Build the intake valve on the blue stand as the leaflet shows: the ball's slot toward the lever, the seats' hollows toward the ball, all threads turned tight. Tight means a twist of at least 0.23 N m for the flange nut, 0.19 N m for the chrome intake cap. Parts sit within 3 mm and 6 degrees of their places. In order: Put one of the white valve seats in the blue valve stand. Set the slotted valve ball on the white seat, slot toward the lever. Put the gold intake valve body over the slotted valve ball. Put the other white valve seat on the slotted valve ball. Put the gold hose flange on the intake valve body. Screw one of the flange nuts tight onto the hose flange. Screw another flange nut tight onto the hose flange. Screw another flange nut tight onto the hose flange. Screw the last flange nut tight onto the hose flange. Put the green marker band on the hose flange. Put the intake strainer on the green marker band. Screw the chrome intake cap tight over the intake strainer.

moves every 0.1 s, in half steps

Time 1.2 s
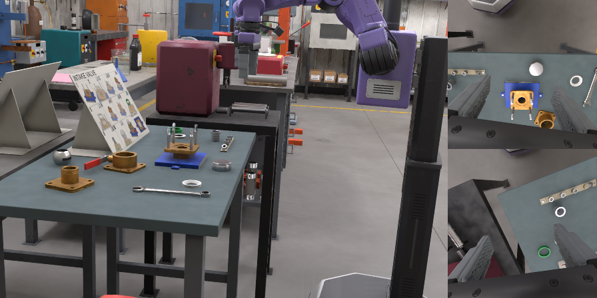C513 R517551807500600500472500404094e598483822 L519548695500600500472500404094e593465721

hold
R500506500 L500506500
R500520500e500518500 L500518500e500518500
R500538500e500536500 L500538500e500536500
R500556500e500552500 L500556500e498552500
R500564500e500558500 L500564500e498558500
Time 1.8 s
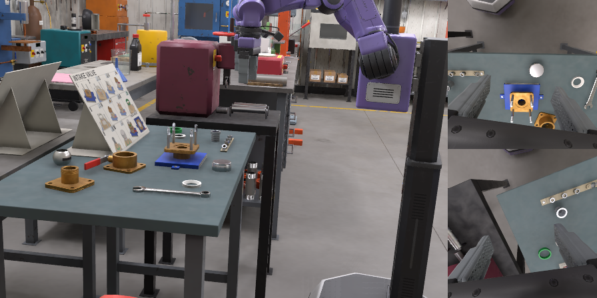C513 R517556807500600500472500404094e598487822 L519553695500600500472500404094e593469722

R500562500e500558500 L500562500e498558500
R500550500e502556500 L500550500e502556500
R500530500e502542500 L500532500e504542499
hold
hold
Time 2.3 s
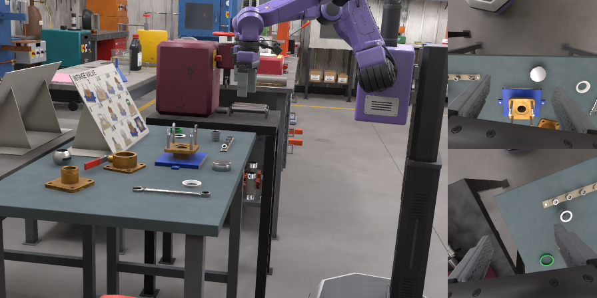C513 R516565807500600500472500404094e598497822 L519563695500600500472500404094e593479721

L502500500
hold
hold
hold
B500500501
B500500506
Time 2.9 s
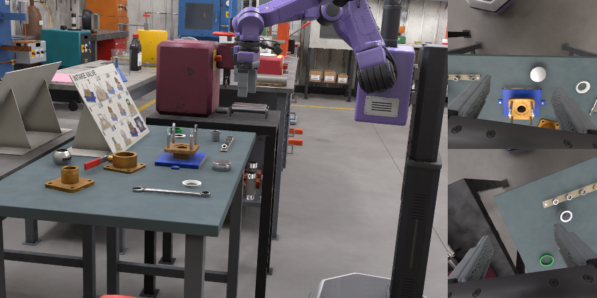C513 R516565807500600500472500404094e598497822 L519563695500600500472500404094e594479721

B500500514
B500500522
B500500530
B500500537
R501500498 L501500498 B500500544
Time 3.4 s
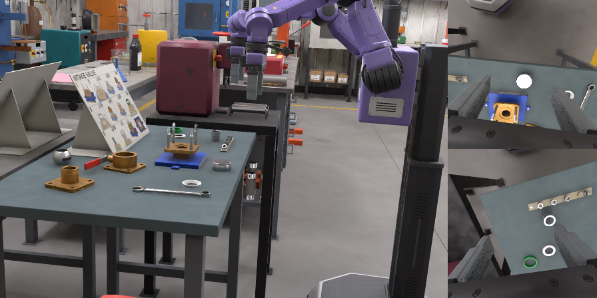C513 R512565795500600500480500402094e593497817 L525563684500600500481500402094e597479716

L501500498 B500500551
R501500498 B500500557
B500500563
L501500498 B500500568
R500500498 B500500573
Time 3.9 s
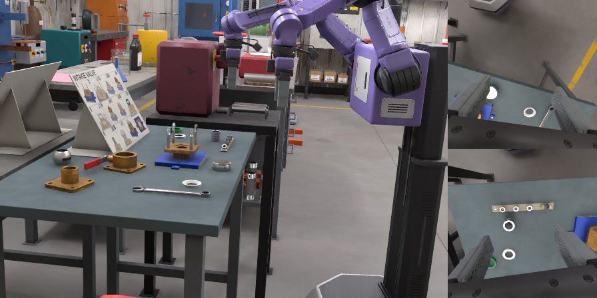C513 R507565761500600500504500400094e581497803 L545563655500600500504500400094e606479705

B500500576
B500500580
B500500583
L502500500 B500500585
B500500586
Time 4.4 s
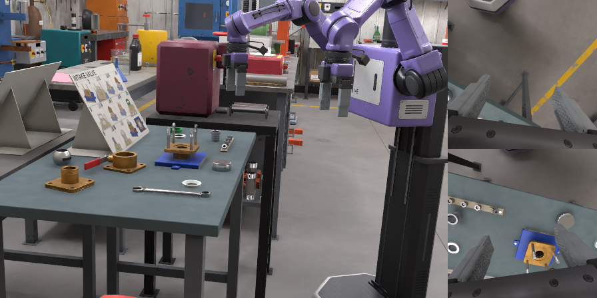C513 R511565717500600500533500406094e569497780 L579563627500600500533500406094e622479693

R502498500 B500500587
B500500588
B500500587
B500500585
B500500583
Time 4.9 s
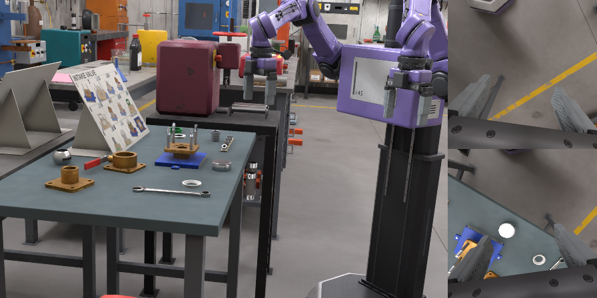C513 R527565678500600500558500419094e566497752 L618563611500600500559500419094e642479687

B500500580
B500500577
B500500572
B500500567
B500500562
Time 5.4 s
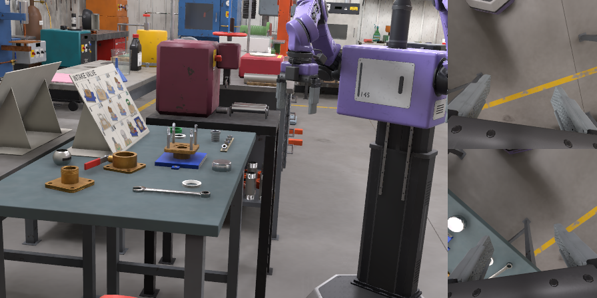C513 R555565645500600500579500439094e569497729 L661563607500600500580500440094e661479686

R499500502 L498498500 B500500556
B500500550
B500500543
B500500536
R498500500 L498500500 B500500528
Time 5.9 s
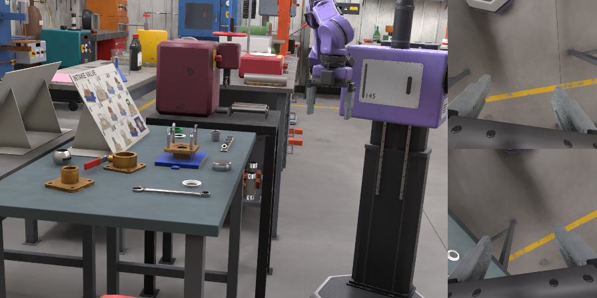C513 R574565631500600500588500453094e575497714 L685563610500600500588500453094e673479688

R496500501 B500500521
L496500501 B500500513
R497500503 B501500506
B508500501
B520500499
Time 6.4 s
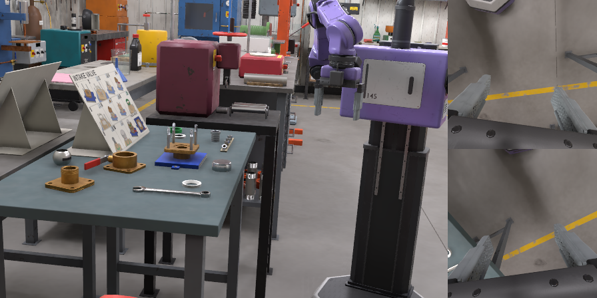C513 R577565628500600500590500456094e576497710 L689562611500600500590500456094e675479688

B535500499
B547500499
B556500500
B561500500
B562500500
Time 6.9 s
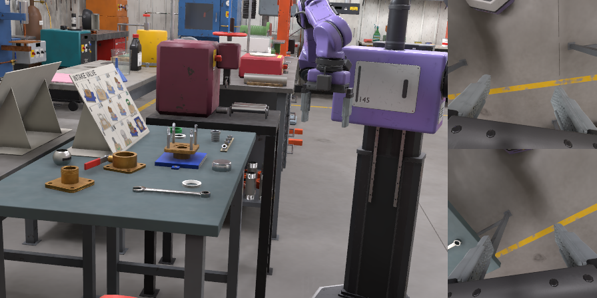C513 R564565602500600500590500456094e565497688 L676563585500600500590500456094e664479666

L500498502 B559500499
B552500499
B541500500
B528500500
B513500500
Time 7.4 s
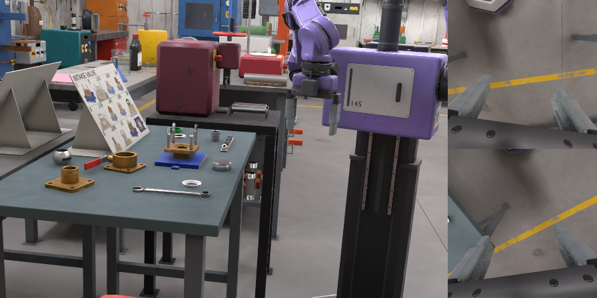C513 R554566582500600500590500455094e554497667 L665563565500600501590500456094e653479644

B505500496
B505500487
B511500476
R493504496 L492502494 B516499466
B521499456
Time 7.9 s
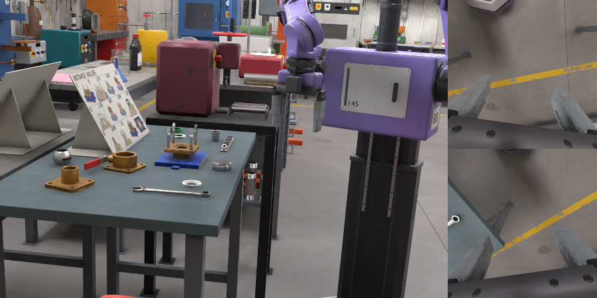C513 R543565585500600500586500449094e550497667 L652563559500600500586500449094e647479639

R493504498 B525499448
R497500503 L497498503 B529498441
B533498433
L496500501 B536498428
B538497424
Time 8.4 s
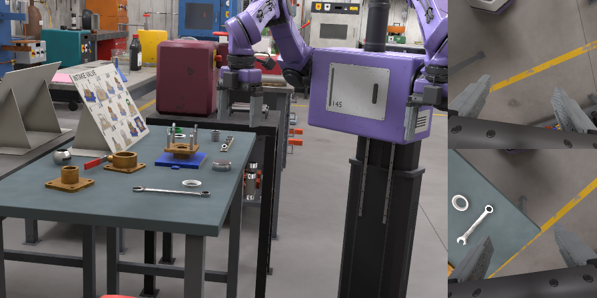C513 R507565595500600500572500430094e534497673 L608562544500600500572500431094e622479624

B539497419
B540497417
R499498504 L499498504 B541497417
B541497417
B540497419
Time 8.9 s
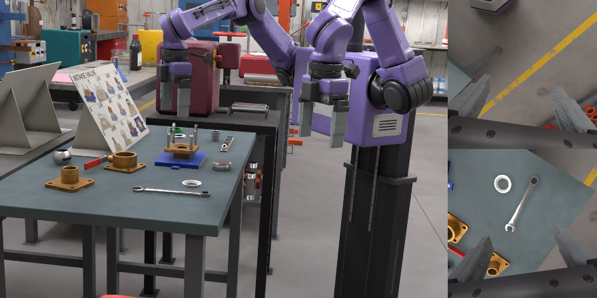C513 R466565620500600500547500412094e516497686 L547563541500600500548500412094e585479613

R500500502 B538497422
B536497426
B533497433
B530498440
R502498500 L504498499 B526498449
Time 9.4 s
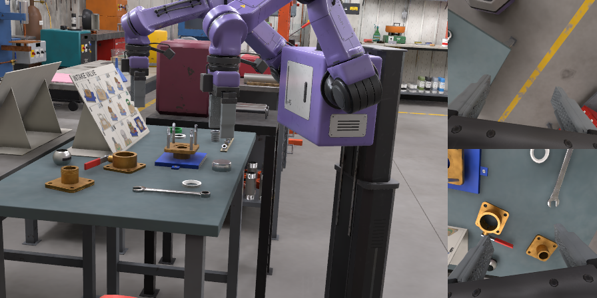C513 R440565649500600500524500403094e504497702 L498563553500600500525500403094e552479613

B522499456
R503498497 B518499465
B513499474
R503498497 L504498499 B507499484
L506498499
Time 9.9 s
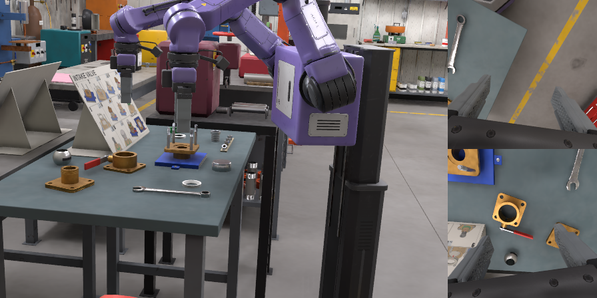C513 R431565662500600500514500401094e500497709 L480563561500600500515500401094e537479615

hold
R503498497
hold
hold
L498500500
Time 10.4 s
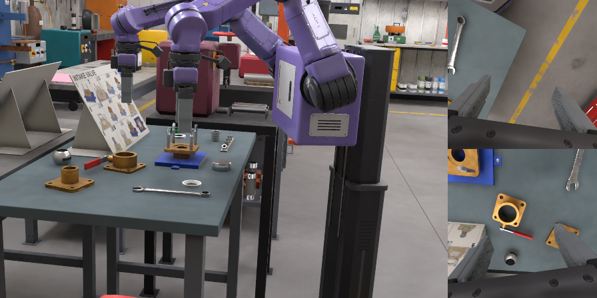C513 R431565662500600500514500401094e500497709 L481562560500600500515500401094e537479616

hold
hold
R520516491500490500497 B500500500
R541536482500480500492
R567560470500466500500
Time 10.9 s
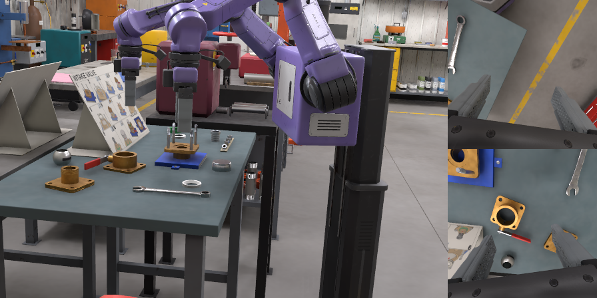C513 R434567661500600500518500402086e500496709 L481562560500600500515500401094e537479615

R585574461500458500496
R598586456500452500500
R604590453500450500495
R604592454500448500500
R604590454500450498500
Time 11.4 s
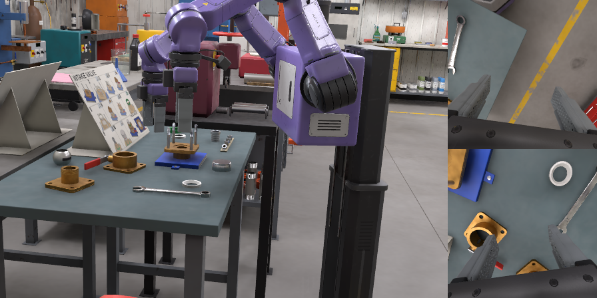C513 R454586651499600500551501414077e504493707 L481562560500600500515500401094e537479615

R604590454500450498500
R606590452500450498500
R604592453500448500500e499520463
R602590455500450500500e492528467
R591580460500456500500e484532475
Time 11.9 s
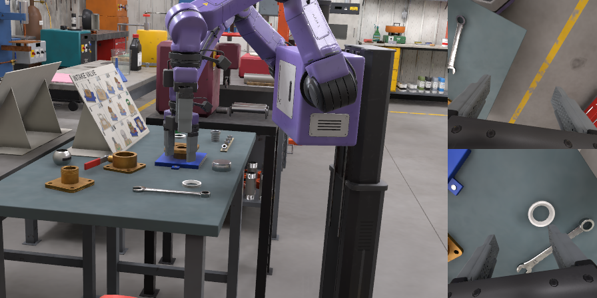C513 R474604642500600501578501437077e505496700 L481562560500600500515500401094e537479615

R575564468498464499500e481532482
R546540479498476499500e486522491
R524520490e491512496
Re496504499
hold
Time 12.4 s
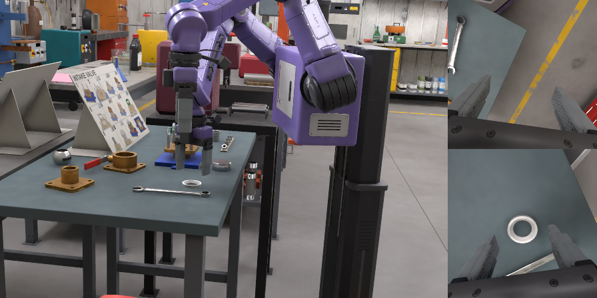C513 R482611638500600500585500448077e502500698 L481562560500600500515500401094e537479615

hold
hold
R498504500500484500500
R498512499500468500500
R498524499500458500500
R497536497500458500500
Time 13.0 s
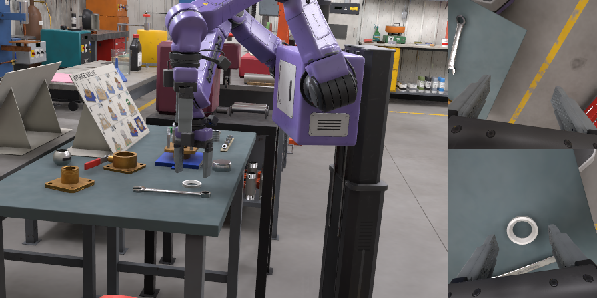C513 R482612638500600500591500459077e501502698 L481562560500600500515500401094e537479615

R498544499500470500500
R500544498e478536495
R500532500e484526500
hold
hold
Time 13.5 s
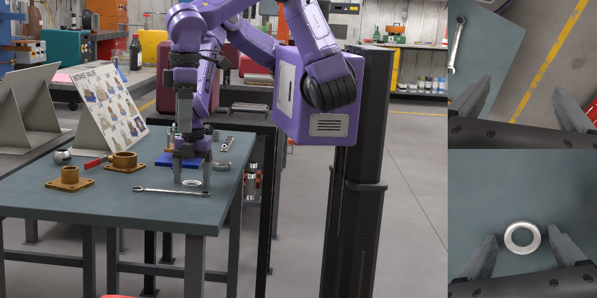C513 R482620638500600500596500472077e497508697 L481562560500600500515500401094e537479615

R500500500500500500473
hold
R500500500
hold
R500496502
R501478504
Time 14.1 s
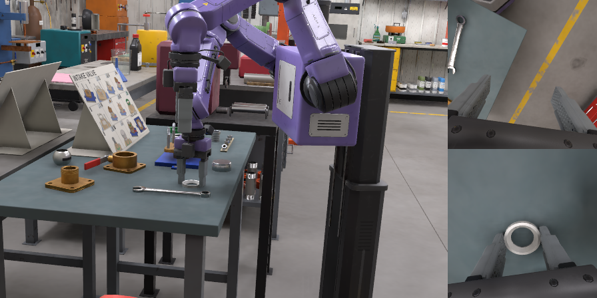C513 R482619638500600500596500472052e497508698 L481562560500600500515500401094e537479615

R498454509
R493432532500498500500
R488420561500494500500
R484418586500492500500
R480420604500490500500
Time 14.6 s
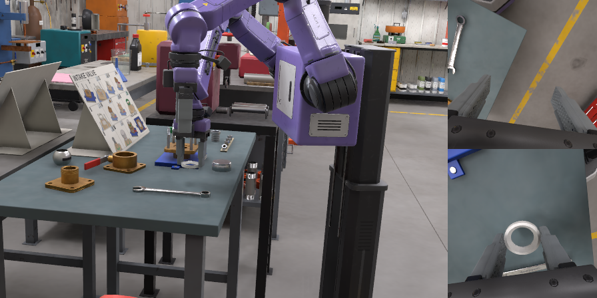C513 R480606647500600500597500475052e498499707 L481562560500600500515500401094e537479615

R480422612500490500500e512450620
R478426616500490500500e518458625
R479430618502490500500e522468626
R476438621502490500500
R475448625502490500500
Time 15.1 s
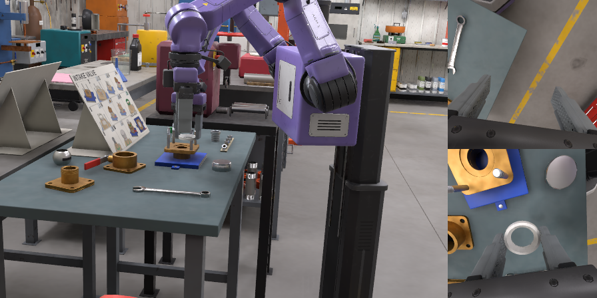C513 R475592670499600499598500481052e502490732 L481562560500600500515500401094e537479615

R474460630502490500500
R474474634501492498500
R476486633501492498500e534516615
R479496618502492500500e528522600
R484500594
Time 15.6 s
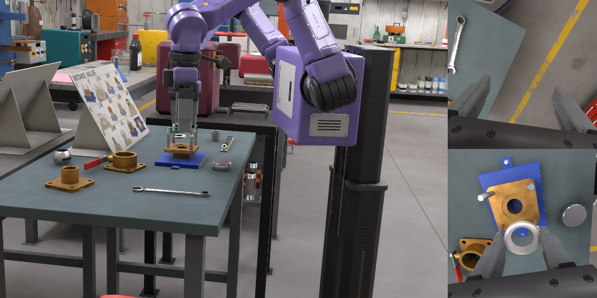C513 R470587695500600499599500487052e509491756 L481562560500600500515500401094e537479615

R488502561502496500500
R495502532
hold
hold
hold
hold
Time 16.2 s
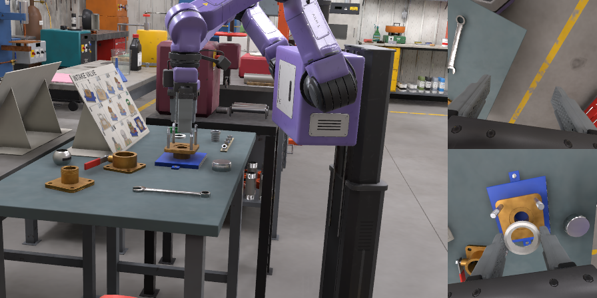C513 R469587701500600500599500488052e511493762 L481562560500600500515500401094e537479615

R499516502
R496536501
R496564501 L500500500
R498582500
R500586500e461528483
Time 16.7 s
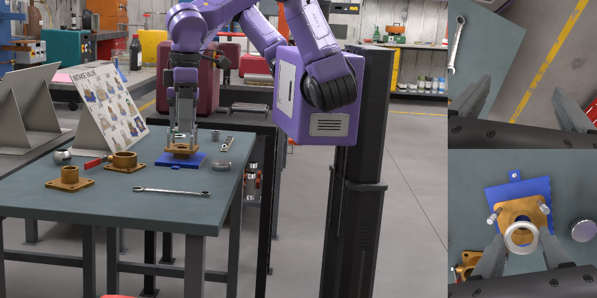C513 R469595701500600500599500488052e508495760 L481562560500600500515500401094e537479615

R502576501
R502558500
R500542500
R500526500
hold
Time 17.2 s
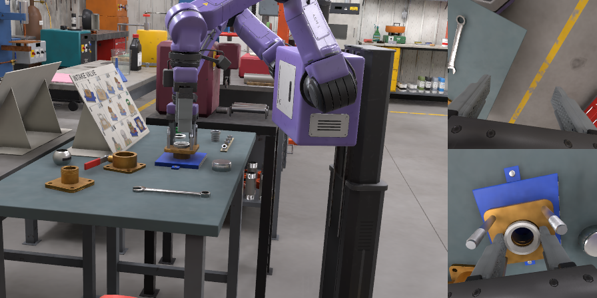C513 R469607701500600500599500488052e502499757 L481562560500600500515500401094e537479616

hold
hold
hold
R500498500500500500514
hold
hold
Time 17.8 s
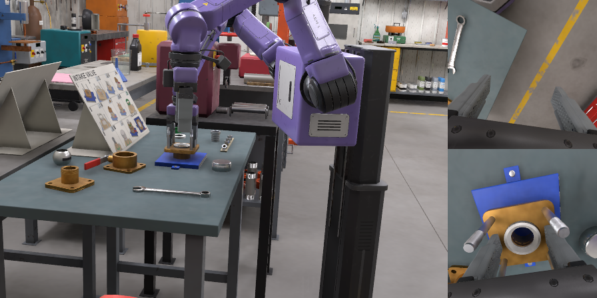C513 R469608701500600500599500488066e502499757 L481562560500600500515500401094e537479616

hold
R500490500
R500472500
R502446500
R502420500
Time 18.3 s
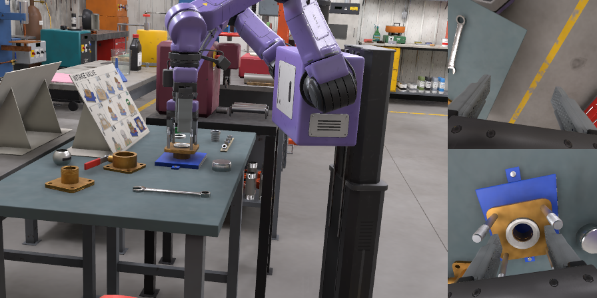C513 R469603701500600500599500488066e504498758 L481562560500600500515500401094e537479615

R502402500e546472528
R500392500
R500398500
R500414500
R500438500
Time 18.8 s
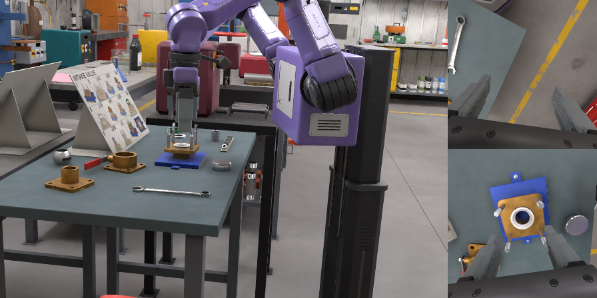C513 R469585701500600500599500488066e513492762 L481562560500600500515500401094e537479615

hold
hold
hold
hold
hold
B500500495
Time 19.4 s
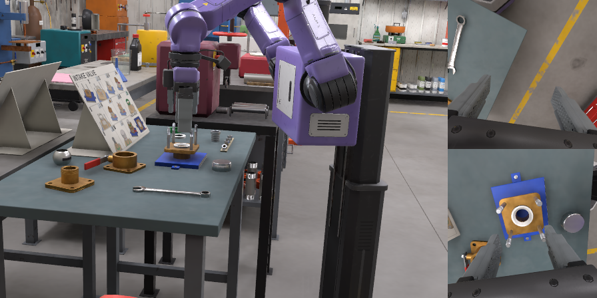C513 R469580701500600500599500488066e515491762 L481562560500600500515500401094e537479616

B500500486
B500500475
B501500465
R501500504 L499498504 B501500455
B501500446
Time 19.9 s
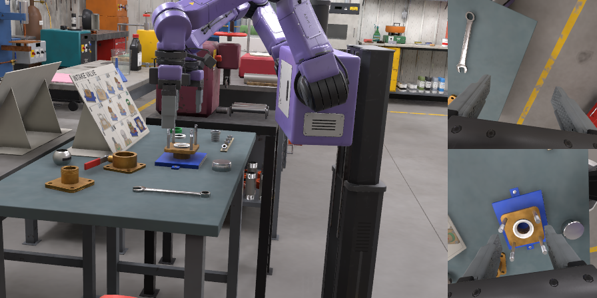C513 R472580711500600500598500479066e524491768 L470562570500600500505500400094e532479620

L499500502 B500500439
B501500432
L500500502 B501500426
R500500502 L499500502 B501500422
B501500419
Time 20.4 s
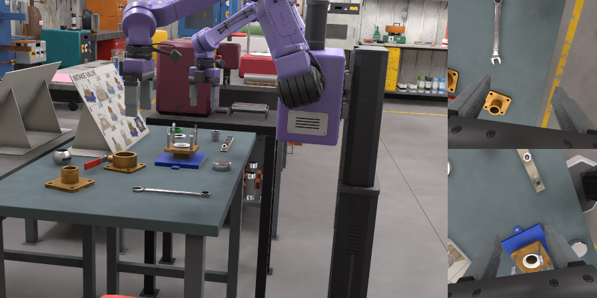C513 R486580737500600500589500455066e550491779 L448563601500600500480500402094e520479633

B501500417
B501500416
B501500416
B501500418
B501500422
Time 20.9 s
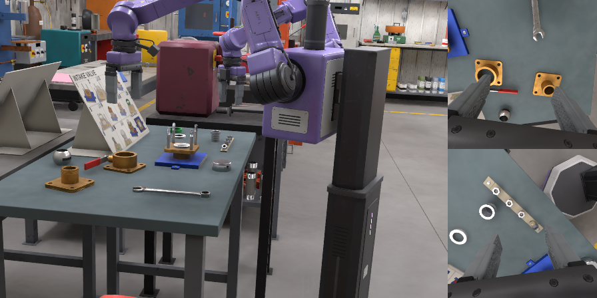C513 R509580762500600500572500430066e583491782 L433562643500600500452500412094e511479652

B501500427
B501500433
B500500440
B500500448
B500500456
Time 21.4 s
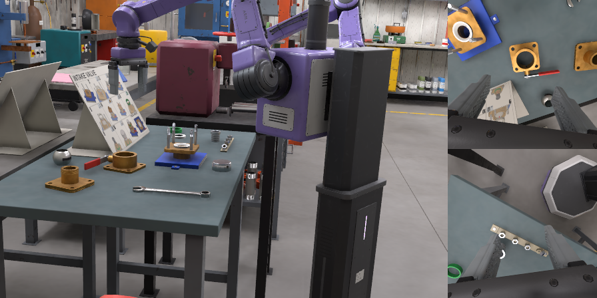C513 R532580775500600500554500416066e609491778 L430562678500600500433500426094e509479668

L499500496 B501500466
R498500499 L499500496 B501500476
B500500487
L499500496
R498498499
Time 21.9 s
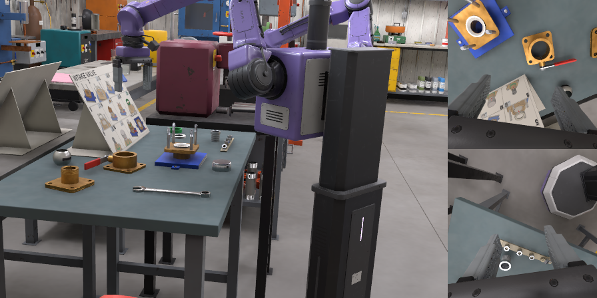C513 R540581778500600500547500412066e617491775 L431563689500600500427500432094e509479673

hold
hold
R500500500
hold
hold
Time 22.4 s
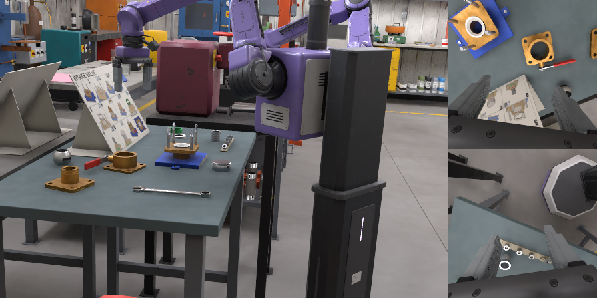C513 R540580778500600500547500412066e616491775 L431562688500600500427500431094e509479673

L482516494500514500500
R500500500 L461532491500530498493
L433556485498552499500
L413572480498566499496
L402584476496576499500
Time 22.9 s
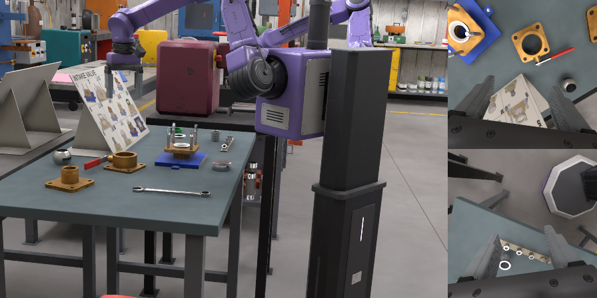C513 R540580778500600500547500412066e616491775 L423569686501600499414500450083e498481671

L397586473496578499496
L397588473496580501500e388560486
L395588474496580501500
L393588474497582503500
L393588474497582503500
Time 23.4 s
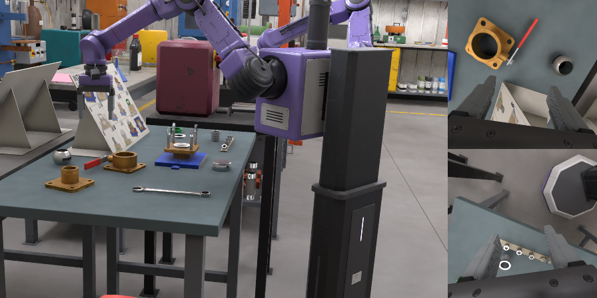C513 R540580778500600500547500412066e616491775 L402586681501600496400501502079e475493668

L393588474497582503500
L397584475497578503500
L409574479499570504500
L426560483499556504500
L452538489499536504500
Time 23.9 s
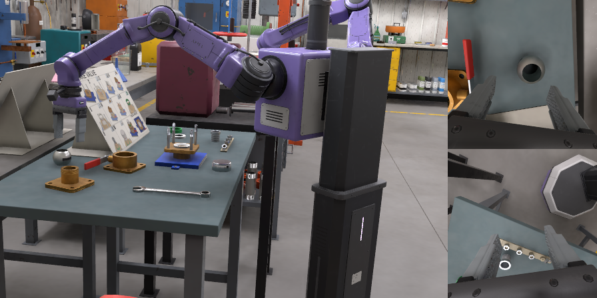C513 R540580778500600500547500412066e616491775 L383602677498600494414501551079e458511663

hold
L491506498500508502500
hold
L500500500
hold
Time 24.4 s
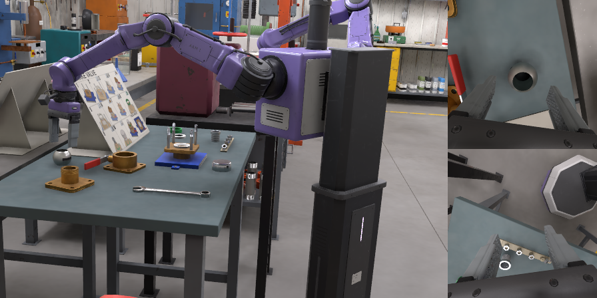C513 R540580778500600500547500412066e616491775 L380605676496600495418500558079e456515662

L498514500
L498538499
L497562497
L497572495
L499562494
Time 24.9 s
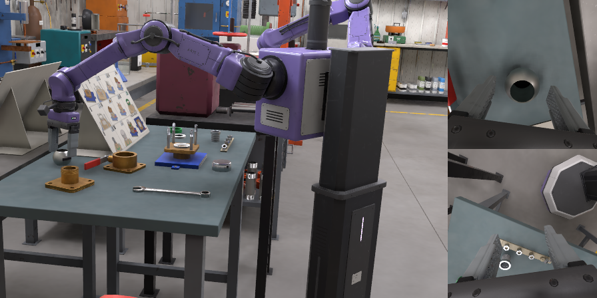C513 R540580778500600500547500412066e616491775 L379614676496600494418500558079e454519662

L499538496
hold
hold
hold
hold
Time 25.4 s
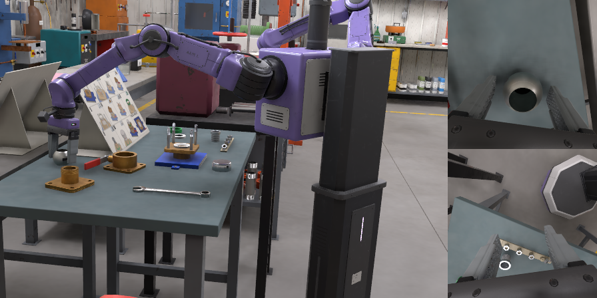C513 R540580778500600500547500412066e616491775 L379617675496600495418500558079e453522662

L500500500500500500470
hold
hold
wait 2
L500500500500500500494e496500482
Le490500465
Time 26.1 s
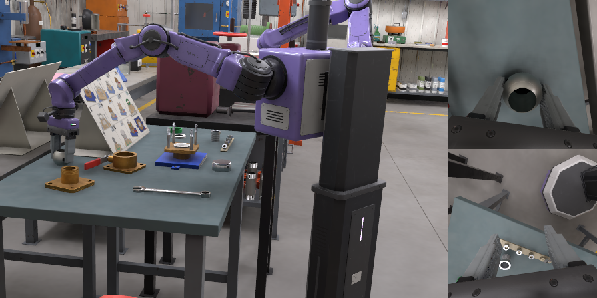C513 R540580778500600500547500412066e616491775 L379617675496600495418500558054e453522662

Le486502450
Le487504446
L500500500e488508441
Le486514444
Le489518445
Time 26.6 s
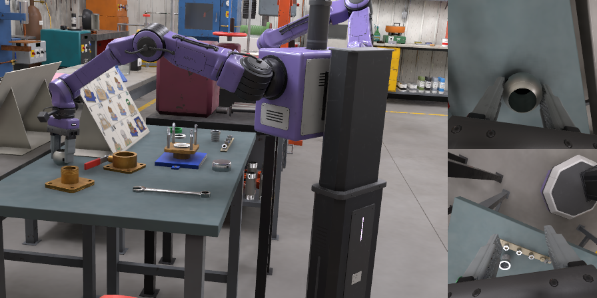C513 R540580778500600500547500412066e616491775 L379617675496600494418500558054e450523652

Le489522447
Le489528447
Le490530451
Le491536453
Le494536456
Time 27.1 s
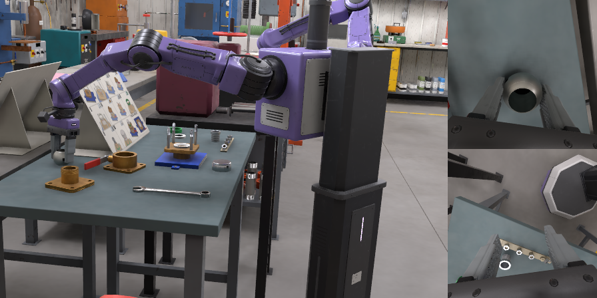C513 R540580778500600500547500412066e616491775 L379617675496600494419500558054e448528641

Le495538460
Le496540464
Le496542468
L500488500e497536472
L500464500
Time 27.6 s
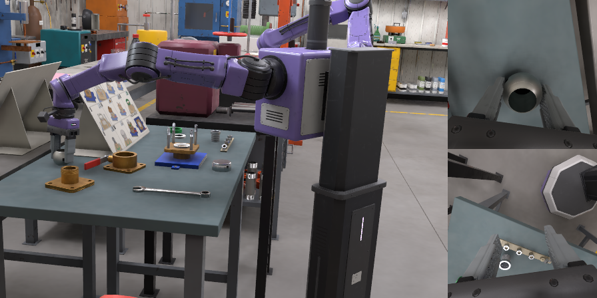C513 R540580778500600500547500412066e616491775 L379617675496600494419500558054e448536634

L515438501502496500500
L549424500505492497500
L589424501509486494500
L618436505511484493500
L634446509512482491500
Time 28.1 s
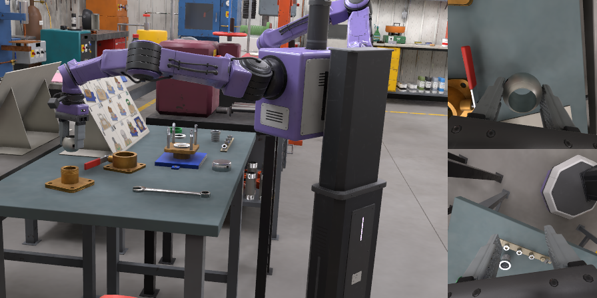C513 R540580778500600500547500412066e616491775 L389605675498600498415499553054e451532621

L641450515512480491500
L643450521514480490500
L642446528514480490500
L641446530514480490500
L638444535514480490500
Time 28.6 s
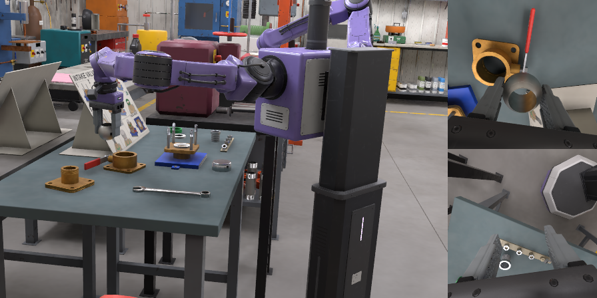C513 R540580778500600500547500412066e616491775 L416595679502600508408499540054e458537603

L637446539515480492500
L636446544515480492500
L635450548515480492500
L636462554515482492500
L636474562515482494500
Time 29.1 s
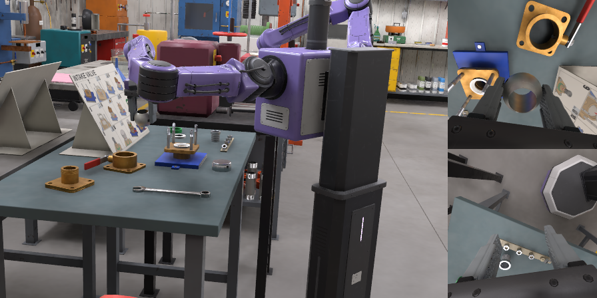C513 R540580778500600500547500412066e616491775 L443585688504598518404499527054e462543597

L636486568515482494500
L627494568515482494500
L611498560513484495500
L587498545511488495500
L554498526
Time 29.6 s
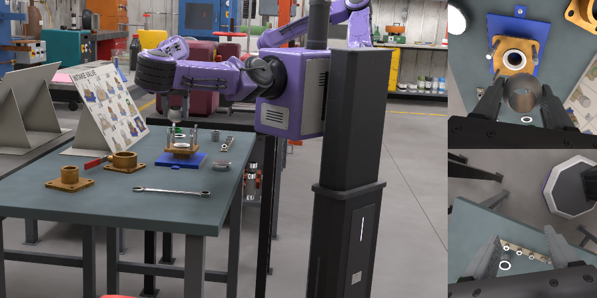C513 R540580778500600500547500412066e616491775 L464583699503596527401499516054e459536601

L528498512503496497500
hold
hold
hold
hold
hold
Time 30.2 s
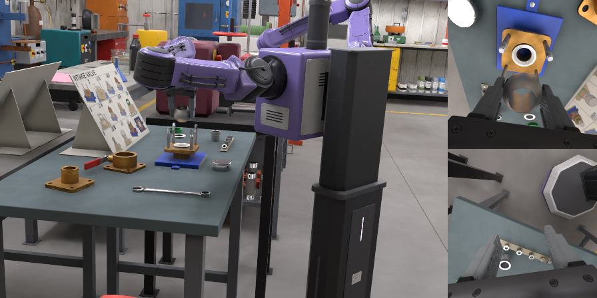C513 R540580778500600500547500412066e616491775 L469583702504596529401500513054e459535602

L504520499
L504544499
L504574499
L502590500
L502586500e495524503
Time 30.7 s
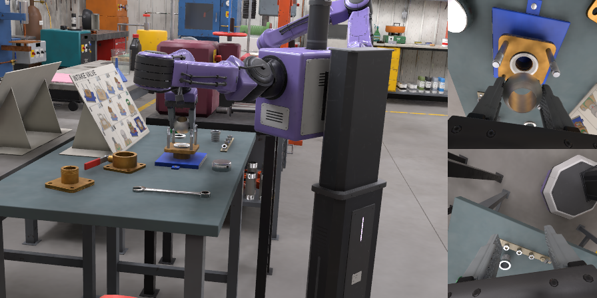C513 R540580778500600500547500412066e616491775 L469595702504596529401500513054e459537602

L502572500e496518501
L502552500
L501538498
L501522498
hold
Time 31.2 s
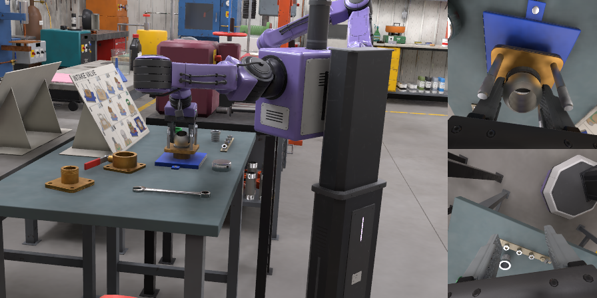C513 R540580778500600500547500412066e616491775 L469605702504596529401500513054e458539603

hold
L502500500500500500514
hold
hold
hold
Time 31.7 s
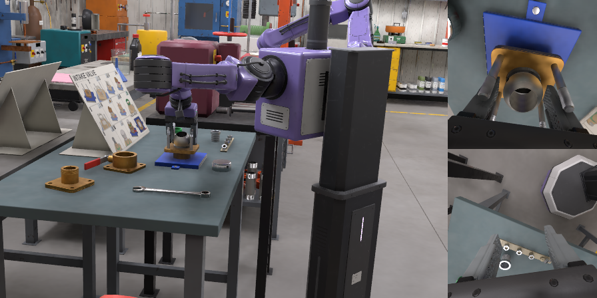C513 R540580778500600500547500412066e616491775 L470605701504596529401500513068e458539603

L500502500496500501500
L500502498480500503500
L500502498458498506500
L499502496440498508500
L500500498428496509500
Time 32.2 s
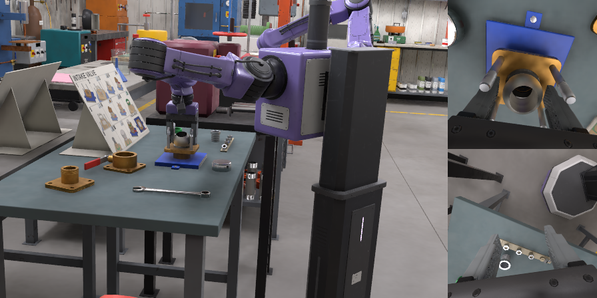C513 R540580778500600500547500412066e616491775 L469605701501600507401500513068e453530615

L499498496428496509500
L499496496432496508500
L501496496452498505500
hold
hold
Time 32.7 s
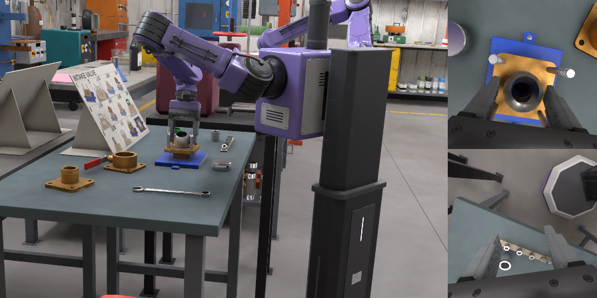C513 R540580778500600500547500412066e616491775 L470605700497596471401500511068e453515643

hold
hold
hold
L498500500500500500481
L498500500502500500500
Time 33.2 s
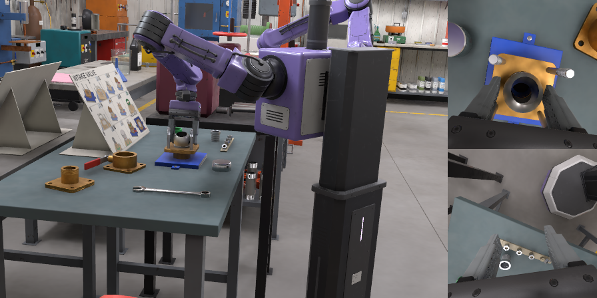C513 R540580778500600500547500412066e616491775 L469605700497596471401500511066e453515643

L498500500514500499500
L498500500528500497500
L499500502538500495500
L500500502542500494494e496550396
L500500502544500494500
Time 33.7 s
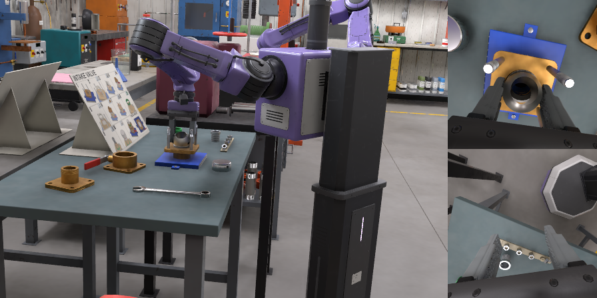C513 R540580778500600500547500412066e616491775 L469605701499600491401500511054e452519631

L501500504544498496500
L501500504544498496500
L501498504544498496500
L501498504544500494500
L501498504542500494500
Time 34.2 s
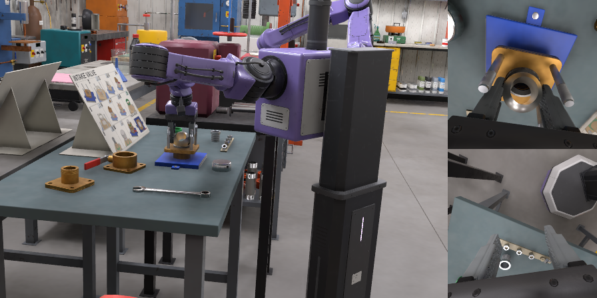C513 R540580778500600500547500412066e616491775 L469605701503598521401501510054e455533610

L502498501530500497500
hold
hold
L500498502502500500514
hold
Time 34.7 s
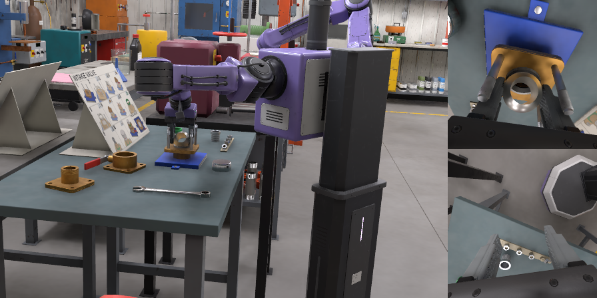C513 R540580778500600500547500412066e616491775 L469605702504595531401501510068e459540602

hold
hold
L500500498496500501500
L500502498478500503500
L499504496456500504500
L501504496436500507500
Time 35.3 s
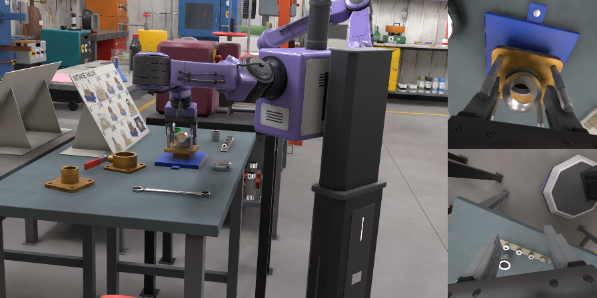C513 R540580778500600500547500412066e616491775 L469605701503597523401501510068e456535607

L499502496426500509500e466382675
L501500496424502510500
L501496496430502509500
L501496498452502505500
hold
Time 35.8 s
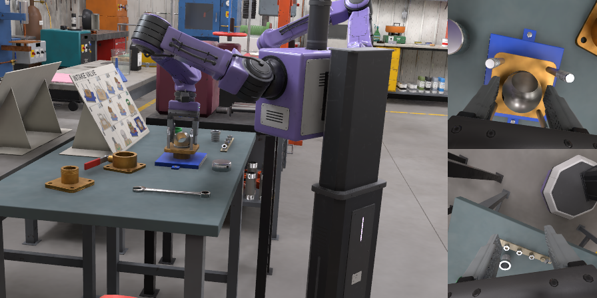C513 R540580778500600500547500412066e616491775 L469605700497597475401500511068e452516640

L500498498490500500500
hold
L500500498
hold
L500500500500500500481
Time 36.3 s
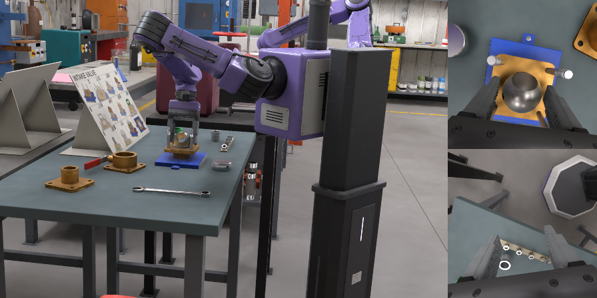C513 R540580778500600500547500412066e616491775 L469605700497596471401500511068e453515643

hold
L500500498
hold
L500500500506500501500
L500500500520500497494
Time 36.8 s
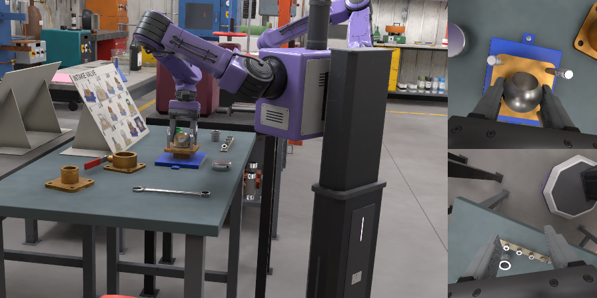C513 R540580778500600500547500412066e616491775 L469605700497596472401500511054e453515643

L500500502532500496500
L500500502540500495500e493546401
L500500502542500494500
L501500504544500494500
L501500504544500494500
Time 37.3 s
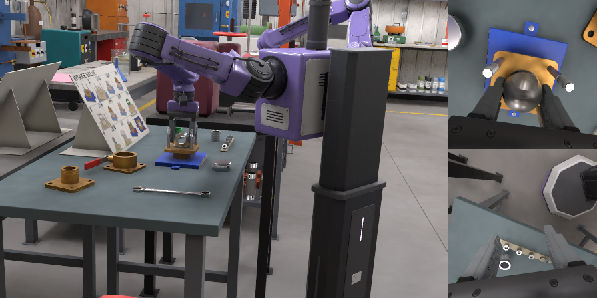C513 R540580778500600500547500412066e616491775 L469605701500600496401501511054e452523625

L501498504544500496500
L501498504544498496500
L501498504542498496500
L500498502536500496500
hold
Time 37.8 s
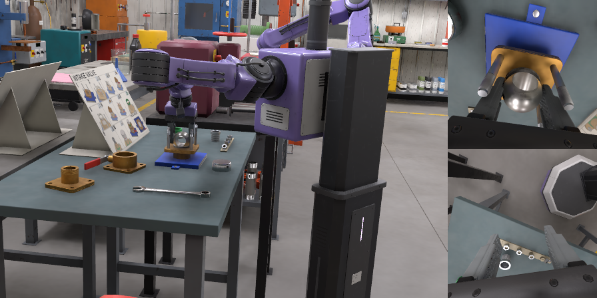C513 R540580778500600500547500412066e616491775 L469605701504597526401501511054e457537605

hold
hold
hold
hold
L500498500500500500514
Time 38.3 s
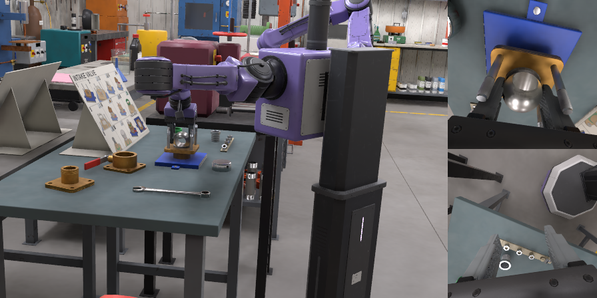C513 R540580778500600500547500412066e616491775 L469605701504595530401501511054e458540602

hold
hold
hold
L502496500
L500474500
L500444500500498502503
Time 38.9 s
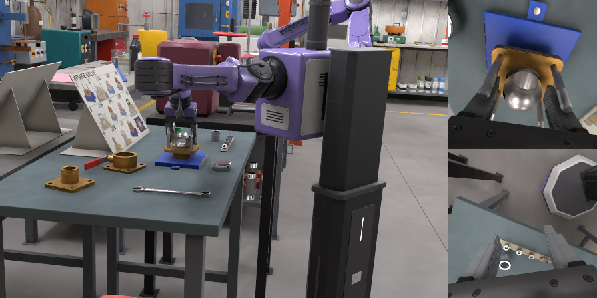C513 R540580778500600500547500412066e616491775 L469604701504595530401501511068e458540602

L496406499499486502500
L490386492494472501509
L458404471487448499500
L421440447483428498508
L392478427478414495500
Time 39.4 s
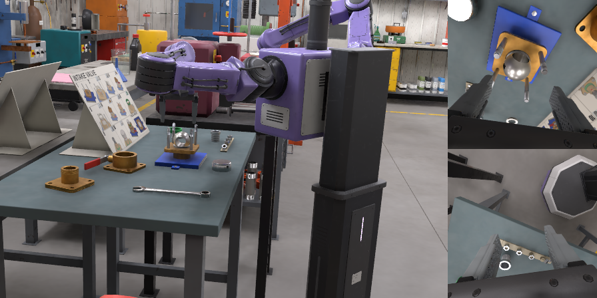C513 R540580778500600500547500412066e616491775 L466587699499596527400500494089e460539600

L380502418478408493506
L377522416479406491500
L380538418479406489500
L386556420480406486500
L398570426482408484500
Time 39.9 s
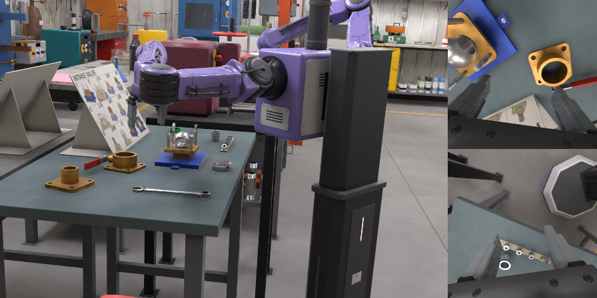C513 R540580778500600500547500412066e616491775 L441590683494599509427501432094e462545596

L415576438486418485500
L435568452489432488500
L460548469492456494500
hold
hold
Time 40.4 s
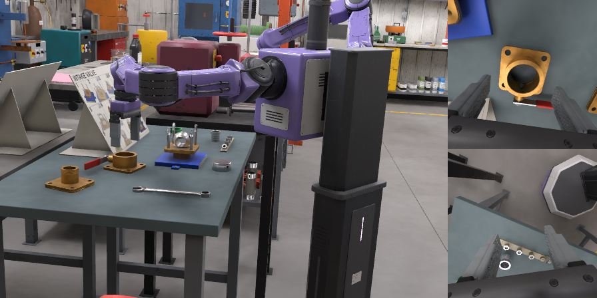C513 R540580778500600500547500412066e616491775 L428602674500600500462500408094e462545597

L497502497500496500500
hold
hold
L500516500
L502534501
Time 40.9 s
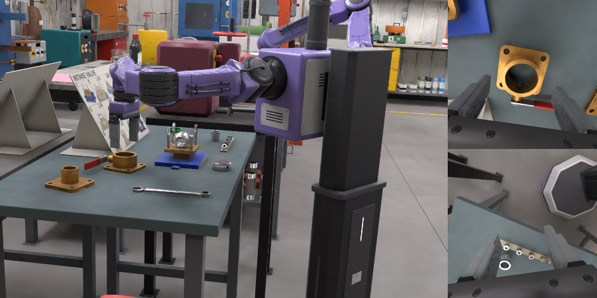C513 R540580778500600500547500412066e616491775 L428602673500600500463500407094e462545597

L502556501
L502566500
L500564500
L500552500
L500534500
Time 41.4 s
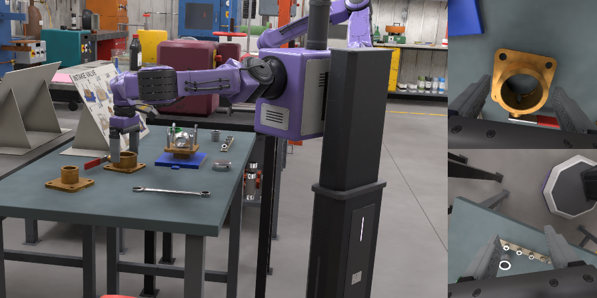C513 R540580778500600500547500412066e616491775 L428614673500600500463500407094e461545598

L500516500500500502466
hold
hold
L500500500500500500500
L500496500
L500476500500508500500
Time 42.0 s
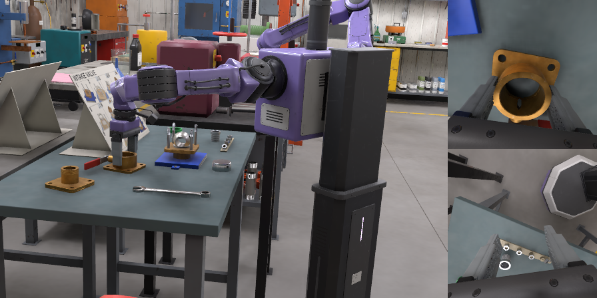C513 R540580778500600500547500412066e616491775 L428616673500600500463500407074e461545598

L500448500500522500500
L500414500500556500500
L502390501500590502500
L503372503500616502500
L503370503500628502500
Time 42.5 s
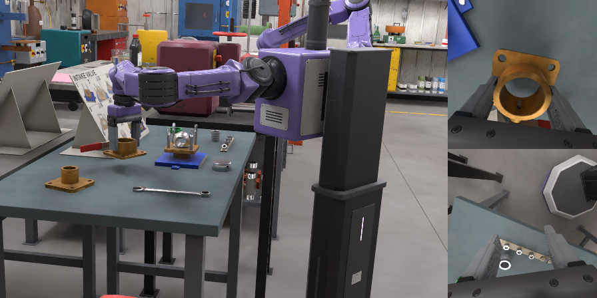C513 R540580778500600500547500412066e616491775 L428602673501600500429501429074e462545597

L503370503500632502500
L510380506500632502500
L537404516500632502500
L566434527500632502500
L591464536502634501500
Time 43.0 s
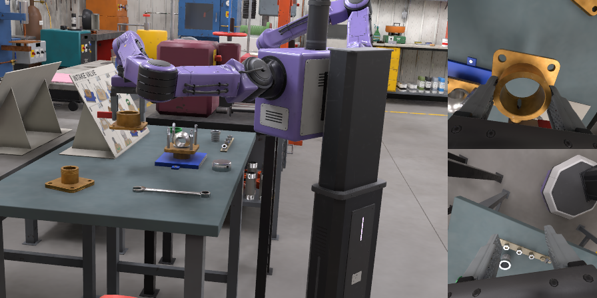C513 R539580778501600500547500412066e616491775 L432583675501600499401501513074e461542598

L604484541502634501500
L609494542502632501500
L611498541502632500500
L611500541500632500500
L608500540500630500500
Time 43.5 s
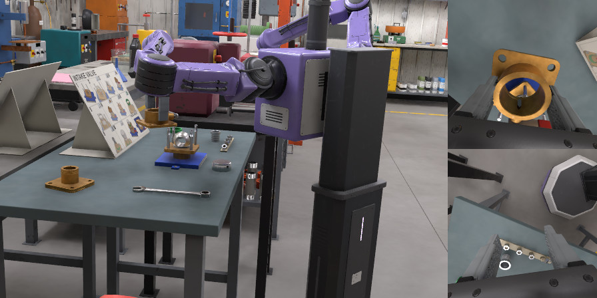C513 R540580778500600500547500412066e616491775 L453582683500600500450501587074e460538600

L597498536500616500500
L581496530502596500500
L554496520502564500500
hold
L511492504
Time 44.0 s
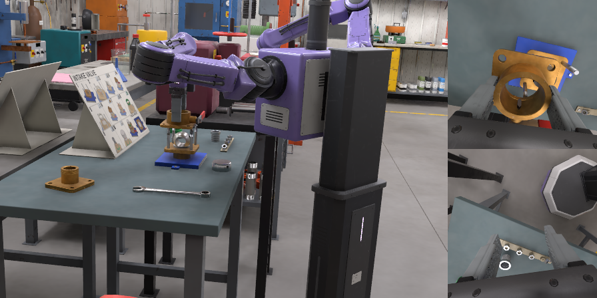C513 R540580778500600500547500412066e616491775 L467583688500600500510500600074e458532605

hold
hold
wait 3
L504492501
hold
hold
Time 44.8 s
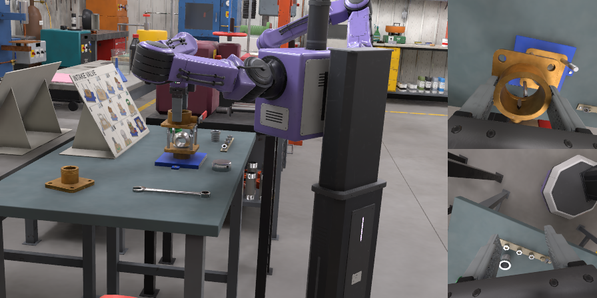C513 R540580778500600500547500412066e616491775 L468583688500600500511500599074e458532605

hold
hold
L505494528e489478529
L509496553
L511500571
L511504571
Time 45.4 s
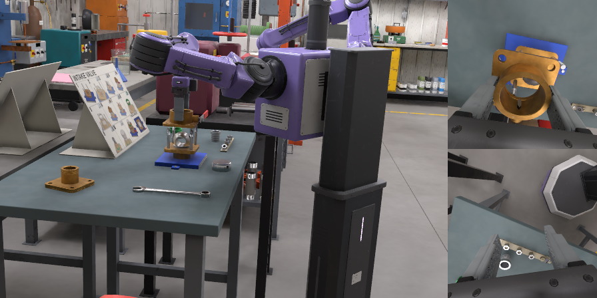C513 R540580778500600500547500412066e616491775 L469584696500600500511500599074e455526612

L510508551501500498500
L507512527
L504516507
L502522500
L502534500
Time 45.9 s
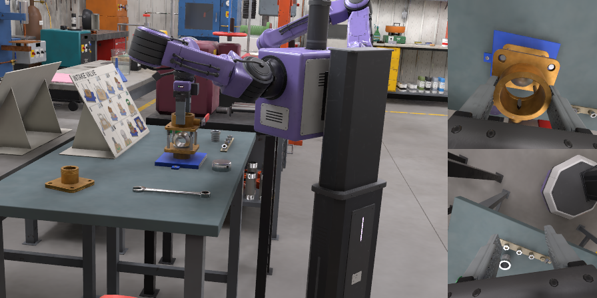C513 R540580778500600500547500412066e616491775 L470588701500600500511500599074e453523619

L502546500
L502550500
L502546500
L502540500
L504534499
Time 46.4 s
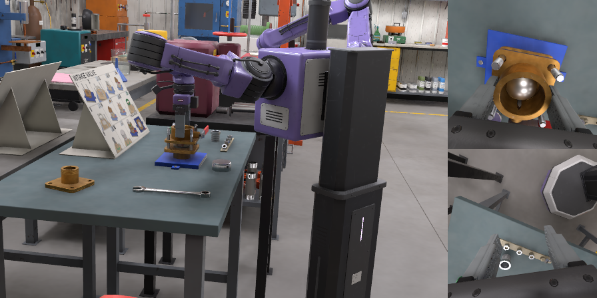C513 R540580778500600500547500412066e616491775 L470599701500600500511500599074e452526620

L504528499
L504520499
L502510500
L502502500
hold
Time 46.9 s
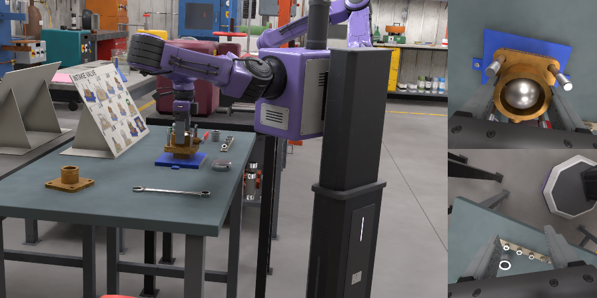C513 R540580778500600500547500412066e616491775 L470603701501600500511500599074e452527621

hold
hold
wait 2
L502502500500500500518
hold
hold
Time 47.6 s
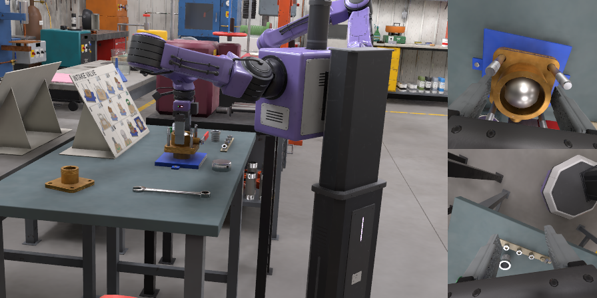C513 R540580778500600500547500412066e616491775 L470603701500600500511500599092e452527621

hold
L500488500
L500464500e504494491
L500430500e507486488
L500400500e511478487
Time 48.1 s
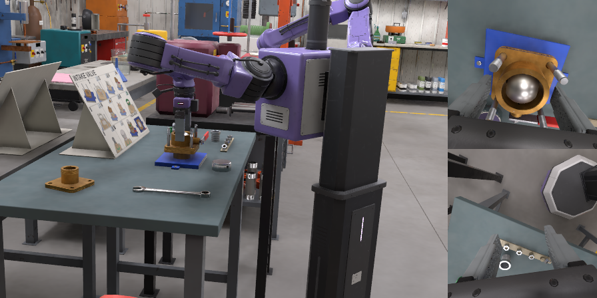C513 R540580778500600500547500412066e616491775 L470599701500600500511500599092e452527620

L500388500
L500396500
L502422500
L502454500
hold
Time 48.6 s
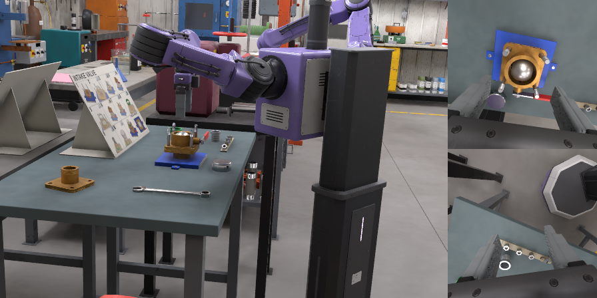C513 R540580778500600500547500412066e616491775 L470582701500600500511499599092e454522618

hold
hold
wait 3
L498500500
hold
hold
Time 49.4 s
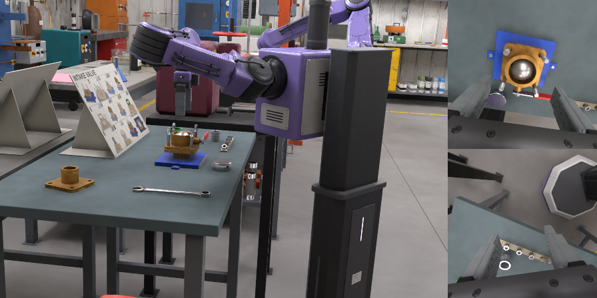C513 R540580778500600500547500412066e616491775 L470580701501600500511500599092e454521618

hold
hold
B500500503
B500500513
B500500528
R498500499 L499500496 B500500543
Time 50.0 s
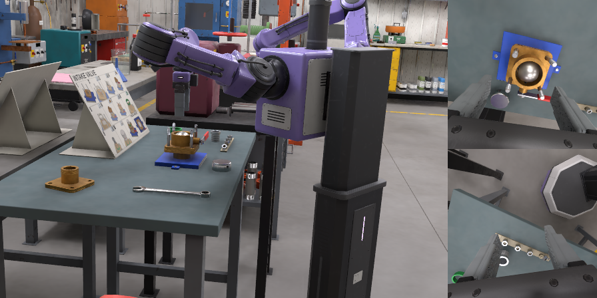C513 R534580776500600500551500414066e612491777 L468580695500600500506500600092e456521614

B500500556
B500500566
R498498499 L499500496 B500500572
B500500575
B500500576
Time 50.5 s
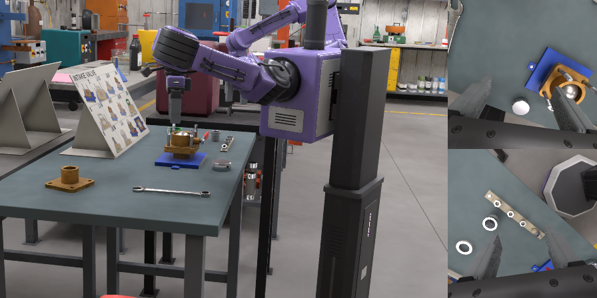C513 R509580762500600500571500430066e586491782 L466580667501600500481500598092e473522587

B500500573
L500500500 B500500567
B500500558
B500500547
R502500501 B500500533
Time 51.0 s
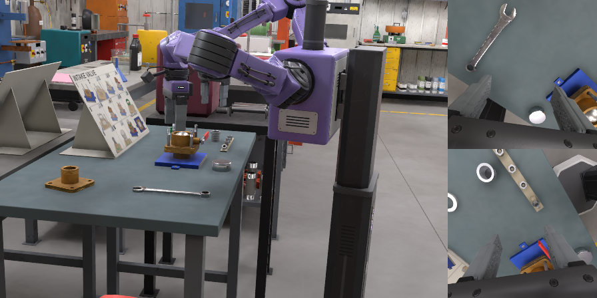C513 R491580745500600500584500446066e560491781 L469580643500600501460500592092e495522565

L501500504 B500500518
hold
R503500503
hold
hold
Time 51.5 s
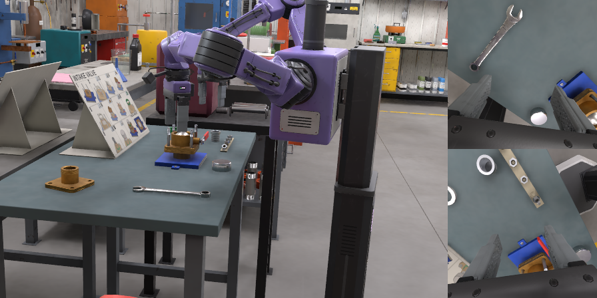C513 R490580744500600500585500448066e557491781 L469580642500600500459500591092e498521563

R500500500
hold
hold
R486514520500496500500 L474508494500492500497
R469528542500494500505 L445516484500484500500
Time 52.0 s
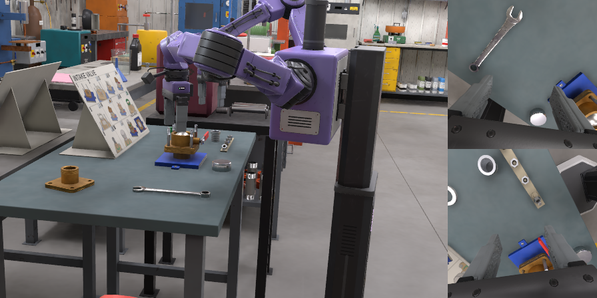C513 R490581745500600500586500448066e557491781 L469581642500600500458500591089e498521563

R448548568500490500500 L408526475500474500494
R435562588500486500500 L382534471500466500489
R427572600500484502503 L366538466500462500500
R425574606500482502505e452568532 L360540464498458500494
R425576606500482502500e449572529 L359538462499458502500
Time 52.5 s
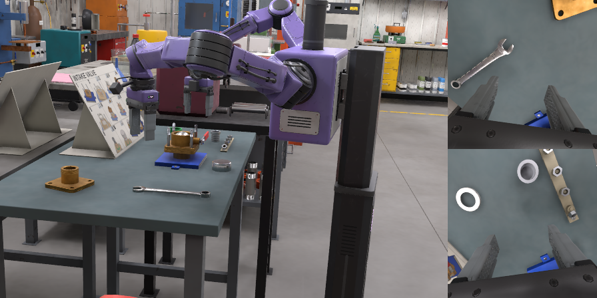C513 R476593763500600500590499457076e549501786 L444588635501600500437501578072e493522567

R423574607500482502500e448574523 L359538462499458502500e455510546
R423576607500482502500e446576515 L359540462500458502500e452514550
R424574605500484502500e445576509 L357540462500458502500e448518560
R434566592502486501500e449570502 L357540462500458502500e446522568
R446554575502488501500 L362538463499460504500
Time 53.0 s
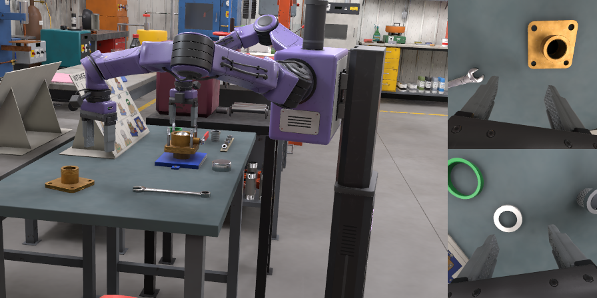C513 R462608783501600499595499468076e538516789 L416596628502600500417501556072e483524578

R465534550 L378534470499464504500
L401526474499472504500
R492504508500498502500 L437516484500482502500
L467508491500490502500
hold
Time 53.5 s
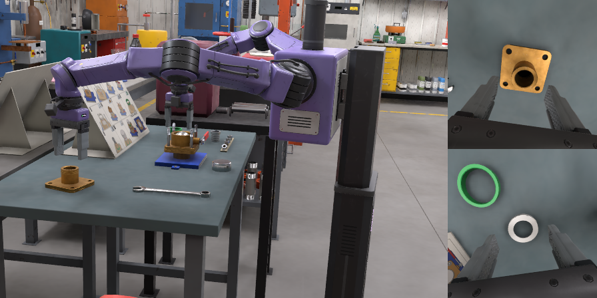C513 R458611788500600500596500471076e535521789 L400600624501600500410501543072e476529591

hold
hold
hold
R502518500
R502536500
R502548500
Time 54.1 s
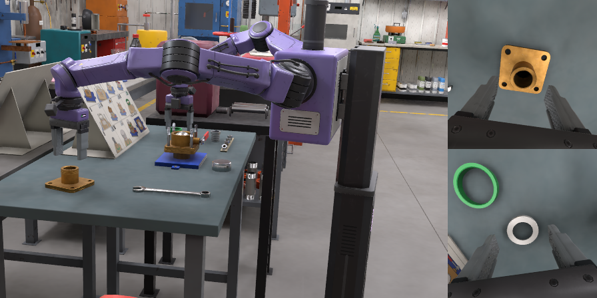C513 R459614788500600500596500471076e534521789 L400600624500600500409500542072e476529591

R500548500
R500534500
hold
hold
hold
hold
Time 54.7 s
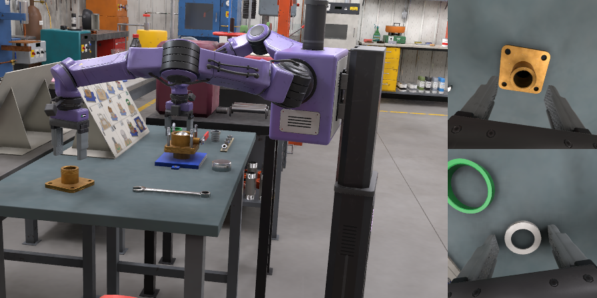C513 R459619788500600500596500471076e532524788 L400600624500600500409500542072e476529591

R500500500500500500474
hold
hold
hold
R501486498
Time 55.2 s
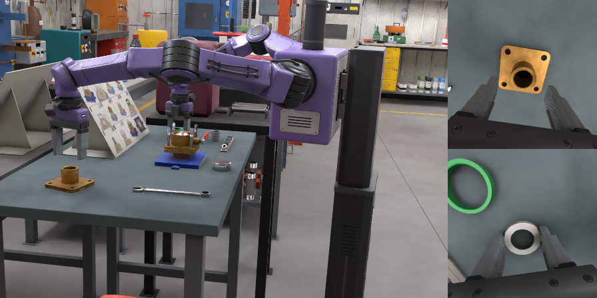C513 R459620788500600500596500471053e532524788 L400600624500600500409500542072e476529591

R501462494500500500497
R503440470500498500500
R509428434500494500500
R515430398500492500500e513446485
R517434375500492500500e507446478
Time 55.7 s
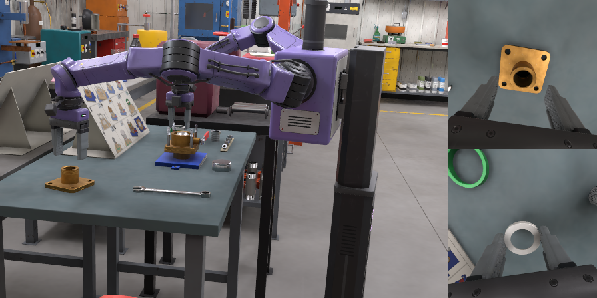C513 R460608777500600500596501473053e535517787 L400600624500600500409500542072e476529591

R519440366500492500500
R518442362500492498500
R520444360500492498500
R520444360500490498500
R520444360500490500500e487456447
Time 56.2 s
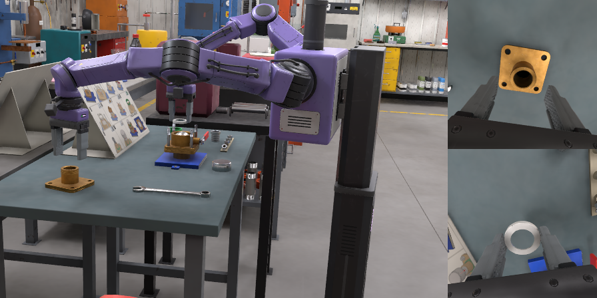C513 R463597750500600501598500479053e534506779 L400600624500600500409500542072e476529591

R520446360500490500500
R521452357498492499500
R521460355498492499500
R520470353498490499500
R520482351500490500500e469482423
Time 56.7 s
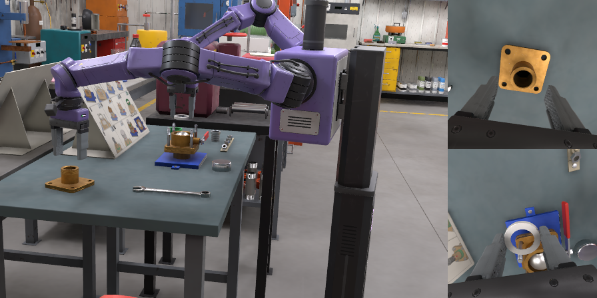C513 R467588721500600500599500485053e530498766 L400600624500600500409500542072e476529591

R518490362500492500500
R517496381500494500500
R512498413498494500500
R508500449498496500500
hold
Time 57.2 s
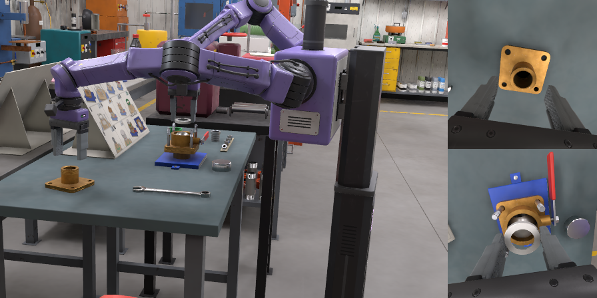C513 R469587701500600500599500489053e525497754 L400600624500600500409500542072e476529591

hold
hold
hold
R498514500
R496528501
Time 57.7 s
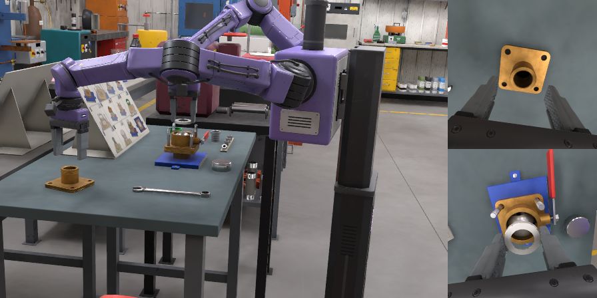C513 R469588701500600500599500489053e525497753 L400600624500600500409500542072e476529591

R497540503
R497544503
R498540500
R500534500
hold
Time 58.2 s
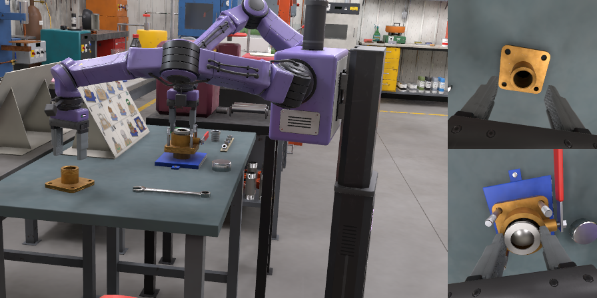C513 R469596701500600500599500489053e522500752 L400600624500600500409500542072e476529591

hold
hold
hold
R500500500500500500513 L498518500500498500500
L498538499500496500500
L498562499
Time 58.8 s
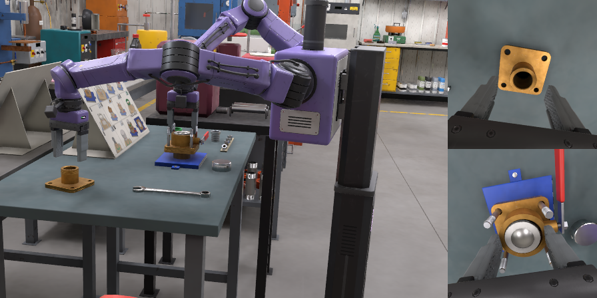C513 R469597701500600500599500489066e521500752 L400601624500600500409500542072e475530592

L498574499
L498574500
R502496500 L500560500
R502472500 L500538500
R503444505e520480514 L502520500500500502463
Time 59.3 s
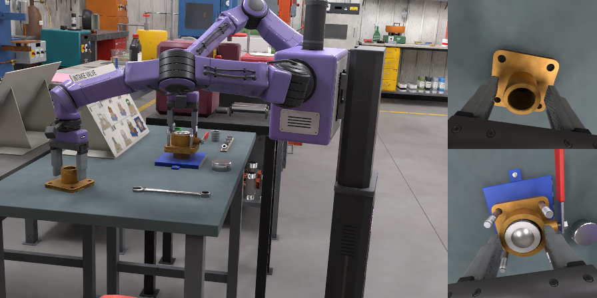C513 R469597701500600500599500489066e522500752 L399615624501600500409501541072e474536594

R514426532e537470536
R528424563e556466561
R544442596e571470582 L500500500
R553462619e581480596
R558480632
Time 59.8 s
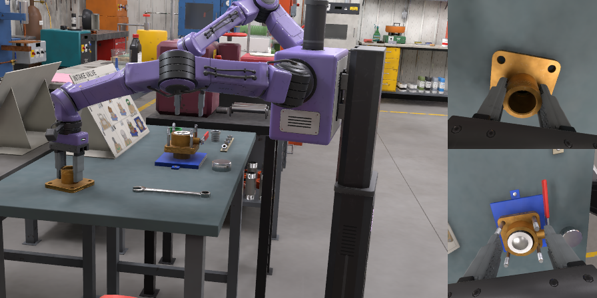C513 R474583713499600500599501489066e533494764 L399616624500600500409500541047e474536594

R562486637
R562488639
R562488639e605518594 L500496502
R562490639e608528591 L503476503500498500500
R562490639e611538585 L509452512e507480488
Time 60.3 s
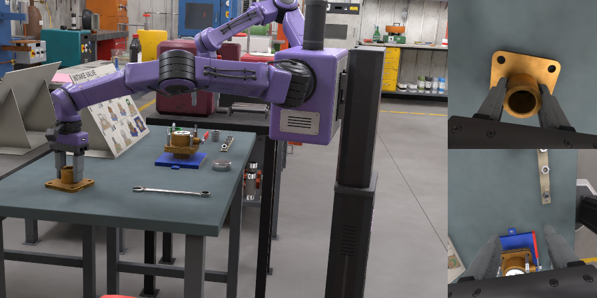C513 R486580741499600499599501489066e553496784 L400616624500600500409500541047e474536593

R564490639e613546578 L526430539500494500500
R566488636e612566574 L549420568500492502500
R562490621e597584569 L570418594500490502500
R550494599e578592559 L579426607500488500500
R532498564e547570540 L581432614500488500500
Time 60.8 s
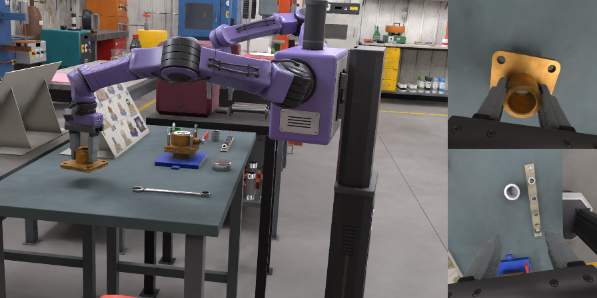C513 R497578764499600499599501489066e574509799 L407605634500600500407500536047e476527591

R517500535 L581440614500488498500
L583442614500490500500
L585440613502490500500
L585440613502488500500e506454542
L585440615502488500500e505456548
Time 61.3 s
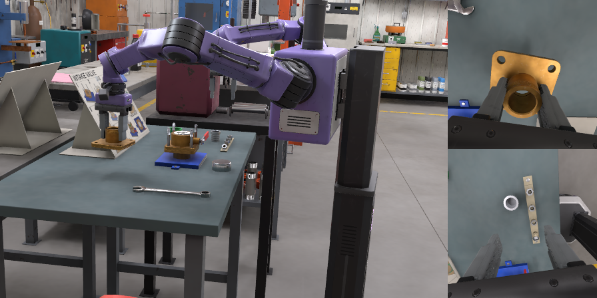C513 R499578770500600500599500489066e577514801 L424593659500600500404500528047e478516597

L586444617500488500500e506458558
L586448617500488500500
L588458619500488500500
L588464619500488500500
L589476621500488500500e510472584
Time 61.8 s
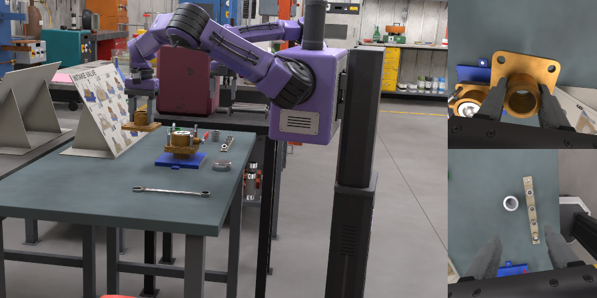C513 R499578770500600500599500489066e577515801 L440585680500600500402500520047e479508610

L586484617500488500500
L577490605500490500500
L563492584502492500500
L542492554
hold
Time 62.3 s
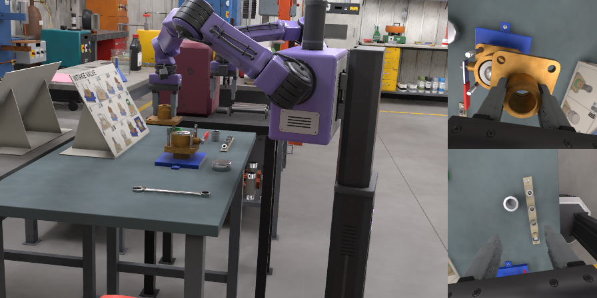C513 R500578770500600500599500489066e577515801 L456584702501600500401501513047e481505625

hold
hold
hold
hold
hold
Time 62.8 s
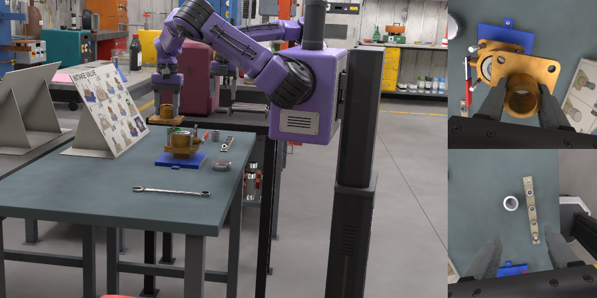C513 R499578770500600500599500489066e577515801 L456584703501600500401501512047e482505626

hold
R504498499 L504492499
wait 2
R502498500
R502498500
L501492498
hold
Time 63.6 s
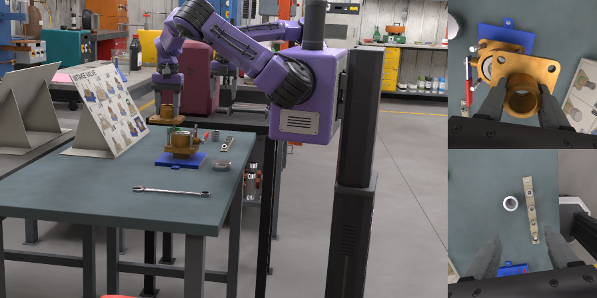C513 R500578770500600500599500489066e578515801 L456583703501600500401501512047e482505626

L516492496
L538494495
L560498492
L574500491500502500500e511480485
L566504490
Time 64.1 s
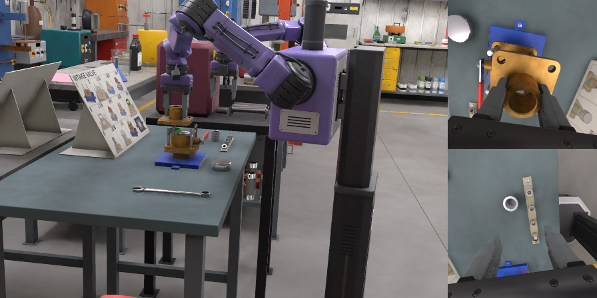C513 R500578770500600500599500489066e578515801 L464584702500600500401500513047e483502624

L546508493
L522514497
L508514498
L504518499
L504522499
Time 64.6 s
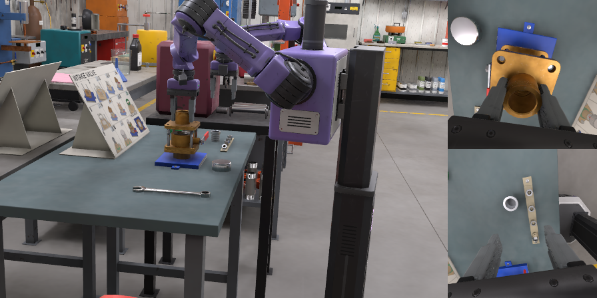C513 R500578770500600500599500489066e578515801 L469588701500600500401500513047e483502624

L502526500
L500524500
L500516500
hold
hold
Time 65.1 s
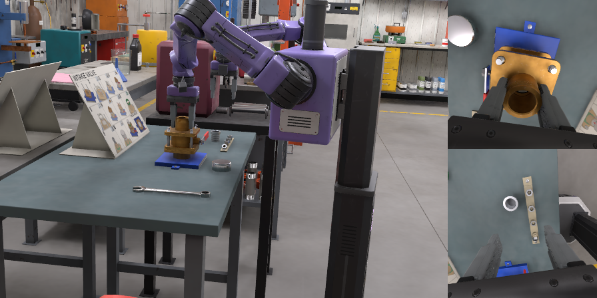C513 R500578770500600500599500489066e578515801 L469593701501600500401501513047e482504625

hold
hold
R504518493500490500492e498516507 L502502501500500502519
R508538484500478500476e495532514
R516566472500462500500e492542516 L502502500
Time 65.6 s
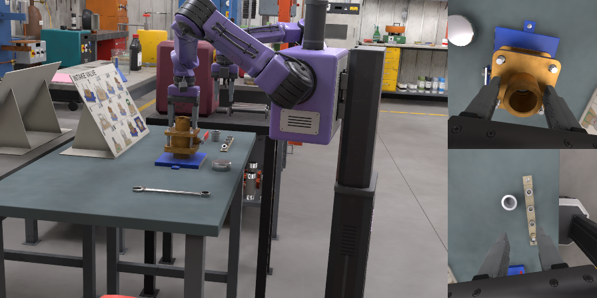C513 R501581769500600500600500496042e577516802 L469593701500600500401500513066e482503625

R518584465500452500494e487544515
R519596458500444500500
R520598456500444500500 L500496498
R519586460500450500500 L500476500
R517568469499460502500 L500448498
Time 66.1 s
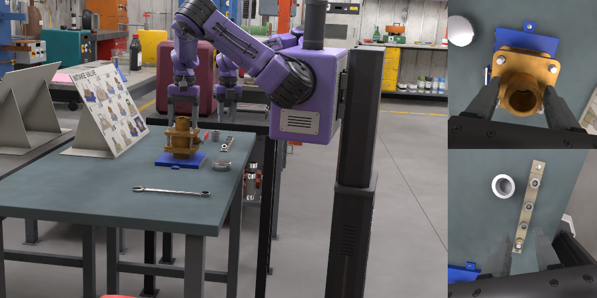C513 R504599761501600500595499531036e573523804 L469591701500600500401500513066e483503625

R510544481499474502500 L499420486e515474470
R506522490 L496406468
L490426432
L484456399
L482484375e513498384
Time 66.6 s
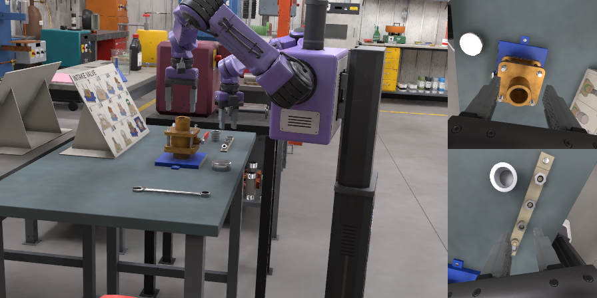C513 R505604760500600500592500539036e572525805 L468577690499600501401499513066e486497614

L480496365e515510375
L480502363e521518374
L480504363e528524376
L481504361498500499500e534532377
L481502361e541538379
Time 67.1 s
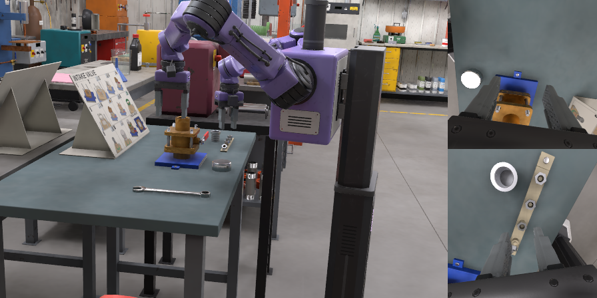C513 R505604759500600500592501539036e572525805 L463577663500600501401499513066e490501589

L481502361e546546384
L479504361e551556387
L481504363e555564394
L480504367e557572402
L484504382
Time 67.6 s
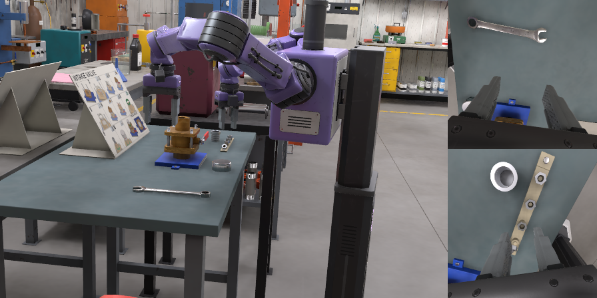C513 R505604759500600500592501539036e572525805 L459577636500600501401500513066e501512566

L487504404
L491504438
hold
hold
L499500496
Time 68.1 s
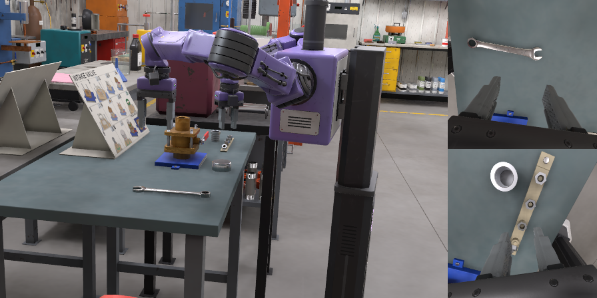C513 R505604759500600500592501539036e572525805 L457578626500600500401500513066e506520558

hold
hold
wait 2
R498500500
L500502500
hold
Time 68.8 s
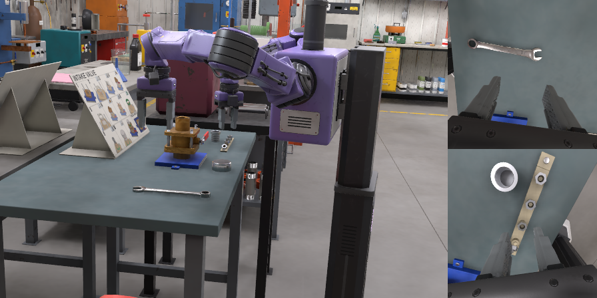C513 R505604759500600500592500539036e572525805 L457578626500600500401500513066e506520558

hold
L500500500
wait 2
R500528498
R499556496
R501574498
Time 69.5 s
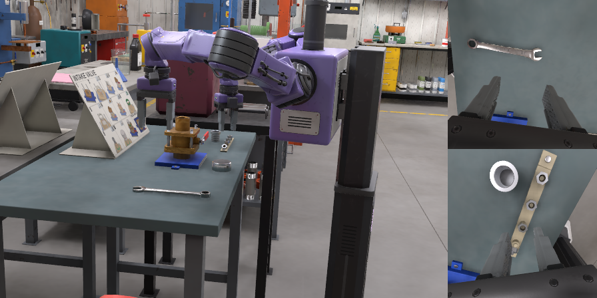C513 R505605759500600500592500539036e570525804 L457578626500600500401500513066e506520558

R500572498
R502552500500500500500
hold
hold
R500502500500500500473
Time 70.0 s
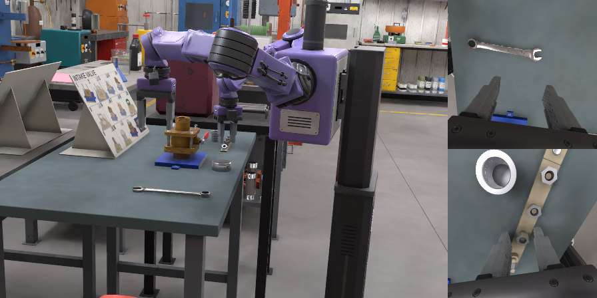C513 R505617759500600500592500539036e566526804 L457578626500600500401500513066e506520558

hold
hold
hold
R500496500
R499476496500492500500
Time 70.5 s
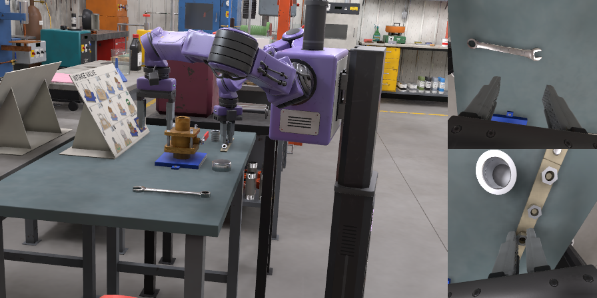C513 R505616759500600500592500539016e566526804 L457578626500600500401500513066e506520558

R496452491500478500500
R485436473500444500500e492480494
R476432452500410500500e468474487
R466436434500384500500e443468479
R461442423500372500500e432468473
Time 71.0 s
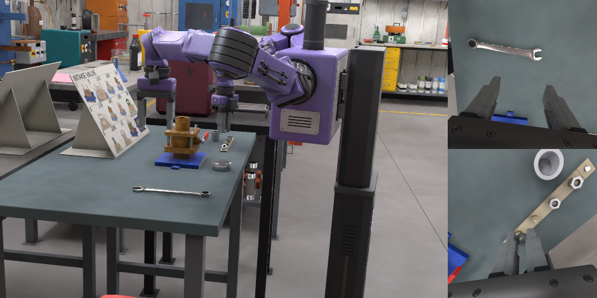C513 R501604752500600501562499578016e563522803 L457578626500600500401500513066e506520558

R458448418498368500500e427472468
R457448416498368500500e426478466
R457448416498368500500e428482464
R457450414498368500500e427488460
R457450414498366500500e426494458
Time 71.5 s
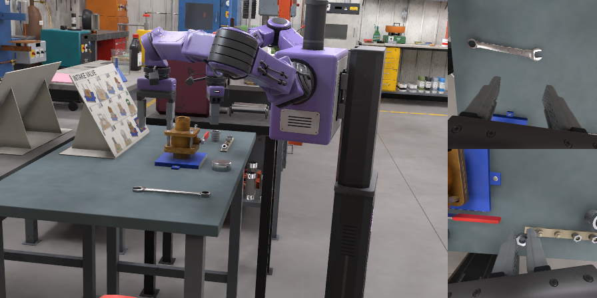C513 R492594735500600501476499597016e548517796 L457578626500600500401500513066e506520558

R456452412498366500500e428498456
R457452414498366500500e427504454
R457452414498366500500e429508451
R457452414498366500500e428514447
R457458416500370500500e425542452
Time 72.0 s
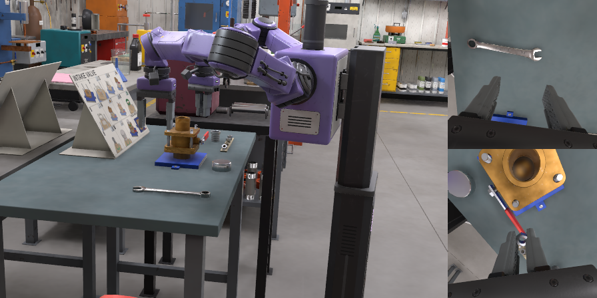C513 R483584718500600500408500538016e533517786 L457578626500600500401500513066e506520558

R466482428500382500500e424604465
R475506446500402500500e430660474
R485516471498436500500e456648488
hold
hold
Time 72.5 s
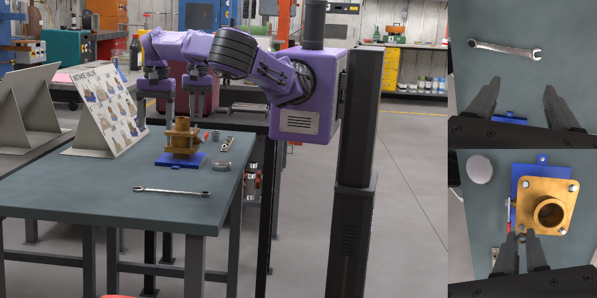C513 R479584709500600500401500486016e521539781 L457578626500600500401500513066e506520558

R500502500
hold
hold
R500520500
R501536498e498528500
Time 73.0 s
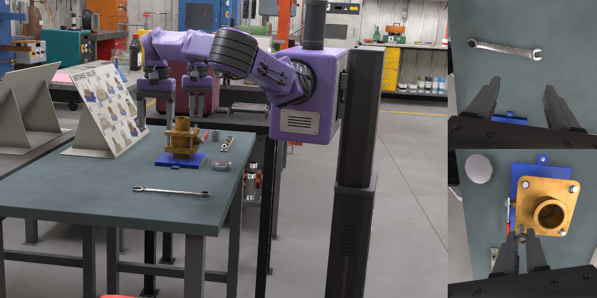C513 R479586709500600500401500486016e521541781 L457578626500600500401500513066e506520558

R503542497e500536500
R501536498e500536498
R502528500
R500524500500508500500
R500518500500548500500
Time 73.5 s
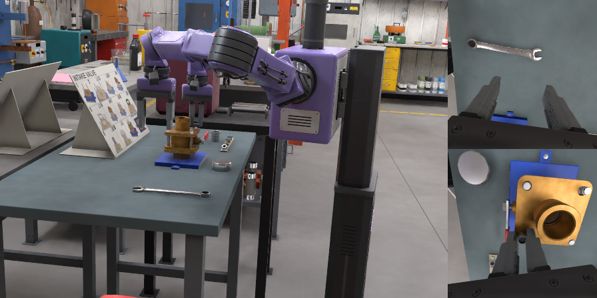C513 R479592709500600500401500488016e521547781 L457578626500600500401500513066e506520558

R500510500500594500500e501476504
R500506498500632500500e503460505
R500506498500650500500
R500506498500656500500e502452500
R501506498500658500500
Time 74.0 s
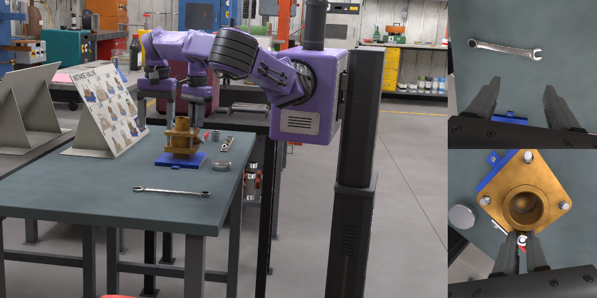C513 R479593709500600500429500570016e522539781 L457578626500600500401500513066e506520558

R501506498500658500500e503452497
R501506498500658500500
R501506498500658500500e504450493
R501506498500658500500
R501506498500658500500e505448488
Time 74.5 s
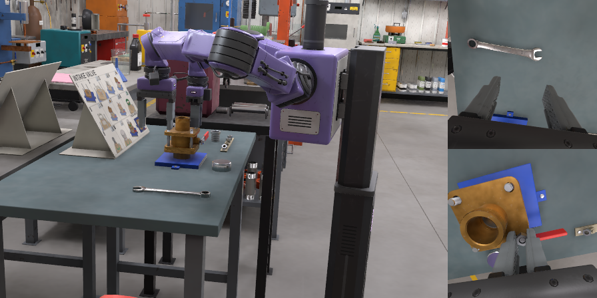C513 R479593709500600500528500596016e522529780 L457578626500600500401500513066e506520558

R501506498500658500500
R501506498500658500500e508444484
R501506498500658500500
R501506496500658500500e509444477
R501506496500658500500
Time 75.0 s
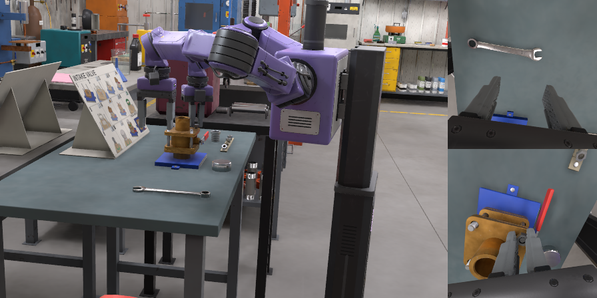C513 R479593709500600500598500521016e524517777 L457578626500600500401500513066e506520558

R501506496498660500500e510446473
R501506496498660500500
R501506496500660500500e512444464
R501506496500658500500
R501506496500658500500e514442454
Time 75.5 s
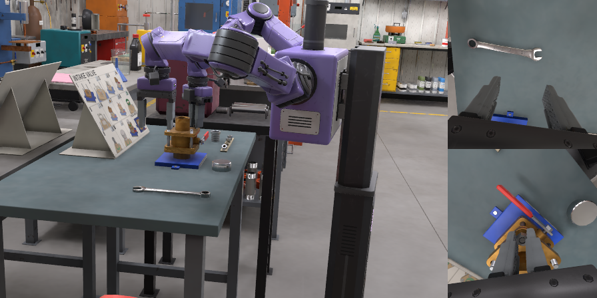C513 R479593709500600500564500423016e527505770 L457578626500600500401500513066e506520558

R501506496500658500500
R501504496500658500500e517444442
R501504496500658500500
R501504496500658500500e519448434
R501504498500660500500
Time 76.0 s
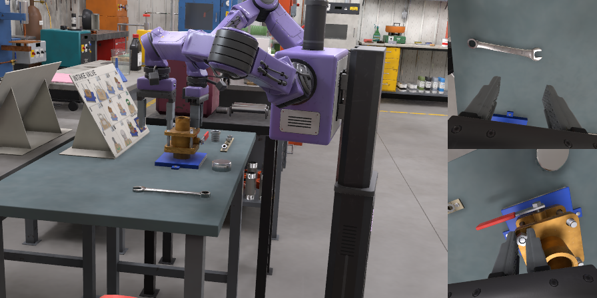C513 R479593709500600500473500404016e530494759 L457578626500600500401500513066e506520558

R501504498500660500500
R501504498500660500500e522458419
R501504498500658500500
R501504498500650500500
R501504498500610500500
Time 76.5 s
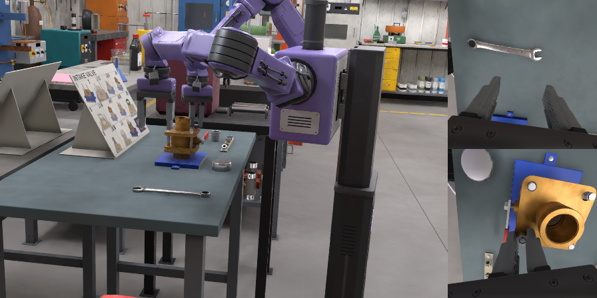C513 R479593709500600500402500478016e535485743 L457578626500600500401500513066e506520558

R501504498500564500500
R501504498500528500500
hold
hold
hold
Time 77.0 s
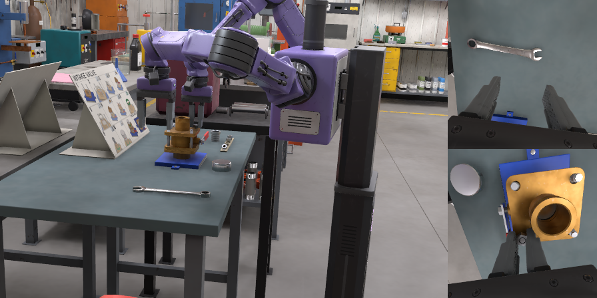C513 R479593709500600500400500506016e536483738 L457578626500600500401500513066e506520558

R501504498500500500510
R501504498500500500505
hold
hold
R500494500500474500500e495504522
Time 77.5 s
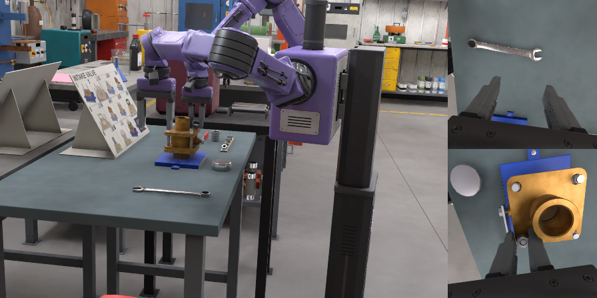C513 R479593708500600500400500506021e536484738 L457578626500600500401500513066e506520558

R500484500500426500500
R498478500500380500500
R498478500500352500500e484530586
R498486500500342500500e478540590
R499494502500340500500e475548586
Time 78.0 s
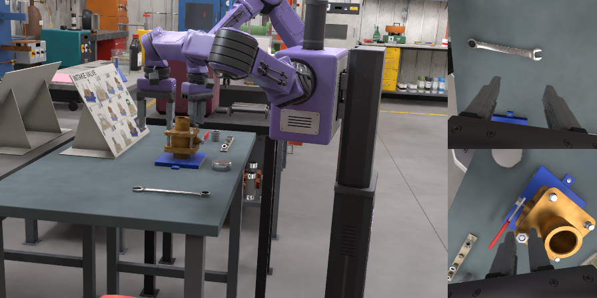C513 R479590708500600500429500429021e534487751 L457578626500600500401500513066e506520558

R499498502500338500500
R499500502500338500500e476558574
R500500500500338500500
R500500500500340500500e476564563
R500500500500340500500
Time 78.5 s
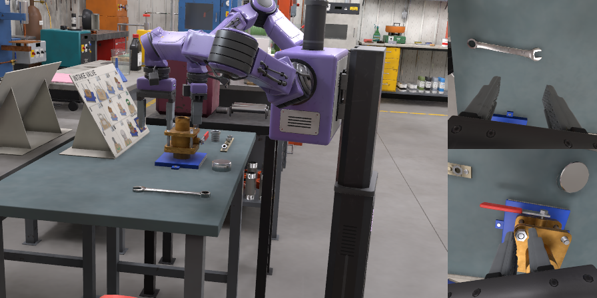C513 R479590708500600500533500406021e529498765 L457578626500600500401500513066e506520558

R500500500500338500500e480566552
R500500502500338500500
R499500502500338500500e483568541
R498500500500338500500
R498500500500338500500e485566532
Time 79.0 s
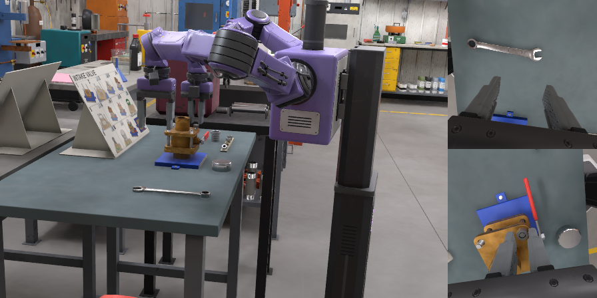C513 R479590709500600500599500489021e526511774 L457578626500600500401500513066e506520558

R500500500500338500500
R500500500500338500500e490562527
R500500500500338500500
R500500500498338500500e490564517
R500500500500338500500
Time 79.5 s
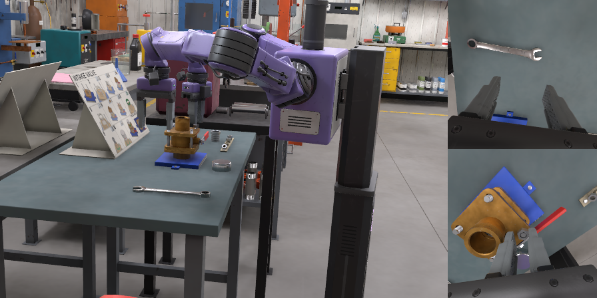C513 R479590708500600500553500585021e523523779 L457578626500600500401500513066e506520558

R500502502500338500500e494564516
R500502502500338500500
R500502500500338500500e494564510
R500500500500338500500
R500500500500338500500e495564503
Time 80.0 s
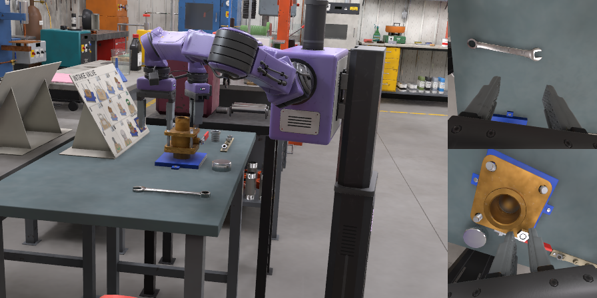C513 R479590709500600500447500585021e522535781 L457578626500600500401500513066e506520558

R500500500500338500500
R500504500500338500500
R500510500500364500500e497554497
R500518500500412500500e500546498
R500518500500458500504
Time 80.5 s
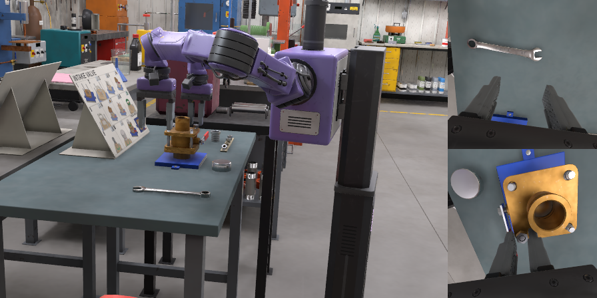C513 R479591709500600500400500510021e521547781 L457578626500600500401500513066e506520558

R500514500
R500508500500498500484
L500500500
hold
R500500500500500500500
R500500500500526500500
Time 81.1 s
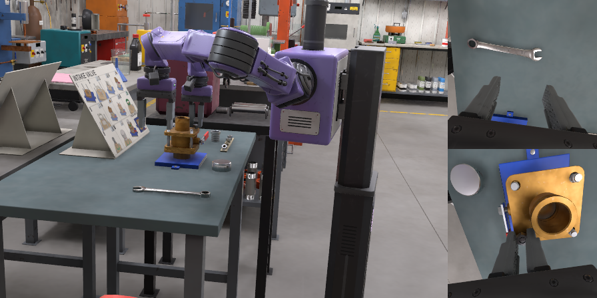C513 R479593709500600500400500507016e521548781 L457578626500600500401500513066e506520558

R500500500500574500500e500478502
R500502500500620500500
R500502498500648500500
R500502498500658500500e502444501
R500502498500662500500
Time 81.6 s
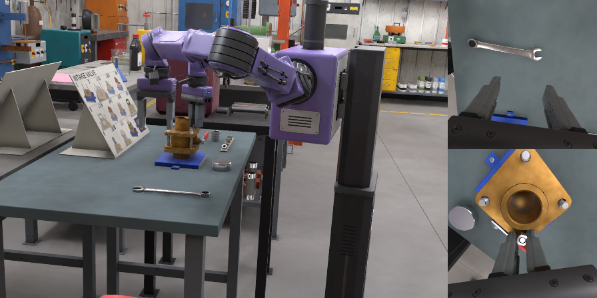C513 R479593709500600500430500572016e521541781 L457578626500600500401500513066e506520558

R500502498500662500500e503448497
R500502498500662500500
R501502498500662500500e504448493
R501502498500662500500
R501502498500662500500e505446488
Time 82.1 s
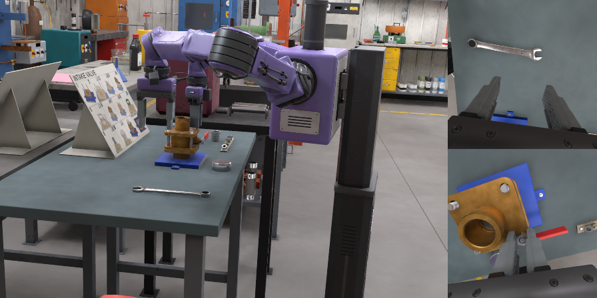C513 R479593709500600500534500594016e522529780 L457578626500600500401500513066e506520558

R501502498500662500500
R501502498500662500500e506446484
R501502496500662500500
R501502496500662500500e509444477
R501502496500662500500
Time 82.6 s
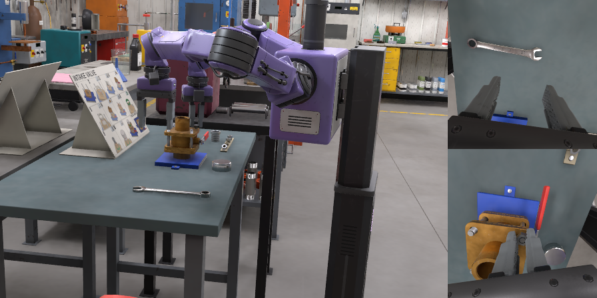C513 R479593709500600500598500521016e524518777 L457578626500600500401500513066e506520558

R499502496500662500500e510442471
R499502496500662500500
R499502496500662500500e512440462
R499502496500662500500
R499502496500664500500e515440453
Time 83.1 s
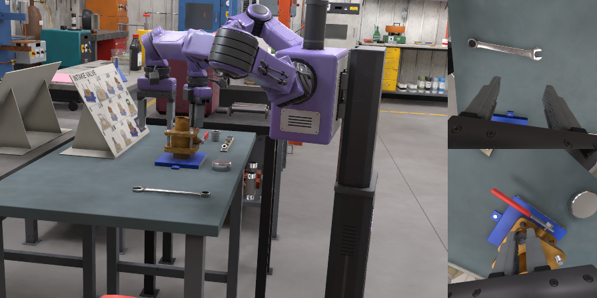C513 R479593709500600500561500421016e526505770 L457578626500600500401500513066e506520558

R499502496500664500500
R499502496500662500500e519442442
R499502496500662500500
R499502496500662500500e520446429
R500502498500662500500
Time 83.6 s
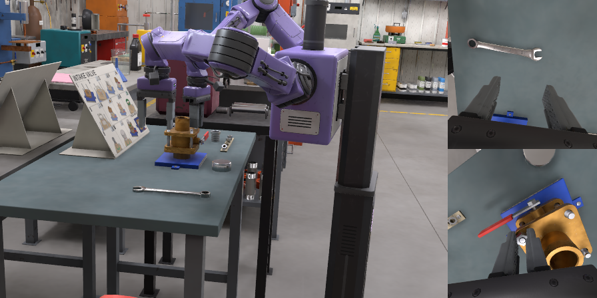C513 R479593709500600500446500416016e530493758 L457578626500600500401500513066e506520558

R500502498500662500500e522452421
R500504498502662500500
R500502498502636500500e518470428
R500502498502588500500
hold
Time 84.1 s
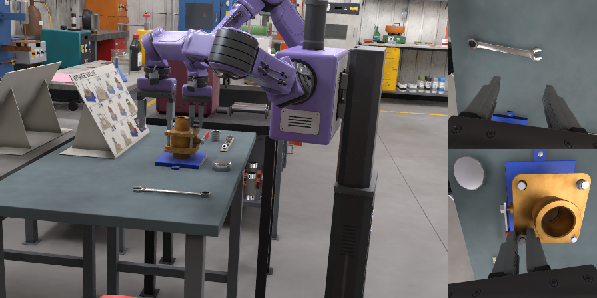C513 R479593709500600500400500500016e534485744 L457578626500600500401500513066e506520558

hold
hold
R500502498500500500500
hold
hold
R500502498500498500510
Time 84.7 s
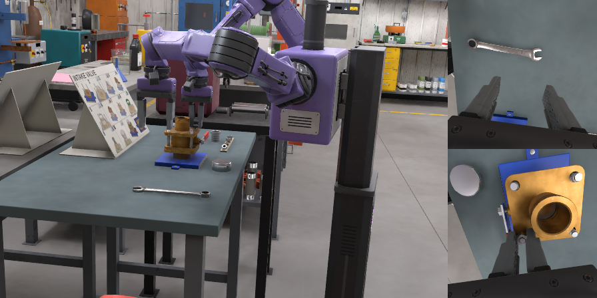C513 R479593709500600500400500507016e535485743 L457578626500600500401500513066e506520558

R500502498500498500505
hold
hold
R502498500500490500500
R502490500500450500500
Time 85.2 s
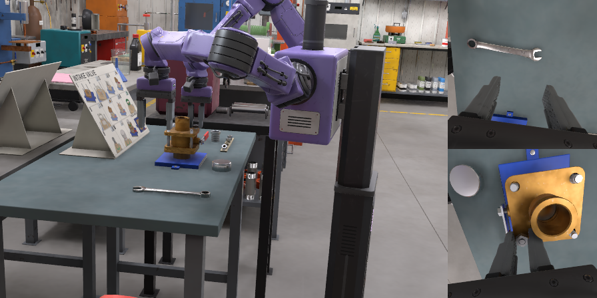C513 R479593709500600500400500506021e535485743 L457578626500600500401500513066e506520558

R502482500500402500500e493516555
R500480500500364500500e488528577
R498482500500344500500e481540585
R498490500500340500500e478548581
R499494502500338500500e477554577
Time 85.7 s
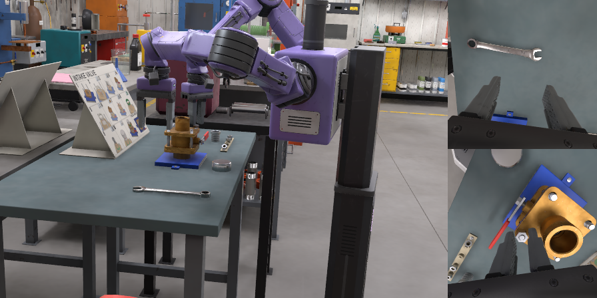C513 R479590708500600500422500438021e532491756 L457578626500600500401500513066e506520558

R499498502500338500500
R499500502500338500500e479562565
R500500500500338500500
R500500500500338500500e480566554
R500500500500338500500
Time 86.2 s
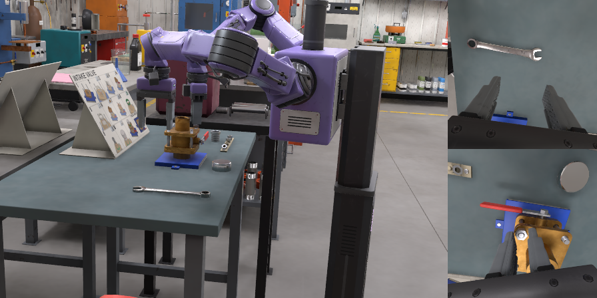C513 R479590709500600500533500406021e528502769 L457578626500600500401500513066e506520558

R500500500500338500500e482568543
R500500500500338500500
R500500500500338500500e486566534
R500500500500338500500
R499502502500338500500e488564526
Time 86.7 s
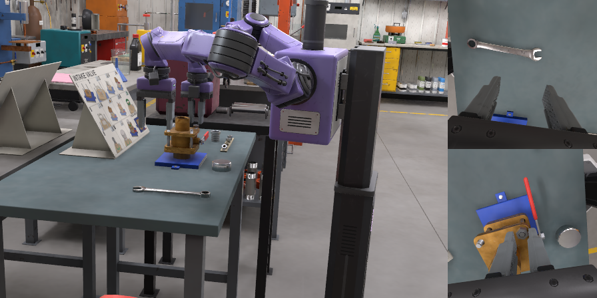C513 R479590708500600500599500489021e525515776 L457578626500600500401500513066e506520558

R500500500500338500500
R500500502500338500500e491564521
R500500500500338500500
R500502500500338500500e491564514
R500500500500338500500
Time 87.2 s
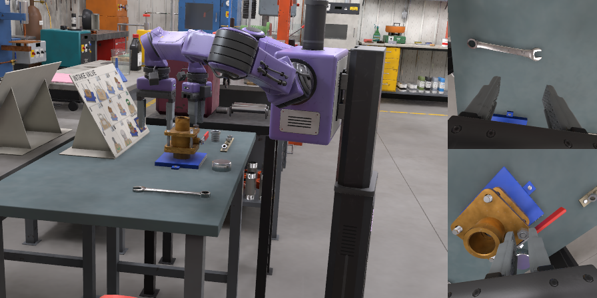C513 R479590709500600500553500585021e523527780 L457578626500600500401500513066e506520558

R500500500500338500500e491562506
R500500500500338500500
R500502500500338500500e495564505
R500500500498338500500
R500502500500338500500e496560501
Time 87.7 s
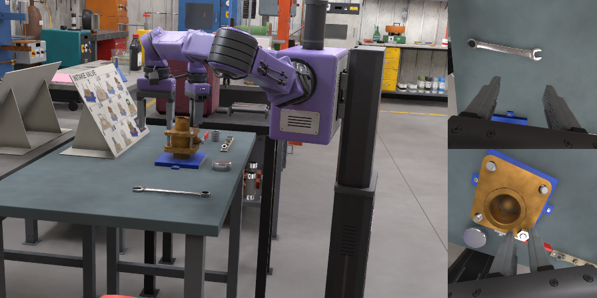C513 R479590708500600500456500590021e521539781 L457578626500600500401500513066e506520558

R500502500500338500500
R500506500500346500500e496562493
R500514500500388500500
R500522500500436500504
R500520502
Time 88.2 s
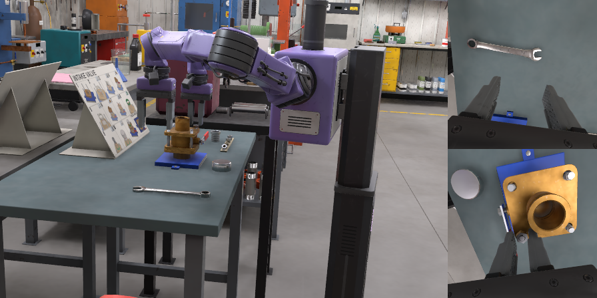C513 R479592708500600500400500510023e521550780 L457578626500600500401500513066e506520558

R500512502500494500486
hold
hold
R498502499500500500500
R498502499500508500500
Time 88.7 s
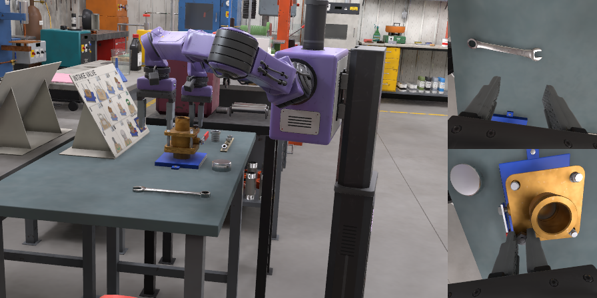C513 R479593709500600500400500506016e521551780 L457578626500600500401500513066e506520558

R498502499500550500500e501486504
R500502498500598500500
R500502498500638500500e501458506
R500502498500656500500
R500502498500662500500e503446503
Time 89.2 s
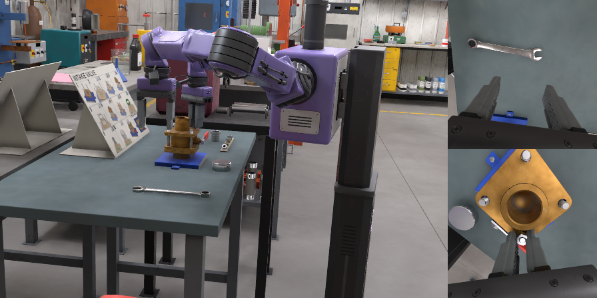C513 R479593709500600500430500571016e521545781 L457578626500600500401500513066e506520558

R500502498500664500500
R500502498500664500500e504446501
R500502498500664500500
R500502498500664500500e502448493
R500504498500662500500
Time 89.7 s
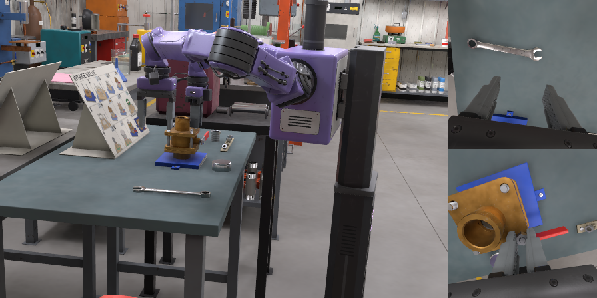C513 R479593709500600500534500594016e522534781 L457578626500600500401500513066e506520558

R500504498500662500500e506446492
R500504498500662500500
R499504496500664500500e507444486
R499504496500664500500
R499504496500664500500e507444480
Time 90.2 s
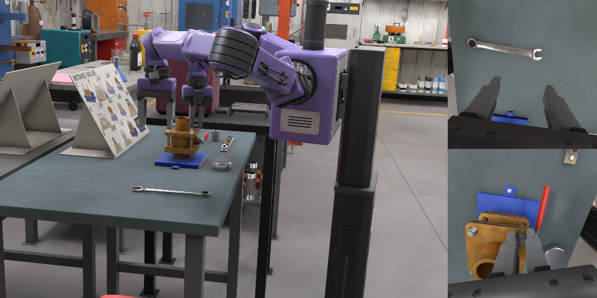C513 R479593709500600500600500510016e523522778 L457578626500600500401500513066e506520558

R499504496500662500500
R499504496500662500500e508444473
R499504496500662500500
R499504496500664500500e511442467
R499504496500664500500
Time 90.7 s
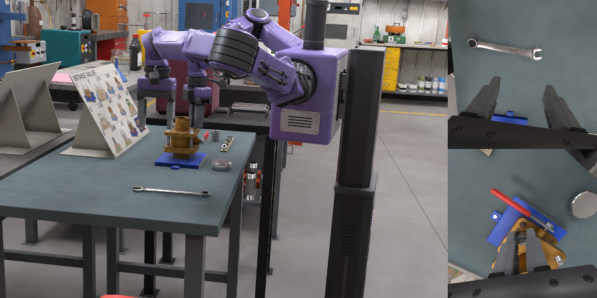C513 R479593709500600500552500415016e525510773 L457578626500600500401500513066e506520558

R499504496500664500500e514440456
R499504496500662500500
R499504496500662500500e516440445
R499504496500662500500
R499504496500664500500e519442434
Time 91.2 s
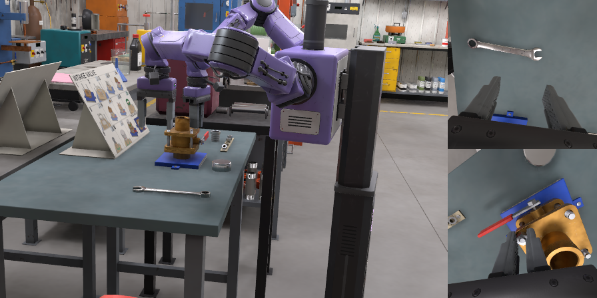C513 R479593709500600500446500416016e529498763 L457578626500600500401500513066e506520558

R500504498500664500500
R500504498502664500500e521450423
R500504498502656500500
R500504498502614500500
hold
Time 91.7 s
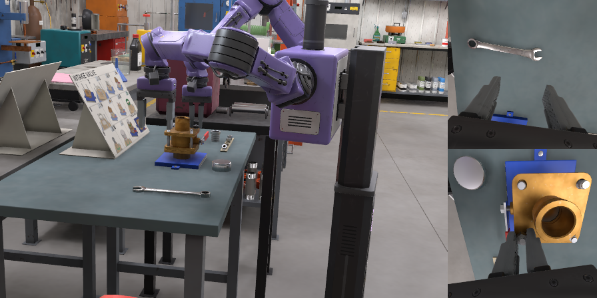C513 R479593709500600500400500500016e533488749 L457578626500600500401500513066e506520558

R500504498500526500500
hold
hold
hold
R500504498500500500510
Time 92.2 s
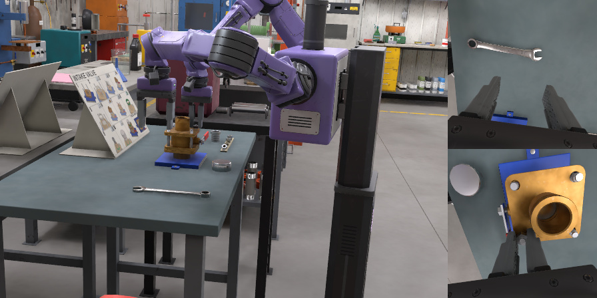C513 R479593709500600500400500507016e533487747 L457578626500600500401500513066e506520558

R500504498500498500504
hold
hold
R500492500500472500500e499506521
R502482500500426500500e495516547
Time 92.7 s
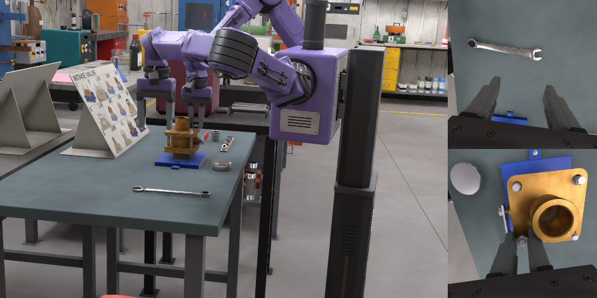C513 R479593708500600500400500500020e533487747 L457578626500600500401500513066e506520558

R500476500500380500500e492528570
R500478500498352500500e488540577
R498486500498342500500e483550576
R499492502500340500500e480556573
R499496502500340500500e477560567
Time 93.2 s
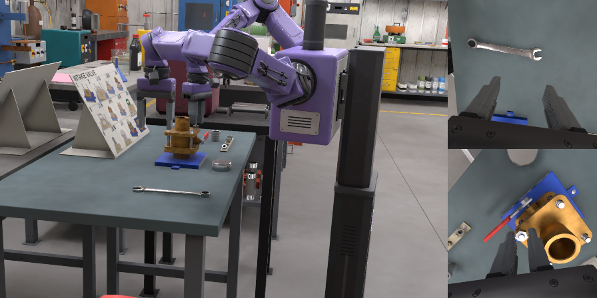C513 R479590708500600500447500415020e531495761 L457578626500600500401500513066e506520558

R499498502500338500500
R500500500500338500500e480564554
R500502500500338500500
R500502500500338500500e482568543
R500500500500338500500
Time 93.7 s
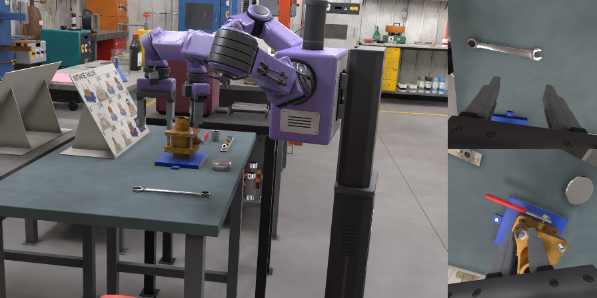C513 R479590708500600500553500415020e527507772 L457578626500600500401500513066e506520558

R500500500500338500500e486564534
R500500500500338500500
R500500502500338500500e488566528
R500500500500338500500
R498500500498338500500e491564523
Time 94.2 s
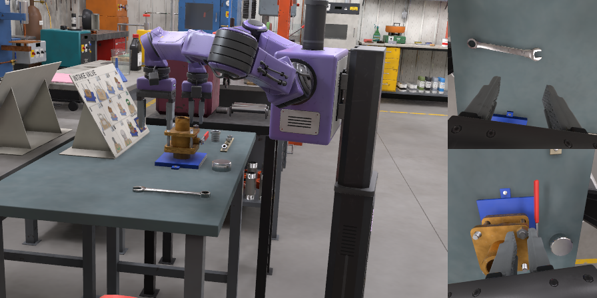C513 R479590709500600500599500511020e524520778 L457578626500600500401500513066e506520558

R500502500500338500500
R500502500500338500500e491562514
R500500500500338500500
R500500500500338500500e492564508
R500500500500338500500
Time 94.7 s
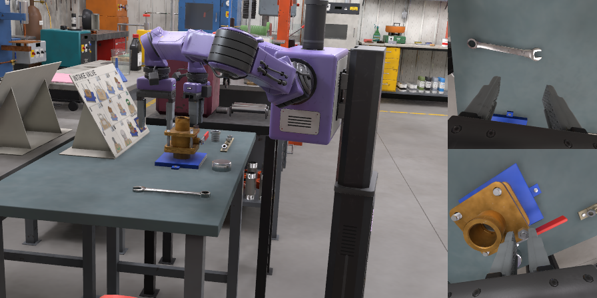C513 R479590708500600500533500594020e522531780 L457578626500600500401500513066e506520558

R500500500500338500500e495562505
R500500502500338500500
R500500500498338500500e496562501
R500500500500338500500
R500502500500338500500e497564495
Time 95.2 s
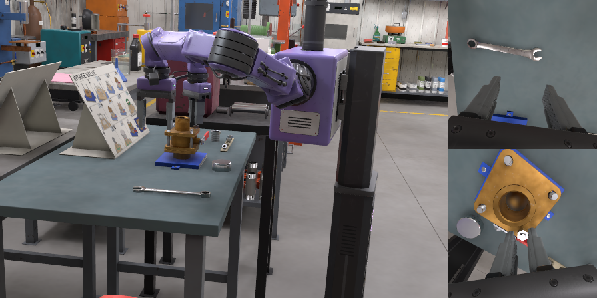C513 R479590709500600500429500571020e521543781 L457578626500600500401500513066e506520558

R500504500500338500500
R500512500500364500500
R500522500500412500500e503552495
R500524502500458500504
R500518500
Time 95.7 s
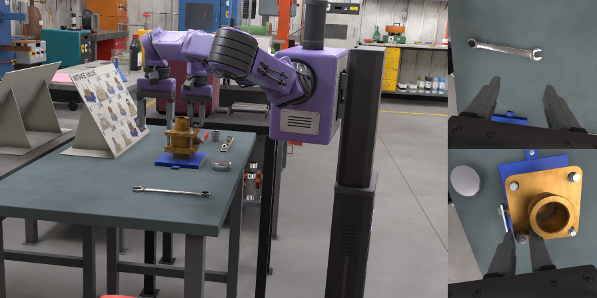C513 R479593709500600500400500507024e521554779 L457578626500600500401500513066e506520558

R500510500
hold
R500502500500500500485
hold
R498500500
hold
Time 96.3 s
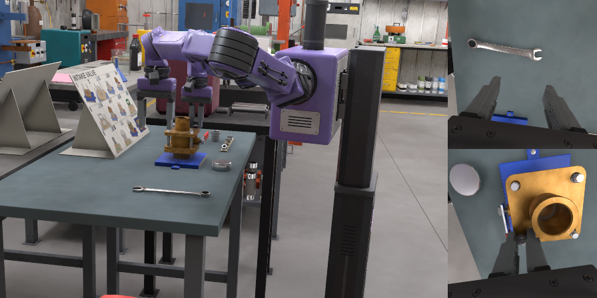C513 R479593709500600500400500506016e521555779 L457578626500600500401500513066e506520558

R498500500500526500500
R498500500500572500500
R498500500500614500500e500460508
R498500500500640500500
R500500500500648500500e502454508
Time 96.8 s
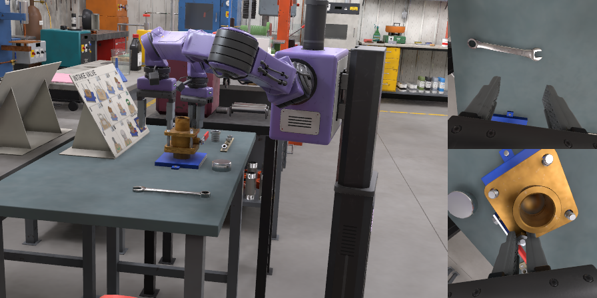C513 R479593709500600500415500553016e521550781 L457578626500600500401500513066e506520558

R500500500500652500500
R500500500500652500500e500448500
R500500498500654500500
R500500498500654500500e502452500
R500502498500654500500
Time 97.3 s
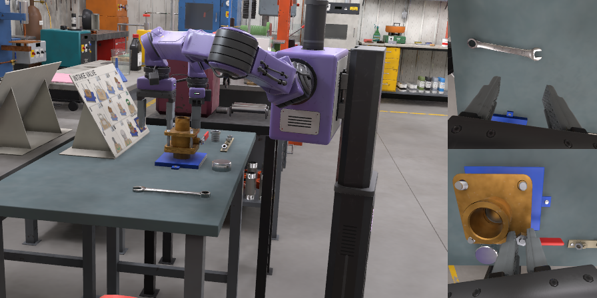C513 R479593709500600500504500600016e522539781 L457578626500600500401500513066e506520558

R501502498500654500500
R501502498500652500500e505446495
R501502498500652500500
R501502496500652500500e504452489
R499502496500654500500
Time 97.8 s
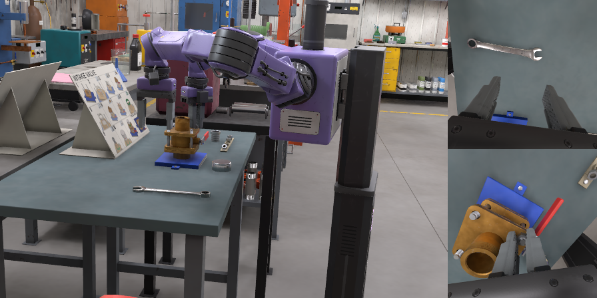C513 R479594709500600500584500555016e523528780 L457578626500600500401500513066e506520558

R499502496500654500500e505450485
R499502496500654500500
R499502496500654500500e506450482
R499502496500652500500
R499502496500652500500e508446475
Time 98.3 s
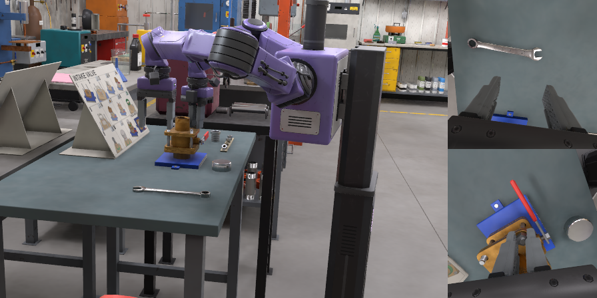C513 R480594709500600500583500445016e524518777 L457578626500600500401500513066e506520558

R499502496500652500500
R497502497500654500500e511444467
R497502497500654500500
R497502497500654500500e511444460
R497502497500654500500
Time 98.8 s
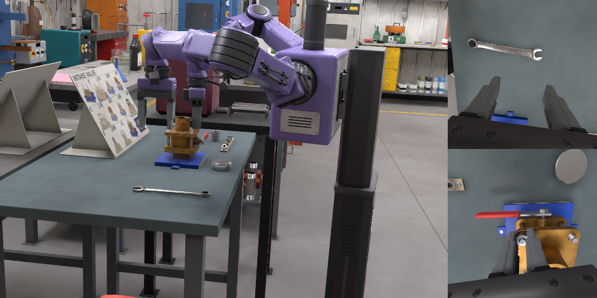C513 R480594709500600500493500400016e526506770 L458578626500600500401500513066e506520558

R497502497500652500500e515444451
R498502499500652500500
R498502499502652500500e517446440
R498502499502628500500
R498502499502584500500
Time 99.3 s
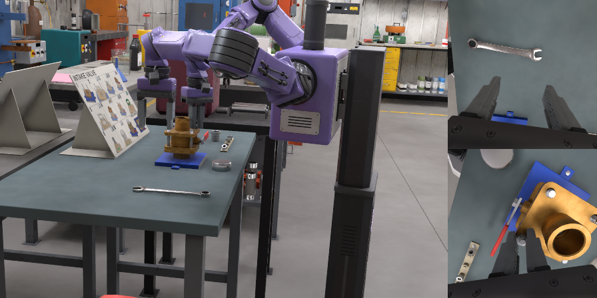C513 R479594709500600500411500455016e529495760 L457578626500600500401500513066e506520558

hold
hold
hold
hold
R498502499500498500510
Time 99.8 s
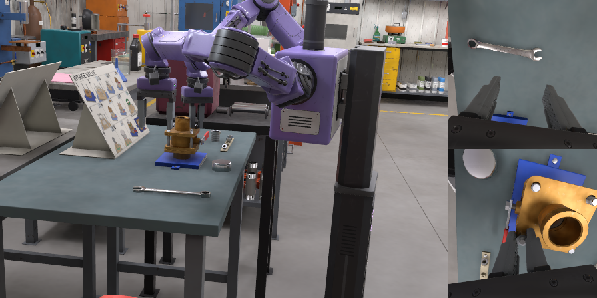C513 R479594709500600500404500473016e530493757 L457578626500600500401500513066e506520558

R498502499500498500505
hold
hold
R502496500
R502474500
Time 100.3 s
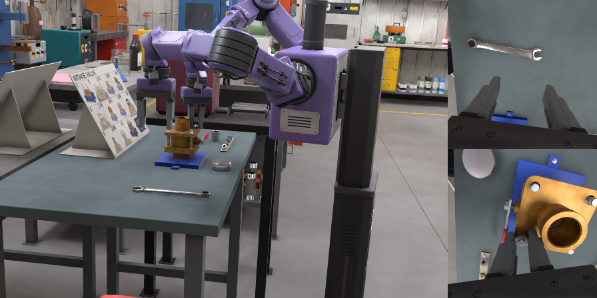C513 R479594709500600500404500472021e530493757 L457578626500600500401500513066e506520558

R502448500502494500500e521486511
R503422503500470500500e529488528
R505412513500440500504e532496548
R515440536500410500500e530516573
R525480560500390500503e526536592
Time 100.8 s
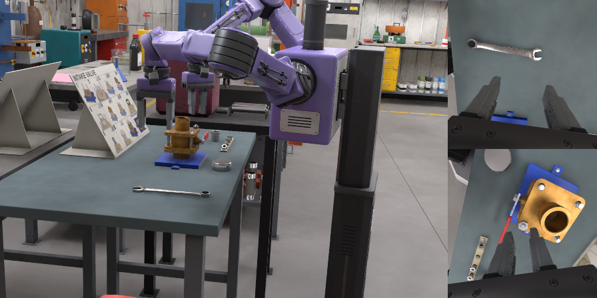C513 R480581710500600500414500449025e535491764 L457578626500600500401500513066e506520558

R533516578500380500500e525556605
R537530588500376500500e530566608
R540536589500376500500e537574604
R539538587502374500505e544578598
R539538587502374500500e551580591
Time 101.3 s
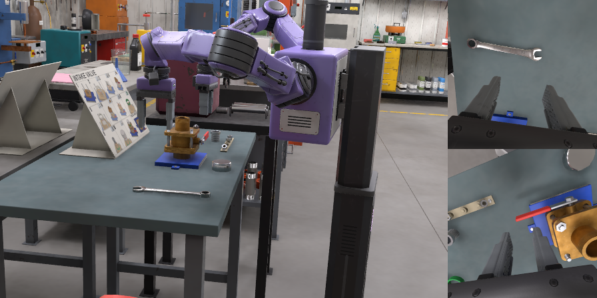C513 R487585727500600499481499402033e542504785 L457578626500600500401500513066e506520558

R537538588502374500503e557580583
R538538590502374500500e566580577
R540538589502374500500e572580567
R540538589502374500500e578578559
R540538589502374500500e582576550
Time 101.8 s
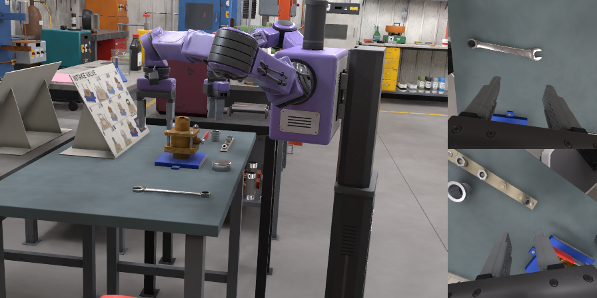C513 R495593744499600500564500423036e555521800 L457578626500600500401500513066e506520558

R540538589502374500500e586572541
R540538589502374500500e588570532
R540538589502374500500
R539536587500378500500
R535532578500390500500
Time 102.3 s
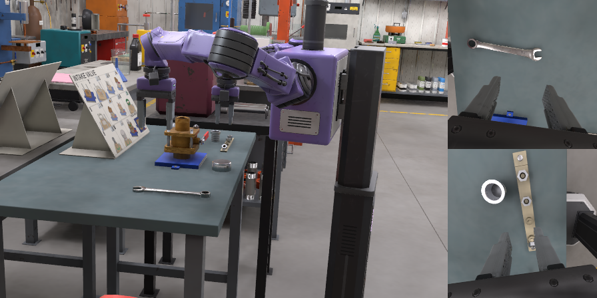C513 R502600760499600500600501490036e573535807 L457578626500600500401500513066e506520558

R528526563502410500500
R518518541502440500500
hold
hold
hold
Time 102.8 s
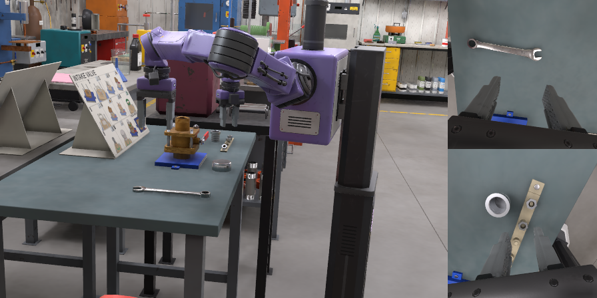C513 R506604770500600500592500539036e581539807 L457578626500600500401500513066e506520558

hold
hold
R500526500
R500554500
R502574500
R502572500
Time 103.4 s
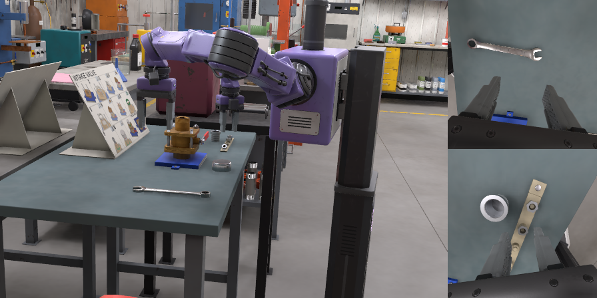C513 R506609770500600500592500539036e580540807 L457578626500600500401500513066e506520558

R502550500
R500526500
hold
R500502500500500500473
hold
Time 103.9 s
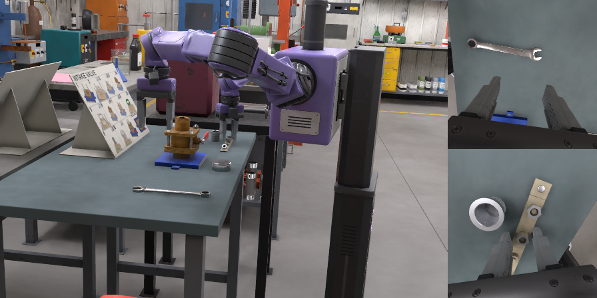C513 R506616770500600500592500539018e579541807 L457578626500600500401500513066e506520558

hold
hold
R500496498
R497476497500494500500
R493452489500484500500
R477434464500454500500
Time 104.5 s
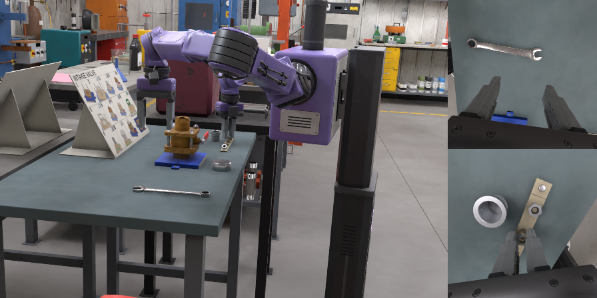C513 R506614770500600500591500542016e579540807 L457578626500600500401500513066e506520558

R462428435500424500500e435464495
R443430409500398500500e398456487
R436436394500386500500
R432438387500382500500
R431440385498382500500
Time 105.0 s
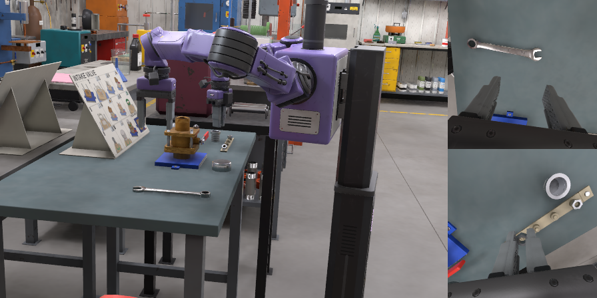C513 R496600754500600501548499588016e561532804 L457578626500600500401500513066e506520558

R431438385498382500500
R431438385498382500500e388472443
R431438383498380500500e390484436
R429440383498380500500
R429444383498380500500
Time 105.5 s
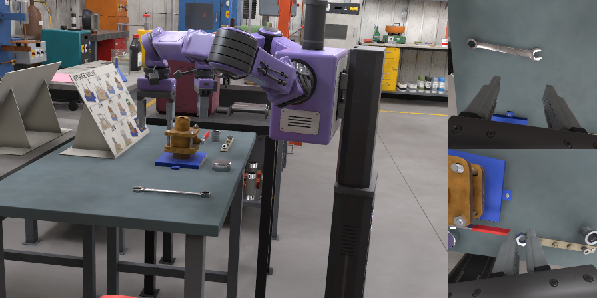C513 R482588731500600501468499595016e537525793 L457578626500600500401500513066e506520558

R428450381498382500500
R426460380498382500500e403512404
R425472376498382500500e408526399
R425484376498380500500e412538390
R426496380498384500500e419556384
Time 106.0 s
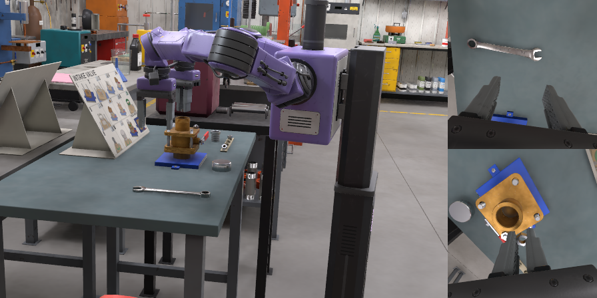C513 R469580709501600501413501549016e518527773 L457578626500600500401500513066e506520558

R439516401499396502500e435592402
R456534428499416502500e452638419 Le500504498
R475534463499446502500e473626447
R487524487
hold
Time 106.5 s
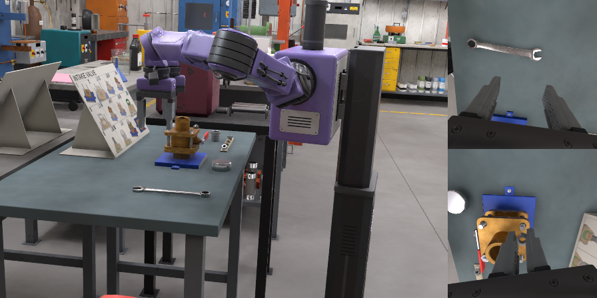C513 R459584693500600500401500488016e509547758 L457578626500600500401500513066e506520558

hold
hold
R500500500
R500510500
R502528500
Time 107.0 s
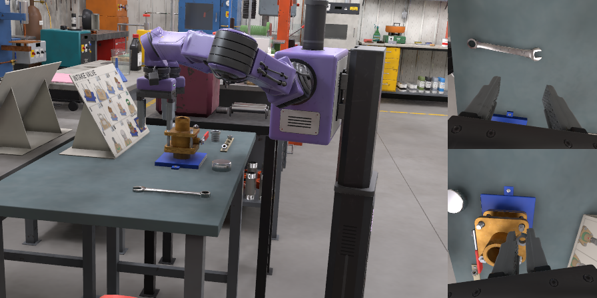C513 R458585693500600500401500487016e508549758 L457578626500600500401500513066e506520558

R503540497e504536499
R503538497e503540495
R501532498e502538493
R500526500e503530495
R500520500500526500500e502514500
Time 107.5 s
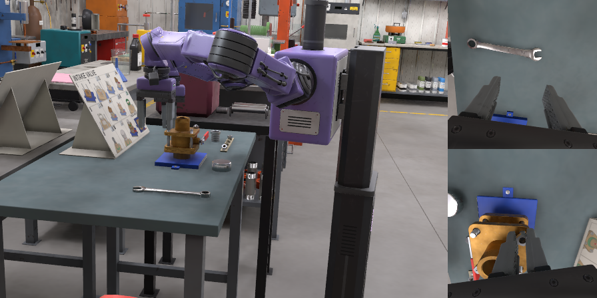C513 R459592693500600500401500488016e509555757 L457578626500600500401500513066e506520558

R500512500500572500500e502490508
R500508500500616500500e498470509
R500508500500642500500e499460513
R500508500500652500500e498456511
R500508500500656500500e501454512
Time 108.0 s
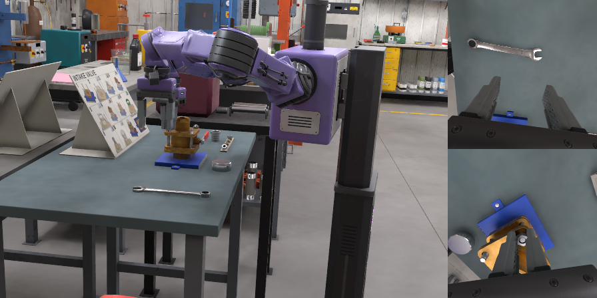C513 R459592693500600500411500545016e509550759 L457578626500600500401500513066e506520558

R502508500500658500500e500450510
R502508500500658500500e502452508
R502506500500658498500e500452502
R502506500500658498500
R502506500500658498500e504450501
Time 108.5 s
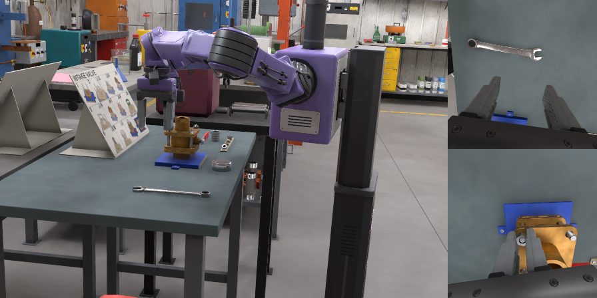C513 R459592693500600500508500600016e509540760 L457578626500600500401500513066e506520558

R501506498500658498500
R501506498500658498500e504450493
R501506498500658500500
R501506498500660500500e505450488
R501506496500660500500
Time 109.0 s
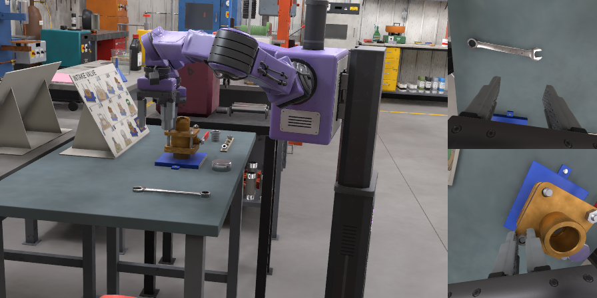C513 R459592693500600500587500549016e510529758 L457578626500600500401500513066e506520558

R501506496500658500500e506454484
R501506496500658500500
R501506496498658500500
R501506496498658500500e513446476
R499506496498658500500
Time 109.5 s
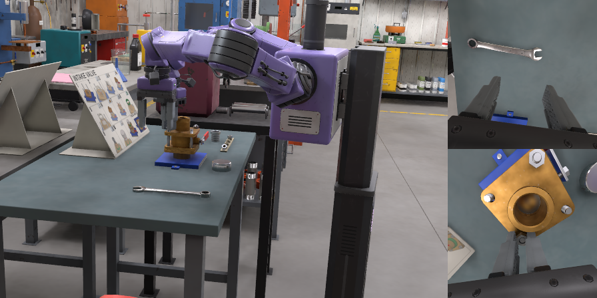C513 R459592693500600500584501446016e512518755 L457578626500600500401500513066e506520558

R499506496500658500500e513452468
R499506496500658500500
R499506496500660500500e515454461
R499506496500660500500
R500506498500660500500
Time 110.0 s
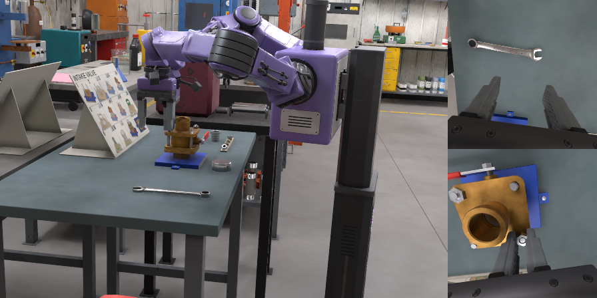C513 R459593693500600501481500402016e515508747 L457578626500600500401500513066e506520558

R500506498500658500500e518456448
R500506498500658500500
R500506498500658500500
R500506498500658500500e523466441
R500506500500632500500
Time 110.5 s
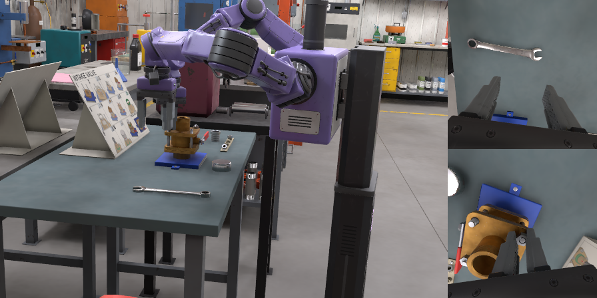C513 R459593693500600500404500470016e519499736 L457578626500600500401500513066e506520558

R500506500500588500500
hold
hold
hold
hold
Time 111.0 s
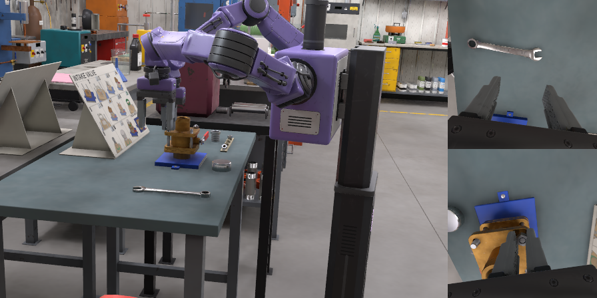C513 R459593693500600500400500508016e521498732 L457578626500600500401500513066e506520558

R502506500500500500510
R502506500500500500505
hold
hold
R500496500500492500500
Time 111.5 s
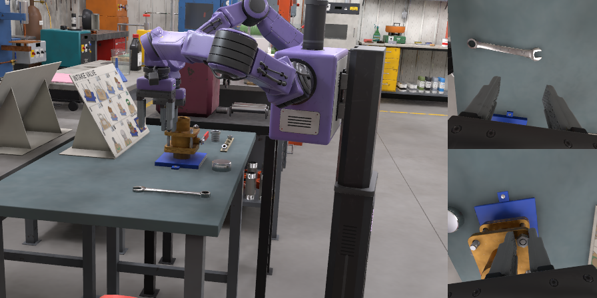C513 R459593693500600500400500508021e521498732 L457578626500600500401500513066e506520558

R500488500500450500500
R498480500500402500500e490514544
R498478500500364500500e483524560
R499482502500346500500e480532564
R499490502500340500500e480538560
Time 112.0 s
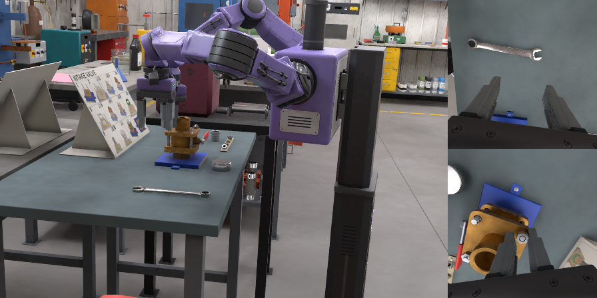C513 R459590692500600500415500448021e519500740 L457578626500600500401500513066e506520558

R499496502498338500500e479544557
R498498500500338500500
R500500500500338500500e479552548
R500500500500338500500
R500500502500338500500e481558542
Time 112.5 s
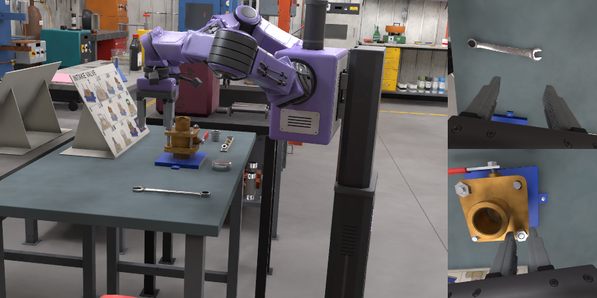C513 R459590692500600500510500400021e515510750 L457578626500600500401500513066e506520558

R500500502500338500500
R500500500500340500500e485558532
R500500500500340500500
R500500500500338500500e485560524
R498500500500338500500
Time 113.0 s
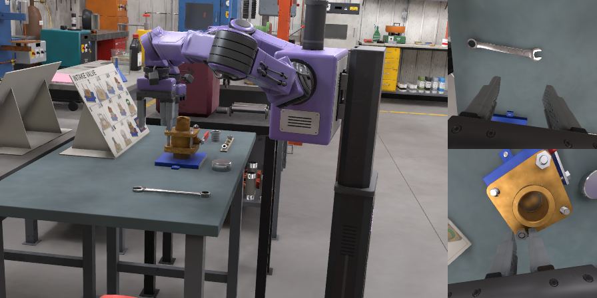C513 R459590693500600500594500465021e512521756 L457578626500600500401500513066e506520558

R500500500500338500500e490558519
R500500500500338500500
R500500500500338500500e493560514
R500500500500338500500
R500502500500338500500e493560506
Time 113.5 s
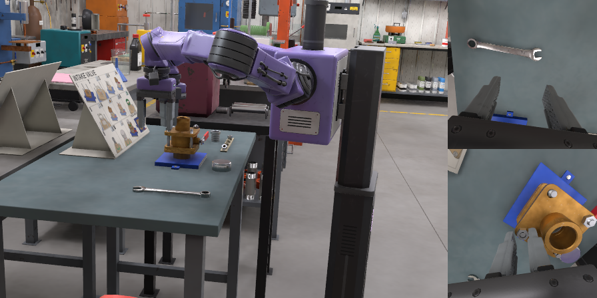C513 R459590692500600500579500561021e510532759 L457578626500600500401500513066e506520558

R500502502500338500500
R500500500500338500500e497562503
R500500500500338500500
R500500500500338500500e500560498
R500502500500338500500
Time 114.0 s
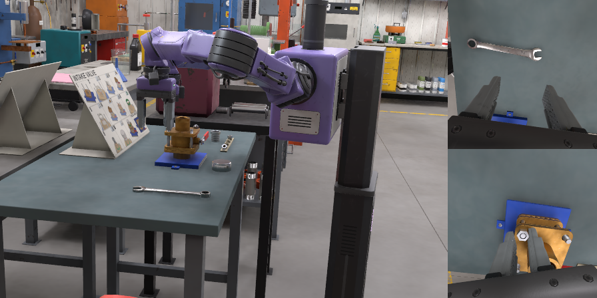C513 R459590692500600500469500595021e509543759 L457578626500600500401500513066e506520558

R500500500500338500500e500558490
R500502500500338500500
R500506500500346500500e503560487
R499512502500388500500
R500518502500436500504
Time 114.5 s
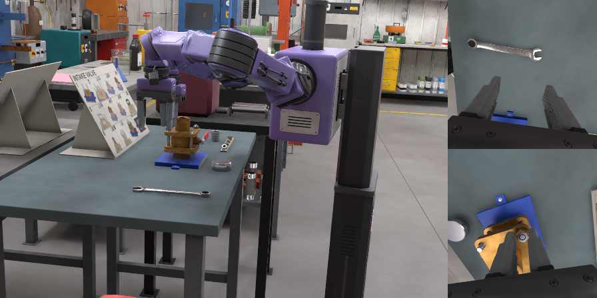C513 R459590693500600500402500519021e509555757 L457578626500600500401500513066e506520558

R500516500
R500512500500492500484
hold
hold
hold
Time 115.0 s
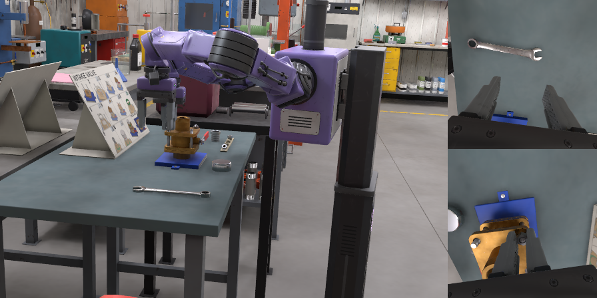C513 R459592693500600500400500508016e509557757 L457578626500600500401500513066e506520558

R498502500500508500500
R498502500500550500500
R500502500500598500500e498470511
R500502500500638500500
R500502500500654500500e499456513
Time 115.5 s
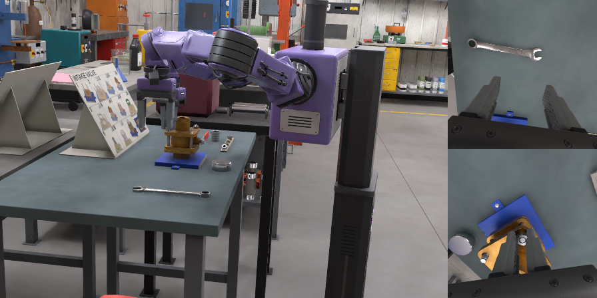C513 R459592693500600500417500556016e509553758 L457578626500600500401500513066e506520558

R500502500500660500500
R500502500500662500500e500454508
R500502500500662500500
R500502500500662500500e501452504
R501502498500662500500
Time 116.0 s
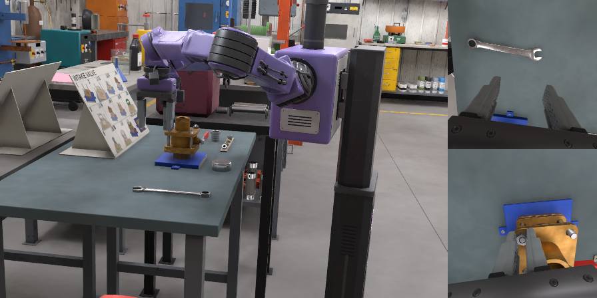C513 R459593693500600500514500599016e509543760 L457578626500600500401500513066e506520558

R501502498500664498500e501446496
R501502498500662498500e503446495
R501502498500662498500
R501504498500662500500e506446492
R501504498500662500500e505448488
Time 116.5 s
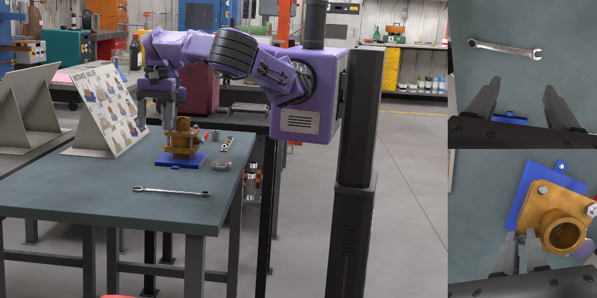C513 R459593693500600500595500530016e510531759 L457578626500600500401500513066e506520558

R501504496500662500500
R499504496500662500500e508448482
R499504496500662500500
R499504496500662500500e509452477
R499504496500662500500
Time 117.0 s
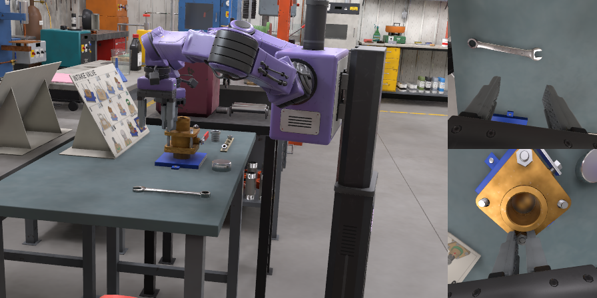C513 R459593693500600500569500427016e512520756 L458578626500600500401500513066e506520558

R499504496500662500500e511450471
R499504496500664500500
R499504496500664500500e515448461
R500504498500662500500
R498504499500662500500e518452455
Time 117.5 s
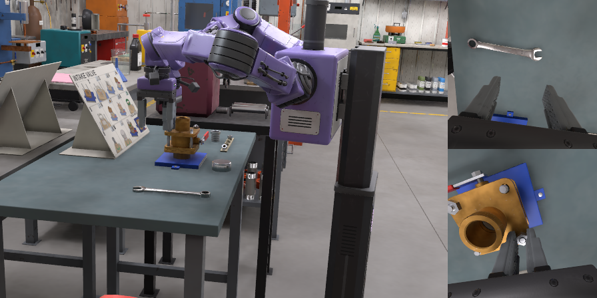C513 R459593693500600500464500407016e514510749 L457578626500600500401500513066e506520558

R498504499500662500500
R500504498500662500500e518458448
R500504498500662500500
R500504498500654500500
R500504500500612500500e514476457
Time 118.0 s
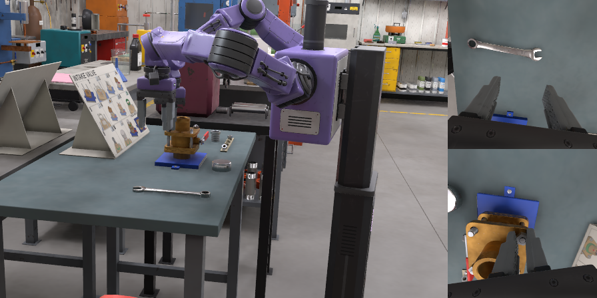C513 R459593693500600500401500490016e519501738 L457578626500600500401500513066e506520558

R500504500502564500500
hold
hold
hold
hold
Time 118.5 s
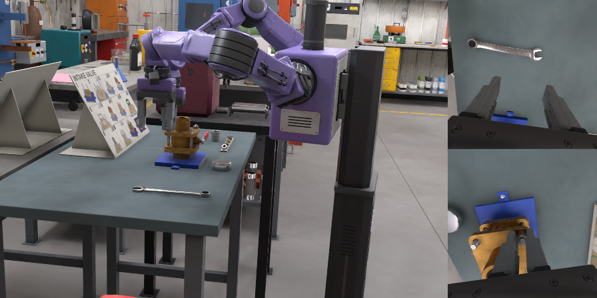C513 R459593693500600500400500509016e520499735 L457578626500600500401500513066e506520558

R500504500500498500510
R500504500500498500505
hold
hold
hold
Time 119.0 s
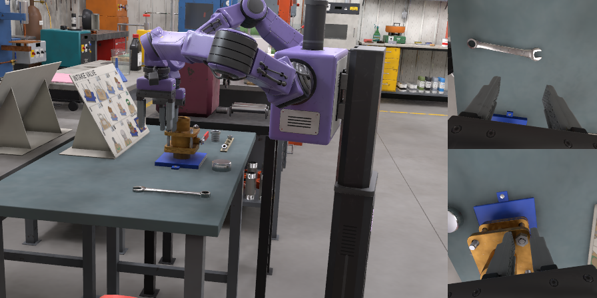C513 R459593693500600500400500508026e520499735 L457578626500600500401500513066e506520558

hold
hold
hold
R500494500500474500500
R500484500500426500500
R500478500500380500500e487522548
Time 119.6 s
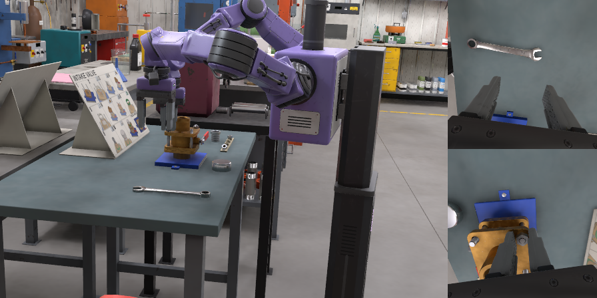C513 R459592693500600500400500496021e519499736 L457578626500600500401500513066e506520558

R500480500500352500500e483532558
R500488500500342500500e480542560
R499494502500340500500e478546555
R498496500500338500500
R498498500500338500500e480552546
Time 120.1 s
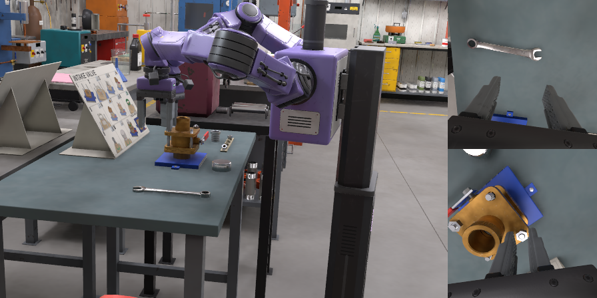C513 R459590693500600500455500411021e516507747 L457578626500600500401500513066e506520558

R500500500500338500500
R500500500500338500500e483558539
R500500502500338500500
R500500502500338500500e485560530
R500500500500338500500
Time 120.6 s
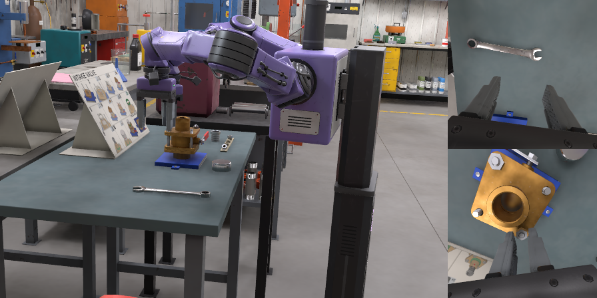C513 R459590693500600500561500421021e512518755 L457578626500600500401500513066e506520558

R500500500500338500500e487560522
R500500500500338500500
R500500500500338500500e490562517
R500500500500338500500
R500502500500338500500e492562510
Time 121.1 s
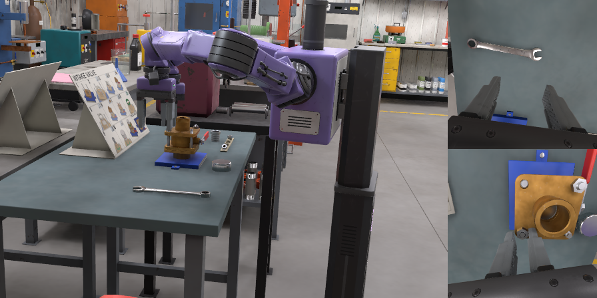C513 R459590692500600500598500521021e510529759 L457578626500600500401500513066e506520558

R500502500500338500500
R500502502500338500500e495558505
R500500502500338500500
R500500502500338500500e496558501
R500500500498338500500
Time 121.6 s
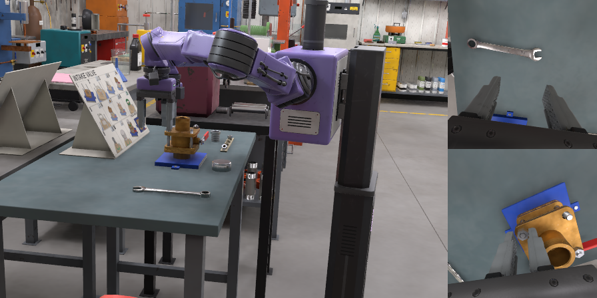C513 R459590693500600500524500597021e509540759 L457578626500600500401500513066e506520558

R500500500498338500500e499558496
R500500500498338500500
R500500500500338502500e499556488
R500500500500338502500
R500504500500338500500e502560481
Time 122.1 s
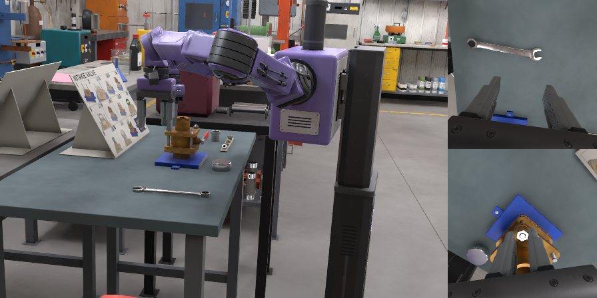C513 R459590692500600500423500564021e509551758 L457578626500600500401500513066e506521558

R498510500500366500500
R500520500500412500500
R500522500500458500504
hold
R500508500500498500484
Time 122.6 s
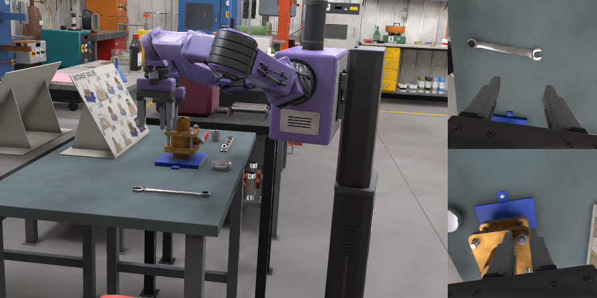C513 R459593693500600500400500508025e509559756 L457578626500600500401500513066e506521558

R500504500500500500500
hold
hold
R498502500500528500500
R498502500500574500500e498478509
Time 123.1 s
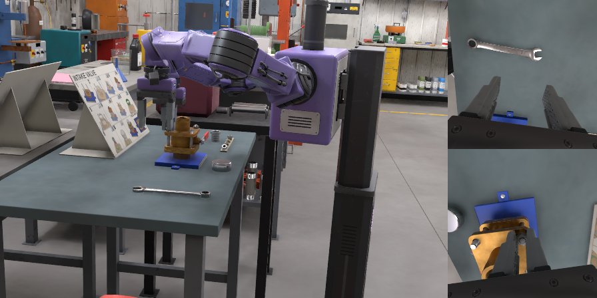C513 R459593693500600500401500510016e509559756 L457578626500600500401500513066e506520558

R498502500500620500500e496466511
R500502500500648500500
R500502500500658500500e497452513
R500502500500662500500e496450509
R500502500500662500500
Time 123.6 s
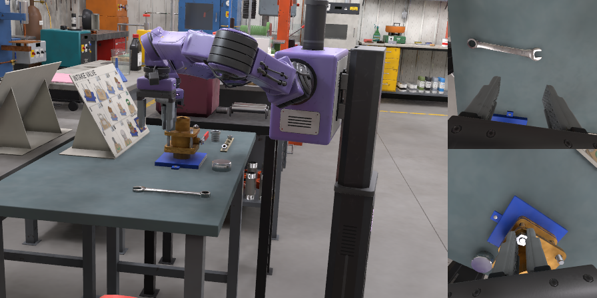C513 R459593693500600500449500586016e509551759 L457578626500600500401500513066e506520558

R500502500500662500500e500452508
R500502500500662500500
R500502498500662500500e500448500
R501502498500662498500e502446500
R501502498500662498500e501450496
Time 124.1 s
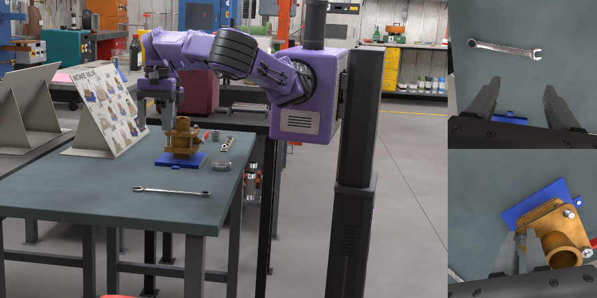C513 R459593693500600500556500583016e509540760 L457578626500600500401500513066e506520558

R501502498500662500500
R501502498500662500500e505448495
R499502496500662500500
R499502496500664498500e505452486
R499502496500662500500
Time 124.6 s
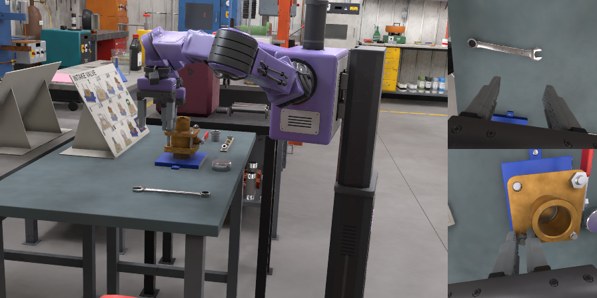C513 R459593693500600500599500486016e510529758 L457578626500600500401500513066e506520558

R499502496500662500500e508450484
R499502496500662500500
R499502496500662500500e511446477
R499502496500662500500
R497502497500662500500e511448469
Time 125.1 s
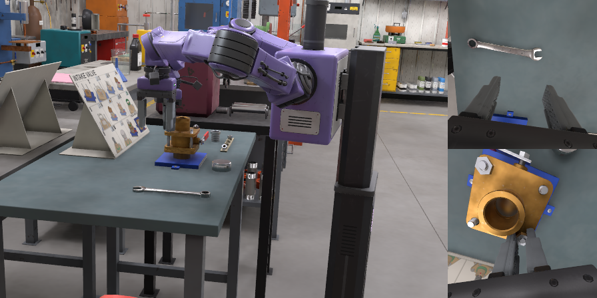C513 R459593693500600500541500409016e512518754 L457578626500600500401500513066e506520558

R498502499500662500500
R498502499500662500500e515450461
R498502499500662500500
R498504499502664500500e517454453
R498504499502664500500
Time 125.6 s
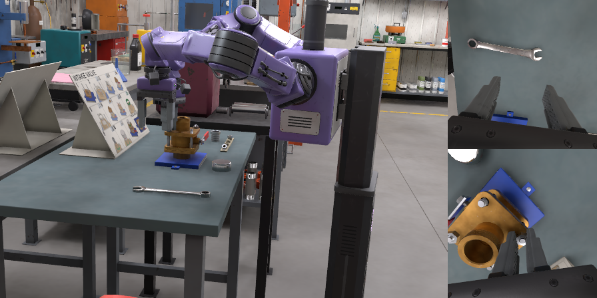C513 R459593693500600499427500431016e515507747 L457578626500600500401500513066e506520558

R500504498502662500500e518458446
R500504498502636500500
R500502500502588500500
hold
R500502500
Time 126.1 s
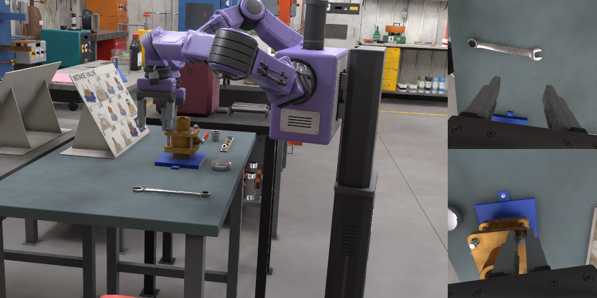C513 R459593693500600500400500507016e518501739 L457578626500600500401500513066e506520558

hold
hold
R500502500500498500510
R500502500500498500505
hold
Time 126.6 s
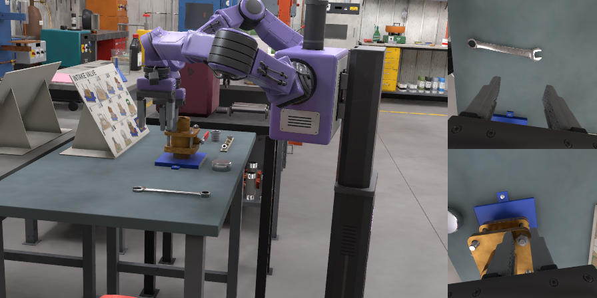C513 R459594693500600500400500509021e518501738 L457578626500600500401500513066e506520558

hold
R502498500500490500500
R500488500500450500500
R500480500500402500500e490520537
R500478500500364500500e485532551
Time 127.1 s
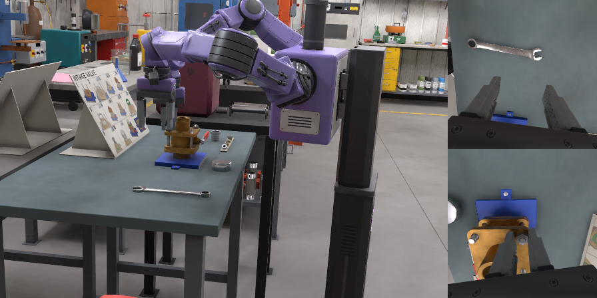C513 R459593693500600500400500496021e518502741 L457578626500600500401500513066e506520558

R500482500500346500500e482542554
R499488502500340500500e481546550
R498494500500338500500e480552546
R498498500500338500500
R500500500500338500500e483556539
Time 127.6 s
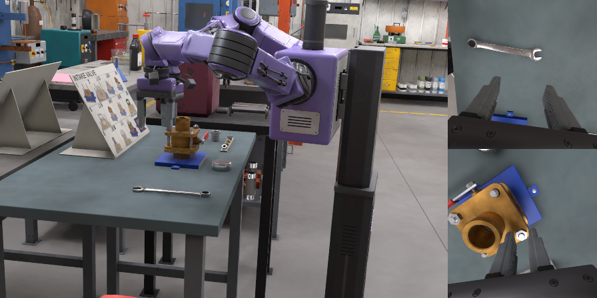C513 R459590692500600500465500406021e514511751 L457578626500600500401500513066e506520558

R500500502500338500500
R500500502500338500500e485558532
R500500502500338500500
R500500500500338500500e487560524
R500500500500338500500
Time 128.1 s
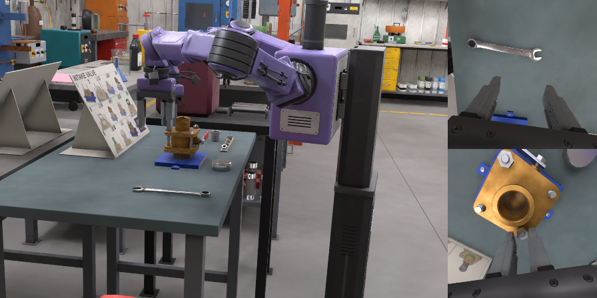C513 R459590693500600500569500428021e511522757 L457578626500600500401500513066e506520558

R500502500500338500500e489560515
R498500500498338500500
R500500500498338500500e493560512
R500500500500338500500
R500500500500338502500e493562504
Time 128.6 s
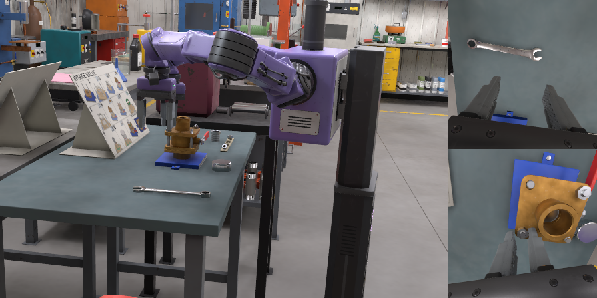C513 R459590693500600500595500531021e510533759 L457578626500600500401500513066e506521558

R500500500500338500500
R500500500500338500500e496558499
R500502502500338500500
R500502502500338500500e499556496
R500500500498338500500
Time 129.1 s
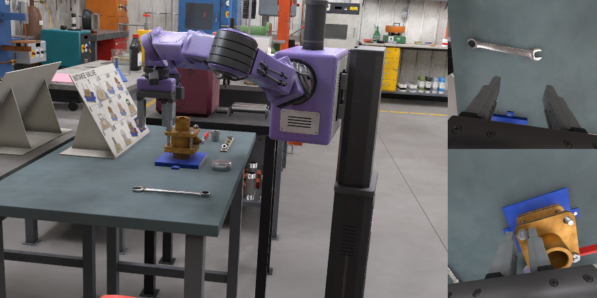C513 R459590693500600500513500599021e509544759 L457578626500600500401500513066e506520558

R500500500498338500500e500558490
R500500500500338502500
R500500500500338502500e502560483
R500502500500338502500
R500506500500346500500e505560478
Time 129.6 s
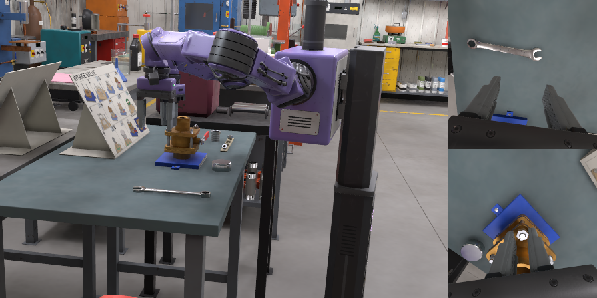C513 R459590693500600500416500555021e509555757 L457578626500600500401500513066e506520558

R500516500500388500500
R500524500500436500504
R500522502
R500516500500492500484
R500506500
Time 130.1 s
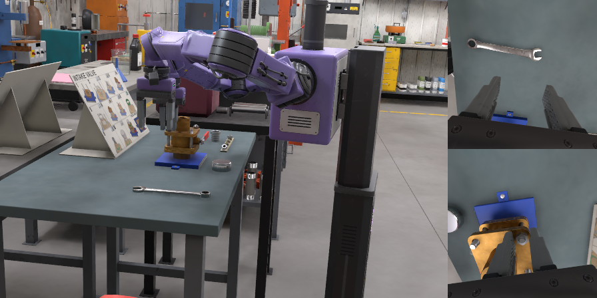C513 R459593693500600500400500508025e510563755 L457578626500600500401500513066e506520558

R500502500
hold
R498502500500508500500
R498502500500548500500
R498502500500596500500e496474511
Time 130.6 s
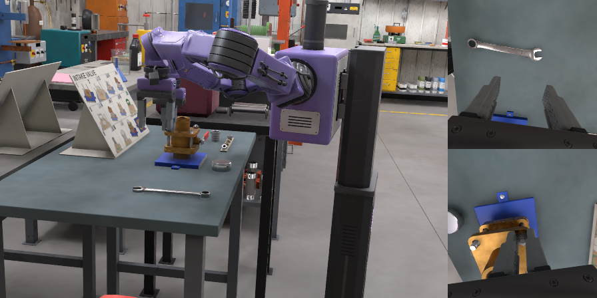C513 R459593693500600500401500514016e510562755 L457578626500600500401500513066e506520558

R498502500500632500500
R498502500500648500500e495458515
R500502500500654500500
R500502500500656500500e497454515
R500502500500656500500
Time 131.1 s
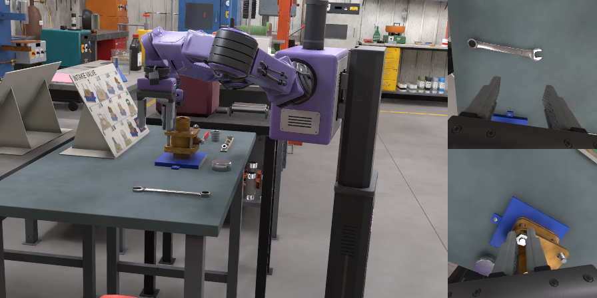C513 R459593693500600500446500584016e509553758 L457578626500600500401500513066e506520558

R500502500500656498500e498454509
R500502500500656498500
R500502498500656498500e499452504
R500502498500656498500
R500502498500656500500e500452498
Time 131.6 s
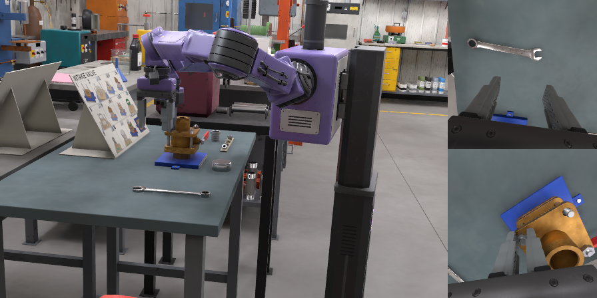C513 R459593693500600500558500581016e509543760 L457578626500600500401500513066e506520558

R500502498500656500500
R500502498500656500500e504454499
R500502498500656500500
R499502496500656500500e504452493
R499502496500656500500
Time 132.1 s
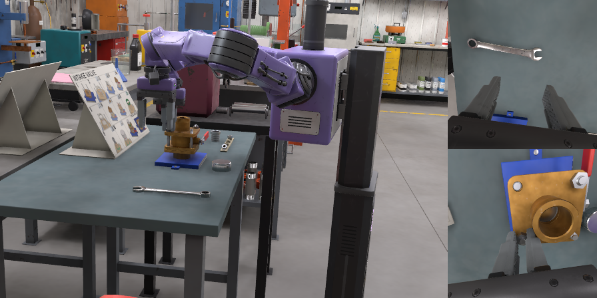C513 R459593693500600500599500487016e510533759 L457578626500600500401500513066e506520558

R499502496500656500500e505452486
R499502496500656500500
R499502496500656500500e508450482
R497502497500656500500
R497502497500656500500e509452477
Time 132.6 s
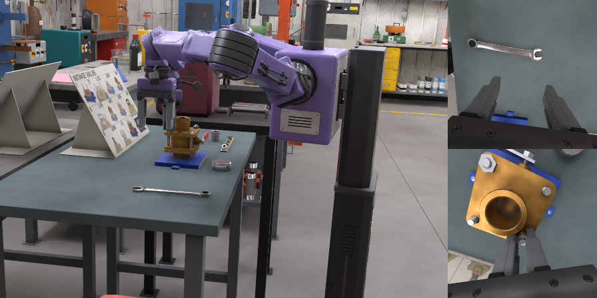C513 R459593693500600500535500406016e511522756 L457578626500600500401500513066e506520558

R498502499500656500500
R498502499500656500500e511450471
R498502499500656500500
R498502499500656500500e513450462
R498502499502656500500
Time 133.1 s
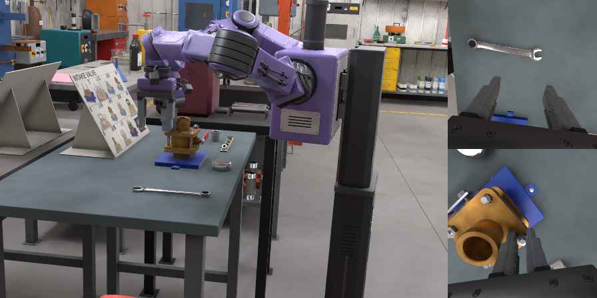C513 R459594693500600500434500425016e514512750 L457578626500600500401500513066e506520558

R498502499502656500500e516456455
R500504498502656500500
R500504498502648500500e530442421
R500502500502608500500
R500502500502562500500
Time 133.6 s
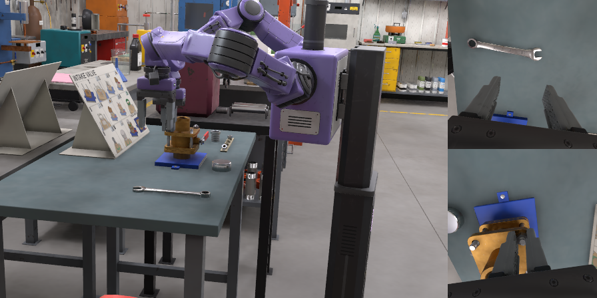C513 R459594693500600499401500516016e518501739 L457578626500600500401500513066e506520558

hold
R500502500500510500500
hold
hold
hold
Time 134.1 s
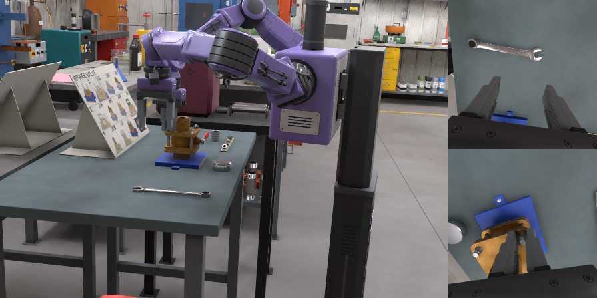C513 R459594693500600500403500526016e519500736 L457578626500600500401500513066e506520558

R500502500500502500510
R500502500500502500504
hold
hold
R502484500
R500458500
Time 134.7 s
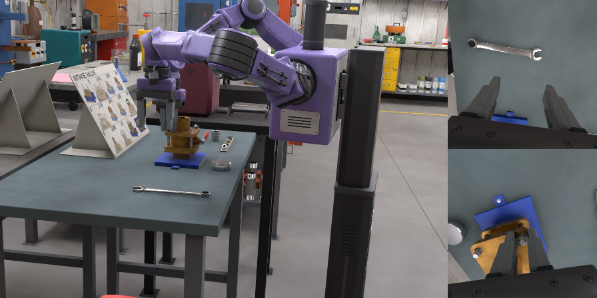C513 R459594693500600500404500527020e519500736 L457578626500600500401500513066e506520558

R504430507500486500500e529464501
R511406522500462500503e539454517
R528416549500434500505
R546446581500412500500
R559484609500400498503e546484623
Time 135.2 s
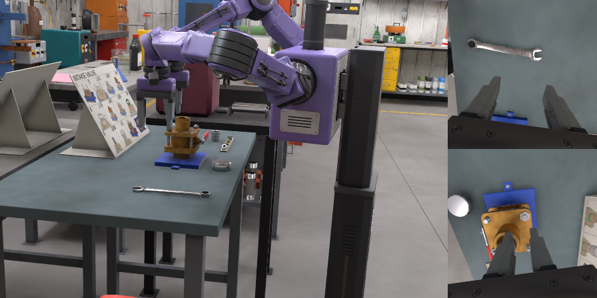C513 R462579699499600500400499499025e526492743 L457578626500600500401500513066e506520558

R567508624500394498500e548502641
R570522629500392498500e551518646
R572528627500392500500e555532645
R571534625502392500505e561544642
R571540625502392500500e567556634
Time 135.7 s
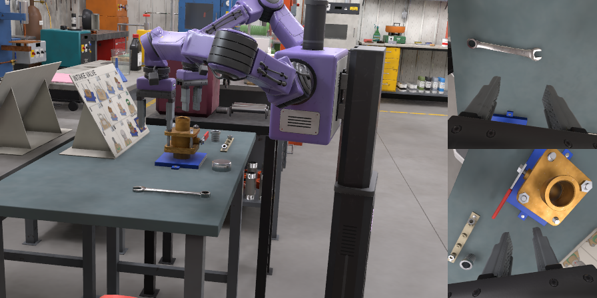C513 R475582723499600499426499433033e537495771 L457578626500600500401500513066e506520558

R569544625502392500503e574568628
R569548625501392498500e582578620
R569548625502392500500
R571550623502392500500
R571548623502392500500
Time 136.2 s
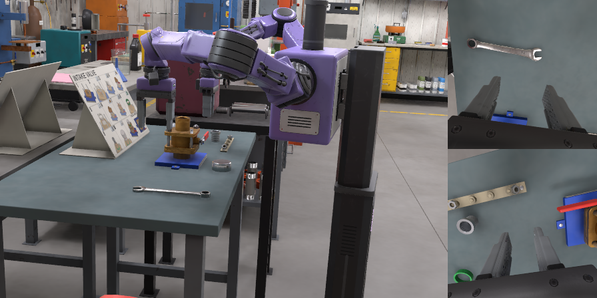C513 R489591748499600499491499400036e554510795 L457578626500600500401500513066e506521558

R571548623501394498500e614608573
R569548623501394498500
R569550623501394498500
R565546616502400500500
R557540600502414500500
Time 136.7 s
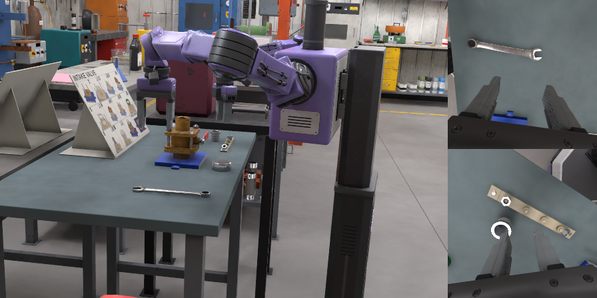C513 R501599770500600499554499416036e578532806 L457578626500600500401500513066e506521558

R542530572502436500500
R525518543
hold
hold
R502502501502498500500
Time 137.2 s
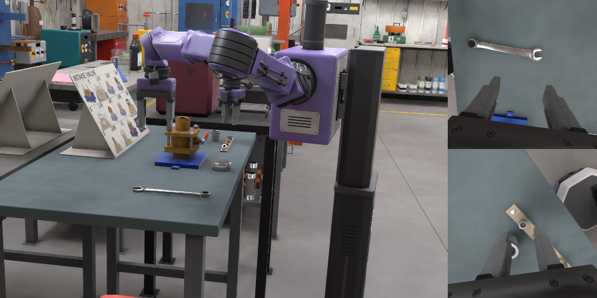C513 R508604781500600499579500439036e588541807 L457578626500600500401500513066e506520558

hold
hold
R502528500
R502554500500498500500
R502572500
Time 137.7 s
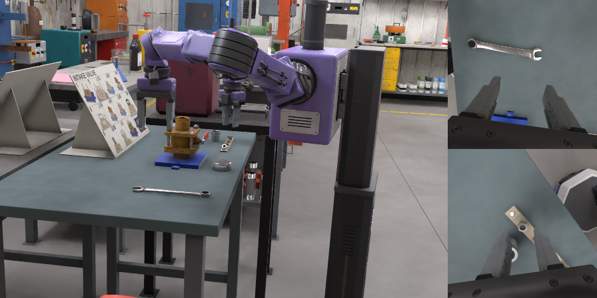C513 R508607781500600500580500440036e587541807 L457578626500600500401500513066e506520558

R502572500
R500550500
R500528500
hold
R500502500500500500473
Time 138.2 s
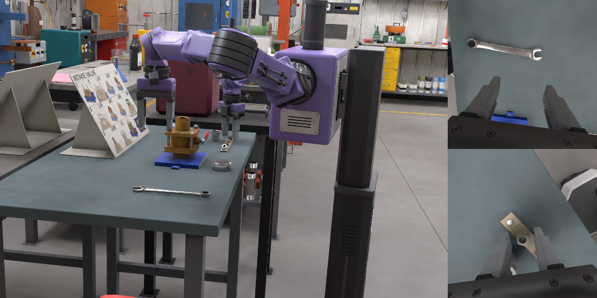C513 R508617781500600500580500440036e585541807 L457578626500600500401500513066e506520558

hold
hold
hold
R500496500
R500474498500492500500
R498450492500478500500
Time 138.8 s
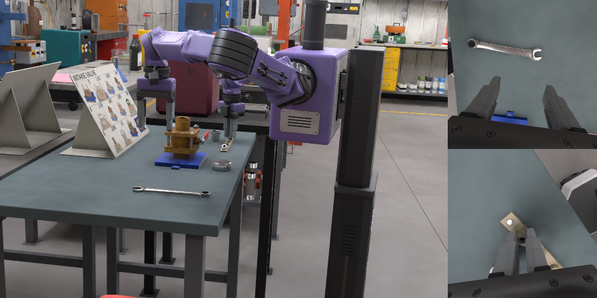C513 R508616781500600500580500440016e585541807 L457578626500600500401500513066e506520558

R490436467500444500500
R482434441500410500500
R471440414500382500500
R466448399500372500500e418436493
R464456391500368500500e408440487
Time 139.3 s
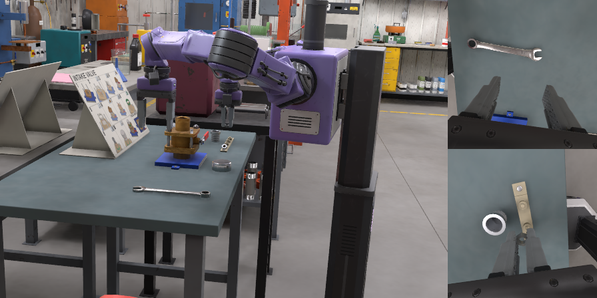C513 R504603770500600501600500495016e578532806 L457578626500600500401500513066e506520558

R463460390498366500500
R463460390498366500500
R463460390498366500500
R463460388498366500500
R463460388498366499500e404470459
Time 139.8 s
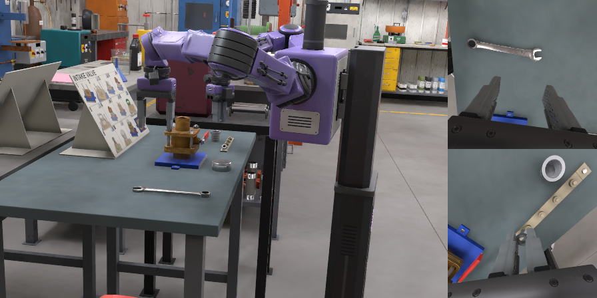C513 R497595748500600501564499577016e559521801 L457578626500600500401500513066e506520558

R463460388498366500500e405480455
R463460388498366500500e406490453
R463460388498366500500e409494448
R463460388498366500500e410500443
R463460388498366500500e413504439
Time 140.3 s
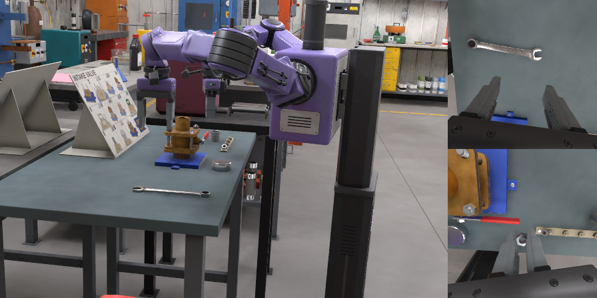C513 R489587726500600501477499597016e539518791 L457578626500600500401500513066e506520558

R463460388498366500500e414510434
R461464388498366499500e415518428
R461470388498366500500e416528424
R460480386498366500500
R463492388498368500500
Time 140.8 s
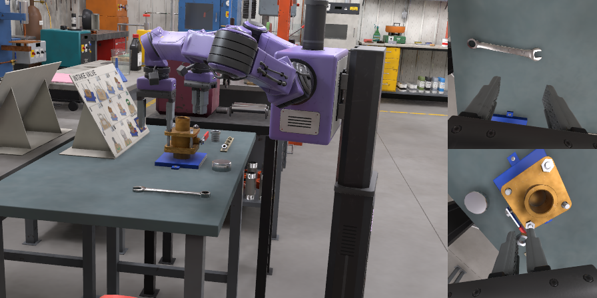C513 R481581704500600501408500539016e522521777 L457578626500600500401500513066e506520558

R469512407498382500500e431580428
R478530433498402500500e444624448
R485532464498436500500e464618470
hold
hold
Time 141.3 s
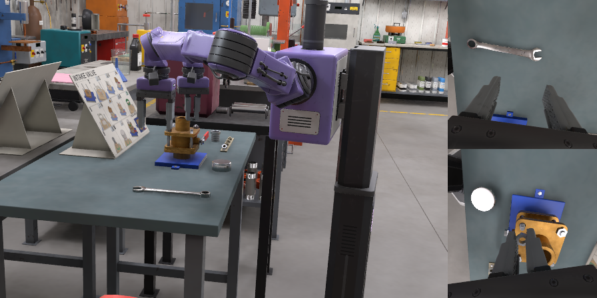C513 R477584691501600500402501478016e512539766 L457578626500600500401500513066e506520558

hold
hold
hold
R501520498
R503536497
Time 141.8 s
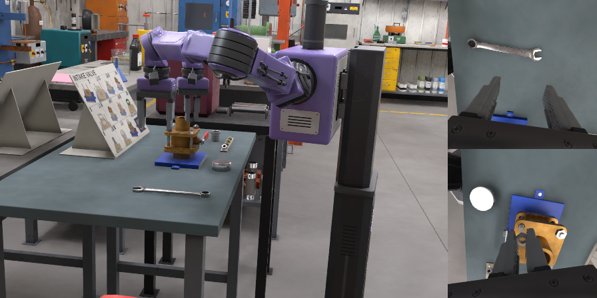C513 R477585691500600500403500477016e512540766 L457578626500600500401500513066e506520558

R503542495e500534498
R501536498e500534500
R501528498e500528498
R500524500500508502500e500520498
R502516500500550500500e500498500
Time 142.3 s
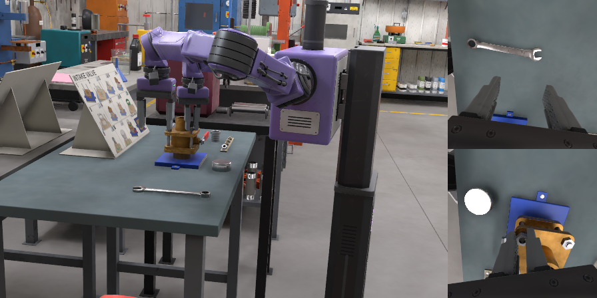C513 R477592690500600500403500478016e512546766 L457578626500600500401500513066e506520558

R500510500500598500500e503470503
R500506498500636500500e503450505
R500506500500654500500
R502506500500660500500e504442499
R502506500500664500500
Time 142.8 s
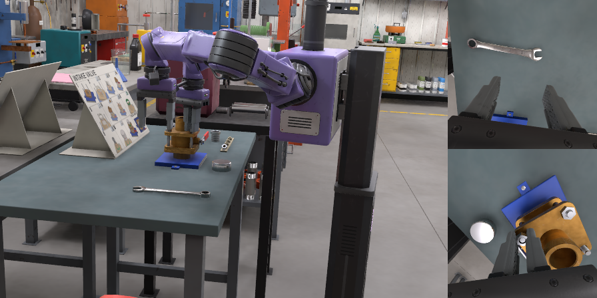C513 R477592690500600500418500557016e512537766 L457578626500600500401500513066e506521558

R502506500500664500500e504444493
R501506498500664500500
R501506498500664500500e507442486
R503506497500664500500
R503506497500664498500
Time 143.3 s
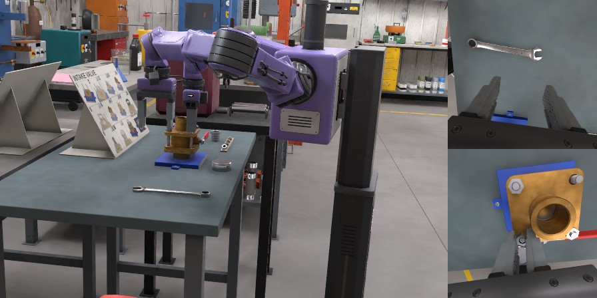C513 R477593691500600500516500599016e514525765 L457578626500600500401500513066e506520558

R503506497500664498500e513436476
R503506495500664498500
R503506495500664500500e515440470
R503506495500664500500
R503506495500664500500
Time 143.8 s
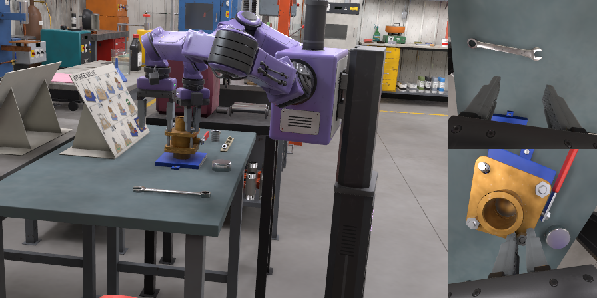C513 R477593691500600500596500529016e517512759 L457578626500600500401500513066e506520558

R503506495500664500500e522436456
R501506496500664500500
R501506496498664500500e524444447
R501506496500664500500
R501506496500664500500
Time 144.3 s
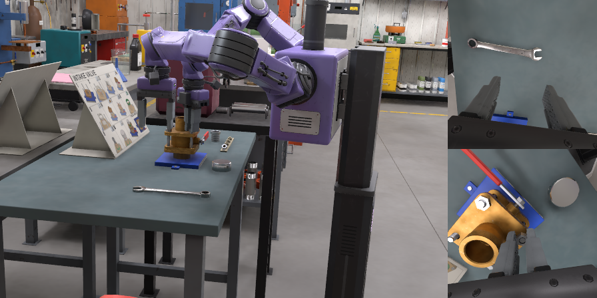C513 R477593691500600500568501426016e522499750 L457578626500600500401500513066e506520558

R501506496500664500500e531450431
R501506496500664500500
R501506496500664500500
R501504496500666500500e535464422
R499504496500666500500
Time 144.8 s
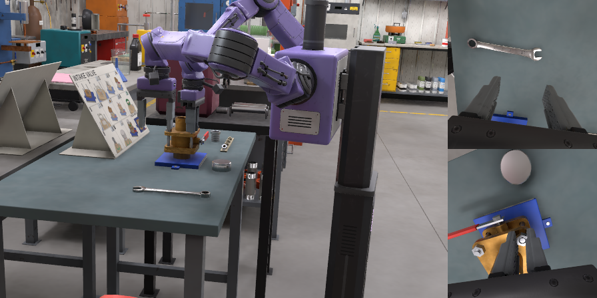C513 R477593691500600500463500407016e529489735 L457578626500600500401500513066e506520558

R500504498500664500500e525482441
R500504498500656500500e515490461
R500504498500614500500
R501504498500566500500
hold
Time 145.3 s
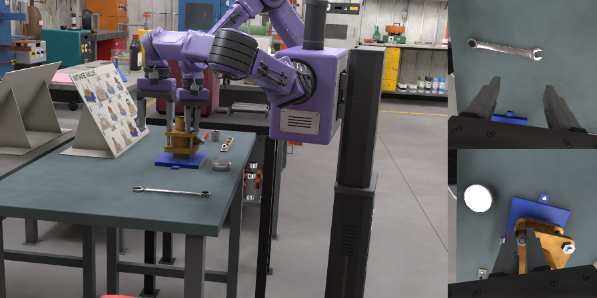C513 R477593690500600500404500473016e532487727 L457578626500600500401500513066e506520558

hold
hold
hold
R501504498500502500510
R501504498500500500505
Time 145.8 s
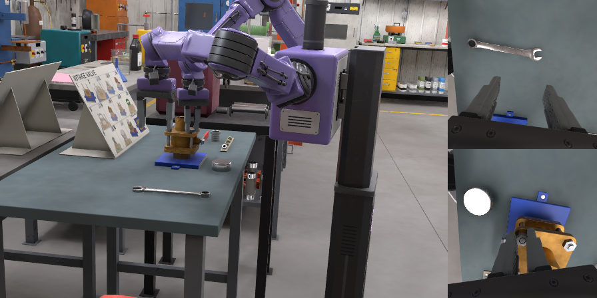C513 R477593690500600500403500477026e533487727 L457578626500600500401500513066e506520558

hold
hold
R500494502500474500500e494502520
R500484502500426500500
R500478500500380500500
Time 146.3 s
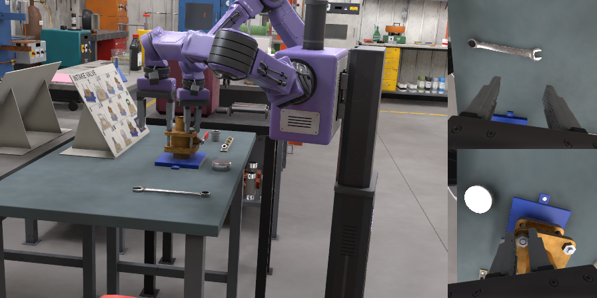C513 R477593690500600500404500470021e532487729 L457578626500600500401500513066e506520558

R498480500500352500500e472522579
R498486500500342500500e466534582
R498494500498340500500e464542581
R498498500498340500500
R498500500500340500500e465552568
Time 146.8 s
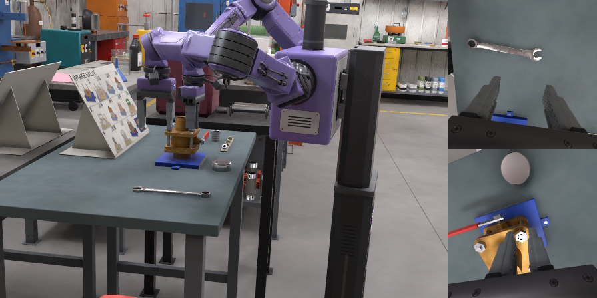C513 R477590690500600500485500401021e526493744 L457578626500600500401500513066e506520558

R500500500500338500500
R500500502500338500500e467562561
R500500502500338500500
R499500502500338500500e473566550
R498500500500338500500
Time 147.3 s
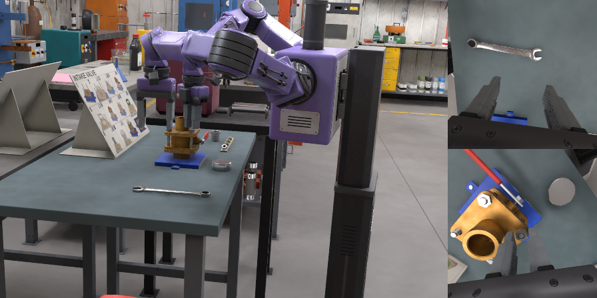C513 R477590690500600500576500435021e520505756 L457578626500600500401500513066e506520558

R498500500500338500500e477570541
R500500500498338500500
R500500500498338500500e481570531
R500500500498340500500
R500500500500338500500e483570523
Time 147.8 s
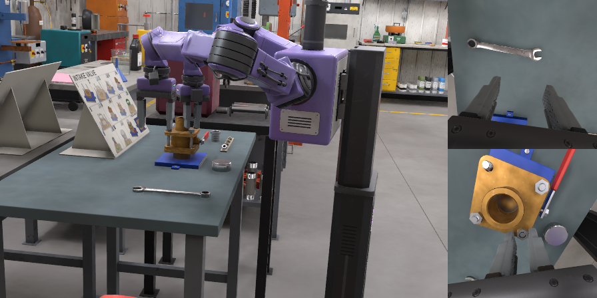C513 R477590690500600500587500550021e515518763 L457578626500600500401500513066e506521558

R500500500500338502500
R500500500500338502500e487568515
R500502500500338500500
R500500500500338500500e489572507
R500500500500338500500
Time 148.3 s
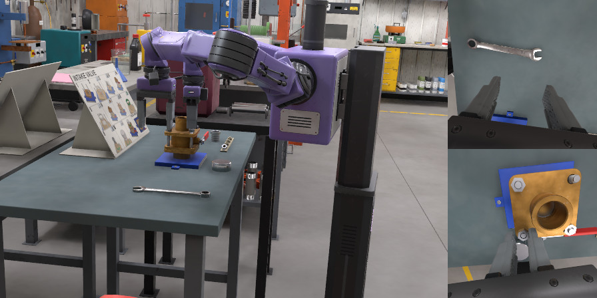C513 R477590690500600500492500600021e513531766 L457578626500600500401500513066e506520558

R500500500500338500500
R500500502500338500500e494568499
R500500502500338500500
R500502500500338500500
R498504500500338500500e501572494
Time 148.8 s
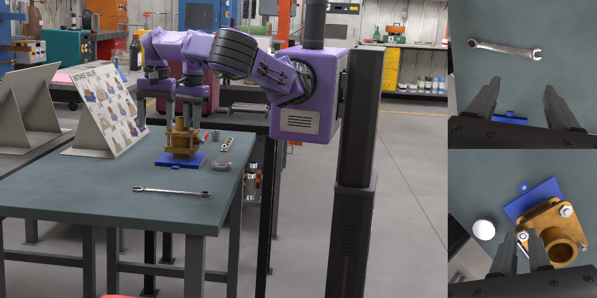C513 R477590690500600500407500537021e512545766 L457578626500600500401500513066e506520558

R500510500500366500500
R500518500500412500500
R500518500500458500506
R500514500
hold
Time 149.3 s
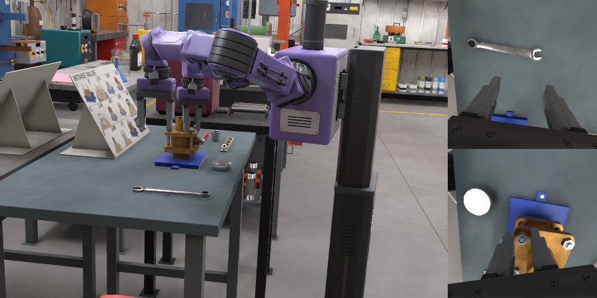C513 R477592690500600500403500477027e512554765 L457578626500600500401500513066e506520558

hold
R500502500500500500482
hold
hold
hold
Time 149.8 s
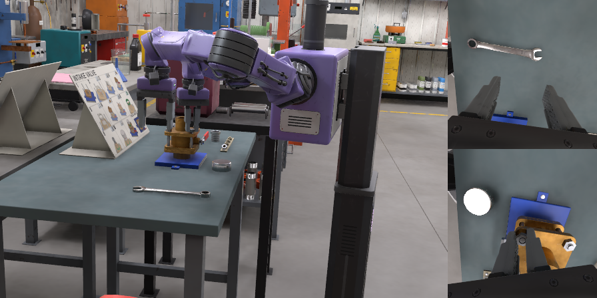C513 R477593690500600500403500476016e512554765 L457578626500600500401500513066e506520558

R498500500500528500500
R500500500500576500500e500472508
R500500500500620500500
R500500500500648500500e500446510
R500502500500658500500
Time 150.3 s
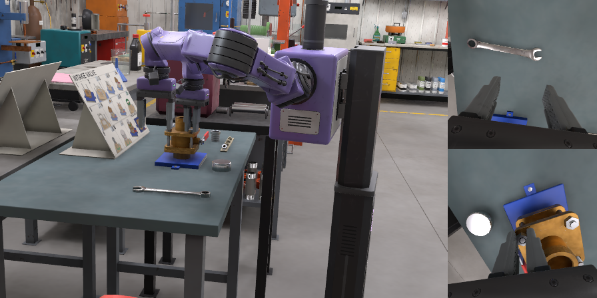C513 R477593690500600500408500538016e512548766 L457578626500600500401500513066e506520558

R500502500500662500500e500438502
R502502500500662500500
R502502500500662500500e504438499
R502502500500662500500e506438499
R501502498500662500500e504442491
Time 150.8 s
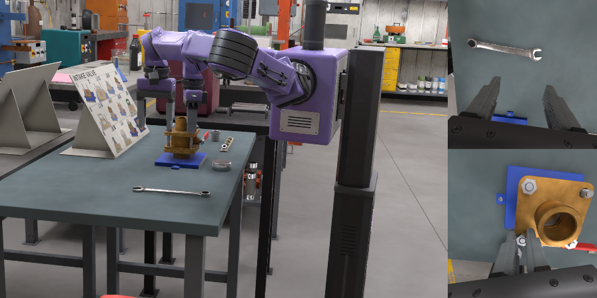C513 R477593690500600500483500599016e512536767 L457578626500600500401500513066e506521558

R503502497500662500500
R503502497500662498500e507438486
R503502497500662498500
R503502495500662498500e510438481
R503502495500662500500
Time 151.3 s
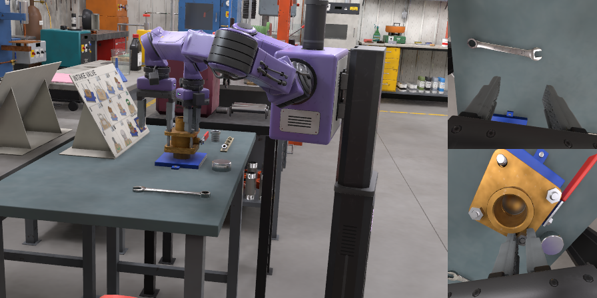C513 R477593691500600500587500549016e514522764 L457578626500600500401500513066e506520558

R503502495500662500500e514436474
R501502496500662500500
R501502494500662498500e517440467
R501502494500662498500
R501502494500662500500e521440458
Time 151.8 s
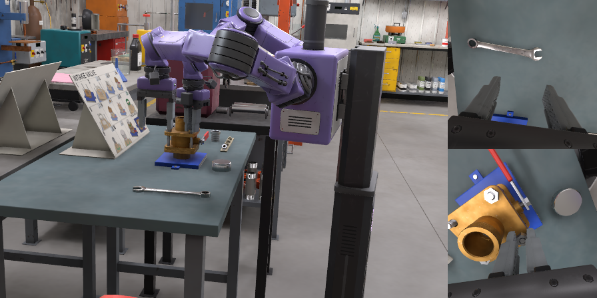C513 R477593691500600500582500443016e518509758 L458578626500600500401500513066e506520558

R499502494500662500500
R499502494500662500500e525440449
R499502494500664500500
R499502496500664500500e530444437
R499502496500662500500
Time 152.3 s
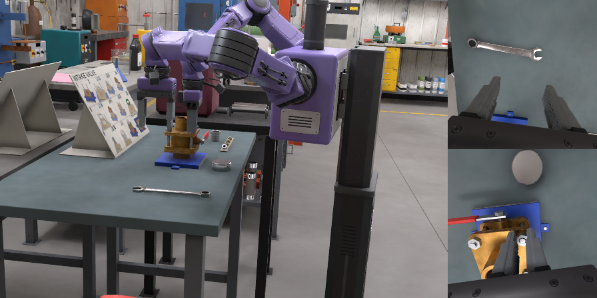C513 R477593691500600500483500401016e523497748 L457578626500600500401500513066e506520558

R499502496500662500500e533454430
R499502496500662500500
R500502498500662500500
R500502498500636500500e529472433
R500502498502588500500
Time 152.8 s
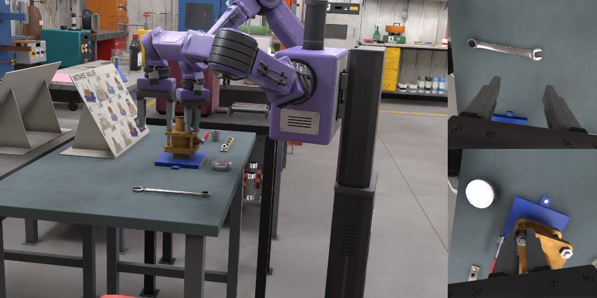C513 R477593690500600500406500466016e530488733 L457578626500600500401500513066e506520558

hold
hold
hold
R500502500500500500500
hold
hold
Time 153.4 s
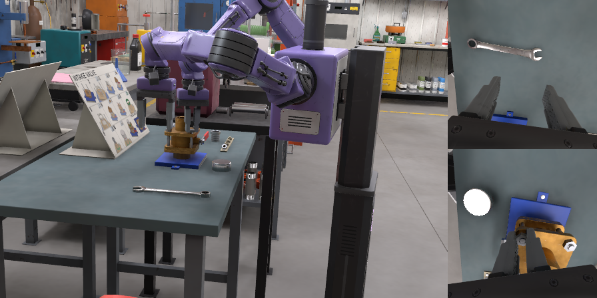C513 R477593690500600500403500477016e531488731 L457578626500600500401500513066e506520558

R500502500500500500510
R500502500500500500505
hold
hold
R502498500500490500500
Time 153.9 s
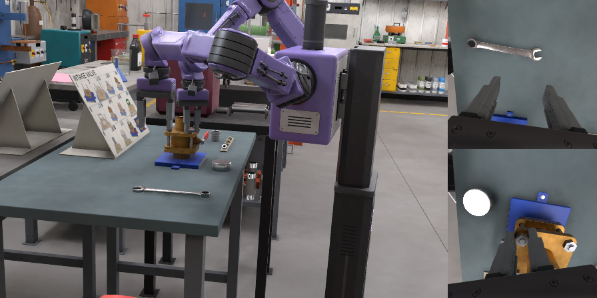C513 R477593690500600500403500477021e531488731 L457578626500600500401500513066e506520558

R502490500500448500500
R500480500500400500500e484514553
R500480500500364500500e476524572
R498482500500346500500e470534579
R499490502500340500500e467544576
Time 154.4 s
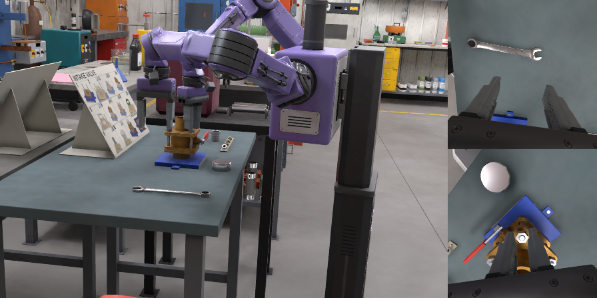C513 R477590690500600500435500424021e528491740 L457578626500600500401500513066e506520558

R498494500500340500500e466550572
R498498500498340500500
R500500500498338500500
R500500502500338500500e470562556
R500500500500338500500
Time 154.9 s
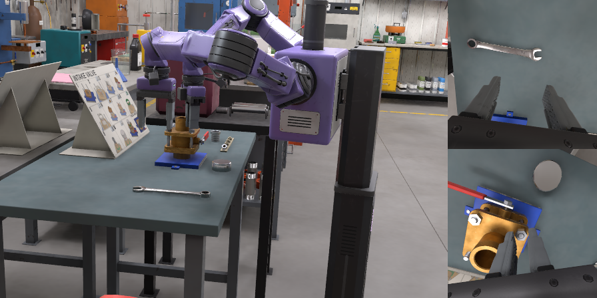C513 R477590690500600500550500414021e521501753 L457578626500600500401500513066e506520558

R498500500500338500500e472568548
R498500500500338500500
R500502500500338500500e479568540
R500500500498338500500
R500500500498338500500e482570529
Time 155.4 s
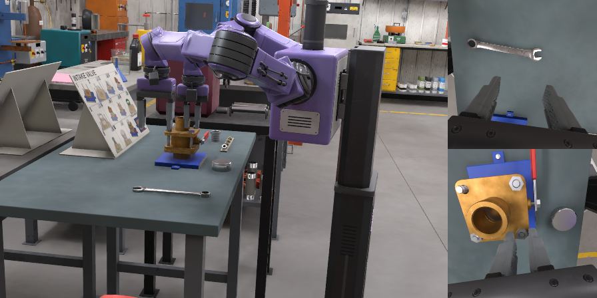C513 R477590690500600500600500508021e516515762 L457578626500600500401500513066e506520558

R500500502500338500500e483570525
R500500500500340502500
R500500500500340502500e488566517
R500500500500338500500
R500502500500338500500e490570511
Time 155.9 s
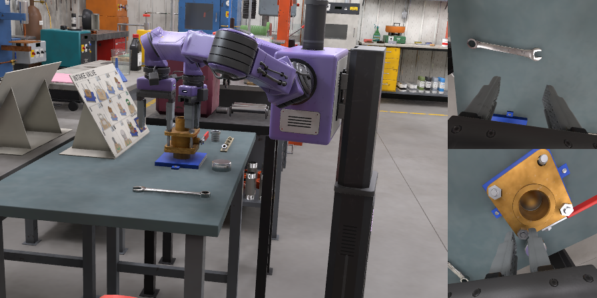C513 R477590690500600500547500588021e513528766 L457578626500600500401500513066e506520558

R500500500500338500500
R500502500500338500500e493570506
R499500502500338500500
R500500502500338500500e496570499 Le500498500
R500500500500338500500
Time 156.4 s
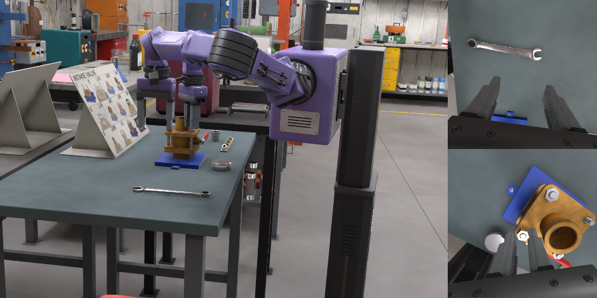C513 R477590690500600500432500573021e512541766 L457578626500600500401500513066e506520558

R500502500500338500500e498570492
R500502500500338500500
R500506500500346500500e501568485
R500514500500388500500
R500522500500436500506
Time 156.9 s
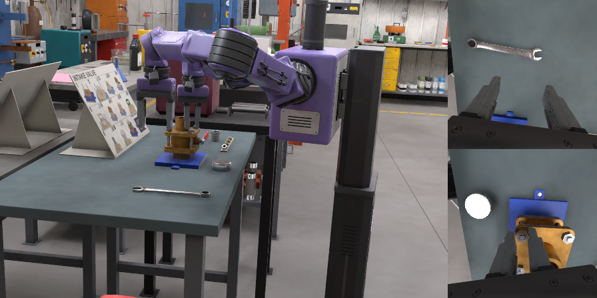C513 R477591690500600500401500483022e512554764 L457578626500600500401500513066e506520558

R500520500
R500512500500492500482
hold
hold
hold
R498502500500510500500
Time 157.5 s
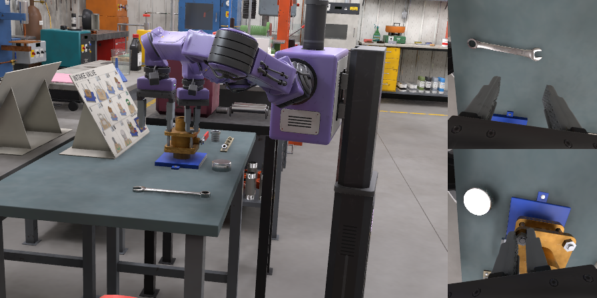C513 R477593690500600500403500476016e512557764 L457578626500600500401500513066e506520558

R498502500500550500500
R498502500500598500500e498466509
R500502500500636500500
R500504500500654500500e498448509
R500504500500660500500
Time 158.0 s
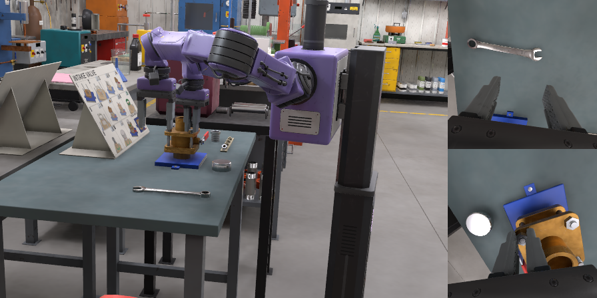C513 R477593690500600500407500538016e512550766 L457578626500600500401500513066e506520558

R500504500500662500500e502440508
R502504500500664500500e500440502
R502504500500664500500
R502504500502662500500e503436497
R501504498500662500500e505438497
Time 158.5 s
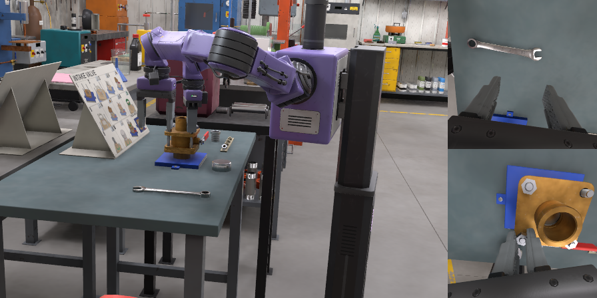C513 R477593690500600500494500600016e512537767 L457578626500600500401500513066e506520558

R501504498500662500500
R503504497500662498500e505440486
R503504495500662498500
R503504495500662498500e508440484
R503504495500662498500
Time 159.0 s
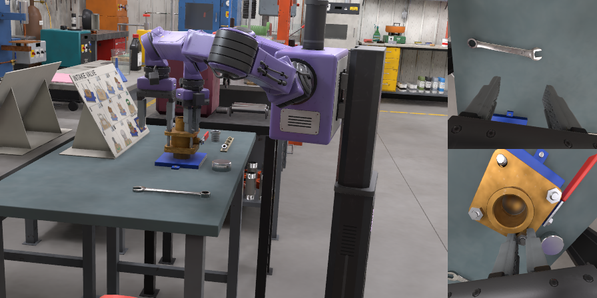C513 R477593691500600500587500549016e514524765 L457578626500600500401500513066e506520558

R501504496500662498500e511440477
R501504494500662500500
R501504494500662500500e515440470
R501504494500662500500
R499504494500662500500e519440460
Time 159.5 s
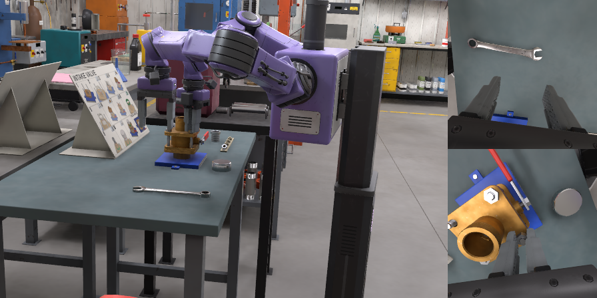C513 R477593691500600500582500443016e517512759 L458578626500600500401500513066e506520558

R499504494500664500500
R499504494500664500500e523440451
R499504496500662500500
R499504496500662500500e527442442
R499504496500662500500
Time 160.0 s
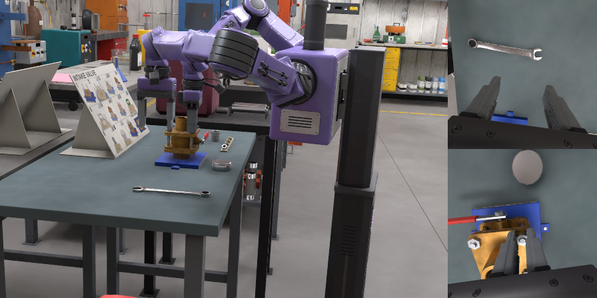C513 R477593691500600500484500401016e522499750 L457578626500600500401500513066e506520558

R499504496500664500500e531448431
R500504498500662500500
R500504498500654500500e532462429
R500504498502612500500
R500504498502564500500
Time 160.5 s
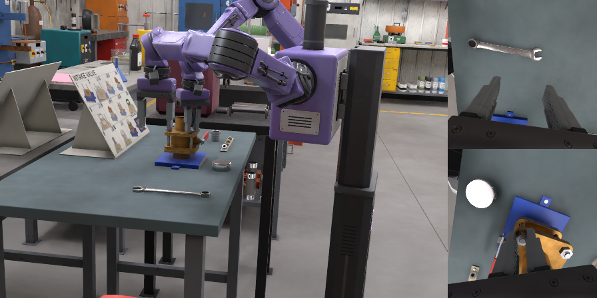C513 R477593690500600499406500466016e528490737 L457578626500600500401500513066e506520558

hold
hold
hold
R500504500500500500500
hold
hold
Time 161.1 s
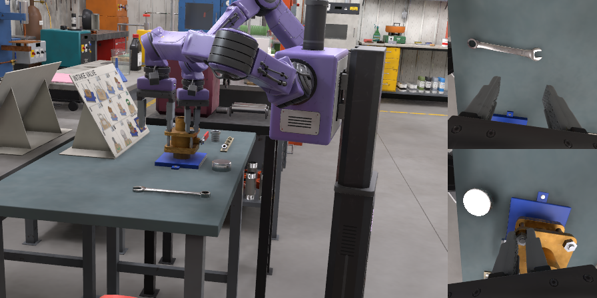C513 R477593690500600500403500478016e529489735 L457578626500600500401500513066e506520558

hold
R500504500500498500510
R500504500500498500505
hold
hold
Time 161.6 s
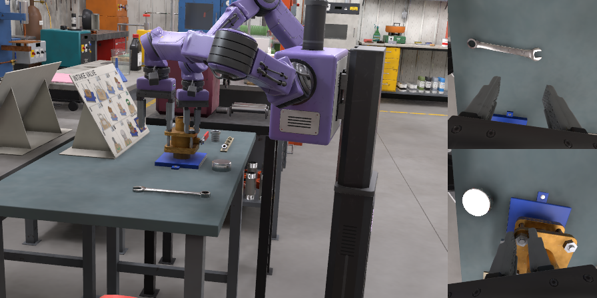C513 R477594690500600500403500477021e529489735 L457578626500600500401500513066e506520558

R502494500500472500500
R502482500500424500500e489512540
R500476500500380500500e480522562
R500478500500352500500e473534574
R498486500500342500500e468544573
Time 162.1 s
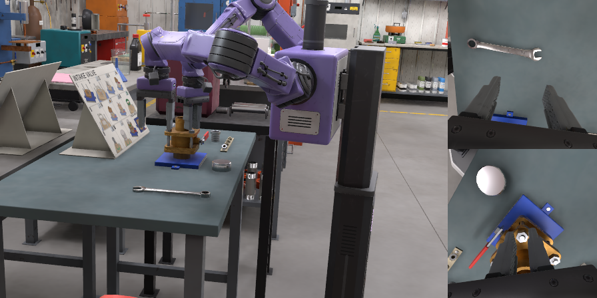C513 R477590690500600500435500424021e526492742 L457578626500600500401500513066e506520558

R498492500500340500500e467552570
R498498500498338500500e468558563
R498500500498338500500e471562558
R500500502500338500500
R500500502500338500500e474566547
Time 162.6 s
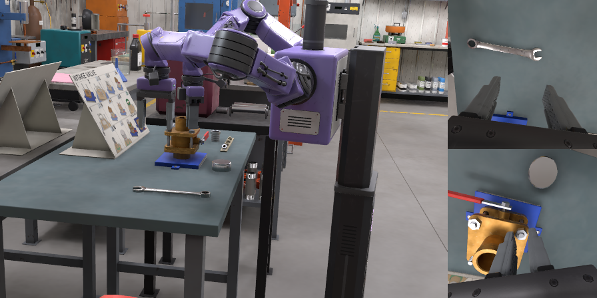C513 R477590690500600500540500408021e520503755 L457578626500600500401500513066e506520558

R500500500500338500500
R500500500500338500500e476570539
R498500500500340500500
R500500500500340500500e480570529
R500500500500338500500
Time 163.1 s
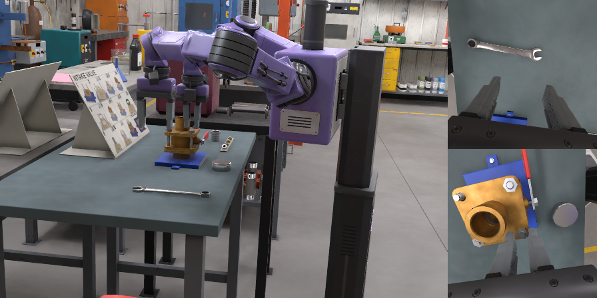C513 R477590690501600500600499496021e516516762 L457578626500600500401500513066e506520558

R500500500498338500500e485570522
R500500500498338500500
R500500500498338500500e490568517
R500500500500338502500e491568513
R500502502500338502500
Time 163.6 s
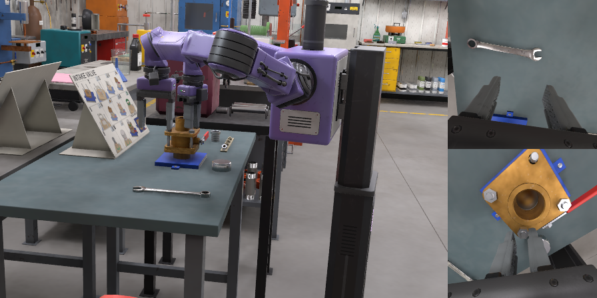C513 R477590690500600500556500583021e513530766 L457578626500600500401500513066e506520558

R500502502500338502500e493566506
R500500500500338500500e495566503
R500500500500338500500
R500500500500338500500e495568495 Le500502498
R500500500500338500500
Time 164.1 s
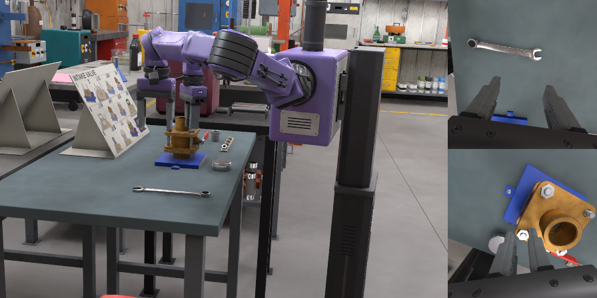C513 R477590690500600500441500581021e512543766 L457578626500600500401500513066e506521558

R500500500500338500500e500572490
R500502500500338500500
R500504500500338500500e502572483
R500512500500364500500
R500522500500412500500
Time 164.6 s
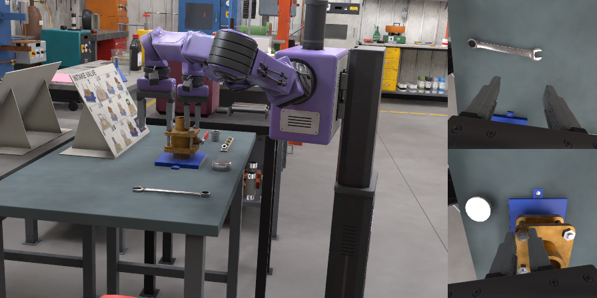C513 R477590690500600500400500495021e512556764 L457578626500600500401500513066e506521558

R500524500500458500506
R500518500
hold
hold
R500502500500500500482
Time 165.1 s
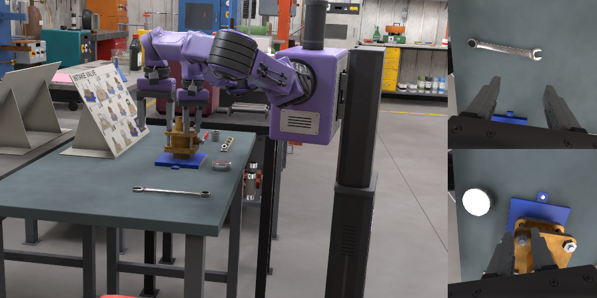C513 R477593690500600500403500477027e512561763 L457578626500600500401500513066e506521558

hold
hold
R498500500
R498500500500528502500
R498500500500574502500e498474509
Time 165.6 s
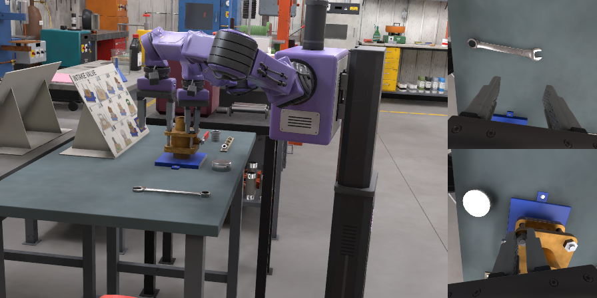C513 R477593690500600500401500483016e512560763 L457578626500600500401500513066e506521558

R498500500500620500500
R500500500500646500500e498448517
R500500500500656500500
R500500500500660500500e499442513
R500500500500660500500
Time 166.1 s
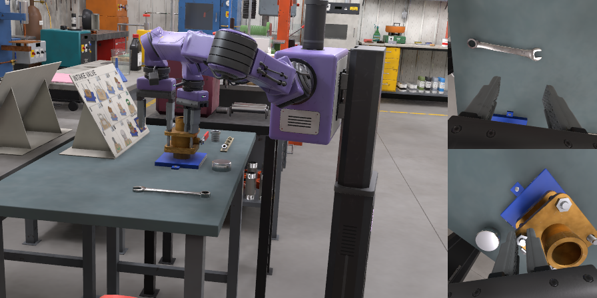C513 R477593690500600500425500566016e512550766 L457578626500600500401500513066e506521558

R502500500500662500500e499440506
R502500500500662500500
R502500500500662500500e502440501
R503500497500660498500
R503500497500660498500e505438497
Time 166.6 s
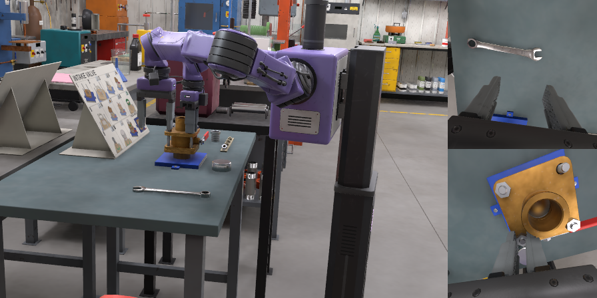C513 R477594691499600500536500593016e512538767 L457578626500600500401500513066e506521558

R503500497500660498500e504440489
R503500495500662498500
R503500495500662498500e507440486
R503500495500662498500
R501500494500660500500e510440481
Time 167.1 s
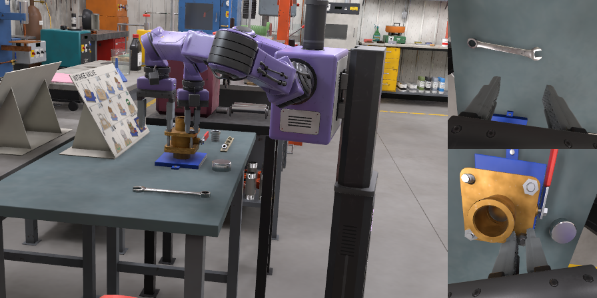C513 R477594691500600500600500508016e514525765 L457578626500600500401500513066e506521558

R501500494500660500500
R501502494500660500500e512440472
R501502494500662500500
R499502494500662500500e516436465
R499502494500662500500
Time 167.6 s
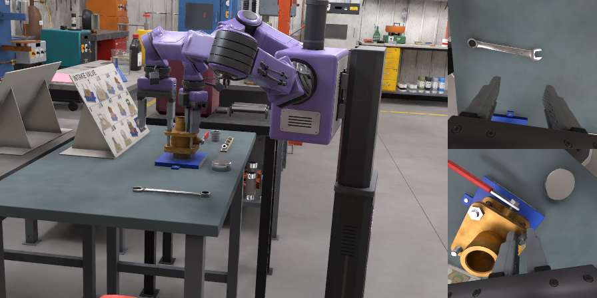C513 R477594691500600500551500414016e517512760 L458578626500600500401500513066e506521558

R499502494500662500500e520438456
R499502496500660500500
R497502497500660500500e527442448
R497502497500660500500
R497502497500662500500e530446437
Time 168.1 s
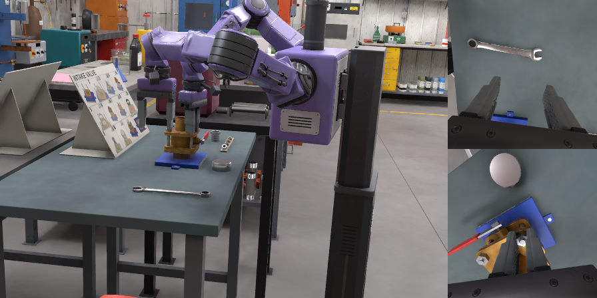C513 R477594690500600500446500416016e521500750 L457578626500600500401500513066e506521558

R498502499502662500500
R500502498502662500500e532452429
R500502498502662500500
R500502500502634500500e528468436
R500502500502588500500
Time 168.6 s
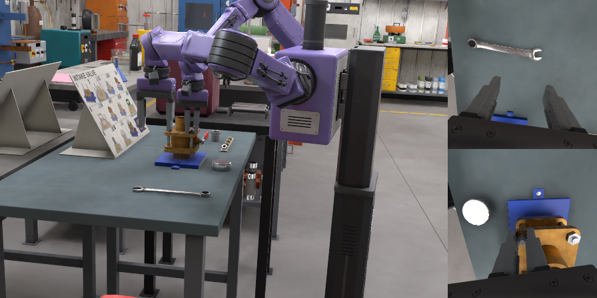C513 R477594690500600499400500505016e528490736 L457578626500600500401500513066e506521558

hold
hold
hold
hold
R500502500500502500510
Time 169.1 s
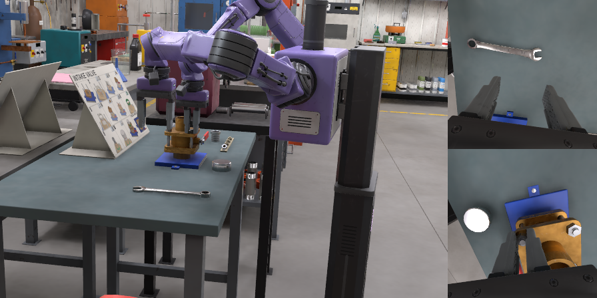C513 R477594690500600500401500516016e529489734 L457578626500600500401500513066e506521558

R500502500500502500504
hold
hold
R502494500
R502472500
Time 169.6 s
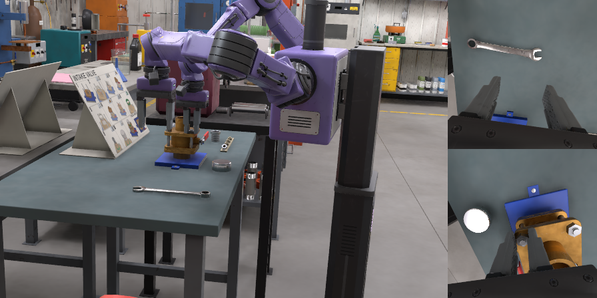C513 R477594690500600500401500517020e529489734 L457578626500600500401500513066e506521558

R502446501500496500500
R507418513500476500500e532474540
R516406531500454500505e539474567
R532432564500430500500e538484598
R546472596500416500500e539496620
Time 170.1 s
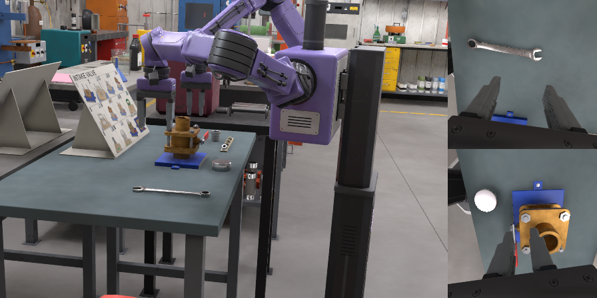C513 R480579696500600500400500491025e535485742 L457578626500600500401500513066e506521558

R555512616500408500500e536512633
R558534624500404500505e535526638
R560550621502402500500e537540635
R559558619502402500500e538552631
R559566616502402500500e542564626
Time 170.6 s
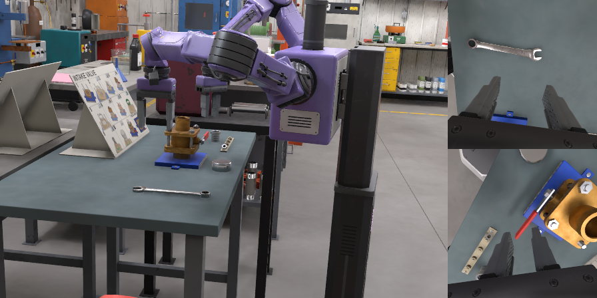C513 R490585717499600500422499438030e543490769 L457578626500600500401500513066e506521558

R556570614501402498500e547572620
R555578610501402498500e550582614
R552582605501406498500
R546578588500416500500
R537568569500432500500
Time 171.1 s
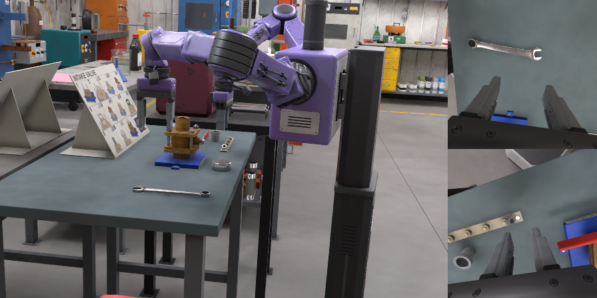C513 R501601740500600499481499402030e553505791 L457578626500600500401500513066e506521558

R524546541500456500500
R513524521502476500500
hold
hold
hold
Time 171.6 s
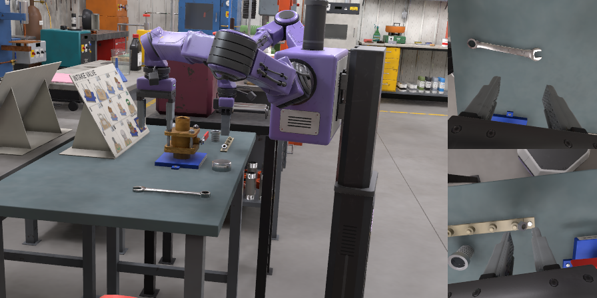C513 R503606744500600500495500400030e556510796 L457578626500600500401500513066e506521558

hold
R501502498501476494500
R501502494501450487500e477510497
R502504491504420481500
R502504489507398476500
R502504491512386474500e436506472
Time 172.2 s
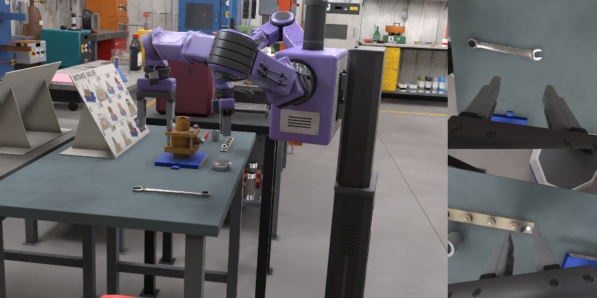C513 R504606743508600503531501405030e551511794 L457578626500600500401500513066e506521558

R500504492515380476500e432504467
R498504492520378479500e436504464
R496504493522380480500e439500461
R495502495521392487500e450500465
R495500495520412491500
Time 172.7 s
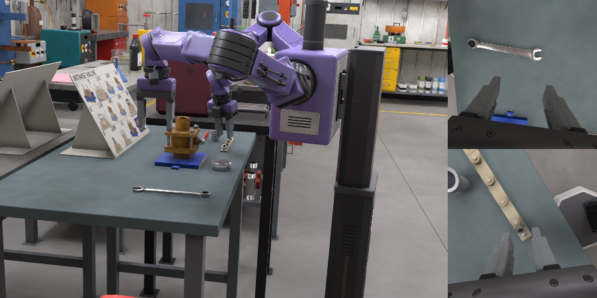C513 R503607742512596526591500458030e538512787 L457578626500600500401500513066e506521558

R495500497513442495500
hold
hold
hold
hold
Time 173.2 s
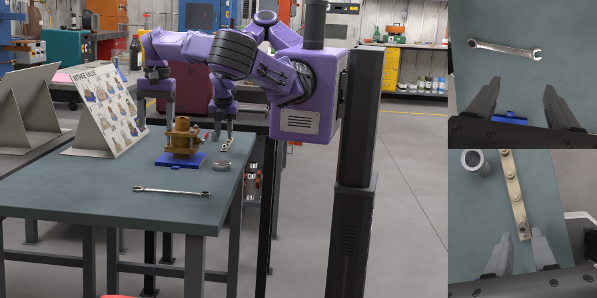C513 R503607741506594534598500482030e535511785 L457578626500600500401500513066e506521558

R502524508
R504546516e493532512
R505560521e491542514
R505558521
R504542518
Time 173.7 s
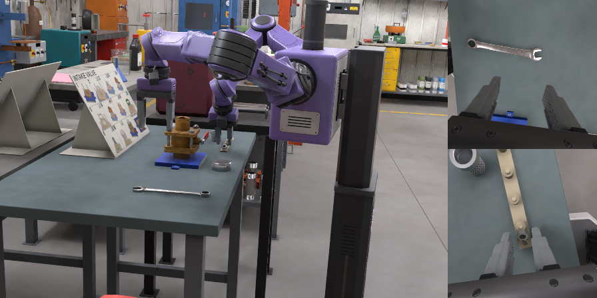C513 R503615744506594534598500482030e534517786 L457578626500600500401500513066e506521558

hold
hold
R500502500500500500482
hold
hold
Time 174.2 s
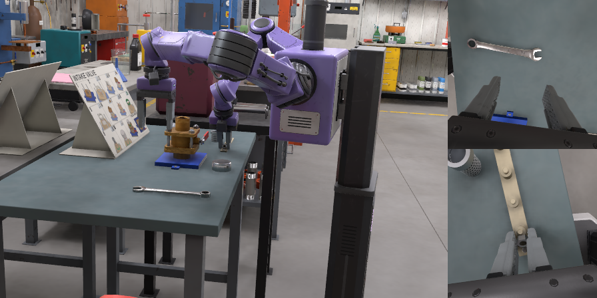C513 R504618745506594534598500482018e534518787 L457578626500600500401500513066e506521558

hold
R500496500500500500492
R500478500
R496456501498500500500
R479440505488500503500
R456436513474500504500e562500543
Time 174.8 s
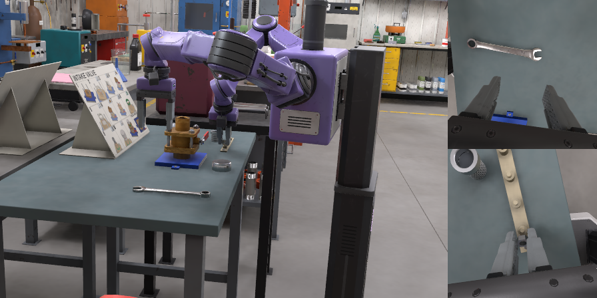C513 R503613745506595532598500482018e537515788 L457578626500600500401500513066e506521558

R425454522461500507500e567532558
R406482529452500507500e555556557
R409524530455500509500
R426554524461500509500
R454564515475500508500
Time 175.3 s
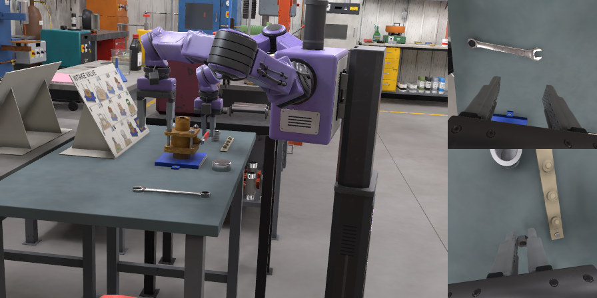C513 R487610750502600504598499482018e546524797 L457578626500600500401500513066e506521558

R479560507
R494544501
R500532500
R500520498
hold
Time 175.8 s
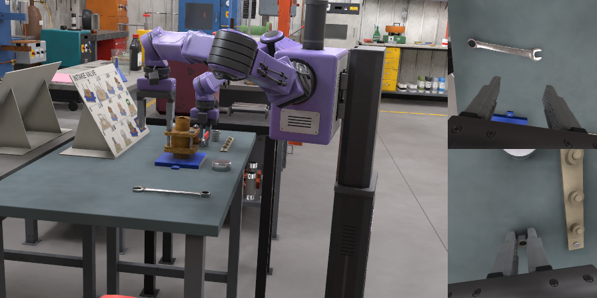C513 R484619751500600499598500482018e545529798 L457578626500600500401500513066e506521558

hold
hold
hold
R502500500500500500512
hold
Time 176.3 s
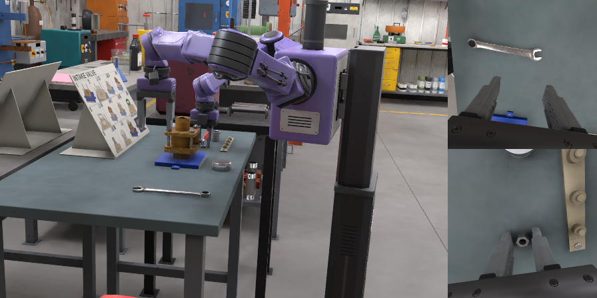C513 R484620751500600499598500482030e545529798 L457578626500600500401500513066e506521558

hold
hold
R500484500
R500460500
R500442500500480500503e518488506
R500442500500442500500
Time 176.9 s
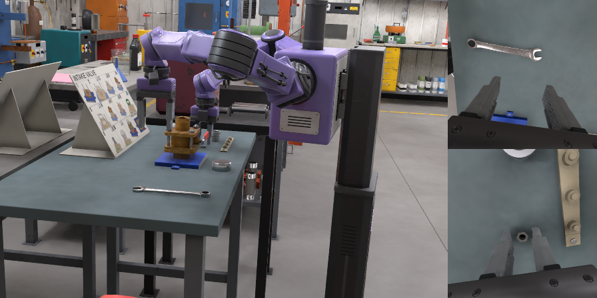C513 R484615751499600499599500484032e546528798 L457578626500600500401500513066e506521558

R500452500502406500503
R500466498502384500500
R500476498502384500500e503512503
R499484496502394500500
R500490498500420500500
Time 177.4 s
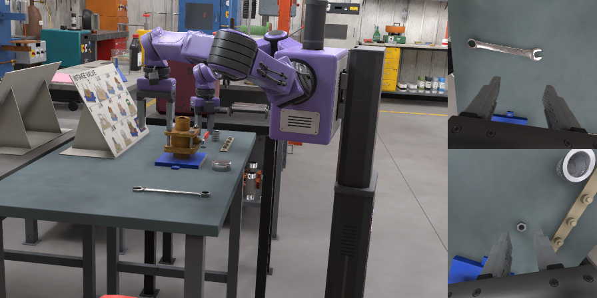C513 R484608750500600500586500551035e548529799 L457578626500600500401500513066e506521558

R500494498500452500500
R500498500
hold
hold
hold
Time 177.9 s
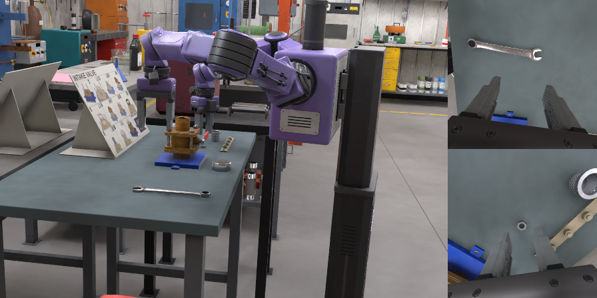C513 R484607750500600500573500568035e548529800 L457578626500600500401500513066e506521558

R500506500500478500500
R500514500500454500500
R498522499500430500500
R498528499500418500500e497530505
R498534499500418500500
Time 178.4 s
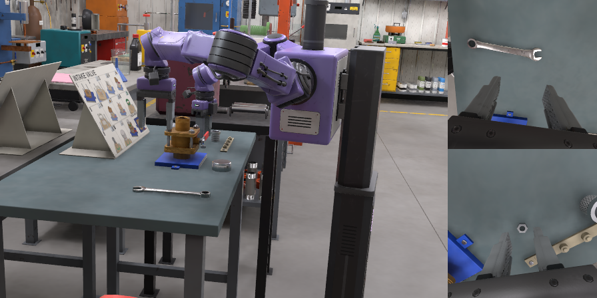C513 R484610750500600500549500587035e547532800 L457578626500600500401500513066e506521558

R498542500500426500500
R500548500500450500500
R500552500
R502538500
hold
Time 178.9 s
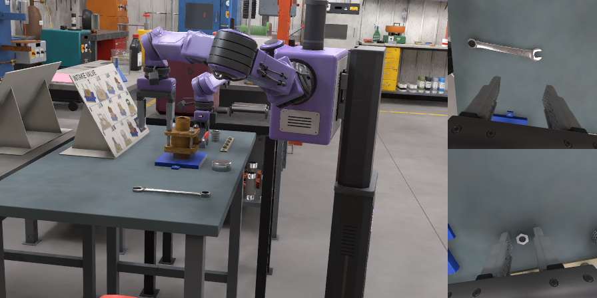C513 R484620750501600500517500599035e545537800 L457578626500600500401500513066e506521558

R500508500
R500502500499500502474
hold
R500500500
R500500500500500500500
R500496500
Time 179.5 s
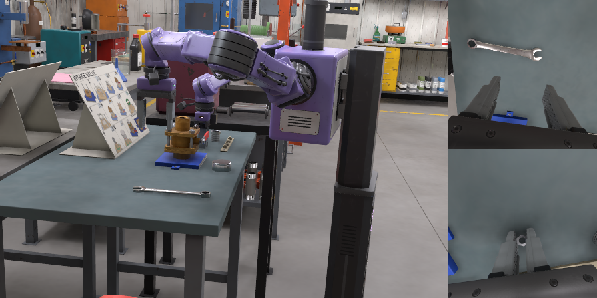C513 R484620750500600500517500599016e546538800 L457578626500600500401500513066e506521558

R500478498500496500500
R496454493500486500500
R485430473500460500500
R472414451500430500500e466472477
R459408432502408500500e446474466
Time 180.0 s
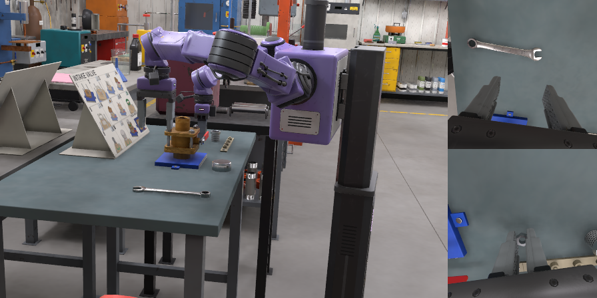C513 R482611747500600500500500600016e544534799 L457578626500600500401500513066e506521558

R451408417500396500500e434476454
R448410412500392500500e430478449
R448412410500390500500e431478445
R447412408500390500500e429482437
R447414406500390500500e430484430
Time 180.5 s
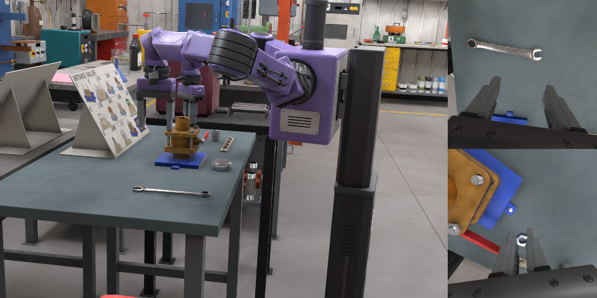C513 R472593730500600500433500574016e531529789 L457578626500600500401500513066e506521558

R444418404498390500500e430488424
R445432406498394500500e432500422
R455468422498406500500e439546436
R468506444500424500500e450602452
R483524471500450500500e469606474
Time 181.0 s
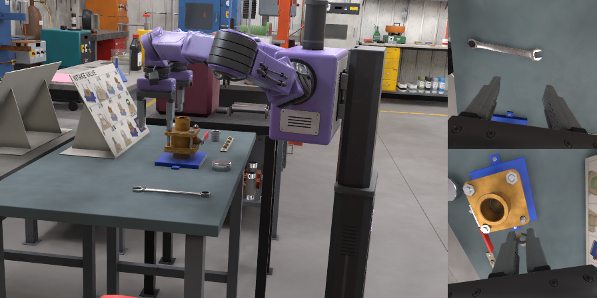C513 R462582713500600500401500513016e518533775 L457578626500600500401500513066e506521558

R491520490e485576487
Re495536495
hold
hold
hold
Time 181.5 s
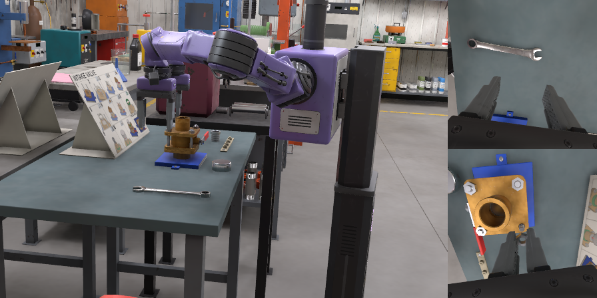C513 R461584711500600500400500502016e516543773 L457578626500600500401500513066e506521558

hold
R502520500
R501536498
R501542498e502534501
R501536498e502532501
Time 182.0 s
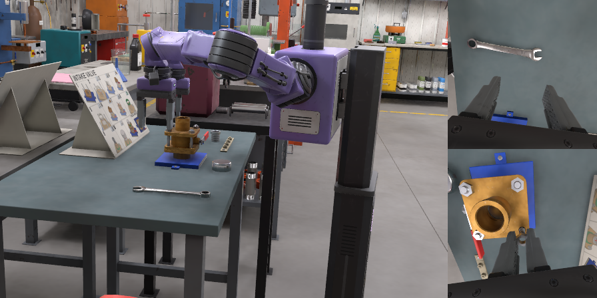C513 R461589711500600500400500502016e516546773 L457578626500600500401500513066e506521558

R500528498e502532500
R501524498500508500500e502524500
R500516500500550500500e503502503
R500510500500598500500e504480507
R500506500500638500500e501464506
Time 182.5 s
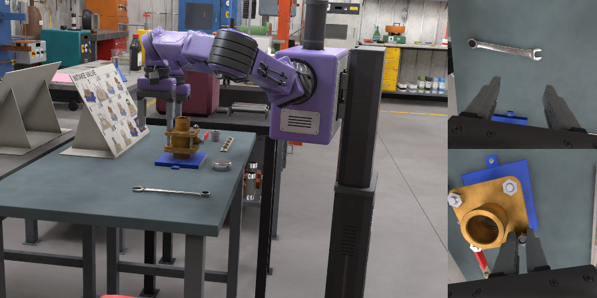C513 R461592711500600500403500523016e516548773 L457578626500600500401500513066e506521558

R500506500500656500500
R500506500500662500500
R502506500500662500500e502450501
R502506500500664500500
R501506498500664500500e503454497
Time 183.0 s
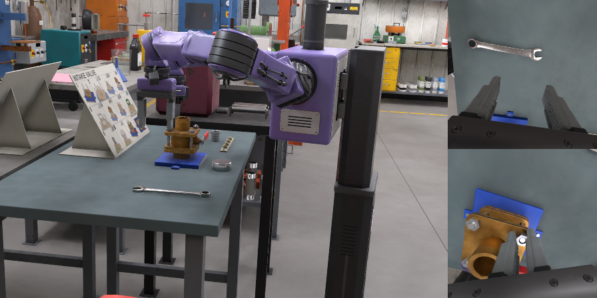C513 R461592711500600500474500597016e516538774 L457578626500600500401500513066e506521558

R501506498500664500500
R501506498500664500500e504450493
R501506498500664498500
R501506498500664498500e505450488
R501506496500664498500
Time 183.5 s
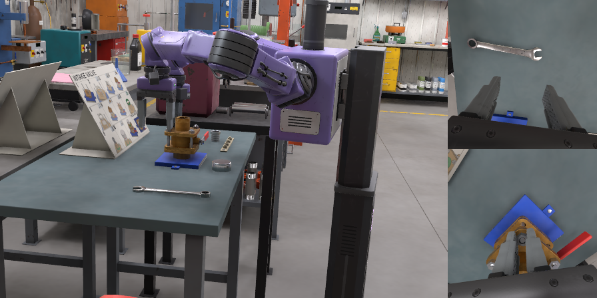C513 R461593711500600500576500565016e517527772 L457578626500600500401500513066e506521558

R501506496500664500500e506450482
R501506496500664500500
R501506496500664500500e507450478
R501506496498664500500
R499506496498664500500e507448470
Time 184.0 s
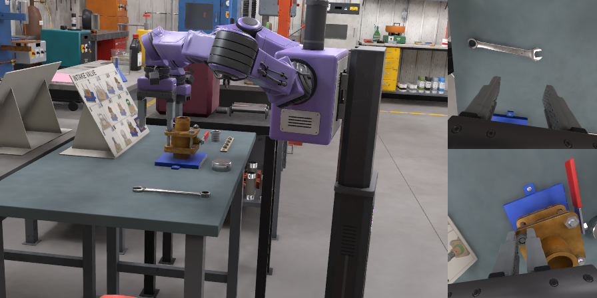C513 R461593711500600500592500460016e519517768 L457578626500600500401500513066e506521558

R499506496500664500500
R499506496500664500500e509448459
R499506496500664500500
R499506496500664500500e511450452
R499506496500666500500
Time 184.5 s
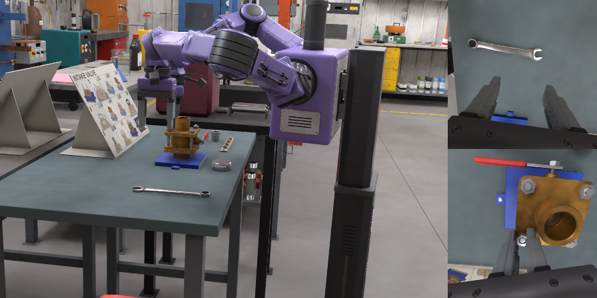C513 R461593711500600501504501400016e521506760 L458578626500600500401500513066e506521558

R499506496500666500500e513452443
R500506498500666500500
R500506498500664500500
R500506498500664500500e514460431
R500506498500656500500
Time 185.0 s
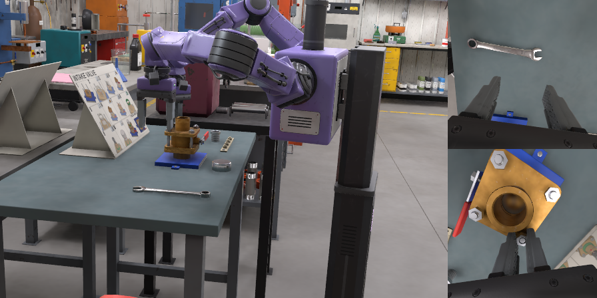C513 R461593711500600500412500453016e524496748 L457578626500600500401500513066e506521558

R500504500500614500500
R500504500500566500500
hold
hold
hold
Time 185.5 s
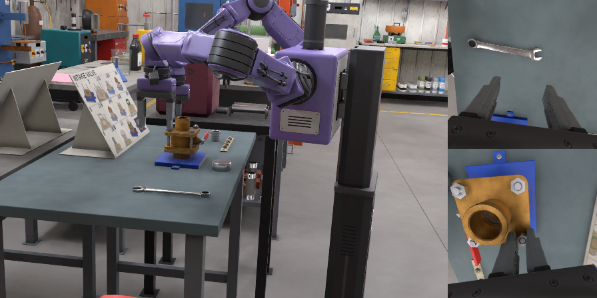C513 R461593711500600500400500502016e525493741 L457578626500600500401500513066e506521558

hold
R500504500500502500510
R500504500500500500505
R500502500
R500500500500500500500
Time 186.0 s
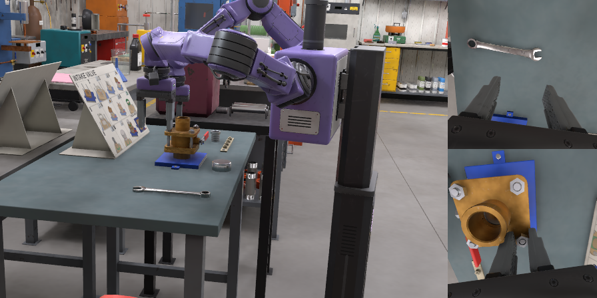C513 R461593711500600500400500502021e525493741 L457578626500600500401500513066e506521558

R500494500500474500500
R500484500500426500500e497512540
R500478500500380500500e494520561
R500480500500352500500e491530572
R499486502500342500500e488536571
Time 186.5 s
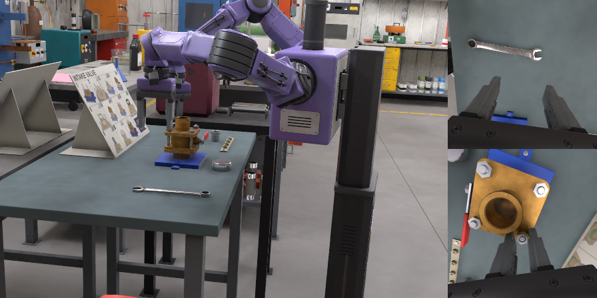C513 R461591711500600500408500462021e524496749 L457578626500600500401500513066e506521558

R499494502498340500500e485544565
R498496500498340500500
R500500500500338500500e485552557
R500500500500338500500
R500500502500338500500e485558551
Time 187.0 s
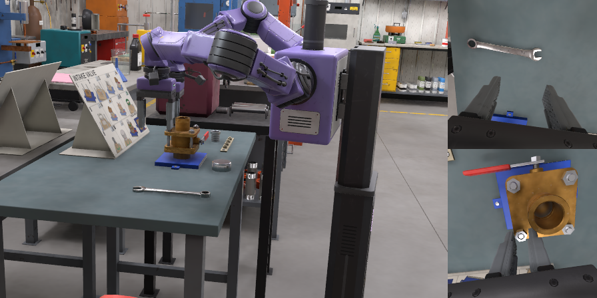C513 R461590711500600500504500400021e521505761 L457578626500600500401500513066e506521558

R499500502500338500500
R499500502500338500500e487560540
R500500500500338500500
R500500500500338500500e489560531
R500500500498338500500
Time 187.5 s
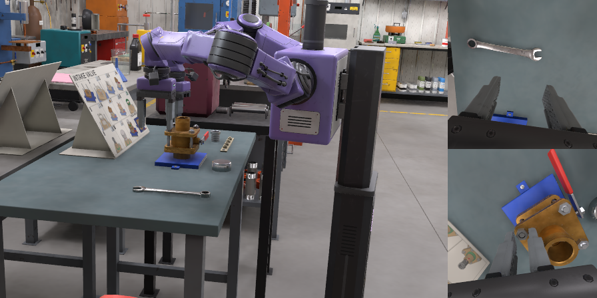C513 R461590711500600500592500461021e519516768 L457578626500600500401500513066e506521558

R500500500498338500500e492558525
R500500500500338500500
R500500500500338500500e492558516
R500500500500338502500
R500500502500338500500e495560515
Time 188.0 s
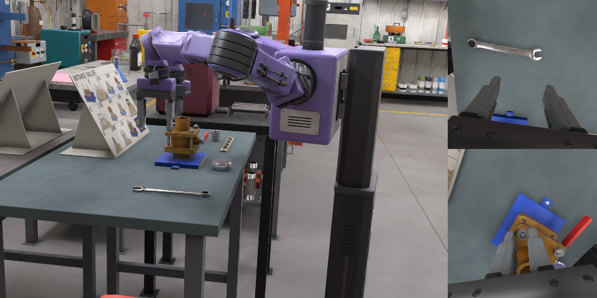C513 R461590711500600500575500566021e517527772 L457578626500600500401500513066e506521558

R500500500498338500500
R500502500500338500500e496554507
R500502500500338500500e495554503
R500502500500338500500
R500500500500338500500e496558501
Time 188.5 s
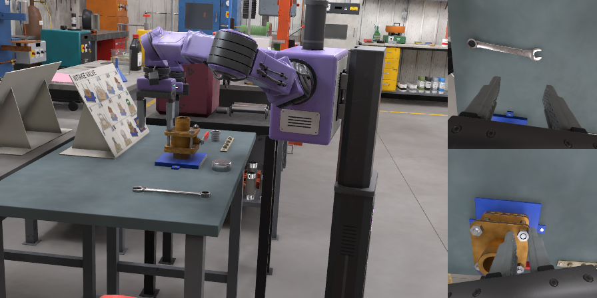C513 R461590711500600500474500596021e516538774 L457578626500600500401500513066e506521558

R500500500500338500500
R500500502500338500500e497556495
R500504500500338500500
R500510500500366500500
R500516500500412500500e501544494
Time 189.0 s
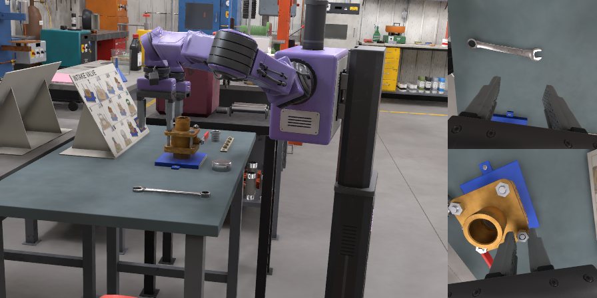C513 R461590711500600500404500529021e516549773 L457578626500600500401500513066e506521558

R500518500500458500506e501532496
R500514500e502516500
R500508500e502506501
hold
R500502502500500500482
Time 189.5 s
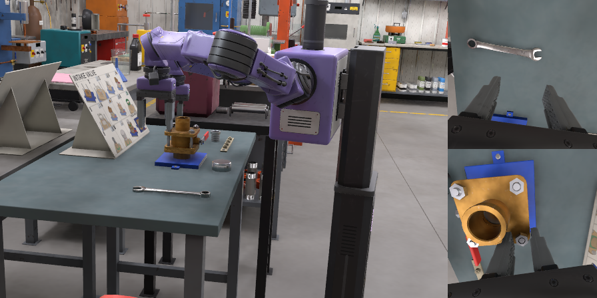C513 R461593711500600500400500502027e516552772 L457578626500600500401500513066e506521558

hold
hold
hold
R498500500500528500500
R500500500500576500500e499474504
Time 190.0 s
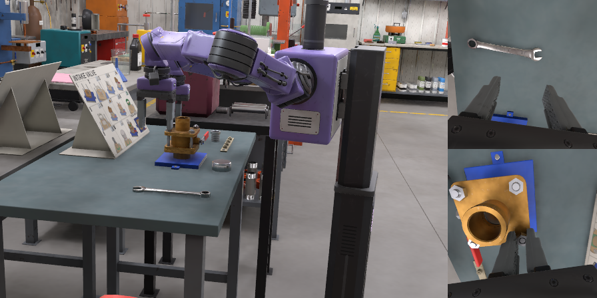C513 R461593711500600500400500504016e516552773 L457578626500600500401500513066e506521558

R500500500500620500500
R500500500500648500500e502454510
R500500500500658500500
R500500500500660500500e500450502
R500500500500662500500e502450501
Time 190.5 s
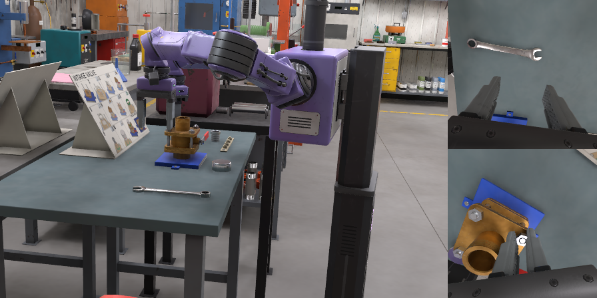C513 R461593711500600500454500589016e516543774 L457578626500600500401500513066e506521558

R502500500500662500500 Le500492502
R502500500500662500500e504450499
R501500498500662500500
R501500498500662500500e502450491
R501500498500662500500
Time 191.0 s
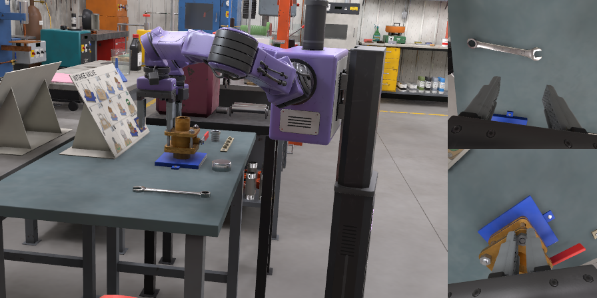C513 R461593711500600500560500580016e517533774 L457578626500600500401500513066e506520558

R501500498500662500500e504452489
R501500496500662500500
R501500496500662498500e504448483
R501502496500662498500
R501502496500662498500e504448474
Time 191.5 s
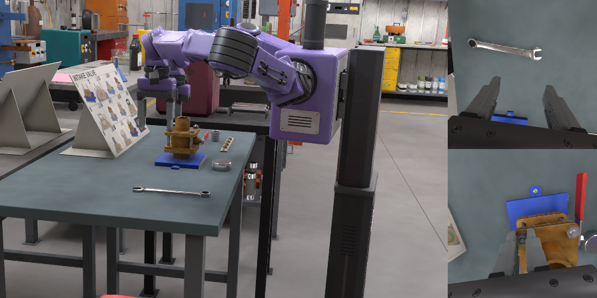C513 R461593711500600500598500481016e518522771 L457578626500600500401500513066e506520558

R499502496500662500500
R499502496500662500500e507448470
R499502496500662500500
R499502496500664500500e508448463
R499502496500662500500
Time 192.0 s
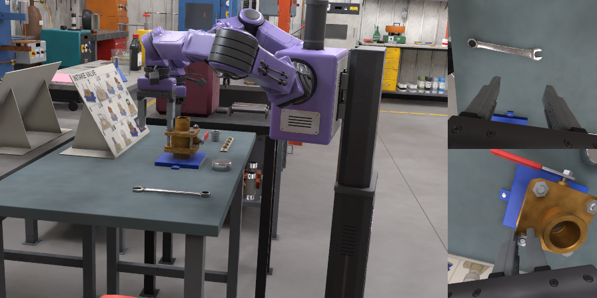C513 R461593711500600500525500403016e520511765 L457578626500600500401500513066e506520558

R497502497500662500500e510450454
R497502497500662500500
R497502497500662500500e514452445
R498502499500662500500
R498502499500662500500e514456437
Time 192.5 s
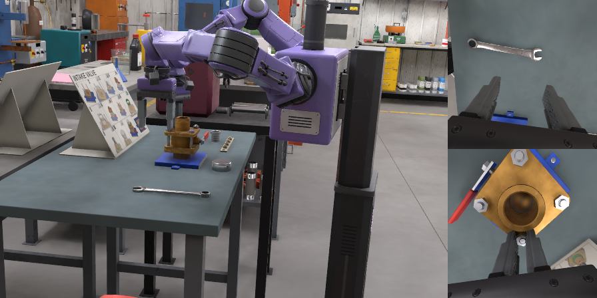C513 R461593711500600500424500435016e522501755 L457578626500600500401500513066e506520558

R500502498500662500500
R500502498502636500500e513468443
R500502500502588500500
hold
R500502500500514500500
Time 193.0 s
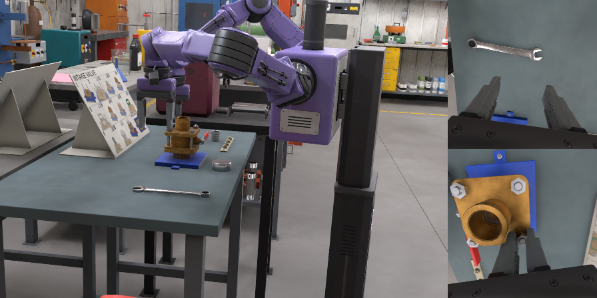C513 R461593711500600500400500501016e524495745 L457578626500600500401500513066e506520558

hold
hold
R500502500500500500510
R500502500500500500505
R500500500500492500500
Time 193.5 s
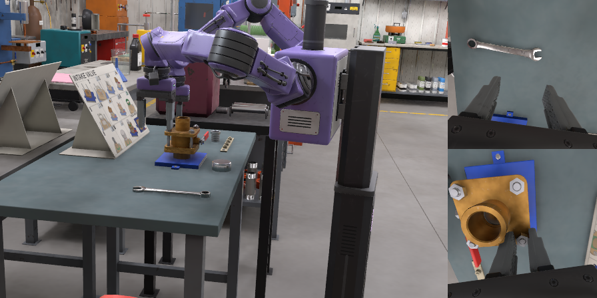C513 R461593711500600500400500503021e524495745 L457578626500600500401500513066e506520558

R500490500500450500500
R500480500500402500500
R500478500500362500500e494526559
R500482500500346500500e490536568
R500490502500340500500e485546567
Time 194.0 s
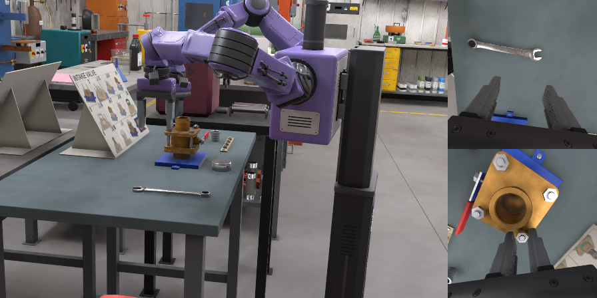C513 R461590711500600500424500434021e523498753 L457578626500600500401500513066e506520558

R499494502500338500500e486550561
R498498500500338500500
R498500500500338500500e485556551
R500500500500338500500
R500500502498338500500e488558544
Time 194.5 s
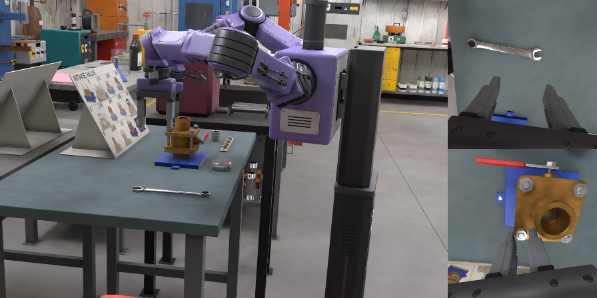C513 R461590711500600500526500404021e521508764 L457578626500600500401500513066e506520558

R500500502498338500500
R500500502500338500500e489560533
R500500500500338500500
R500500500500338500500e490560525
R500500500500338500500
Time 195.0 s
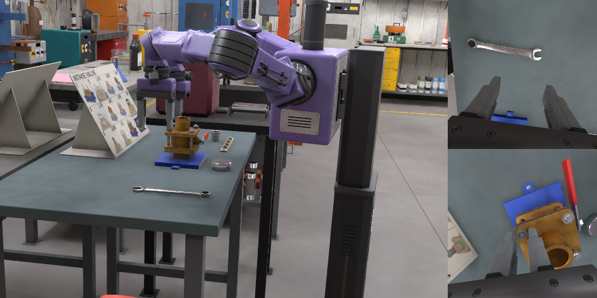C513 R461590711500600500596500471021e519520770 L457578626500600500401500513066e506520558

R500500500500338500500e493558520
R500502500500338502500
R500500500498338500500e493558514
R500500500500338500500
R500500500500338500500e493556506
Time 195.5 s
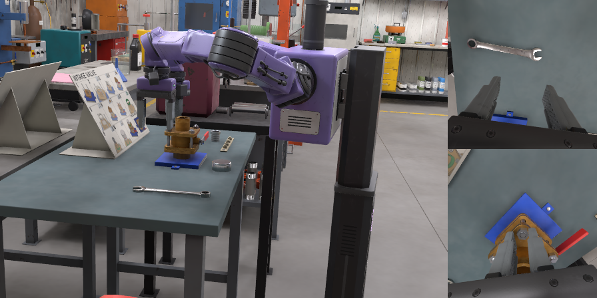C513 R461590711500600500559500581021e517531773 L457578626500600500401500513066e506520558

R500500500500338500500
R500502500498338500500e498562507
R499500502498338500500
R500500502500338500500e496558501
R500500502500338502500
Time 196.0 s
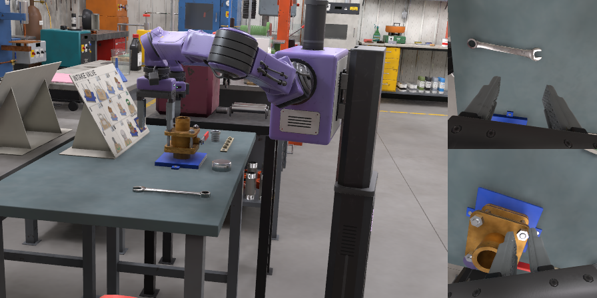C513 R461590711500600500453500588021e516542774 L457578626500600500401500513066e506520558

R500502500500338502500e496554493
R500502500500338500500e498558490
R500506500500346500500
R500514500500388500500
R500522500500436500506
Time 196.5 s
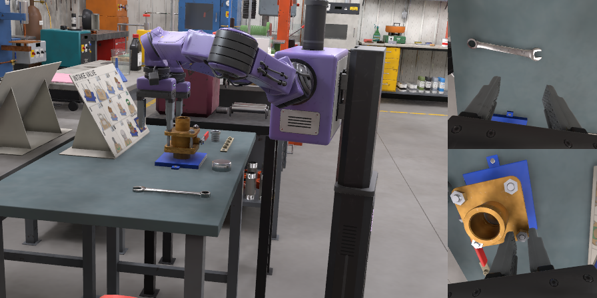C513 R461591711500600500401500513021e516552772 L457578626500600500401500513066e506520558

R500520500
hold
hold
R500502500500500500482
hold
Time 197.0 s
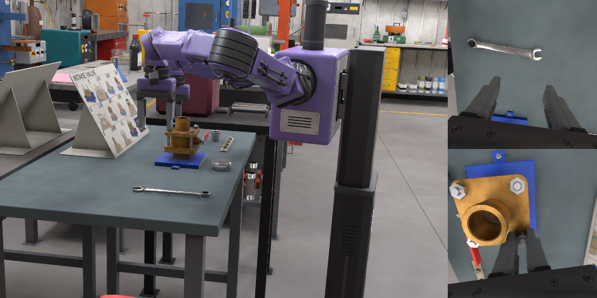C513 R461593711500600500400500502016e516555772 L457578626500600500401500513066e506520558

hold
hold
R500500500500510500500
R500500500500550500500e501490504
R500500500500598500500
R500500500500636500500e500460508
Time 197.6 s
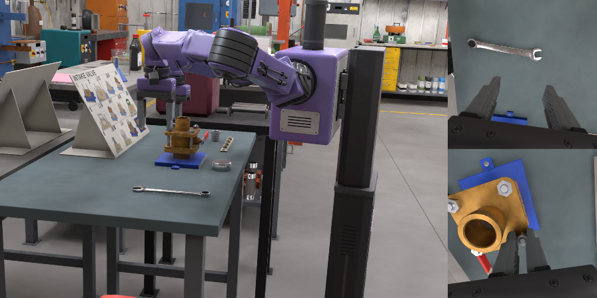C513 R461593711500600500405500532016e516553773 L457578626500600500401500513066e506520558

R500502500500654500500
R500502500500660500500e502450510
R500502500500662500500
R500502500500662500500e500450502
R500502498500662500500
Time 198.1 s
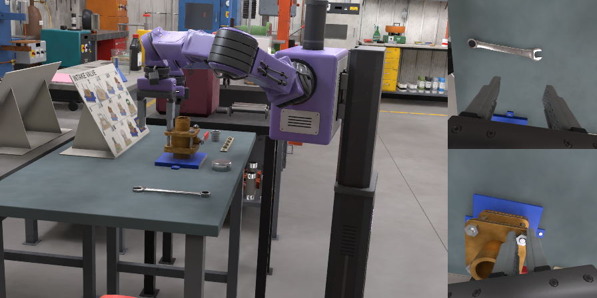C513 R461593711500600500486500599016e516543774 L457578626500600500401500513066e506520558

R500502498500662500500e501452498
R501502498500662500500
R501502498500662498500e503454495
R501502498500662498500
R501502498500664498500e501452487
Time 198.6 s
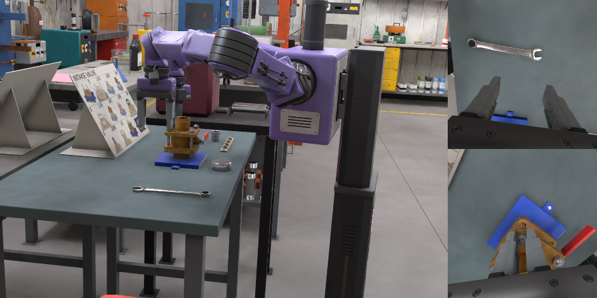C513 R461593711500600500576500565016e517533774 L457578626500600500401500513066e506520558

R501502498500664500500
R501502496500662500500e505448485
R499502496500662500500
R499502496500662498500e505448478
R499502496500662498500e505450476
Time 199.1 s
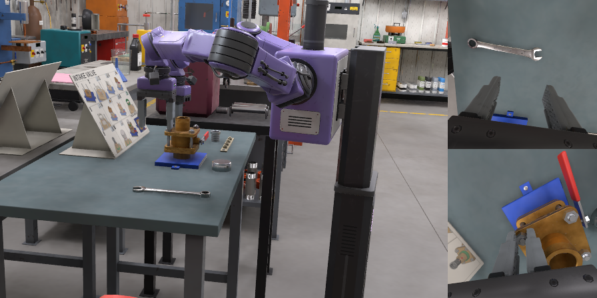C513 R461593711500600500591501459016e518521770 L457578626500600500401500513066e506520558

R499502496500662498500
R499502496500662500500e507448470
R499502496500662500500
R499502496500662500500e510448463
R499502496500662500500
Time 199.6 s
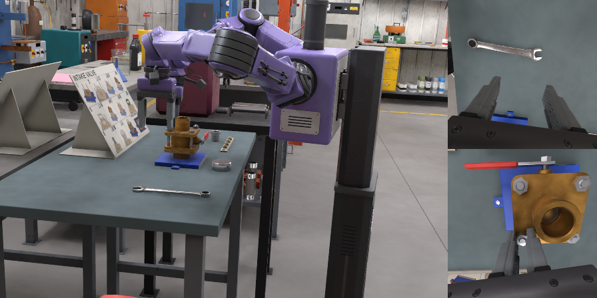C513 R461593711500600500492500400016e520511764 L457578626500600500401500513066e506520558

R500502498500662500500e511448452
R500502498500662500500
R500502498500662500500e512452446
R500502498500662500500
R500502498500654500500e512460439
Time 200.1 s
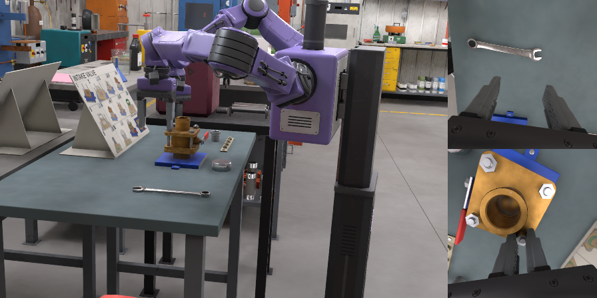C513 R461593711500600500407500464016e522500754 L457578626500600500401500513066e506520558

R500502498502614500500
hold
hold
hold
hold
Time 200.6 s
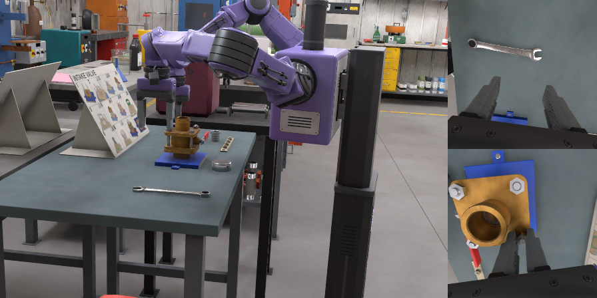C513 R461593711500600500400500503016e524496748 L457578626500600500401500513066e506520558

hold
R500502498500500500510
R500502498500500500505
hold
hold
R500494502500472500500
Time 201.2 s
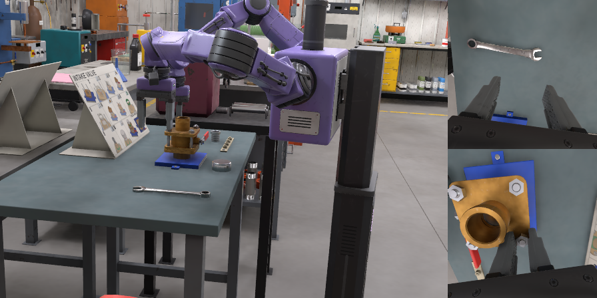C513 R461594711500600500400500503021e523497748 L457578626500600500401500513066e506520558

R502482501500424500500e496514536
R500476502500378500500e495526555
R500478500500352500500e491538564
R499486502500342500500e488546561
R498492500500340500500e487550557
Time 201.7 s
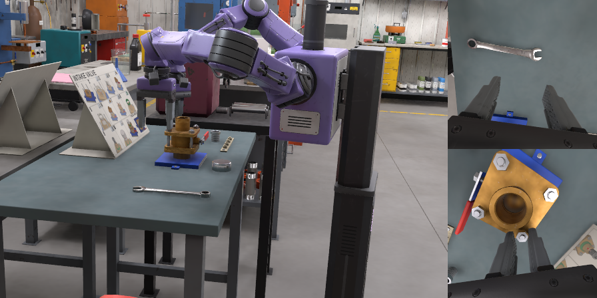C513 R461590711500600500425500434021e522502757 L457578626500600500401500513066e506520558

R498496500500338500500e487552550
R500500500500338500500
R500500502500338500500e487556542
R500500502500338500500
R500500500500338500500e488560536
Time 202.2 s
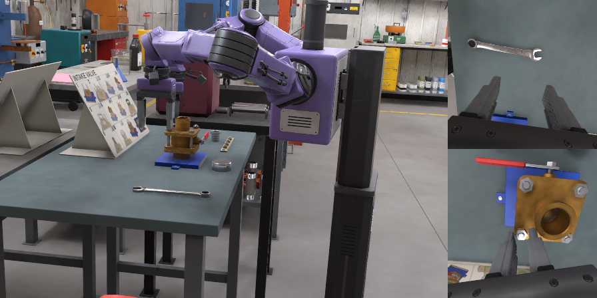C513 R461590711500600500516500401021e520512766 L457578626500600500401500513066e506520558

R500500500500338500500
R500500500500338500500e490560527
R500500500500338500500
R500500500500338500500e493560520
R500500502500338500500
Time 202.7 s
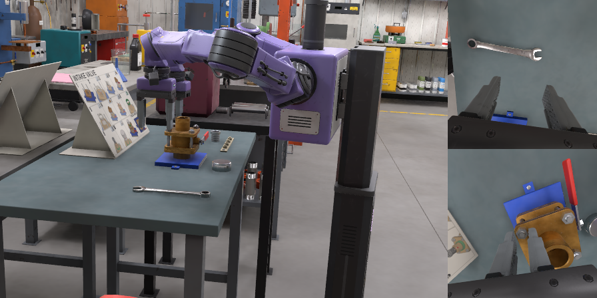C513 R461590711500600500598500482021e518523772 L457578626500600500401500513066e506520558

R500500502500338500500e493558514
R500500500500338500500
R500502500500338500500e494556508
R500502500500338500500
R500500500500338500500e498558507
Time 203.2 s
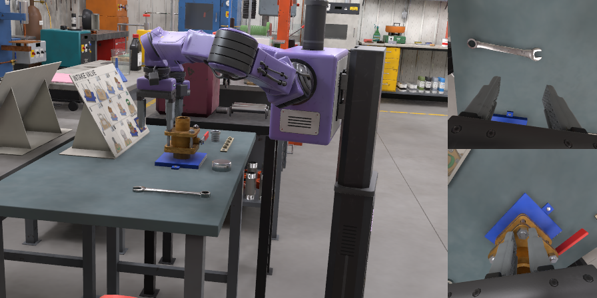C513 R461590711500600500559500581021e517534774 L457578626500600500401500513066e506520558

R500500500498338500500
R500500500498338500500e496558501
R500500502500338500500
R500500500500338502500e496560493
R500500500500338500500
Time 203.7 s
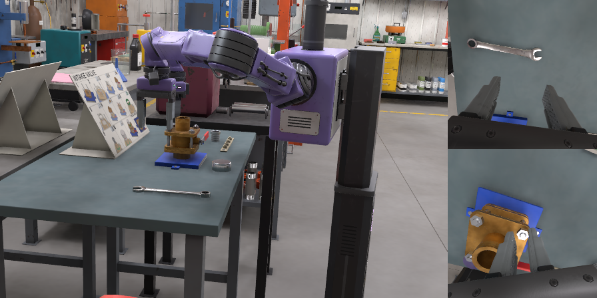C513 R461590711500600500453500588021e516545774 L457578626500600500401500513066e506520558

R500502500500338500500
R500504500500338500500e499558486
R500512500500364500500
R500522500500412500500
R500524500500458500506
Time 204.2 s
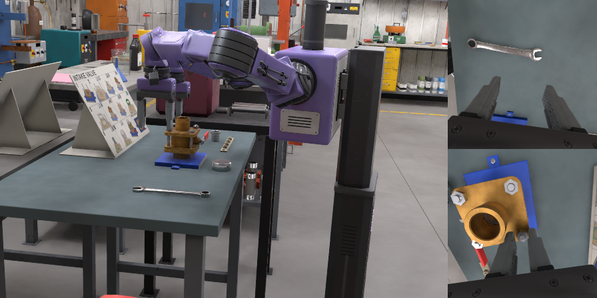C513 R461591711500600500401500513021e516556771 L457578626500600500401500513066e506520558

R500518500
hold
hold
R500502500500500500482
hold
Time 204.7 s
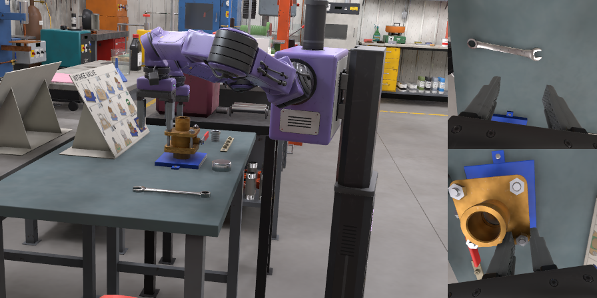C513 R461593711500600500400500502026e516558771 L457578626500600500401500513066e506520558

hold
hold
R498500500500528500500
R498500500500574500500e499480506
R498500500500620500500
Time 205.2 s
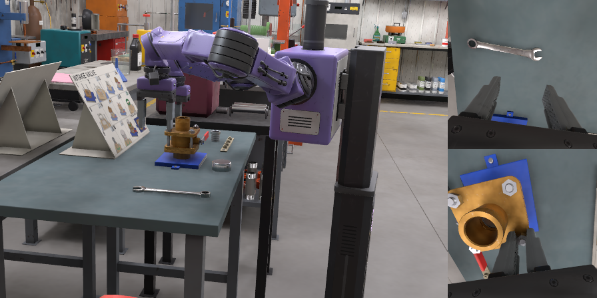C513 R461593711500600500401500515016e516557771 L457578626500600500401500513066e506520558

R500500500500646500500e501456514
R500500500500656500500
R500500500500660500500e500454508
R500500500502662500500
R502500500502662500500e499452504
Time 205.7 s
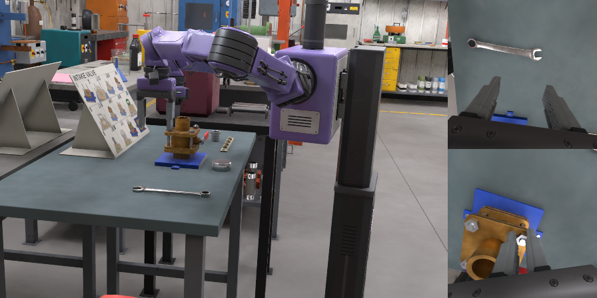C513 R461593711500600500474500597016e516547774 L457578626500600500401500513066e506520558

R502500500500662500500
R502500500500660500500e503452503
R501500498500660500500
R501502498500660498500e501448494
R501502498500662498500e502448493
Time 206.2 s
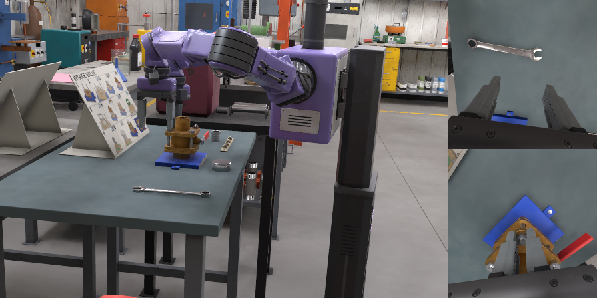C513 R461594711499600500575500566016e517537774 L457578626500600500401500513066e506520558

R501502496500662498500
R501502496500662498500e504450489
R501502496500662500500
R501502496500660500500e503454485
R499502496500660500500
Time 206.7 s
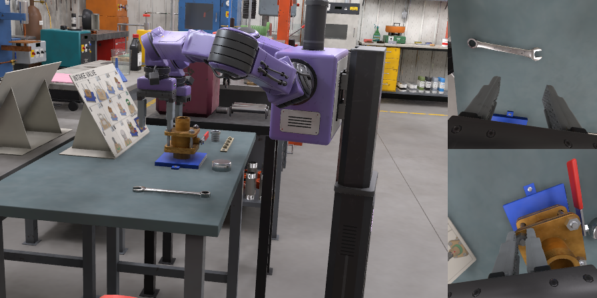C513 R461594711500600500592500461016e518526772 L457578626500600500401500513066e506520558

R499502496500660500500e506448480
R499502496500662500500e505448476
R499502496500662500500
R497502497500662500500e507446470
R497502497500660500500
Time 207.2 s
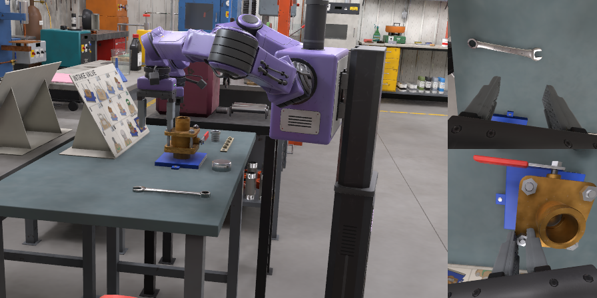C513 R461594711500600500506500400016e519515767 L458578626500600500401500513066e506520558

R497502497500660500500e510448463
R497502497500662500500
R498502499500662500500e512448454
R498502499500662500500
R498502499500660500500e512452446
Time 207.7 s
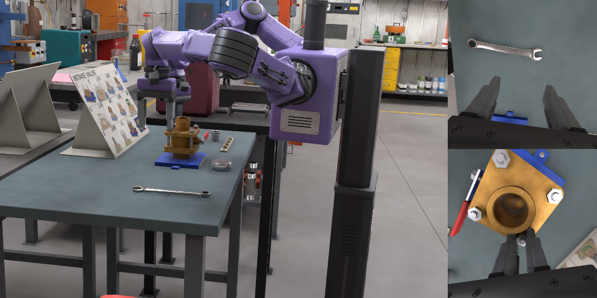C513 R461594711500600500413500451016e521505759 L457578626500600500401500513066e506520558

R500502498502660500500
R500504498502660500500e518446413
R500502500502636500500e520448405
R500502500502590500500
hold
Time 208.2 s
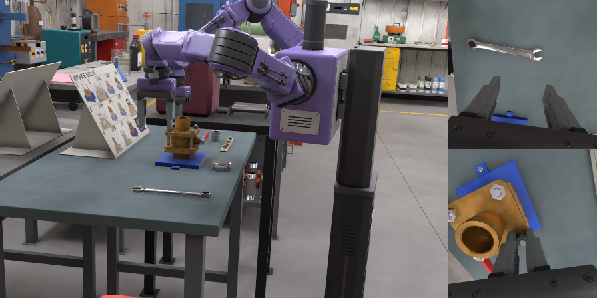C513 R461594711500600500407500537016e524495744 L457578626500600500401500513066e506520558

hold
hold
hold
R502502500500502500510
R502502500500502500504
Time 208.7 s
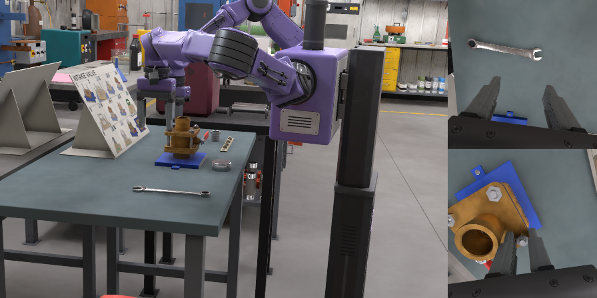C513 R460594711500600500409500541026e524494742 L457578626500600500401500513066e506520558

hold
hold
R502494500
R500472500e515482484
R502446500500494500500e528468473
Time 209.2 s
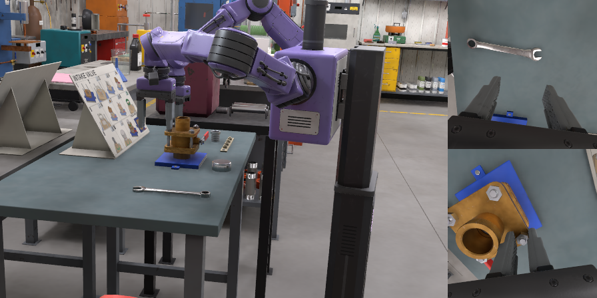C513 R461593711500600500409500541020e525493742 L457578626500600500401500513066e506520558

R508432498500470500500e535464481
R516434496500438500500
R524456496500402500500
R527476500500376500500
R531492499500360498500e503514571
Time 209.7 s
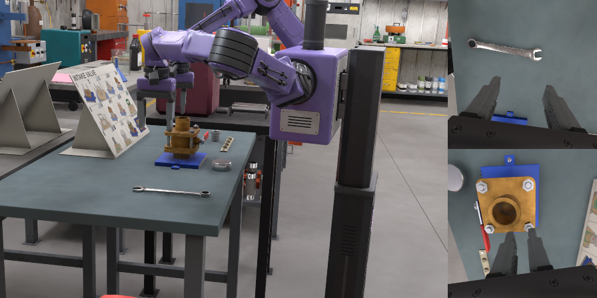C513 R464582710500600500400500498020e531488744 L457578626500600500401500513066e506520558

R533498498500352498500e496524579
R534500496500350500500e494530580
R534500498500348500500e495532575
R534500498500348500500e494536571
R534500498500350500500e495540567
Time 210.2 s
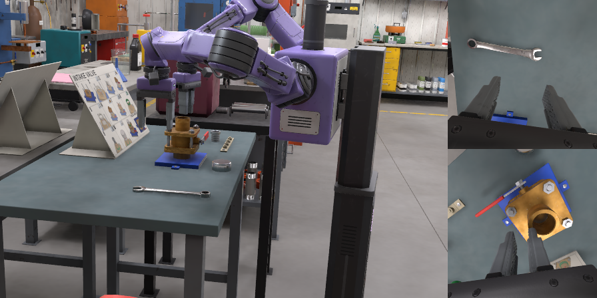C513 R471582710500600500460500408020e530494759 L457578626500600500401500513066e506520558

R532500496500350500500e495544563
R532500496500350500500e494548559
R532500496500350500500e493550555
R531506499500358498500e491552549
R524524498500394498500
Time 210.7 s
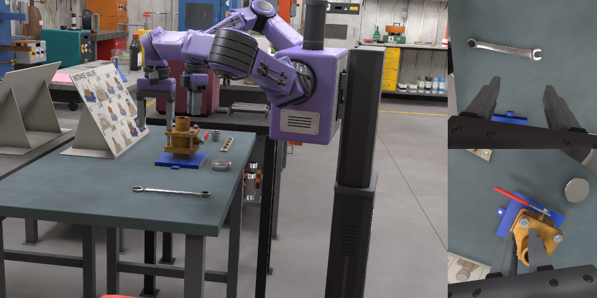C513 R478583709500600500557500418020e529503771 L457578626500600500401500513066e506520558

R514542499500436500500
R508540498500470500500
hold
hold
hold
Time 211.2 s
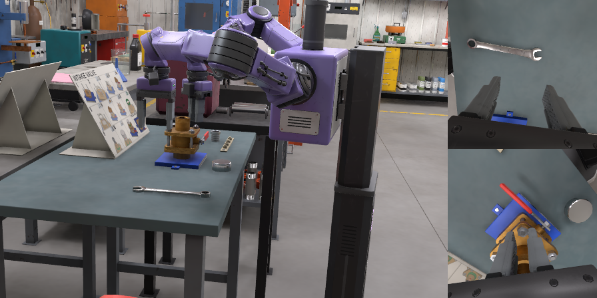C513 R479588709500600500573500431020e527508773 L457578626500600500401500513066e506520558

hold
hold
R500512502500502500507
R502524501
R502532501
R502532501
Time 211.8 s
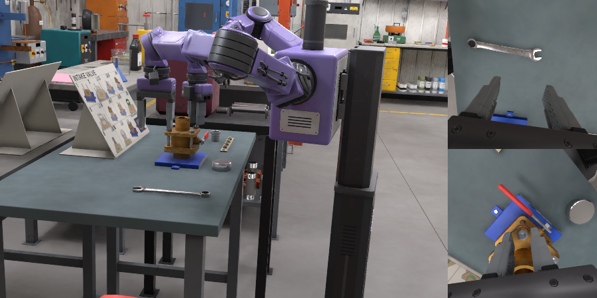C513 R479591709500600500572500431027e526509773 L457578626500600500401500513066e506520558

R500522500
R500512500500500500482
R500504500
hold
hold
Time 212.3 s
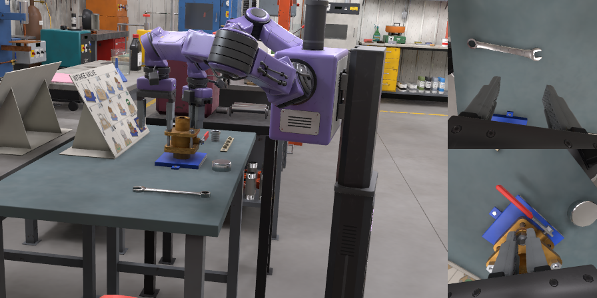C513 R479594709500600500572500431016e526510773 L457578626500600500401500513066e506520558

R500500500500508500500e499504502
R500500500500550500500e502486491
R500500500500588500500
R500500500500586500500
hold
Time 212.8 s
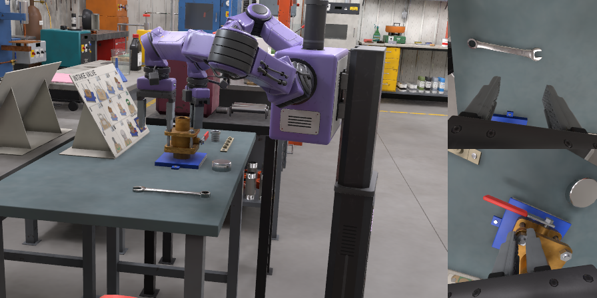C513 R479594709500600500542500409016e526506771 L457578626500600500401500513066e506520558

hold
hold
hold
hold
R500500500500504500510
R500500500500504500504
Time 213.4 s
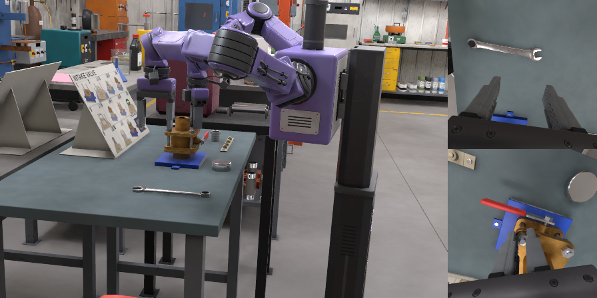C513 R479594709500600500537500407016e527505770 L457578626500600500401500513066e506520558

hold
hold
R500484502e505498503
R500456502e514488505
R496428511500498500509e526480512
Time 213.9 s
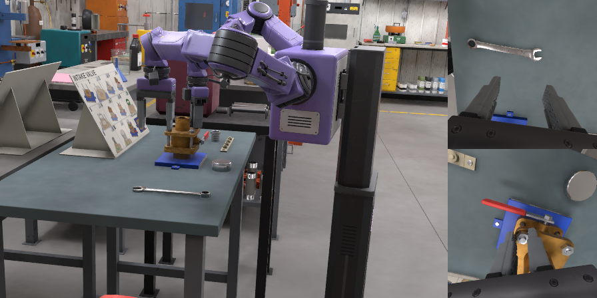C513 R479592709500600500535500407020e527504770 L457578626500600500401500513066e506520558

R493412530500494500500e536476522
R484428561500490500510e540490538
R476466596500488500500e538514555
R468506623500486500510e532536566
R463532636500486500500e531548569
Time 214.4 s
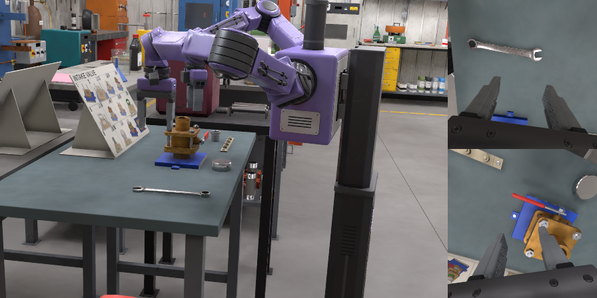C513 R476581722500600500541500409049e535504778 L457578626500600500401500513066e506520558

R462544641502486500510e528554565
R464546640502486500500
R464546642502484500510
R464546642502484500500
R464548642500486500510e520552539
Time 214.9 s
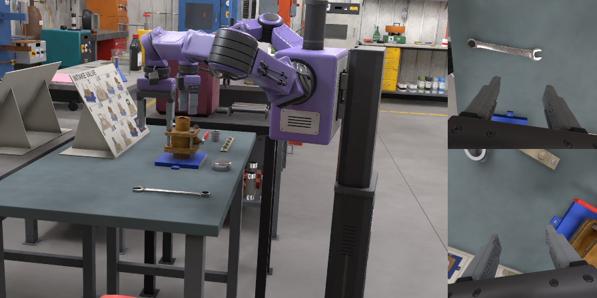C513 R469589750500600500551499414069e540514790 L457578626500600500401500513066e506520558

R464548640500486502500e514554534
R464548640500486502500e508552527
R464546640502486501500e500548518
R462546641502486500500e495548512
R462546641502486500500
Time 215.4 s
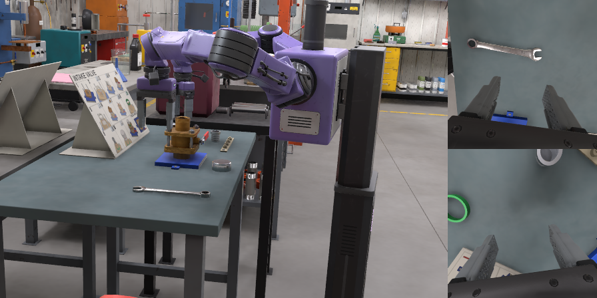C513 R462598775500600499558499418079e541525795 L457578626500600500401500513066e506520558

R462546641500486502500
R462546641500486502500
R465542630500486502500
R469536612502488501500
R476526582502490501500
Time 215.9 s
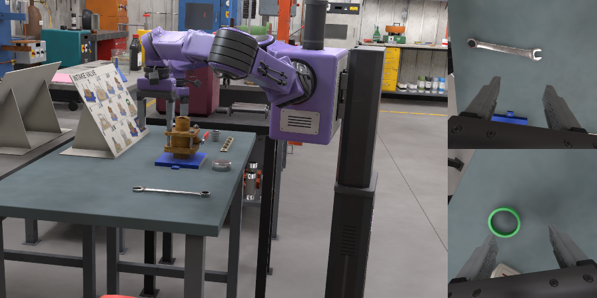C513 R455608805501600499566499425079e535534793 L457578626500600500401500513066e506520558

R485514547
hold
hold
hold
hold
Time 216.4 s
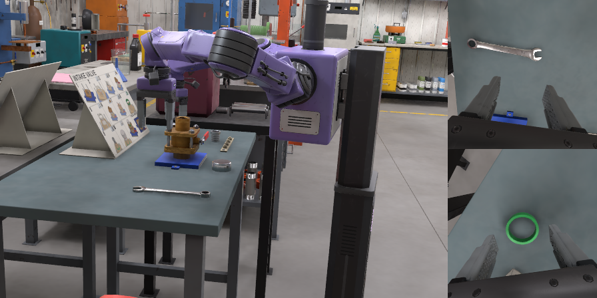C513 R453609811500600500568500427079e532537791 L457578626500600500401500513066e506520558

hold
hold
R498522499
R496544499
R498560499
R498558500e493534496
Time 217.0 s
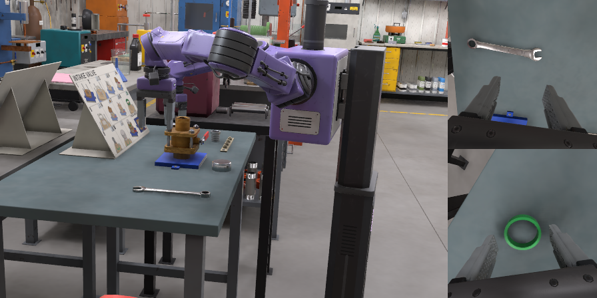C513 R452616811500600500568500427079e531539790 L457578626500600500401500513066e506520558

R500540500
R500522500
hold
hold
hold
R500500500500500500472
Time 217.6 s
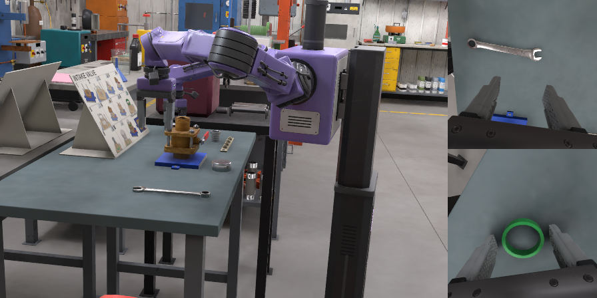C513 R452620811500600500568500427079e530542790 L457578626500600500401500513066e506520558

hold
hold
hold
R500496500
R501474496500500500493
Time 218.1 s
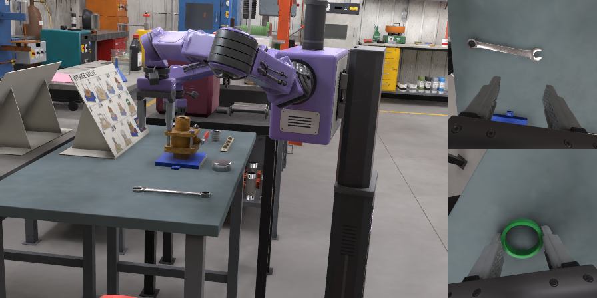C513 R452620811500600500568500427057e530542790 L457578626500600500401500513066e506520558

R503450485500496500504
R507434453500490500500
R514434414500482500500
R519438382500478500500
R524444367500476500500e530454513
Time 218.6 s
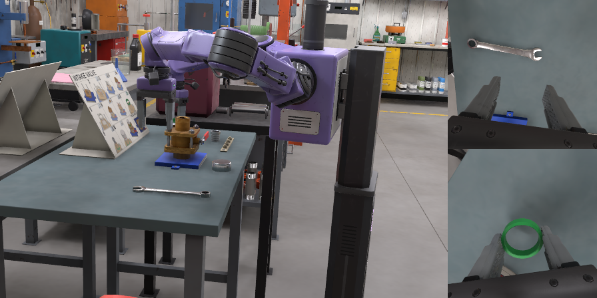C513 R454608798499600501575501433057e535534793 L457578626500600500401500513066e506520558

R524448359498474499500e520460506
R523450357498474499500e510468500
R523450357498474499500
R523452357500474498500
R523450357500474498500
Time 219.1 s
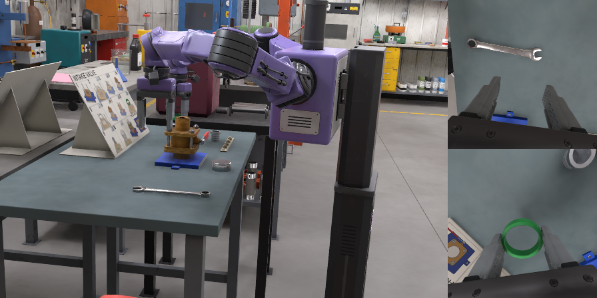C513 R458598770499600500585501447057e538526793 L457578626500600500401500513066e506520558

R523450357500474498500
R523450357500474498500e476466469
R525452356500474498500
R523452357500474500500
R523452357498474500500
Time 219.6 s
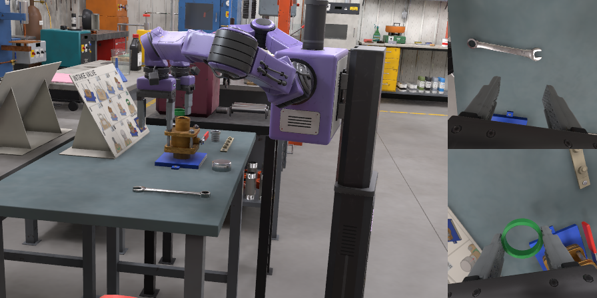C513 R463588741500600501593501463057e533518786 L457578626500600500401500513066e506520558

R523454357498474500500e464466445
R525460354498474499500e461472439
R525468354500474498500e455478433
R523478357500474500500
R521486372500478500500
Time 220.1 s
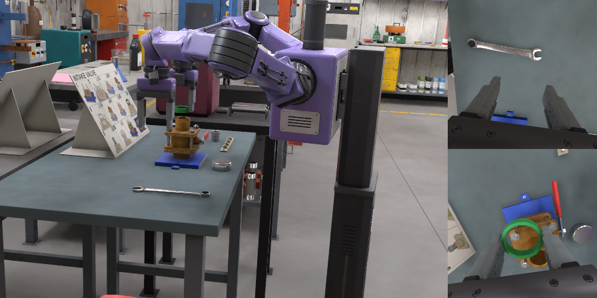C513 R467581712500600501598500481057e525512774 L457578626500600500401500513066e506520558

R518494393498482500500
R512496431498488500500
hold
hold
hold
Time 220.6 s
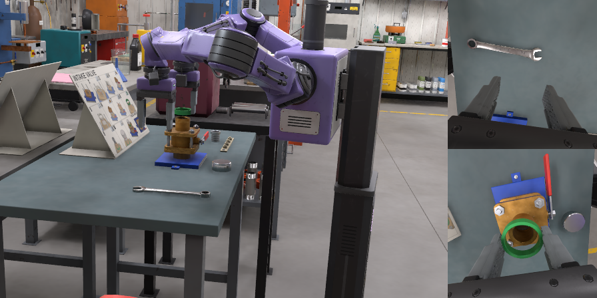C513 R469580701500600500599500487057e521510766 L457578626500600500401500513066e506520558

hold
hold
R500510498
R501520498
R501528498
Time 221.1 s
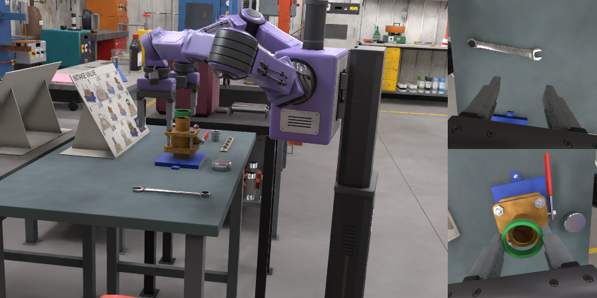C513 R469581701500600500599500487057e520511766 L457578626500600500401500513066e506520558

R502530500
R500540500e488524503
R500550500
R500552500
R500546500
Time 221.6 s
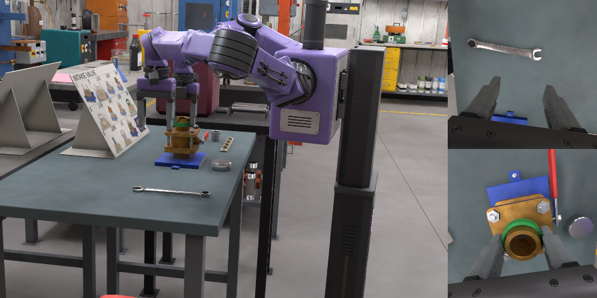C513 R469591701500600500599500487057e518515766 L457578626500600500401500513066e506520558

R500530500
hold
hold
hold
hold
R500500500500500500515
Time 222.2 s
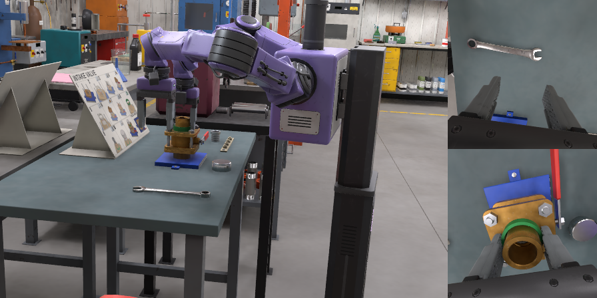C513 R469594701500600500599500487057e517516766 L457578626500600500401500513066e506520558

hold
hold
hold
R500486500
R500462500
R502432508e518472506
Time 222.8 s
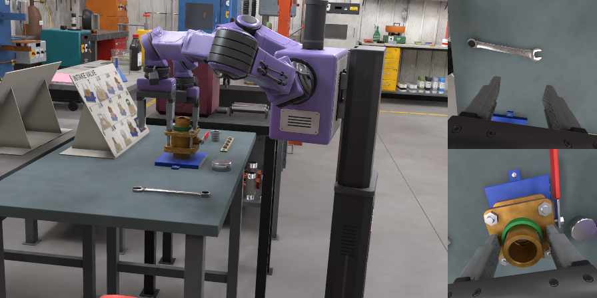C513 R469592701500600500599500487072e518515766 L457578626500600500401500513066e506520558

R507408519500502500500e528462516
R515416546500504500497e541466535
R527448578500506500500e552480562
R536486607500506498500e563498582
R540512624500508498500e569512592
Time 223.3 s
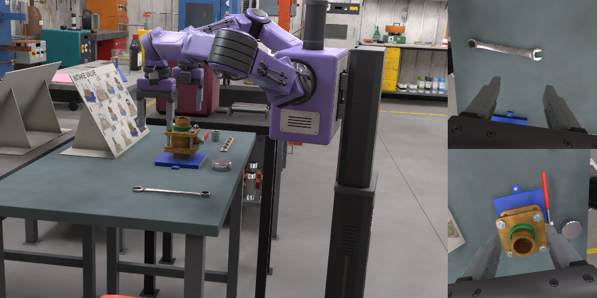C513 R472579710499600500599501485069e526510774 L457578626500600500401500513066e506520558

R541526630501508498496e574522593
R541536628502508500500e577530589
R540542626502508500500e580538584
R542548624502508500500e582544577
R542550624501508498497
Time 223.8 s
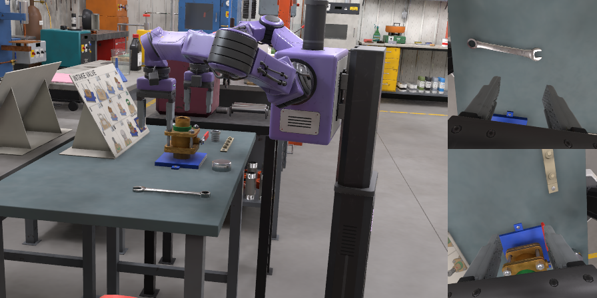C513 R480585736499600500598501479065e542516792 L457578626500600500401500513066e506520558

R542552624501508498500
R540552624
R540552622500506500500
R540552622500508500500e588560543
R540552622500508500500
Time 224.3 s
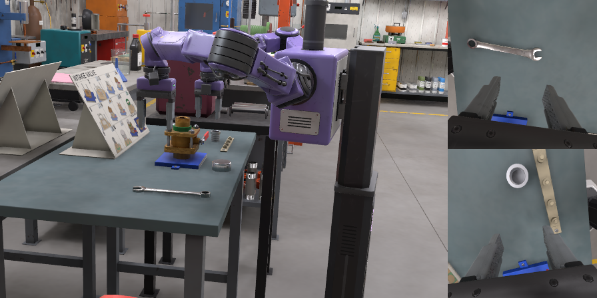C513 R488595760499600499597500475062e559526803 L457578626500600500401500513066e506520558

R537548612502508500500
R533542597502506500500
R525530568
R514518540
hold
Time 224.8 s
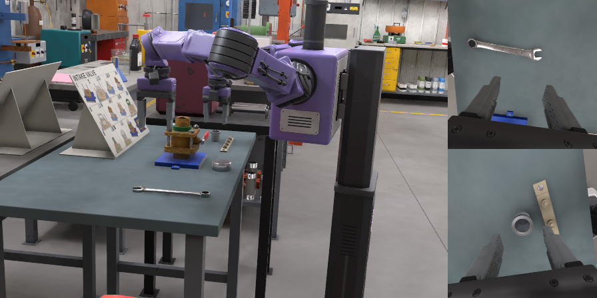C513 R494603778499600500596500471062e572534806 L457578626500600500401500513066e506520558

hold
hold
hold
R502520500
R502538500
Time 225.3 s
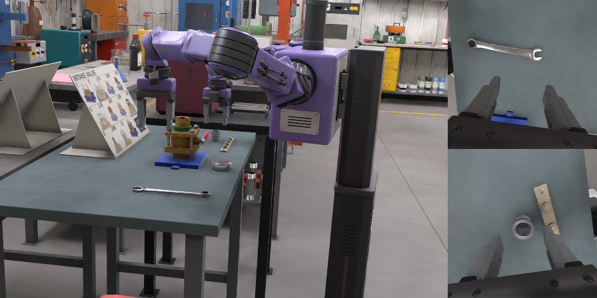C513 R494605779500600500596500471062e572534807 L457578626500600500401500513066e506520558

R502552500
R500552500
R500538500
hold
R500506500500500500500
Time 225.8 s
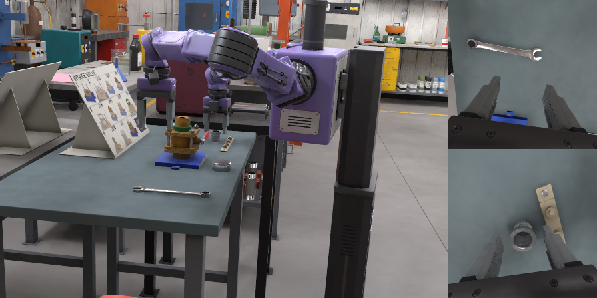C513 R494613779500600500596500471062e570536807 L457578626500600500401500513066e506520558

hold
hold
R500500500500500500470
hold
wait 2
R500486498
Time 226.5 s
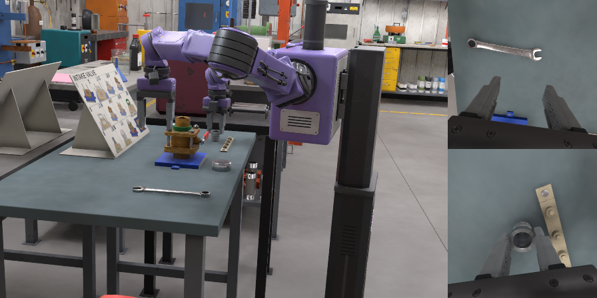C513 R494613779500600500596500471037e570536807 L457578626500600500401500513066e506520558

R499464496500500500493
R492440475500498500504
R482426443500496500500
R472424410500494500500e445456484
R463428390500492500500e425452477
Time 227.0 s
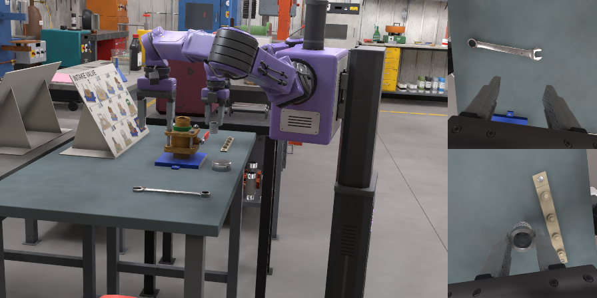C513 R492602772500600500596500473037e567531806 L457578626500600500401500513066e506520558

R461432380500492500500e416446469
R460434376500492498500e410444460
R461434373500492500500
R461434373498492500500
R461434373498492500500
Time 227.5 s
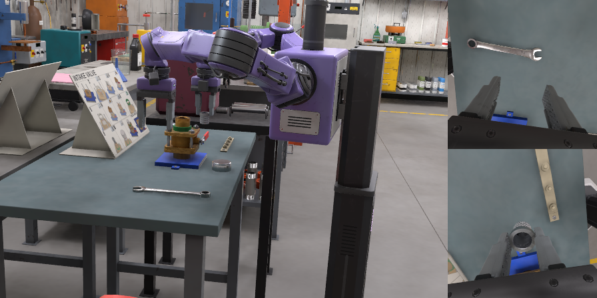C513 R485590750500600501597500477037e549520797 L457578626500600500401500513066e506520558

R461436373498492500500e417448429
R459438372498492500500e420452423
R459442370498492500500e422458416
R458452368498492500500e422464408
R457460364500492500500e425472401
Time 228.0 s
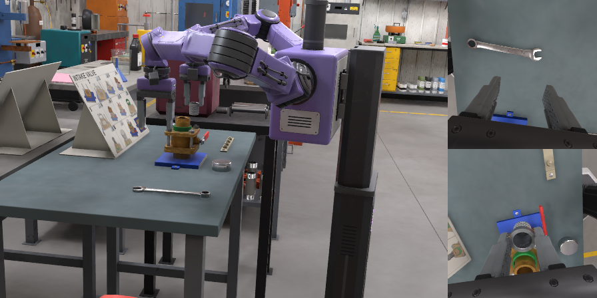C513 R476577722501600500599500483037e533510782 L457578626500600500401500513066e506520558

R459472372498492500500
R465484389499494502500
R475492420499496502500
R485498454
hold
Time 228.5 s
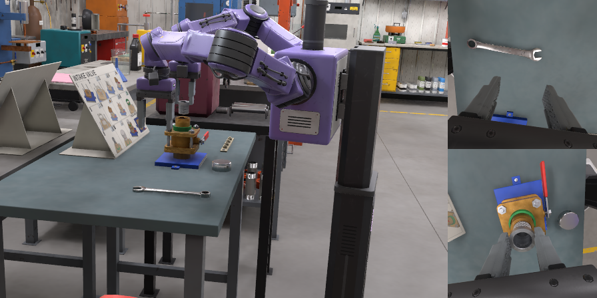C513 R469573702500600500599500487037e523507765 L457578626500600500401500513066e506520558

hold
hold
R500500500
hold
R502510500
R502518500
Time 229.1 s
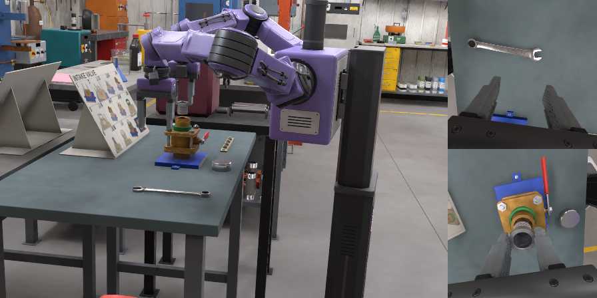C513 R469574701500600500599500487037e522507765 L457578626500600500401500513066e506520558

R500524500
R500524500
R500530500e491518504
R500538500
R500540500
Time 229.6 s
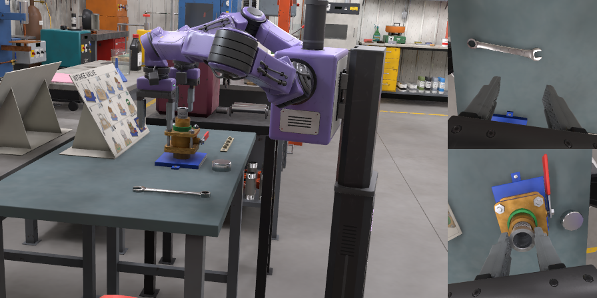C513 R469579701500600500599500487037e521510765 L457578626500600500401500513066e506520558

R500536500
hold
hold
R500504500
hold
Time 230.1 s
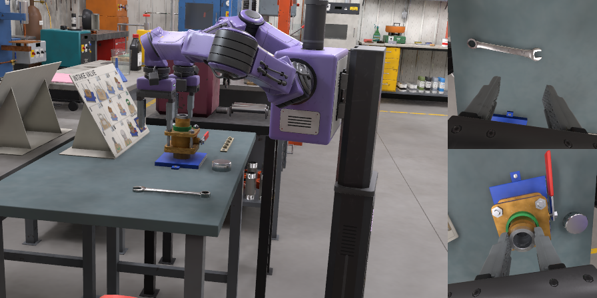C513 R469584701500600500599500487037e520512766 L457578626500600500401500513066e506520558

hold
R500500500500500500518
hold
hold
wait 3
L503502503500498500503
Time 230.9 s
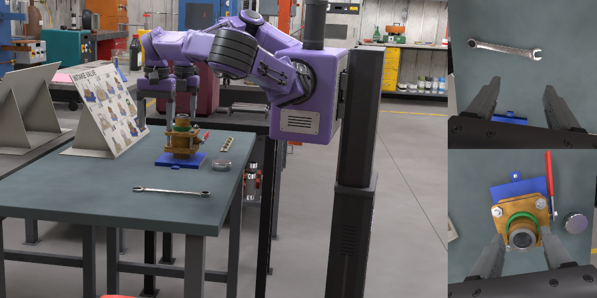C513 R469584701500600500599500487055e520512765 L457578626500600500401500513066e506520558

L514508517500494500500
R500496502 L530518538500488500500
R503474503 L548530563500482500500
R505452513 L563540582500476500505
R521452544e534482537 L574546593500472500500e463454552
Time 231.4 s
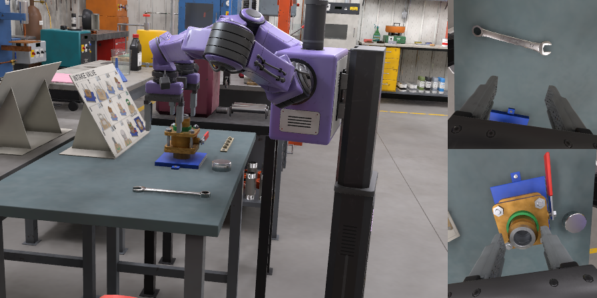C513 R469581701500600500599500487055e521510766 L463582634500600500400500505074e504516562

R536466582e552492570 L579550598502470500503
R549488612e568504595 L581550600502468500500
R555500627e580512602 L580550602502468500503
R558508632e590518600 L580550602502468500500
R558508632e597526596 L582550602502468500500
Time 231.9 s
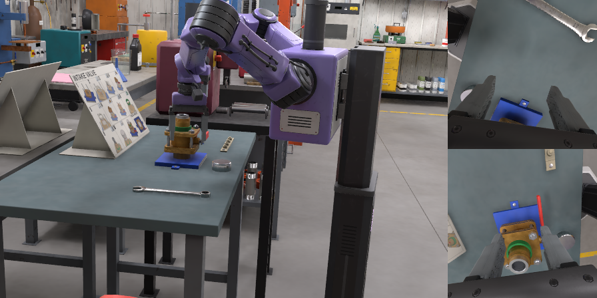C513 R478577721499600500599501487055e534510783 L479592654500600499401500483080e494505578

R560504632e603530588 L581550600502468500500
R561502634e608536581 L581550600502470500500
R561502634e612542574 L582550602502470500500
R559502634e614550565 L580548600504470499500
R559502634 L570542588504474499500
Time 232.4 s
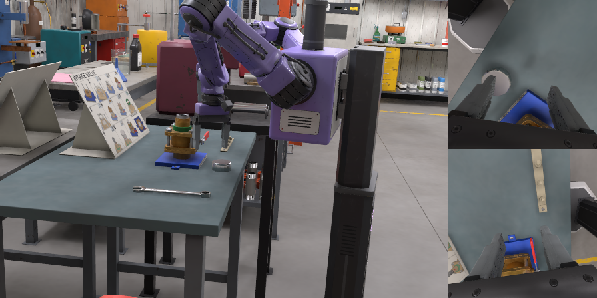C513 R489578747499600499599501487055e556518799 L495602673500600499407499462080e487497606

R558502630 L556534569504478499500
R552502615 L537522545502486500500
R543500593
R529500559
hold
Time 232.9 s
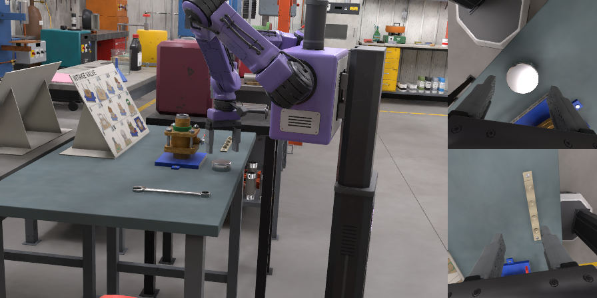C513 R499578769499600499599501487055e575528806 L502606682500600499412500453080e487496621

hold
hold
hold
hold
L500508500500482500500
L500520498500464500500
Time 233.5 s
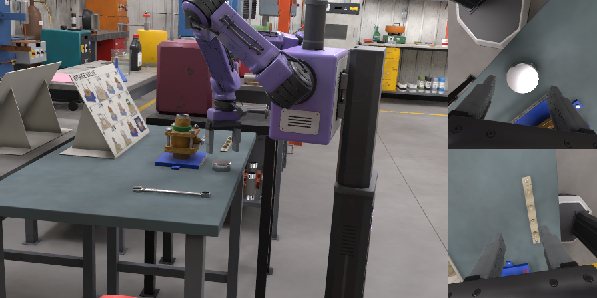C513 R500578770500600500599500487055e576528806 L502607682500600500412500452080e487496621

L500540498500456500500e504500534
L501552498500460500500e500508543
L501558498500472500500e494516545
L500552498
L500536500
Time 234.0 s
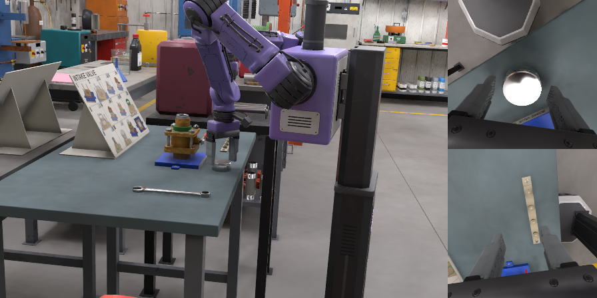C513 R500578770500600500599500487055e576528806 L502616682500600499426500432080e487498629

L500518500502498500465
R500500500 L500506500502500500500
hold
hold
L500496498500500500500
L500476500500492500500
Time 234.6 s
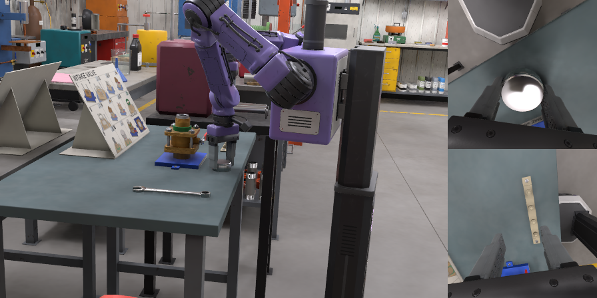C513 R500578770500600500599500487055e576528806 L502618682500600500427500432059e487499631

L496448501500480500500
L485416508500446502500e533454459
L475394514500412500500e549442455
L464384521500386500500e561438461
L457380527500374500500e569438471
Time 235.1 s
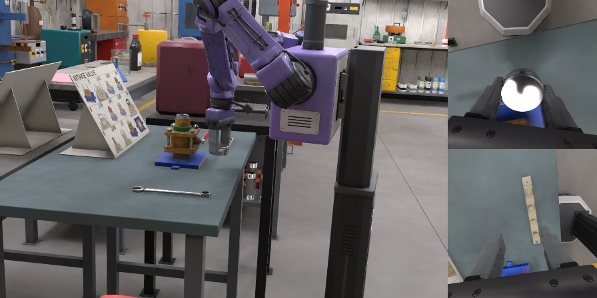C513 R500578770500600500599500487055e576528806 L499603684500600500459500409059e494490623

L452380530500370500500e572444483
L446382533500368500500e573450495
L437390538500368500500e567460513
L424404543500368500500e557470534
L410426552500368500500e541484558
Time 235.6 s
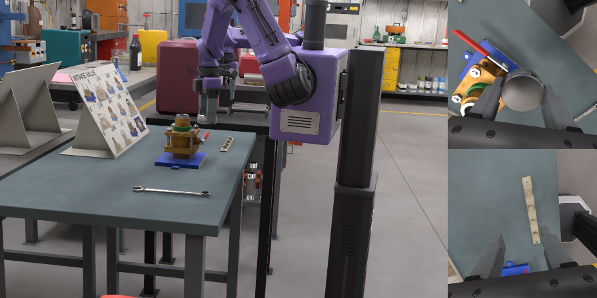C513 R500578770500600500599500487055e576529806 L487581690500600499547499412059e507480623

L400446557502370501500e526498574
L404466556500384502500e512510577
L419478546500404502500
L445488530500438502500
hold
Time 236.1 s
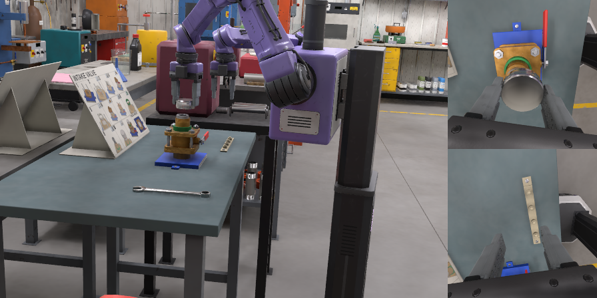C513 R500578770500600500599500487055e576528806 L470574700501600499595499468059e510482637

L491496504
hold
L500498500
hold
L500508500500500500500
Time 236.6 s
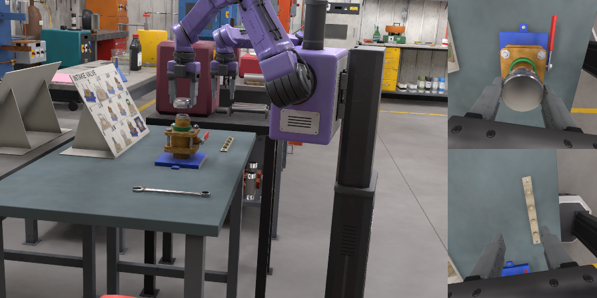C513 R500578770500600500599500487055e576528806 L469573701500600500596500473059e510482638

L501526498
L501538496
L501540496
L501534498
L502528500
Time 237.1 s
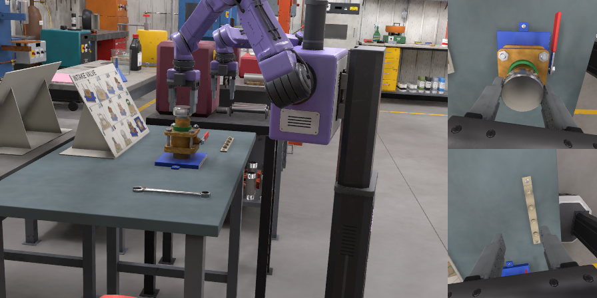C513 R500578770500600500599500487055e576528806 L469580701500600500596500473059e509483640

L502522500
L500520500
L500514500500526500500
L500508500500574500500e463514474
L500506500500620500500e447520457
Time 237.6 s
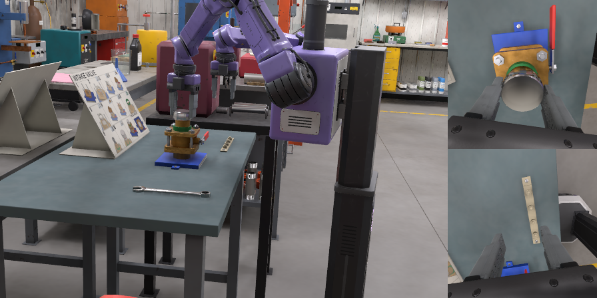C513 R500578770500600500599500487055e576528806 L469583701500600500589500454059e507485640

L500506500500648500500
L500506500500658500500
L500506500500662500500e430542449
L500506500500662498500
L500506500500662498500
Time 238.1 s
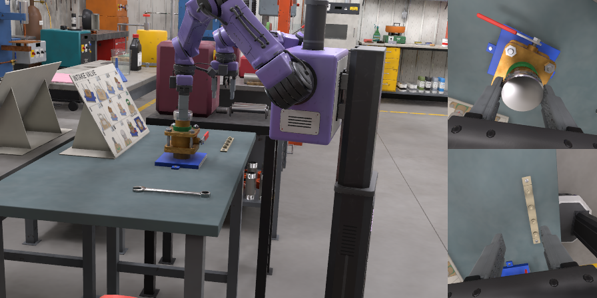C513 R500578770500600500599500487055e576529806 L469583701499600500512500401059e494491630

L500506500500664498500e436558456
L500506500500664498500
L500504500498664499500e442566465
L500504500498662499500
L500504500498662500500
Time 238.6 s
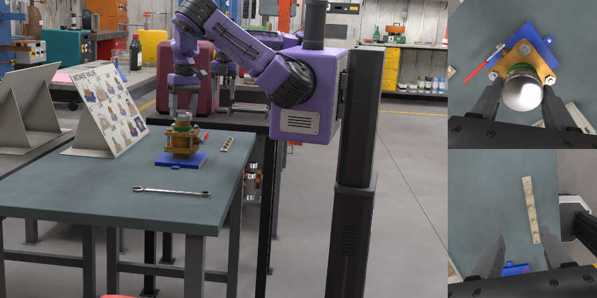C513 R500578770500600500599500487055e576529806 L469583701500600500416500446059e483502622

L500504500498664500500e458568477
L498504500498664500500
L498504500498664500500
L498504500500662500500e468568487
L498504500500662500500
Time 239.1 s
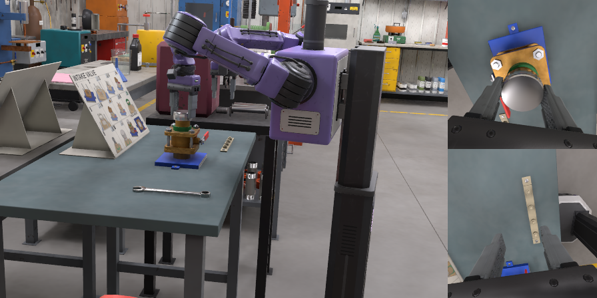C513 R500578770500600500599500487055e576528806 L469583701500600500421500561059e476514618

L498504500500664500500e473572492
L498504500500664500500
L498504500498664500500e481570496
L498504500498662500500
L498504500498664500500e486568501
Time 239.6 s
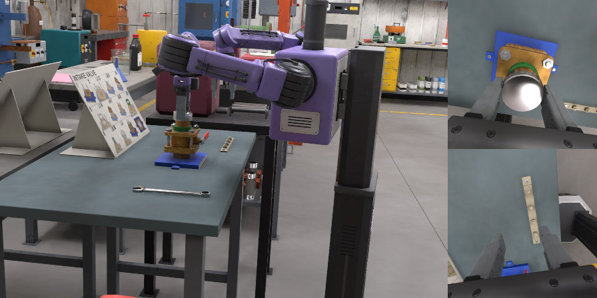C513 R500578770500600500599500487055e576529806 L469584701500600500510500600059e472527617

L498504500498664500500
L498504500498664500500e491568504
L498504500498664500500
L498504500499662502500
L498504500500664502500e498564511
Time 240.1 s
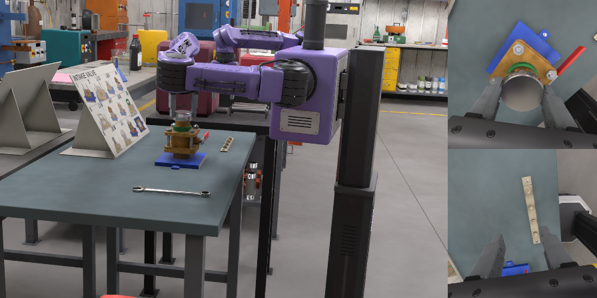C513 R500578770500600500599500487055e576528806 L469584701500600500597500524059e470539617

L498504500500664502500
L498504500500664502500e503572512
L498504500500636502500
L499504502500588502500
hold
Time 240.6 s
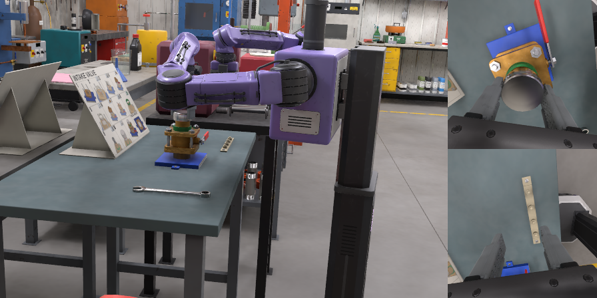C513 R500578770500600500599500487055e576528806 L469584701500600500579500438059e470550620

L499502502500516502500
hold
hold
L498504500500502500510
hold
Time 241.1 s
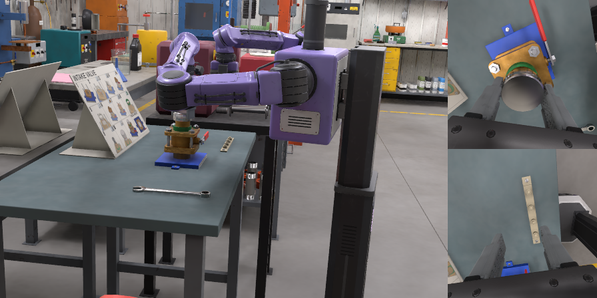C513 R500578770500600500599500487055e576528806 L469584701500600500576499435069e470551620

hold
hold
L500500500500492502500
L502500500500452502500
L500500500500404502500e497468488
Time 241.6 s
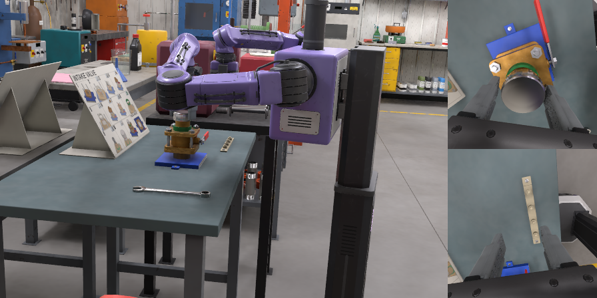C513 R500578770500600500599500487055e576528806 L469584701500600500579500439069e470551620

L500498500500368500500
L500498500502350500500e499446486
L500498500502346500500
L500498500502344500500e502440491
L500498500500344500500
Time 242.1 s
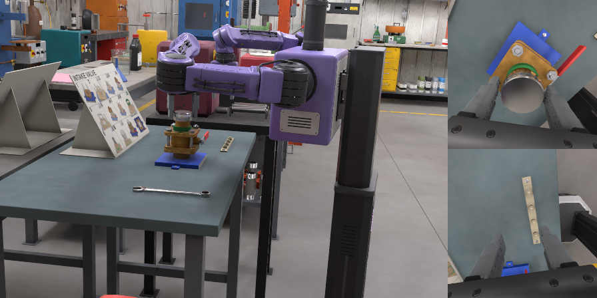C513 R500578770500600500599500487055e576529806 L469584701500600500595500532069e470540618

L500500500500344500500e505444497
L500500500500344500500
L500498498500344500500e510444498
L500498498500342500500
L500498500500342500500e515442501
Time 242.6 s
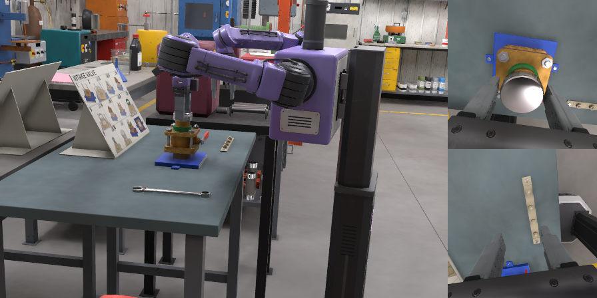C513 R500578770500600500599500487055e576528806 L469584701500600500505500600069e471528617

L500498500500344500500
L500498500500344500500e517444504
L500498500500344502500
L500500500500344500500e523442509
L500500500500344500500
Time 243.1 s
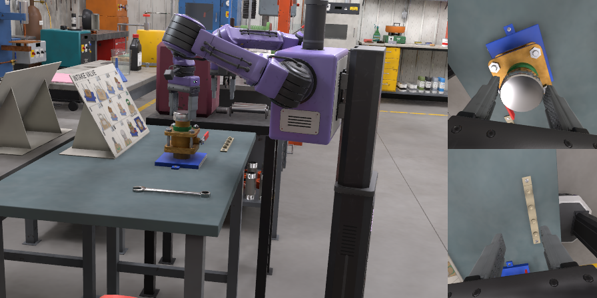C513 R500578770500600500599500487055e576528806 L469584701500600500414500551069e475515618

L500500498500344500500e530442513
L500498498500344500500
L500498500500344500500e535442518
L500498500500342500500
L500498500500342500500e541444525
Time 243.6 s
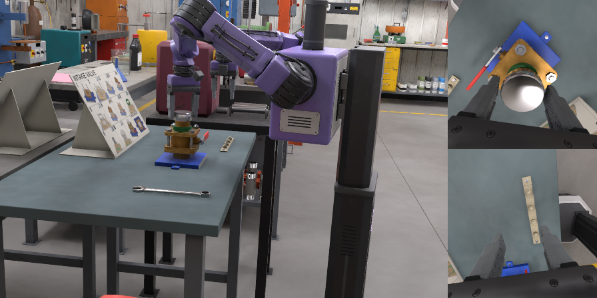C513 R500578770500600500599500487055e576528806 L469584701500600500415500448069e482503622

L500498500500344500500
L500498500500344502500e549446532
L500498500500344502500
L500500500500344500500
L500500498500344500500e559456541
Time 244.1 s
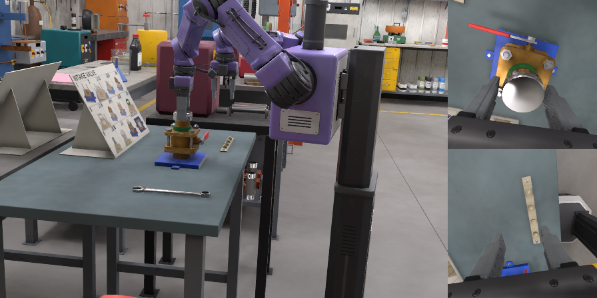C513 R500578770500600500599500487055e576528806 L469584701500600500495500400069e492492629

L498498499500352500500
L498498499500392502500
L498498500500438502477
hold
hold
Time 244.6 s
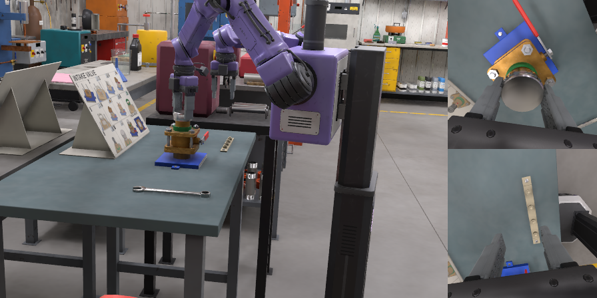C513 R500578770500600500599500487055e576529806 L469584701500600499560500420058e500487635

hold
L500500500502508500500
L500500500502550500500e474512479
L500500500502596500500
L500500500502632500500e442536456
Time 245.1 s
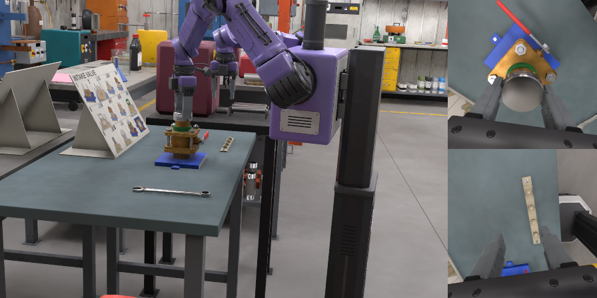C513 R500578770500600500599500487055e576528806 L469584701500600499543500410058e498488633

L500500500502648500500
L500500502502654500500e438552455
L500500502500656498500
L500500502500656498500e444560462
L500500500500656498500
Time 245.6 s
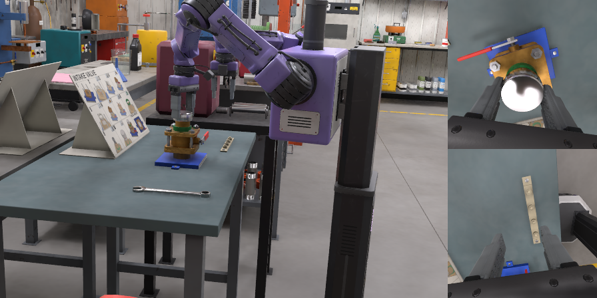C513 R500578770500600500599500487055e576529806 L469584701500600500434500425058e487498625

L500500500500656498500e451564468
L498500500500656500500
L498500500500656500500e459564477
L498500500500656500500
L498500500500656500500e467566483
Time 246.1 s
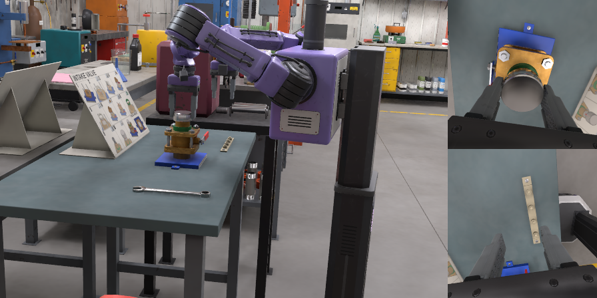C513 R500578770500600500599500487055e576528806 L469584701500600500403500522058e478510620

L498500500500656500500
L498500500500656500500e474566488
L498500500500656500500
L498500500500656500500e480562493
L498500500500658500500
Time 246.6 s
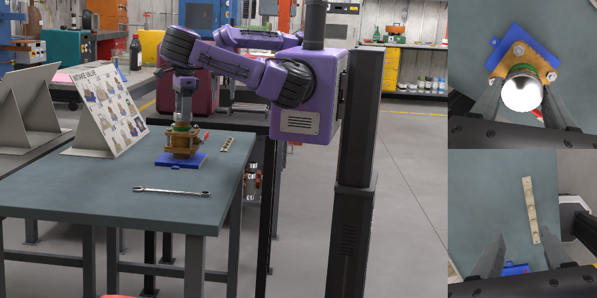C513 R500578770500600500599500487055e576529806 L469584701500600500474500597058e473522617

L498500500500658500500e484564500
L498500500498656500500
L498500500498656500500e489562505
L498500500498656500500
L498500500498658500500e493566506
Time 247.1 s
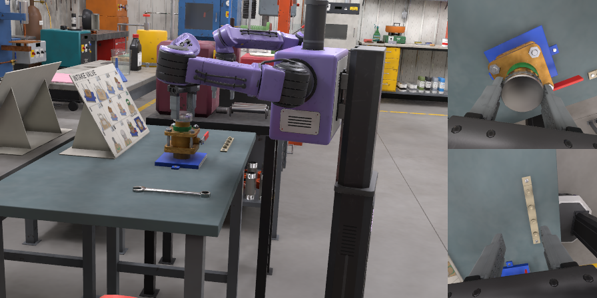C513 R500578770500600500599500487055e576529806 L469584701500600500573500568058e470534617

L498500500498658500500
L498502500498656500500
L498502500500656500500e500562510
L498502500500656502500
L498502500500650502500e504562516
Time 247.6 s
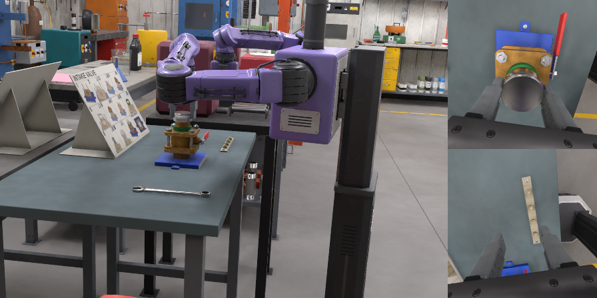C513 R500578770500600500599500487055e576528806 L469584701500600500595500467058e470546618

L498502500500610502500
hold
hold
hold
hold
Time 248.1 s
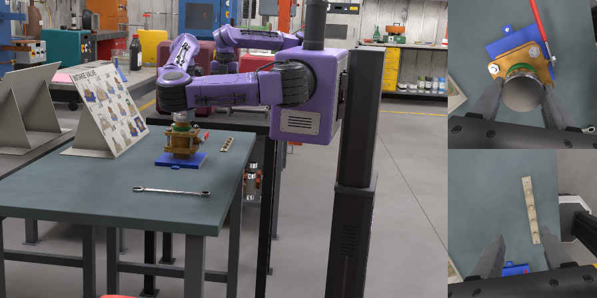C513 R500578770500600500599500487055e576529806 L469585701500600500576500435058e470552620

hold
L498500500500500502510
hold
hold
hold
L502500501500474500500
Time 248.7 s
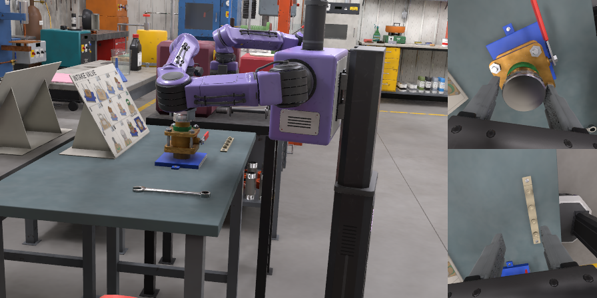C513 R500578770500600500599500487055e576529806 L469585701500600500576500435068e470552620

L502500501500428500500e498476492
L500500500500384500500
L500500500500358500500
L502500500502348500500e499440486
L500498500502344500500e500446492
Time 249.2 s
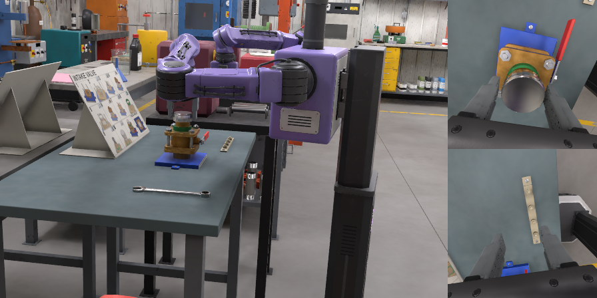C513 R500578770500600500599500487055e576528806 L469585701500600500600500500068e470543618

L500498500502344500500
L500498500500344500500
L500500500500344500500e507440494
L500498500500344500500
L500498500500344500500e510446500
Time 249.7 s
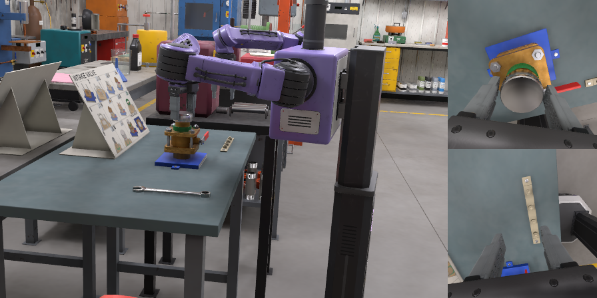C513 R500578770500600500599500487055e576528806 L469585701500600500556500583068e471532617

L500498500500344500500
L500500498500344500500e515442501
L500500498500344500500
L500498498500344500500e520442506
L500498500500342500500
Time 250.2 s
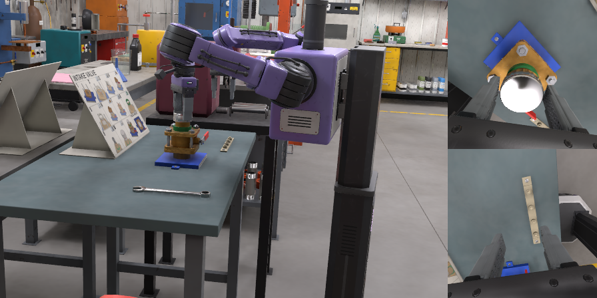C513 R500578770500600500599500487055e576528806 L469585701500600500444500583068e474519618

L500498500500342500500e525442510
L500498500500344502500
L500500500500344502500e528442514
L500500500500344500500
L500500500500344500500e536444520
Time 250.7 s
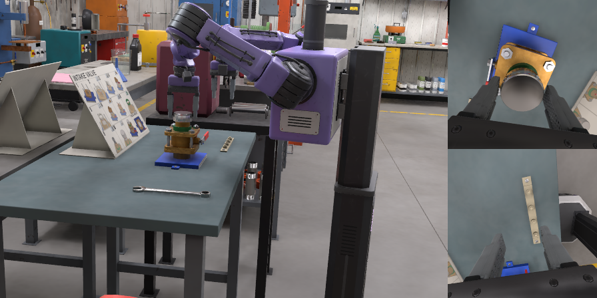C513 R500578770500600500599500487055e576528806 L469585701500600500400500500068e479508621

L500498500502344500500
L500498500500344500500e543444527
L500498500500344500500
L500498500500344500500e549446533
L500500498500342500500
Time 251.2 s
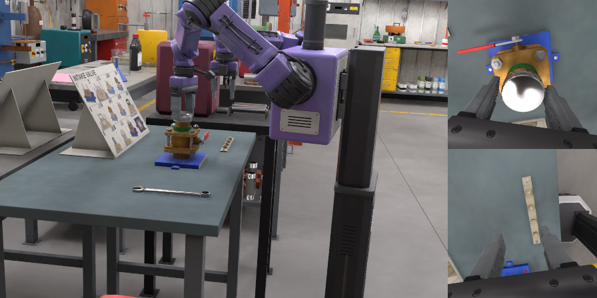C513 R500578770500600500599500487055e576528806 L469585701500600500463500407068e488496627

L500500498500342500500e556454538
L500500498500344502500
L500498500500370502500
L500498500500416502500
L500498500500460500477
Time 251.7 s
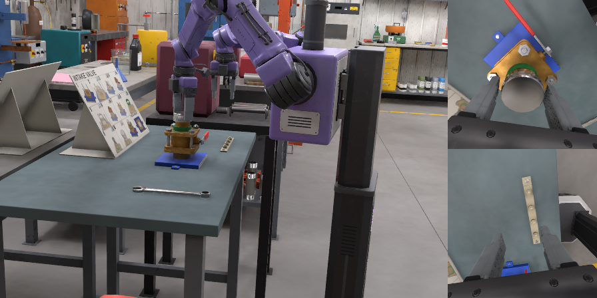C513 R500578770500600500599500487055e576529806 L469584701500600500556500417068e499488634

hold
L498500500
hold
L498500500502526500500e482508486
L498500500502572500500
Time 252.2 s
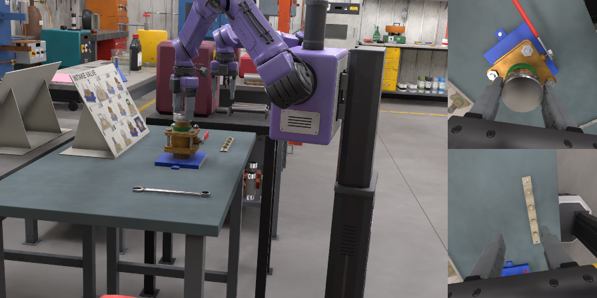C513 R500578770500600500599500487055e576529806 L469584701500600500559500419059e500488635

L498500500500616500500e447532459
L498500500500642500500
L498500500500654498500
L498500500500656498500e440554457
L498500500500658498500
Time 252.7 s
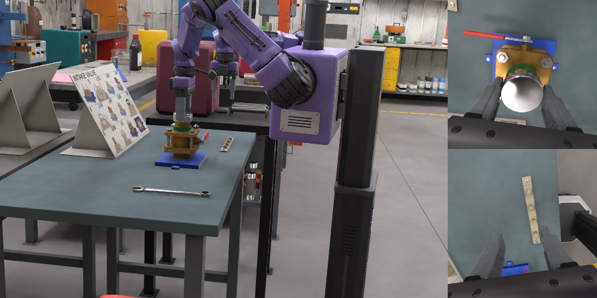C513 R500578770500600500599500487055e576528806 L469585701500600500473500404059e489495627

L498500500500658498500e446562464
L499500502500658500500
L499500502500656500500e455564474
L499500502500656500500
L499500502500656500500e462566480
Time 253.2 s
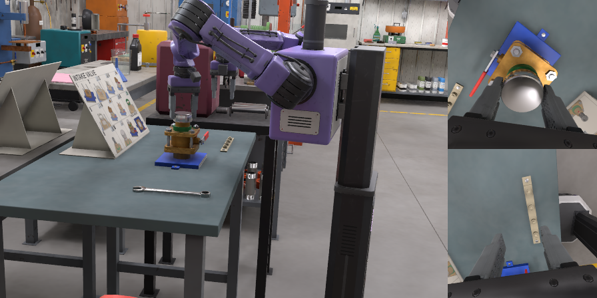C513 R500578770500600500599500487055e576528806 L469585700500600500402500479059e480507621

L499500502500658500500
L499500502500658500500e470566487
L499502502500658500500
L499502502500656500500e475566492
L500502502500656500500
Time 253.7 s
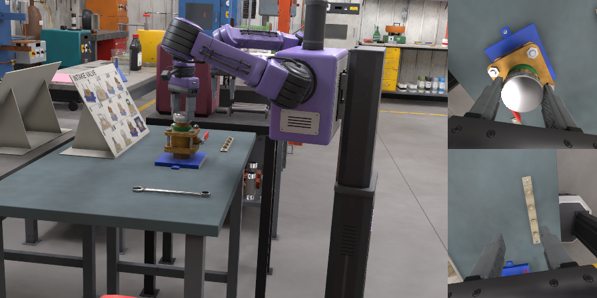C513 R500578770500600500599500487055e576529806 L469585700500600500436500577059e474519618

L500502502500658500500e480564494
L500502502500658500500
L500502502500658500500e485566497
L500502502498658500500
L500502500498656500500e490564502
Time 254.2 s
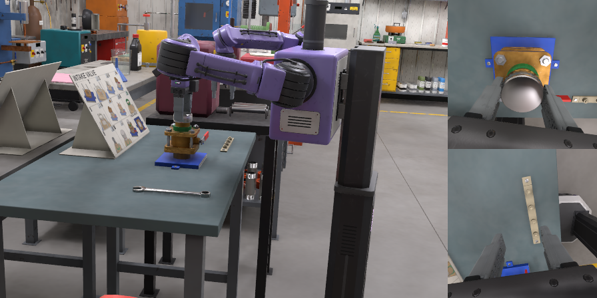C513 R500578770500600500599500487055e576529806 L469585701500600500538500592059e471531617

L500502500498656500500
L500502500498656500500e494566510
L500502500498658500500
L500502500498658500500e499562513
L500502500499658502500
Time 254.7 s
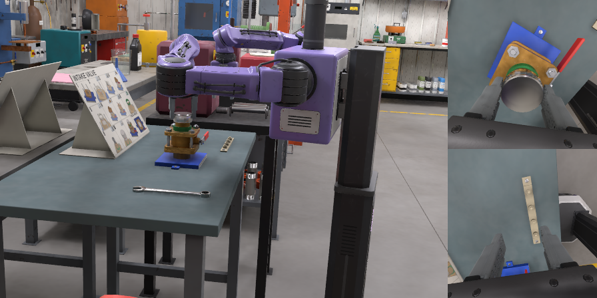C513 R500578770500600500599500487055e576528806 L469585701500600500600500510059e470543618

L498502499500656502500e503562514
L498502499500630502500
L498502499500584502500
L498502499500542502500
hold
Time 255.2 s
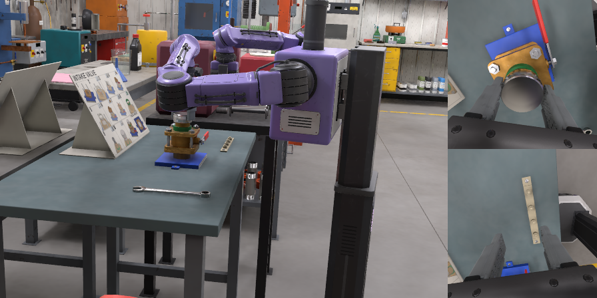C513 R500578770500600500599500487055e576529806 L469585701500600500578500437059e470552620

hold
hold
L496500499500520502500
L496500499500536502500e505530511
L496502499500536502500
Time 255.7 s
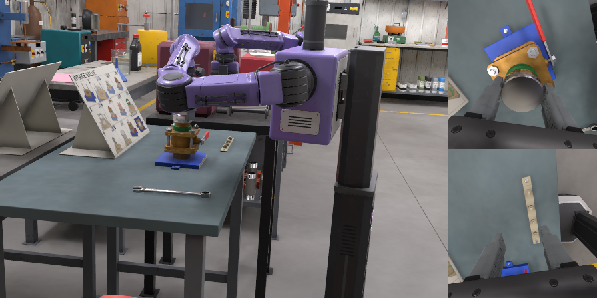C513 R500578770500600500599500487055e576529806 L470585701500600500571500430059e470553620

hold
hold
hold
hold
L499500502500506500511
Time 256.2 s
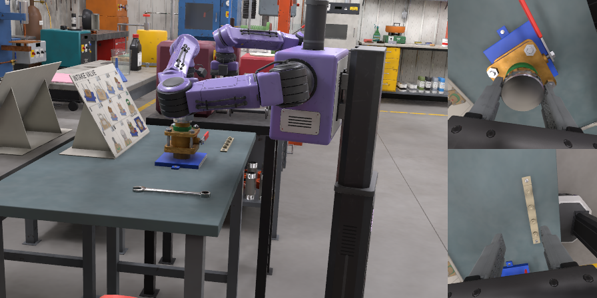C513 R500578770500600500599500487055e576529806 L469585700500600500566500425059e471556621

hold
hold
hold
L502496500
L502478500
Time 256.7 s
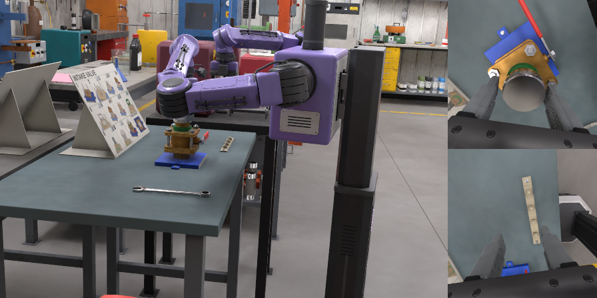C513 R500578770500600500599500487055e576529806 L469585701500600500564500423070e471556621

L501456496500498500508
L499436478500488500500
L499428451500478500509
L497440418500472500500e498452424
L494460390500468500507e505464394
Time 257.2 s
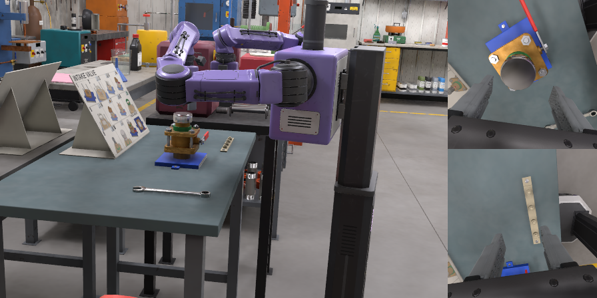C513 R500578770500600500599500487055e576529806 L469574695500600500570500429087e470546615

L492476374500466500500e516478377
L493484366500464500500e526478368
L495486366500464498500e535486372
L495486369500466498500
L495488386498470499500
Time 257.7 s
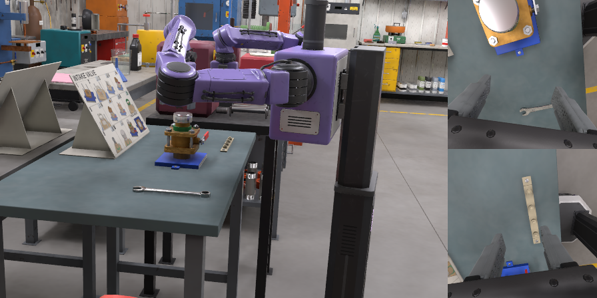C513 R500578770500600500599500487055e576529806 L467570670499600501585501447094e475543590

L496492406498476499500
L498496439498484499500
hold
hold
hold
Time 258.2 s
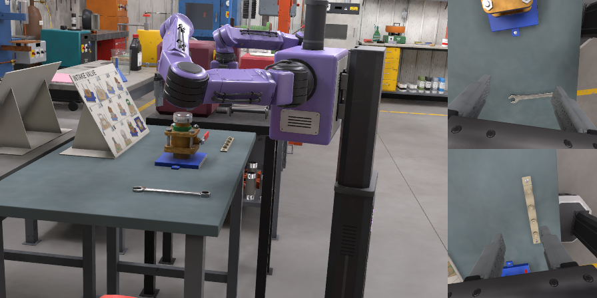C513 R500578770500600500599500487055e576529806 L467569657500600500590500457094e480541579

hold
hold
hold
hold
hold
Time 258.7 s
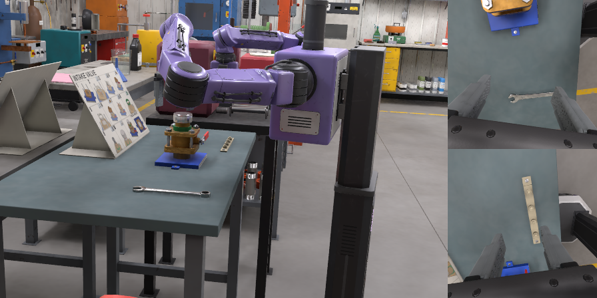C513 R500578770500600500599500487055e576529806 L467569657500600500590500457094e480541579

hold
hold
hold
hold
hold
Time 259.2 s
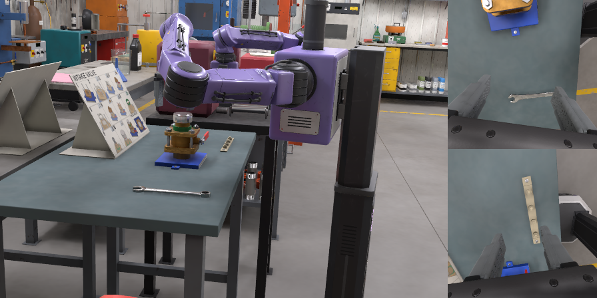C513 R500578770500600500599500487055e576529806 L467569657500600500590500457094e480541579

done
